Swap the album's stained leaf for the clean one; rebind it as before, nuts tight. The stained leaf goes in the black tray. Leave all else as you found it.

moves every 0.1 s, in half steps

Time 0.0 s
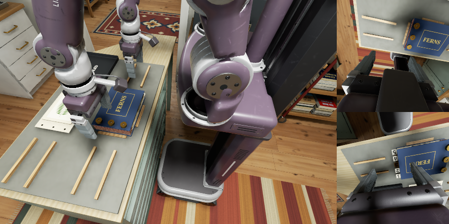C552 R466617395500600500484500401094e491494398 L450602318500600500516500599094e485485315

R502502496 L500502496
B500500502
B498499508
B496498515
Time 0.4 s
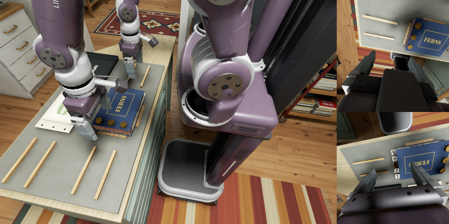C552 R466617394501600500485500401094e491495397 L451602316500600500514500599094e485485315

B495497523
B494497531
B492496538
B490495544
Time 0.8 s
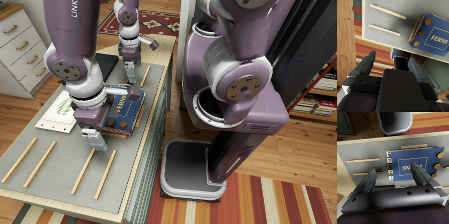C552 R466617387500600500495500400094e491494393 L459602308500600500504500600094e493485311

B489494551
R502500498 B488493557
B487492562
L503502499 B486492566
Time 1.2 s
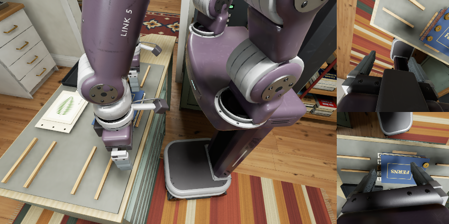C552 R468617375500600500513500401094e491494386 L476602296500600500486500599094e508485305

B485492571
B484492575
B484492578
B484491581
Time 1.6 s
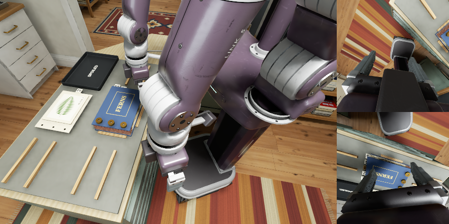C552 R476616360500600500536500407094e494495377 L501601285499600500464500593094e528485301

B484490582
B483489582
B482489581
B482489581
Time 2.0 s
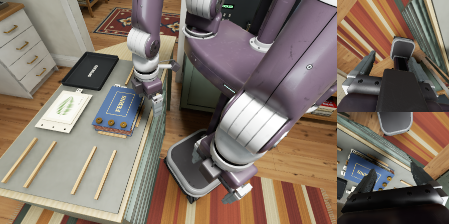C552 R485617345500600500558500419094e498495366 L529602280500600500441500581094e551485302

B483490580
B483490577
B484491574
B485492571
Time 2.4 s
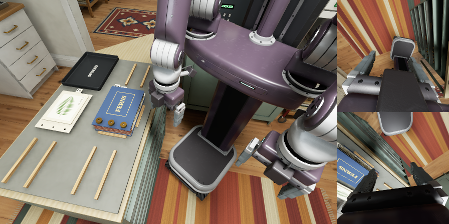C552 R499616335500600500576500435094e505495358 L557602281499600500424500565094e571485309

B486492566
B487492562
B488493557
B489494550
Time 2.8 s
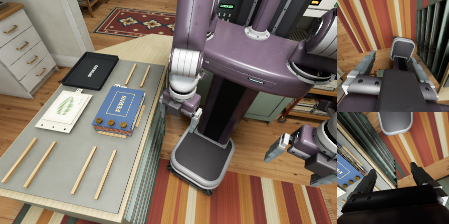C552 R509617329500600500586500450094e512495353 L576602287500600500413500550094e586486317

B491495544
B492496538
B493497531
B495497523
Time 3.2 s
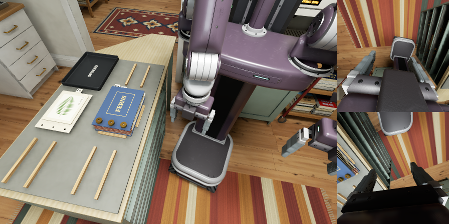C552 R517616327500600500591500459094e517495351 L588602292500600500408500540094e595486323

B497498515
B499499507
hold
hold
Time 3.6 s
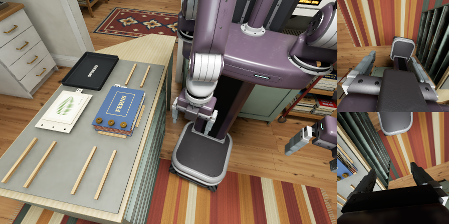C552 R518617326500600500592500461094e518495350 L589602293500600500408500538094e597486325

hold
hold
E497500
E482498
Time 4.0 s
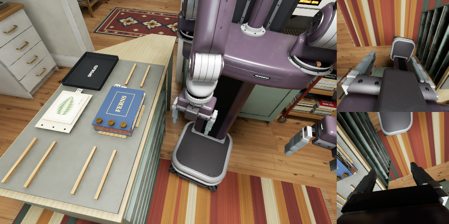C552 R518616326500600500592500461094e518495350 L589602293500600500408500538094e597486325

E456495
E423492
E393489
E369487
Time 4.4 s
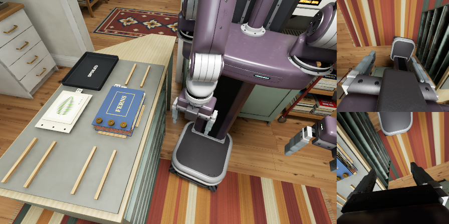C552 R518616326500600500592500461094e518495350 L589602293500600500408500538094e597486325

E356486
E353485
E363486
E384488
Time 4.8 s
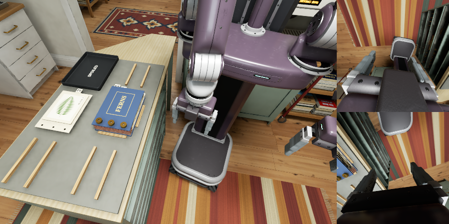C552 R518616326500600500592500461094e518495350 L589602293500600500408500538094e597486325

E414491
E449495
hold
hold
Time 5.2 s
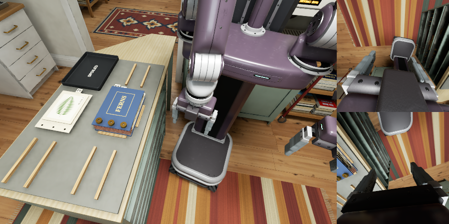C552 R518616326500600500592500461094e518495350 L589602293500600500408500538094e597486325

hold
hold
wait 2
R479502502500524500460
R460500506500552500460
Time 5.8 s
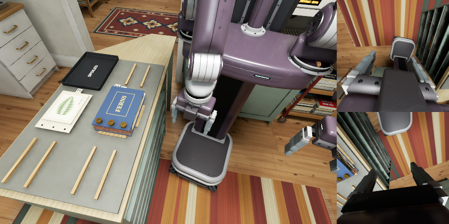C552 R516616327500600500589500454085e517495350 L589602293500600500408500538094e597486325

R443500511500574500460
R430498512500590500480
R426498513500596500500
R425498515500598500500
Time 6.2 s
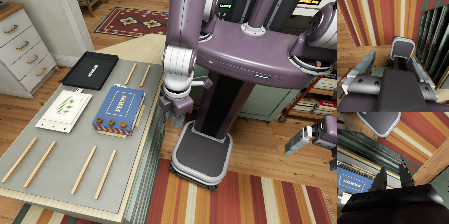C552 R503615330501600500544500410035e508494353 L589602293500600500408500538094e597486325

R426498513502598500500
R426498513502598500500
R426498513500598500500
R426498513500598502500
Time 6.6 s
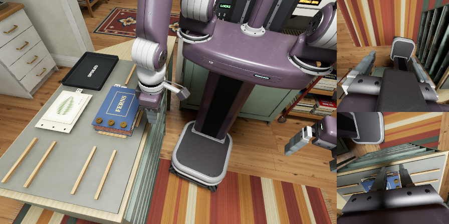C552 R487614333502600500471500404035e498494356 L589602293500600500408500538094e597486325

R424498513502598502500
R424498513502598502500
R426496513502598502500
R428496514502598500500
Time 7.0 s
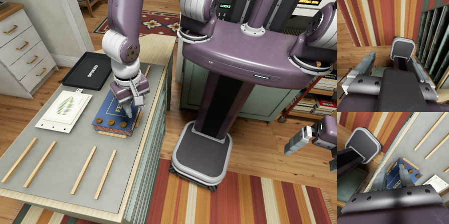C552 R471613337501600500414501450035e490495360 L589602293500600500408500538094e597486325

R426498513500598500500
R424498513500598502500
R426498513502598502500
R428496512502596502500
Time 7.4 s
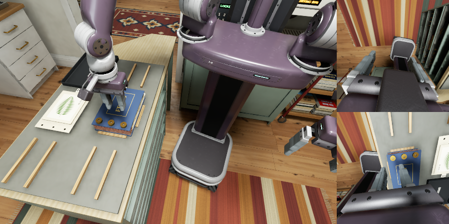C552 R455612340501600500403501522035e482497364 L589602293500600500408500538094e597486325

R441498510502578502500
R458500507502556502500
R475500501500530502500
R493500496500510500500
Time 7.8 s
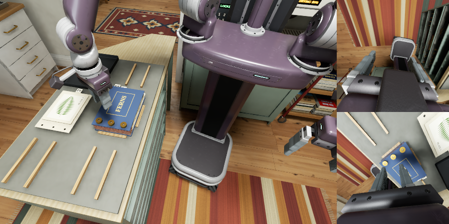C552 R445612343500600500422500562035e477499366 L589602293500600500408500538094e597486325

R499502496
hold
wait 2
R499504496
R499504494
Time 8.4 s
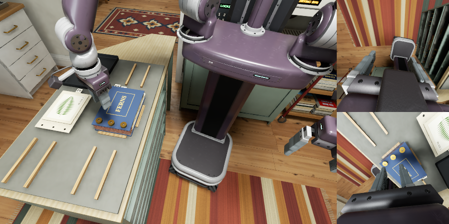C552 R445612342500600500422500563035e477499365 L589602293500600500408500538094e597486325

hold
hold
hold
R501506496 L500506498
R501518496e504502509 L498518498e505506513
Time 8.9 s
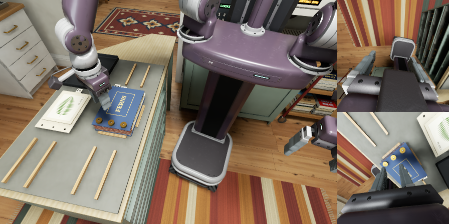C552 R445612342500600500422500563035e477499365 L589602293500600500408500538094e597486325

R498532498e504518509 L499532496e505522513
R498544498e504530509 L499544496e504532511
R498552498e503534507 L500552498e503536505
R500548498e503532507 L500548498e504534509
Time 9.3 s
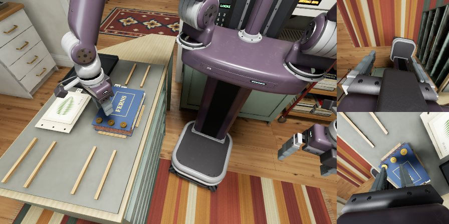C552 R445621342500600500422500563035e476508364 L589611293500600500408500538094e597494324

R500540498e506528509 L501540496e505530513
R500538498e506528509 L501538496e505530513
R499540496e506528509 L500540498e505530513
R499540496e506528509 L498540498e505530513
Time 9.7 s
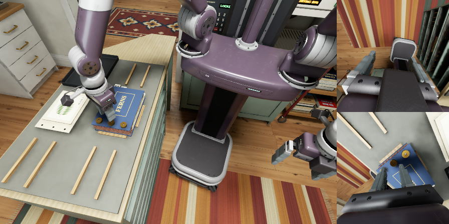C552 R445629342500600500422500563035e476516364 L589619293500600500408500538094e597502324

R498538498e506526509 L498540498e505530513
R498530498e510522512 L501530496e506524520
R500516498e512510513 L501516496e508512522
hold
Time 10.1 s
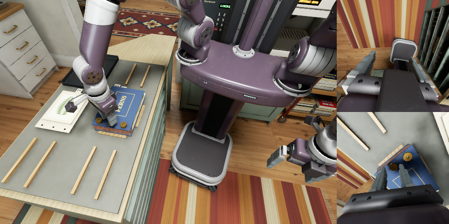C552 R445635342500600500422500563035e477522365 L589625293500600500408500538094e597509325

hold
hold
L498504498
hold
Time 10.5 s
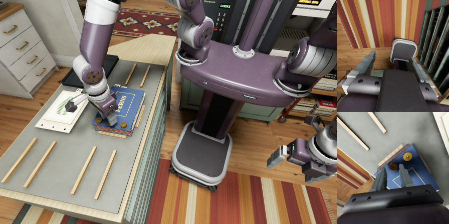C552 R445635342500600500422500563035e477522365 L589625293500600500408500538094e597509325

R498514498
R498524500
R498528500
R498526498
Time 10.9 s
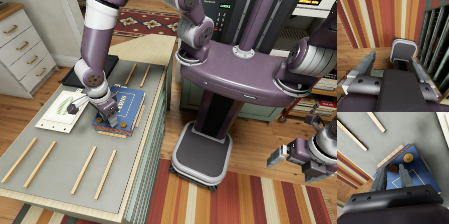C552 R445639342500600500422500563035e475525364 L589625293500600500408500538094e597509325

R498522498
R498520498
hold
R500506498500494500465
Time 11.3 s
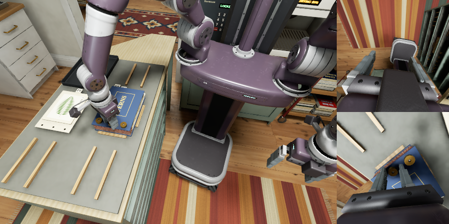C552 R445642342500600500422500563035e474527363 L589625293500600500408500538094e597509325

R500504498500458502500
R500502498502416502500
R500502498502396500500
R498502498502390500500
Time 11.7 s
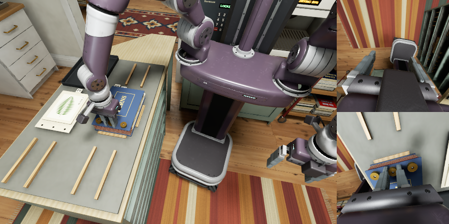C552 R445642342500600500401500515022e474527363 L589625293500600500408500538094e597509325

R498502498500390500500
R498502498500390500500
R498502498502390500500
R498502498502392500500
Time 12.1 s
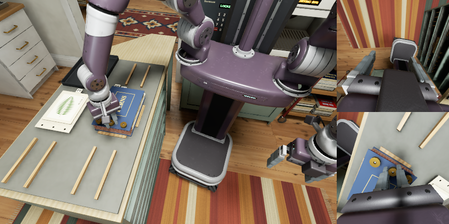C552 R445642342500600500423500436022e474527363 L589625293500600500408500538094e597509325

R498502498500392500500
R499502496500390500500
R499502496500390502500
R499502496500392502500
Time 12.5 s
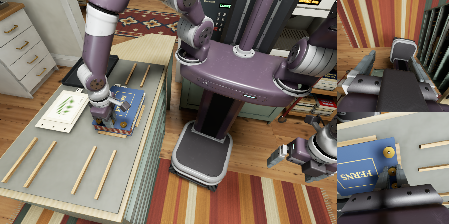C552 R445642343500600500496500400022e474527363 L589625293500600500408500538094e597509325

R499502496500392502500
R499502496500390500500
R499502496500390500500
R499502496500392502500
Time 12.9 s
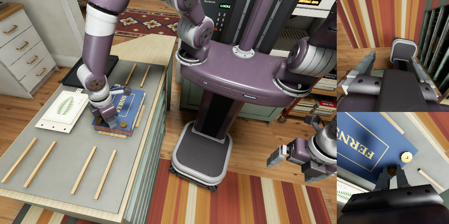C552 R445642343501600500563499423022e474527363 L589625293500600500408500538094e597509325

R499502496500392502500
R499502496500390502500
R499502496502390502500
R499502496502392502500
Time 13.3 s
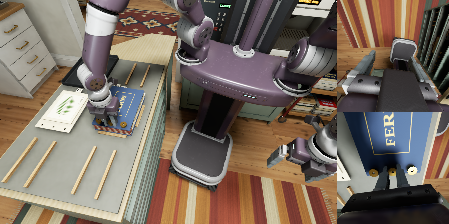C552 R445642343501600500600499505022e474527363 L589625293500600500408500538094e597509325

R499502496500392500500
R499502496500392500500
R499502496500390502500
R499502496500390502500
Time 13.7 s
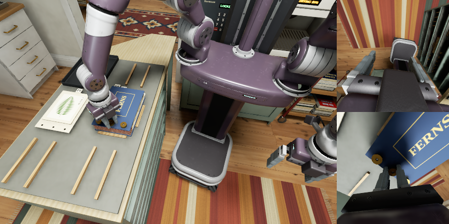C552 R445642343501600500563499577022e474527363 L589625293500600500408500538094e597509325

R499502496500390502500
R501502496500392502500
R501502496500392502500
R501502496500396500500
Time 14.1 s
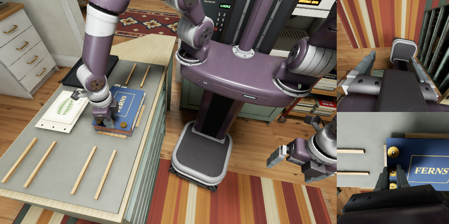C552 R445642343500600500486500599022e474527363 L589625293500600500408500538094e597509325

R501502496500432500500
R501502496500474500500
hold
hold
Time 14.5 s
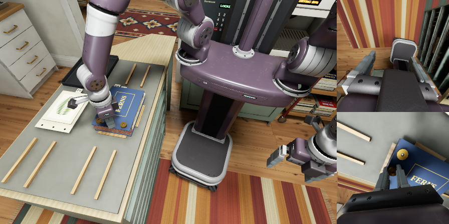C552 R445642342500600500456500590022e474527363 L589625293500600500408500538094e597509325

R500502498500548500513
R500502498500594500500
R501504496500608500500
R499504496500610500500
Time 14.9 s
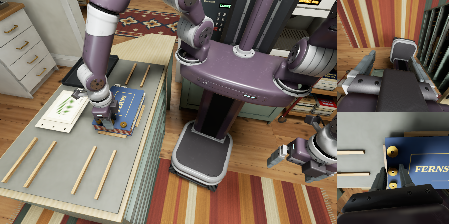C552 R445642342500600500510500599035e474527363 L589625293500600500408500538094e597509325

R498502498500610500500
R500502498500610500500
R500504498500608498500
R500504498500608498500e497488505 Le505492515
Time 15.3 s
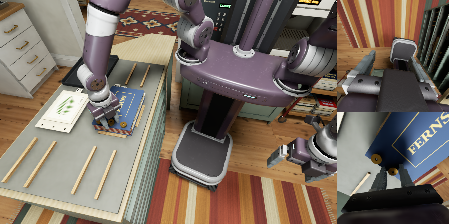C552 R445642342500600500574500567035e474527363 L589625293500600500408500538094e597509325

R498502498500610500500
R498502498500610500500
R500502498500610500500
R501502496500610500500
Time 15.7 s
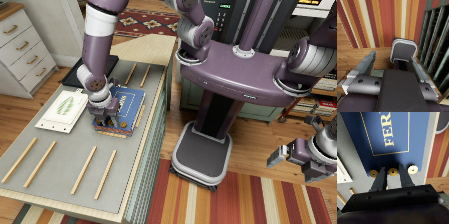C552 R445642343500600500598500479035e474527363 L589625293500600500408500538094e597509325

R501502496500608500500
R498502498498608500500
R498504498498608500500
R498504498500610498500
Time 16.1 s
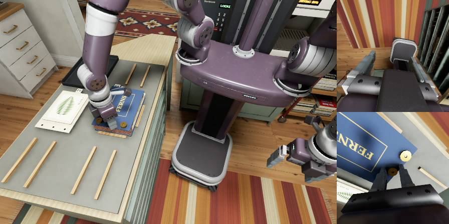C552 R445642342500600499551500414035e474527363 L589625293500600500408500538094e597509325

R501502496500610498500
R501502496500610500500
R498502498500608500500
R498502498500608500500
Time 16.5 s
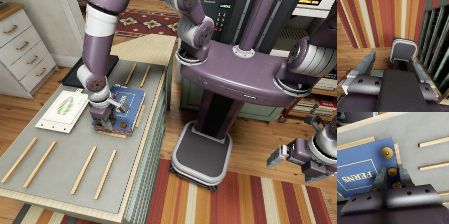C552 R445642342500600500470500405035e474527363 L589625293500600500408500538094e597509325

R500502498500610500500
R500502498498610500500
R498504498498610500500
R498504498500608500500
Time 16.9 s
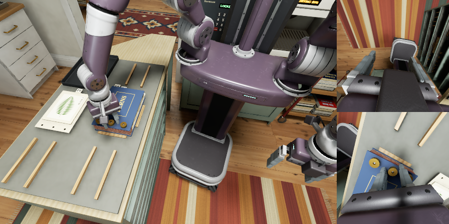C552 R445642343500600500414500450035e474527363 L589625293500600500408500538094e597509325

R501502496500608500500
R501502496500610500500
R498502498500610500500
R498502498500594500465
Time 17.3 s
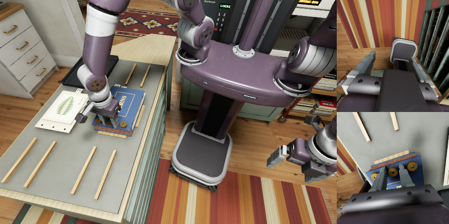C552 R445642342500600500408500540035e474527363 L589625293500600500408500538094e597509325

R498502498500516500500
R500502498500434500500
R500502498500398500500
R500502498502390500500
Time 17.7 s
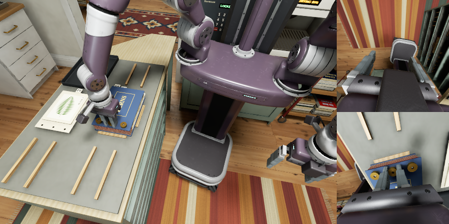C552 R445642342500600500401500514022e474527363 L589625293500600500408500538094e597509325

R498502498502390500500
R498502498500392500500
R498502498500392500500
R498502498500390502500
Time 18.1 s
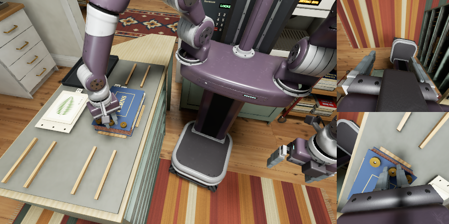C552 R445642342500600500423500436022e474527363 L589625293500600500408500538094e597509325

R498502498500390502500
R498502498500390502500
R498502498500390502500
R498502498500390502500
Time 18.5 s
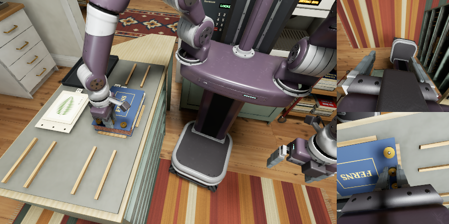C552 R445642343500600500496500400022e474527364 L589625293500600500408500538094e597509325

R499502496500390502500
R499502496502390502500
R499502496502390502500
R499502496500392500500
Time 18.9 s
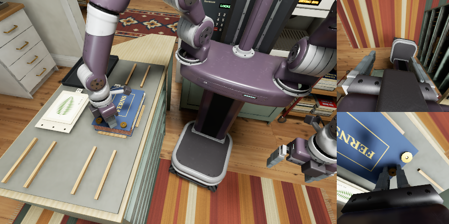C552 R445642343500600500572500430022e474527364 L589625293500600500408500538094e597509325

R499502496500390500500
R499502496502390500500
R499502496502390502500
R499502496500392502500
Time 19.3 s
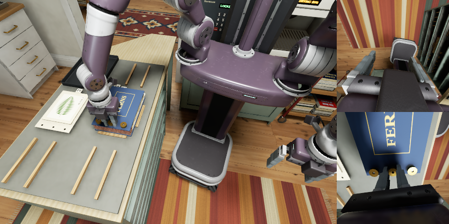C552 R445642343501600500600499507022e474527363 L589625293500600500408500538094e597509325

R499502496500392502500
R499502496500390502500
R499502496500390502500
R499502496500390502500
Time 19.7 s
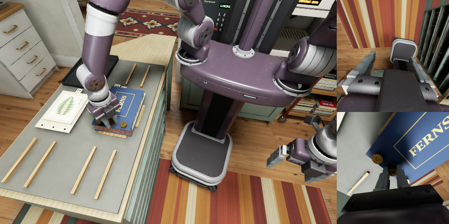C552 R445642343501600500562499578022e474527363 L589625293500600500408500538094e597509325

R501502496500390502500
R501502496500392502500e501486504 Le505492515
R501502496500392500500
R501502496500398500500
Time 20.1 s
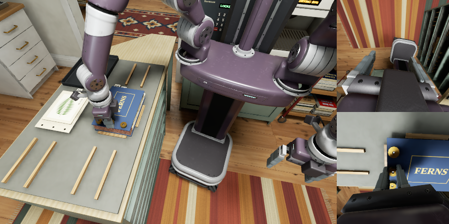C552 R445642342500600500484500599022e474527363 L589625293500600500408500538094e597509326

R501502496500436500500
R500502498500478500500
hold
hold
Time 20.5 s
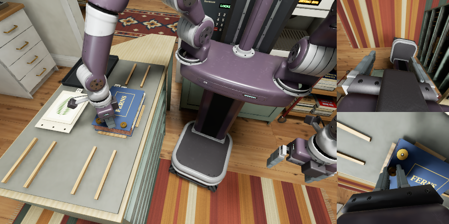C552 R445642342500600500456500590022e474527363 L589625293500600500408500538094e597509326

hold
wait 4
R500502498500546500513
R500502498500594500500
R500502498500610500500
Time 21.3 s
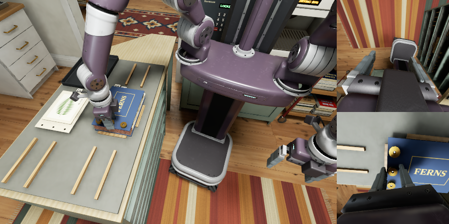C552 R445642343500600500500500600035e474527363 L589625293500600500408500538094e597509326

R500502498500610500500
R498502498500608500500
R498502498500608500500
R499502496500610500500
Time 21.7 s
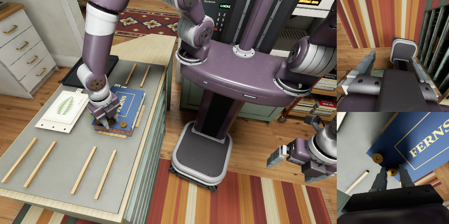C552 R445642343500600500574500567035e474527363 L589625293500600500408500538094e597509326

R501504496500610500500
R500504498500610498500
R498502498500608498500
R498502498500608500500
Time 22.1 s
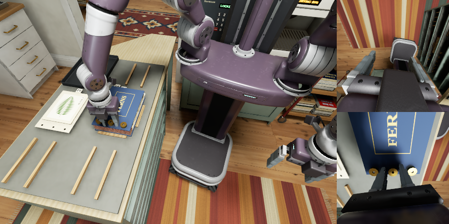C552 R445642343500600500600500490035e474527363 L589625293500600500408500538094e597509326

R501502496500610500500
R501502496500610500500
R498502498500610500500
R498502498498610500500
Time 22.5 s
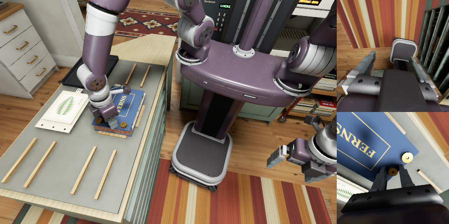C552 R445642343500600500559500419035e474527363 L589625293500600500408500538094e597509326

R500502498498608500500
R500504498500610500500
R498504498500610498500
R499502496500610498500
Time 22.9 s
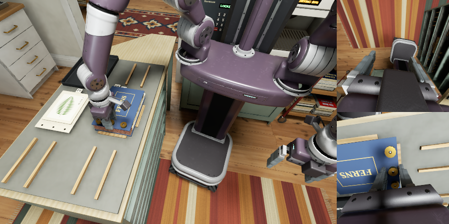C552 R445642343500600500479500402035e474527363 L589625293500600500408500538094e597509326

R501502496500608500500
R500502498500608500500
R500502498500608500500
R498502498500610500500
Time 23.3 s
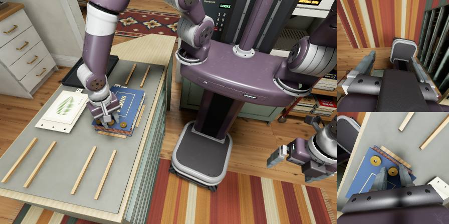C552 R445642343500600500414500449035e474527363 L589625293500600500408500538094e597509326

R498504498500610500500
R500504498500608500500
R500502498500608500500
R499502496500610500500
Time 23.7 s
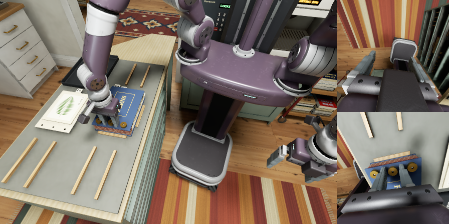C552 R445642343500600500405500530035e474527363 L589625293500600500408500538094e597509326

R499502496500594500465
R500502498500516500500
R498502498500434502500
R498502498500398502500
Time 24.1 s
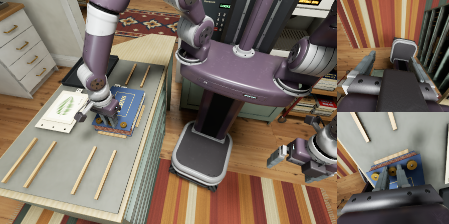C552 R445642343500600500403500524023e474527364 L589625293500600500408500538094e597509326

R500502498500390500500
R500502498502390500500
R500502498502390500500
R500502498502390500500
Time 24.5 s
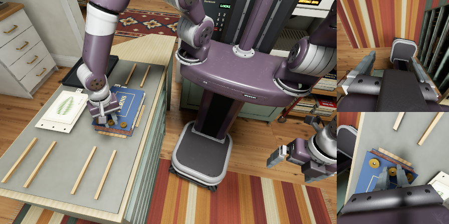C552 R445642343500600500417500444023e474527364 L589625293500600500408500538094e597509326

R500502498500392500500
R500502498500392500500
R500502498500390502500
R500502498500390502500
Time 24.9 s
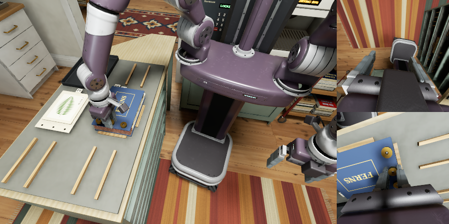C552 R445642343500600499486499401023e475527364 L589625293500600500408500538094e597509326

R500502498502390500500
R500502498502392500500
R500502498500392500500
R500502498502390500500
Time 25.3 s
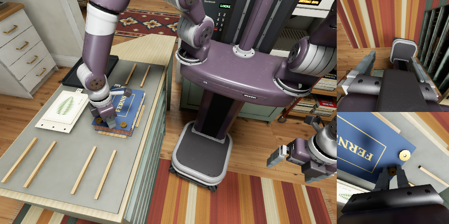C552 R445642342500600499564499423023e475527364 L589625293500600500408500538094e597509326

R500502498502390500500
R500502498500390500500
R500502498500390500500
R500502498502392500500
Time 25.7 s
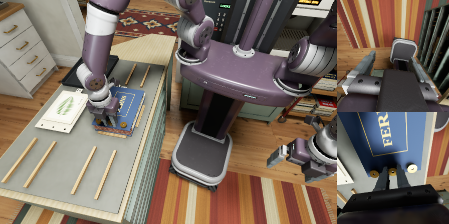C552 R445642342501600500600499496023e475527364 L589625293500600500408500538094e597509326

R500502498502390502500
R500502498500390502500
R500502498500390500500
R500502498502392500500
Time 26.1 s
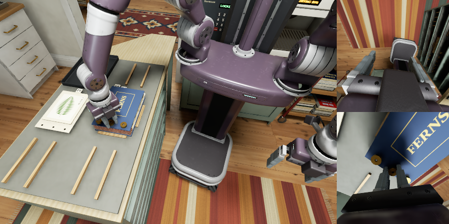C552 R445642343500600500570500572022e475527364 L589625293500600500408500538094e597509326

R500502498502392500500
R500502498502390500500
R500502498500390500500
R500502498500390500500
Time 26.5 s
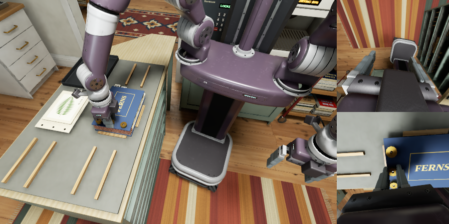C552 R445642343500600500493500600022e475527364 L589625293500600500408500538094e597509326

R500502498500398502500
R500502498500438502500
R500502498500478500500
hold
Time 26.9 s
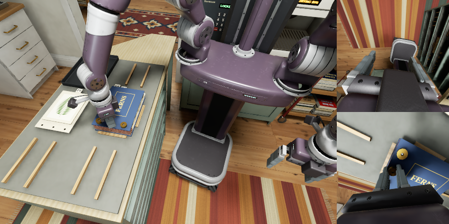C552 R445642343500600500456500590022e475527364 L589625293500600500408500538094e597509326

hold
R500502498500548500513
R500502498500594500500
R498502498500608500500
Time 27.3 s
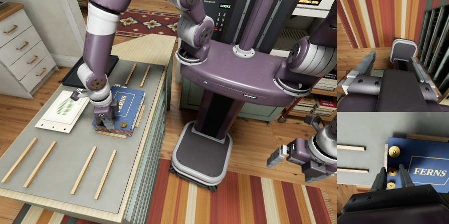C552 R445642343500600500500500600035e475527364 L589625293500600500408500538094e597509326

R498504498500610498500
R498504498500610498500
R499502496500608500500
R499502496500608500500
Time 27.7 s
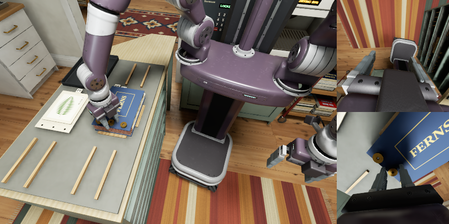C552 R445642343500600500574500567035e475527364 L589625293500600500408500538094e597509326

R500502498500610500500
R500502498500610500500
R499502496500610498500
R498504498500610498500
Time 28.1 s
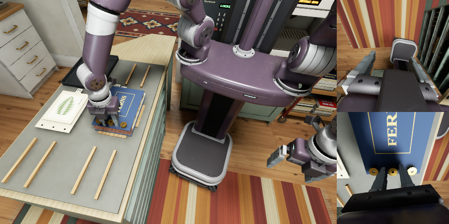C552 R445642343500600500599500490035e475527364 L589625293500600500408500538094e597509326

R498504498500610500500
R500502498500608500500
R500502498500608500500
R500502498500610500500
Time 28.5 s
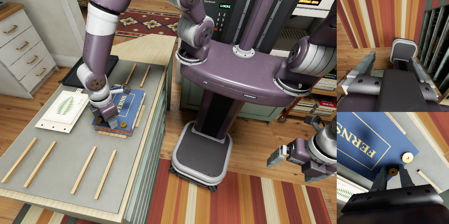C552 R445642343500600500567500426035e475527364 L589625293500600500408500538094e597509326

R499502496498610500500
R499502496498610500500
R500502498500610500500
R500504498500608498500
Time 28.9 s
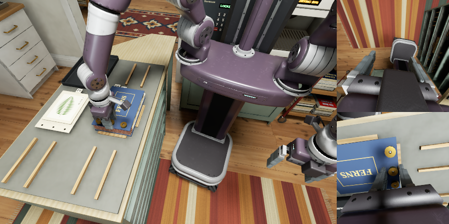C552 R445642343500600500479500402035e475527364 L589625293500600500408500538094e597509326

R498504498500608498500
R498502498500608500500
R501502496500608500500
R501502496500610500500
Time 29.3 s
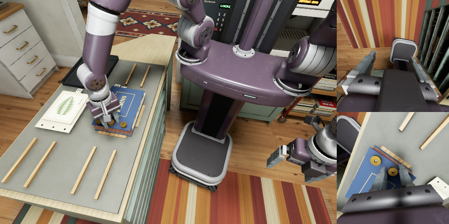C552 R445642343500600500414500449035e475527364 L589625293500600500408500538094e597509326

R498502498500610500500
R498502498500610500500
R500502498500610500500
R500504498500610500500
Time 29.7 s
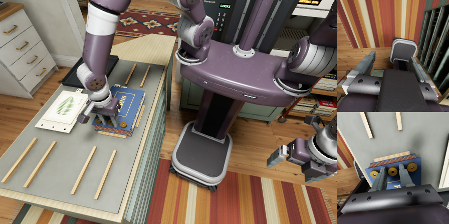C552 R445642343500600500405500531035e475527364 L589625293500600500408500538094e597509326

R498504498500592500465
R499502496500516500500
R499502496500434502500
R499502496500396502500
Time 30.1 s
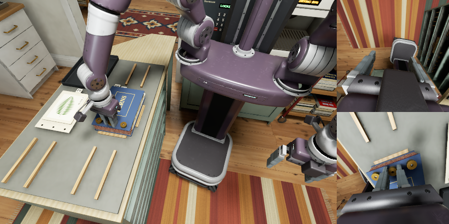C552 R445642343500600500403500524023e475527364 L589625293500600500408500538094e597509326

R500502498502390500500
R500502498502390500500
R500502498502390500500
R500502498502390500500
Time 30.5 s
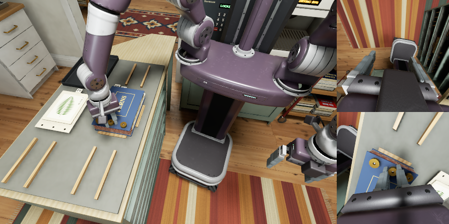C552 R445642343500600500417500444022e475527364 L589625293500600500408500538094e597509326

R500502498500390500500
R500502498500390500500
R500502498500392500500
R500502498500392502500
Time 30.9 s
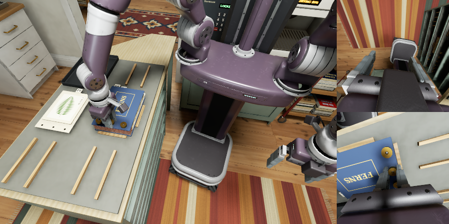C552 R445642343500600500486500401022e475527364 L589625293500600500408500538094e597509326

R500502498500390502500
R500502498502390500500
R500502498502392500500
R500502498502390500500
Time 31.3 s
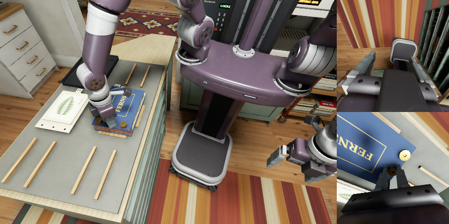C552 R445642343501600500564499423022e475527364 L589625293500600500408500538094e597509326

R500502498502390502500
R500502498500390502500
R500502498502392500500
R500502498502392500500
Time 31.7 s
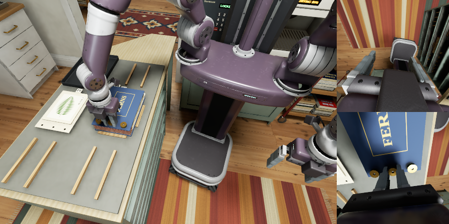C552 R445642343501600500600499496022e475527364 L589625293500600500408500538094e597509326

R500502498500390502500
R500502498502390502500
R500502498502392502500
R500502498500390500500
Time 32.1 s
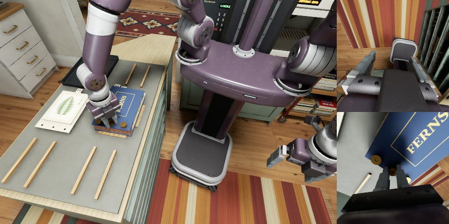C552 R445642343500600500570500572022e475527364 L589625293500600500408500538094e597509326

R500502498500390500500
R500502498500390502500
R500502498500392502500
R498502498500392502500
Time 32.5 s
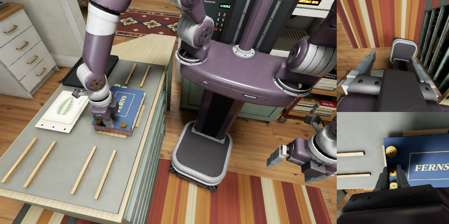C552 R445642343500600500494500600022e475527364 L589625293500600500408500538094e597509326

R498502498502398500500
R498502498500436500500
R498502498500478502500
hold
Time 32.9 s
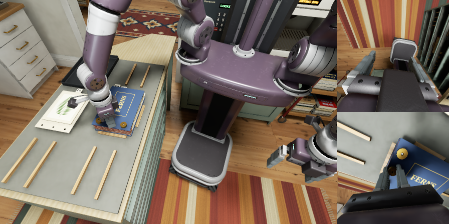C552 R445642343500600500456500590022e475527364 L589625293500600500408500538094e597509326

hold
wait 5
R498502498500546500513
R498502498500594500500
R498502498500610500500
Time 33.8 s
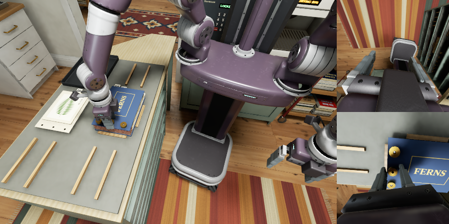C552 R445642343500600500500500600035e475527364 L589625293500600500408500538094e597509326

R499502496500608500500
R499502496500610500500
R500502498500610500500
R500502498500610498500
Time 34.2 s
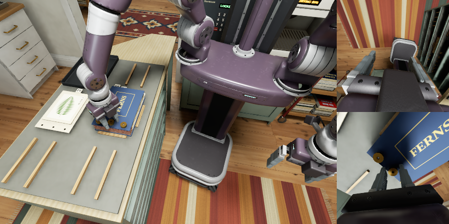C552 R445641343500600500574500567035e475527364 L589625293500600500408500538094e597509326

R498504498500610498500
R498504498500608500500
R499502496500608500500
R501502496500610500500
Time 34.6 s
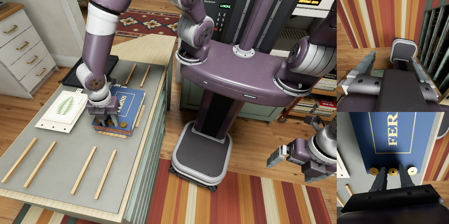C552 R445641342500600500599500490035e475527364 L589625293500600500408500538094e597509326

R500502498500610500500
R498502498500608500500
R498502498498610500500
R500502498498610500500
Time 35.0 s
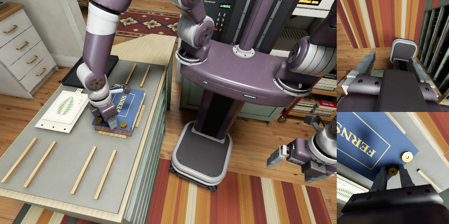C552 R445641343500600499559500419035e475527364 L589625293500600500408500538094e597509326

R500502498500594498465
R499504496500516498500
R499504496500434500500
R499504496500396500500
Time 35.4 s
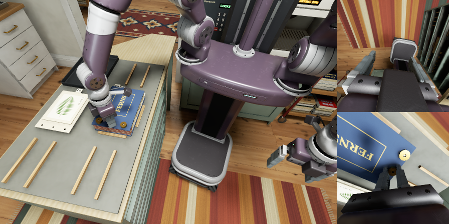C552 R445641343500600500564500423022e475527364 L589625293500600500408500538094e597509325

R499504496500390500500
R499504496500390502500
R498504498500390502500
R498504498500390500500
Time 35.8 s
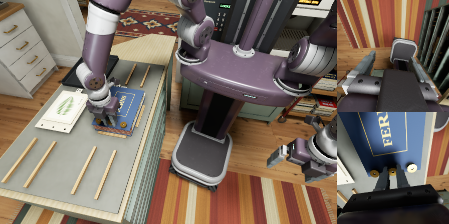C552 R445641343501600500600499496022e475527364 L589625293500600500408500538094e597509325

R498504498502390502500
R499504496500390502500
R499504496500392500500
R499504496500392502500
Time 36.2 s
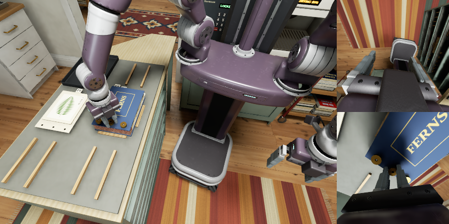C552 R445641343501600500570499571022e475528364 L589625293500600500408500538094e597509325

R498504498500390502500e501486506 Le505492515
R498502498500390502500
R498502498500390502500
R499500496500390502500
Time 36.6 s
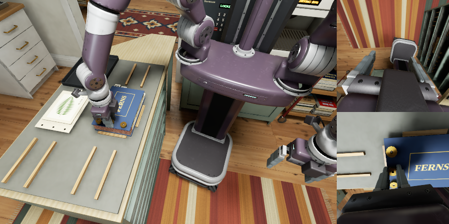C552 R445641343500600500494500600022e475527364 L589625293500600500408500538094e597509326

R498498498502398500500
R498500498502436500500
hold
hold
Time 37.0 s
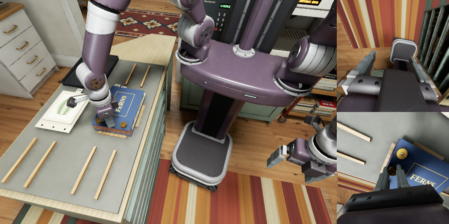C552 R445641343500600501457499590022e475527364 L589625293500600500408500538094e597509326

R500502498500500500500
hold
R500500498500502500500
R499488496500510500500
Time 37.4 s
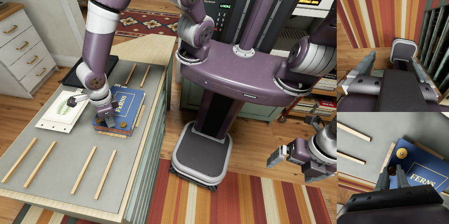C552 R445640343500600500458500591022e475526364 L589625293500600500408500538094e597509326

R496476497500522500500
R486472507500550500500
R470474518500576498500
R453484527500590498500
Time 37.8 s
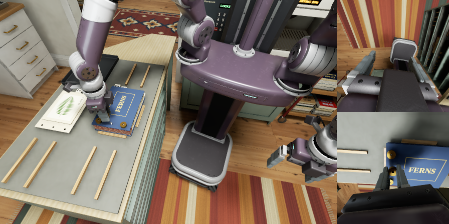C552 R440634346500600500501500600022e476523367 L589625293500600500408500538094e597509326

R444496531500596500500
R442502535500598500500
R442502535502596500500
R442502535502596500500
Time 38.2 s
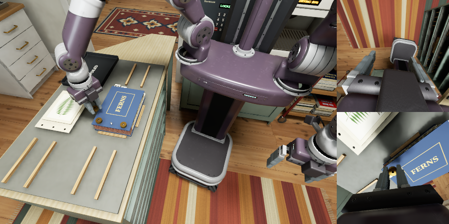C552 R428634354501600500568499573022e469526372 L589625293500600500408500538094e597509326

R444504533502596502500
R449518530500598502500
R456536524500598500500
R473552513500598500500
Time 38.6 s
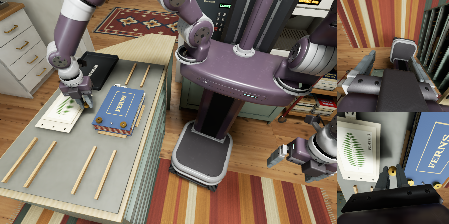C552 R417639360501600500600499506022e462531376 L589625293500600500408500538094e597509326

R491564502500596500500
R499564496500590500500
R501558496500578500500
R501542496500546502500
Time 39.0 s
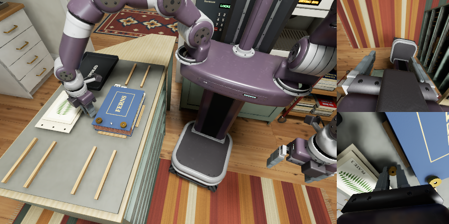C552 R417652361501600500585499447022e457540375 L589625293500600500408500538094e597509326

R500526498500516502500
R502512498502504500500
hold
R501502496
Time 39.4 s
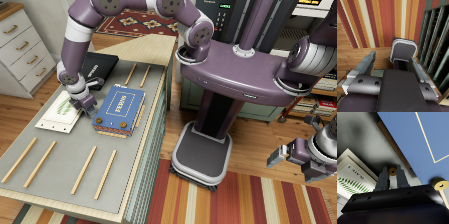C552 R417654361500600500583500444022e457543374 L589625293500600500408500538094e597509326

hold
R498502498500500500513
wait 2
R501502496
R501500496
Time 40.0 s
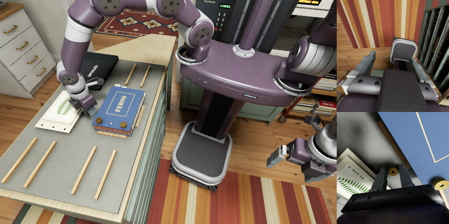C552 R417654361500600500583500444035e457543374 L589625293500600500408500538094e597509326

R500486498500512500500
R500470498500530500500
R500464498500560500500
R501462496500590500500
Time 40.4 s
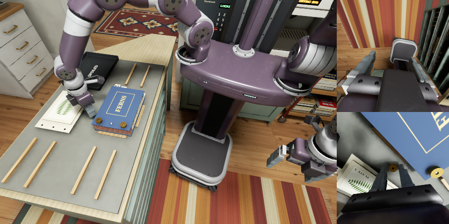C552 R417648361500600500566500425035e458538375 L589625293500600500408500538094e597509326

R501462496500604500500
R501464496498608498500
R506464491498608498500
R511468486500606500500
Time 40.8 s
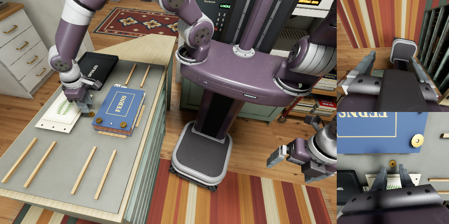C552 R418639360500600499491499400035e462533376 L589625293500600500408500538094e597509326

R519476479500606500500
R524484474500608500500
R525492470500608498500
R527500469498608498500
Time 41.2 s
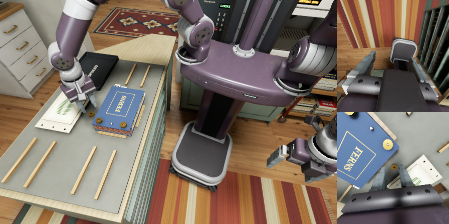C552 R422635355500600500421500439035e466529373 L589625293500600500408500538094e597509326

R527502469498606500500
R527502469500606500500
R529502467500608500500
R529504469500606500500
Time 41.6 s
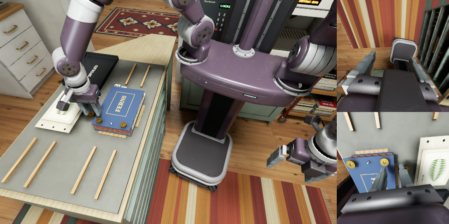C552 R429635349499600500401499516035e469527370 L589625293500600500408500538094e597509326

R524508474498598500500
R519510477498586500500
R509508488500552498500
R501504494500518498500
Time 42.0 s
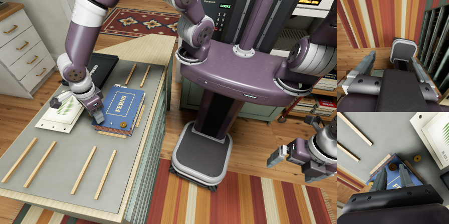C552 R433636345500600500427500569035e471528367 L589625293500600500408500538094e597509326

hold
hold
R500516498
R501530496
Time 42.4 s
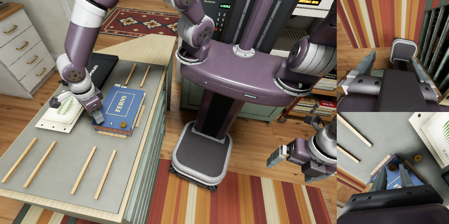C552 R433637345500600500428500570035e470528367 L589625293500600500408500538094e597509326

R499532496
R498526498
hold
R500506498500492502465
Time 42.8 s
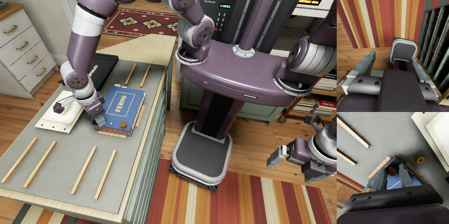C552 R433642345500600500428500569035e469532366 L589625293500600500408500538094e597509326

R499502496500454502500
R499502496500412500500
R499502496500394500500
R498502498500392500500
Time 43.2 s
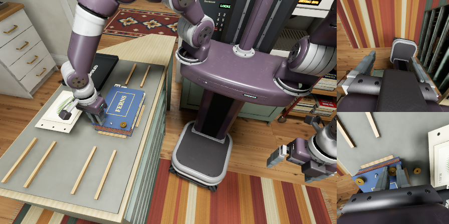C552 R433642345500600500402500521022e469532366 L589625293500600500408500538094e597509326

R498502498502390500500
R498502498502390502500
R498502498500390502500
R499502496500392500500
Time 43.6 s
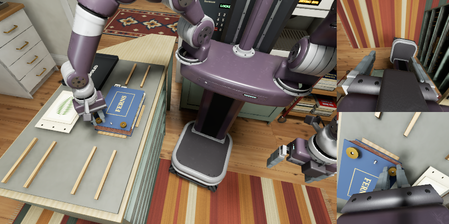C552 R433642345500600500419500442022e469532366 L589625293500600500408500538094e597509326

R499502496500392500500
R498502498500390502500
R498502498500390502500
R498502498502392500500
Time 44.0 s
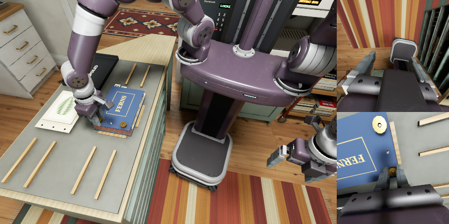C552 R433642345500600500489500401022e469532366 L589625293500600500408500538094e597509326

R499502496502392500500
R499502496500390502500
R499502496500390502500
R498502498500390500500
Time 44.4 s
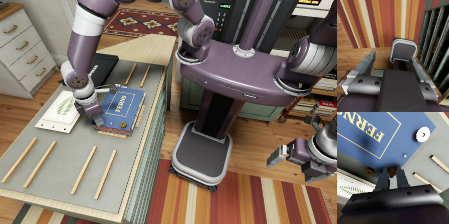C552 R433642345500600500566499425022e469532366 L589625293500600500408500538094e597509326

R498502498502392500500
R498502498502392502500
R499502496500390502500
R499502496500390502500
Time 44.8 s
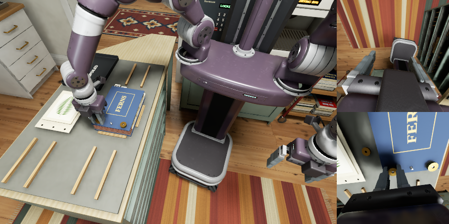C552 R433642345501600500600499498022e469532366 L589625293500600500408500538094e597509326

R499502496500390502500
R499502496502392502500
R498502498502390502500
R498502498500390502500
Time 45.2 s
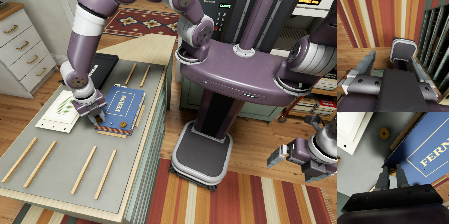C552 R433642345500600500568499573022e469532366 L589625293500600500408500538094e597509326

R498502498500392500500
R499502496500392500500
R499502496500390502500
R499502496500398502500
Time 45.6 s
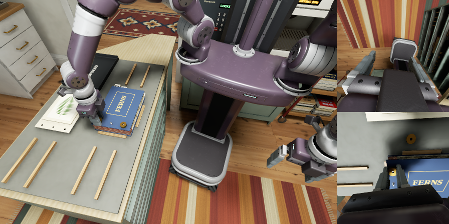C552 R433642345500600500502500600022e469532366 L589625293500600500408500538094e597509326

R498502498500436500500
hold
hold
hold
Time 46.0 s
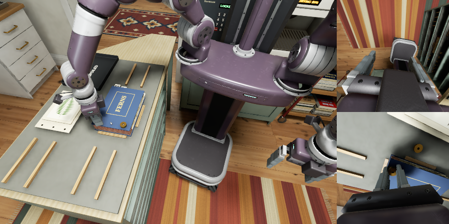C552 R433642345500600500464500593022e469532366 L589625293500600500408500538094e597509326

R498502498500546500513
R500502498500592500500
R500502498500610500500
R501504496500610500500
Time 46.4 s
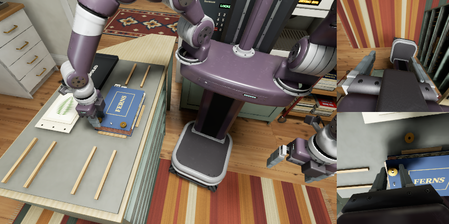C552 R433642345500600500519500598035e469532366 L589625293500600500408500538094e597509326

R501504496500608500500
R500502498500608500500
R498502498500610500500
R498502498500610498500
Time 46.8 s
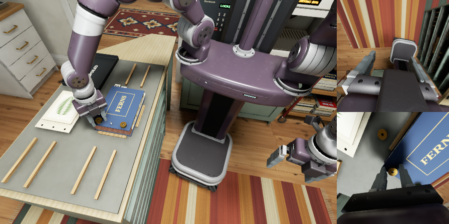C552 R433642345500600500585500552035e469532366 L589625293500600500408500538094e597509326

R500502498500610498500
R501502496500610500500
R501502496500610500500
R498502498500608500500
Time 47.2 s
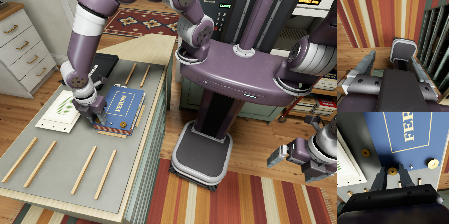C552 R433642345500600500596500471035e469532366 L589625293500600500408500538094e597509326

R498504498500608500500
R500504498498610500500
R501502496498610500500
R499502496500610500500
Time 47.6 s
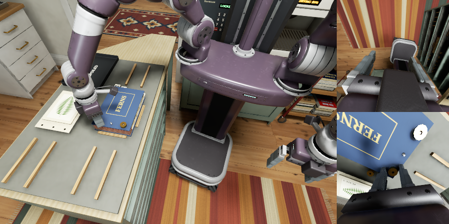C552 R433642345500600500543500410035e469532366 L589625293500600500408500538094e597509326

R499502496500608500500
R498502498500610500500
R500502498500610500500
R500502498498610500500
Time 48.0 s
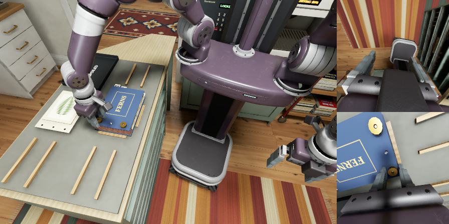C552 R433642345500600500461500408035e469532366 L589625293500600500408500538094e597509326

R498502498498608500500
R498502498500610500500
R499502496500610500500
R501502496500610500500
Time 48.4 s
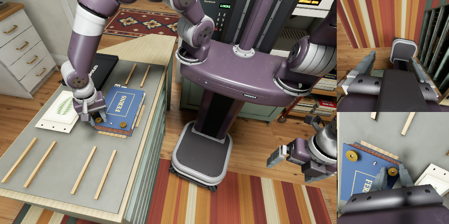C552 R433642345500600500406500467035e469532366 L589625293500600500408500538094e597509326

R500502498500608500500
R498502498498608500500
R498502498498610500500
R498502498500594500465
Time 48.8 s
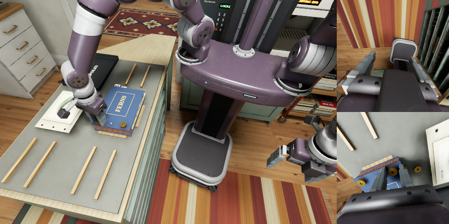C552 R433642345500600500412500548035e469532366 L589625293500600500408500538094e597509326

R501504496500516500500
R501504496500434500500
R501504496502398500500e499486506 Le505494515
R501504496502390500500
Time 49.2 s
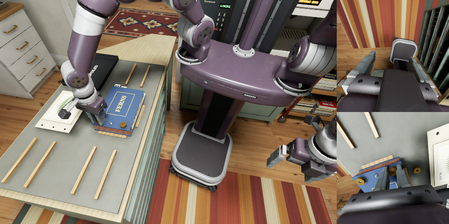C552 R433642345500600500403500523023e469531366 L589625293500600500408500538094e597509326

R501504496500388500500
R500504498500390500500
R500504498502390500500
R500504498502390500500
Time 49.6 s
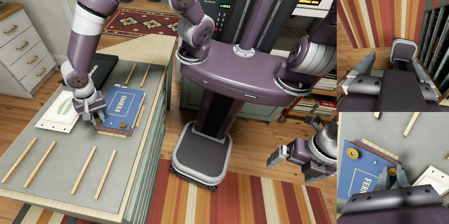C552 R433642345500600500418500443023e468531366 L589625293500600500408500538094e597509326

R499502496500390500500
R499502496500390500500
R499502496500390500500
R499502496500392500500
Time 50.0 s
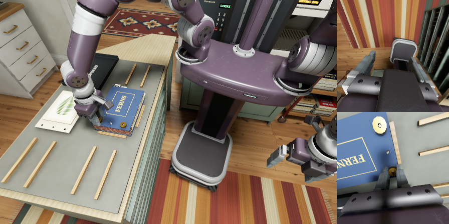C552 R433642345500600500488500401022e468531366 L589625293500600500408500538094e597509326

R499502496500392500500
R499502496500390502500
R499502496500390502500
R499502496500390502500
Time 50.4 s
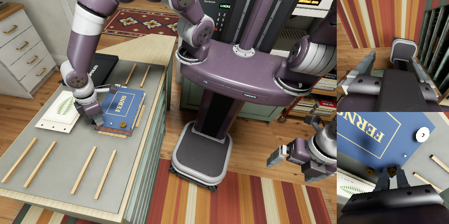C552 R433642345501600500566499425022e468531366 L589625293500600500408500538094e597509326

R499502496502392500500
R499502496502390502500
R499502496500390502500
R501502496500392500500
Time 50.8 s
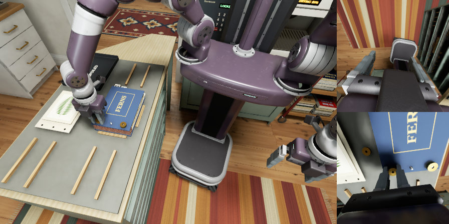C552 R433642345501600500600499498022e468531366 L589625293500600500408500538094e597509326

R501502496500392502500
R501502496500390502500
R501502496500390502500
R501502496500390502500
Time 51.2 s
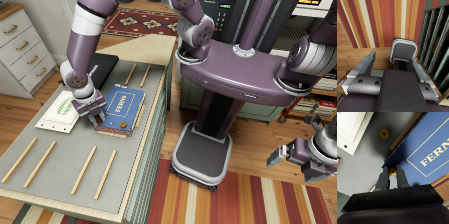C552 R433642345500600500569500573022e469531366 L589625293500600500408500538094e597509326

R501502496500390502500
R501504496500390502500
R500502498500390500500
R500502498500398500500
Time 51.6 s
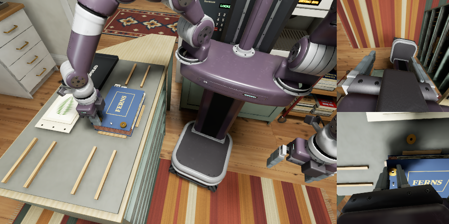C552 R433642345500600500492500600022e469531366 L589625293500600500408500538094e597509326

R500504498500438500500
R500504498500478500500
hold
hold
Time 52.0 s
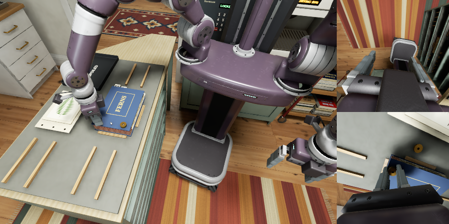C552 R433642345500600500464500593022e469531366 L589625293500600500408500538094e597509326

R500504498500548500513
R500504498500594500500
R498502498500608500500
R499500496500608500500
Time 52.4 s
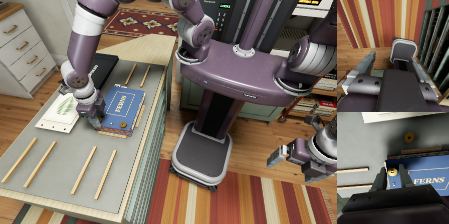C552 R433642345500600500519500598035e469531366 L589625293500600500408500538094e597509326

R499502496500610500500
R499504496500610500500
R498502498500610500500
R500502498500610500500
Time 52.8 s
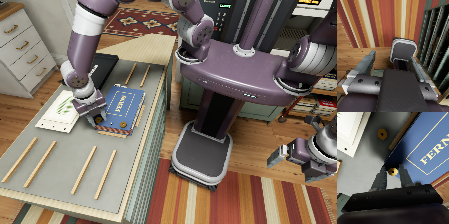C552 R433642345500600500586500552035e469531366 L589625293500600500408500538094e597509326

R500502498500610498500
R501502496500608498500
R499502496500608500500
R498502498500610500500
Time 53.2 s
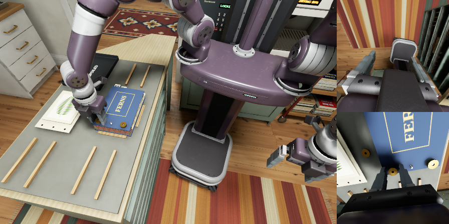C552 R433642345500600500596500471035e469531366 L589625293500600500408500538094e597509326

R500502498500610500500
R500502498500608500500
R501504496500608500500
R499504496498610500500
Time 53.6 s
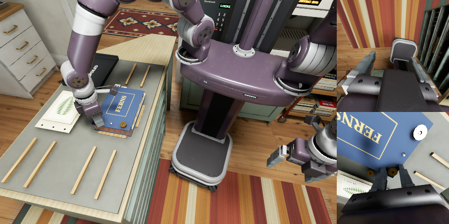C552 R433642345500600500543500410035e469531366 L589625293500600500408500538094e597509326

R498502498498610500500
R498502498500610498500
R500502498500608498500
R500502498500610500500
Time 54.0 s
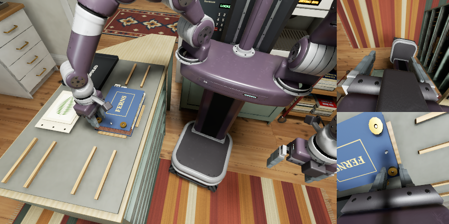C552 R433642345500600500462500407035e469531366 L589625293500600500408500538094e597509326

R500502498500610500500
R499502496500608500500
R499502496500610500500
R500504498500610500500
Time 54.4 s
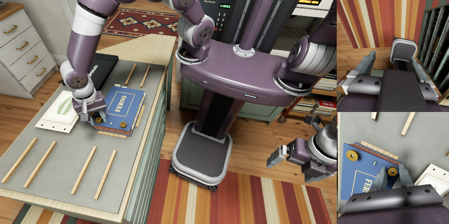C552 R433642345500600500406500467035e469531366 L589625293500600500408500538094e597509326

R500504498500610500500
R498502498500610500500
R498502498500608500500
R500502498500594500465
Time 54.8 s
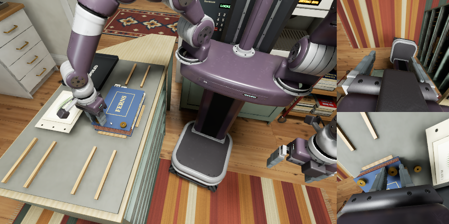C552 R433642345500600500412500547035e469531366 L589625293500600500408500538094e597509326

R501502496500518500500
R501502496500434502500
R499502496500396502500
R498502498502390500500
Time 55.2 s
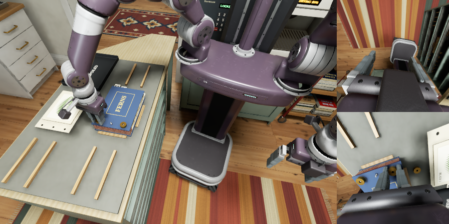C552 R433642345500600499403500522022e469531366 L589625293500600500408500538094e597509326

R498502498502390500500
R498502498500390500500
R500502498500390500500
R501502496500390502500
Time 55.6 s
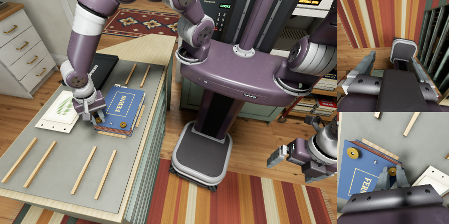C552 R433642345500600500418500442022e469531366 L589625293500600500408500538094e597509326

R501502496500390502500
R501502496500390500500
R500502498500392500500
R498502498500390502500
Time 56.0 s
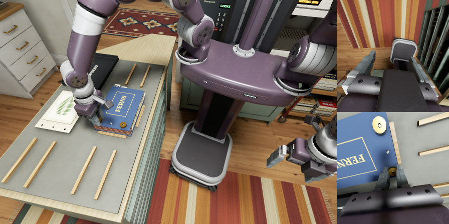C552 R433642345501600500488500401022e469531366 L589625293500600500408500538094e597509326

R498502498500390502500
R500502498502392502500
R501502496502392500500
R501502496502390500500
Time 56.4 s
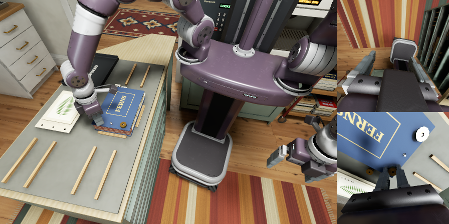C552 R433642345500600500565500424022e469531366 L589625293500600500408500538094e597509326

R500502498502390500500
R498502498502390500500
R498502498502390502500
R498502498500392502500
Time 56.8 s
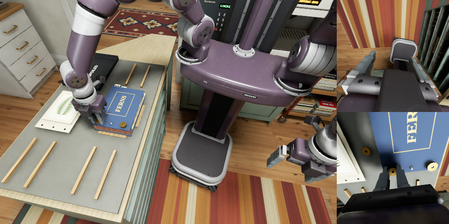C552 R433642345501600500600499499022e469531366 L589625293500600500408500538094e597509326

R498502498500392502500
R498502498502390502500
R498502498502390502500
R498502498500392502500
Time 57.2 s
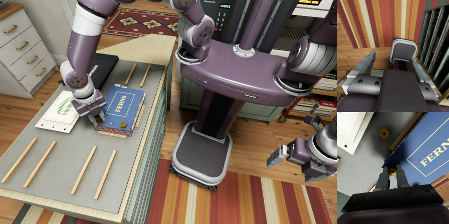C552 R433642345500600500568500573022e469531366 L589625293500600500408500538094e597509326

R498502498500392500500
R498502498500390502500
R498502498500390502500
R498502498500398500500
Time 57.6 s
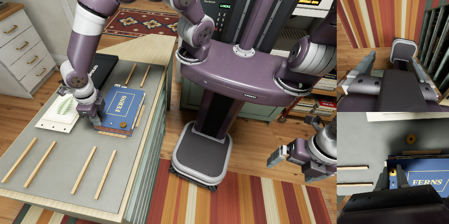C552 R433642345500600500491500600022e469531366 L589625293500600500408500538094e597509326

R498502498500438500500
R498502498500478500500
hold
hold
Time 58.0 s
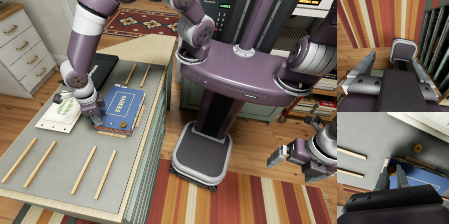C552 R433642345500600500464500593022e469531366 L589625293500600500408500538094e597509326

R498502498500546500513
R500502498500594500500
R500502498500610500500
R501504496500608500500
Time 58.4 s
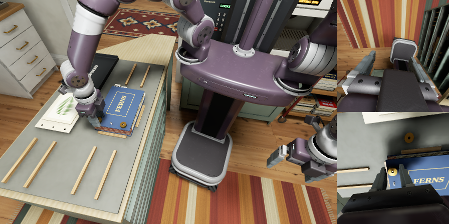C552 R433642345500600500519500598035e469531366 L589625293500600500408500538094e597509326

R499504496500610500500
R499502496500610500500
R500502498500608498500
R500502498500608498500
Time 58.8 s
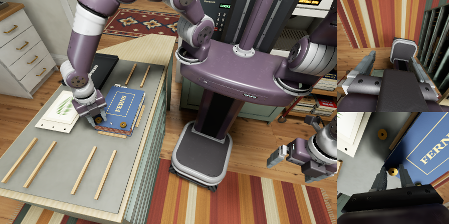C552 R433642345500600500585500552035e469531366 L589625293500600500408500538094e597509326

R498502498500610500500
R499502496500610500500
R501502496500608500500
R500502498500608500500
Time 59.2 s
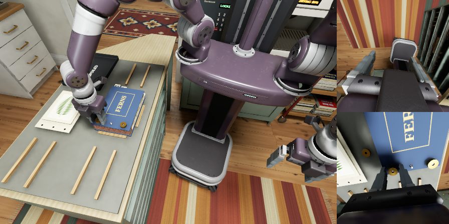C552 R433642345500600500596500471035e469531366 L589625293500600500408500538094e597509326

R500502498500610500500
R498504498500610498500
R498504498498608498500
R498502498498610500500
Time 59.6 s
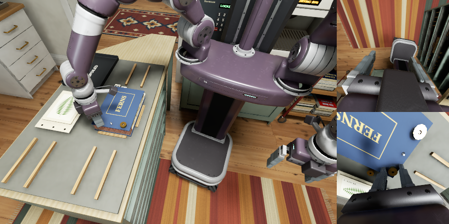C552 R433642345501600500543500410035e469532366 L589625293500600500408500538094e597509326

R501502496500610500500
R501502496500610500500
R500502498500608500500
R498502498500608500500
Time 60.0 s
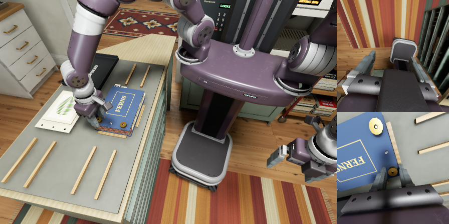C552 R433642345500600500462500408035e469531366 L589625293500600500408500538094e597509326

R498502498500610500500
R501502496500608500500
R501502496500608500500
R498502498498610500500
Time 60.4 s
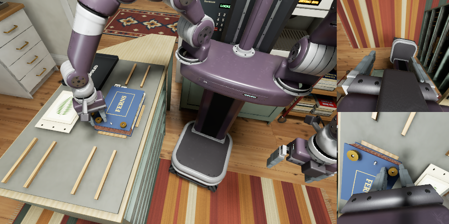C552 R433642345500600500406500466035e469531366 L589625293500600500408500538094e597509326

R498504498498610500500
R500504498500610500500
R500502498500610500500
R499502496500594500465
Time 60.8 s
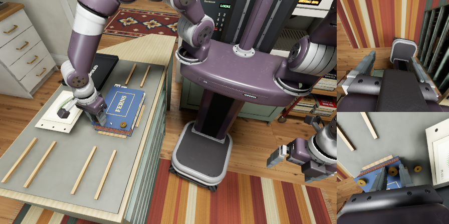C552 R433642345500600500412500548035e469531366 L589625293500600500408500538094e597509326

R499502496500516500500
R500502498500432500500
R500502498502396500500
R500502498502390500500
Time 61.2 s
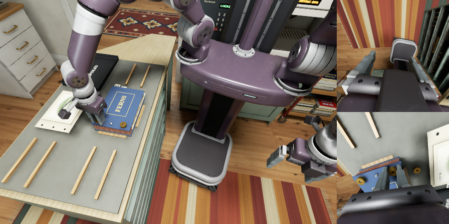C552 R433642345500600500403500522023e469531366 L589625293500600500408500538094e597509326

R500502498500390500500
R498502498500390500500
R498502498502390500500e499486506 Le503494515
R498502498502392500500
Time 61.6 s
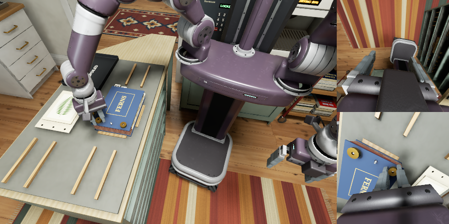C552 R433642345500600500418500442023e469531366 L589625293500600500408500538094e597509326

R498502498500390500500
R498502498500390500500
R498502498500390502500
R498502498500390502500
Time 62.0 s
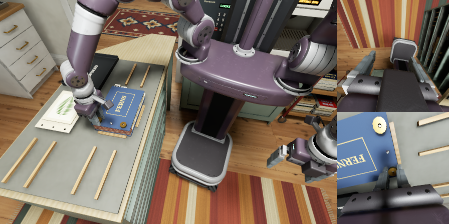C552 R433642345500600500488500401023e469531366 L589625293500600500408500538094e597509326

R498502498500390500500
R498502498502392500500
R498502498502392502500
R498502498500390500500
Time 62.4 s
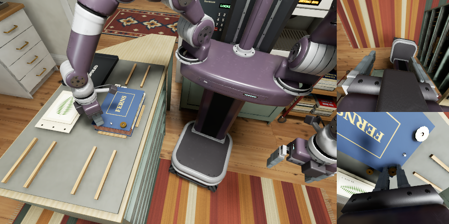C552 R433642345500600500565500424023e469531366 L589625293500600500408500538094e597509326

R500502498500390500500
R500502498500390500500
R500502498502390500500
R500502498502390502500
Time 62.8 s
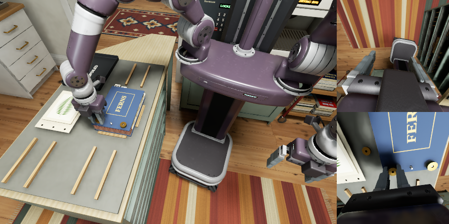C552 R433642345500600500600500498022e469531366 L589625293500600500408500538094e597509326

R500502498500392500500
R498502498500392500500
R498502498502390502500
R498502498502390502500
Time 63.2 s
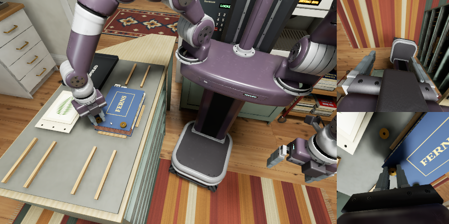C552 R433642345500600500568500573022e469531366 L589625293500600500408500538094e597509326

R498502498500390500500
R498502498500390500500
R498502498500392502500
R498502498500400502500
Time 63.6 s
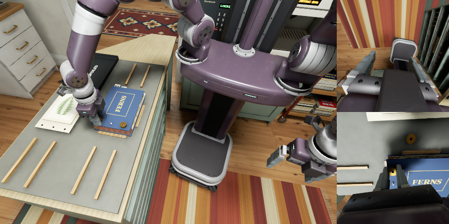C552 R433642345500600500492500600022e469531366 L589625293500600500408500538094e597509326

R498502498500436500500
hold
hold
hold
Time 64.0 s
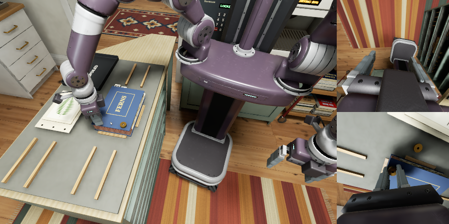C552 R433641345500600500464500593022e469531366 L589625293500600500408500538094e597509326

R498502498500546502513
R498502498500592500500
R501502496500610500500
R499502496500610500500
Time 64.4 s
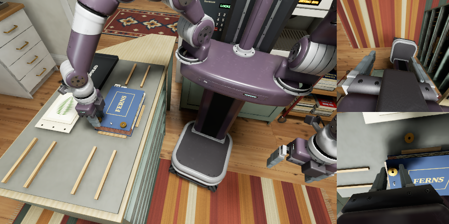C552 R433641345500600500519500598035e469531366 L589625293500600500408500538094e597509326

R500502498500610500500
R500504498500610500500
R500504498500610500500
R498502498500608498500
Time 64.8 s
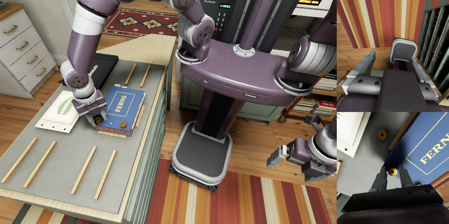C552 R433642345500600500580500560035e469531366 L589625293500600500408500538094e597509326

R499502496500608498500
R501502496500610500500
R500502498500610500500
R500502498500608500500
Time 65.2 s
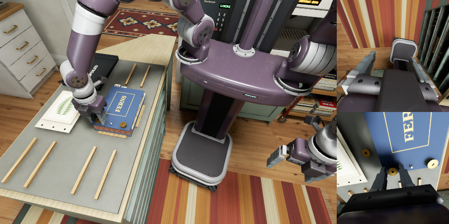C552 R433641345500600500596500471035e469531366 L589625293500600500408500538094e597509326

R498502498500610500500
R498502498498610500500
R500504498498610500500
R501504496500592500465
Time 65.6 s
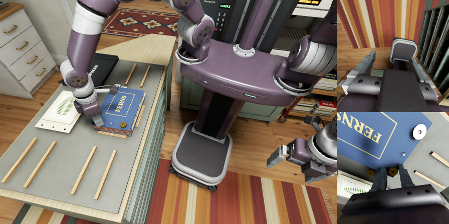C552 R433641345500600500542500409035e469531366 L589625293500600500408500538094e597509326

R499502496500516500500
R498502498500434500500
R498502498500396500500
R498502498500390500500
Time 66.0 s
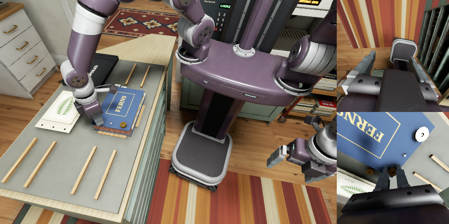C552 R433642345500600500566500425022e469531366 L589625293500600500408500538094e597509326

R498502498502390500500
R498502498502390500500
R499502496500390500500
R501502496502390500500
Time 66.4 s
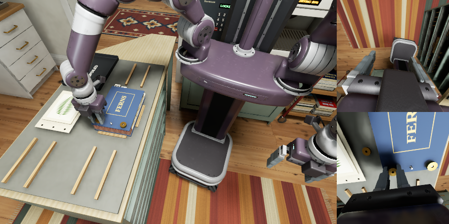C552 R433642345501600500600499498022e469531366 L589625293500600500408500538094e597509326

R500502498502390502500
R500502498500390502500
R500502498500392500500
R500502498500392502500
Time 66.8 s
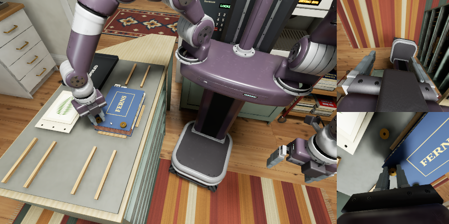C552 R433641345501600500568499573022e469531366 L589625293500600500408500538094e597509326

R500500498500390502500
R500500498500390500500
R500498498500392500500
R499498496500398502500
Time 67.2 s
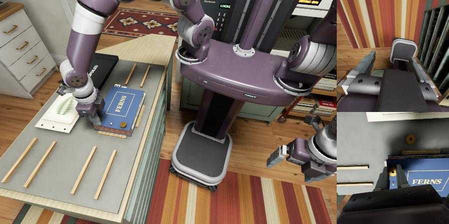C552 R433641345500600500492500600022e469531366 L589625293500600500408500538094e597509326

R499500496502436502500
hold
R500502498500498500500
hold
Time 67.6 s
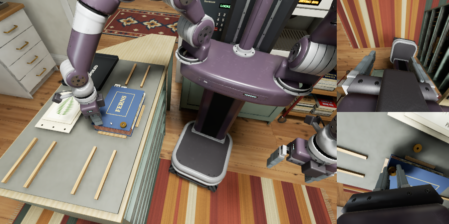C552 R433641345499600500464500593022e469530366 L589625293500600500408500538094e597509326

hold
R498486498500516498500
R496472497500538498500
R485470501500568500500
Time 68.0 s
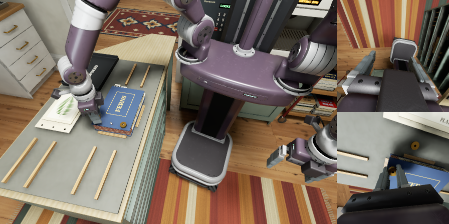C552 R432637345500600500478500597022e470529367 L589625293500600500408500538094e597509326

R471474504500592500500
R458486506500604500500
R452498506500606500500
R448506505500606500500
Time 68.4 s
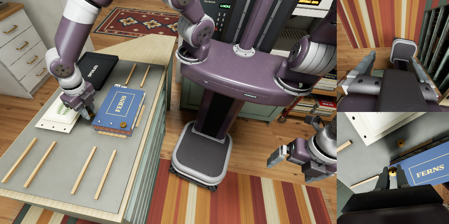C552 R424634346500600500550500586022e467529369 L589625293500600500408500538094e597509326

R452512506500606500500
R462526504500606500500
R473540503500606500500
R486550499500606500500
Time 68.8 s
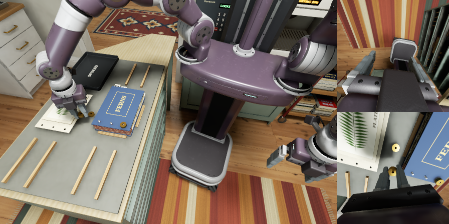C552 R416639348501600500597499523022e461537369 L589625293500600500408500538094e597509326

R495554497500606500500
R498554498500606500500
R500552498500598500500
R500542498500564500500
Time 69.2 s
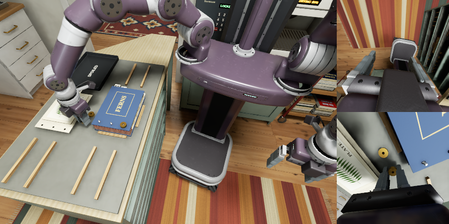C552 R415650348501600500585499447022e458544368 L589625293500600500408500538094e597509326

R501528496500528502500
R501514496
hold
R500502498
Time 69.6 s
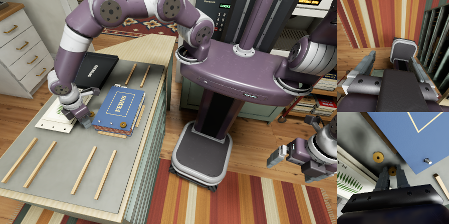C552 R415654348500600500578500437022e457547367 L589625293500600500408500538094e597509326

hold
R498502498500500498513
hold
hold
hold
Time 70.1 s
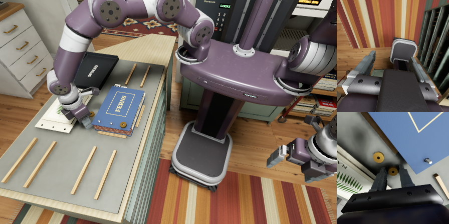C552 R415654348501600500578499437035e457547368 L589625293500600500408500538094e597509326

R501500496500502502500
R501484496500512502500
R500464498502526500500
R500450498500556498500
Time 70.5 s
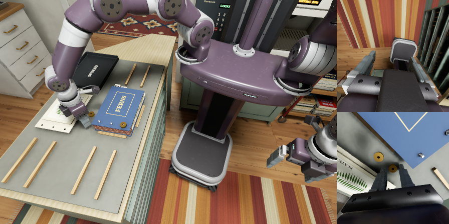C552 R415648348500600500567500425035e458544368 L589625293500600500408500538094e597509326

R501444496500586498500
R511444496500600498500
R526450493500602500500
R543468489500602500500
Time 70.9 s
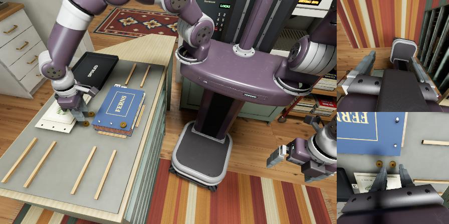C552 R419636347499600500498500400035e463534369 L589625293500600500408500538094e597509326

R558486486500602498500
R564498485500602498500
R564502485500602498500
R564502485498602498500
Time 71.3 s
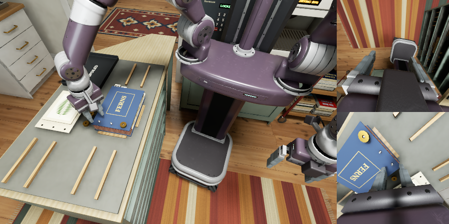C552 R433635345500600500428500430035e471528368 L589625293500600500408500538094e597509326

R564502485498602500500
R564504485500602500500
R564504485500600498500
R564504485498600498500
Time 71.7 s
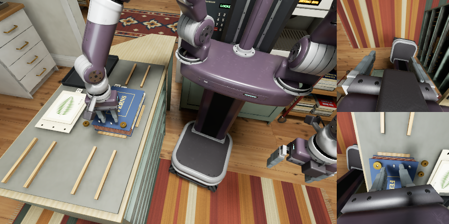C552 R448635342499600500400499501035e478523366 L589625293500600500408500538094e597509326

R562504486498598498500
R550506488500584498500
R533510490500564498500
R513510495500534500500
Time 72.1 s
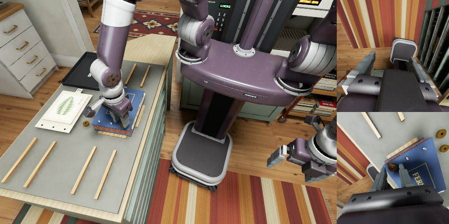C552 R457636340500600500416500554035e484521364 L589625293500600500408500538094e597509326

R503506496500510500500
hold
hold
R498516498
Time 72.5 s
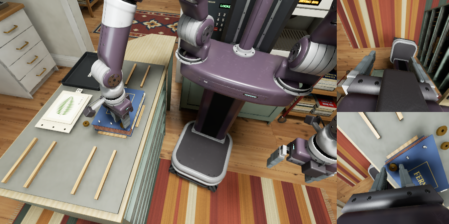C552 R457637340499600500417500555035e484521364 L589625293500600500408500538094e597509326

R498528498
R498530498
R498526498
R500516498
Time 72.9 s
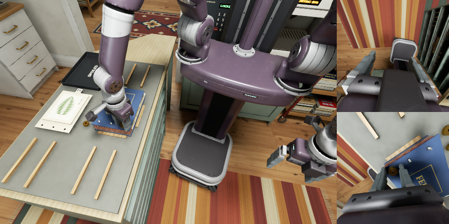C552 R457642341500600500417500555035e482525362 L589625293500600500408500538094e597509326

R500506498500494500465
R500502498500454500500
R498502498500412500500
R498502498502394500500
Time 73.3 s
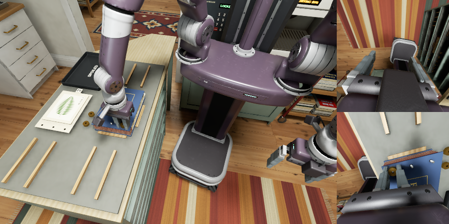C552 R457642341500600500401500514022e481525362 L589625293500600500408500538094e597509326

R498502498502390500500
R498502498500390500500
R498502498500390500500
R498502498500390500500
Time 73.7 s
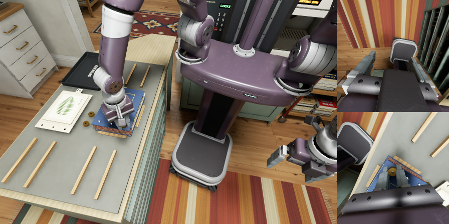C552 R457642341500600500423500436022e481525362 L589625293500600500408500538094e597509326

R498502498502390500500
R498502498502390502500
R498502498500392502500
R498502498500392500500
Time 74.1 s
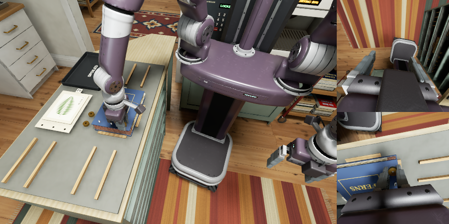C552 R457642341500600500496500400022e481525362 L589625293500600500408500538094e597509326

R498502498500390500500
R498502498500390500500
R498502498500390500500
R498502498500390502500
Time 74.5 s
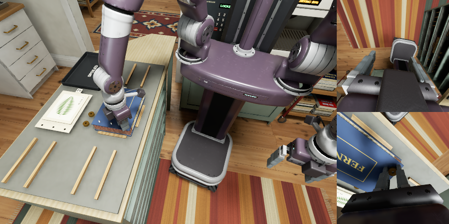C552 R457642341500600500572500430022e481525362 L589625293500600500408500538094e597509326

R498502498500390502500
R498502498502392502500
R498502498502390502500
R498502498502390502500
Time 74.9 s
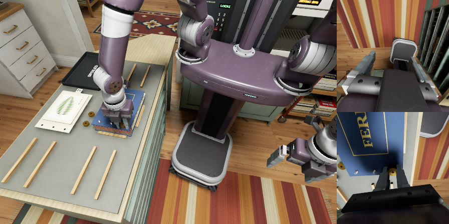C552 R457642340500600500600500507022e481525362 L589625293500600500408500538094e597509326

R498502498502390502500
R498502498500390502500
R498502498500390502500
R498502498500392502500
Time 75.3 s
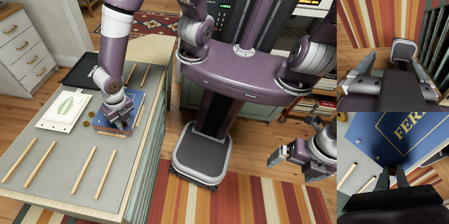C552 R457642341501600500562500579022e481525362 L589625293500600500408500538094e597509326

R498502498500392502500
R498502498500390502500
R498502498500390502500
R498502498500392502500
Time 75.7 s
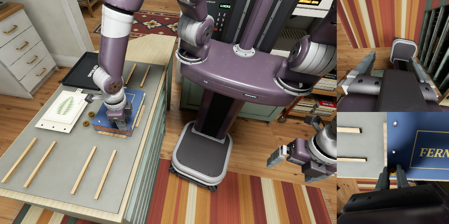C552 R457642341501600500484500599022e481525362 L589625293500600500408500538094e597509326

R498502498500398502500
R498502498500436502500
R498502498500478500500
hold
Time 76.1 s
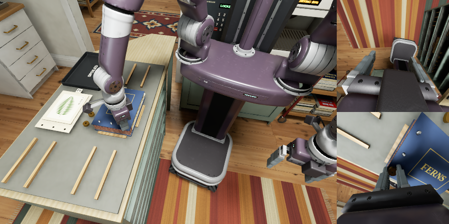C552 R457642341500600500447500585022e482525362 L589625293500600500408500538094e597509326

R498502498500500500500
R498502498500508500513
R498502498500546500500
R498502498500588500500
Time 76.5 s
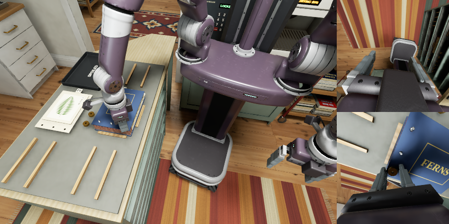C552 R457642341500600500469500595035e482525362 L589625293500600500408500538094e597509326

R500502498500606500500
R501502496500610500500
R501504496500610500500
R498504498500608500500
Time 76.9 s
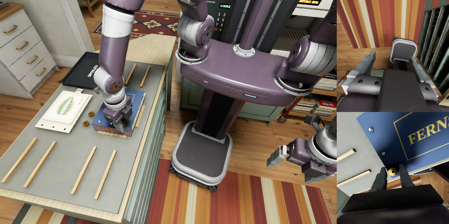C552 R457642340500600500550500587035e482525362 L589625293500600500408500538094e597509326

R498502498500608498500
R498502498500610498500
R498504498500610500500
R500504498500610500500
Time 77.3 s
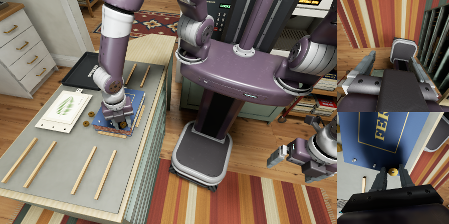C552 R457642341500600500598500521035e482525362 L589625293500600500408500538094e597509326

R500502498500608500500
R500502498500610500500
R499502496500610500500
R499502496498608498500
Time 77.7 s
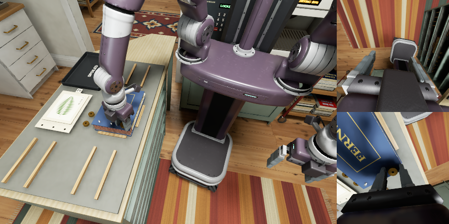C552 R457642340500600500581500441035e482525362 L589625293500600500408500538094e597509326

R498502498498608498500
R500504498500610500500
R500504498500610500500
R500502498500610500500
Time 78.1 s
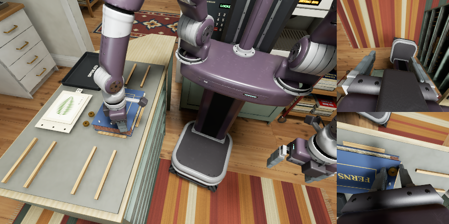C552 R457642341500600500510500401035e482525362 L589625293500600500408500538094e597509326

R498502498500610500500
R499502496500608500500
R498502498498608500500
R498504498498608500500
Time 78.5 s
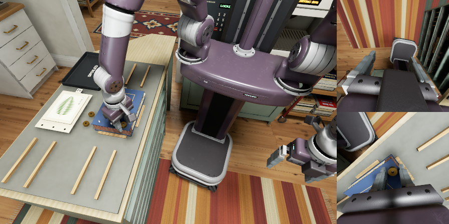C552 R457642340500600500442500419035e482525362 L589625293500600500408500538094e597509326

R500504498500610498500
R501502496500610498500
R499502496500610500500
R498502498500608500500
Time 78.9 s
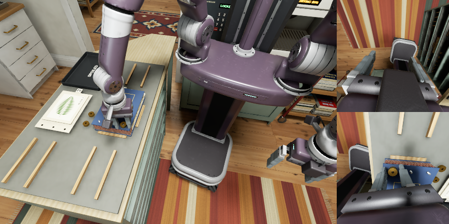C552 R457642340500600500400500499035e482525362 L589625293500600500408500538094e597509326

R500502498500608500500
R500502498500594500465
R498504498500516500500
R498504498500434500500
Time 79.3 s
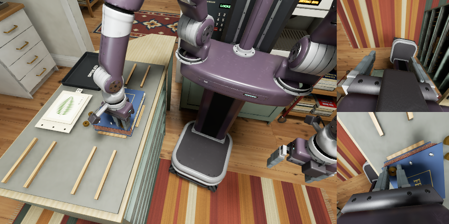C552 R457642341500600500406500533023e482525362 L589625293500600500408500538094e597509326

R498504498500398500500
R498504498500392500500
R498504498500390502500
R498504498500390502500
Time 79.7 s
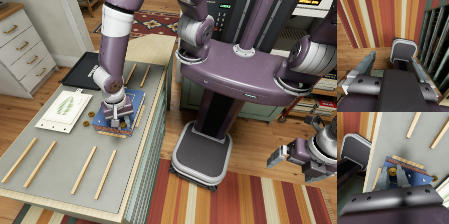C552 R457642341500600499412500453023e482525362 L589625293500600500408500538094e597509326

R498504498502390500500
R498504498502390500500
R498504498500390500500
R498504498500392500500
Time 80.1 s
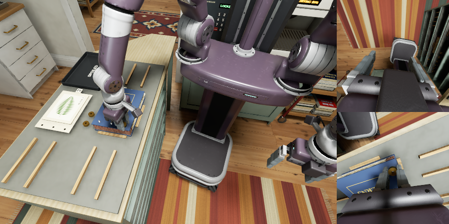C552 R457642341500600500475500403023e482525362 L589625293500600500408500538094e597509326

R498504498500392502500
R498504498500390502500
R498504498502390500500
R500504498502390500500
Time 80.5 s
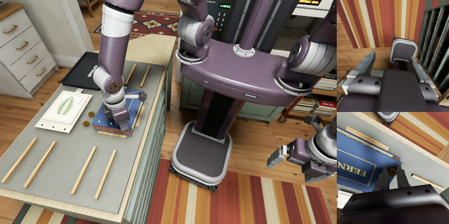C552 R457642340500600500556500417023e482525362 L589625293500600500408500538094e597509326

R498504498500390500500
R498504498500390500500
R498504498502390502500
R498502498502390502500
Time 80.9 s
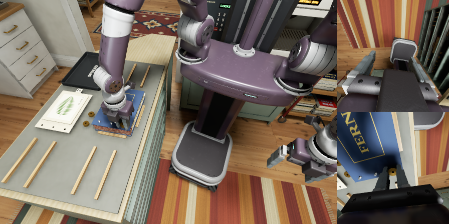C552 R457642340500600500599500486022e482525362 L589625293500600500408500538094e597509326

R498502498500392500500
R498502498500390500500
R498502498502390500500
R498502498502390502500
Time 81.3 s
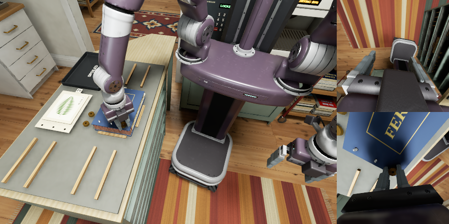C552 R457642340500600500577500564022e482525362 L589625293500600500408500538094e597509326

R498502498500390502500
R498502498500390500500
R498502498500392502500
R498502498500392502500
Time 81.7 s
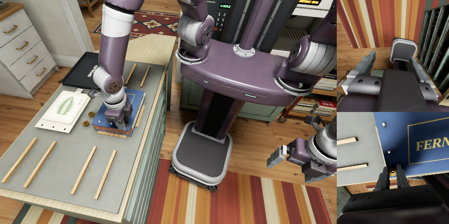C552 R457642341500600500504500600022e482525362 L589625293500600500408500538094e597509326

R498502498500390500500
R498502498500398500500
R498502498500438502500
R498502498500478502500
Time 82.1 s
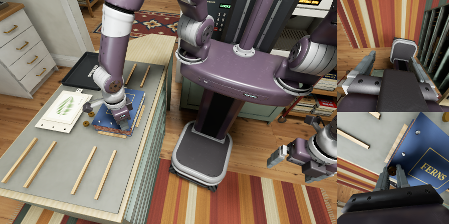C552 R457642341500600500448500585022e482525362 L589625293500600500408500538094e597509326

hold
hold
R498502498500548500513
R498502498500594500500
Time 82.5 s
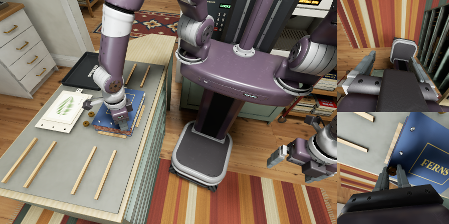C552 R457642341500600500470500595035e482525362 L589625293500600500408500538094e597509326

R498502498500608500500
R500504498500608500500
R501504496500610500500
R499504496500610500500
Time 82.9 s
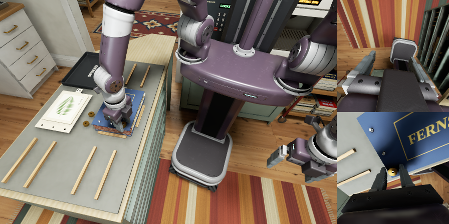C552 R457642340500600500550500587035e482525362 L589625293500600500408500538094e597509326

R498502498500610498500
R498502498500610498500
R498502498500608500500
R500504498500608500500
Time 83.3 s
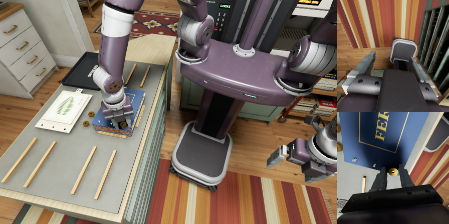C552 R457642341500600500598500521035e482525362 L589625293500600500408500538094e597509326

R500504498500610500500
R500502498500610500500
R498502498500610500500
R498502498498610498500
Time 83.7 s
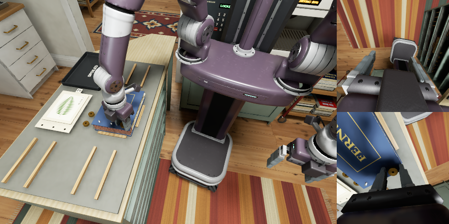C552 R457642341500600500581500441035e482525362 L589625293500600500408500538094e597509326

R500504498498608498500
R501504496500608500500
R499502496500610500500
R498502498500610500500
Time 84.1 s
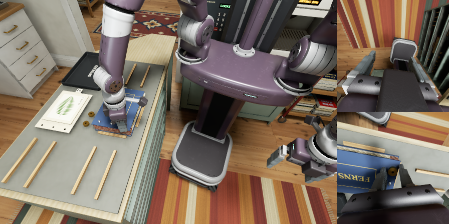C552 R457642340500600500511500401035e482525362 L589625293500600500408500538094e597509326

R498502498500610500500
R500502498500608500500
R500502498498608500500
R500504498498610500500
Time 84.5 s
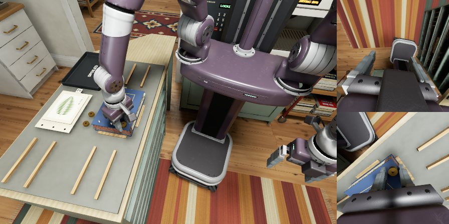C552 R457642341500600500433499425035e482525362 L589625293500600500408500538094e597509326

R498504498500610498500
R499502496500608498500
R499502496500610500500
R500502498500610500500
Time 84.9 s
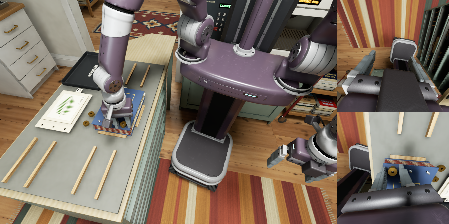C552 R457642340500600500400500500035e482525362 L589625293500600500408500538094e597509326

R500502498500608500500
R498502498500594500465
R499504496500518500500
R498504498500434500500
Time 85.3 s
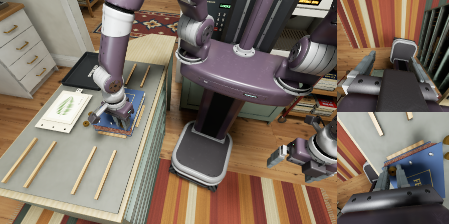C552 R457642341500600500406500534022e482525362 L589625293500600500408500538094e597509326

R498504498500396500500
R498504498500388502500
R498504498500390502500
R498504498502392502500
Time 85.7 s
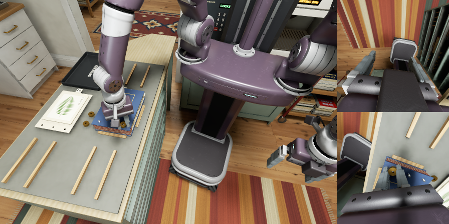C552 R457642341500600500407500463022e482525362 L589625293500600500408500538094e597510326

R498504498502390502500
R498504498500390500500
R498504498500390500500
R498504498500392500500
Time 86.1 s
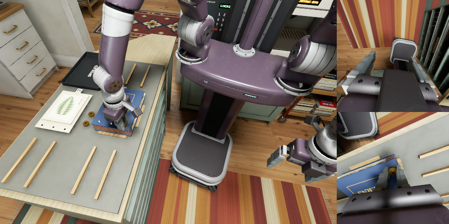C552 R457642341500600500466500406022e482525362 L589625293500600500408500538094e597509326

R500504498500392500500
R500504498500390502500
R500504498500390502500
R500504498502390500500
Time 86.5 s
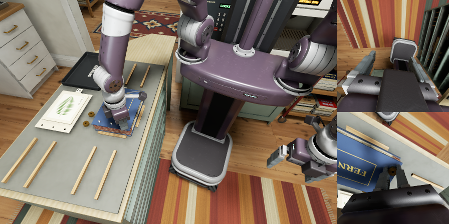C552 R457642340500600499556499417022e482525363 L589625293500600500408500538094e597509326

R500504498502390500500
R498504498502392500500
R498504498502392502500
R498504498502390502500
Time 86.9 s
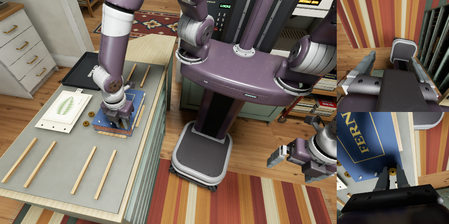C552 R457642340500600500599500486022e482525362 L589625293500600500408500538094e597509326

R498504498502390502500
R498504498500390502500
R498504498500390502500
R498504498502392502500
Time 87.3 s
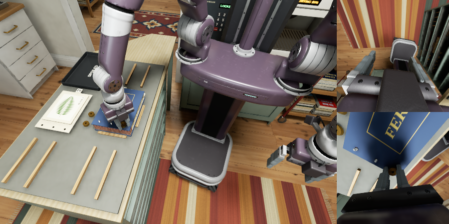C552 R457641340501600500577500564022e482525362 L589625293500600500408500538094e597509326

R498504498502392502500
R498504498500390502500
R498504498500390500500
R498504498500390502500
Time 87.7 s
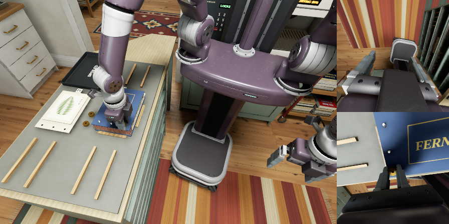C552 R457641341500600500504500600022e482525362 L589625293500600500408500538094e597509326

R498504498500390502500
R498504498500398500500
R498504498500438500500
R498504498500480500500
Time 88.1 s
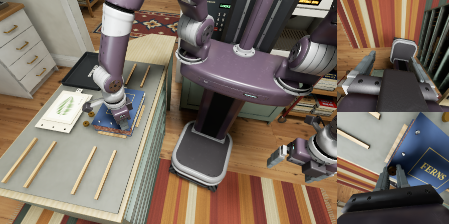C552 R457641341500600500448500585022e482525362 L589625293500600500408500538094e597509326

R498504498500496500500
hold
hold
R498504498500546500513
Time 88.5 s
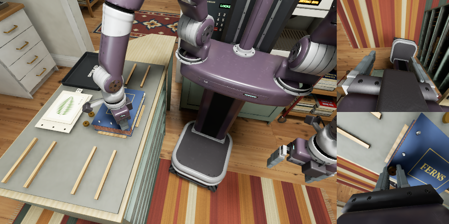C552 R457641341500600500451500587025e482525362 L589625293500600500408500538094e597509326

R498504498500594500500
R498504498500608500500
R499502496500610500500
R501502496500610500500
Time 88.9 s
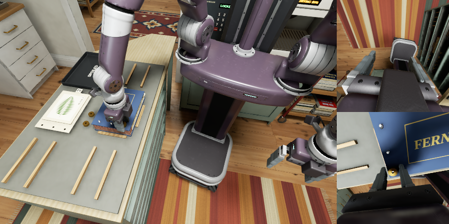C552 R457642340500600500531500595035e482525362 L589625293500600500408500538094e597509326

R500502498500610500500
R498502498500608500500
R498502498500608498500
R498504498500610498500
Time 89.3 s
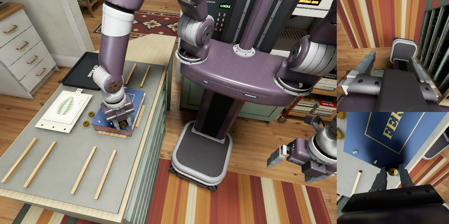C552 R457641341500600500591500541035e482525362 L589625293500600500408500538094e597509326

R498504498500610500500
R501502496500610500500
R501502496500608500500
R498502498500610500500
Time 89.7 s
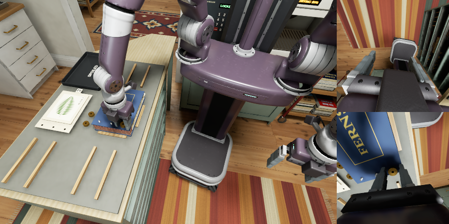C552 R457642340500600500591500459035e482525362 L589625293500600500408500538094e597509326

R498504498500610500500
R498504498498608500500
R500502498498608500500
R500502498500610498500
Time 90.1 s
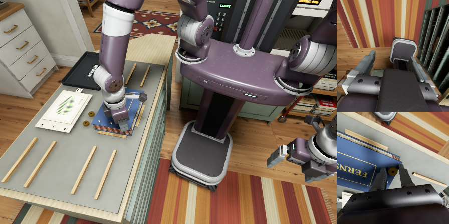C552 R457641341500600500531500405035e482525362 L589625293500600500408500538094e597509326

R500502498500610498500
R499504496500610500500
R499504496500608500500
R498502498500608500500
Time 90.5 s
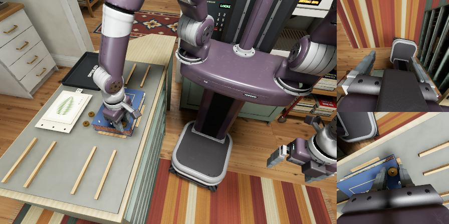C552 R457642340500600500451500413035e482525362 L589625293500600500408500538094e597509326

R498502498498610500500
R500502498498610500500
R500502498500610500500
R500502498500610500500
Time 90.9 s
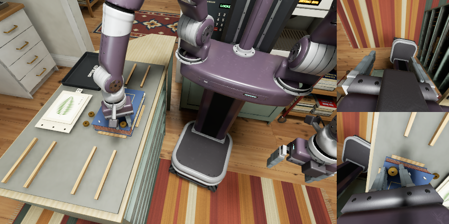C552 R457641341500600500402500479035e482525362 L589625293500600500408500538094e597509326

R499504496500608500500
R498504498500608500500
R498502498500594500465
R500502498500516500500
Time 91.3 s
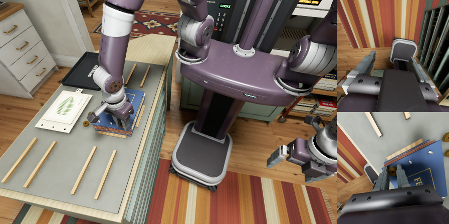C552 R457642341500600500411500546023e482525362 L589625293500600500408500538094e597509326

R500502498500434500500
R500502498500398500500
R500502498502390500500
R500502498502390500500
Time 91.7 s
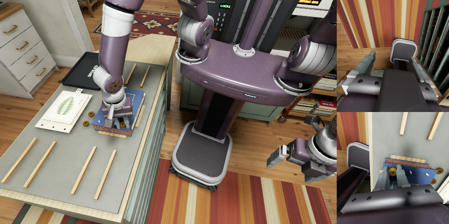C552 R457642341500600500402500483023e482525362 L589625293500600500408500538094e597509326

R500502498500390500500
R500502498500390500500
R500502498502392500500
R500502498502390500500
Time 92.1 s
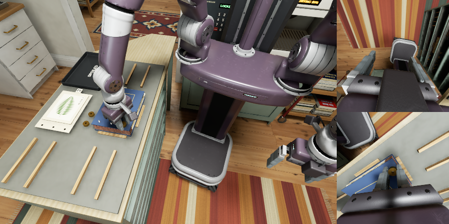C552 R457641341500600500456500410023e482525362 L589625293500600500408500538094e597509326

R500502498500390500500
R498502498500390500500
R498502498500390500500
R498502498500392500500
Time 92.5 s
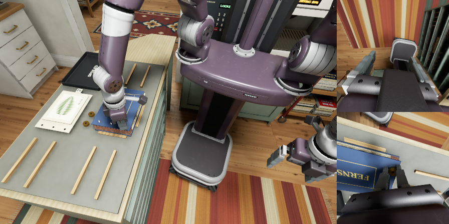C552 R457641341500600500538500407022e482525362 L589625293500600500408500538094e597509326

R498502498500392500500
R500502498500392500500
R501502496500390502500
R501502496500390502500
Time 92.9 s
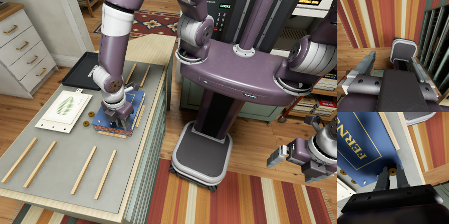C552 R457641341500600500594500466022e482525363 L589625293500600500408500538094e597509326

R498502498500390500500
R498502498502390500500
R498502498502392502500
R498502498500390502500
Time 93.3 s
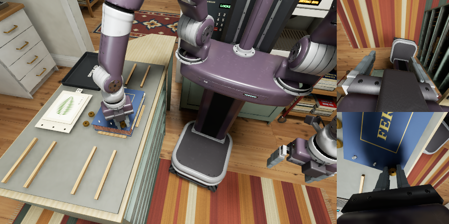C552 R457641341500600500588500547022e482525363 L589625293500600500408500538094e597509326

R500502498500390502500
R500502498500392502500
R500502498500392502500
R500502498500392502500
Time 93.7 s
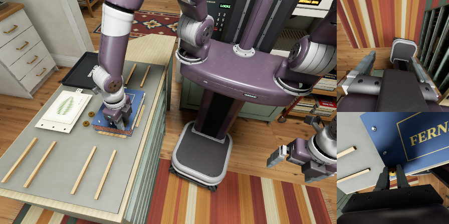C552 R457641341500600500525500597022e482525363 L589625293500600500408500538094e597509326

R500502498500390502500
R500502498500390500500
R500502498500398500500
R498502498500438500500
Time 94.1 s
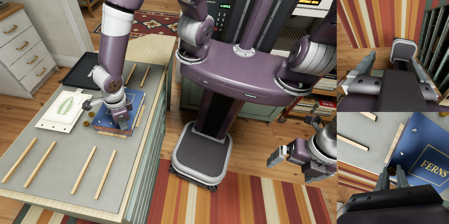C552 R457641341500600500451500587022e482525363 L589625293500600500408500538094e597509326

R498502498500478500500
hold
hold
R498502498500546500513
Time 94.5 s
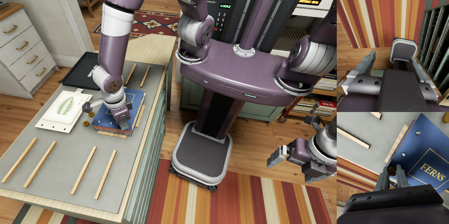C552 R457641341500600500451500587022e482525363 L589625293500600500408500538094e597509326

R498502498500594500500
R498502498500610500500
R501504496500608500500
R501504496500610500500
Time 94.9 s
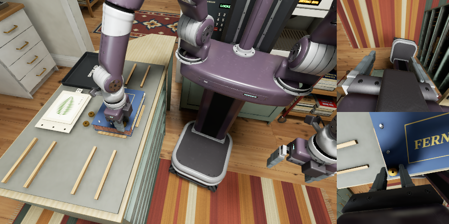C552 R457641340500600500531500595035e482525363 L589625293500600500408500538094e597509326

R500502498500610500500
R498502498500608500500
R498504498500608498500
R498504498500610498500
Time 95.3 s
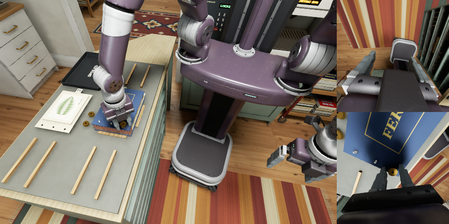C552 R457641341500600500591500541035e482525363 L589625293500600500408500538094e597509326

R498502498500610500500
R501502496500608500500
R501502496500610500500
R498502498500610498500
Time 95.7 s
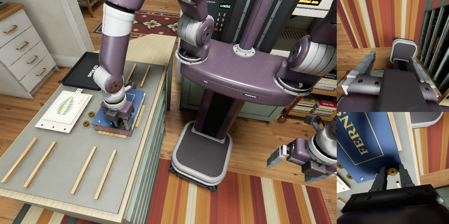C552 R457641340500600500591500459035e482525362 L589625293500600500408500538094e597509326

R498502498500610498500
R500504498500608500500
R500504498500594500465
R498502498500518500500
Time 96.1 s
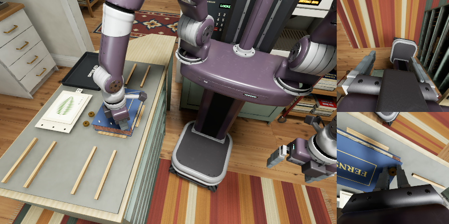C552 R457641341500600500544500410022e482525362 L589625293500600500408500538094e597509326

R498502498500434500500
R498502498500396500500
R499502496500390500500
R499502496500390500500
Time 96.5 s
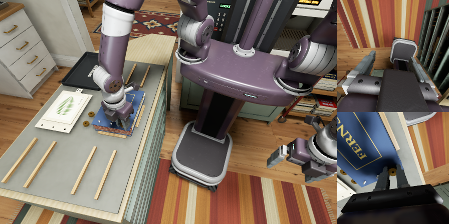C552 R457641341500600500594500465022e482525362 L589625293500600500408500538094e597509326

R499502496500392500500
R499502496500390500500
R499502496500390502500
R499502496500392502500
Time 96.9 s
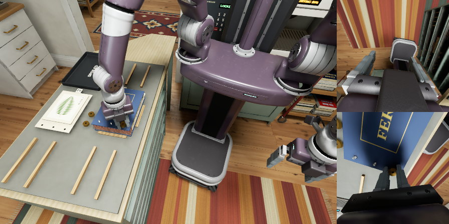C552 R457641341500600500589500546022e482525362 L589625293500600500408500538094e597510326

R499502496500390500500
R498502498500390500500
R498502498500390502500
R500500498500392502500
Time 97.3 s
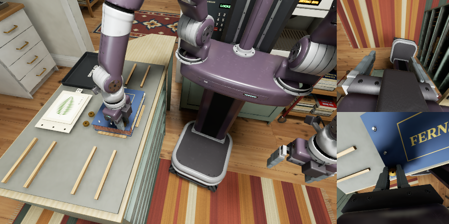C552 R457641341500600500525500597022e482525363 L589625293500600500408500538094e597510326

R501500496500390502500
R500498498500390502500
R498498498500400500500
R498500498500438500500
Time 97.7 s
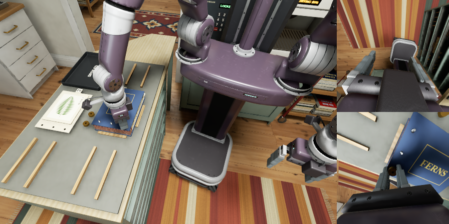C552 R457640341500600500451500587022e482524363 L589625293500600500408500538094e597509326

R498502498500478500500
R500504498
hold
hold
hold
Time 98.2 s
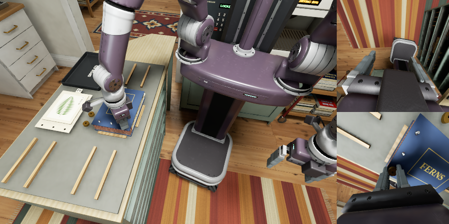C552 R457641341500600499448500585022e482524363 L589625293500600500408500538094e597509326

R499486496502502500500 L487510485496498501460
R495470497502506500500 L471516472489498504460
R477470495500514500500 L462520466485498505460
R452476494500522498500 L456520464485498505462
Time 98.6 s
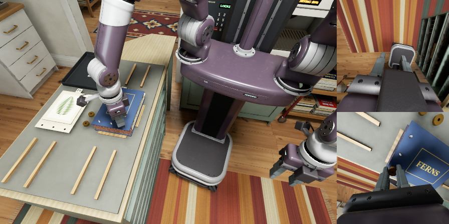C552 R454635340500600500454500589022e483521365 L583628288498600491407501537027e595512324

R422488490500528498500 L449522463484498507500
R400498487500532500500 L440522463481496510500
R391502485500534502500 L434522466481496514500
R391502485500534502500 L427520468480498516500
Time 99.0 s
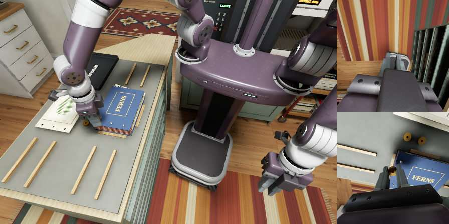C552 R432634338501600500477500597022e473527365 L570632280490597478406499534016e589516321

R404504488502530502500e476518507 L432520474483500515500e469508492
R417506489502526502500 L433516480487500516500
R429520489500526502500 L428516485488498520500
R451552492500528502500 L415518488487498524500
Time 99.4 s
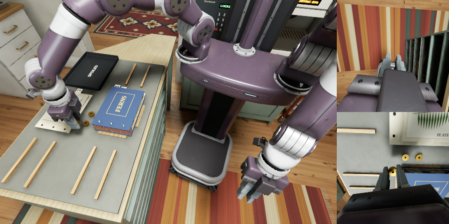C552 R416637336501600500498500600022e463538363 L554636276479592468406491534016e581520318

R471572494500528502500 L403518494486500528500
R487578495500526502500 L398516501488502530500
R497568495500520502500 L396516511491502533500
R501548496500512502500 L394514519495502536500
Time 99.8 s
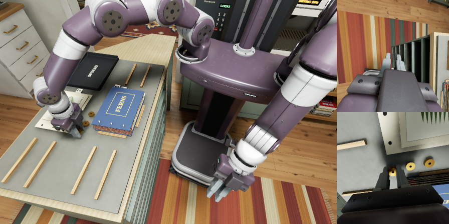C552 R413651336500600500515500599022e458550362 L531639278460583460410474536016e571527318

R499528496 L394510529498504538500
L395508541500506539500
L400506551504506540500
L404506560508508540500
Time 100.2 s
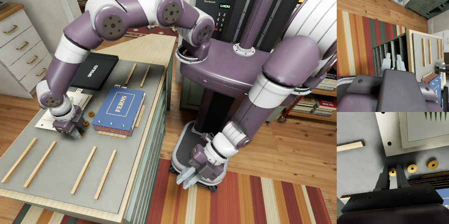C552 R413654336500600500516500599022e458552361 L509640287438568462422450538016e561535321

L410504567510510539500
L415502574513510537500
L422500582517512538500
L431498588519514537500
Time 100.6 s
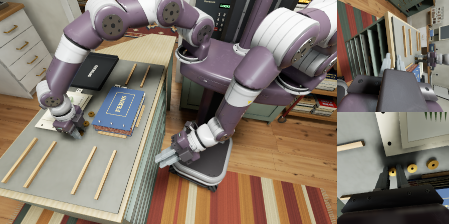C552 R413654336500600500516500599022e458552361 L490640305418551474442427537016e552544327

L440498590521514535500
L450498592524516534500
L458496591524516532500
L467496591527516528500
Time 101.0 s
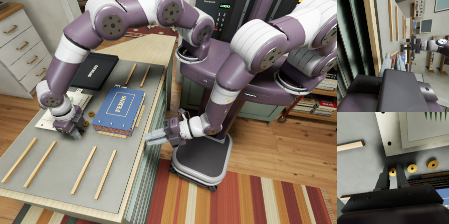C552 R413654336500600500516500599022e458552361 L479639325406534490465411529016e546552334

L475494589527516526500
L482494584526516524500
L490496580524516521500
L495494574525516519500
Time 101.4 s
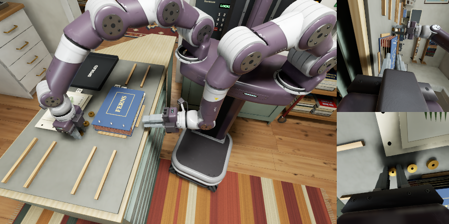C552 R413654336500600500516500599022e458552361 L476638344402518506483402514016e541559341

L498494567523516515500
L502496560522514513500
L503498544516510512500
L502500521509506506500
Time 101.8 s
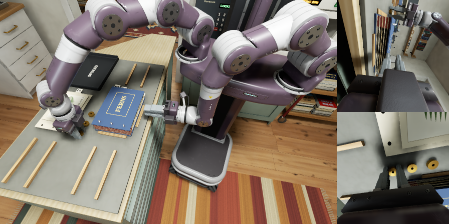C552 R413654336500600500516500599022e458552361 L476637356402507516493400501016e539565346

hold
hold
hold
hold
L501504496
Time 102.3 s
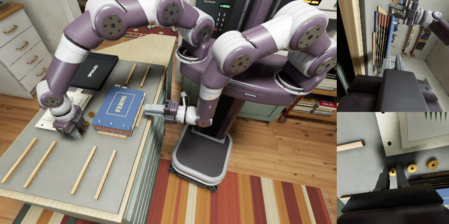C552 R413654336500600500516500599022e458552361 L476636356402507517493400501016e539565346

hold
L501504496
hold
hold
R500502498500500500513 L489514496
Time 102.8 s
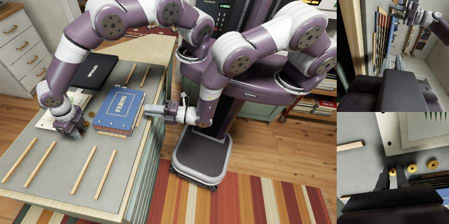C552 R413654336500600500516500599022e458552361 L475637355402507517493400501016e539565346

R500500498 L478524497
R499486496 L474524499
R501466496 L473518501498500500500
R504440499 L477512501
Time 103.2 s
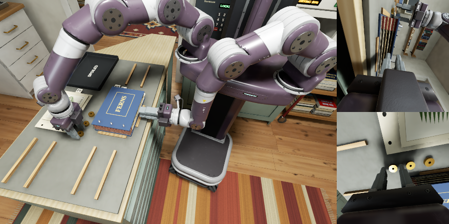C552 R413648336499600500516501599035e459549362 L469641356402507517493400502016e538570347

R507420504 L482506500
R511414508 L490504498
R516420512
R514438509
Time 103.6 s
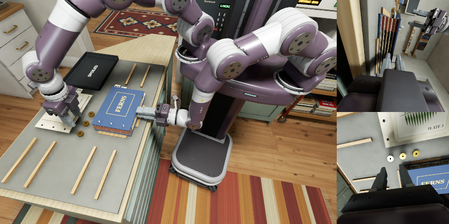C552 R416630338499600499516501599035e464535365 L467642356402507517493400502016e537571348

R509460506
R504482501
L498502498
hold
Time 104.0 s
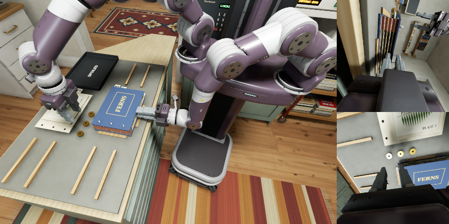C552 R417626339500600500516500599035e466531366 L467642356402507517493400502016e537571348

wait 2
L498502498
L495502497
L494502499
L494502499
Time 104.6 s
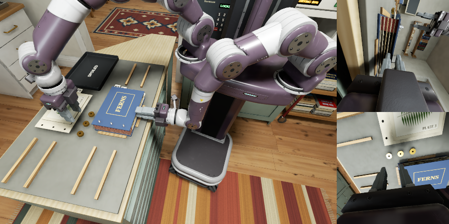C552 R417626339500600500516500599035e466531366 L466642356402507517493400502016e537571348

L494502499
L494502499
L494502499
L500502498
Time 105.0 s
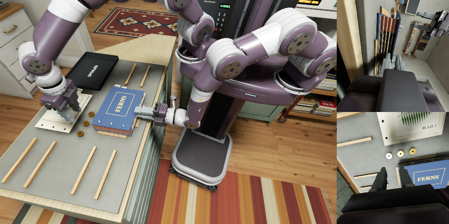C552 R417626339500600500516500599035e466531366 L465642356402507517493400502016e537571348

hold
hold
L501502496
hold
hold
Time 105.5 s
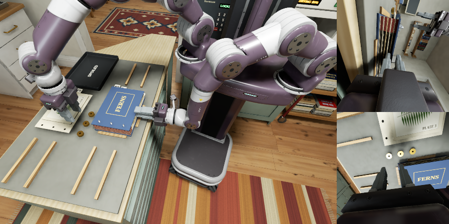C552 R417626339500600500516500599035e466531366 L465642356402507517493400502016e537571348

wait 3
L502498498
L502494498
L500492498
L499492496
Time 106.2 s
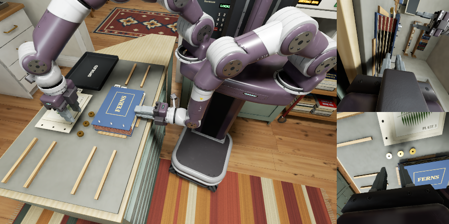C552 R417626339500600500516500599035e466531366 L466640356402507517493400502017e537570348

L501496496
L500500498
L496500499
L492500498
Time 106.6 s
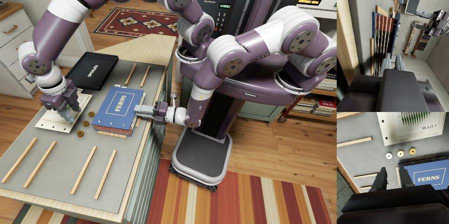C552 R417626339500600500516500599035e466531366 L465639356402507517493400502017e537569348

L492502498
L492504498
L492502498
L494502499
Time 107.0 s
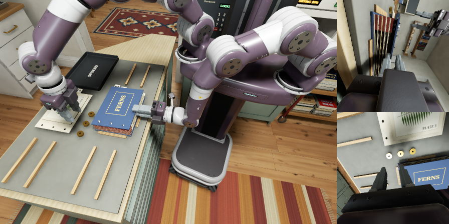C552 R417626339500600500516500599035e466531366 L463639357402507517493400502017e537569349

L496502499
hold
hold
L501502496500500500484
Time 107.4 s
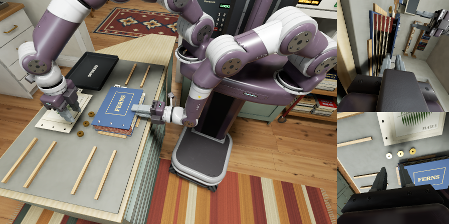C552 R417626339500600500516500599035e466531366 L463639357402507517493400502017e536569349

hold
hold
hold
L501502496502498502500
L501490496501498504500
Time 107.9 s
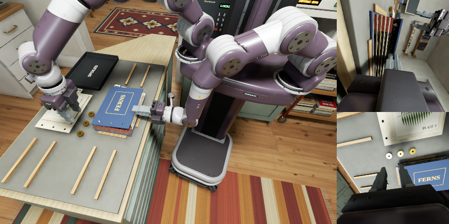C552 R417626339500600500516500599035e466531366 L463639357402507517493400502003e536569349

L501474496502498509500
L498466498502498511500
L498468498502500511500
L500482498503500507500
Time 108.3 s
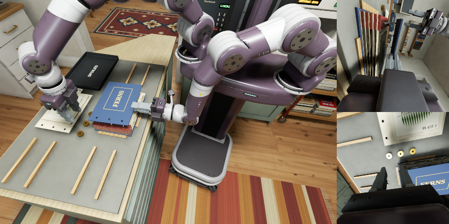C552 R417626339500600500516500599035e466531366 L463633357401501516499400501003e537566349

hold
L500500498
hold
L499500494
L498500479500498502500
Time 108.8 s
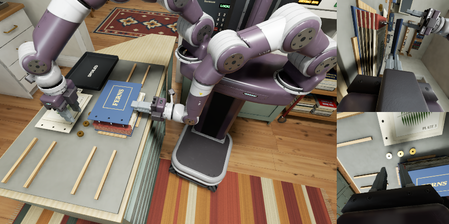C552 R417626339500600500516500599035e466531366 L463632357401500516500400500003e537566349

L494500458500496502500
L490498430502492500500
L487496405502488500500
L486498393500486500500
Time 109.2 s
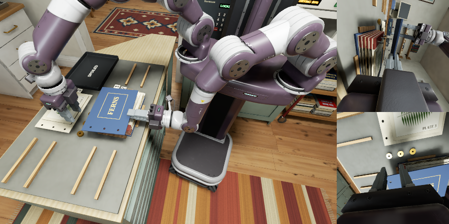C552 R417626339500600500516500599035e466531366 L461631343401500510500400500003e538566341

L484496390500486500500
L484496390500486500500
R502502498 L484496388500486500500
R519502498 L485496387500484502500
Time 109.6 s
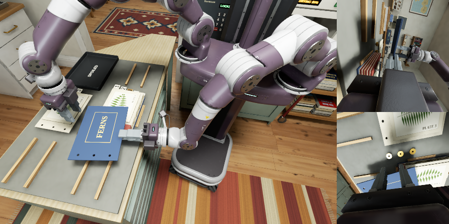C552 R417626339500600500516500599035e466531367 L457629318400500501500400500003e541568330

R542502496 L484496388502484502500
R570502496 L484496388502486500500
R595502497 L486496389500486500500
R607502498 L486496393500486500500
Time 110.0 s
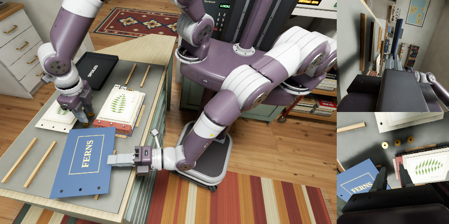C552 R431626339499600500516501599035e474524367 L454628294401500490500400500003e544573321

R611502497 L486496399500486500500
R611502497 L488498420500488500500
R609506498 L491500443500492500500
R590526498 L496502471
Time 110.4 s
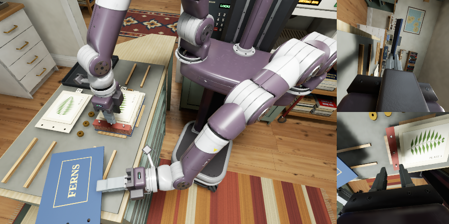C552 R455626339499600500516501599035e488516368 L452627277402500482500400500003e546579315

R568546498 L498502489
R538554496
R513548497500502498500
R503530496
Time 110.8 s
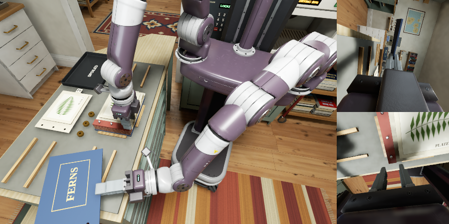C552 R464636339499600500517500599035e488520364 L452627276402500482500400500003e546579315

hold
hold
hold
hold
hold
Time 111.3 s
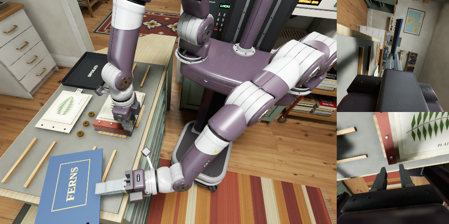C552 R464637339500600500517500598035e488520363 L452627276402500482500400500003e546579315

R500502498 L499504496
L497504495
hold
hold
hold
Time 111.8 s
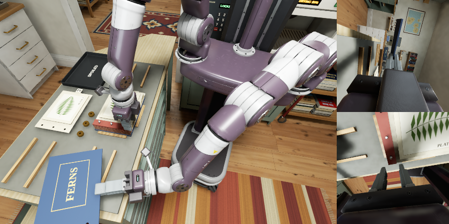C552 R464637339500600500517500598035e488520363 L452627276402500482500400500003e546579315

R501516496
R499528496
R498530498
R500526498
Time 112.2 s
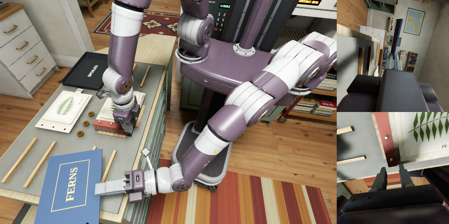C552 R464641339500600500517500598035e486523361 L452627276402500482500400500003e546579315

R501524496
R501520496
R500512498
hold
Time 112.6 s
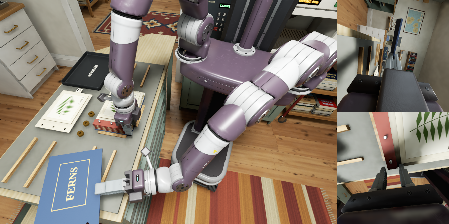C552 R464645339500600500517500598035e485526360 L452627276402500482500400500003e546579315

hold
R500504498500498500465
hold
R500504498500500500500
hold
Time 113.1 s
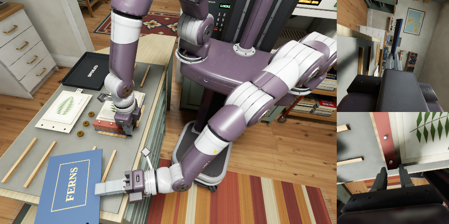C552 R464645339500600500517500599025e485526360 L452627276402500482500400500003e546579315

hold
hold
R499502496
R499494496
R501484496
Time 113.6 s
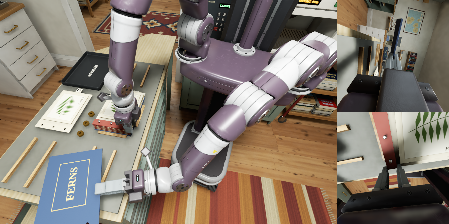C552 R464644339500600500517500599025e485525360 L452627276402500482500400500003e546579315

R501476496
R500470498
R500468498
R500470498
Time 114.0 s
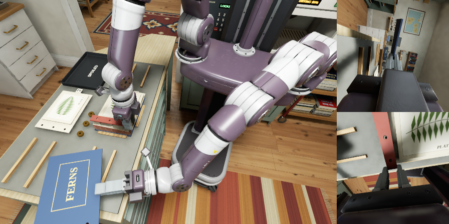C552 R464637339500600500517501599025e488521363 L452627276402500482500400500003e546579315

R501484496
hold
hold
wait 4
R503502496
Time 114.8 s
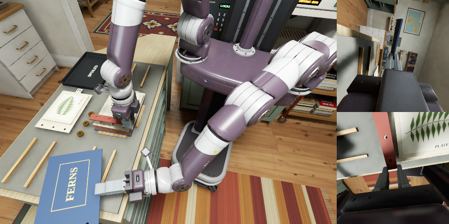C552 R464635339500600500517500599025e489519364 L452627276402500482500400500003e546579315

hold
hold
hold
R494502480
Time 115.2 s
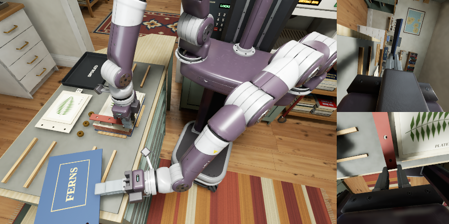C552 R464635339500600500517500599025e489519364 L452627276402500482500400500003e546579315

R486502460
R478506440
R476516430
R481544445
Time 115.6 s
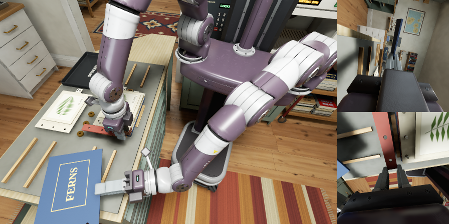C552 R460638326500600500517500599025e486524357 L452627276402500482500400500003e546579315

R488568469
R497574487
R501566494
R501546496
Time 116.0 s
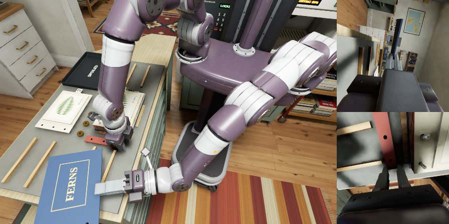C552 R459652324500600500517500599025e482535351 L452627276402500482500400500003e546579315

R500528498
R500516500
hold
R500504498
hold
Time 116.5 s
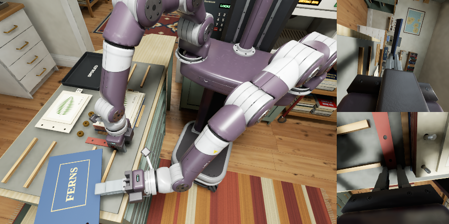C552 R459654324500600500517500599025e481538350 L452627276402500482500400500003e546579315

R501504496500498500510
hold
hold
hold
R500502498500502500500
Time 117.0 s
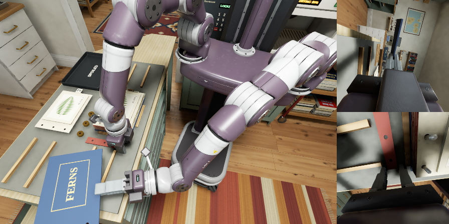C552 R459654324500600500516500599035e481538350 L452627276402500482500400500003e546579315

R500486498500504500500
R500464498500510500500
R502438500500526500500
R499424506500540500500
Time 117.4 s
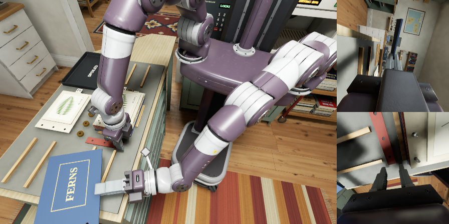C552 R459644325500600499530501595035e483532353 L452627276402500482500400500003e546579315

R492436531502544498500
R484460558502544498500
R477484579500548498500
R475498593500550500500
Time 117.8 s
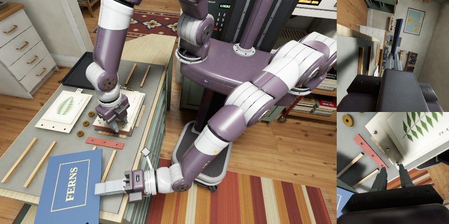C552 R455636339500600499561501579035e483522363 L452627276402500482500400500003e546579315

R474502597502550500500
R474502597502550500500
R474502597502550500500
R473504599504550501500
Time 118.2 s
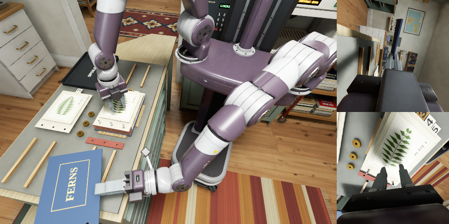C552 R449636361500600499586501550035e480519375 L452627276402500482500400500003e546579315

R473504599504550501500
R473502599502550500500
R475502599502550500500
R475502599502550500500
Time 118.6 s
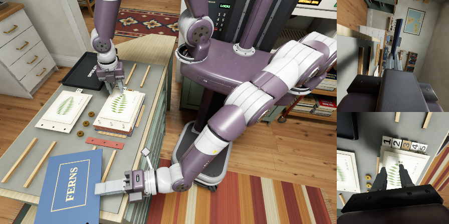C552 R444636383500600499599500515035e477518387 L452627276402500482500400500003e546579315

R475504591502548500500
R477506579504542499500
R487516552504532499500
R493524525502524500500
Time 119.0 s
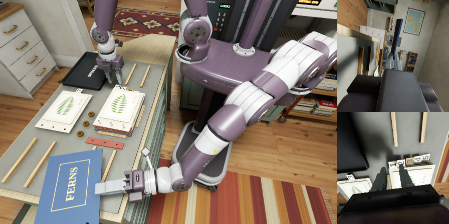C552 R440638397501600499599499486035e473520396 L452627276402500482500400500003e546579315

R496518507
hold
hold
hold
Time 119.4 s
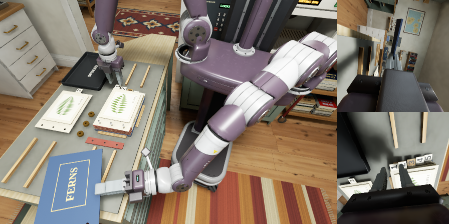C552 R440639398500600500599500483035e472521397 L452627276402500482500400500003e546579315

R503512496502502500500
R505524495500504500500
R505526495
R503522496
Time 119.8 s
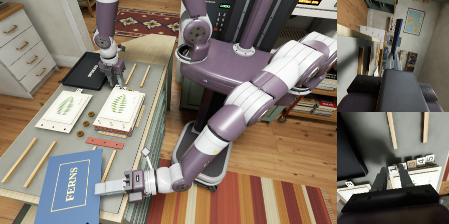C552 R440644397500600500598500482035e470523397 L452627276402500482500400500003e546579315

R501520496
R501518496
R501512496
hold
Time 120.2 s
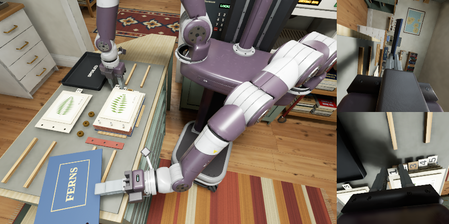C552 R440647397500600500598500482035e468526397 L452627276402500482500400500003e546579315

hold
R500500498502500500465
hold
hold
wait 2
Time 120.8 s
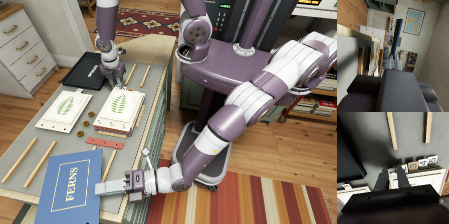C552 R440646397500600500598500482025e468526396 L452627276402500482500400500003e546579315

R500492498
R501480496
R501472496
R503466496
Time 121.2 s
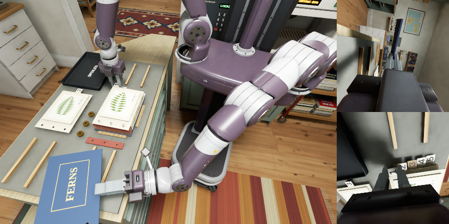C552 R440643397500600501598500482025e470523396 L452627276402500482500400500003e546579315

R503464496
R501466496
R501480496
hold
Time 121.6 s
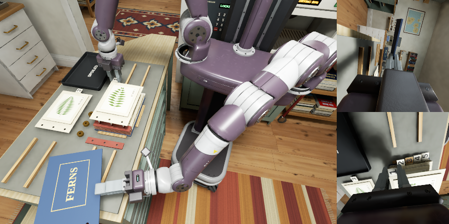C552 R441636397500600501598500482025e475518397 L452627276402500482500400500003e546579315

hold
hold
R503500515
R507500536
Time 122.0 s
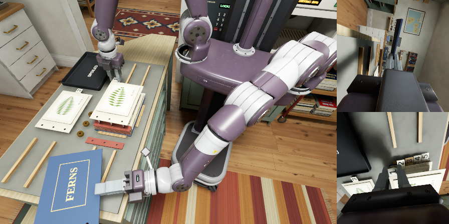C552 R441636399500600501598500482025e475518397 L452627276402500482500400500003e546579315

R511502564
R513502584500500500500
R515500593
R516500597
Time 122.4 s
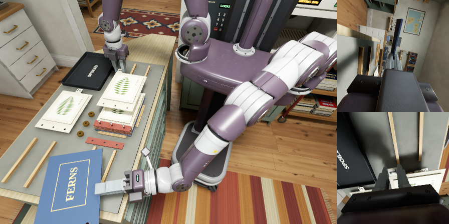C552 R443636416500600499598500482025e476518408 L452627276402500482500400500003e546579315

R518500600
R518500600
R516500599502498500500
R516500599
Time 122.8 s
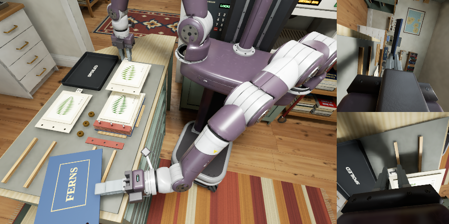C552 R447636438500600499599500483025e478519420 L452627276402500482500400500003e546580315

R516502599
R517508593
R514530572
R508554549
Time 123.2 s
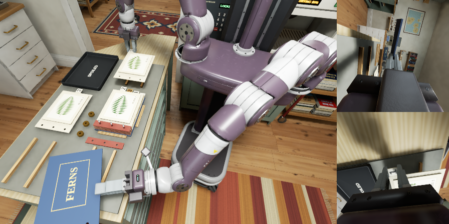C552 R450639458500600499599500483025e479523432 L452627276402500482500400500003e546580315

R503562523 L499504496
R501560504
R503544496
R503526496
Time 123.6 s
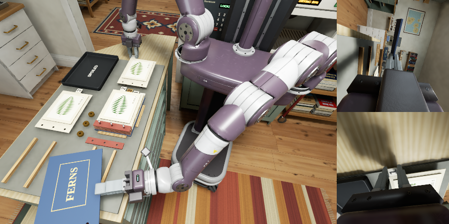C552 R450651461500600500599500483025e475532437 L452627276402500482500400500003e546580315

R501512496
hold
hold
R500500498500500500510
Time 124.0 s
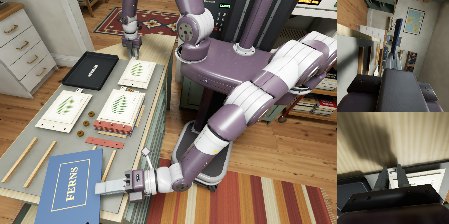C552 R450652461500600500599500483025e475533438 L452627276402500482500400500003e546580315

hold
R501498496
R501480496500496500500
R501458496500492500500
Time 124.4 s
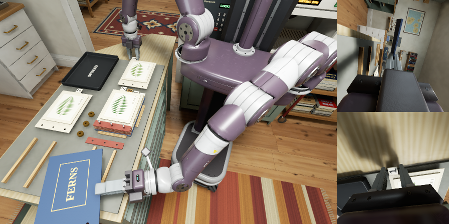C552 R450650461500600499599500484035e475531437 L452627276402500482500400500003e546580315

R502436490502482500500
R505424477500470498500
R508444444500466498500
R510472412500466500500
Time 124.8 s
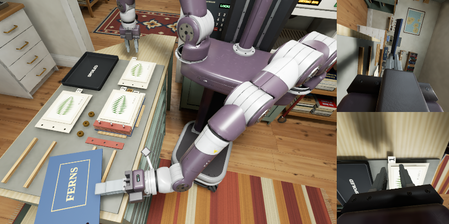C552 R451636456500600500600500503035e481521430 L452627276402500482500400500003e546580315

R512492394500466500500
R513500390498464500500
R514504386498462500500
R514504386498464500500
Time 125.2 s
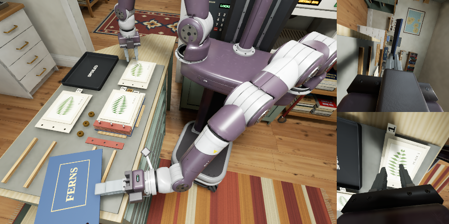C552 R454635433499600500595500530035e482516417 L452627276402500482500400500003e546580315

R514502384498464500500
R514502384498464500500
R514502384498464498500
R512502384498464500500
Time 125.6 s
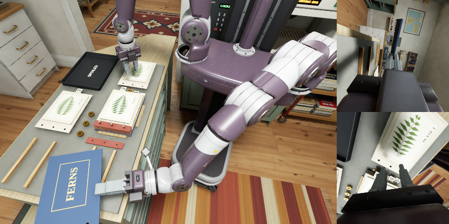C552 R456635409500600501584500554035e483514403 L452627276402500482500400500003e546579315

R514504384498464500500
R514504384498464500500
R516502383498462500500
R516502385496462499500
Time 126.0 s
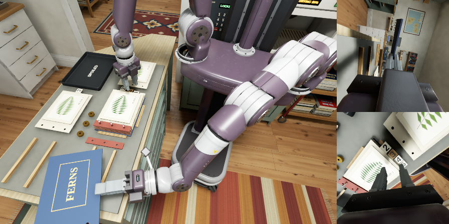C552 R459635385499600501566499575035e485514389 L452627276402500482500400500003e546579315

R514502384496464499500
R514502384498464500500
R514502384498464500500
R516504385496464497500
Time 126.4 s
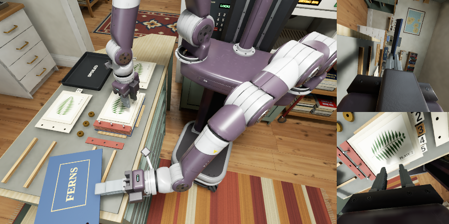C552 R462635361499600501543499590035e487515376 L452627276402500482500400500003e546579315

R515502389496466497500
R513504400498468500500
R509510428498476500500
R507516457498484500500
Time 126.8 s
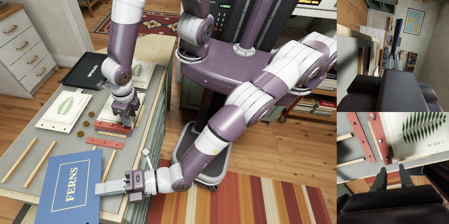C552 R464636342500600501521499598035e488519365 L452627276402500482500400500003e546579315

R504514478498492500500
R502506492498496500500
hold
hold
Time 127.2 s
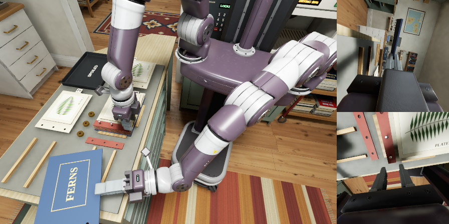C552 R465637339500600500517500599035e488520363 L452627276402500482500400500003e546579315

R499518496
R499534496
R499538496
R499534496
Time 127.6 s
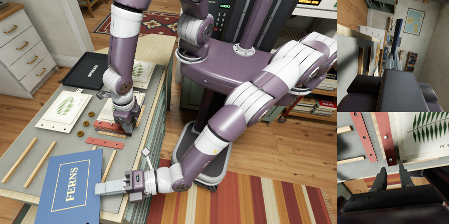C552 R464641339500600500517500599035e486524361 L452627276402500482500400500003e546579315

R500528498
R500524498
R501514496
hold
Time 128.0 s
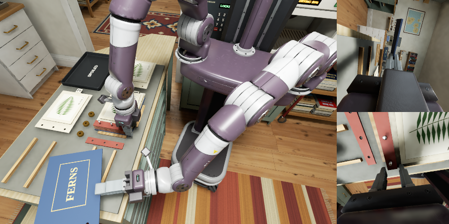C552 R464647339500600500517500599035e484527359 L452627276402500482500400500003e546579315

hold
hold
R500504498500500500465
hold
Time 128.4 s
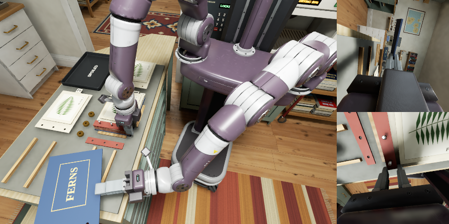C552 R464647340500600500517500599025e484527359 L452627276402500482500400500003e546579315

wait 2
R501500496
R501492496
R501482496
R501476496
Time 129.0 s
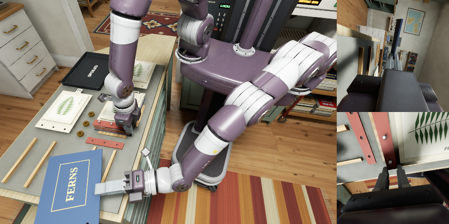C552 R464644339500600500517500598025e485525360 L452627276402500482500400500003e546579315

R501474496
R501472496
R501472496
R498472498
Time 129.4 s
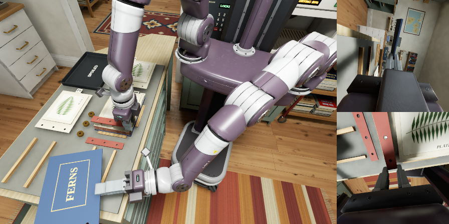C552 R464638339500600499517501599025e487521363 L452627276402500482500400500003e546579315

R500480498
hold
hold
hold
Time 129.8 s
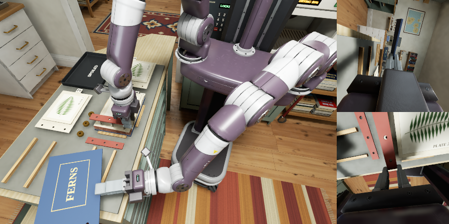C552 R464635339500600500517500599025e488519364 L452627276402500482500400500003e546579315

R498502479
R494502460
R492506439
R493514427
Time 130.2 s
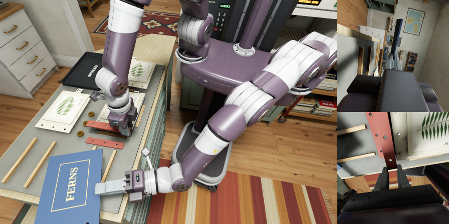C552 R463636330500600500517500599025e488521360 L452627276402500482500400500003e546579315

R494540442
R495566466
R497568485
R499560494
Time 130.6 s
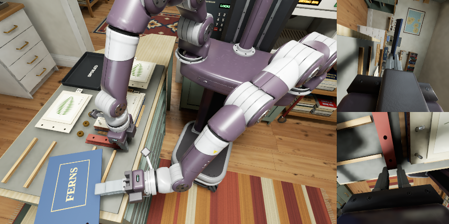C552 R462648324500600500517500599025e484532351 L452627276402500482500400500003e546579315

R501544496
R500528498
R500514498
hold
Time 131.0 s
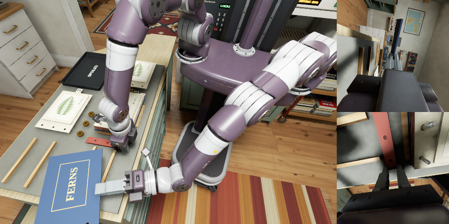C552 R462653324500600500517500599025e483536349 L452627276402500482500400500003e546579315

hold
R502504498500498500510
hold
R501502496
hold
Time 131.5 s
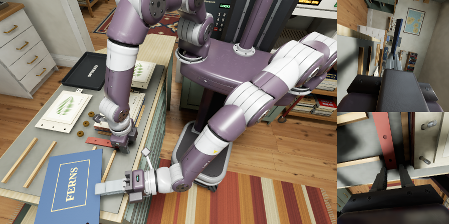C552 R462653324500600500516500599035e483536349 L452627276402500482500400500003e546579315

R500498498500502498500
R500482498500506498500
R500460498500512500500
R499436506502528500500
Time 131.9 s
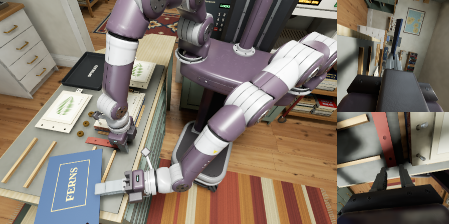C552 R462648324500600499521501598035e484532351 L452627276402500482500400500003e546579315

R496424518502544500500
R490444549500552500500
R481474582500554498500
R477494601502554498500
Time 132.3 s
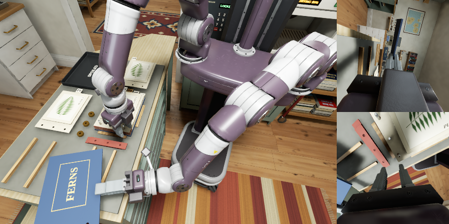C552 R460636335500600499555501584035e486522362 L452627276402500482500400500003e546579315

R476502607502554500500
R478504608502556500500
R478502608502556500500
R477504610502556498500
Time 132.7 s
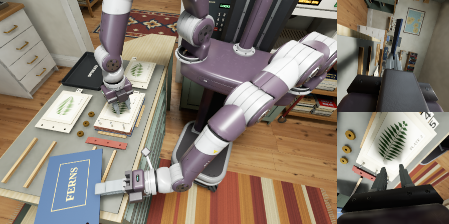C552 R455636358500600499584501554035e482518375 L452627276402500482500400500003e546579315

R477504610502556498500
R477504610504556501500
R477504610504556501500
R478506604504552501500
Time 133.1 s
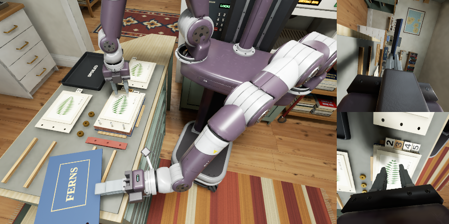C552 R449636383500600498599500514035e479516389 L452627276402500482500400500003e546579315

R481512590504548501500
R488524559502540500500
R495532525502528500500
R498524508504514501500
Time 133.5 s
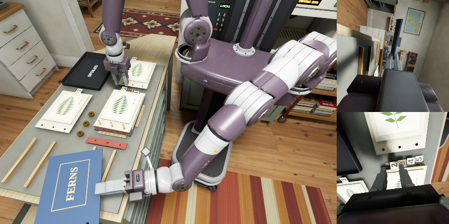C552 R447640396500600499599500485035e474519396 L452627276402500482500400500003e546579315

R500510500
hold
R500502498500500500500
hold
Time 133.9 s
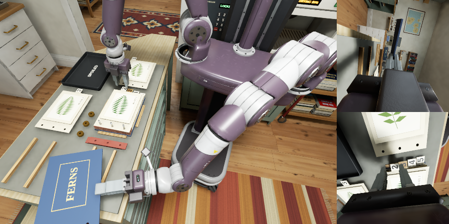C552 R447641397500600500599500483035e474520396 L452627276402500482500400500003e546579315

hold
R506512493500502500500
R510522492
R508524493502502500500
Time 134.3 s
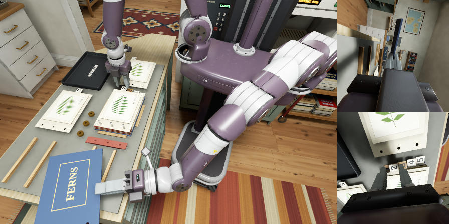C552 R448644396500600499598500482035e473522396 L452627276402500482500400500003e546579315

R503524496
R501522496
R500518498
hold
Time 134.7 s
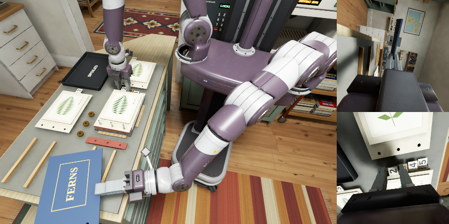C552 R448648396500600500598500481035e470525395 L452627276402500482500400500003e546579315

R501504496
hold
R501502496500500500465
hold
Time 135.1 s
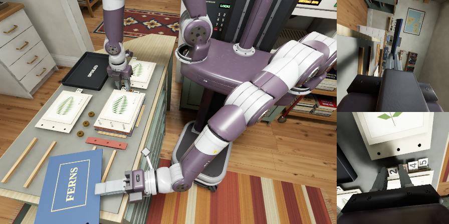C552 R448648396500600500598500481025e470525395 L452627276402500482500400500003e546579315

hold
hold
R500496498
R500488498
R501480496
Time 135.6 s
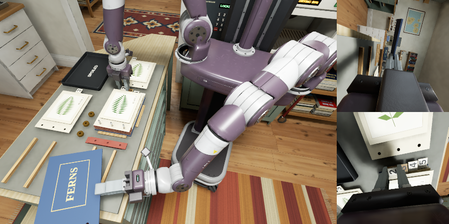C552 R448647396500600500598500481025e471524395 L452627276402500482500400500003e546579315

R501476496
R503472496
R503468496
R501466496
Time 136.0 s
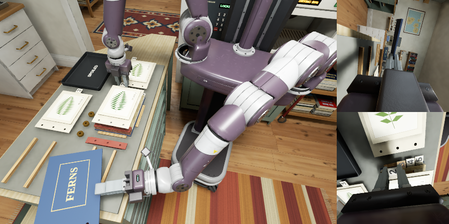C552 R448640396500600500598500481025e475519396 L452627276402500482500400500003e546579315

R501470496
R501478496
hold
hold
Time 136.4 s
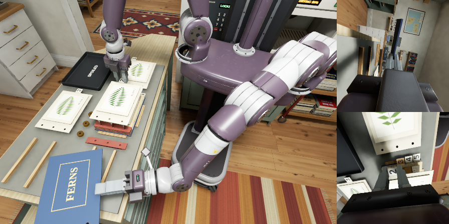C552 R448635396500600500598500481025e478516396 L452627276402500482500400500003e546579315

hold
hold
R503500515
R507500536
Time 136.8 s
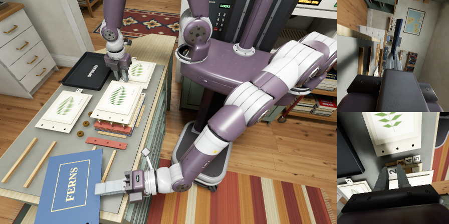C552 R448635398500600500598500481025e478516397 L452627276402500482500400500003e546579315

R510502559
R512502580
R513500593
R515500595
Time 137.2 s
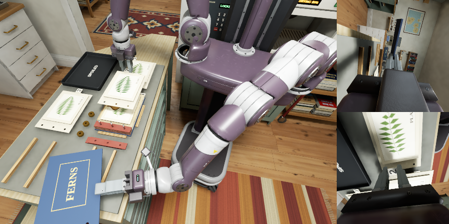C552 R451636414500600499598500481025e479515407 L452627276402500482500400500003e546579315

R516500597502498500500
R516500597
R514500597
R516500597
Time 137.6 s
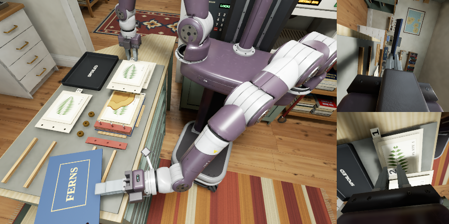C552 R454636438500600499598500482025e482516419 L452627276402500482500400500003e546579315

R516500599
R515504595
R512524578502498498500
R509544557
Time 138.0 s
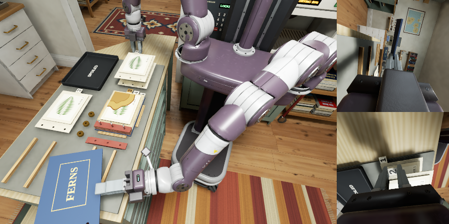C552 R457639457500600499599500483025e483520431 L452627276402500482500400500003e546580315

R504554529
R500554508
R500542498
R501524496
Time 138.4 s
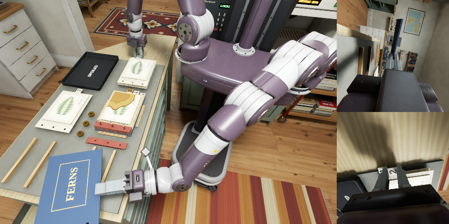C552 R457649460500600500599500483025e479528437 L452627276402500482500400500003e546580315

R501510496
hold
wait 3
R500502498500500500510
hold
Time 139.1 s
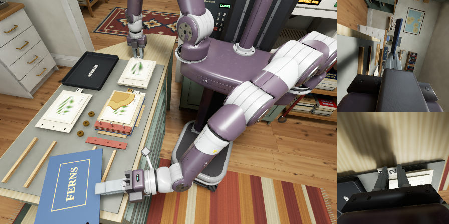C552 R457650460500600500599500483027e479529438 L452627276402500482500400500003e546580315

hold
hold
R501490496500498500500
R501472496500496500500
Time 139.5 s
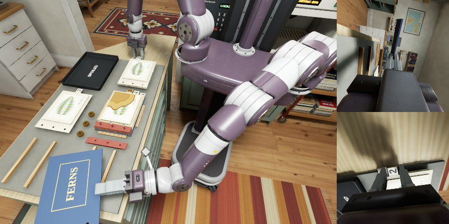C552 R457649460500600500599500484035e479529437 L452627276402500482500400500003e546580315

R502450490500488500500
R502432480500476500500
R505440456500468500500
R506468424500466500500
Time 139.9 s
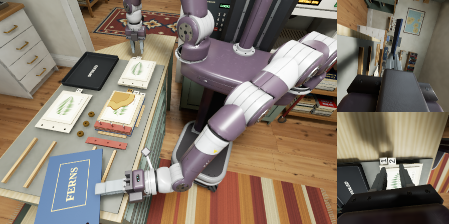C552 R458637455500600500600500500035e484519430 L452627276402500482500400500003e546580315

R504490401500466498500
R504498391500464498500
R505502389498464500500
R507504387498464500500
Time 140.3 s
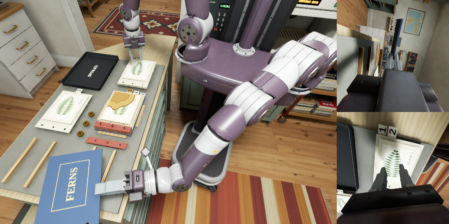C552 R459635433500600501597500526035e485514417 L452627276402500482500400500003e546580315

R507502387498464500500
R507502387498464500500
R507504387498464500500
R507502387498462500500
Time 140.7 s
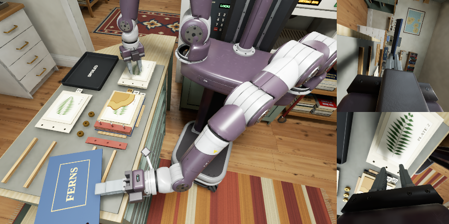C552 R460635410500600501586499551035e485513404 L452627276402500482500400500003e546579315

R508502385498462500500
R508504385496464499500
R508504385496464499500
R507502387498464500500
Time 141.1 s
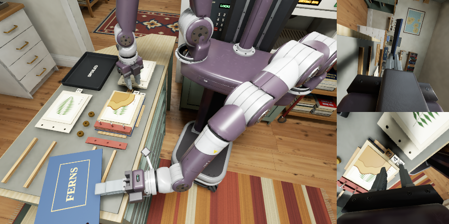C552 R462635387500600501568499573035e485513390 L452627276402500482500400500003e546579315

R507502387498464500500
R507502387496464499500
R510502386496464499500
R509502388498464500500
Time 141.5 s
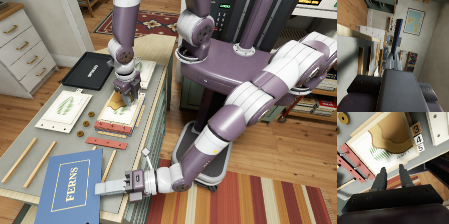C552 R463635363500600501546499589035e487515377 L452627276402500482500400500003e546579315

R508502391498464500500
R508502395498466498500
R505506415498472498500
R503516446496480499500
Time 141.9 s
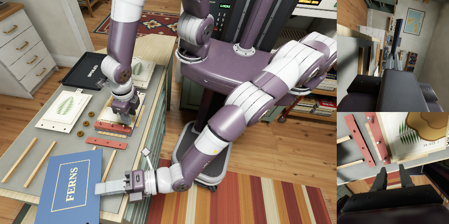C552 R464635343500600501523499597035e488518365 L452627276402500482500400500003e546579315

R502516470496488499500
hold
R501504494
hold
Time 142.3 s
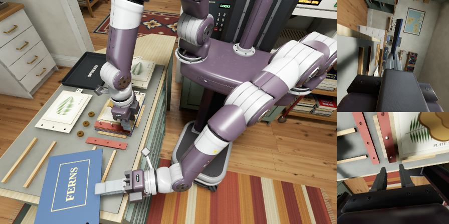C552 R464637339500600500518500598035e487520363 L452627276402500482500400500003e546579315

hold
R500522498
R502540498
R501544496
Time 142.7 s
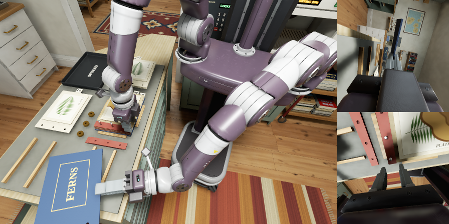C552 R464641339501600500518500598035e486523361 L452627276402500482500400500003e546579315

R501542496
R502534498
R500524498
R501514496
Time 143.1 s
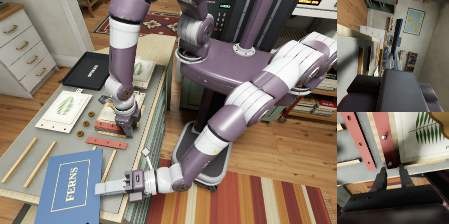C552 R464648339501600500518500598035e483528358 L452627276402500482500400500003e546579315

R501508496
hold
hold
hold
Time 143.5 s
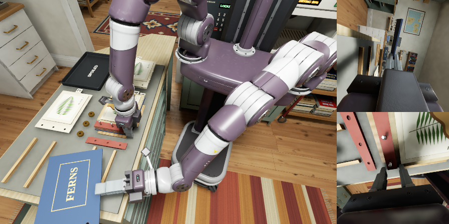C552 R464649339500600500518500598035e483528358 L452627276402500482500400500003e546579315

R500504498500500500465
hold
hold
hold
R501498496
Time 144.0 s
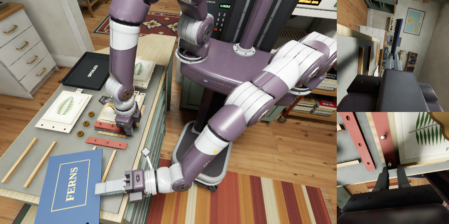C552 R464649340500600500518500598025e483528358 L452627276402500482500400500003e546579315

R501490496
R501480496
R501472496
R501468496
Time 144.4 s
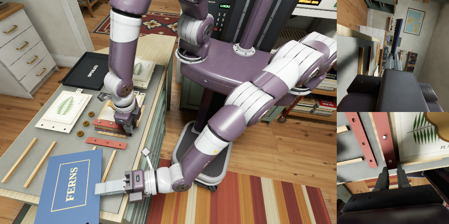C552 R465643339500600499518500598025e485525360 L452627276402500482500400500003e546579315

R501468496
R500470498
R500468498
R500476498
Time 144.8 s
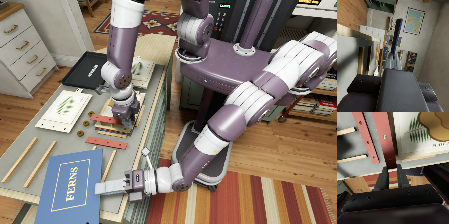C552 R464636339500600499518501598025e488520363 L452627276402500482500400500003e546579315

R501490496
hold
hold
hold
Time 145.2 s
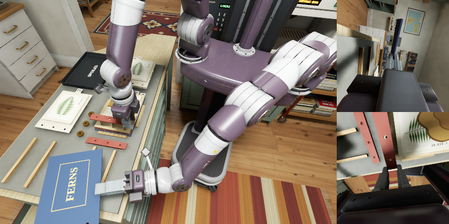C552 R464635339500600500518500598025e488519364 L452627276402500482500400500003e546579315

R502502480
R502502460
R505506438500498500500
R507512426
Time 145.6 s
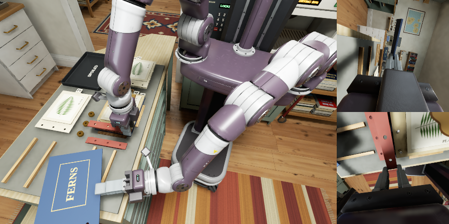C552 R465636330500600500517500599025e489521359 L452627276402500482500400500003e546579315

R506536440
R501560464
R500566482
R500558492
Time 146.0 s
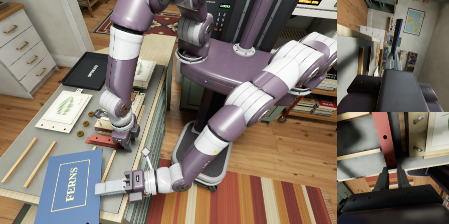C552 R465647323501600500517500599025e486530351 L452627276402500482500400500003e546579315

R501542496
R502526498
R500512498
R500506498
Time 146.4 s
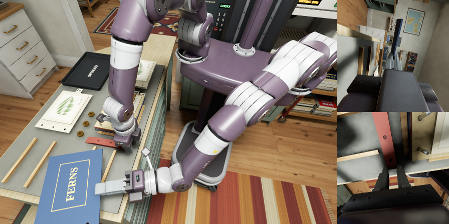C552 R466652323500600499517501599025e485534349 L452627276402500482500400500003e546579315

hold
hold
R500504498502500500510
hold
R501502496
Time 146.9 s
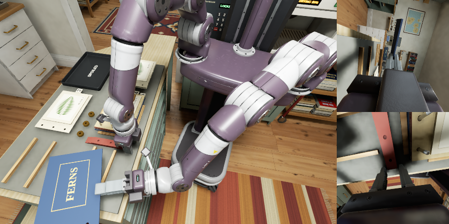C552 R466652323500600500517500599035e485535349 L452627276402500482500400500003e546579315

hold
R501490496500502500500
R500472498500506500500
R499450504500518500500
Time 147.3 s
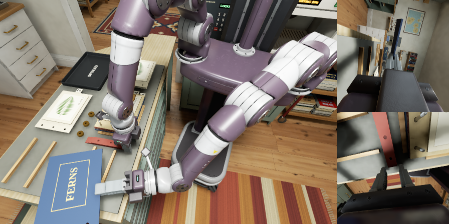C552 R466647323500600500521500598035e486532350 L452627276402500482500400500003e546579315

R499430514500536498500
R495436536500548498500
R490466569500552500500
R484490595502554500500
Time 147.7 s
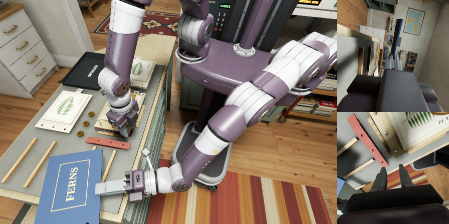C552 R464636335500600499554501584035e488521360 L452627276402500482500400500003e546579315

R482500605502556498500
R481502608502556498500
R483504609502556500500
R484504607502556500500
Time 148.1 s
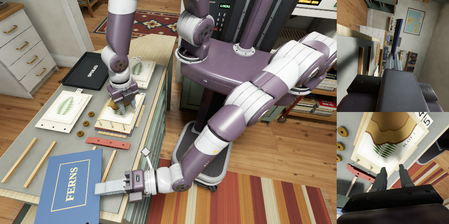C552 R460636359500600499584500554035e485517373 L452627276402500482500400500003e546579315

R483502609502556500500
R483502609504556501500
R483504609504556501500e497492571
R482508605502554500500
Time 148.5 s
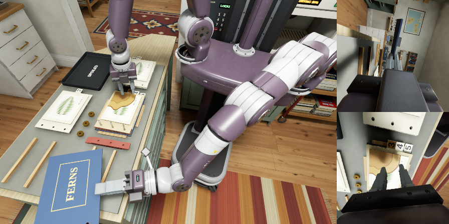C552 R456636383500600499599500515035e482515387 L452627276402500482500400500003e546579315

R484518595502552500500
R490528569504546499500
R495538536504534499500
R498534510504522501500
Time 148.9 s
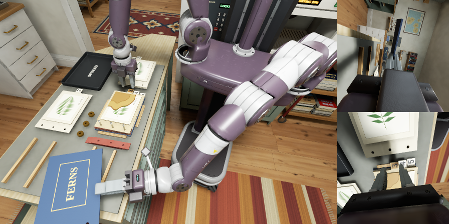C552 R454642395501600499599499485035e477519395 L452627276402500482500400500003e546579315

R500518500
hold
hold
hold
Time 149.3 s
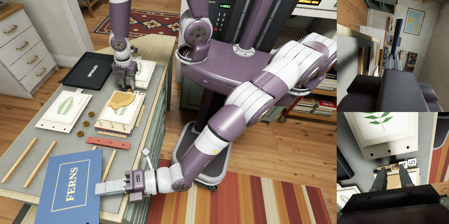C552 R454643395500600500598500482035e476520395 L452627276402500482500400500003e546579315

R506512493500502500500
R510520490
R508522491500502500500
R503524495
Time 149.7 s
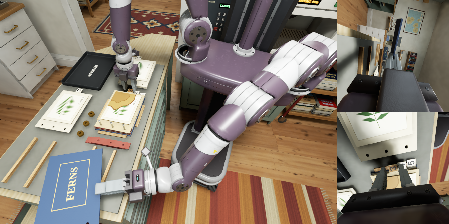C552 R456647394500600500598500481035e474522394 L452627276402500482500400500003e546579315

R501522496
R500518498
hold
hold
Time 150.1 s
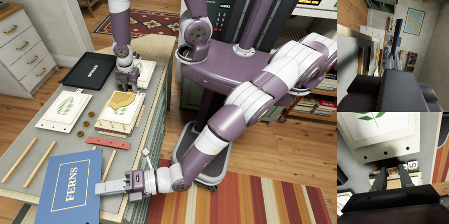C552 R456650394500600500598500481035e472525394 L452627276402500482500400500003e546579315

hold
R501502496500500500465
hold
hold
hold
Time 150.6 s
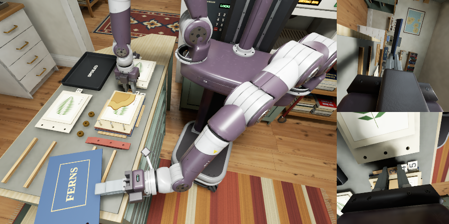C552 R456650394500600500598500481025e472525394 L452627276402500482500400500003e546579315

R501496496
R501486496
R501476496
R501470496
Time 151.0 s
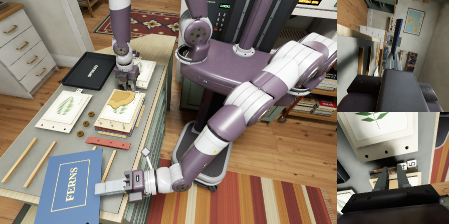C552 R456647394500600500598500481025e474522394 L452627276402500482500400500003e546579315

R501468496
R501466496
R501464496
R501464496
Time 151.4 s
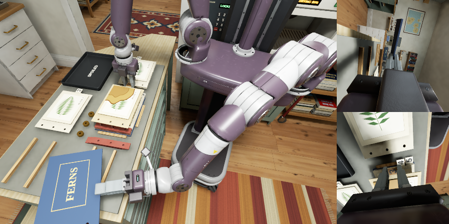C552 R456639394500600500598500481025e480516395 L452627276402500482500400500003e546579315

R501474496
R501490496
hold
hold
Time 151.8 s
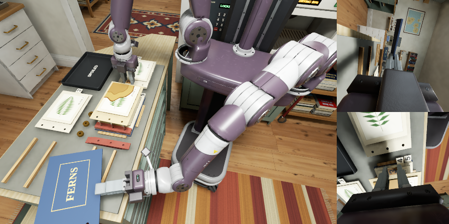C552 R456635394500600500598500481025e482514395 L452627276402500482500400500003e546579315

hold
R492500511
R478500528
R462500547
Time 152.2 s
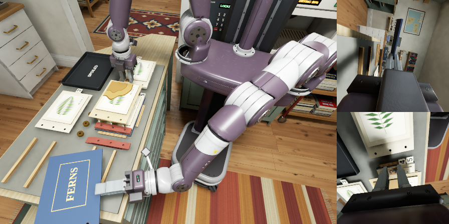C552 R453635398501600500598499481025e481515397 L452627276402500482500400500003e546579315

R448502563
R444502574
R441502578502500502500
R441504578
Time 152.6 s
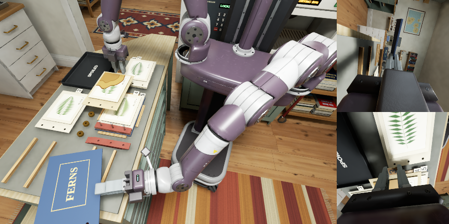C552 R441635413501600499598499481025e475518406 L452627276402500482500400500003e546579315

R439506577502498502500
R439510575
R439510577502498502500
R439510577
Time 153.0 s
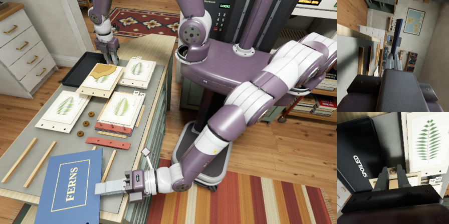C552 R428637431500600499599499483025e468525416 L452627276402500482500400500003e546579315

R441510578502498500500
R441510578502498500500
R439510575502498502500
R442510572502498502500
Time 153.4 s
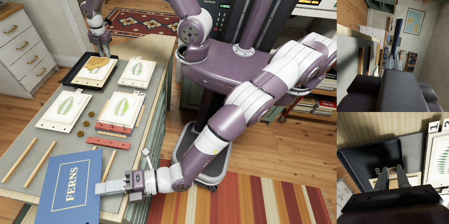C552 R414639448501600499599499484025e461535425 L452627276402500482500400500003e546579315

R447508567502498502500
R461506551
R473504531
R487502514500498502500
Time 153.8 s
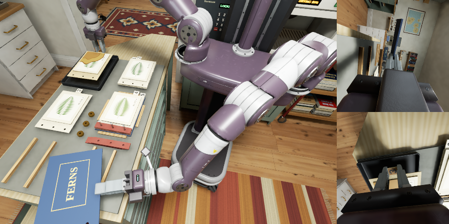C552 R405641460500600500599500485025e456545432 L452627276402500482500400500003e546579315

hold
R500500498500500500500
hold
hold
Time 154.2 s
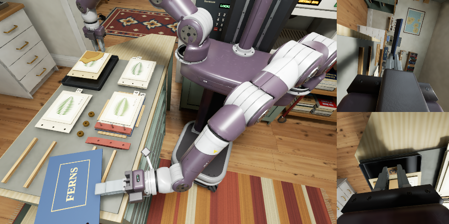C552 R405641461500600500599500486025e456546432 L452627276402500482500400500003e546579315

R500518492
R498534489500502500500
R498544489
R500548492
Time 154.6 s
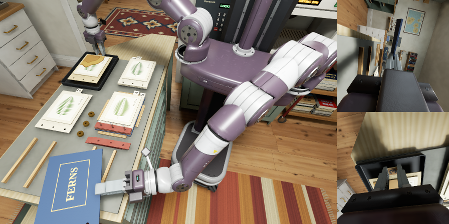C552 R404647460500600500599500485025e454550432 L452627276402500482500400500003e546579315

R501538496
R502522498
R502510498
hold
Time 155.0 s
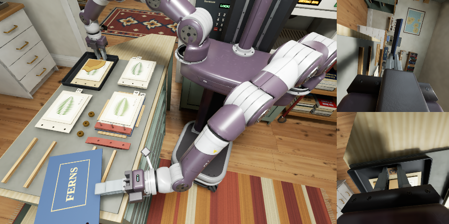C552 R404653459500600500599500485025e453554432 L452627276402500482500400500003e546579315

hold
hold
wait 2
R503498496
hold
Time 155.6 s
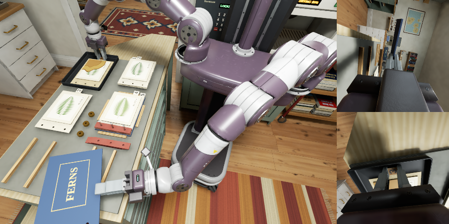C552 R404653459500600500599500485025e454554432 L452627276402500482500400500003e546579315

hold
hold
R500500498500502500510
hold
hold
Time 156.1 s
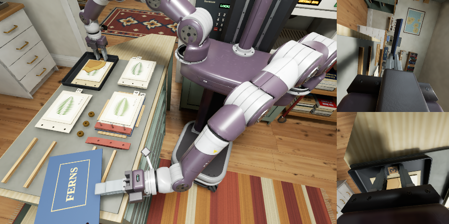C552 R404653459500600500599500484035e454554432 L452627276402500482500400500003e546579315

hold
R501490496
R501472496
R501456484
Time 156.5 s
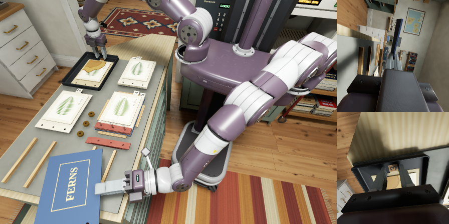C552 R404649459500600500599500484035e454552432 L452627276402500482500400500003e546579315

R498450463
R491460435
R486482409
R485498395
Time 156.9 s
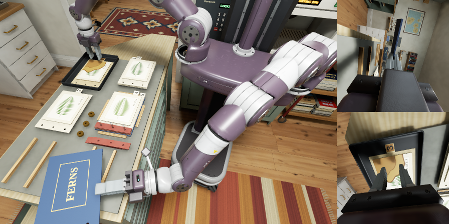C552 R402642444500600500599500484035e454544424 L452627276402500482500400500003e546580315

R484502392
R484502392
R486500393
R486500393498502500500
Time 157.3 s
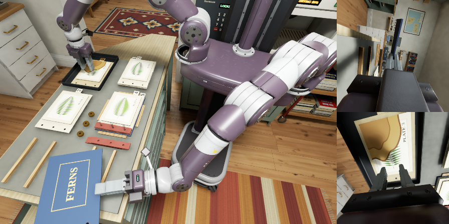C552 R398642420500600501599500484035e452542411 L452627276402500482500400500003e546579315

R484502392
R483502394
R486502401
R490508422
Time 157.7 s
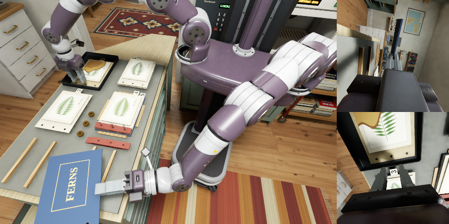C552 R395642399500600500599500483035e450543399 L452627276402500482500400500003e546579315

R493518454
R496520479
hold
hold
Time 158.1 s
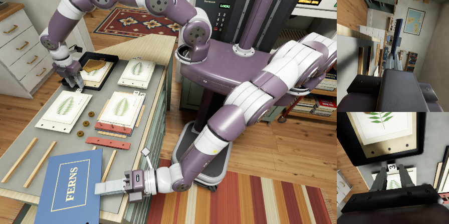C552 R394645395500600500599500483035e449546395 L452627276402500482500400500003e546579315

R500502498
hold
R499508496
R497518495
R497524495
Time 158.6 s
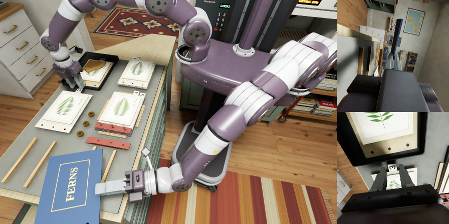C552 R394647395500600500599500483035e448548395 L452627276402500482500400500003e546579315

R498524498
R498522498
R500520498
R500514498
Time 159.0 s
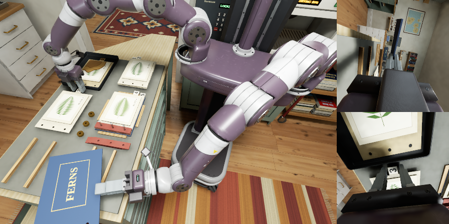C552 R393651394500600500599500483035e447551395 L452627276402500482500400500003e546579315

R500508498
hold
R501502496500500502465
hold
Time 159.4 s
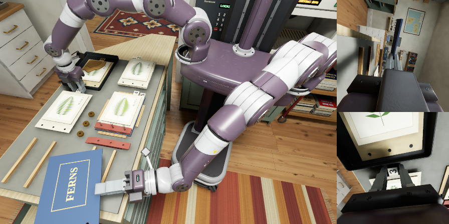C552 R393652394500600500599500483033e447551395 L452627276402500482500400500003e546579315

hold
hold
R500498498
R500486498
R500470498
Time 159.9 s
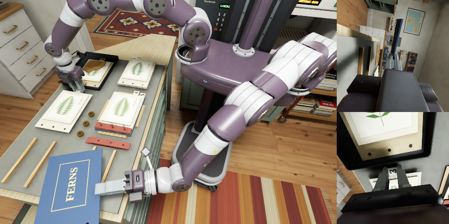C552 R394651394500600500599500483025e447550395 L452627276402500482500400500003e546579315

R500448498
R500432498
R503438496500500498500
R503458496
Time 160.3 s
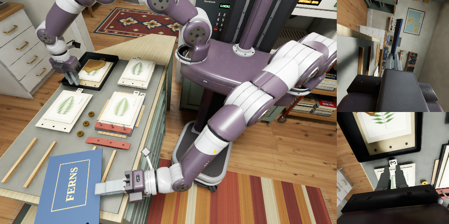C552 R394638394499600500599501483002e451542395 L452627276402500482500400500003e546579315

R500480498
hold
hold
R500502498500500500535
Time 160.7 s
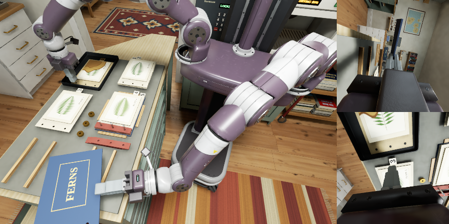C552 R394635395500600500599500483000e451540395 L452627276402500482500400500003e546579315

hold
hold
hold
hold
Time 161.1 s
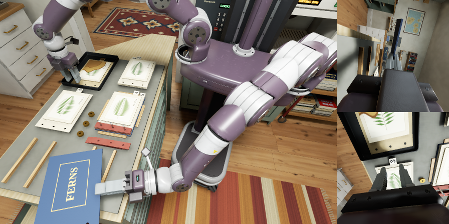C552 R394635395500600500599500483035e451540395 L452627276402500482500400500003e546579315

R500512498
R500532500
R500544500
R500546500500502500500
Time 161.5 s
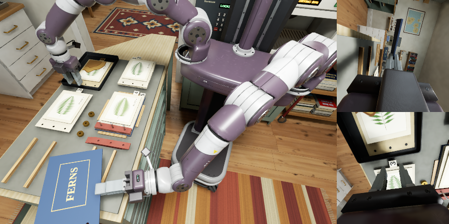C552 R394641395500600500599500483035e450544396 L452627276402500482500400500003e546579315

R500532500
hold
R500502498
hold
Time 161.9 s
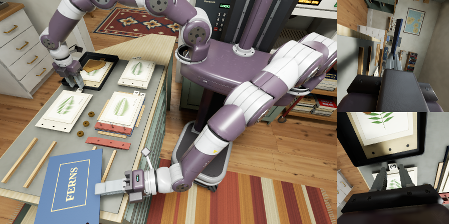C552 R394645395500600500598500483035e449546396 L452627276402500482500400500003e546579315

hold
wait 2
R498502498
hold
hold
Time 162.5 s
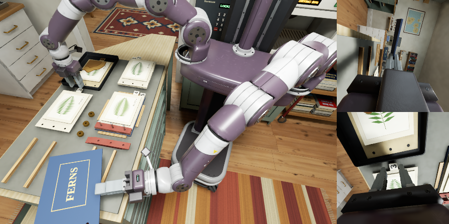C552 R393645395500600500598500483035e449547396 L452627276402500482500400500003e546579315

R501504496
R503514496
R502524498
R500526498
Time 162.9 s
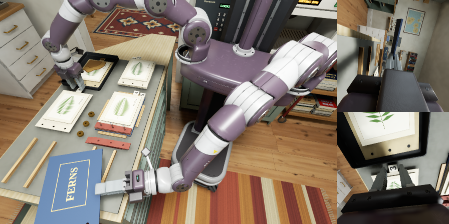C552 R394648395500600500598500483035e448548396 L452627276402500482500400500003e546579315

R500524498
R501522496502500500500
R500518498
R498510498
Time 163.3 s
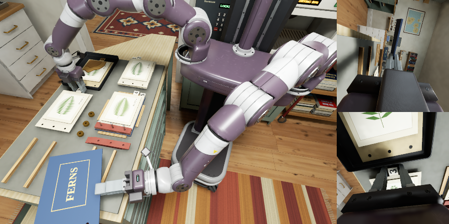C552 R394652395500600500598500483035e447552395 L452627276402500482500400500003e546579315

R500504498
hold
hold
R500502498500500500465
hold
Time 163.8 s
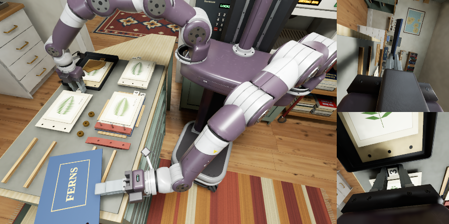C552 R394653395500600500598500483025e447552395 L452627276402500482500400500003e546579315

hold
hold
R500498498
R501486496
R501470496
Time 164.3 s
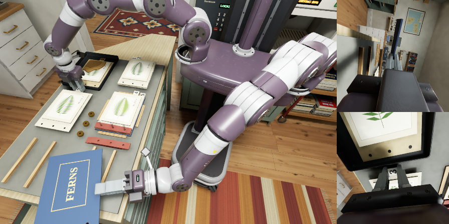C552 R394650395500600500598500483025e447551395 L452627276402500482500400500003e546579315

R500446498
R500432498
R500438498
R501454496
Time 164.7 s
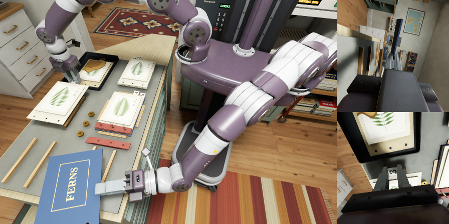C552 R394637395500600500598501483025e450542396 L452627276402500482500400500003e546579315

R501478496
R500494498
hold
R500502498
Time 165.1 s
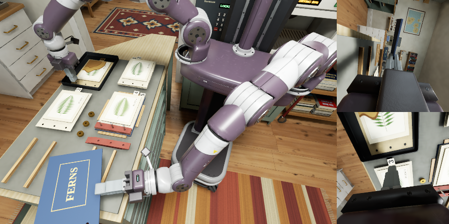C552 R394635395500600500598500483000e451540396 L452627276402500482500400500003e546579315

hold
hold
R500502498500500500535
hold
hold
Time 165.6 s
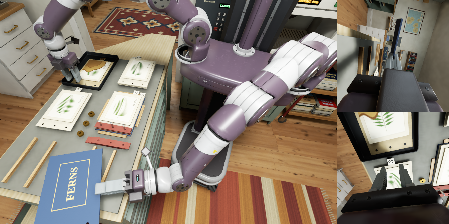C552 R394635395500600500598500483035e451541396 L452627276402500482500400500003e546579315

hold
hold
R498510498
R498524498500498500500
R496544499500496500500
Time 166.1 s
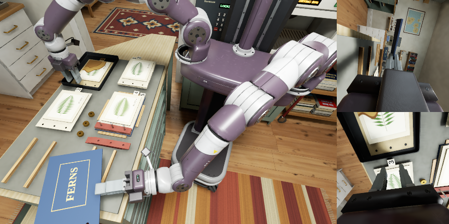C552 R393638395500600500599500483035e450542396 L452627276402500482500400500003e546579315

R493560503500494500500
R491560502
R494548499
R498534498502498502500
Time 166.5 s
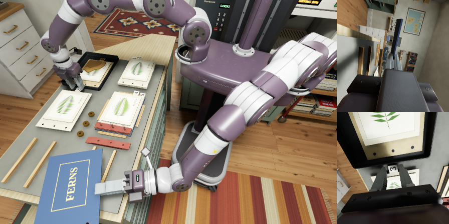C552 R392650396501600500599499486035e447551396 L452627276402500482500400500003e546579315

R500524498
R500516498500500500500
hold
hold
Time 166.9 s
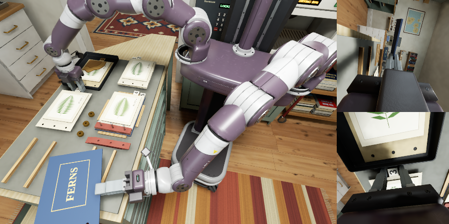C552 R392653396500600500599500486035e446554396 L452627276402500482500400500003e546579315

R500502498500500500465
hold
hold
hold
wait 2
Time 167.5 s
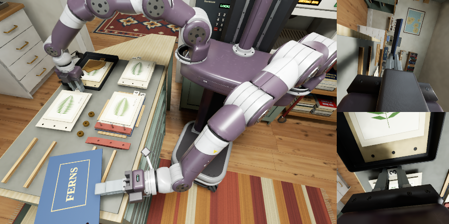C552 R392653396500600500599500486025e446554396 L452627276402500482500400500003e546579315

R501492496
R501480496
R500466498
R500456498
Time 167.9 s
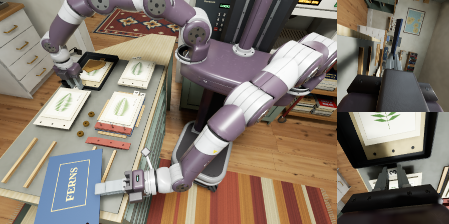C552 R392648396500600500599500486025e447550396 L452627276402500482500400500003e546579315

R500450498
R501448496
R501456496
R500466498
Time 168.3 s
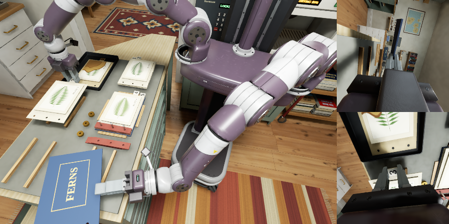C552 R392637396500600500599500486025e450543396 L452627276402500482500400500003e546579315

R500484498
R500496498
hold
hold
R519500496
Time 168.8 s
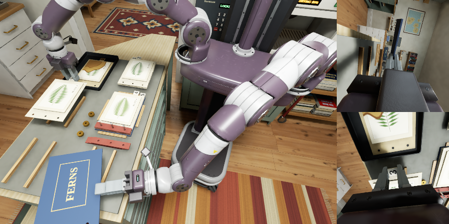C552 R393636396500600500599500486025e450542396 L452627276402500482500400500003e546579315

R540500496
R564500495
R585500495500502500500
R597500496498504500500
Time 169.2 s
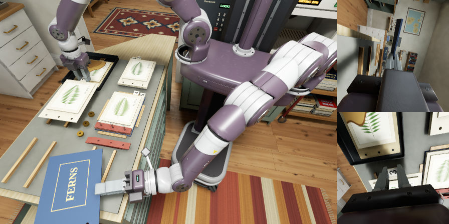C552 R408636396499600500599501485025e457533396 L452627276402500482500400500003e546579315

R603502495
R603502495500502498500
R603502495500504498500
R604502493
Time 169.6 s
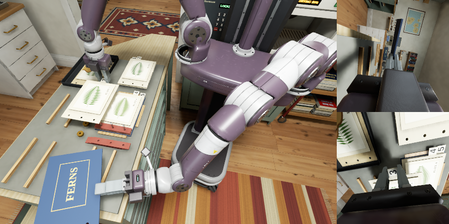C552 R431636395499600500599501483025e469522396 L452627276402500482500400500003e546579315

R604502493500502498500
R599502494
R591502494498502498500
R571502494
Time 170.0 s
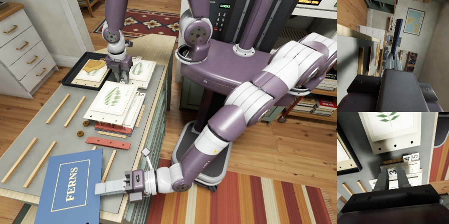C552 R451636395499600499598501482025e480516395 L452627276402500482500400500003e546579315

R546502495500502498500
R523502497
hold
hold
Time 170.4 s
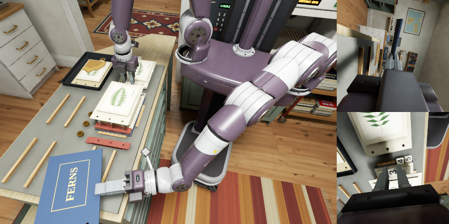C552 R456636395500600500598500481025e482515395 L452627276402500482500400500003e546579315

hold
R499510496
R499520496
R499522496
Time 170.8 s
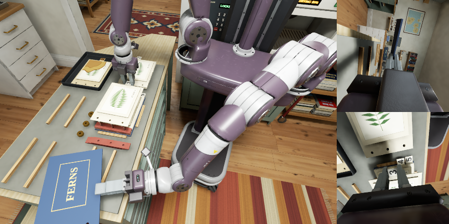C552 R455638394500600500598500481025e481516395 L452627276402500482500400500003e546579315

R501522496
R501520496
R501518496
R501510496
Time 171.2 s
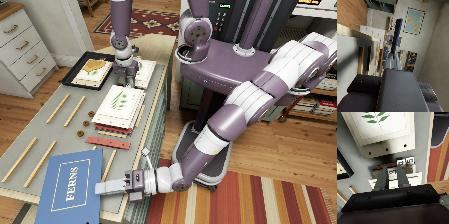C552 R455642394500600499598500481025e478519395 L452627276402500482500400500003e546579315

hold
hold
hold
R501512496
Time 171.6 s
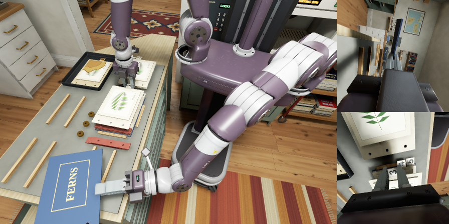C552 R455642394500600500598500481025e477519395 L452627276402500482500400500003e546579315

R501524496
R501528496
R501528496
R500526498
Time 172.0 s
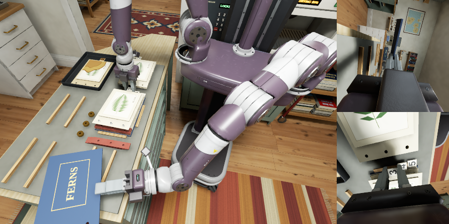C552 R455648394500600498598500481025e474523395 L452627276402500482500400500003e546579315

R500520498
R500512498
hold
hold
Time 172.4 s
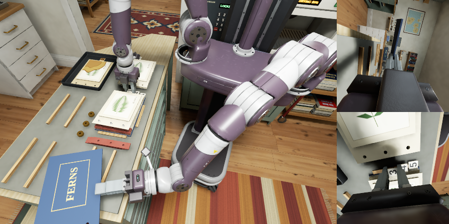C552 R455650394500600498598500481025e472525394 L452627276402500482500400500003e546579315

hold
R500502500504500501508
hold
R502502500
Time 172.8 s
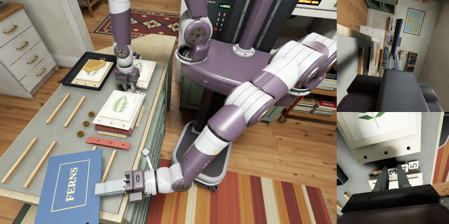C552 R455650394499600500598501481026e472525394 L452627276402500482500400500003e546579315

hold
hold
R502502498500500498508
hold
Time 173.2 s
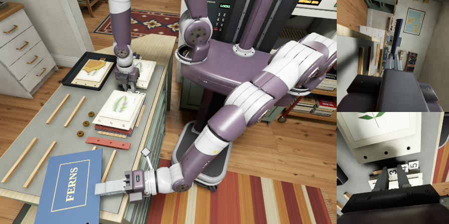C552 R455650394500600499598500481026e472525394 L452627276402500482500400500003e546579315

hold
R500500498
hold
R503502496500500500510
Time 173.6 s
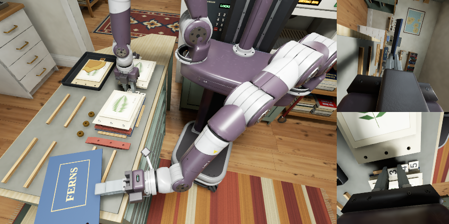C552 R455650394500600500598500482035e472525394 L452627276402500482500400500003e546579315

R503502496500502500509
hold
hold
hold
hold
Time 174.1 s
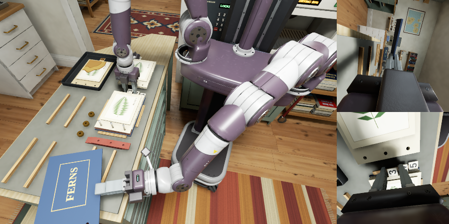C552 R456650395500600499598500481035e472525394 L452627276402500482500400500003e546579315

R500482498502494500500
R501462494502486500500
R502446482500468500500
R503440464500450500500
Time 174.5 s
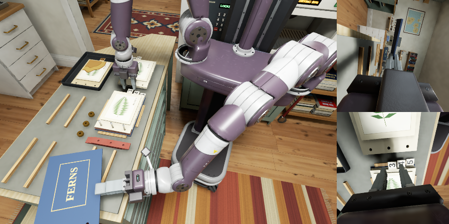C552 R455640392499600500600501499035e477519394 L452627276402500482500400500003e546579315

R504460433500440500500
R506484405500436498500
R506498391500434498500
R507502389500434500500
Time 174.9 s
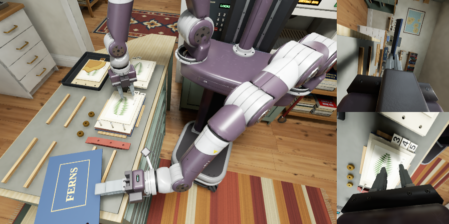C552 R456636373500600501589500546035e483516384 L452627276402500482500400500003e546579315

R506502391498434500500
R507502389498434500500
R507504389498432498500
R507504389498434498500
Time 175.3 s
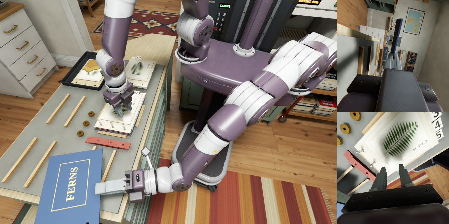C552 R457636350500600501555499583035e484519371 L452627276402500482500400500003e546579315

R508504395498438500500
R506502403498442500500
R505506429498456500500
R503510456498470500500
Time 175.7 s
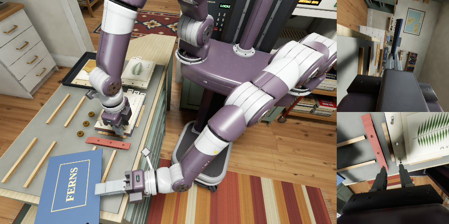C552 R458637333500600501521499598035e485523360 L452627276402500482500400500003e546579315

R501508476498484500500
hold
hold
hold
R511512486
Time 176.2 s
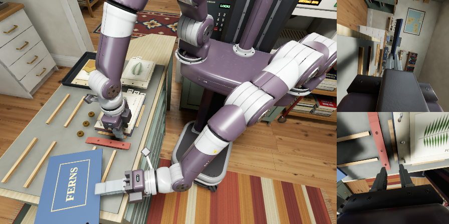C552 R458637331500600500516500599035e485524359 L452627276402500482500400500003e546579315

R522522472
R531532461
R533542458
R523546470
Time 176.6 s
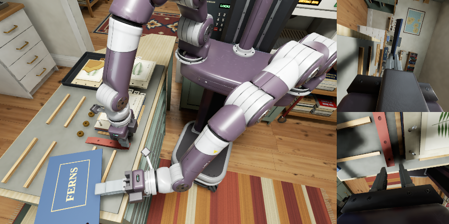C552 R463642325500600500516500599035e487529353 L452627276402500482500400500003e546579315

R509544488
R501536496498498500500
R500528498
hold
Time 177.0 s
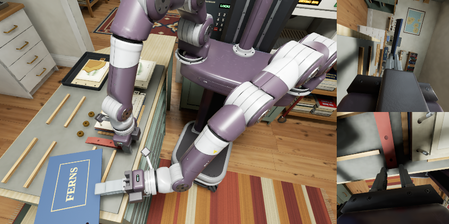C552 R465651323500600500515500599035e485534349 L452627276402500482500400500003e546579315

R501506496
hold
R501502496500500500465
hold
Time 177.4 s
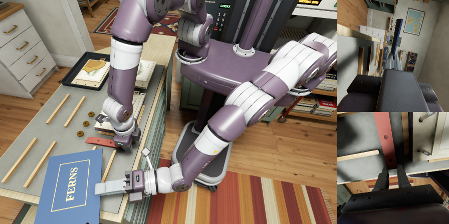C552 R465652323500600500516500599025e485535349 L452627276402500482500400500003e546579315

hold
hold
R500496498
R500484498
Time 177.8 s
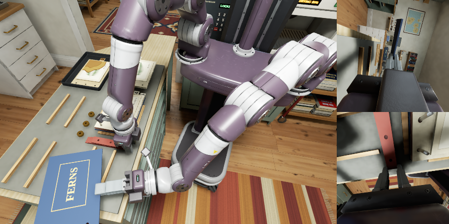C552 R465651323500600499515500599025e485534350 L452627276402500482500400500003e546579315

R498470498
R500456498500502500500
R501448504
R500448518
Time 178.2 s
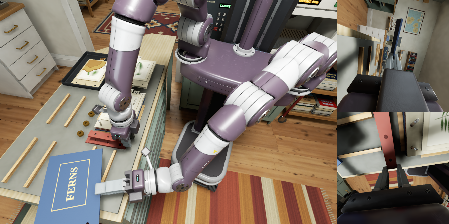C552 R465642324500600499516501599025e488527354 L452627276402500482500400500003e546579315

R498462538
R496486560502502498500
R495500564
R496502548
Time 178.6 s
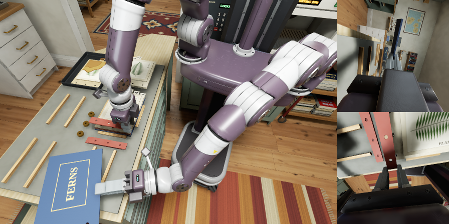C552 R464636337501600499517501598025e488521362 L452627276402500482500400500003e546579315

R498502528
hold
hold
hold
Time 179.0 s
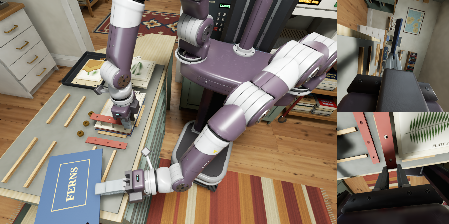C552 R464636339501600499517500599025e488520364 L452627276402500482500400500003e546579315

hold
R500504498
R500506498
R500508498500498502500
R500510498
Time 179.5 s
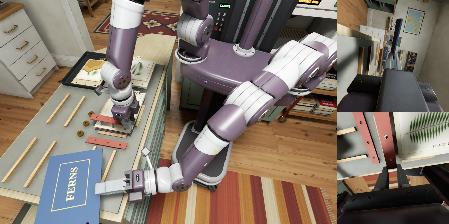C552 R464637339500600499517501599025e488520364 L452627276402500482500400500003e546579315

R501512496
R501514496
R500514498
R500514498
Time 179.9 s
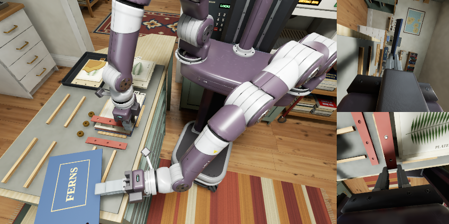C552 R464639339500600499516501599025e487522363 L452627276402500482500400500003e546579315

R501512496
R501512496
R501514496
R500514498
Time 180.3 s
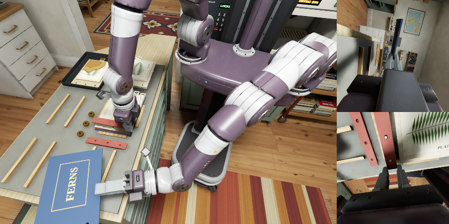C552 R464642339500600499516501599025e486524361 L452627276402500482500400500003e546579315

R500514498
R499512496
R501512496
R501514496
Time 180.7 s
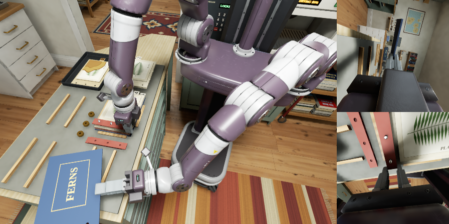C552 R464644339500600499516501599025e485525360 L452627276402500482500400500003e546579315

R500514498
R500514498
R500514498
R501514496
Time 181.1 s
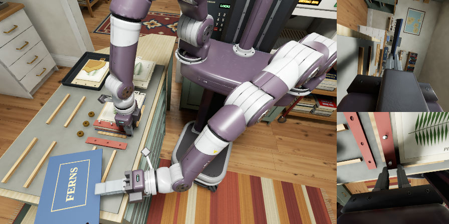C552 R464647339500600499516501599025e484527359 L452627276402500482500400500003e546579315

R501512496
R500510498
hold
hold
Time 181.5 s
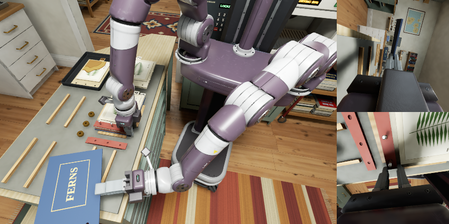C552 R464648339500600499516501599025e483528359 L452627276402500482500400500003e546579315

R500504498502500500510
hold
hold
R501502496
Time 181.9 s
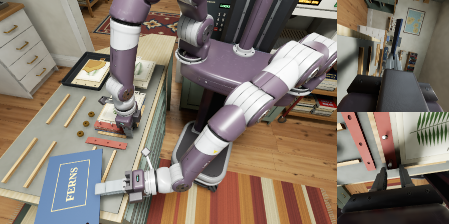C552 R464649339500600500516500599035e483528359 L452627276402500482500400500003e546579315

R501496496
R501480496500504500500
R500460502500510500500
R500446520500520498500
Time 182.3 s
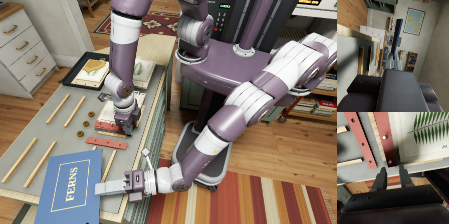C552 R464644340500600500520500598035e485525361 L452627276402500482500400500003e546579315

R497446542500528498500
R495468571500534500500
R495492595502536500500
R494502605502536500500
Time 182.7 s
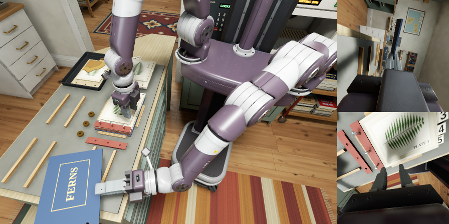C552 R463636355500600499543501590035e487517373 L452627276402500482500400500003e546579315

R494504605502536500500
R494502607502536500500
R494502607502536498500
R494504605504536499500
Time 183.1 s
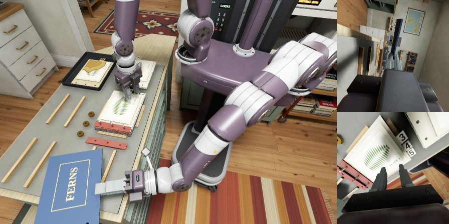C552 R462635378500600498566501575035e486514386 L452627276402500482500400500003e546579315

R494504607504536501500
R494502607504536501500
R496502607504536501500
R496502607504536501500
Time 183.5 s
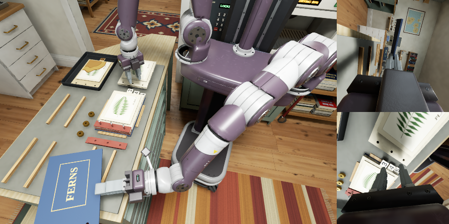C552 R461636402500600499584501555035e485513400 L452627276402500482500400500003e546579315

R494502607504536501500
R494502607502536500500
R496502607502536498500
R496502607504536499500
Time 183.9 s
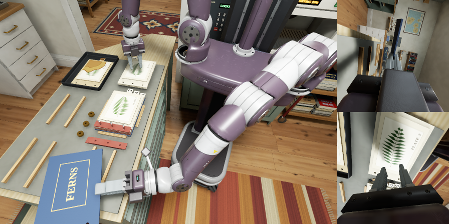C552 R460636425500600498595501530035e484514414 L452627276402500482500400500003e546579315

R494500609504536501500
R494500607504538501500
R495504603504536499500
R494514595502534498500
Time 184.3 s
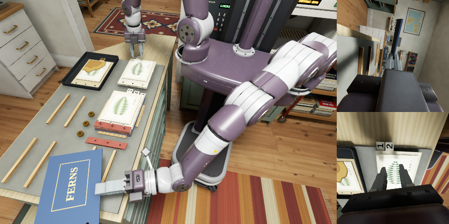C552 R458636449500600499600500503035e485517426 L452627276402500482500400500003e546580315

R497526575502530500500
R499536545504524501500
R501536516504516499500
R500522502502508500500
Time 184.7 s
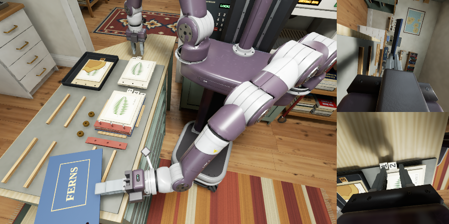C552 R458642460500600499599500486035e482524435 L452627276402500482500400500003e546580315

hold
hold
R500512498
R500524498
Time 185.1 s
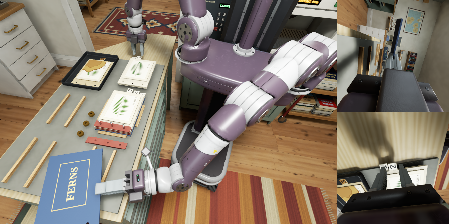C552 R458644460499600500599500484035e481525435 L452627276402500482500400500003e546580315

R498526498
R500522498
R500518498
R501516496
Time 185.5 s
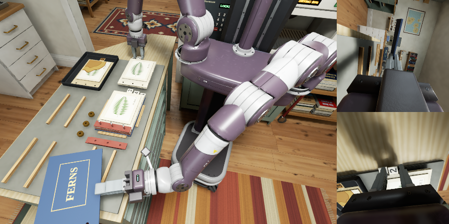C552 R457649460500600500599500484035e479529437 L452627276402500482500400500003e546580315

R501510496
R500504498
hold
R500500498502500498465
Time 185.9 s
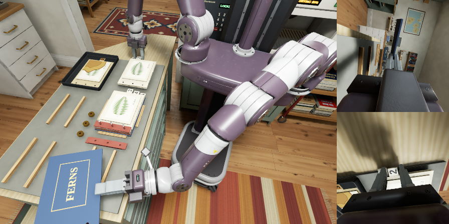C552 R457650460500600500599500484035e479530438 L452627276402500482500400500003e546580315

hold
R500502498500500500500
hold
R500500498
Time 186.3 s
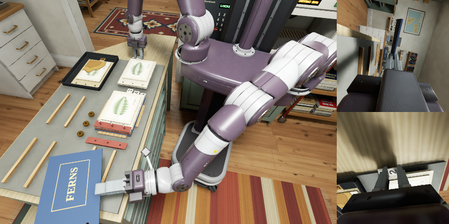C552 R457650460500600500599500483025e479530438 L452627276402500482500400500003e546580315

R501494496
R501484496
R501474496
R501466496
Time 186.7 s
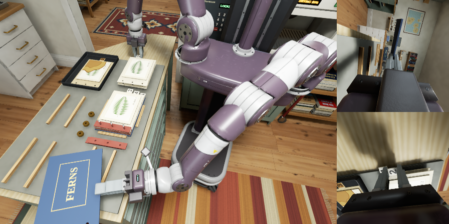C552 R457647460500600500599500484025e480527436 L452627276402500482500400500003e546580315

R503458496
R503454496
R501460496
R501470496
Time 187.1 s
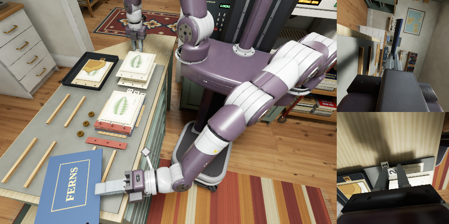C552 R457638460500600500599500484025e484521433 L452627276402500482500400500003e546580315

R500484498
hold
hold
hold
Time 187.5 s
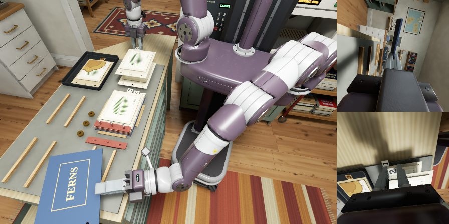C552 R457636460500600500599500484025e485519432 L452627276402500482500400500003e546580315

R499500477
R495500456
R490500429
R487500407498502500500
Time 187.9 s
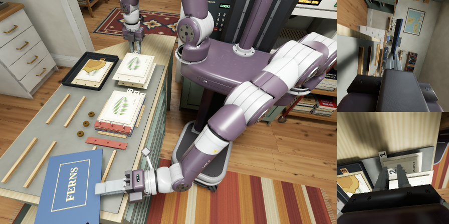C552 R456636449500600501599500483025e484518427 L452627276402500482500400500003e546580315

R484500399
R485500395
R486502393
R486502391
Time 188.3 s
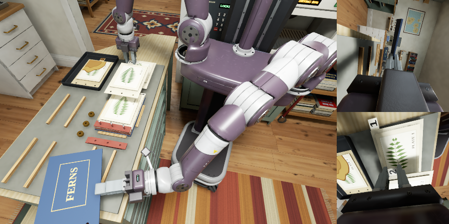C552 R452635427500600501598500482025e481516415 L452627276402500482500400500003e546579315

R486500391496502501500
R486500393
R487500395
R488500401
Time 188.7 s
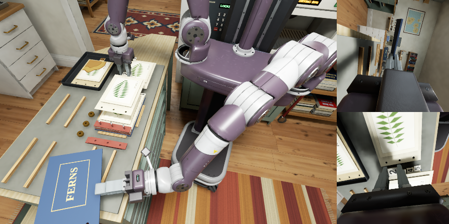C552 R449635405500600501598501481025e479515402 L452627276402500482500400500003e546579315

R489500424
R493502447
R496502473
R498500489
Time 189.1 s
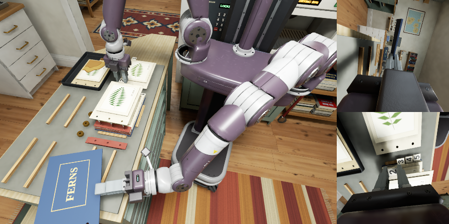C552 R448635396500600500598500482025e478516396 L452627276402500482500400500003e546579315

R501500496
hold
R501502496
R499512496
R498520498
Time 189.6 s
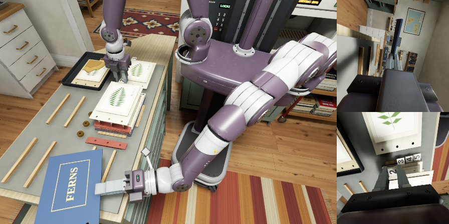C552 R448636396500600500598500481025e478516396 L452627276402500482500400500003e546579315

R500522498
R501520496
R501520496
R501518496
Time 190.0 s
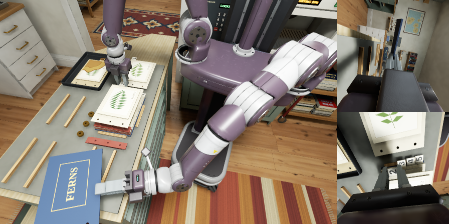C552 R448640396500600500598500481025e475520396 L452627276402500482500400500003e546579315

R501512496
hold
hold
hold
R500514498
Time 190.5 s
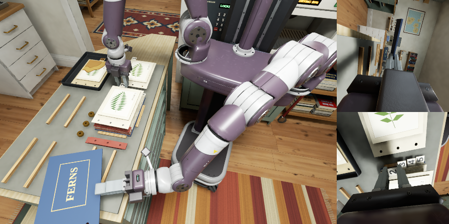C552 R448642396500600500598500482025e474520396 L452627276402500482500400500003e546579315

R500528498
R499530496
R501524496
R501512496
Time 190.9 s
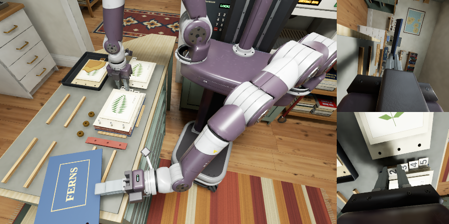C552 R448648396500600500598500482025e470525395 L452627276402500482500400500003e546579315

R501504496500502500500
hold
hold
R501502496500500500510
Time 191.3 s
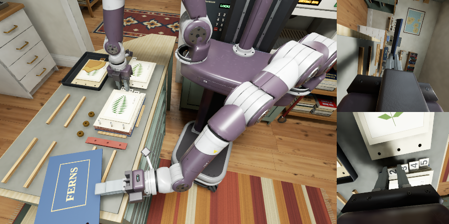C552 R448648396500600500598500481026e470525395 L452627276402500482500400500003e546579315

hold
hold
hold
R500498498
R500482498500496500500
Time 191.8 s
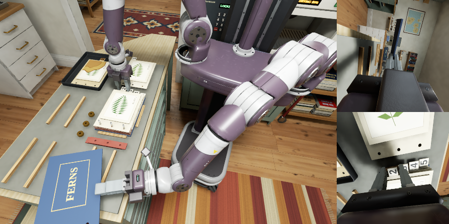C552 R448648396500600500598500481035e470525395 L452627276402500482500400500003e546579315

R502464492500488500500
R505452477502468500500
R509450455502450500500
R513470427500442498500
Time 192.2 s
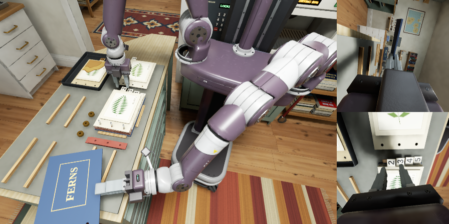C552 R448638391499600500600501504035e477518393 L452627276402500482500400500003e546579315

R516492405500438498500
R516502395500434500500
R519504392498434500500
R519504392498434500500
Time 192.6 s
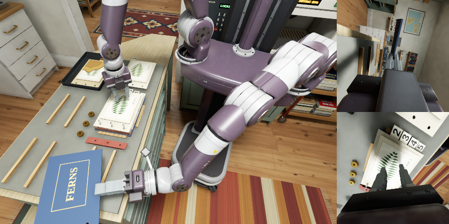C552 R452637370499600501586500551035e480518381 L452627276402500482500400500003e546579315

R519504392498434500500
R519506392498434498500
R518506393498434498500
R517504397498438500500
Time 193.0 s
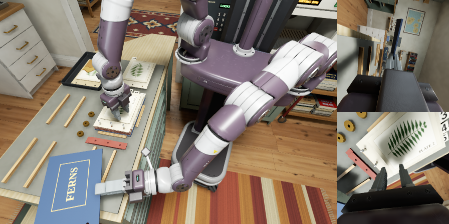C552 R455637351500600501556499583035e482521368 L452627276402500482500400500003e546579315

R518504404498442500500
R514504425498454500500
R509504449498470500500
R504504472498486500500
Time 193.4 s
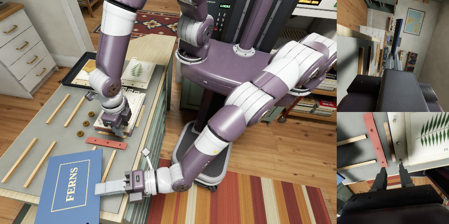C552 R458637332500600501519499598035e485524359 L452627276402500482500400500003e546579315

hold
hold
R501502496500500500500
R501502496
R501504496
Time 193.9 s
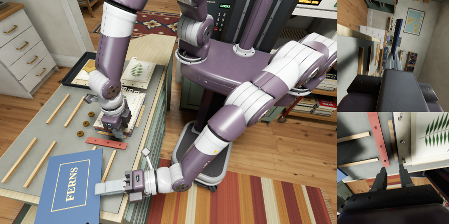C552 R458637331500600500517500599035e485524359 L452627276402500482500400500003e546579315

R507514487
R511528476
R516540464
R519550459
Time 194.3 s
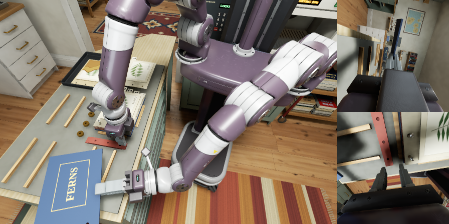C552 R461644326500600500517500599035e484528355 L452627276402500482500400500003e546579315

R512548470
R505542487
R501534496
R500526498
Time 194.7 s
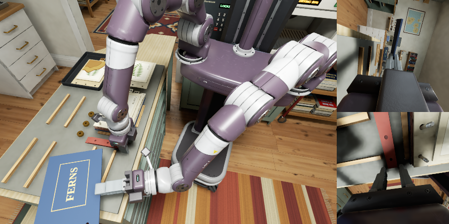C552 R462652323500600500517500599035e483535350 L452627276402500482500400500003e546579315

R500514498
hold
hold
R500502498500500500465
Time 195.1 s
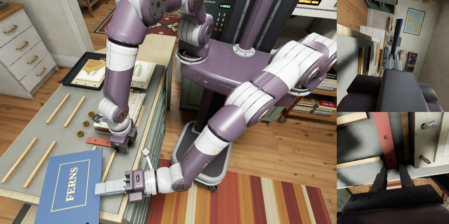C552 R462653323500600500517500599034e483536349 L452627276402500482500400500003e546579315

hold
R501504496
hold
R501496496
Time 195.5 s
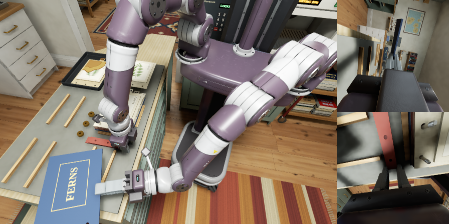C552 R462653323500600500517500599025e483536349 L452627276402500482500400500003e546579315

R500484498
R500468498
R502452498
R502444502
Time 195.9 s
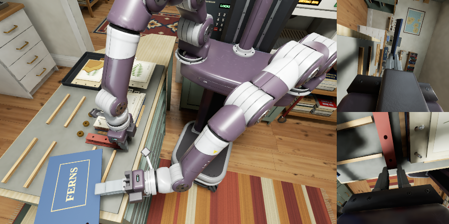C552 R462646323500600500517501599025e485531352 L452627276402500482500400500003e546579315

R503444515
R505458536
R508482559
R509496563
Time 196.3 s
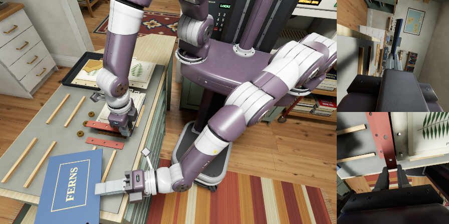C552 R463636334500600499517501599025e488522360 L452627276402500482500400500003e546579315

R506502548502502500500
R504504527
R502504509
hold
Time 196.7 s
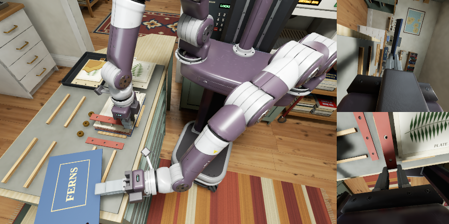C552 R464636339500600500518500598025e488520363 L452627276402500482500400500003e546579315

hold
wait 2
R501506496
R501510496500498500500
R500512498
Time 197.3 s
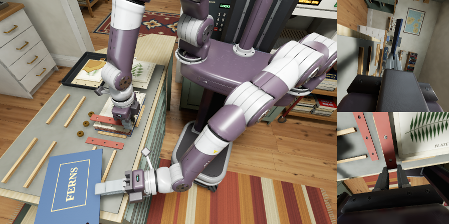C552 R464637339500600500518500598025e488521363 L452627276402500482500400500003e546579315

R500512498
R501514496
R501514496
R500512498
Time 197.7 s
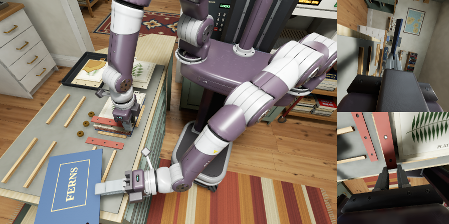C552 R464640339500600500517500599025e487522362 L452627276402500482500400500003e546579315

R500512498
R501514496
R501514496
R499512496
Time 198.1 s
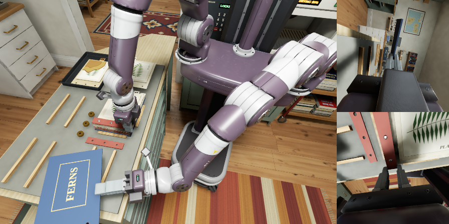C552 R464642339500600500517500599025e486524361 L452627276402500482500400500003e546579315

R500512498
R500514498
R501514496
R501514496
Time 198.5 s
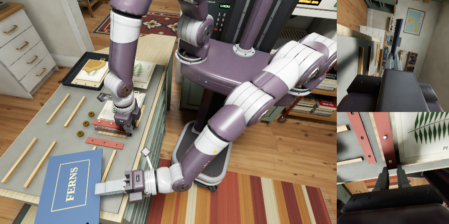C552 R464645339500600500517500599025e485526360 L452627276402500482500400500003e546579315

R500514498
R500510498
hold
hold
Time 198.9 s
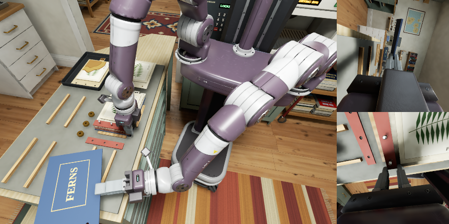C552 R464646339500600500517500599025e484527359 L452627276402500482500400500003e546579315

R501502496500500500510
hold
hold
hold
R500500498
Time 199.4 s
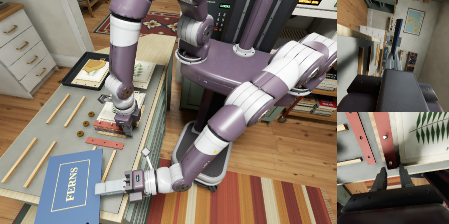C552 R464646339500600500517500599035e484527359 L452627276402500482500400500003e546579315

R500482498500504500500
R500464502500508500500
R499454524500518500500
R496456550500528500500
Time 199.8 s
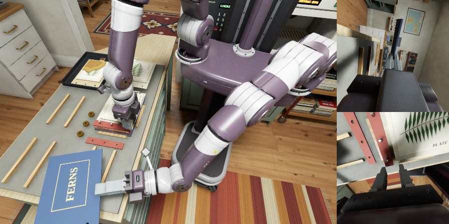C552 R464638343500600499527501596035e486521364 L452627276402500482500400500003e546579315

R490474576502532500500
R488494596502534498500
R487502603502536498500
R486504607502536500500
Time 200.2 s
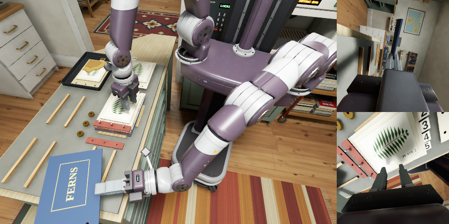C552 R461636364500600499551501586035e486516376 L452627276402500482500400500003e546579315

R488504608502536500500
R490504608502536500500
R488502608504536501500
R488502608504536501500
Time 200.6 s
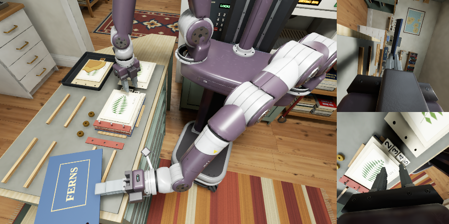C552 R458636388500600499572501569035e483514390 L452627276402500482500400500003e546579315

R488502608504536501500
R488502608504536501500
R488502608504536501500
R488502608504536501500
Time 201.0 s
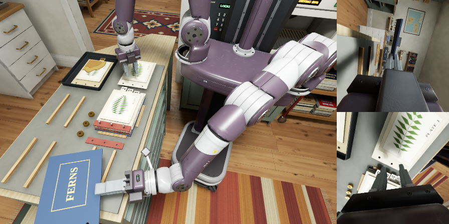C552 R456636412500600499588501547035e482514404 L452627276402500482500400500003e546579315

R488502608502536498500
R488502608502536498500
R490502608504536501500
R490500608504536501500
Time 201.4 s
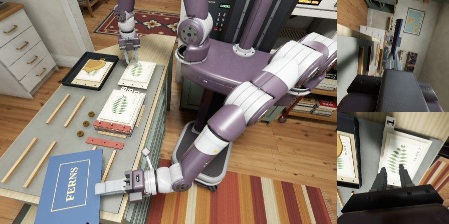C552 R453636436500600498598501521035e481516418 L452627276402500482500400500003e546579315

R488500608504536501500
R488504606504536499500
R491520592502534498500
R491536574502532500500
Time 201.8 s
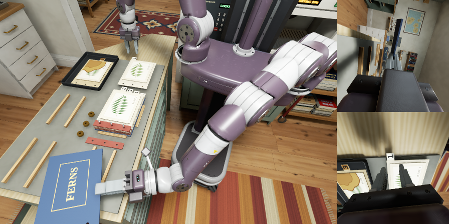C552 R451638457500600499600500495035e480521430 L452627276402500482500400500003e546580315

R495544542502526500500
R499542516504518501500
R500526500504510501500
hold
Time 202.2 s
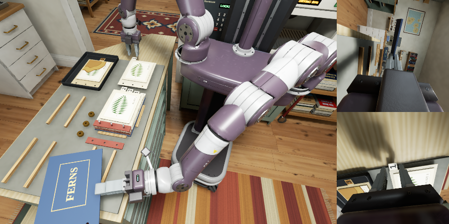C552 R450645461500600500599500483035e477528436 L452627276402500482500400500003e546580315

hold
hold
R500512498
R500524498
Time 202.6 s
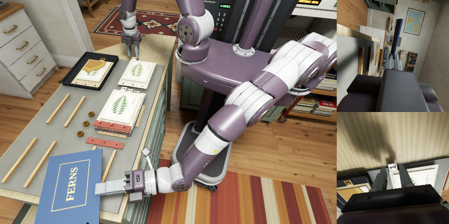C552 R450647461500600500599500483035e477528436 L452627276402500482500400500003e546580315

R500526500
R500522500
R500518498
R501516496
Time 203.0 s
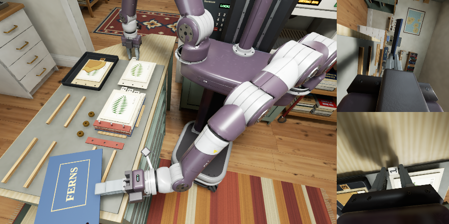C552 R450651461500600500599500483035e475532438 L452627276402500482500400500003e546580315

R501510496
hold
hold
R501500496500500500465
hold
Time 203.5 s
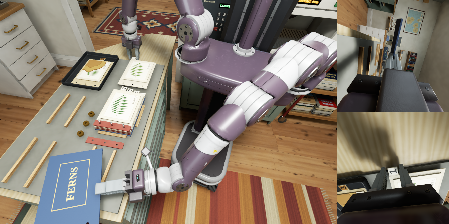C552 R450652461500600500599500483035e474533438 L452627276402500482500400500003e546580315

R500502498
hold
R502498498
R502490498
R501476496
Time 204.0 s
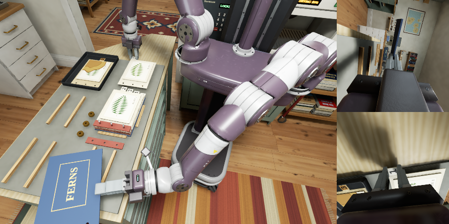C552 R450651461500600500599500483025e475532438 L452627276402500482500400500003e546580315

R501464496
R501456496
R501450496
R501452496
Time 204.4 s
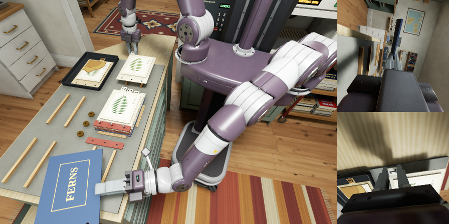C552 R450642461500600500599501483025e478525434 L452627276402500482500400500003e546580315

R501460496
R500474498
R500490498
hold
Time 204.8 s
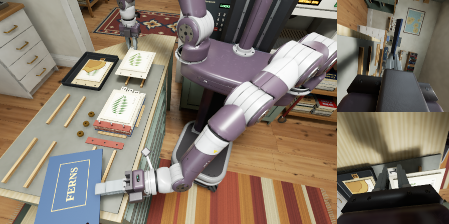C552 R450636461500600500599500483025e481521432 L452627276402500482500400500003e546580315

R501500496
hold
R501500486
R498500469
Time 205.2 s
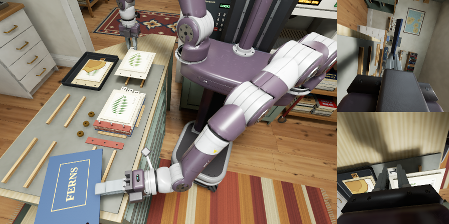C552 R450636459500600500599500483025e481521432 L452627276402500482500400500003e546580315

R493500445498500500500
R488500420
R486500403
R487502395498502500500
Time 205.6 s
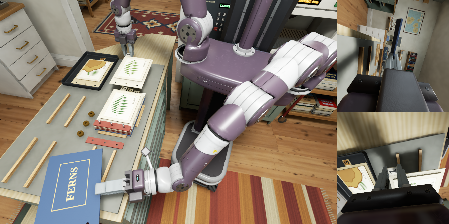C552 R447635442500600501598500483025e479519423 L452627276402500482500400500003e546580315

R486502393
R486500393
R486500393
R486500393
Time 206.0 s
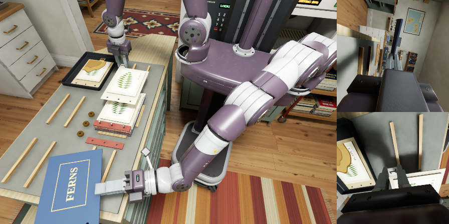C552 R444635420500600501598500482025e477517411 L452627276402500482500400500003e546579315

R486500393
R487500397
R487500414
R493502437496502499500
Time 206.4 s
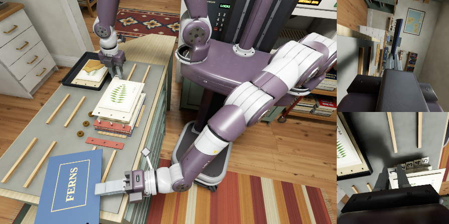C552 R441635400500600501598500482025e475517399 L452627276402500482500400500003e546579315

R496502460
R497500483498500500500
hold
hold
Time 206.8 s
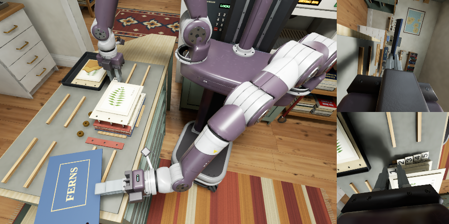C552 R441635397500600500598500481025e475518397 L452627276402500482500400500003e546579315

hold
R501512496
R501520496
R501522496
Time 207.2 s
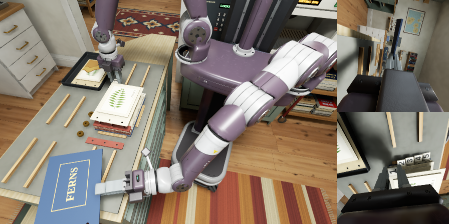C552 R441638397500600500598500481025e473519397 L452627276402500482500400500003e546579315

R501522496
R501520496
R501518496
hold
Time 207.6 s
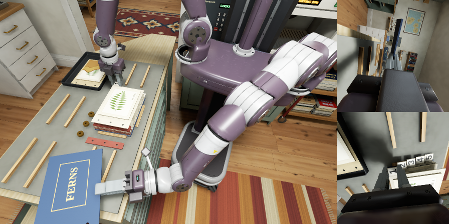C552 R441642397501600499598499481025e471522397 L452627276402500482500400500003e546579315

R500504498
hold
hold
R501510496
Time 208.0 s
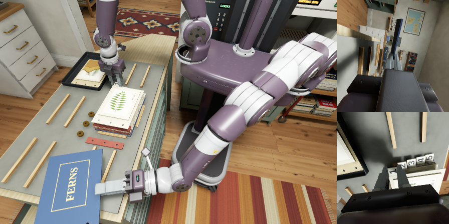C552 R440642397500600500598500481025e470522397 L452627276402500482500400500003e546579315

R501520496
R501522496
R501516496
R500510498
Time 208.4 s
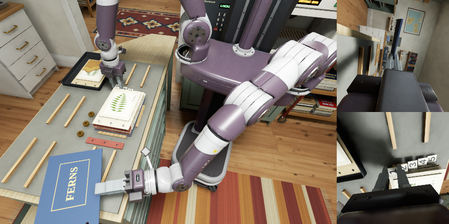C552 R441646397501600498598499481025e468525397 L452627276402500482500400500003e546579315

hold
hold
hold
R500504498504500501510
hold
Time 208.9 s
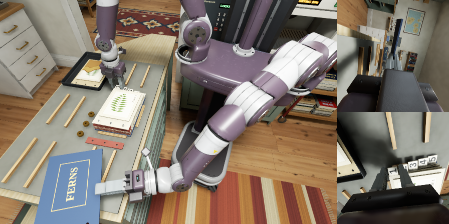C552 R441646397500600499598499481035e468525397 L452627276402500482500400500003e546579315

hold
hold
R500490498500498500500
R501472496500492500500
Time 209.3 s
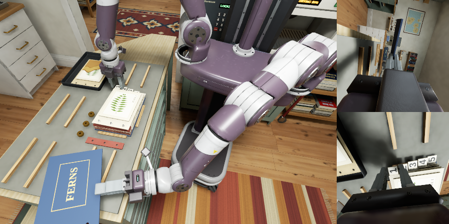C552 R441644397500600499598499483035e468525397 L452627276402500482500400500003e546579315

R506460483502478500500
R512458462502460500500
R518470434500448500500
R523488409500440500500
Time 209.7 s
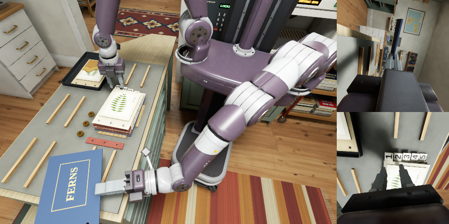C552 R443637387500600500599500515035e475518392 L452627276402500482500400500003e546579315

R526500397500436500500
R528504394498434500500
R528504394498434498500
R528504394498434498500
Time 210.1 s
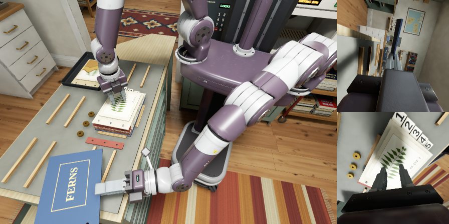C552 R449637365500600501580500560035e478519379 L452627276402500482500400500003e546579315

R531506392498432500500
R531506392498434500500
R528504394498436500500
R528504397498438500500
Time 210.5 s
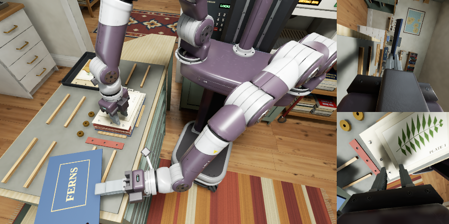C552 R455637343499600501541499591035e482521366 L452627276402500482500400500003e546579315

R524504413498446500500
R517504436498460498500
R510502461498478498500
R504502480498492500500
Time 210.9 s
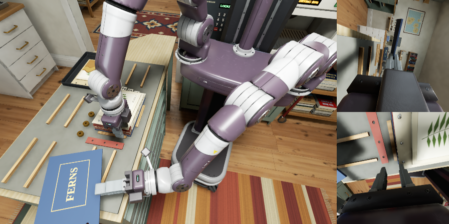C552 R458637331500600501517499599035e485524359 L452627276402500482500400500003e546579315

R501504494
hold
hold
hold
R499514487
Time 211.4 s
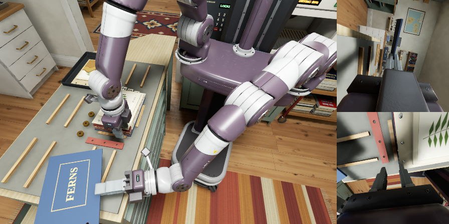C552 R458637331500600500517500599035e485524359 L452627276402500482500400500003e546579315

R498526479
R497530483
R500530492
R500518498
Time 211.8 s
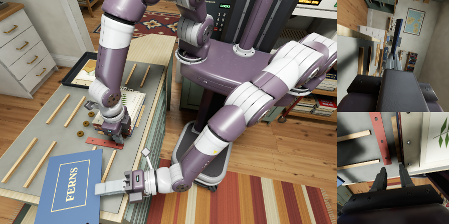C552 R458643329500600500517500599035e483529355 L452627276402500482500400500003e546579315

R502506498
hold
hold
hold
R500502498
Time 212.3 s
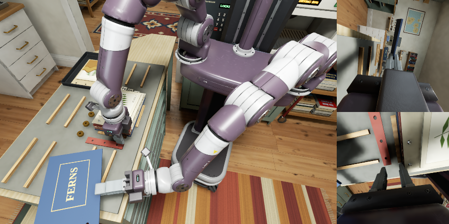C552 R458644329500600500517500599035e483529355 L452627276402500482500400500003e546579315

R500502500
R500502502
hold
R502504500
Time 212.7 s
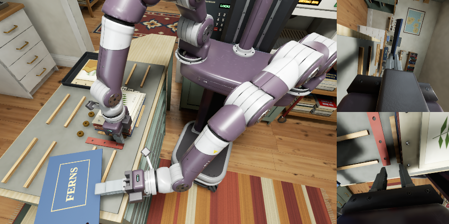C552 R458644330500600500517500599035e482529356 L452627276402500482500400500003e546579315

R502504500
hold
hold
R502512480500498500500
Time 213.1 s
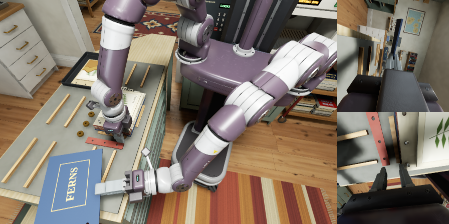C552 R458644330500600500517500599035e482529356 L452627276402500482500400500003e546579315

R503522466
R503536468
R501544478
R500540490
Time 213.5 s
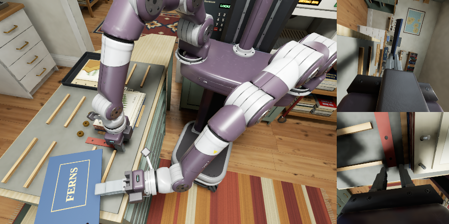C552 R459652324500600500516500599035e481535351 L452627276402500482500400500003e546579315

R501530496
R501516496
hold
hold
R500502498500500500465
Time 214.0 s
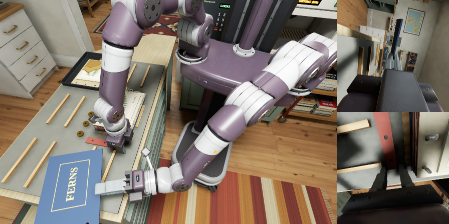C552 R459654324500600500516500599035e480538350 L452627276402500482500400500003e546579315

hold
hold
hold
hold
R500490498
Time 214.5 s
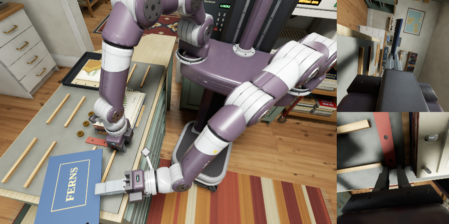C552 R459654324500600500516500599025e480538350 L452627276402500482500400500003e546579315

R500476498
R501458496
R502444498
R505436507
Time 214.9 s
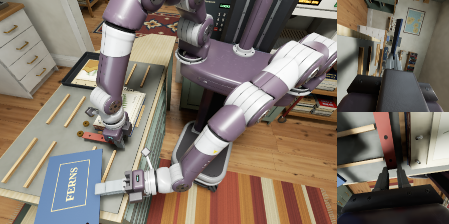C552 R459643325500600499516501599025e483531353 L452627276402500482500400500003e546579315

R508442520
R517466544502502500500
R524490562
R521500557
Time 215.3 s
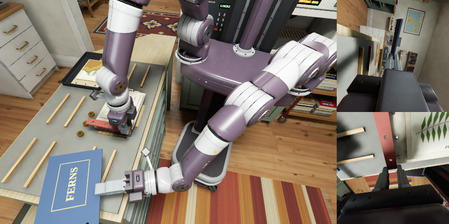C552 R462636334500600499517501599025e487522361 L452627276402500482500400500003e546579315

R514502540
R508504518
hold
hold
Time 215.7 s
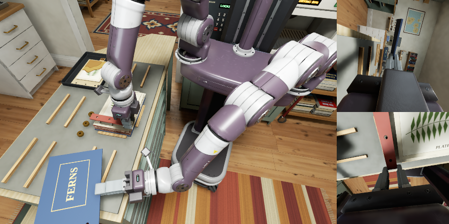C552 R464636339500600500517500599025e488520363 L452627276402500482500400500003e546579315

hold
hold
R500506498
R500508498
R500510498
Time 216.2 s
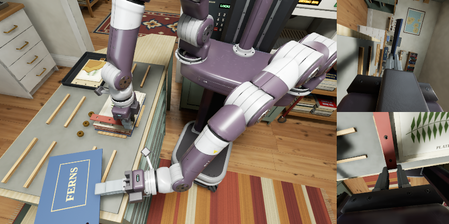C552 R464637339500600500517500599025e487520363 L452627276402500482500400500003e546579315

R500512498
R501514496
R501514496
R500514498
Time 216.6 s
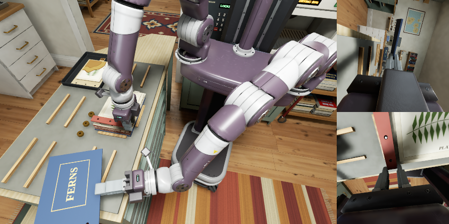C552 R464640339500600500517500599025e487522362 L452627276402500482500400500003e546579315

R500514498
R500514498
R500500498
hold
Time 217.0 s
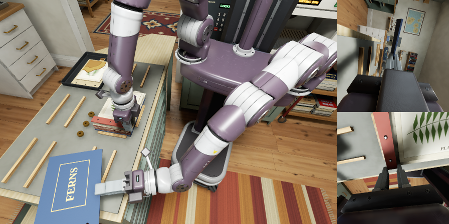C552 R464640339500600500517500599025e486523362 L452627276402500482500400500003e546579315

hold
hold
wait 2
R500494498
R500486498
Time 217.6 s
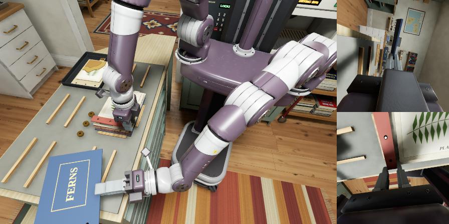C552 R464640340500600500517500599025e487522362 L452627276402500482500400500003e546579315

R501484496
R501486496
hold
hold
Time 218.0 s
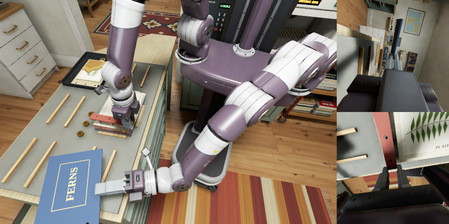C552 R464636340500600500517500599025e488520363 L452627276402500482500400500003e546579315

hold
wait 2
R501504496
R501508496
R501510496
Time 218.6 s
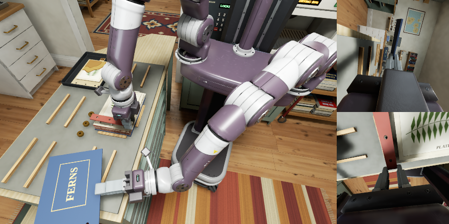C552 R464637339500600500517500599025e488520363 L452627276402500482500400500003e546579315

R500512498
R500514498
R501514496
R501512496
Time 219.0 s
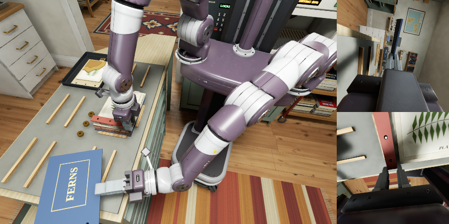C552 R464640339500600500517500599025e487522362 L452627276402500482500400500003e546579315

R502514498
R500514498
R500512498
R500512498
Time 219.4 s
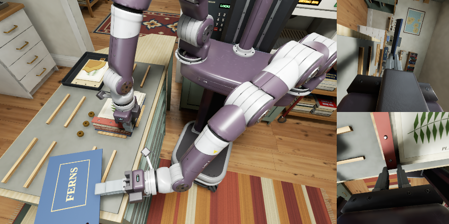C552 R464642339500600500517500599025e486523361 L452627276402500482500400500003e546579315

R501514496
R501514496
R500502498
hold
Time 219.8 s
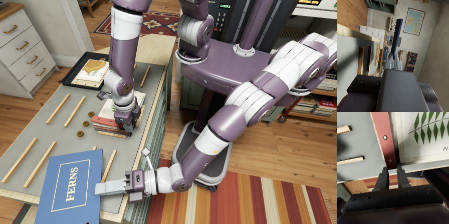C552 R464643339500600500517500599025e485524361 L452627276402500482500400500003e546579315

hold
hold
hold
hold
R501488496
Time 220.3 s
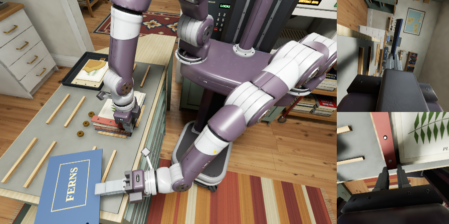C552 R464642340500600500517500599025e485524361 L452627276402500482500400500003e546579315

R501476496
R500474498
R500478498
R501488496
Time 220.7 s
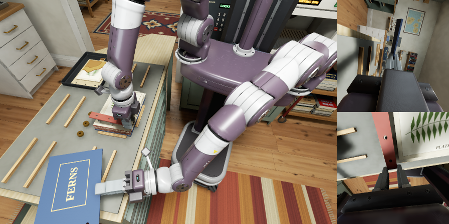C552 R464636340500600500517500599025e488520363 L452627276402500482500400500003e546579315

R501498496
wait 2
R500504498
R500506498
R499510496
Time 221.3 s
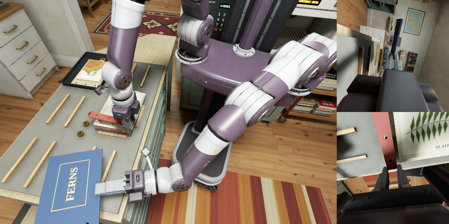C552 R464637340500600500517500599025e488520363 L452627276402500482500400500003e546579315

R499512496
R501512496
R500512498
R500514498
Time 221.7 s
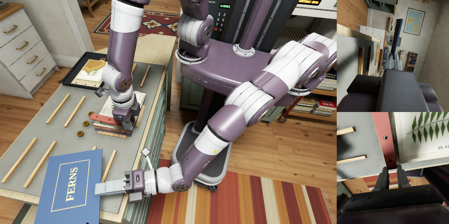C552 R464639339500600500517500599025e487521362 L452627276402500482500400500003e546579315

R500514498
R501514496
R501514496
R500502498
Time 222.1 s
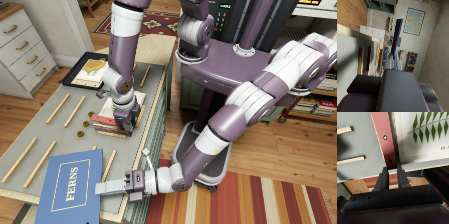C552 R464641339500600500517500599025e486523361 L452627276402500482500400500003e546579315

hold
R500496498
hold
hold
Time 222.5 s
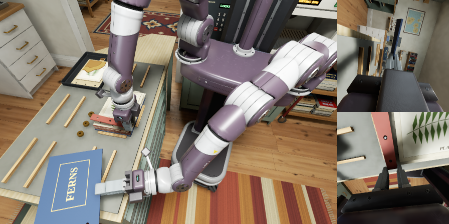C552 R464640340500600500517500599025e486522362 L452627276402500482500400500003e546579315

hold
R501494496
R501486496
R501484496
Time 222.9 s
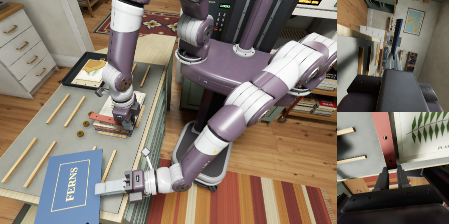C552 R464638340500600500517500599025e487521363 L452627276402500482500400500003e546579315

R501488496
R501494496
hold
R500502498
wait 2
R501504496
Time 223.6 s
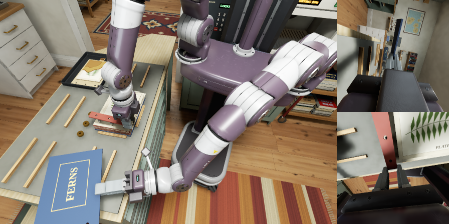C552 R464637340500600500517500599025e488520363 L452627276402500482500400500003e546579315

R501508496
R498512498
R498512498
R501512496
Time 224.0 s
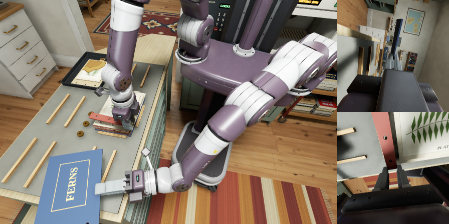C552 R464638340500600500517500599025e487521363 L452627276402500482500400500003e546579315

R503514496
R500514498
R500514498
R500514498
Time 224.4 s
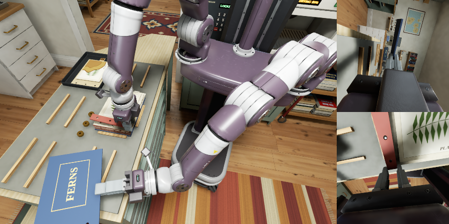C552 R464641339500600500517500599025e486523362 L452627276402500482500400500003e546579315

R500502498
hold
hold
hold
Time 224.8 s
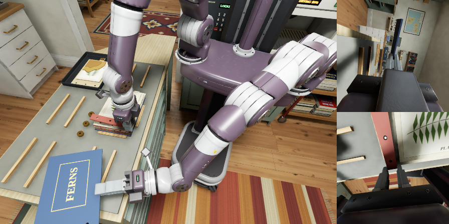C552 R464641340500600500517500599025e486523362 L452627276402500482500400500003e546579315

hold
hold
R501494496
R501486496
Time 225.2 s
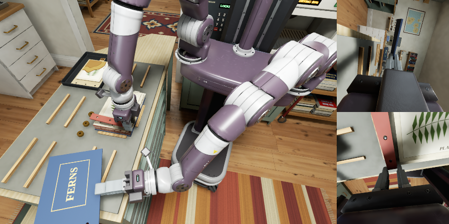C552 R464640340500600500517500599025e486522362 L452627276402500482500400500003e546579315

R501484496
R500486498
R500492498
hold
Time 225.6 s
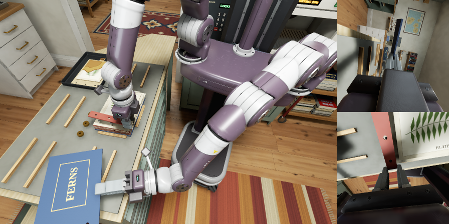C552 R464636340500600500517500599025e488520363 L452627276402500482500400500003e546579315

R501502496
hold
R501502496500500498500
R501506496499500496500
R501508496498500491500
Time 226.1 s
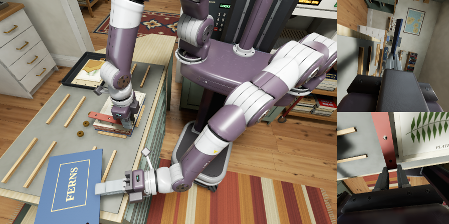C552 R464637339501600500517500599025e487520363 L452627276402500482500400500003e546579315

R501508496498500489500
R501508494498500491500
R501510494498500491500
R501508494498500491500
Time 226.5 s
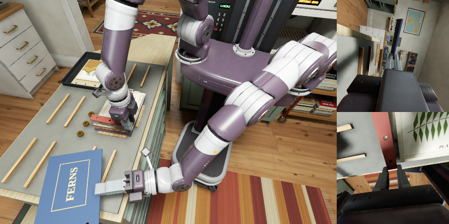C552 R464638339509600498517500599025e484522363 L452627276402500482500400500003e546579315

R501506496499500494500
hold
hold
hold
R500502498
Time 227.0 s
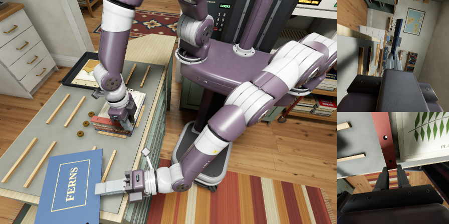C552 R464639339512599498517500599025e483523363 L452627276402500482500400500003e546579315

R500502500
hold
R500504498
R500508498
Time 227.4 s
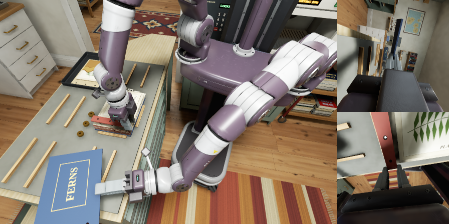C552 R464639339512599498517500599025e483523363 L452627276402500482500400500003e546579315

R501512496
R501512496
R501512496
R500514498
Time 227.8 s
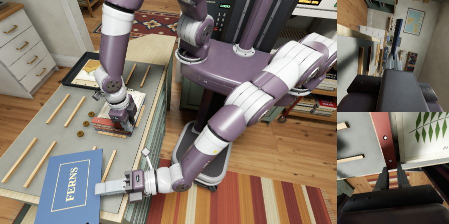C552 R464641339512599498517500599025e482524362 L452627276402500482500400500003e546579315

R500514498
R500514498
R501514496
R501512496
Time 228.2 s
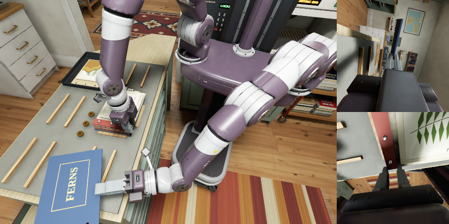C552 R464644339512599498517500599025e481526361 L452627276402500482500400500003e546579315

hold
hold
R500502498500500500510
hold
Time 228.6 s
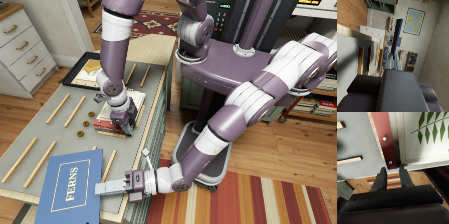C552 R464644339512599498517500599035e481527361 L452627276402500482500400500003e546579315

hold
R501490496502506500500
R500472498504512499500
R488452498506534499500
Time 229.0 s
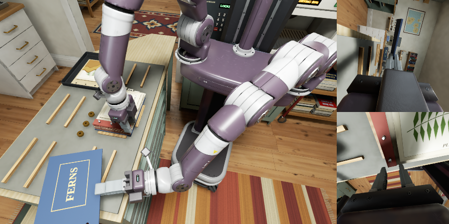C552 R464640340512599499525499597035e482524362 L452627276402500482500400500003e546579315

R470438496506564501500
R442444492506582501500
R413464488506590501500
R397480487505592503500
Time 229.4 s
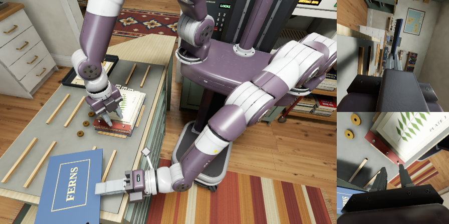C552 R449629338509600496577496564035e481520366 L452627276402500482500400500003e546579315

R392484488507592506500
R394486490507590506500
R398486491507586508500
R416488491507572508500
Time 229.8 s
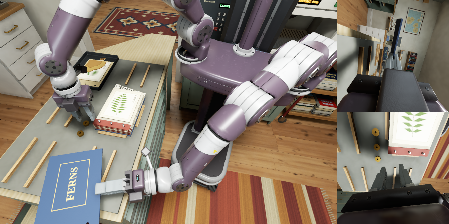C552 R426625336502600498600498502035e471526366 L452627276402500482500400500003e546579315

R440492492505552505500
R466498495503530505500
R486500497
hold
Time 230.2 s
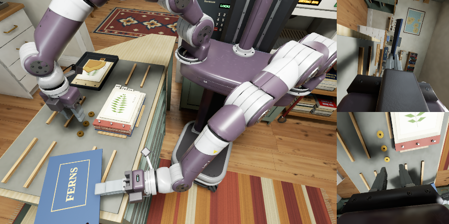C552 R420624336500600499599500483035e468529365 L452627276402500482500400500003e546579315

hold
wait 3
R501504494
hold
hold
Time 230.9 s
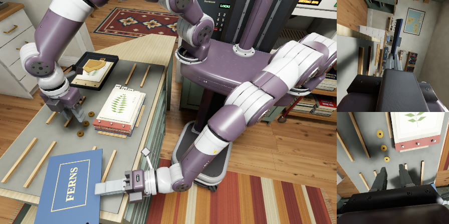C552 R420625336500600499599500483035e468529365 L452627276402500482500400500003e546579315

hold
L503504517500502500500
L506506540500506500500
L508504567500510502500
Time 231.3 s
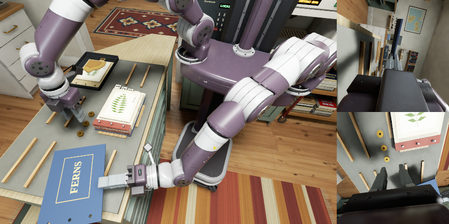C552 R420625336500600499599500483035e468529365 L453628282401501484499400500003e546577317

L512506590500512502500
L515508603502514502500
L514508607502516502500
L514508607500514500500
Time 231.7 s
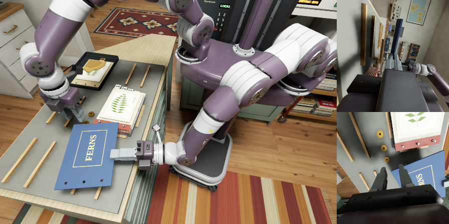C552 R420625336500600499599500483035e468529365 L456629305400500494500400500003e543571324

L516508608500514500500
L516508608500516502500
L516508608502516502500
L516508610502516502500
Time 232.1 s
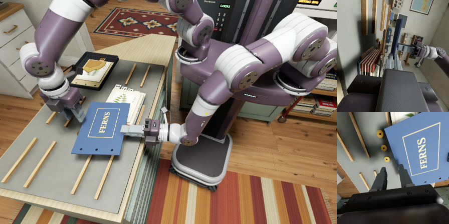C552 R420625336500600499599500483035e468529365 L459630329400500504500400500003e540567334

L516508608500516502500
L515508603500514500500
L514508597500512500500
L511506574502512502500
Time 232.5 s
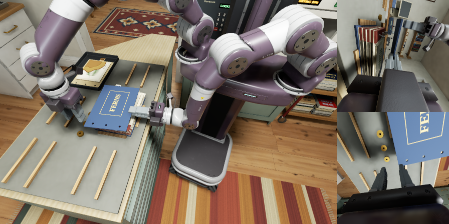C552 R420625336500600499599500483035e468529365 L462632352401500514500400501003e538566346

L508504549502508502500
L506504522500504500500
L503502505
hold
hold
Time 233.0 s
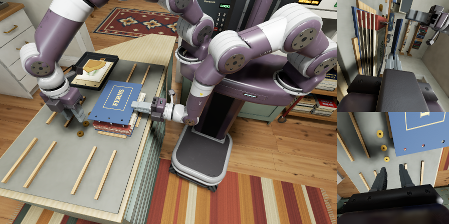C552 R420625336500600499599500483035e468529365 L463632356401500516500400501003e538566349

hold
hold
L500500498
hold
L500500498
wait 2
L501512496502502500500
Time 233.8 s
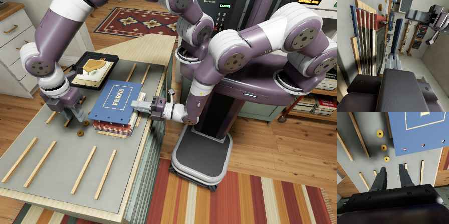C552 R420625336500600499599500483035e468529365 L463632357401500517500400500003e538566349

L503522495502504500500
L503526495500504502500
L501524496500504502500
L500516498
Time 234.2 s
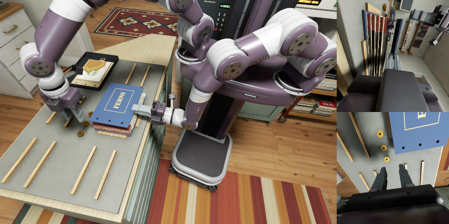C552 R420625336500600499599500483035e468529365 L463637356402500520500400500003e537571347

hold
hold
L502504498
L502510498
L500514498
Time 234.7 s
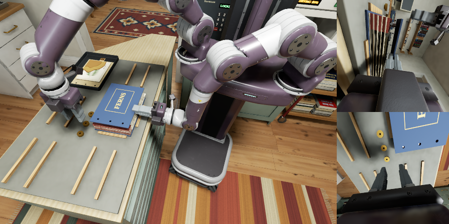C552 R420625336500600499599500483035e468529365 L463638356402500519500400500003e537572347

L501512496
L501510496
hold
hold
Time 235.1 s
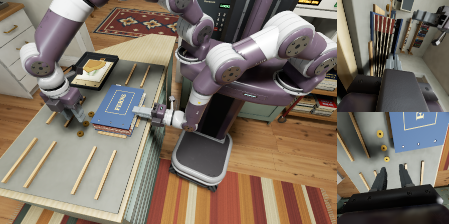C552 R420625336500600499599500483035e468529365 L463639356402500519500400500003e537574347

L500500498
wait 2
R495510497502464500500 L500502498500500498500
R488520498502428500500 L500502498499500496500
R484526497500412500500 L501502496499500494500
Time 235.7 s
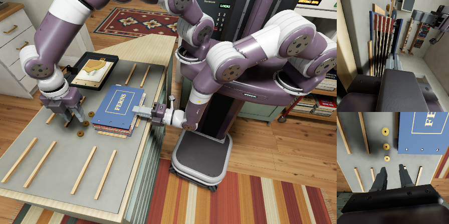C552 R419627336500600500599500510035e467531364 L463639356402502519498400501003e537573348

R484526497500408500500 L501502496499500494500
R484524497502408500500 L500500498499500496500
R485524495502408502500 L500502498501500496500
R487528495500406502500 L500502498500500498500
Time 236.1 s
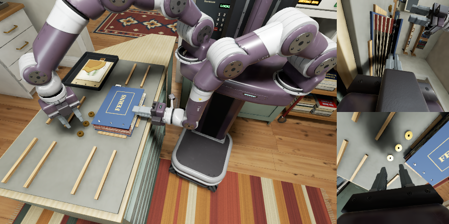C552 R416632336500600500569500572035e464536363 L463639356402507519493400501003e537570348

R489528496500406500500 L500502498500500500510
R490528498500408500500
R493528496500408502500
R496528497500412502500 L503502496
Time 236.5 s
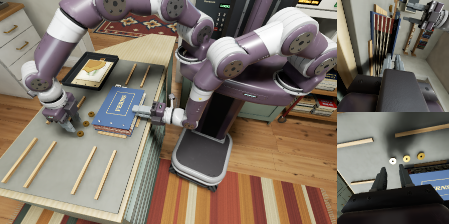C552 R414638336500600500505500600035e461541363 L463639356402507519493400502013e537570348

R498524498500422502500 L507502495
R498516498500454500500 L509502496
R499506496500484500500 L507502495
L507504495
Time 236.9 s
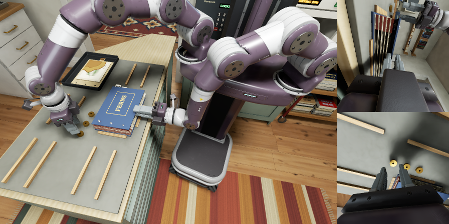C552 R413641336500600500468500595035e460543362 L465639356402507519493400502013e538570347

L507504495
L507506495
L505508497
L503510496
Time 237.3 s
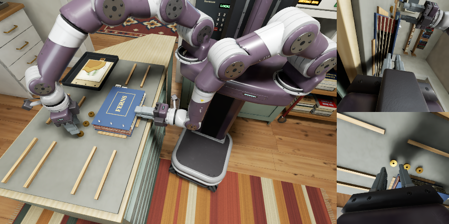C552 R413641336500600500468500595035e460543362 L466640356402507519493400502013e538570347

L503508496
hold
L503502496
L513502495
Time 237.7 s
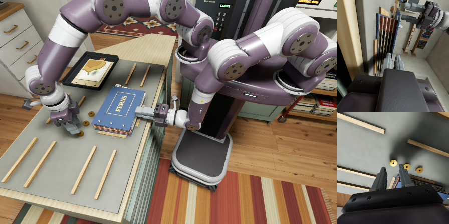C552 R413641336500600500468500595035e460543362 L467641356402507519493400502013e538571346

L525500489
L528494475500496500500
L527488459500492500500
L523478437500488500500
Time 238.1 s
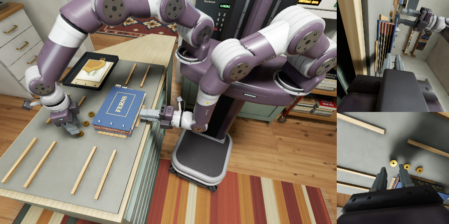C552 R413641336500600500468500595035e460543362 L472639351402507516493400502013e540568343

L523470419500482500500
L523466409502480500500
L524464407502478500540
L525466407500480500540
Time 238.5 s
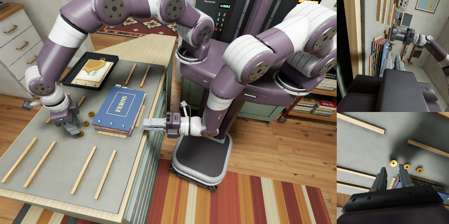C552 R413641335500600500468500595035e460543362 L478631332400507502493400500013e545560334

L527468408500480500540
L527470412500482500540
L525474419500484500540
L519480439500488502540
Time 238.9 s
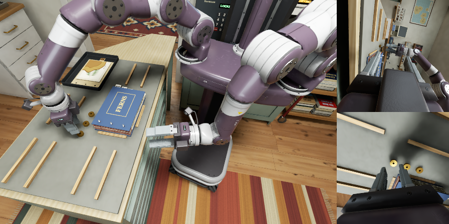C552 R413641336500600500468500595035e460543362 L484624314401508489492400499083e552553326

L513488458500490502511
L506496479
L502502492
hold
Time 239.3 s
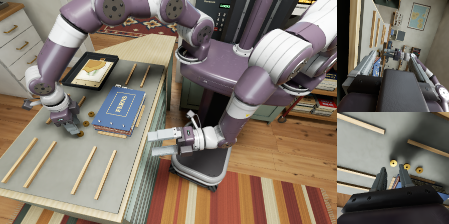C552 R413641336500600500468500595035e460543362 L486622308401507485493400499094e553552324

hold
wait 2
R500522498
R498542498
R496550497
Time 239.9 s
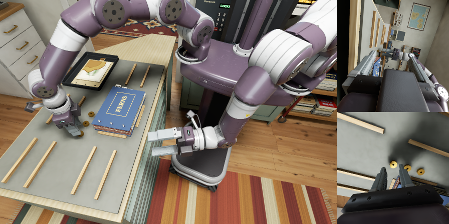C552 R413645336500600500468500595035e459546362 L486622308401507485493400499094e553552324

R498548498
R500540498
R500528498
R498514498
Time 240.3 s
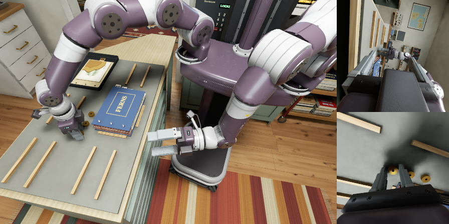C552 R413653336500600500468500595035e458551361 L486622308401507485493400499094e553552324

R498506498
hold
R501502496502500500465
hold
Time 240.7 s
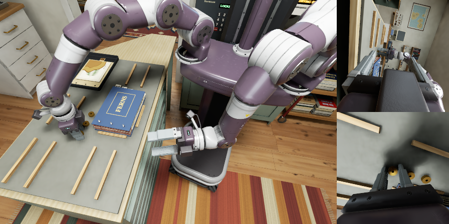C552 R413654336500600500468500595024e458552361 L486622308401507485493400499094e553552324

R499502496500500500500
hold
R498492498
R500474498
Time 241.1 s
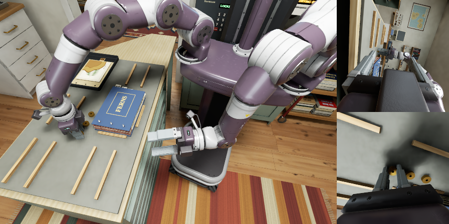C552 R413653336500600500468500595024e458551361 L486622308401507485493400499094e553552324

R500448498500496500500
R501422496500492500500
R515416499502492500500
R536430501502492498500
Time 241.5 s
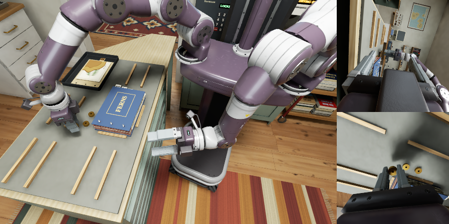C552 R414638336499600500464500593024e462540363 L486622308401507485493400499094e553552324

R561454502500490498500 L501502496
R585480505500490498500
R603498507502490498500
R607504508500490498500
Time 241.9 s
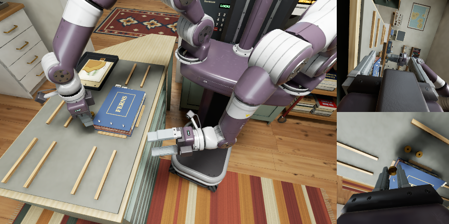C552 R431631338499600500457500590024e472527365 L486622308401507485493400499094e553552324

R605504508500490498500
R602504509500490498500
R586504508500492498500
R561504502
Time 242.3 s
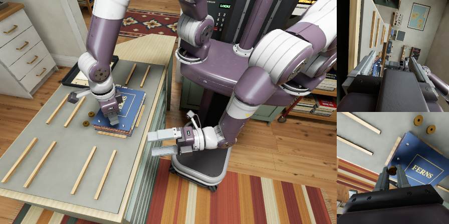C552 R452631340499600499451500587024e483519366 L486622308401507485493400499094e553552324

R537504500502496498500
hold
R505502497
hold
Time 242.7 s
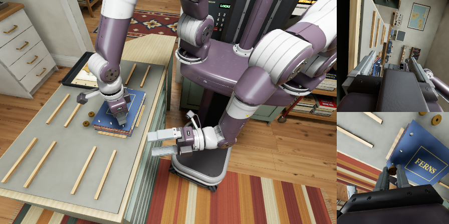C552 R457632340500600500450500586024e486518366 L486622308401507485493400499094e553552324

hold
R501518496
R501532496
R500536498
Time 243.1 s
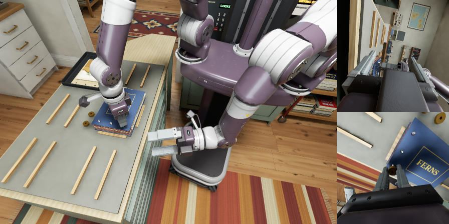C552 R457636340500600500450500586024e484520364 L486622308401507485493400499094e553552324

R500530498
R500518498
hold
hold
hold
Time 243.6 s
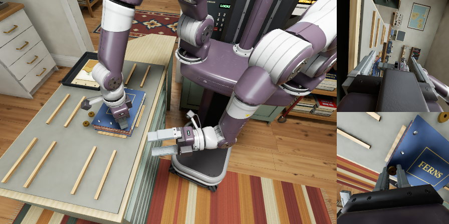C552 R457639341500600500450500586024e483523363 L486622308401507485493400499094e553552324

R501502496
R501504496
R501508496
R501510496
R501512496
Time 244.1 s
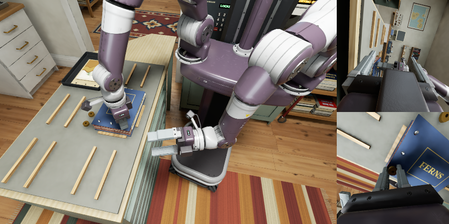C552 R457640340500600500450500586024e483523363 L486622308401507485493400499094e553552324

R501510496
R501508496500526500500
R500506498500570500500
R501506496498600500500
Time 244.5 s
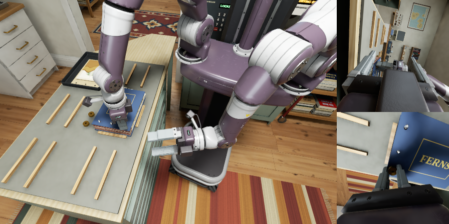C552 R457641340500600500483500598024e482524362 L486622308401507485493400499094e553552324

R501506496498608500500
R500506498500608500500
R500504498500608500500
R500506498500610500500
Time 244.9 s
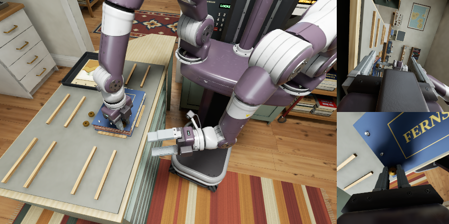C552 R457641340500600500561500579024e482524362 L486622308401507485493400499094e553552324

R500506498500608500500
R500504498498608500500
R500504498498610500500
R500506498500610500500
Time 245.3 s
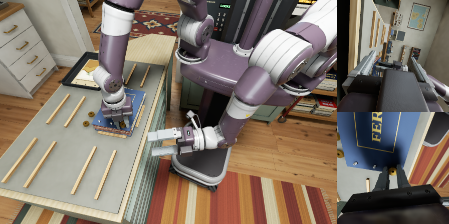C552 R457641340500600500600500508024e482524362 L486622308401507485493400499094e553552324

R500506498500610498500
R500506498500610498500
R500506498500608500500
R500506498500608500500
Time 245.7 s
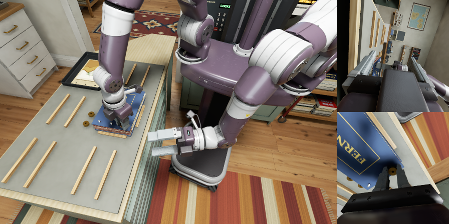C552 R457641340500600500573500432024e482524362 L486622308401507485493400499094e553552324

R500506498500610498500
R500506498498608498500
R501506496498610500500
R501504496500610500500
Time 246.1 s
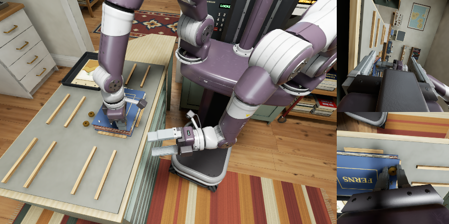C552 R457641340500600500498500400024e482524362 L486622308401507485493400499094e553552324

R501506496500608500500
R501506496498608500500
R501506496498608500500
R501506496500610500500
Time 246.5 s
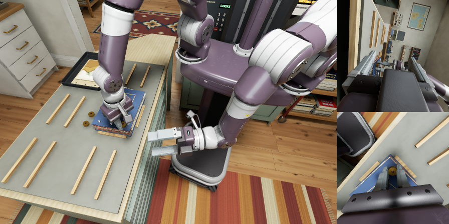C552 R457641340500600500425500434024e482524362 L486622308401507485493400499094e553552324

R501504496500610500500
R501504496500608500500
R501504496500608500500
R501506496498608500500
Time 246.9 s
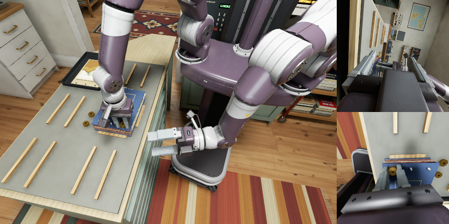C552 R457641341500600500401500511024e482524362 L486622308401507485493400499094e553552324

R501506496498608500500
R501506496500584500500
R501506496500540500500
hold
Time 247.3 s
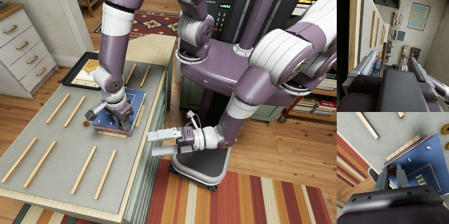C552 R457641340500600500418500557023e482524362 L486622308401507485493400499094e553552324

hold
R501502496500500500500
hold
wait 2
R501504496500452500511
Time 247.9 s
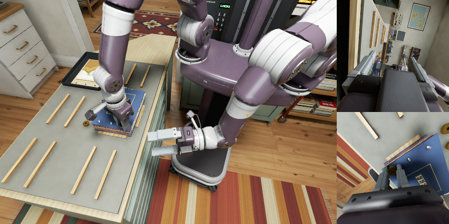C552 R457641340500600500415500553026e482524362 L486622308401507485493400499094e553552324

R501506496500406500500
R501504496500392500500
R498502498502390500500
R498502498502390500500
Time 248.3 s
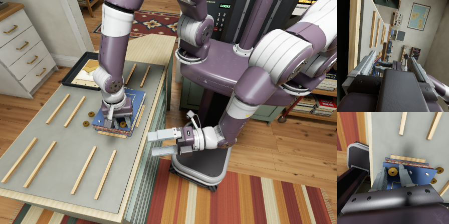C552 R457641340500600500404500473035e482524362 L486622308401507485493400499094e553552324

R501502496500390500500
R501502496500392500500
R500502498500392500500
R500502498500392500500
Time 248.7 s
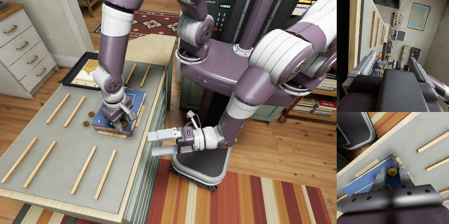C552 R457641340500600500455500411035e482524362 L486622308401507485493400499094e553552324

R501502496502390500500
R501502496502390500500
R501504496500390500500
R500504498500392500500
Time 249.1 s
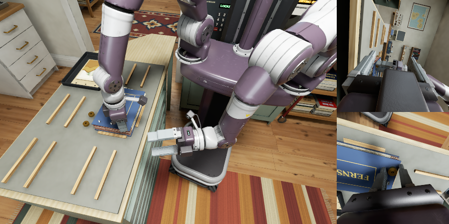C552 R457642340500600500536500407035e482525362 L486622308401507485493400499094e553552324

R500502498500392500500
R500502498500390502500
R501502496502390502500
R501502496502390500500
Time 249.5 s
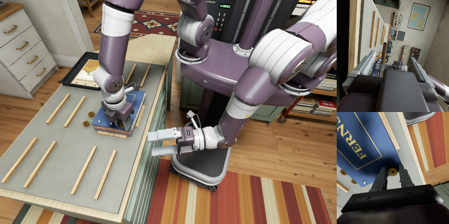C552 R457641340500600500593500464035e482524362 L486622308401507485493400499094e553552324

R501502496502392500500
R500502498500390500500
R500502498500392500500
R498502498500392502500
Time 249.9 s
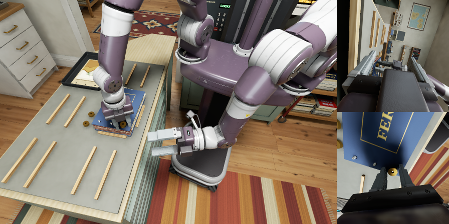C552 R457641340501600500593500536035e482525362 L486622308401507485493400499094e553552324

R501502496500392502500
R501502496502390500500
R500502498502390500500
R500502498500392500500
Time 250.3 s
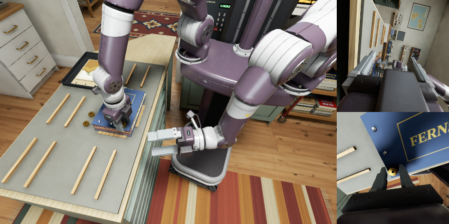C552 R457641340500600500526500597035e482525362 L486622308401507485493400499094e553552324

R500502498500390502500
R501502496500390502500
R501502496500406500465
R501502496500484500500
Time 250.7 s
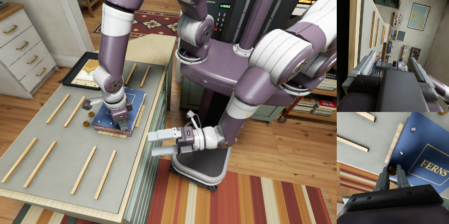C552 R457641340500600500458500591022e482524362 L486622308401507485493400499094e553552324

R498504498500566500500
R499504496500602500500
R498504498500612500500
R500504498500612500500
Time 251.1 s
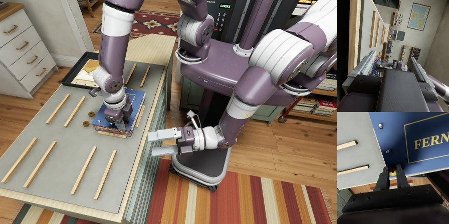C552 R457641340500600500533500595022e482524362 L486622308401507485493400499094e553552324

R500504498500608500500
R500504498500608498500
R500504498500608498500
R500504498500610500500
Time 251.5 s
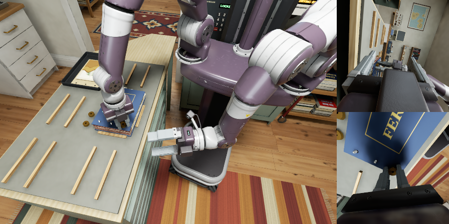C552 R457641340500600500592500540022e482525362 L486622308401507485493400499094e553552324

R500504498500610500500
R500504498500610500500
R500504498498608500500
R500502498498608500500
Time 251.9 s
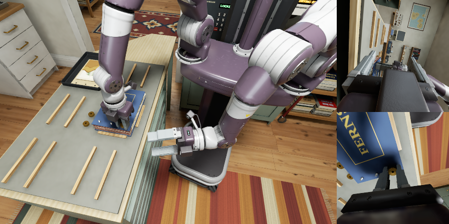C552 R457641340500600500591500459022e482524362 L486622308401507485493400499094e553552324

R500502498500610498500
R500502498500610498500
R500504498500610500500
R500504498498610500500
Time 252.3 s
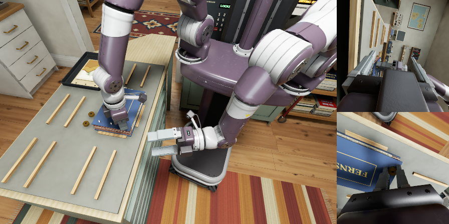C552 R457641340500600500530500405022e482525362 L486622308401507485493400499094e553552324

R501504496498608500500
R501502496500608500500
R501502496498610500500
R501502496498610500500
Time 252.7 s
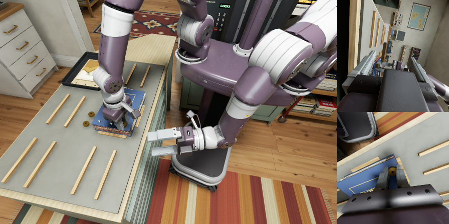C552 R457641340500600500449500414022e482525362 L486622308401507485493400499094e553552324

R501502496498610500500
R501502496500608500500
R501502496500608500500
R501502496498610500500
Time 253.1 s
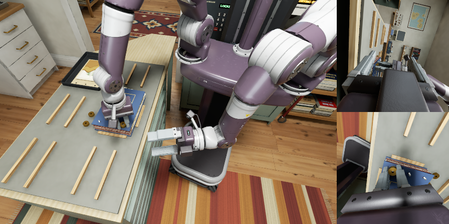C552 R457641341500600500402500480022e482525362 L486622308401507485493400499094e553552324

R501502496498610500500
R501502496500610500500
R501502496500602500500
R501502496500562500500
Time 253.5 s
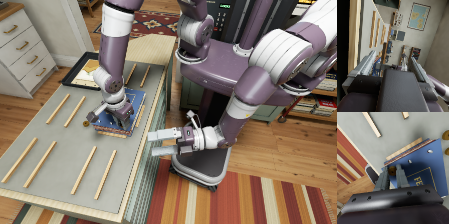C552 R457642341500600500413500548022e482525362 L486622308401507485493400499094e553552324

R501502496500522500500
hold
hold
R501502496500452500513
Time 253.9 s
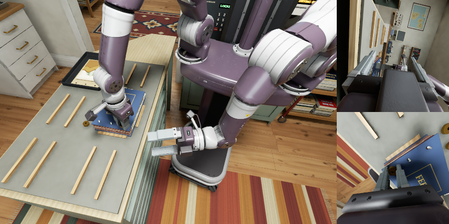C552 R457642341500600500418500557022e482525362 L486622308401507485493400499094e553552324

R501502496500406500500
R501502496500392500500
R500504498500390500500
R500504498500390500500
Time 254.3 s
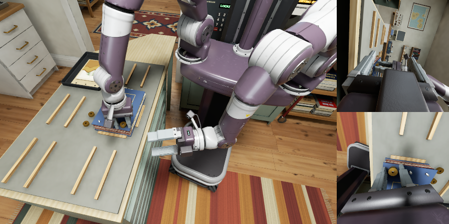C552 R457642340500600500401500484035e482525362 L486622308401507485493400499094e553552324

R500502498502390500500
R501502496502390500500
R501502496500390500500
R500502498500390500500
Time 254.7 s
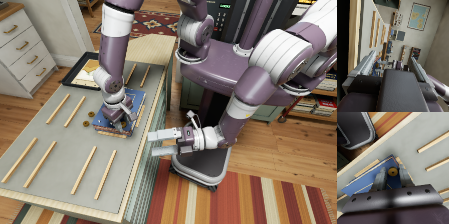C552 R457642340500600500455500411035e482525362 L486622308401507485493400499094e553552324

R498502498500392500500
R501502496502392500500
R501502496502390500500
R501502496500390500500
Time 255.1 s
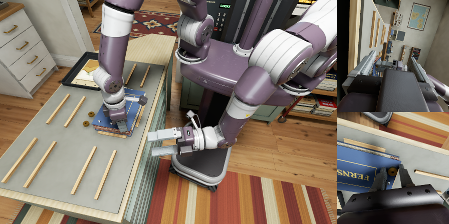C552 R457642340500600500537500407035e482525362 L486622308401507485493400499094e553552324

R500502498500392500500
R500502498500392500500
R500504498500390500500
R501504496502390502500
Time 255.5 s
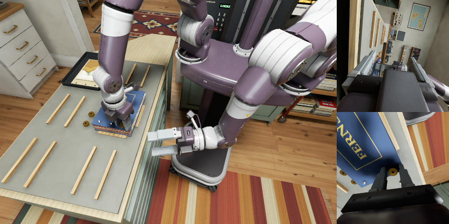C552 R457642341501600500594499465035e482525362 L486622308401507485493400499094e553552324

R501502496502392502500
R501502496500392500500
R498502498500392500500
R498502498502390502500
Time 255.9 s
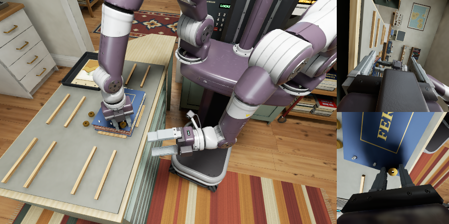C552 R457642340500600500589500545035e482525362 L486622308401507485493400499094e553552324

R501502496502390502500
R503502496500390500500
R500502498500390500500
R498502498500390500500
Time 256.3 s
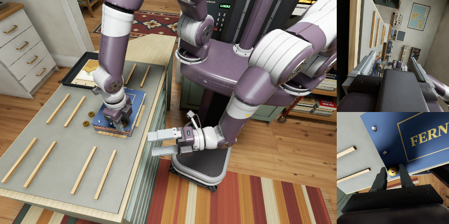C552 R457642340500600500526500597035e482525362 L486622308401507485493400499094e553552324

R500502498502392500500
R501502496502392502500
R501502496500406500465
R500502498500484500500
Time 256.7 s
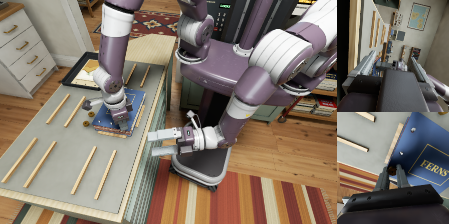C552 R457642340500600500458500591022e482525362 L486622308401507485493400499094e553552324

R500502498500566500500
R500502498500602500500
R500502498500610500500
R500502498500610500500
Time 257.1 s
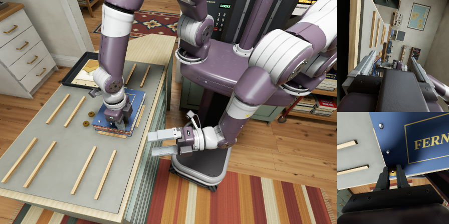C552 R457642340500600500532500595022e482525362 L486622308401507485493400499094e553552324

R500502498500610500500
R500502498498610500500
R500502498498610500500
R500502498500610500500
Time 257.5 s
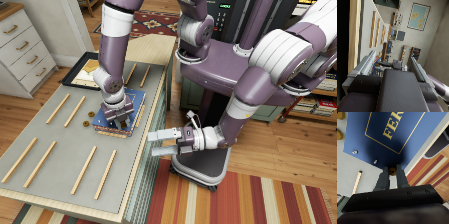C552 R457642340500600500592500539022e482525362 L486622308401507485493400499094e553552324

R500502498500610500500
R500502498500608500500
R500502498500608500500
R500502498500610500500
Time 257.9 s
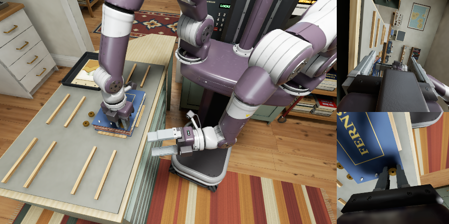C552 R457642340500600500595500468022e482525362 L486622308401507485493400499094e553552324

R500502498498610500500
R500502498498610500500
R500502498500608498500
R501502496500608498500
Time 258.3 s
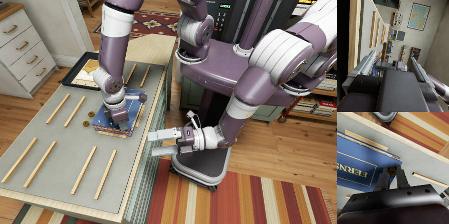C552 R457642340500600500530500405022e482525362 L486622308401507485493400499094e553552324

R501502496498610500500
R501502496498610500500
R501502496498610500500
R501502496498610500500
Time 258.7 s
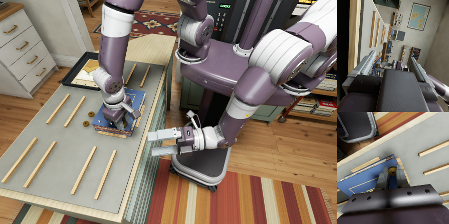C552 R457642340500600500449500414022e482525362 L486622308401507485493400499094e553552324

R501502496498608500500
R501502496498608500500
R501502496498610500500
R501502496500610500500
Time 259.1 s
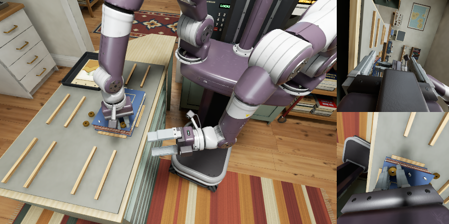C552 R457642340500600500402500480022e482525362 L486622308401507485493400499094e553552324

R501502496500608500500
R501502496500608500500
R501502496500602500500
R501502496500564500500
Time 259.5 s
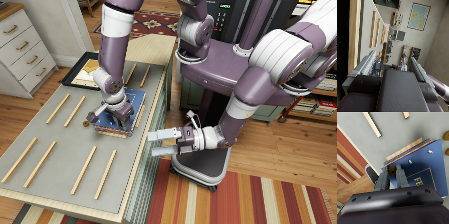C552 R457642340500600500415500553022e482525362 L486622308401507485493400499094e553552324

R501502496500522500500
hold
hold
R501502496500454500513
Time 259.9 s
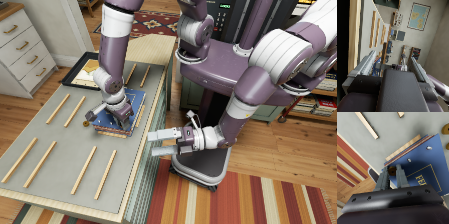C552 R457642340500600500415500552022e482525362 L486622308401507485493400499094e553552324

R501502496500408500500
R501502496500392500500
R501502496500390500500
R501502496500390500500
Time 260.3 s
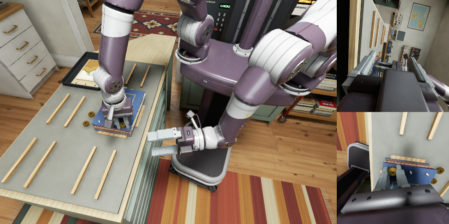C552 R457642340500600500401500484022e482525362 L486622308401507485493400499094e553552324

R501502496500390500500
R500504498500390500500
R500504498500392500500
R500502498500392500500
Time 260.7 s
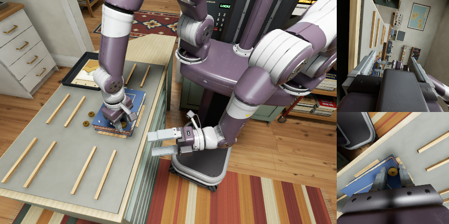C552 R457642340500600500455500411035e482525362 L486622308401507485493400499094e553552324

R501502496502392500500
R501502496502390500500
R501502496500390500500
R498502498500390500500
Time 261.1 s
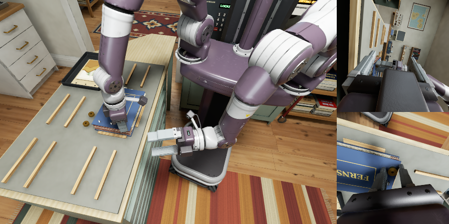C552 R457642340500600500536500407035e482525362 L486622308401507485493400499094e553552324

R500502498500392502500
R500502498500392502500
R500502498502390500500
R501504496502390500500
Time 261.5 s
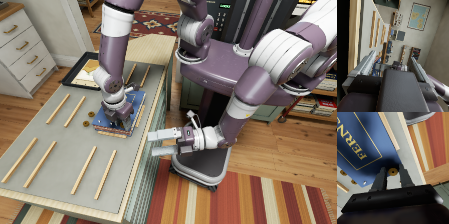C552 R457642341500600500593500464035e482525362 L486622308401507485493400499094e553552324

R501504496502392500500
R500502498500390500500
R500500498500390500500
R501502496500390502500
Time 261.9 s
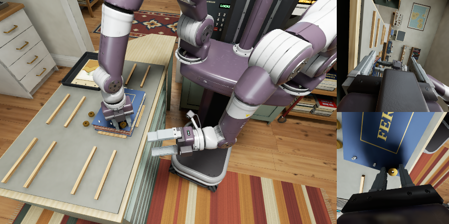C552 R457642341501600500593500536035e482525362 L486622308401507485493400499094e553552324

R501502496500392502500
R501502496502392500500
R500502498502392500500
R498504498500390500500
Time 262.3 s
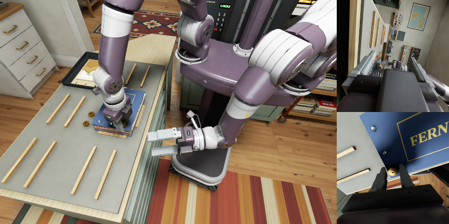C552 R457642340500600500526500597035e482525362 L486622308401507485493400499094e553552324

R498502498500390502500
R501502496500392502500
R501502496500406500465
R500502498500484500500
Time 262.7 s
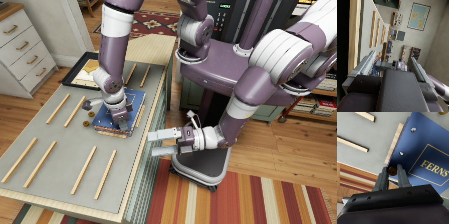C552 R457642340500600500459500591024e482525362 L486622308401507485493400499094e553552324

R500502498500566500500
R501502496500602500500
R501502496500610500500
R501502496500610500500
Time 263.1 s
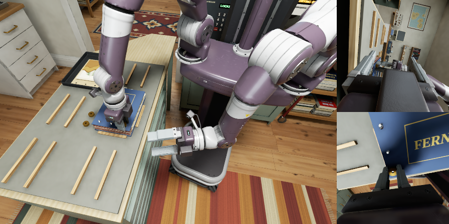C552 R457642340500600500532500595023e482525362 L486622308401507485493400499094e553552324

R501502496500610498500
R501502496500610498500
R501502496500610500500
R501502496500608500500
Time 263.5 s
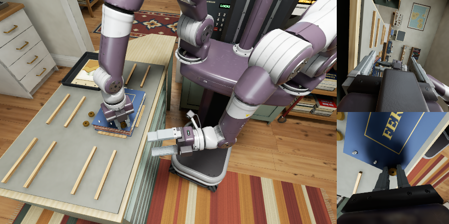C552 R457642340500600500592500539023e482525362 L486622308401507485493400499094e553552324

R501502496500608500500
R501502496498610500500
R501502496498610500500
R501502496500608500500
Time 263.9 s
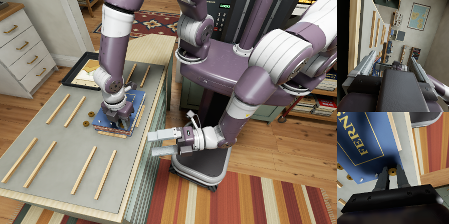C552 R457642340500600500591500458023e482525362 L486622308401507485493400499094e553552324

R501502496500608500500
R501502496500610500500
R501502496498610500500
R501502496498610500500
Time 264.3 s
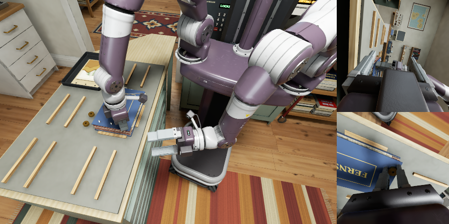C552 R457642340499600500530500405023e482525362 L486622308401507485493400499094e553552324

R501502496498610498500
R501502496498610498500
R501502496498610500500
R501502496500608500500
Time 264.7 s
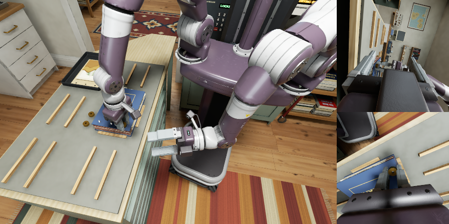C552 R457642340500600500449500414023e482525362 L486622308401507485493400499094e553552324

R500502498500610500500
R500502498500610500500
R500502498500608500500
R500502498500608500500
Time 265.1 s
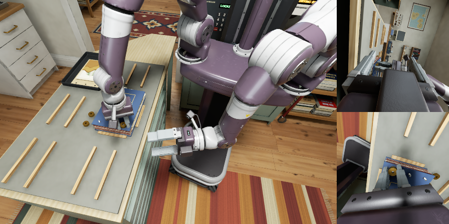C552 R457642340500600500402500479023e482525362 L486622308401507485493400499094e553552324

R500502498500610500500
R501502496500610500500
R501502496500602500500
R500502498500564500500
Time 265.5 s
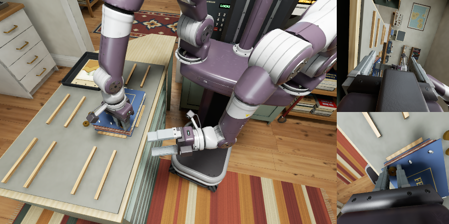C552 R457642340500600500415500553023e482525362 L486622308401507485493400499094e553552324

hold
hold
R500502498500500500500
R500502498500492500512
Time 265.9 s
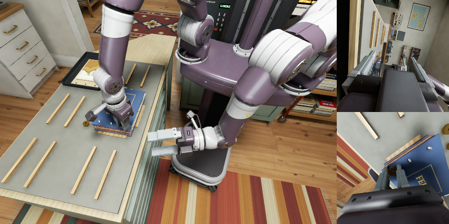C552 R457642340500600500417500556023e482525362 L486622308401507485493400499094e553552324

R500502498500454500500
R501502496500412500500
R501502496500394500500
R501502496500390500500
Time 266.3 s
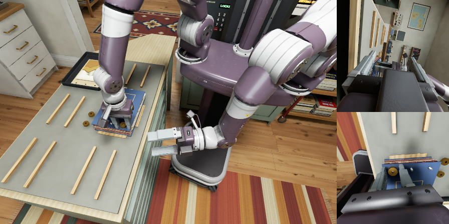C552 R457642340500600500400500494035e482525362 L486622308401507485493400499094e553552324

R501502496500390500500
R500502498502392502500
R500504498502392502500
R501504496500390500500
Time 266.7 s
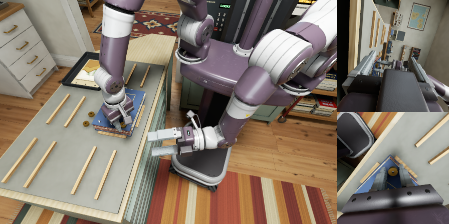C552 R457642340500600500437500422035e482525362 L486622308401507485493400499094e553552324

R501502496500390500500
R498502498502390500500
R500502498502392500500
R501502496500392500500
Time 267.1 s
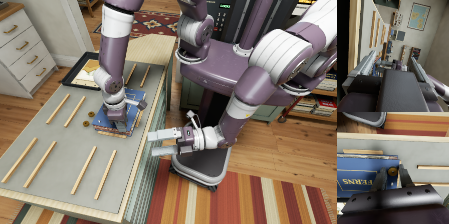C552 R457642340500600500506500400035e482525362 L486622308401507485493400499094e553552324

R501502496500390500500
R500502498502390500500
R500502498502390500500
R501502496500392500500
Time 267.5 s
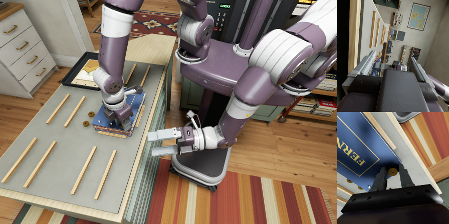C552 R457642340500600500584500446035e482525362 L486622308401507485493400499094e553552324

R501502496500392500500
R498502498502392502500
R498502498502392502500
R501502496500390500500
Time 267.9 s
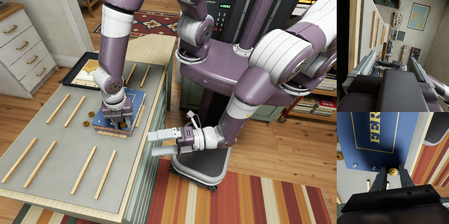C552 R457642340500600500597500526035e482525362 L486622308401507485493400499094e553552324

R501504496500390500500
R500504498500390500500
R500502498502392500500
R501500496500392502500
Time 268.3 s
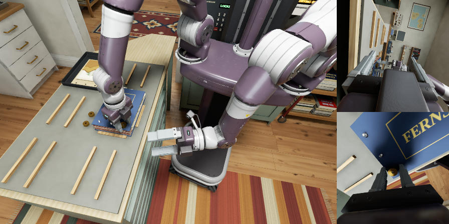C552 R457642340500600500546500589035e482525362 L486622308401507485493400499094e553552324

R501502496500392502500
R500502498500390500500
R500502498502390500500
R501502496500406500465
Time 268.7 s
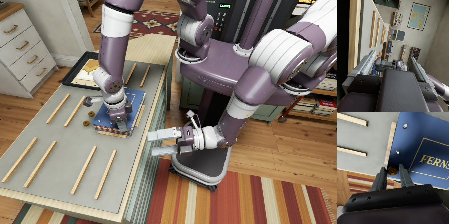C552 R457642340500600500466500594035e482525362 L486622308401507485493400499094e553552324

R501504496500484500500
R498504498500566500500
R498502498500602500500
R498502498500610500500
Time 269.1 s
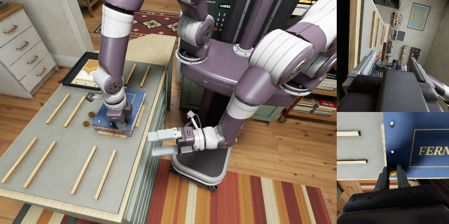C552 R457642340500600500512500599024e482525362 L486622308401507485493400499094e553552324

R498504498500612500500
R500504498500610500500
R500504498500610500500
R500504498500610500500
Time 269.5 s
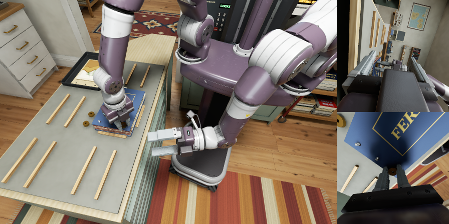C552 R457642340500600500582500557024e482525362 L486622308401507485493400499094e553552324

R500504498500608500500
R500502498498608500500
R500502498498610500500
R500504498500610500500
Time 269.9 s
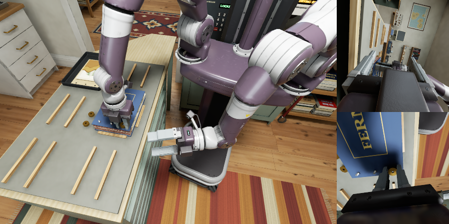C552 R457642340500600500598500478024e482525362 L486622308401507485493400499094e553552324

R500504498500610498500
R500502498500610498500
R500502498500608498500
R500502498500610500500
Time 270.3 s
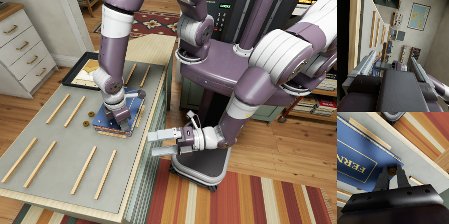C552 R457642340500600500549500413024e482525362 L486622308401507485493400499094e553552324

R500502498498610500500
R501504496498604500500
R501502496500580500500
R501502496500552500500
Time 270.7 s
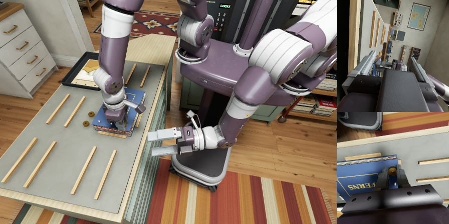C552 R457642340500600500485500401024e482525362 L486622308401507485493400499094e553552324

R501502496500540500500
R501502496498538500500
R501502496498538500500
R501502496500536500500
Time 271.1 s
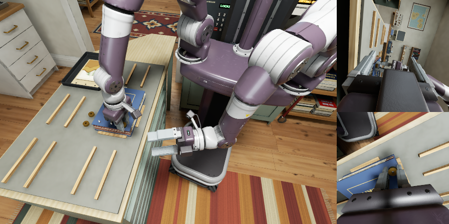C552 R457642340500600500458500409024e482525362 L486622308401507485493400499094e553552324

R500502498500536500500
R500502498500538500500
R500502498500538500500
R501502496500536500500
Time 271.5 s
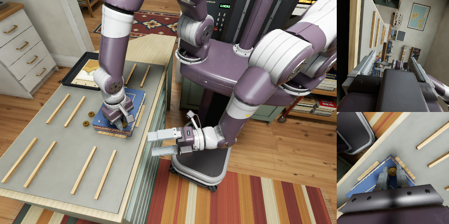C552 R457642340500600500434500425022e482525362 L486622308401507485493400499094e553552324

R501502496500534500500
R501504496500540500500
R500504498500568500500
R501502496500496500500
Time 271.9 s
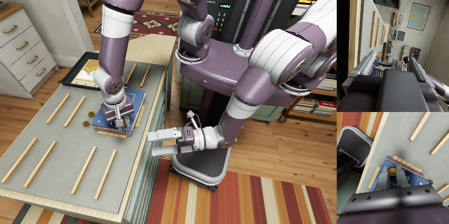C552 R457642340500600500413500450022e482525362 L486622308401507485493400499094e553552324

hold
hold
hold
hold
R500502498500500500513
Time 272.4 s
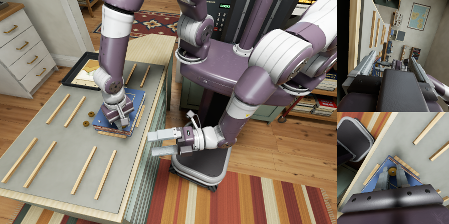C552 R457642340500600500422500437022e482525362 L486622308401507485493400499094e553552324

hold
hold
hold
R501502496500498500500
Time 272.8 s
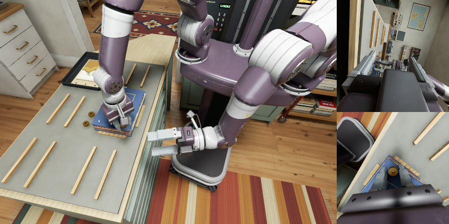C552 R457642340500600500423500437035e482525362 L486622308401507485493400499094e553552324

R501488496500488500500
R498472498502474500500
R485468501502444500500
R469474502500412500500
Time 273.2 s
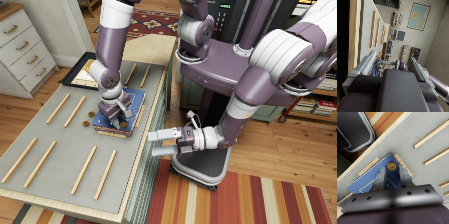C552 R455636341500600500447500415035e483522364 L486622308401507485493400499094e553552324

R454486505500398500500
R445498507502394500500
R443502507502392502500
R445502507500392502500
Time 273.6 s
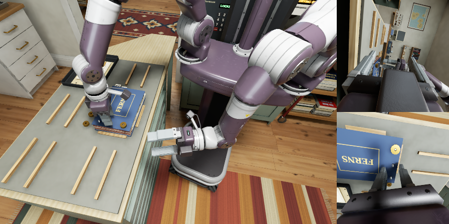C552 R443635343500600499525499403035e478523366 L486622308401507485493400499094e553552324

R445502507502392502500
R443502507502392502500
R443502507502392500500
R443502507502392500500
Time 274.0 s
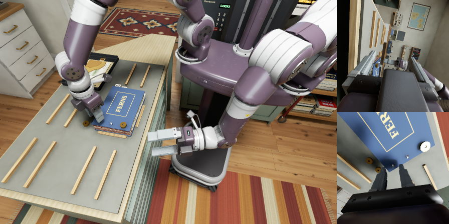C552 R431635345501600500588499452035e471527368 L486622308401507485493400499094e553552324

R443502507500392502500
R445502509500392502500
R447506507502392502500
R450514506502394502500
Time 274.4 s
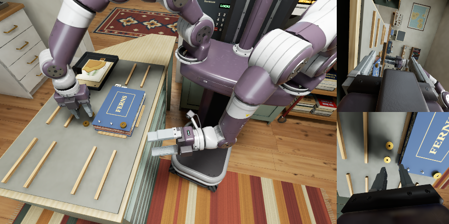C552 R419636347501600500595499532035e465532369 L486622308401507485493400499094e553552324

R465524503500402502500
R482532500500412502500
R492524498500444502500
R498512498
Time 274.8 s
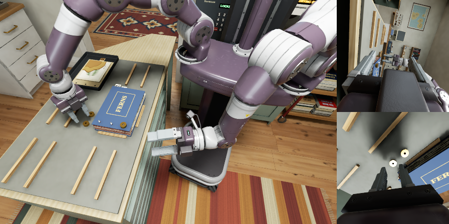C552 R415641348500600499565500576035e461538369 L486622308401507485493400499094e554552324

hold
R501502496502500500500
hold
R501502496500500500500
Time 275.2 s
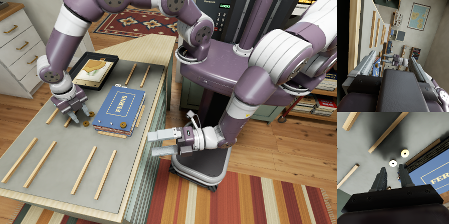C552 R415641348500600500565500576035e461538369 L486622308401507485493400499094e554552324

hold
R500502498
R500518498
R498538498
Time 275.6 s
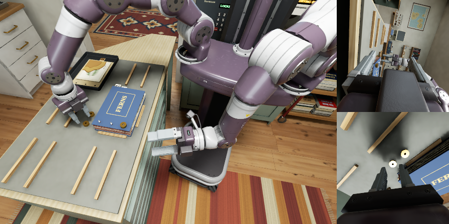C552 R415643348500600500565500576035e460539369 L486622308401507485493400499094e553552324

R498548498
R498548498
R500540498
R501530496
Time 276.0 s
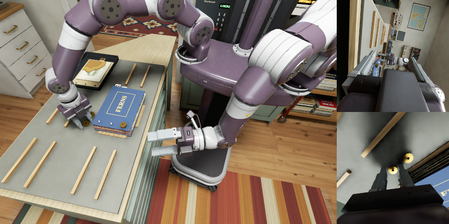C552 R415652348501600500565500576035e458545368 L486622308401507485493400499094e553552324

R501518496
R500508498500500502465
hold
hold
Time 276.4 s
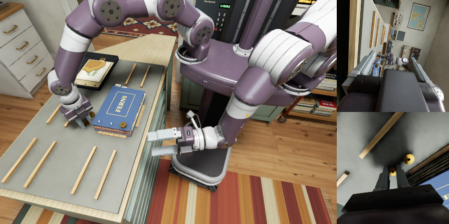C552 R415654348500600500565500576022e457547368 L486622308401507485493400499094e554552324

hold
R499500496
R499486496500496500500
R500470498500490500500
R502446498500466500500
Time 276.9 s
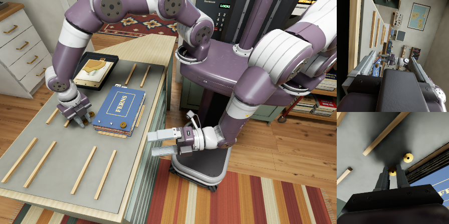C552 R415649348500600499560501580022e458544368 L486622308401507485493400499094e553552324

R503424496502438500500
R513420495502426498500
R530432492502424498500
R554458487500424498500
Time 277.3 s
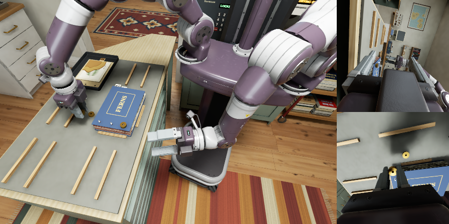C552 R420633347499600500508500600022e465532370 L486622308401507485493400499094e554552324

R573482485500424498500
R566496485500438500500
R547502489500458500500
R524504493500478498500
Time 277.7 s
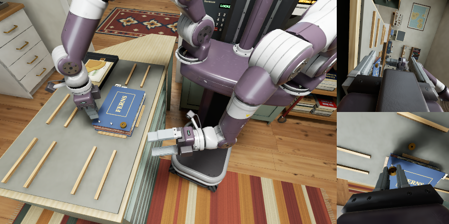C552 R432631345500600499468500595022e472525369 L486622308401507485493400499094e553552324

hold
R501502496
hold
hold
hold
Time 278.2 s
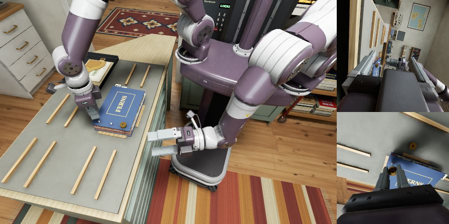C552 R432631345500600499467501594022e473525369 L486622308401507485493400499094e553552324

R503518495
R503534495
R501538494
R501532496
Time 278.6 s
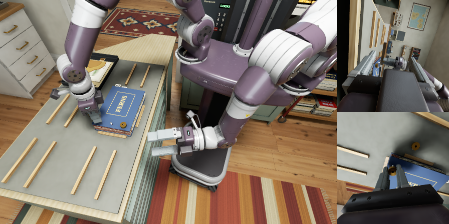C552 R433638345501600500467501594022e471528367 L486622308401507485493400499094e553552324

R500518498
R500506498
hold
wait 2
R499504496
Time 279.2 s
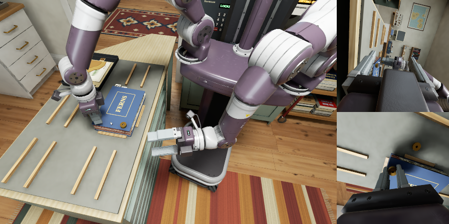C552 R433639345500600499467501594022e470529367 L486622308401507485493400499094e553552324

R499506496
R500508498
R500512498
R500512498
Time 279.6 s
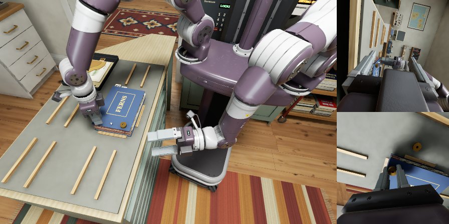C552 R433640345501600499467501594022e470530367 L486622308401507485493400499094e553552324

R501510496500506500500
R501508496500546500500
R499506496500588500500
R499508496500604500500
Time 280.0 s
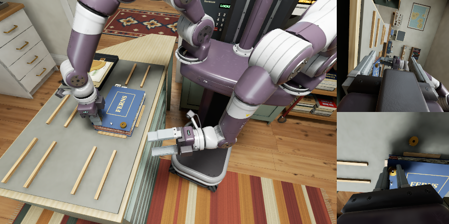C552 R433641345500600500501500600022e469531366 L486622308401507485493400500094e553552324

R499506496500608500500
R499506496500610500500
R499506496500610500500
R501506496500610500500
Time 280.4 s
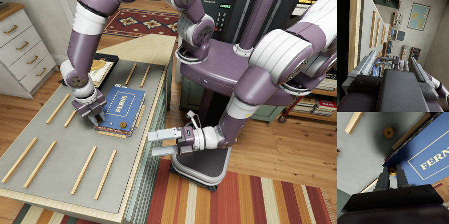C552 R433641345500600500574500567022e469531366 L486622308401507485493400499094e553552324

R500506498500610500500
R500506498498610500500
R500506498498610500500
R500506498500610500500
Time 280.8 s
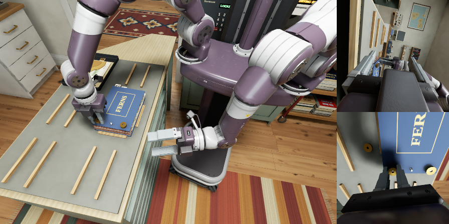C552 R433641345499600500599501490022e469531366 L486622308401507485493400499094e553552324

R501504496500610498500
R501506496498610498500
R501506496498610500500
R500504498498608500500
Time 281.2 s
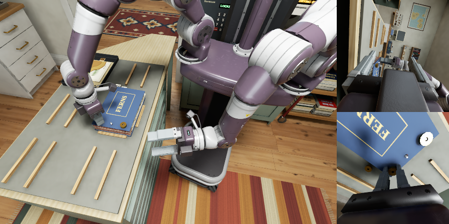C552 R433641345499600500559500419022e469531366 L486622308401507485493400499094e553552324

R501506496498608500500
R501506496500610500500
R501506496498610500500
R501504496498610500500
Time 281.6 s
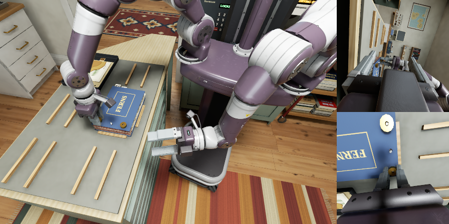C552 R433641345500600500480500402022e469531366 L486622308401507485493400500094e553552324

R501506496498610500500
R501506496498608500500
R501506496498608500500
R501506496498610500500
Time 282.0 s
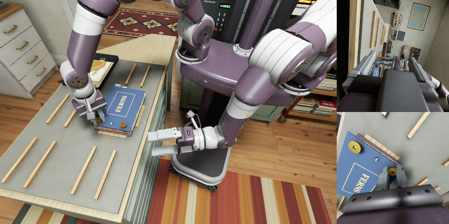C552 R433641345500600501414500449022e469531366 L486622308401507485493400499094e553552324

R501506496498610500500
R501506496498610500500
R501506496498608500500
R501504496500608500500
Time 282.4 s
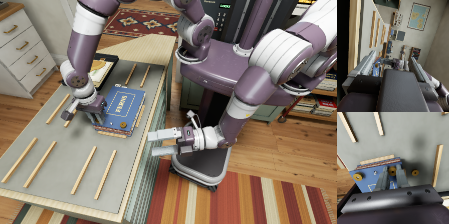C552 R433642345500600500404500529022e469531366 L486622308401507485493400499094e553552324

R501504496500602500500
R501504496500562500500
R501504496500522500500
hold
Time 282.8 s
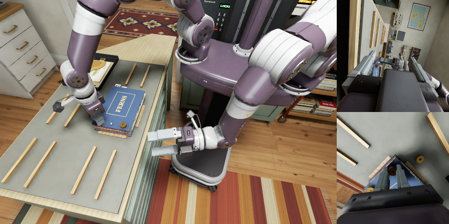C552 R433642345500600500430500571022e469531366 L486622308401507485493400499094e553552324

hold
R499506496500452500513
R499506496500406500500
R501504496500390500500
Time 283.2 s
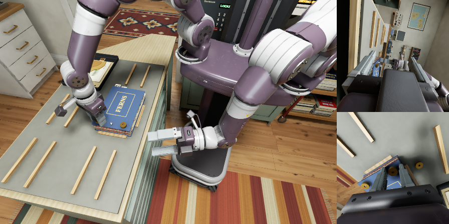C552 R433642345500600500410500543035e469532366 L486622308401507485493400499094e553552324

R500502498500390500500
R500502498500390500500
R500502498500392500500
R499502496502392500500
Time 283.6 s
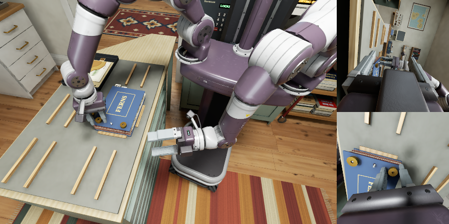C552 R433642345500600500408500462035e469531366 L486622308401507485493400499094e553552324

R499502496502390500500
R500502498500390500500
R500502498500390500500
R500502498500390500500
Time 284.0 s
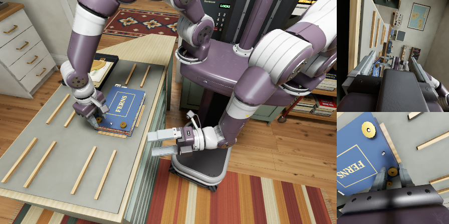C552 R433642345500600500466500406035e469531366 L486622308401507485493400499094e553552324

R501502496502390500500
R501502496502392500500
R501502496500392500500
R500502498500392500500
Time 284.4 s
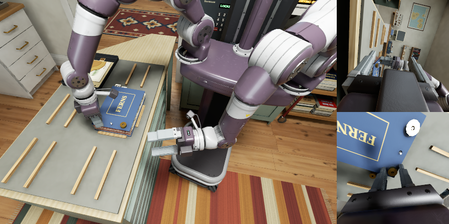C552 R433642344500600500547500412035e469531366 L486622308401507485493400499094e553552324

R500502498502390500500
R498502498502390500500
R499502496500390500500
R501502496500390500500
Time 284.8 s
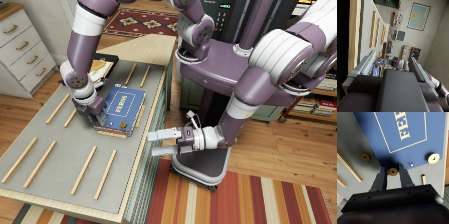C552 R433642345500600500597500476035e469532366 L486622308401507485493400499094e553552324

R500502498500390502500
R500502498500392502500
R500502498502392500500
R501502496502390500500
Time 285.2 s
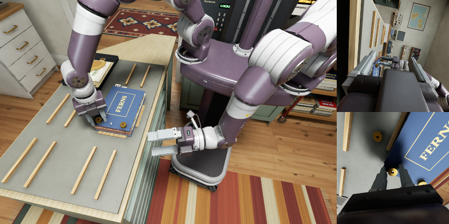C552 R433642345500600500583500556035e469531366 L486622308401507485493400499094e553552324

R501502496500390500500
R500502498500390500500
R500502498500392502500
R501502496500392502500
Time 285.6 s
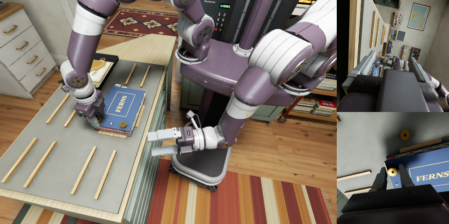C552 R433642345500600499514500599035e469531366 L486622308401507485493400499094e553552324

R501502496502406500465
R499502496500484500500
R498502498500566500500
R498502498500602500500
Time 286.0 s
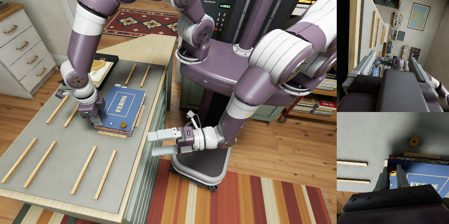C552 R433642345500600500499500600022e469531366 L486622308401507485493400499094e553552324

R498502498500610500500
R498502498500610500500
R498502498498610500500
R498502498498610500500
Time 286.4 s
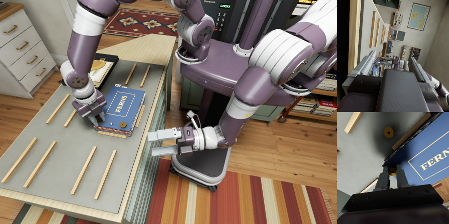C552 R433642345500600500574500567022e469531366 L486622308401507485493400499094e553552324

R500502498500608500500
R501502496500608500500
R501502496500608500500
R501502496500610500500
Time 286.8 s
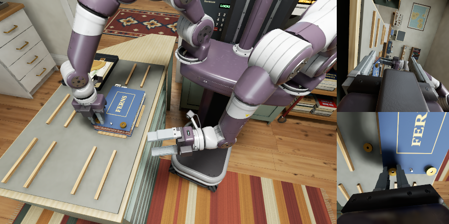C552 R433642345500600500600500491022e469531366 L486622308401507485493400499094e553552324

R500502498500610500500
R500502498498610500500
R500502498498610500500
R501502496498610500500
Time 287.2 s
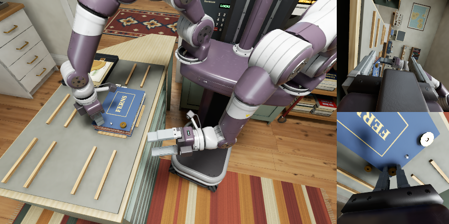C552 R433642345500600500568500426022e469531366 L486622308401507485493400499094e553552324

R501502496498608500500
R501502496498610500500
R501502496498610500500
R501502496498610500500
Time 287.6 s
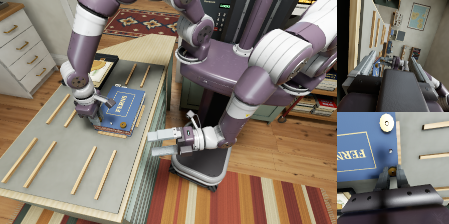C552 R433642345500600501480501402022e469532366 L486622308401507485493400499094e553552324

R501502496498608500500
R501502496498608500500
R501502496498610500500
R501502496498610500500
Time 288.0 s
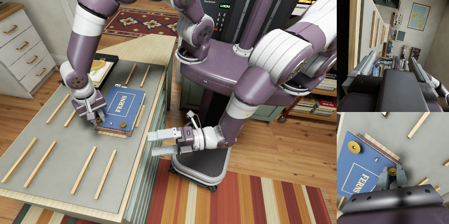C552 R433642345500600501414501449022e469532366 L486622308401507485493400499094e553552324

R501502496498610500500
R501502496498608500500
R501502496500608500500
R501502496500610500500
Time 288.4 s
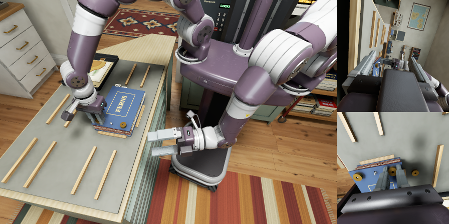C552 R433642345500600500404500529022e469532366 L486622308401507485493400499094e553552324

R501502496500602500500
R501502496500562500500
R501502496500522500500
hold
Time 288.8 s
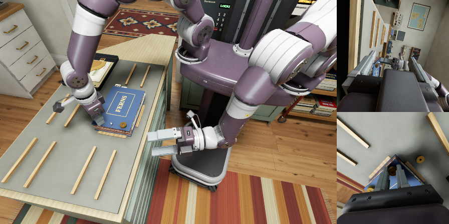C552 R433642345500600500430500571022e469532366 L486622308401507485493400499094e553552324

hold
R501502496500454500513
R501502496500406500500
R501502496500390500500
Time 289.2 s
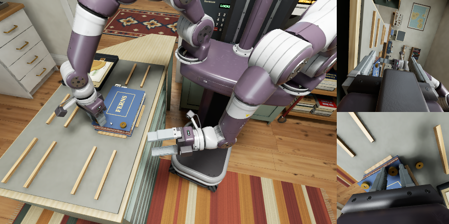C552 R433642345500600500410500543035e469532366 L486622308401507485493400499094e553552324

R498502498500392500500
R498502498500392500500
R500502498500390500500
R501502496500390500500
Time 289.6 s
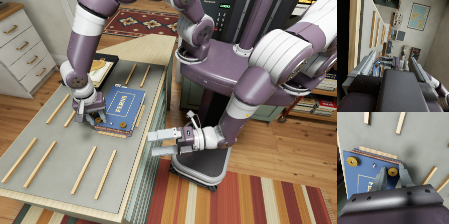C552 R433642345500600500408500462035e469532366 L486622308401507485493400499094e553552324

R501502496500392500500
R500502498500392500500
R500502498502390502500
R500502498502390502500
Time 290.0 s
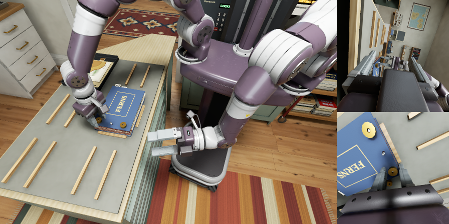C552 R433642345500600500466500406035e469531366 L486622308401507485493400499094e553552324

R501502496500390500500
R499502496500390500500
R498502498502390500500
R500502498502392500500
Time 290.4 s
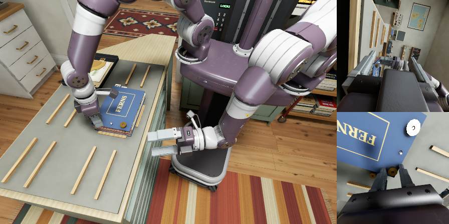C552 R433642345500600500548500412035e469531366 L486622308401507485493400499094e553552324

R501502496502392500500
R501502496502392500500
R500504498500390500500
R500504498500390500500
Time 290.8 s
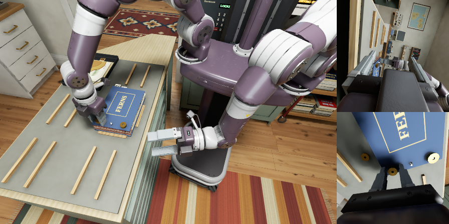C552 R433642345500600500597500476035e469532366 L486622308401507485493400499094e553552324

R500502498500390500500
R501502496502392500500
R501502496502392502500
R501502496500392502500
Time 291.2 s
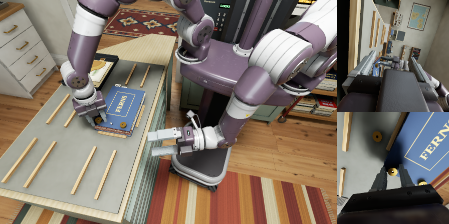C552 R433642345500600500583500556035e469532366 L486622308401507485493400499094e553552324

R498502498500390500500
R498502498500390500500
R500502498500392500500
R501502496502392500500
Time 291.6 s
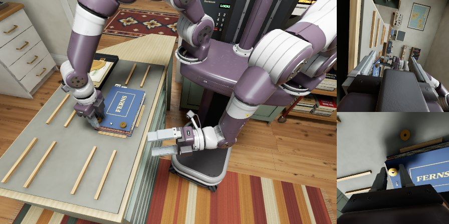C552 R433642345500600499515500599035e469532366 L486622308401507485493400499094e553552324

R501502496502406502465
R501502496500482500500
R500502498500566500500
R500502498500602500500
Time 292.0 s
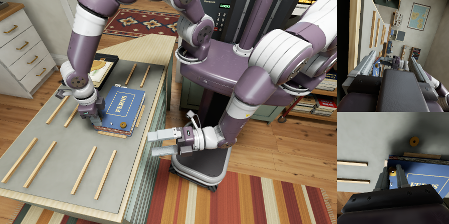C552 R433642345500600500500500600022e469532366 L486622308401507485493400499094e553552324

R500502498500610500500
R500502498500610500500
R500502498498610500500
R500502498498608500500
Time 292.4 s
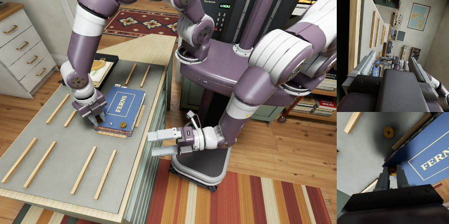C552 R433642345500600500574500567022e469532366 L486622308401507485493400499094e553552324

R500502498500608500500
R500502498500610500500
R500502498500610500500
R500502498500608500500
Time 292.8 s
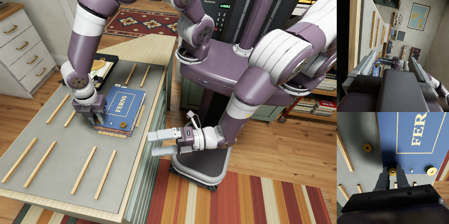C552 R433642345500600500600500500022e469532366 L486622308401507485493400499094e553552324

R500502498498610500500
R500502498498610500500
R500502498500608500500
R500502498500608498500
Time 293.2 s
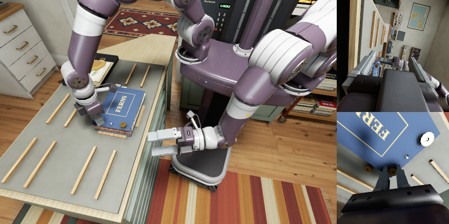C552 R433642345499600500560500420022e469532366 L486622308401507485493400499094e553552324

R500502498500610498500
R500502498500610500500
R500502498498610500500
R500502498498608500500
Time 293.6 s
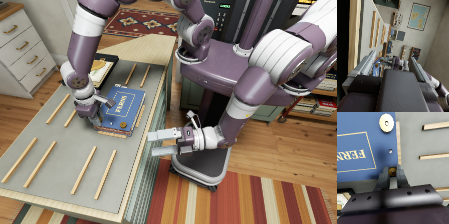C552 R433642345500600500480500402022e469532366 L486622308401507485493400499094e553552324

R500502498500610500500
R501502496500610500500
R501502496498608500500
R501502496498608500500
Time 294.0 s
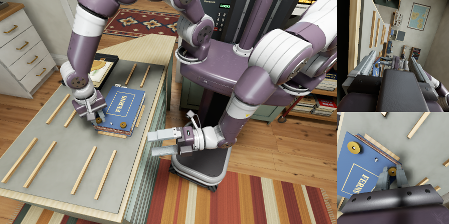C552 R433642345500600500414500449022e469532366 L486622308401507485493400499094e553552324

R500502498500610500500
R500502498500610500500
R501502496500610500500
R501502496500610500500
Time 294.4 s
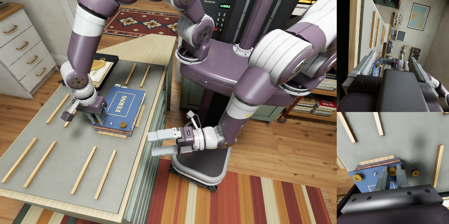C552 R433642345500600500405500530022e469532366 L486622308401507485493400499094e553552324

R501502496500600500500
R501502496500562500500
R501502496500522500500
hold
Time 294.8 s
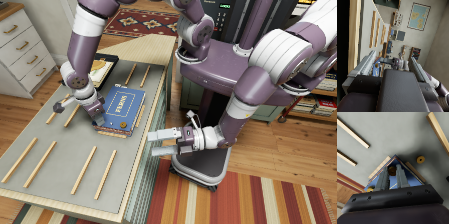C552 R433642345500600500430500571022e469532366 L486622308401507485493400499094e553552324

hold
R500502498500454500513
R500502498500406500500
R500502498500392500500
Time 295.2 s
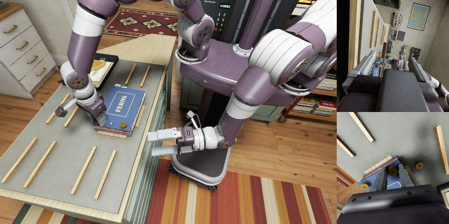C552 R433642345500600500409500542035e469532366 L486622308401507485493400499094e553552324

R499502496500392500500
R499502496500390500500
R500502498500390500500
R500502498500392500500
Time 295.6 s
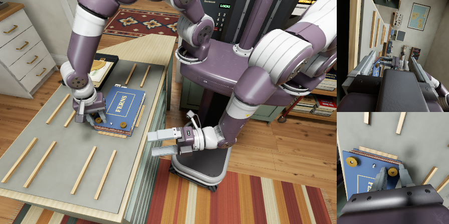C552 R433642345500600500408500462035e469532366 L486622308401507485493400499094e553552324

R501502496500390500500
R501502496502390500500
R500502498502392500500
R500502498500392500500
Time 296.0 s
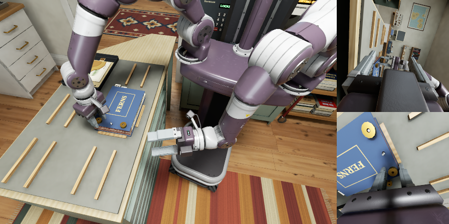C552 R433642345500600500466500406035e469532366 L486622308401507485493400499094e553552324

R498502498500390500500
R499502496500390500500
R501502496502392500500
R500502498502392502500
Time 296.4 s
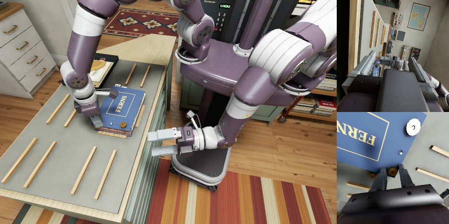C552 R433642345500600500547500412035e469532366 L486622308401507485493400499094e553552324

R500502498500390500500
R500502498500390500500
R501502496502390500500
R501502496502390500500
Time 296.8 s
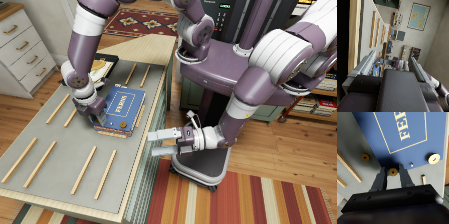C552 R433642345500600500597500476035e469532366 L486622308401507485493400499094e553552324

R501502496500392500500
R498502498500392500500
R498502498500390502500
R501502496500390502500
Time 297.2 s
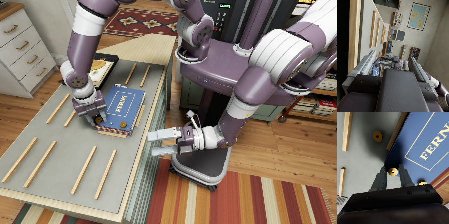C552 R433642345500600499583500556035e469532366 L486622308401507485493400499094e553552324

R501502496502392500500
R500502498502392500500
R500502498500392500500
R500502498500390500500
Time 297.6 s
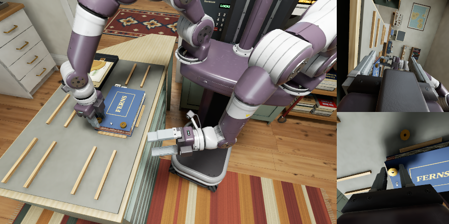C552 R433642345500600500514500599035e469532366 L486622308401507485493400499094e553552324

R501502496500406502465
R501502496500484500500
R500502498500566500500
R500502498500602500500
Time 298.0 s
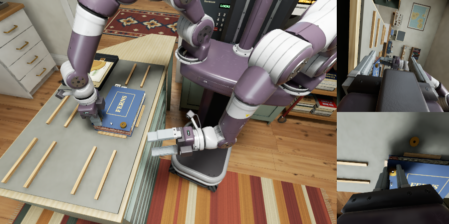C552 R433642345500600500499500600022e469532366 L486622308401507485493400499094e553552324

R500502498500610500500
R501502496500610500500
R501502496500610500500
R501502496498608500500
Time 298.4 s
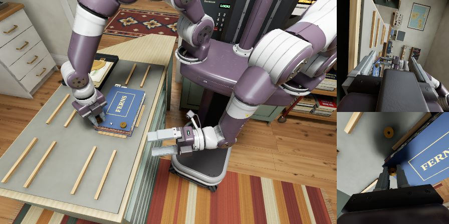C552 R433642345500600500574500567022e469532366 L486622308401507485493400499094e553552324

R500502498498610500500
R500502498498610500500
R500502498500608500500
R500502498500610500500
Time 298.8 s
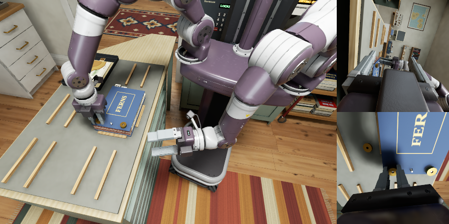C552 R433642345499600500600501491022e469532366 L486622308401507485493400499094e553552324

R501502496498610500500
R501502496498608500500
R500502498498608500500
R500502498498608498500
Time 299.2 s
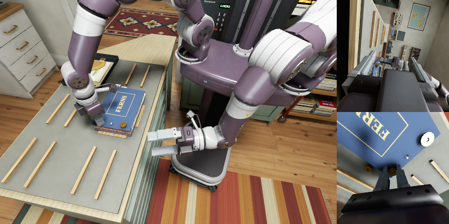C552 R433642345499600500560501420022e469532366 L486622308401507485493400499094e553552324

R500502498498610498500
R500502498500610500500
R501502496500610500500
R501502496498610500500
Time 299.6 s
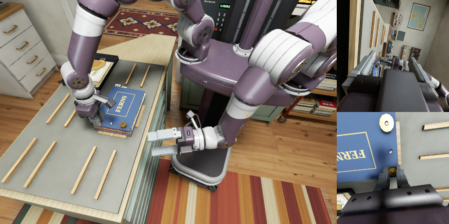C552 R433642345500600501480500402022e469532366 L486622308401507485493400499094e553552324

R501502496498608500500
R500502498498608500500
R500502498498610500500
R500502498500610500500
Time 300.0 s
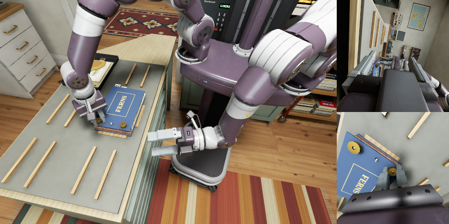C552 R433642345500600500414500449022e469532366 L486622308401507485493400499094e553552324

R501502496500610500500
R501502496500610500500
R501502496498608500500
R501502496498608500500
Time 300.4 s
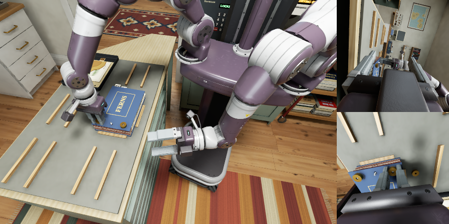C552 R433642345500600500404500529022e469532366 L486622308401507485493400499094e553552324

R500502498500602500500
R500502498500562500500
R501502496500522500500
hold
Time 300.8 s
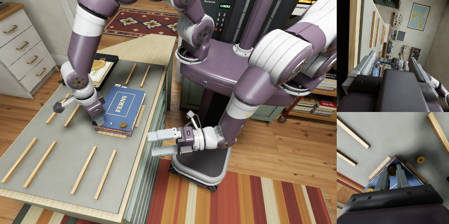C552 R433642345500600500430500571022e469532366 L486622308401507485493400499094e553552324

hold
R501502496500454500513
R500502498500406500500
R500502498500390500500
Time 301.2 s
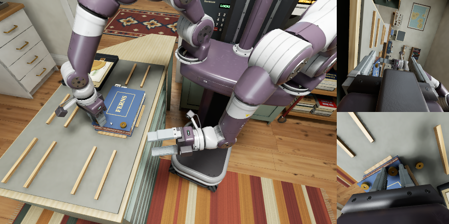C552 R433642345500600500410500543035e469532366 L486622308401507485493400499094e553552324

R501502496500390500500
R499502496500392500500
R498502498502392500500
R500502498502392500500
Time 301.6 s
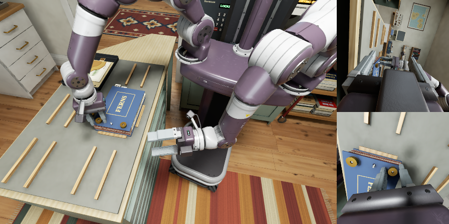C552 R433642345500600500408500462035e469532366 L486622308401507485493400499094e553552324

R501502496500390500500
R501502496500390500500
R500502498500390500500
R500502498500392500500
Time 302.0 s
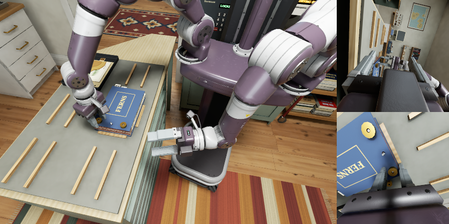C552 R433642345500600500467500406035e469532366 L486622308401507485493400499094e553552324

R500502498502392500500
R501504496502390500500
R499504496500390500500
R498502498500390500500
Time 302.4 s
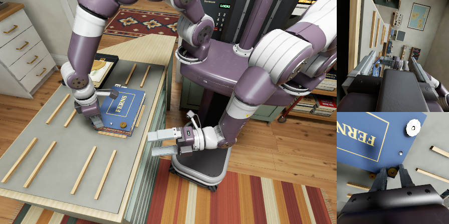C552 R433643345500600500547500412035e469532366 L486622308401507485493400499094e553552324

R500500498500390502500
R501502496500392502500
R501502496502392500500
R500502498502390500500
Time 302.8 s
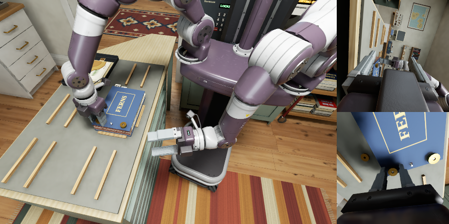C552 R433642345500600500597500476035e469532366 L486622308401507485493400499094e553552324

R500502498502390500500
R500502498500390500500
R499502496500390500500
R499502496500392502500
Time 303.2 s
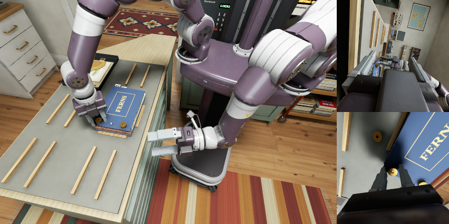C552 R433642345500600500583500556035e469532366 L486622308401507485493400499094e553552324

R501502496500392502500
R500502498502390500500
R500502498502390500500
R501502496500390500500
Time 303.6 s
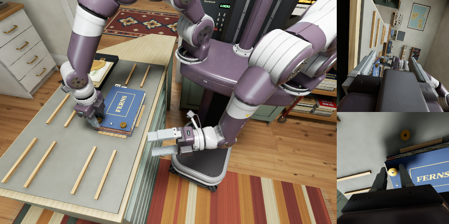C552 R433642345500600500514500599035e469532366 L486622308401507485493400499094e553552324

R501502496500406500465
R500502498500484500500
R500504498500566500500
R500504498500604500500
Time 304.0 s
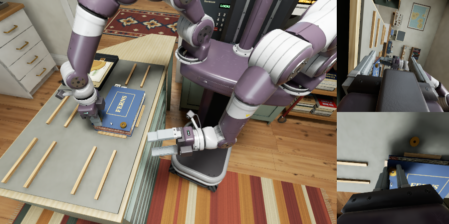C552 R433642345500600500499500600022e469532366 L486622308401507485493400499094e553552324

R500502498500610500500
R500502498500610500500
R500504498500610500500
R500504498500608500500
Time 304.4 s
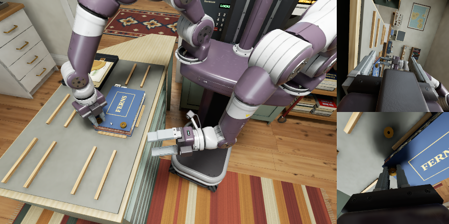C552 R433642345500600500574500567022e469532366 L486622308401507485493400499094e553552324

R500504498500608500500
R500504498498608500500
R500502498498610500500
R500502498500610500500
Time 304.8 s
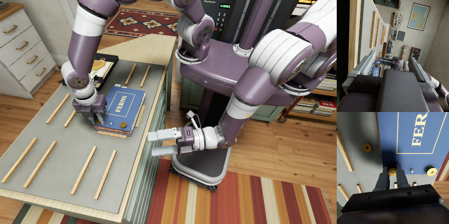C552 R433642345500600500600500491022e469532366 L486622308401507485493400499094e553552324

R500504498500610500500
R500502498500608498500
R498502498500610498500
R498502498500610500500
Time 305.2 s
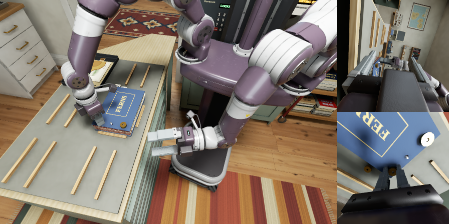C552 R433642345500600500560500420022e469532366 L486622308401507485493400499094e553552324

R498502498500610500500
R498502498498610500500
R500502498498604500500
R500504498500580500500
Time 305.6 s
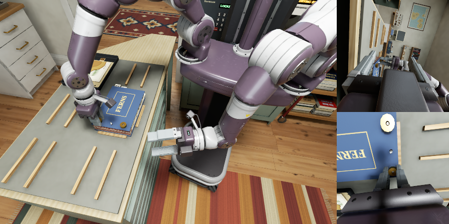C552 R433642345500600500483500401022e469532366 L486622308401507485493400499094e553552324

R501502496500554500500
R500502498500540500500
R500502498500536500500
R500502498500536500500
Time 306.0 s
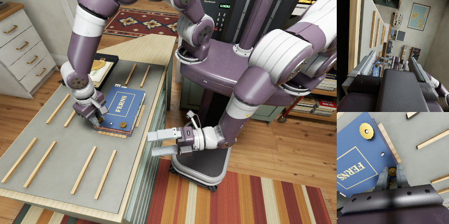C552 R433642345500600500453500412022e469532366 L486622308401507485493400499094e553552324

R500502498500538500500
R500502498500538500500
R500502498500538500500
R500502498500538500500
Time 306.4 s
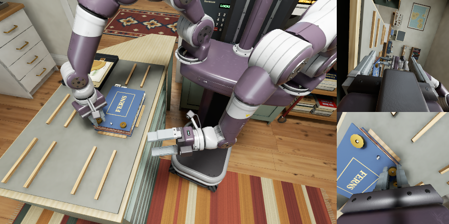C552 R433642345500600500431500428022e469532366 L486622308401507485493400499094e553552324

R500502498500496500500
hold
hold
hold
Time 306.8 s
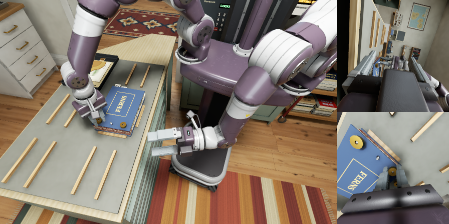C552 R433642345500600500429500429022e469532366 L486622308401507485493400499094e553552324

hold
R500502498500498500513
hold
hold
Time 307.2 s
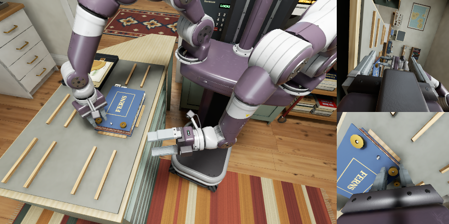C552 R433642345500600500430500429035e469532366 L486622308401507485493400499094e553552324

hold
R501500496
R501488496502490500500
R501476496502476500500
R496472499500446500500
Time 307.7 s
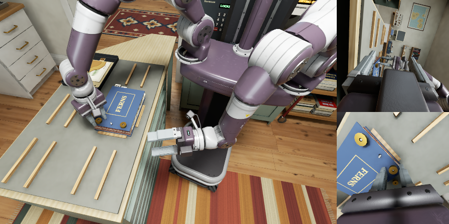C552 R433640345500600501434501425035e470530367 L486622308401507485493400499094e553552324

R491474504500412500500
R487484512500398500500
R480492516502394500500
R477498520502394500500
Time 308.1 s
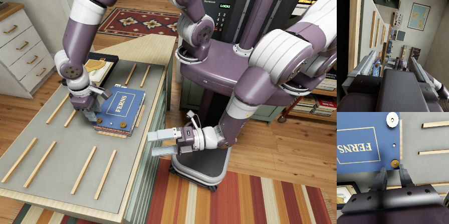C552 R430635348500600500504500400035e470528369 L486622308401507485493400499094e553552324

R477500522502394500500
R477502522500392500500
R477502520500392500500
R475502521502394502500
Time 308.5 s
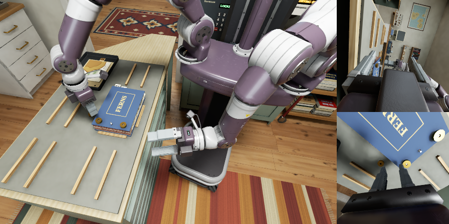C552 R425635353500600500575499434035e467529372 L486622308401507485493400499094e553552324

R475502521502394502500
R477502520502392500500
R477504520502392500500
R480514518502394500500
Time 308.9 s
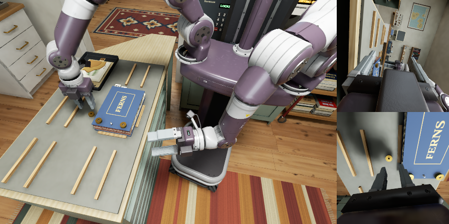C552 R420635358500600500599500510035e465530375 L486622308401507485493400499094e554552324

R485522513500394500500
R491526506500398502500
R496526501500406502500
R498516500502440500500
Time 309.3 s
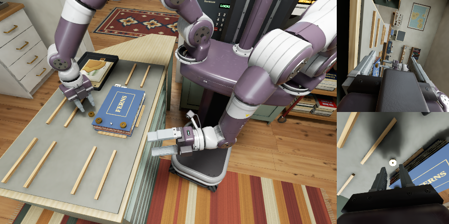C552 R417640360500600499564500577035e462534376 L486622308401507485493400499094e554552324

R498508498502478500500
hold
hold
hold
hold
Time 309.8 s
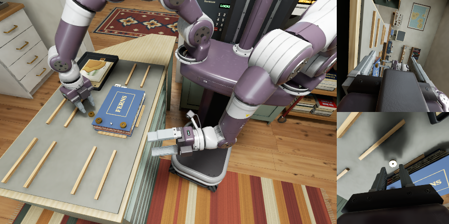C552 R417641360500600500557500582035e461534376 L486622308401507485493400499094e554552324

R500520498
R500540498
R501550496
R501548496
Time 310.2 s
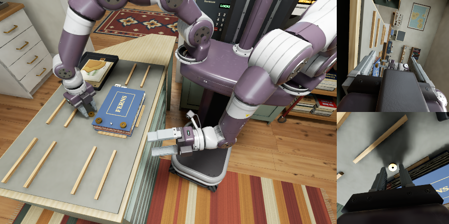C552 R417649360501600500557499582035e459539375 L486622308401507485493400499094e554552324

R498538498
R500528498
R500514498
R500506498500500502465
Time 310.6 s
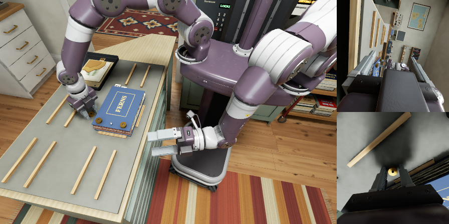C552 R417654361500600500557500582035e457543374 L486622308401507485493400499094e554552324

hold
hold
hold
R501498496
R501482496500496500500
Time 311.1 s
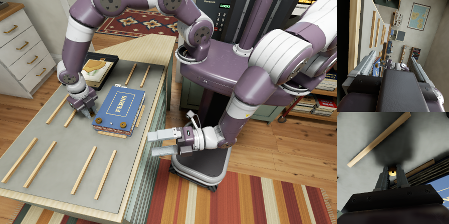C552 R417653361500600500557500582022e458543374 L486622308401507485493400499094e554552324

R500462498500488500500
R500434498500468500500
R505416495500450498500
R522422484500444498500
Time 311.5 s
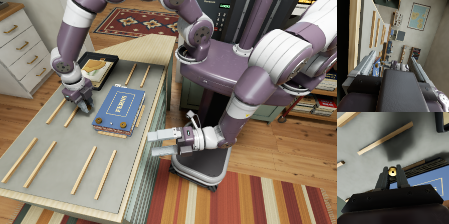C552 R417640360500600499537501593022e462533376 L486622308401507485493400499094e554552324

R541438470500444498500
R565468454502442498500
R581492443502440500500
R586500442500440500500
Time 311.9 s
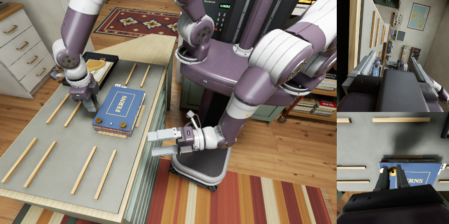C552 R430631352499600500493500600022e472524372 L486622308401507485493400499094e554552324

R580502447498444498500
R562502458498458498500
R541504470500472498500
R520504484500486498500
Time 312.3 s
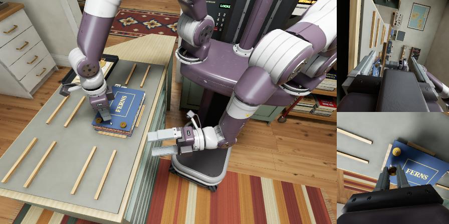C552 R444631343500600500461500592022e479522368 L486622308401507485493400499094e553552324

R506502493
hold
hold
R501518496
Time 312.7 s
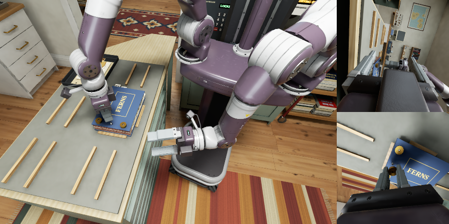C552 R445631343501600500460501591022e479521368 L486622308401507485493400499094e553552324

R501534494
R501536494
R499530496
R500518498
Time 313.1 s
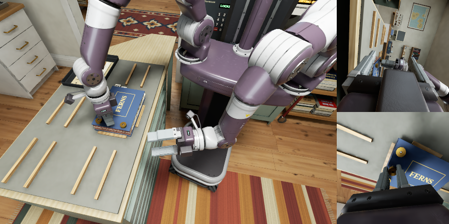C552 R445638342501600500460500591022e477526366 L486622308401507485493400499094e553552324

R501506496
hold
hold
hold
R500504498
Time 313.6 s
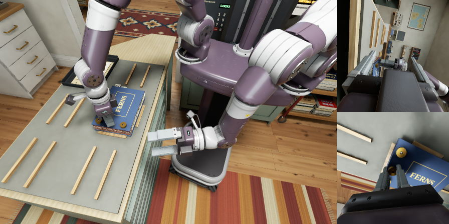C552 R445639342500600500460500591022e477526365 L486622308401507485493400499094e553552324

R500506498
R500508498
R500510498
R500512498
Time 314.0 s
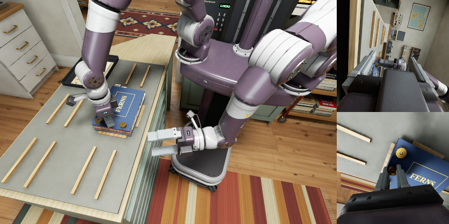C552 R445640343501600500460500591022e476527365 L486622308401507485493400499094e553552324

R501512496500506500500
R499508496500544500500
R499506496500586500500
R499506496500606500500
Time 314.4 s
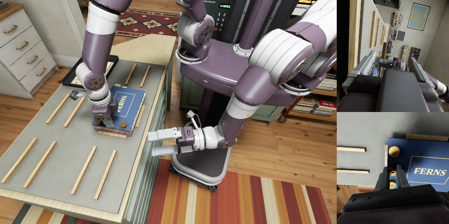C552 R445641343500600500502500600022e476528365 L486622308401507485493400500094e553552324

R499506496500610500500
R499506496500610500500
R499506496500608500500
R499504496500610500500
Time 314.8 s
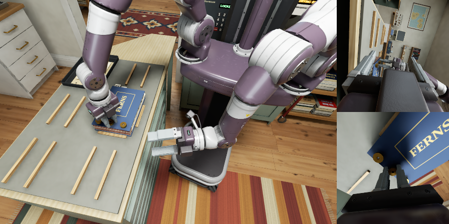C552 R445641343500600500575500566022e476528365 L486622308401507485493400499094e553552324

R499504496500610500500
R499504496500610500500
R499504496498610500500
R499506496498610500500
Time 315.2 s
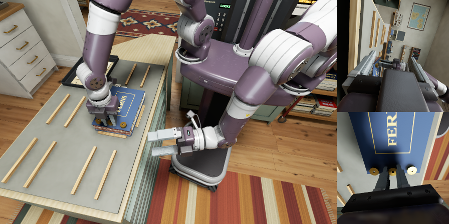C552 R445641343500600500599500488022e476527365 L486622308401507485493400499094e553552324

R499506496500608500500
R499504496500608500500
R499504496498610500500
R499506496500610500500
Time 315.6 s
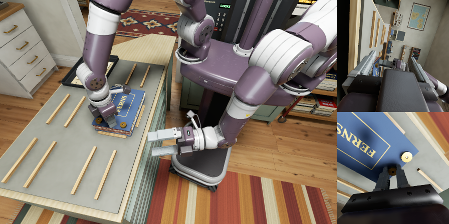C552 R445641343500600500557500418022e476528364 L486622308401507485493400499094e553552324

R499506496500608500500
R499506496498608500500
R499504496498610500500
R499504496498610500500
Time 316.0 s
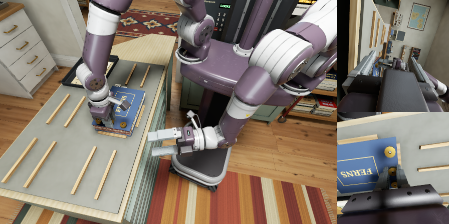C552 R445641343500600501479501402022e476528364 L486622308401507485493400499094e553552324

R499506496500608500500
R499506496500610500500
R498506498498610500500
R498504498500610500500
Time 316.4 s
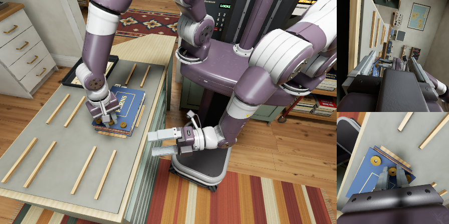C552 R445641343501600500413501451022e476528364 L486622308401507485493400499094e553552324

R498506498500608500500
R498506498500608500500
R498506498500610500500
R499504496500610500500
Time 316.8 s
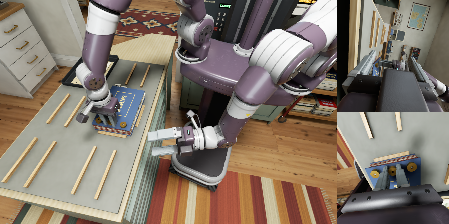C552 R445641343501600500405501531022e475528364 L486622308401507485493400499094e553552324

R499504496500602500500
R499504496500564500500
hold
hold
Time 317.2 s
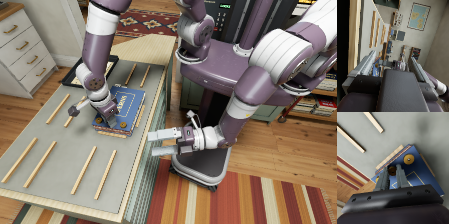C552 R445641343501600500423500564022e475528364 L486622308401507485493400499094e553552324

hold
R500506498500454500513
R500506498500408500500
R499504496500390500500
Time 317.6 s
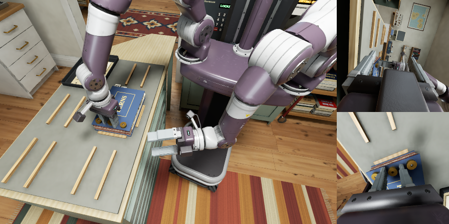C552 R445642343501600500403501525035e475528364 L486622308401507485493400499094e553552324

R499500496500390500500
R501500496500390502500
R500502498500392502500
R500502498502392500500
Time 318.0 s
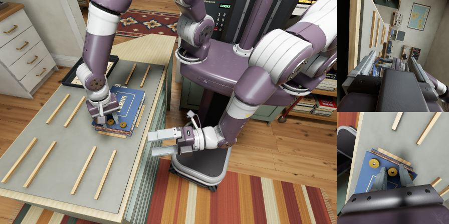C552 R445642343500600500416500445035e476528364 L486622308401507485493400499094e553552324

R500502498502390500500
R501502496500390500500
R501502496500390500500
R500502498502390500500
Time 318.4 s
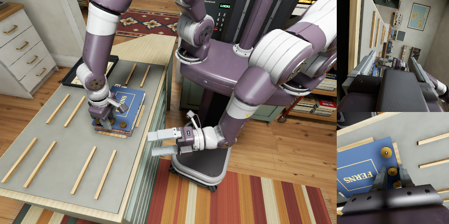C552 R445642342500600500485500401035e476528364 L486622308401507485493400499094e553552324

R500502498502390500500
R501502496502392500500
R501504496500392500500
R500504498500392500500
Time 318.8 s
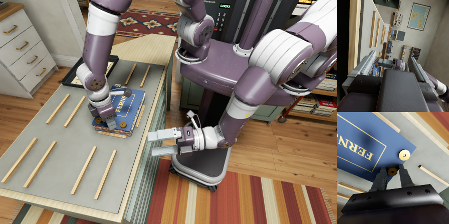C552 R445642342500600500563500423035e476528364 L486622308401507485493400499094e553552324

R500502498502392500500
R501500496502392500500
R501502496500390500500
R498502498500390500500
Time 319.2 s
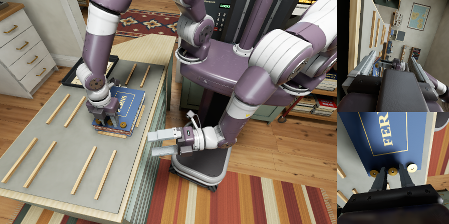C552 R445642342500600500600500495035e476528364 L486622308401507485493400499094e553552324

R498502498502392502500
R501502496500392502500
R503502496500390500500
R500502498502390500500
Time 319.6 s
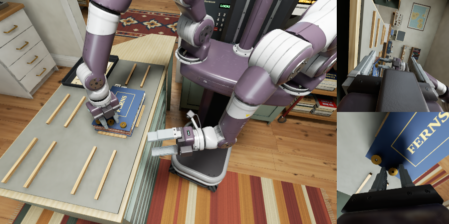C552 R445641342500600499571500571035e476528365 L486622308401507485493400499094e553552324

R498502498502392500500
R501502496500392500500
R501502496500390502500
R500502498500392502500
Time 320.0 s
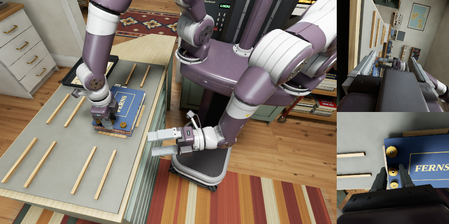C552 R445641342500600500495500600035e476528364 L486622308401507485493400499094e553552324

R500502498500408500465
R500502498500484500500
R499502496500566500500
R501502496500602500500
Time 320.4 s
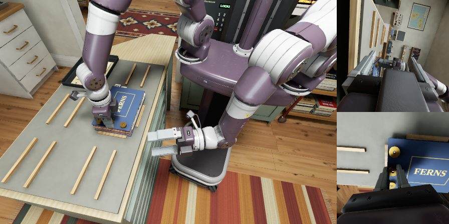C552 R445641343500600500502500600022e476528365 L486622308401507485493400499094e553552324

R501502496500608500500
R501502496500610498500
R501502496500610500500
R501502496500610500500
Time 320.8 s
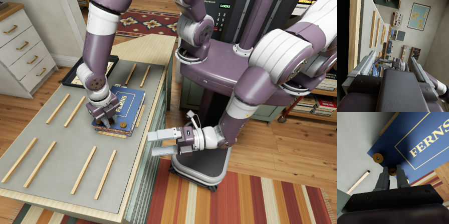C552 R445641343500600500575500566022e476528364 L486622308401507485493400499094e553552324

R501502496498608500500
R499502496498608500500
R499502496498610500500
R499502496498610500500
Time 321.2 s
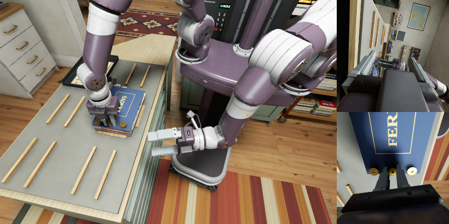C552 R445642343500600500599500488022e476528364 L486622308401507485493400499094e553552324

R499502496498610500500
R499502496498608500500
R499502496500608500500
R499502496500610500500
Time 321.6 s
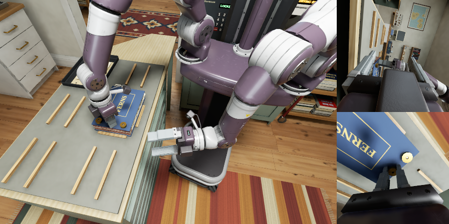C552 R445642343500600501559501419022e476528364 L486622308401507485493400499094e553552324

R499502496498610500500
R499502496498610500500
R499502496498610500500
R499502496498608500500
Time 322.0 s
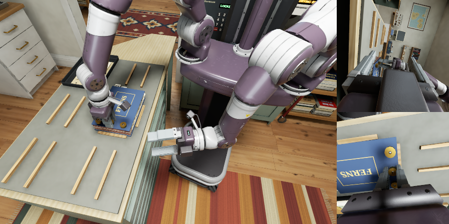C552 R445642343500600501479501402022e476528364 L486622308401507485493400499094e553552324

R499502496498610500500
R498502498498610500500
R498502498500608500500
R498502498500608500500
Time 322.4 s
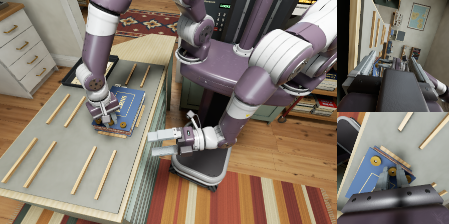C552 R445642342501600500413501450022e475528364 L486622308401507485493400499094e553552324

R500502498500610500500
R500502498500610500500
R500502498500610500500
R500502498500608500500
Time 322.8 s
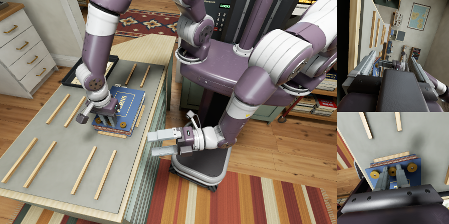C552 R445642342500600500405500531022e475528364 L486622308401507485493400499094e553552324

R500502498500602500500
R500502498500564500500
hold
hold
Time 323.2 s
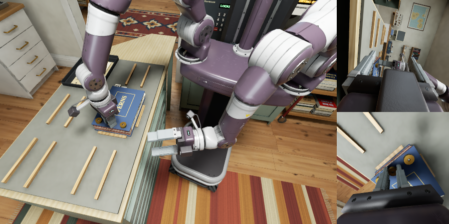C552 R445642342500600500423500564022e475528364 L486622308401507485493400499094e553552324

hold
R501502496500454500513
R501502496500408500500
R500502498500392500500
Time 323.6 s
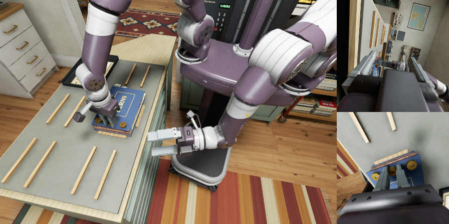C552 R445642342500600500403500525022e475528364 L486622308401507485493400499094e553552324

R500502498500390500500
R500502498500390500500
R500502498500392500500
R501502496500392500500
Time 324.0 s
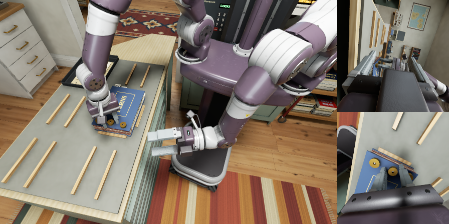C552 R445642343500600500417501445035e475528364 L486622308401507485493400499094e553552324

R501502496500390502500
R499502496500390502500
R500502498502392500500
R500504498502392500500
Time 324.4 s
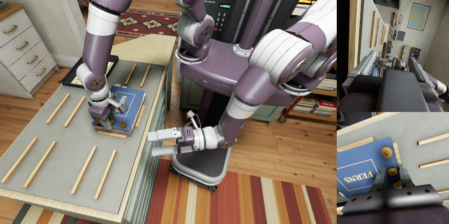C552 R445642343500600500485500401035e476528364 L486622308401507485493400499094e553552324

R501504496502390500500
R501502496502390500500
R500502498500392500500
R500502498500392500500
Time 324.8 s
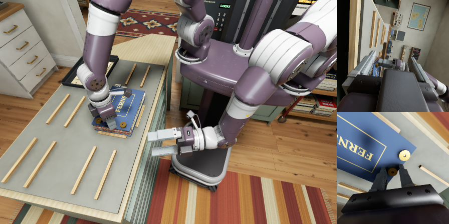C552 R445642343500600500563500422035e476528364 L486622308401507485493400499094e553552324

R500502498502390500500
R499502496502390500500
R499502496500392500500
R500502498500392500500
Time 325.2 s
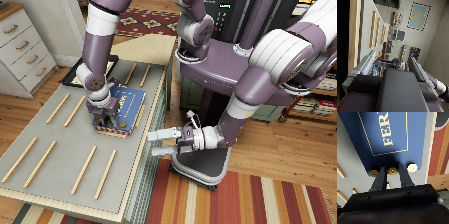C552 R445642342500600499600500495035e475528364 L486622308401507485493400499094e553552324

R500502498502390500500
R501502496502390502500
R501502496500390502500
R500502498500392500500
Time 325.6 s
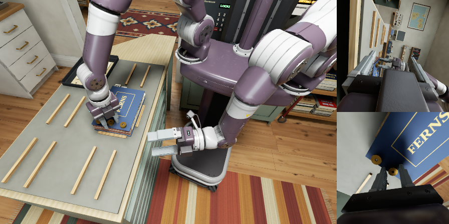C552 R445642342500600499577501563035e476528364 L486622308401507485493400499094e553552324

R500502498500392500500
R501502496502390500500
R501502496502392500500
R501502496500392500500
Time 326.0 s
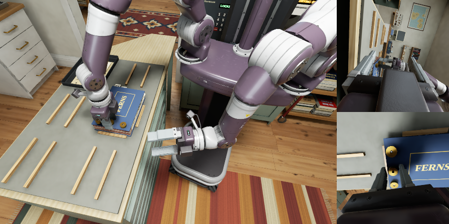C552 R445642342501600500496500600035e475528364 L486622308401507485493400499094e553552324

R500502498500406500465
R500502498500482500500
R499502496500566500500
R499502496500604500500
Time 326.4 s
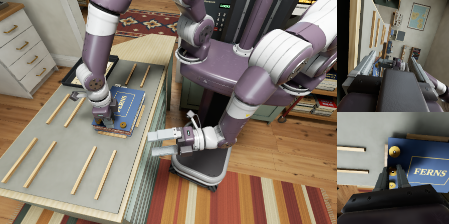C552 R445642343501600500501500600024e475528364 L486622308401507485493400499094e553552324

R499502496500610500500
R499502496500610500500
R499502496500608500500
R498502498500608500500
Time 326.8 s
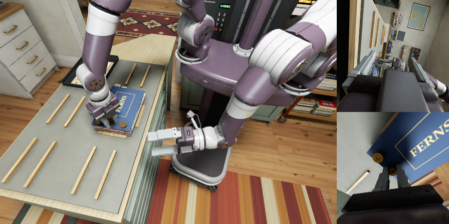C552 R445642342500600500575500566024e475528364 L486622308401507485493400499094e553552324

R498502498500610500500
R500502498500610500500
R500502498500610500500
R500502498500610500500
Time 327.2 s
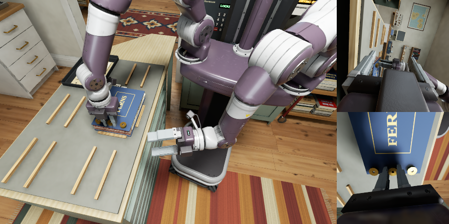C552 R445642342500600500599500488024e475528364 L486622308401507485493400499094e553552324

R500502498500608500500
R500502498500608500500
R500502498500608500500
R501502496500610500500
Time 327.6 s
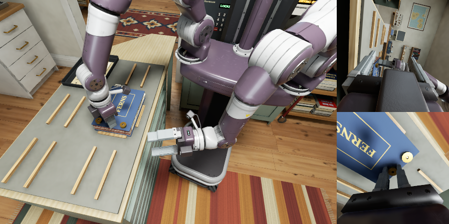C552 R445642343500600500558500419024e475528364 L486622308401507485493400499094e553552324

R501502496500610500500
R501502496500608500500
R501502496500610500500
R501502496498608500500
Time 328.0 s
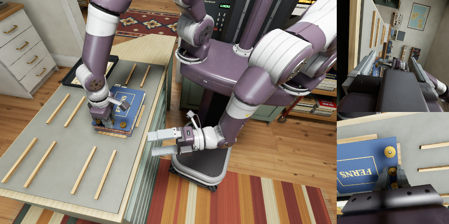C552 R445642343500600501479501402024e475528364 L486622308401507485493400499094e553552324

R501502496498608500500
R501502496500610500500
R501502496500610500500
R501502496500610500500
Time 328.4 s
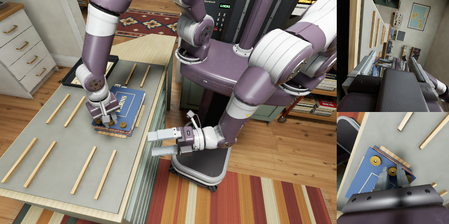C552 R445642343500600501413501450024e475528364 L486622308401507485493400499094e553552324

R501502496500610500500
R501502496500608500500
R501502496500608500500
R501502496500610500500
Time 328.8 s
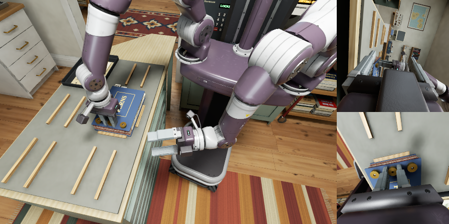C552 R445642343501600500405500531024e475528364 L486622308401507485493400499094e553552324

R501502496500602500500
R501502496500562500500
R501502496500522500500
hold
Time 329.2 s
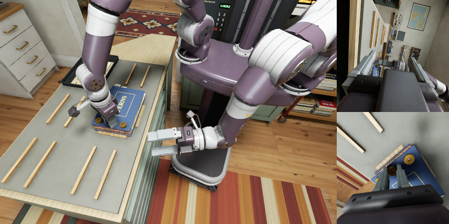C552 R445642343501600500424500565024e475528364 L486622308401507485493400499094e553552324

hold
R501502496500454500511
R501502496500406500500
R501502496500390500500
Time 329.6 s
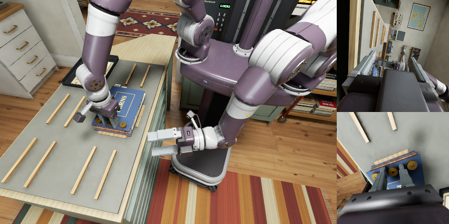C552 R445642342501600500403500524035e475528364 L486622308401507485493400499094e553552324

R498502498500392500500
R498502498500392500500
R500504498500390500500
R500504498500390500500
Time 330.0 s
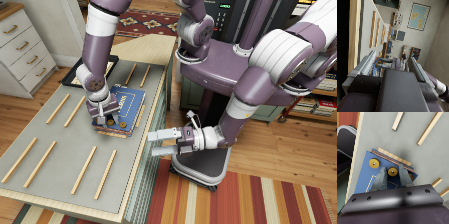C552 R445642343500600500417500444035e475528364 L486622308401507485493400499094e553552324

R500502498500392500500
R501502496500392500500
R501502496500390500500
R500502498502390500500
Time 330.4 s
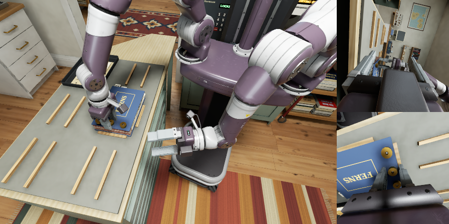C552 R445642342500600500485500401035e475528364 L486622308401507485493400499094e553552324

R500502498502392502500
R501502496500390500500
R501502496500390500500
R498502498500392500500
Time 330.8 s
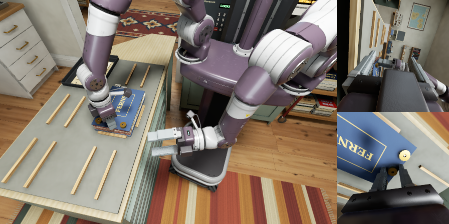C552 R445642342500600500563500423035e475528364 L486622308401507485493400499094e553552324

R500502498502392500500
R501502496502390502500
R501502496500390500500
R500502498500392500500
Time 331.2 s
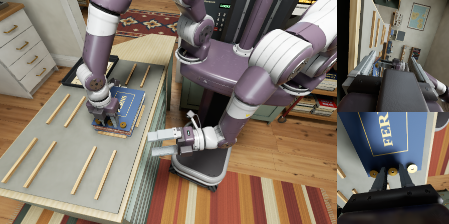C552 R445642342500600499600500495035e475528364 L486622308401507485493400499094e553552324

R500502498502392500500
R501502496502392502500
R501502496500392502500
R500502498500390500500
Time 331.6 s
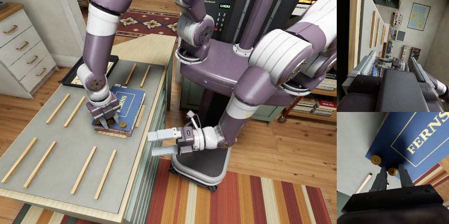C552 R445642342500600499571501571035e476528364 L486622308401507485493400499094e553552324

R500502498502390500500
R499502496502390500500
R501502496500390500500
R500502498500392500500
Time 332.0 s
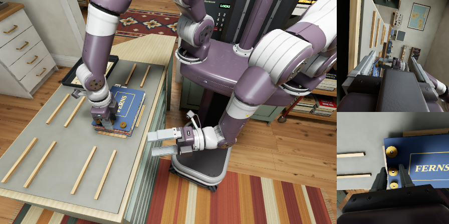C552 R445642342500600500495500600035e475528364 L486622308401507485493400499094e553552324

R500502498500408500465
R501502496500484500500
R501504496500566500500
R499504496500602500500
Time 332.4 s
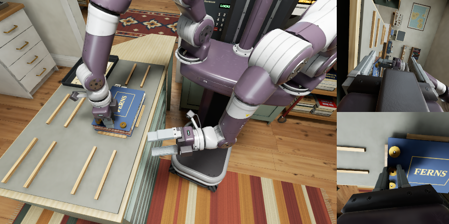C552 R445642343500600500501500600023e475528364 L486622308401507485493400499094e553552324

R499502496500608500500
R499502496500610500500
R501504496500610500500
R501504496500608500500
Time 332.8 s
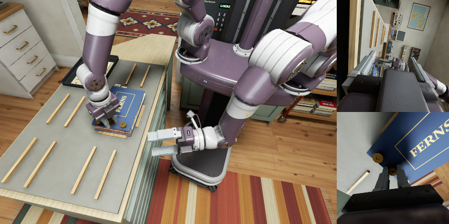C552 R445642342500600500575500566023e475528364 L486622308401507485493400499094e553552324

R500504498500608500500
R500504498500610500500
R500502498500610500500
R500502498498608500500
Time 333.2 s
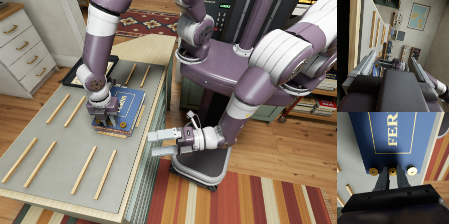C552 R445642342500600500599500489023e475528364 L486622308401507485493400499094e553552324

R500504498498610500500
R500502498500610500500
R500502498500608498500
R501502496500608498500
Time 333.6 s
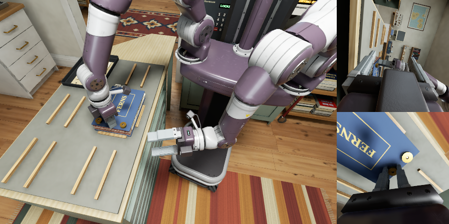C552 R445642342500600500559500419023e476528364 L486622308401507485493400499094e553552324

R501502496500610500500
R501502496500610500500
R501504496498608500500
R501502496498608500500
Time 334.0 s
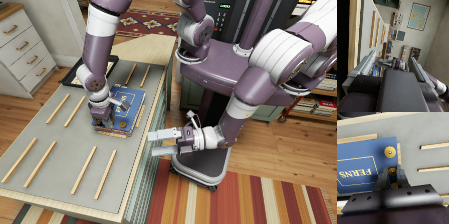C552 R445642343500600501489501401023e475528364 L486622308401507485493400499094e553552324

R501502496498610500500
R501502496498610500500
R501502496500610500500
R501502496500608500500
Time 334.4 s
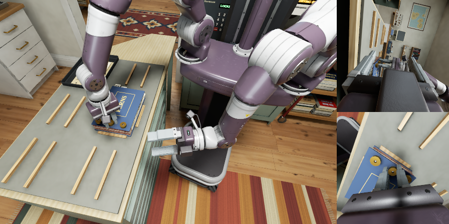C552 R445642343500600501413500450023e475528364 L486622308401507485493400499094e553552324

R501502496500608500500
R501502496498610500500
R501502496498610500500
R501502496500610500500
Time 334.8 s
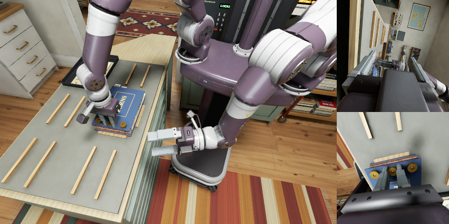C552 R445642343500600500405500531023e475528364 L486622308401507485493400499094e553552324

R501502496500602500500
R501502496500562500500
R501502496500520500500
hold
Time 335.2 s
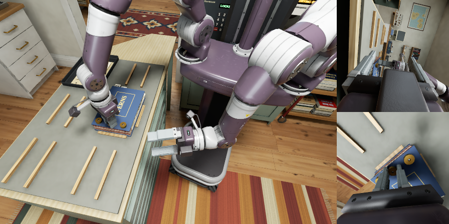C552 R445642343500600500423500564023e475528364 L486622308401507485493400499094e553552324

hold
R501502496500454500512
R501502496500408500500
R500502498500392500500
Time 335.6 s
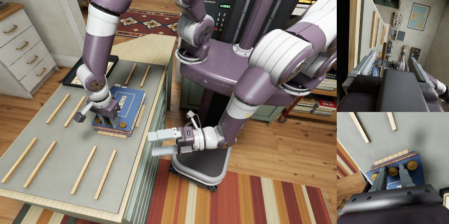C552 R445642342500600500406500535035e475528364 L486622308401507485493400499094e553552324

R500504498500390500500
R500504498502392500500
R499502496502392500500
R499502496500390500500
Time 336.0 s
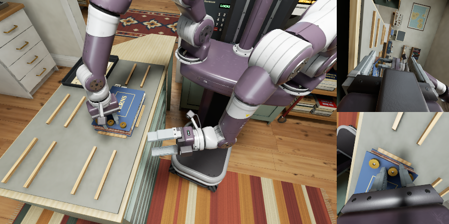C552 R445642342500600500417500445035e475528364 L486622308401507485493400499094e553552324

R500502498500392500500
R500502498502392500500
R500502498502390500500
R501502496500390500500
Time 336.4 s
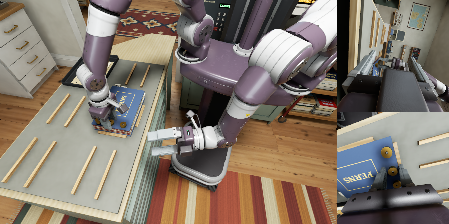C552 R445642343500600500485500401035e475528364 L486622308401507485493400499094e553552324

R501502496500392500500
R500502498502392500500
R500502498502390500500
R501502496500390500500
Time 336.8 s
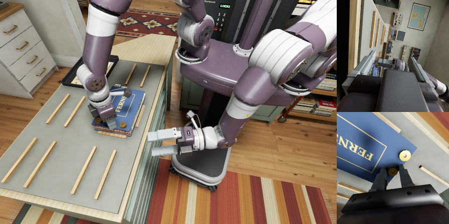C552 R445642343500600500555500416035e475528364 L486622308401507485493400499094e553552324

R501502496500392500500
R498502498500392500500
R498502498502390500500
R501502496502390502500
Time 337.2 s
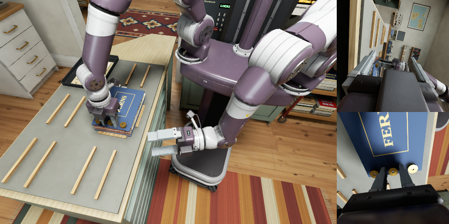C552 R445642342500600500600500495035e475528364 L486622308401507485493400499094e553552324

R501502496500392502500
R500502498500392500500
R500502498502392500500
R501504496502390500500
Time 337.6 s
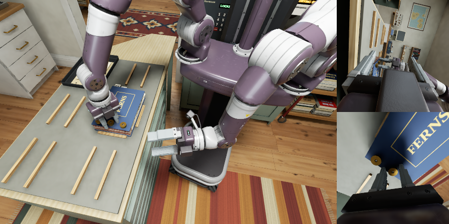C552 R445642343500600500571500571035e475528364 L486622308401507485493400499094e553552324

R501504496500390500500
R500502498500392500500
R500502498500392502500
R501502496500392502500
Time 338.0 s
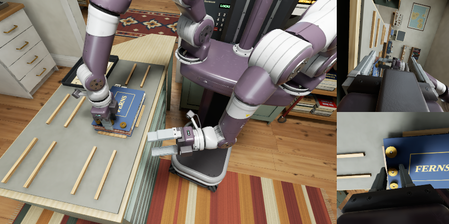C552 R445642343500600499495501600035e475528364 L486622308401507485493400499094e553552324

R501502496500408500465
R501502496500484500500
R500502498500566500500
R499502496500602500500
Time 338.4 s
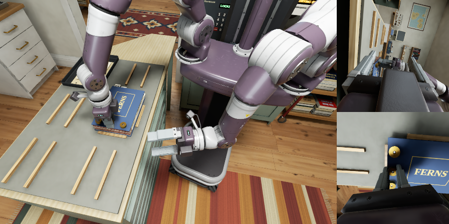C552 R445642342500600500502500600022e475528364 L486622308401507485493400499094e553552324

R499502496500608500500
R498502498500608500500
R498502498500610500500
R500502498500610500500
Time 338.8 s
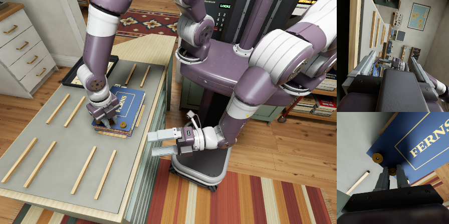C552 R445642342500600500575500566022e475528364 L486622308401507485493400499094e553552324

R500502498498610500500
R500502498498610500500
R500502498500608498500
R500502498500608498500
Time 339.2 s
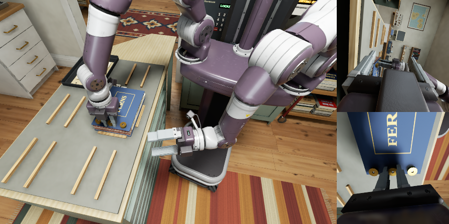C552 R445642342500600500599500489022e475528364 L486622308401507485493400499094e553552324

R500502498500608500500
R500502498500610500500
R500502498498610500500
R500502498498610500500
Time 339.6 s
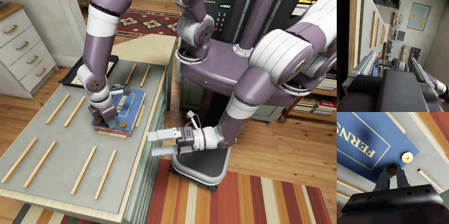C552 R445642342499600500558500419022e475528364 L486622308401507485493400499094e553552324

R500502498500608498500
R500502498500608498500
R500502498498610500500
R501502496500610500500
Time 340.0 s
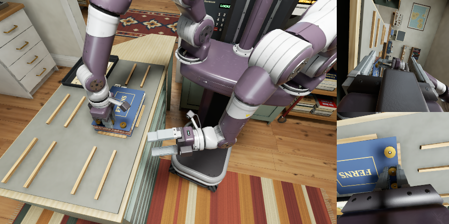C552 R445642343500600500478500402022e475528364 L486622308401507485493400499094e553552324

R501502496500610500500
R501502496498608500500
R501502496498610500500
R501502496500610500500
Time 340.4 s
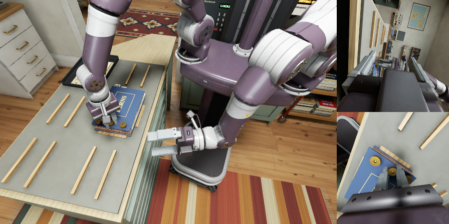C552 R445642343500600500414500449022e475528364 L486622308401507485493400499094e553552324

R501502496500476500500
hold
hold
hold
hold
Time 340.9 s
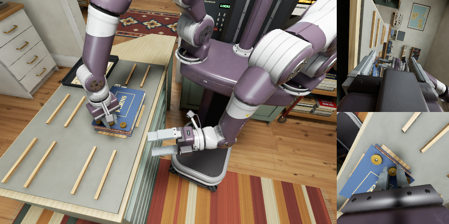C552 R445642343500600500426500433022e475528364 L486622308401507485493400499094e553552324

R500502498500500500513
hold
hold
hold
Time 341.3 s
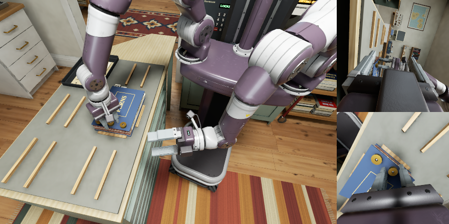C552 R445642343500600500426500433035e475528364 L486622308401507485493400499094e553552324

R501498496
R501480496
R500458498
R502430500
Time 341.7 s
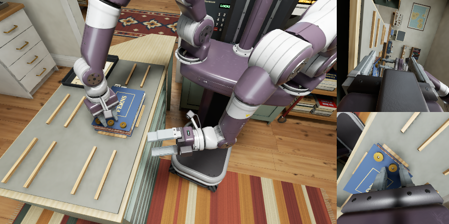C552 R445635343500600500426500433035e477525366 L486622308401507485493400499094e553552324

R505412505
R512406519
R518414530
R519436528
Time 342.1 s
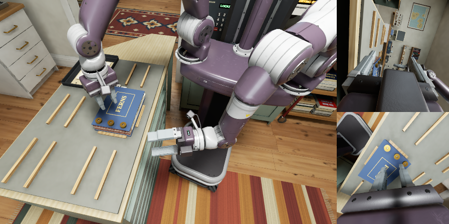C552 R447618347500600500426499433035e487512374 L486622308401507485493400499094e553552324

R514460521502500498540
R506482509502500500540
R502498500500500500540
R501502496500500498519
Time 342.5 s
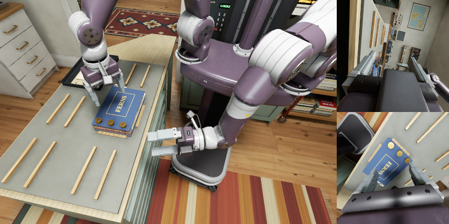C552 R449612350500600500426500433094e490509378 L486622308401507485493400499094e553552324

hold
hold
hold
hold
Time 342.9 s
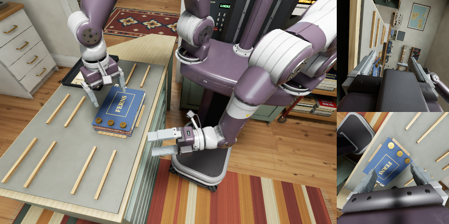C552 R449612350500600500426500433094e490509378 L486622308401507485493400499094e553552324

hold
hold
hold
hold
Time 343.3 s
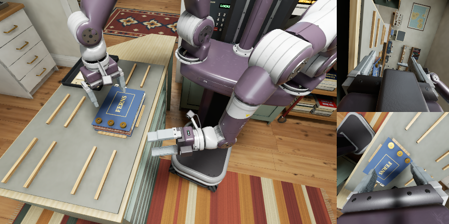C552 R449612350500600500426500433094e490509378 L486622308401507485493400499094e553552324

done
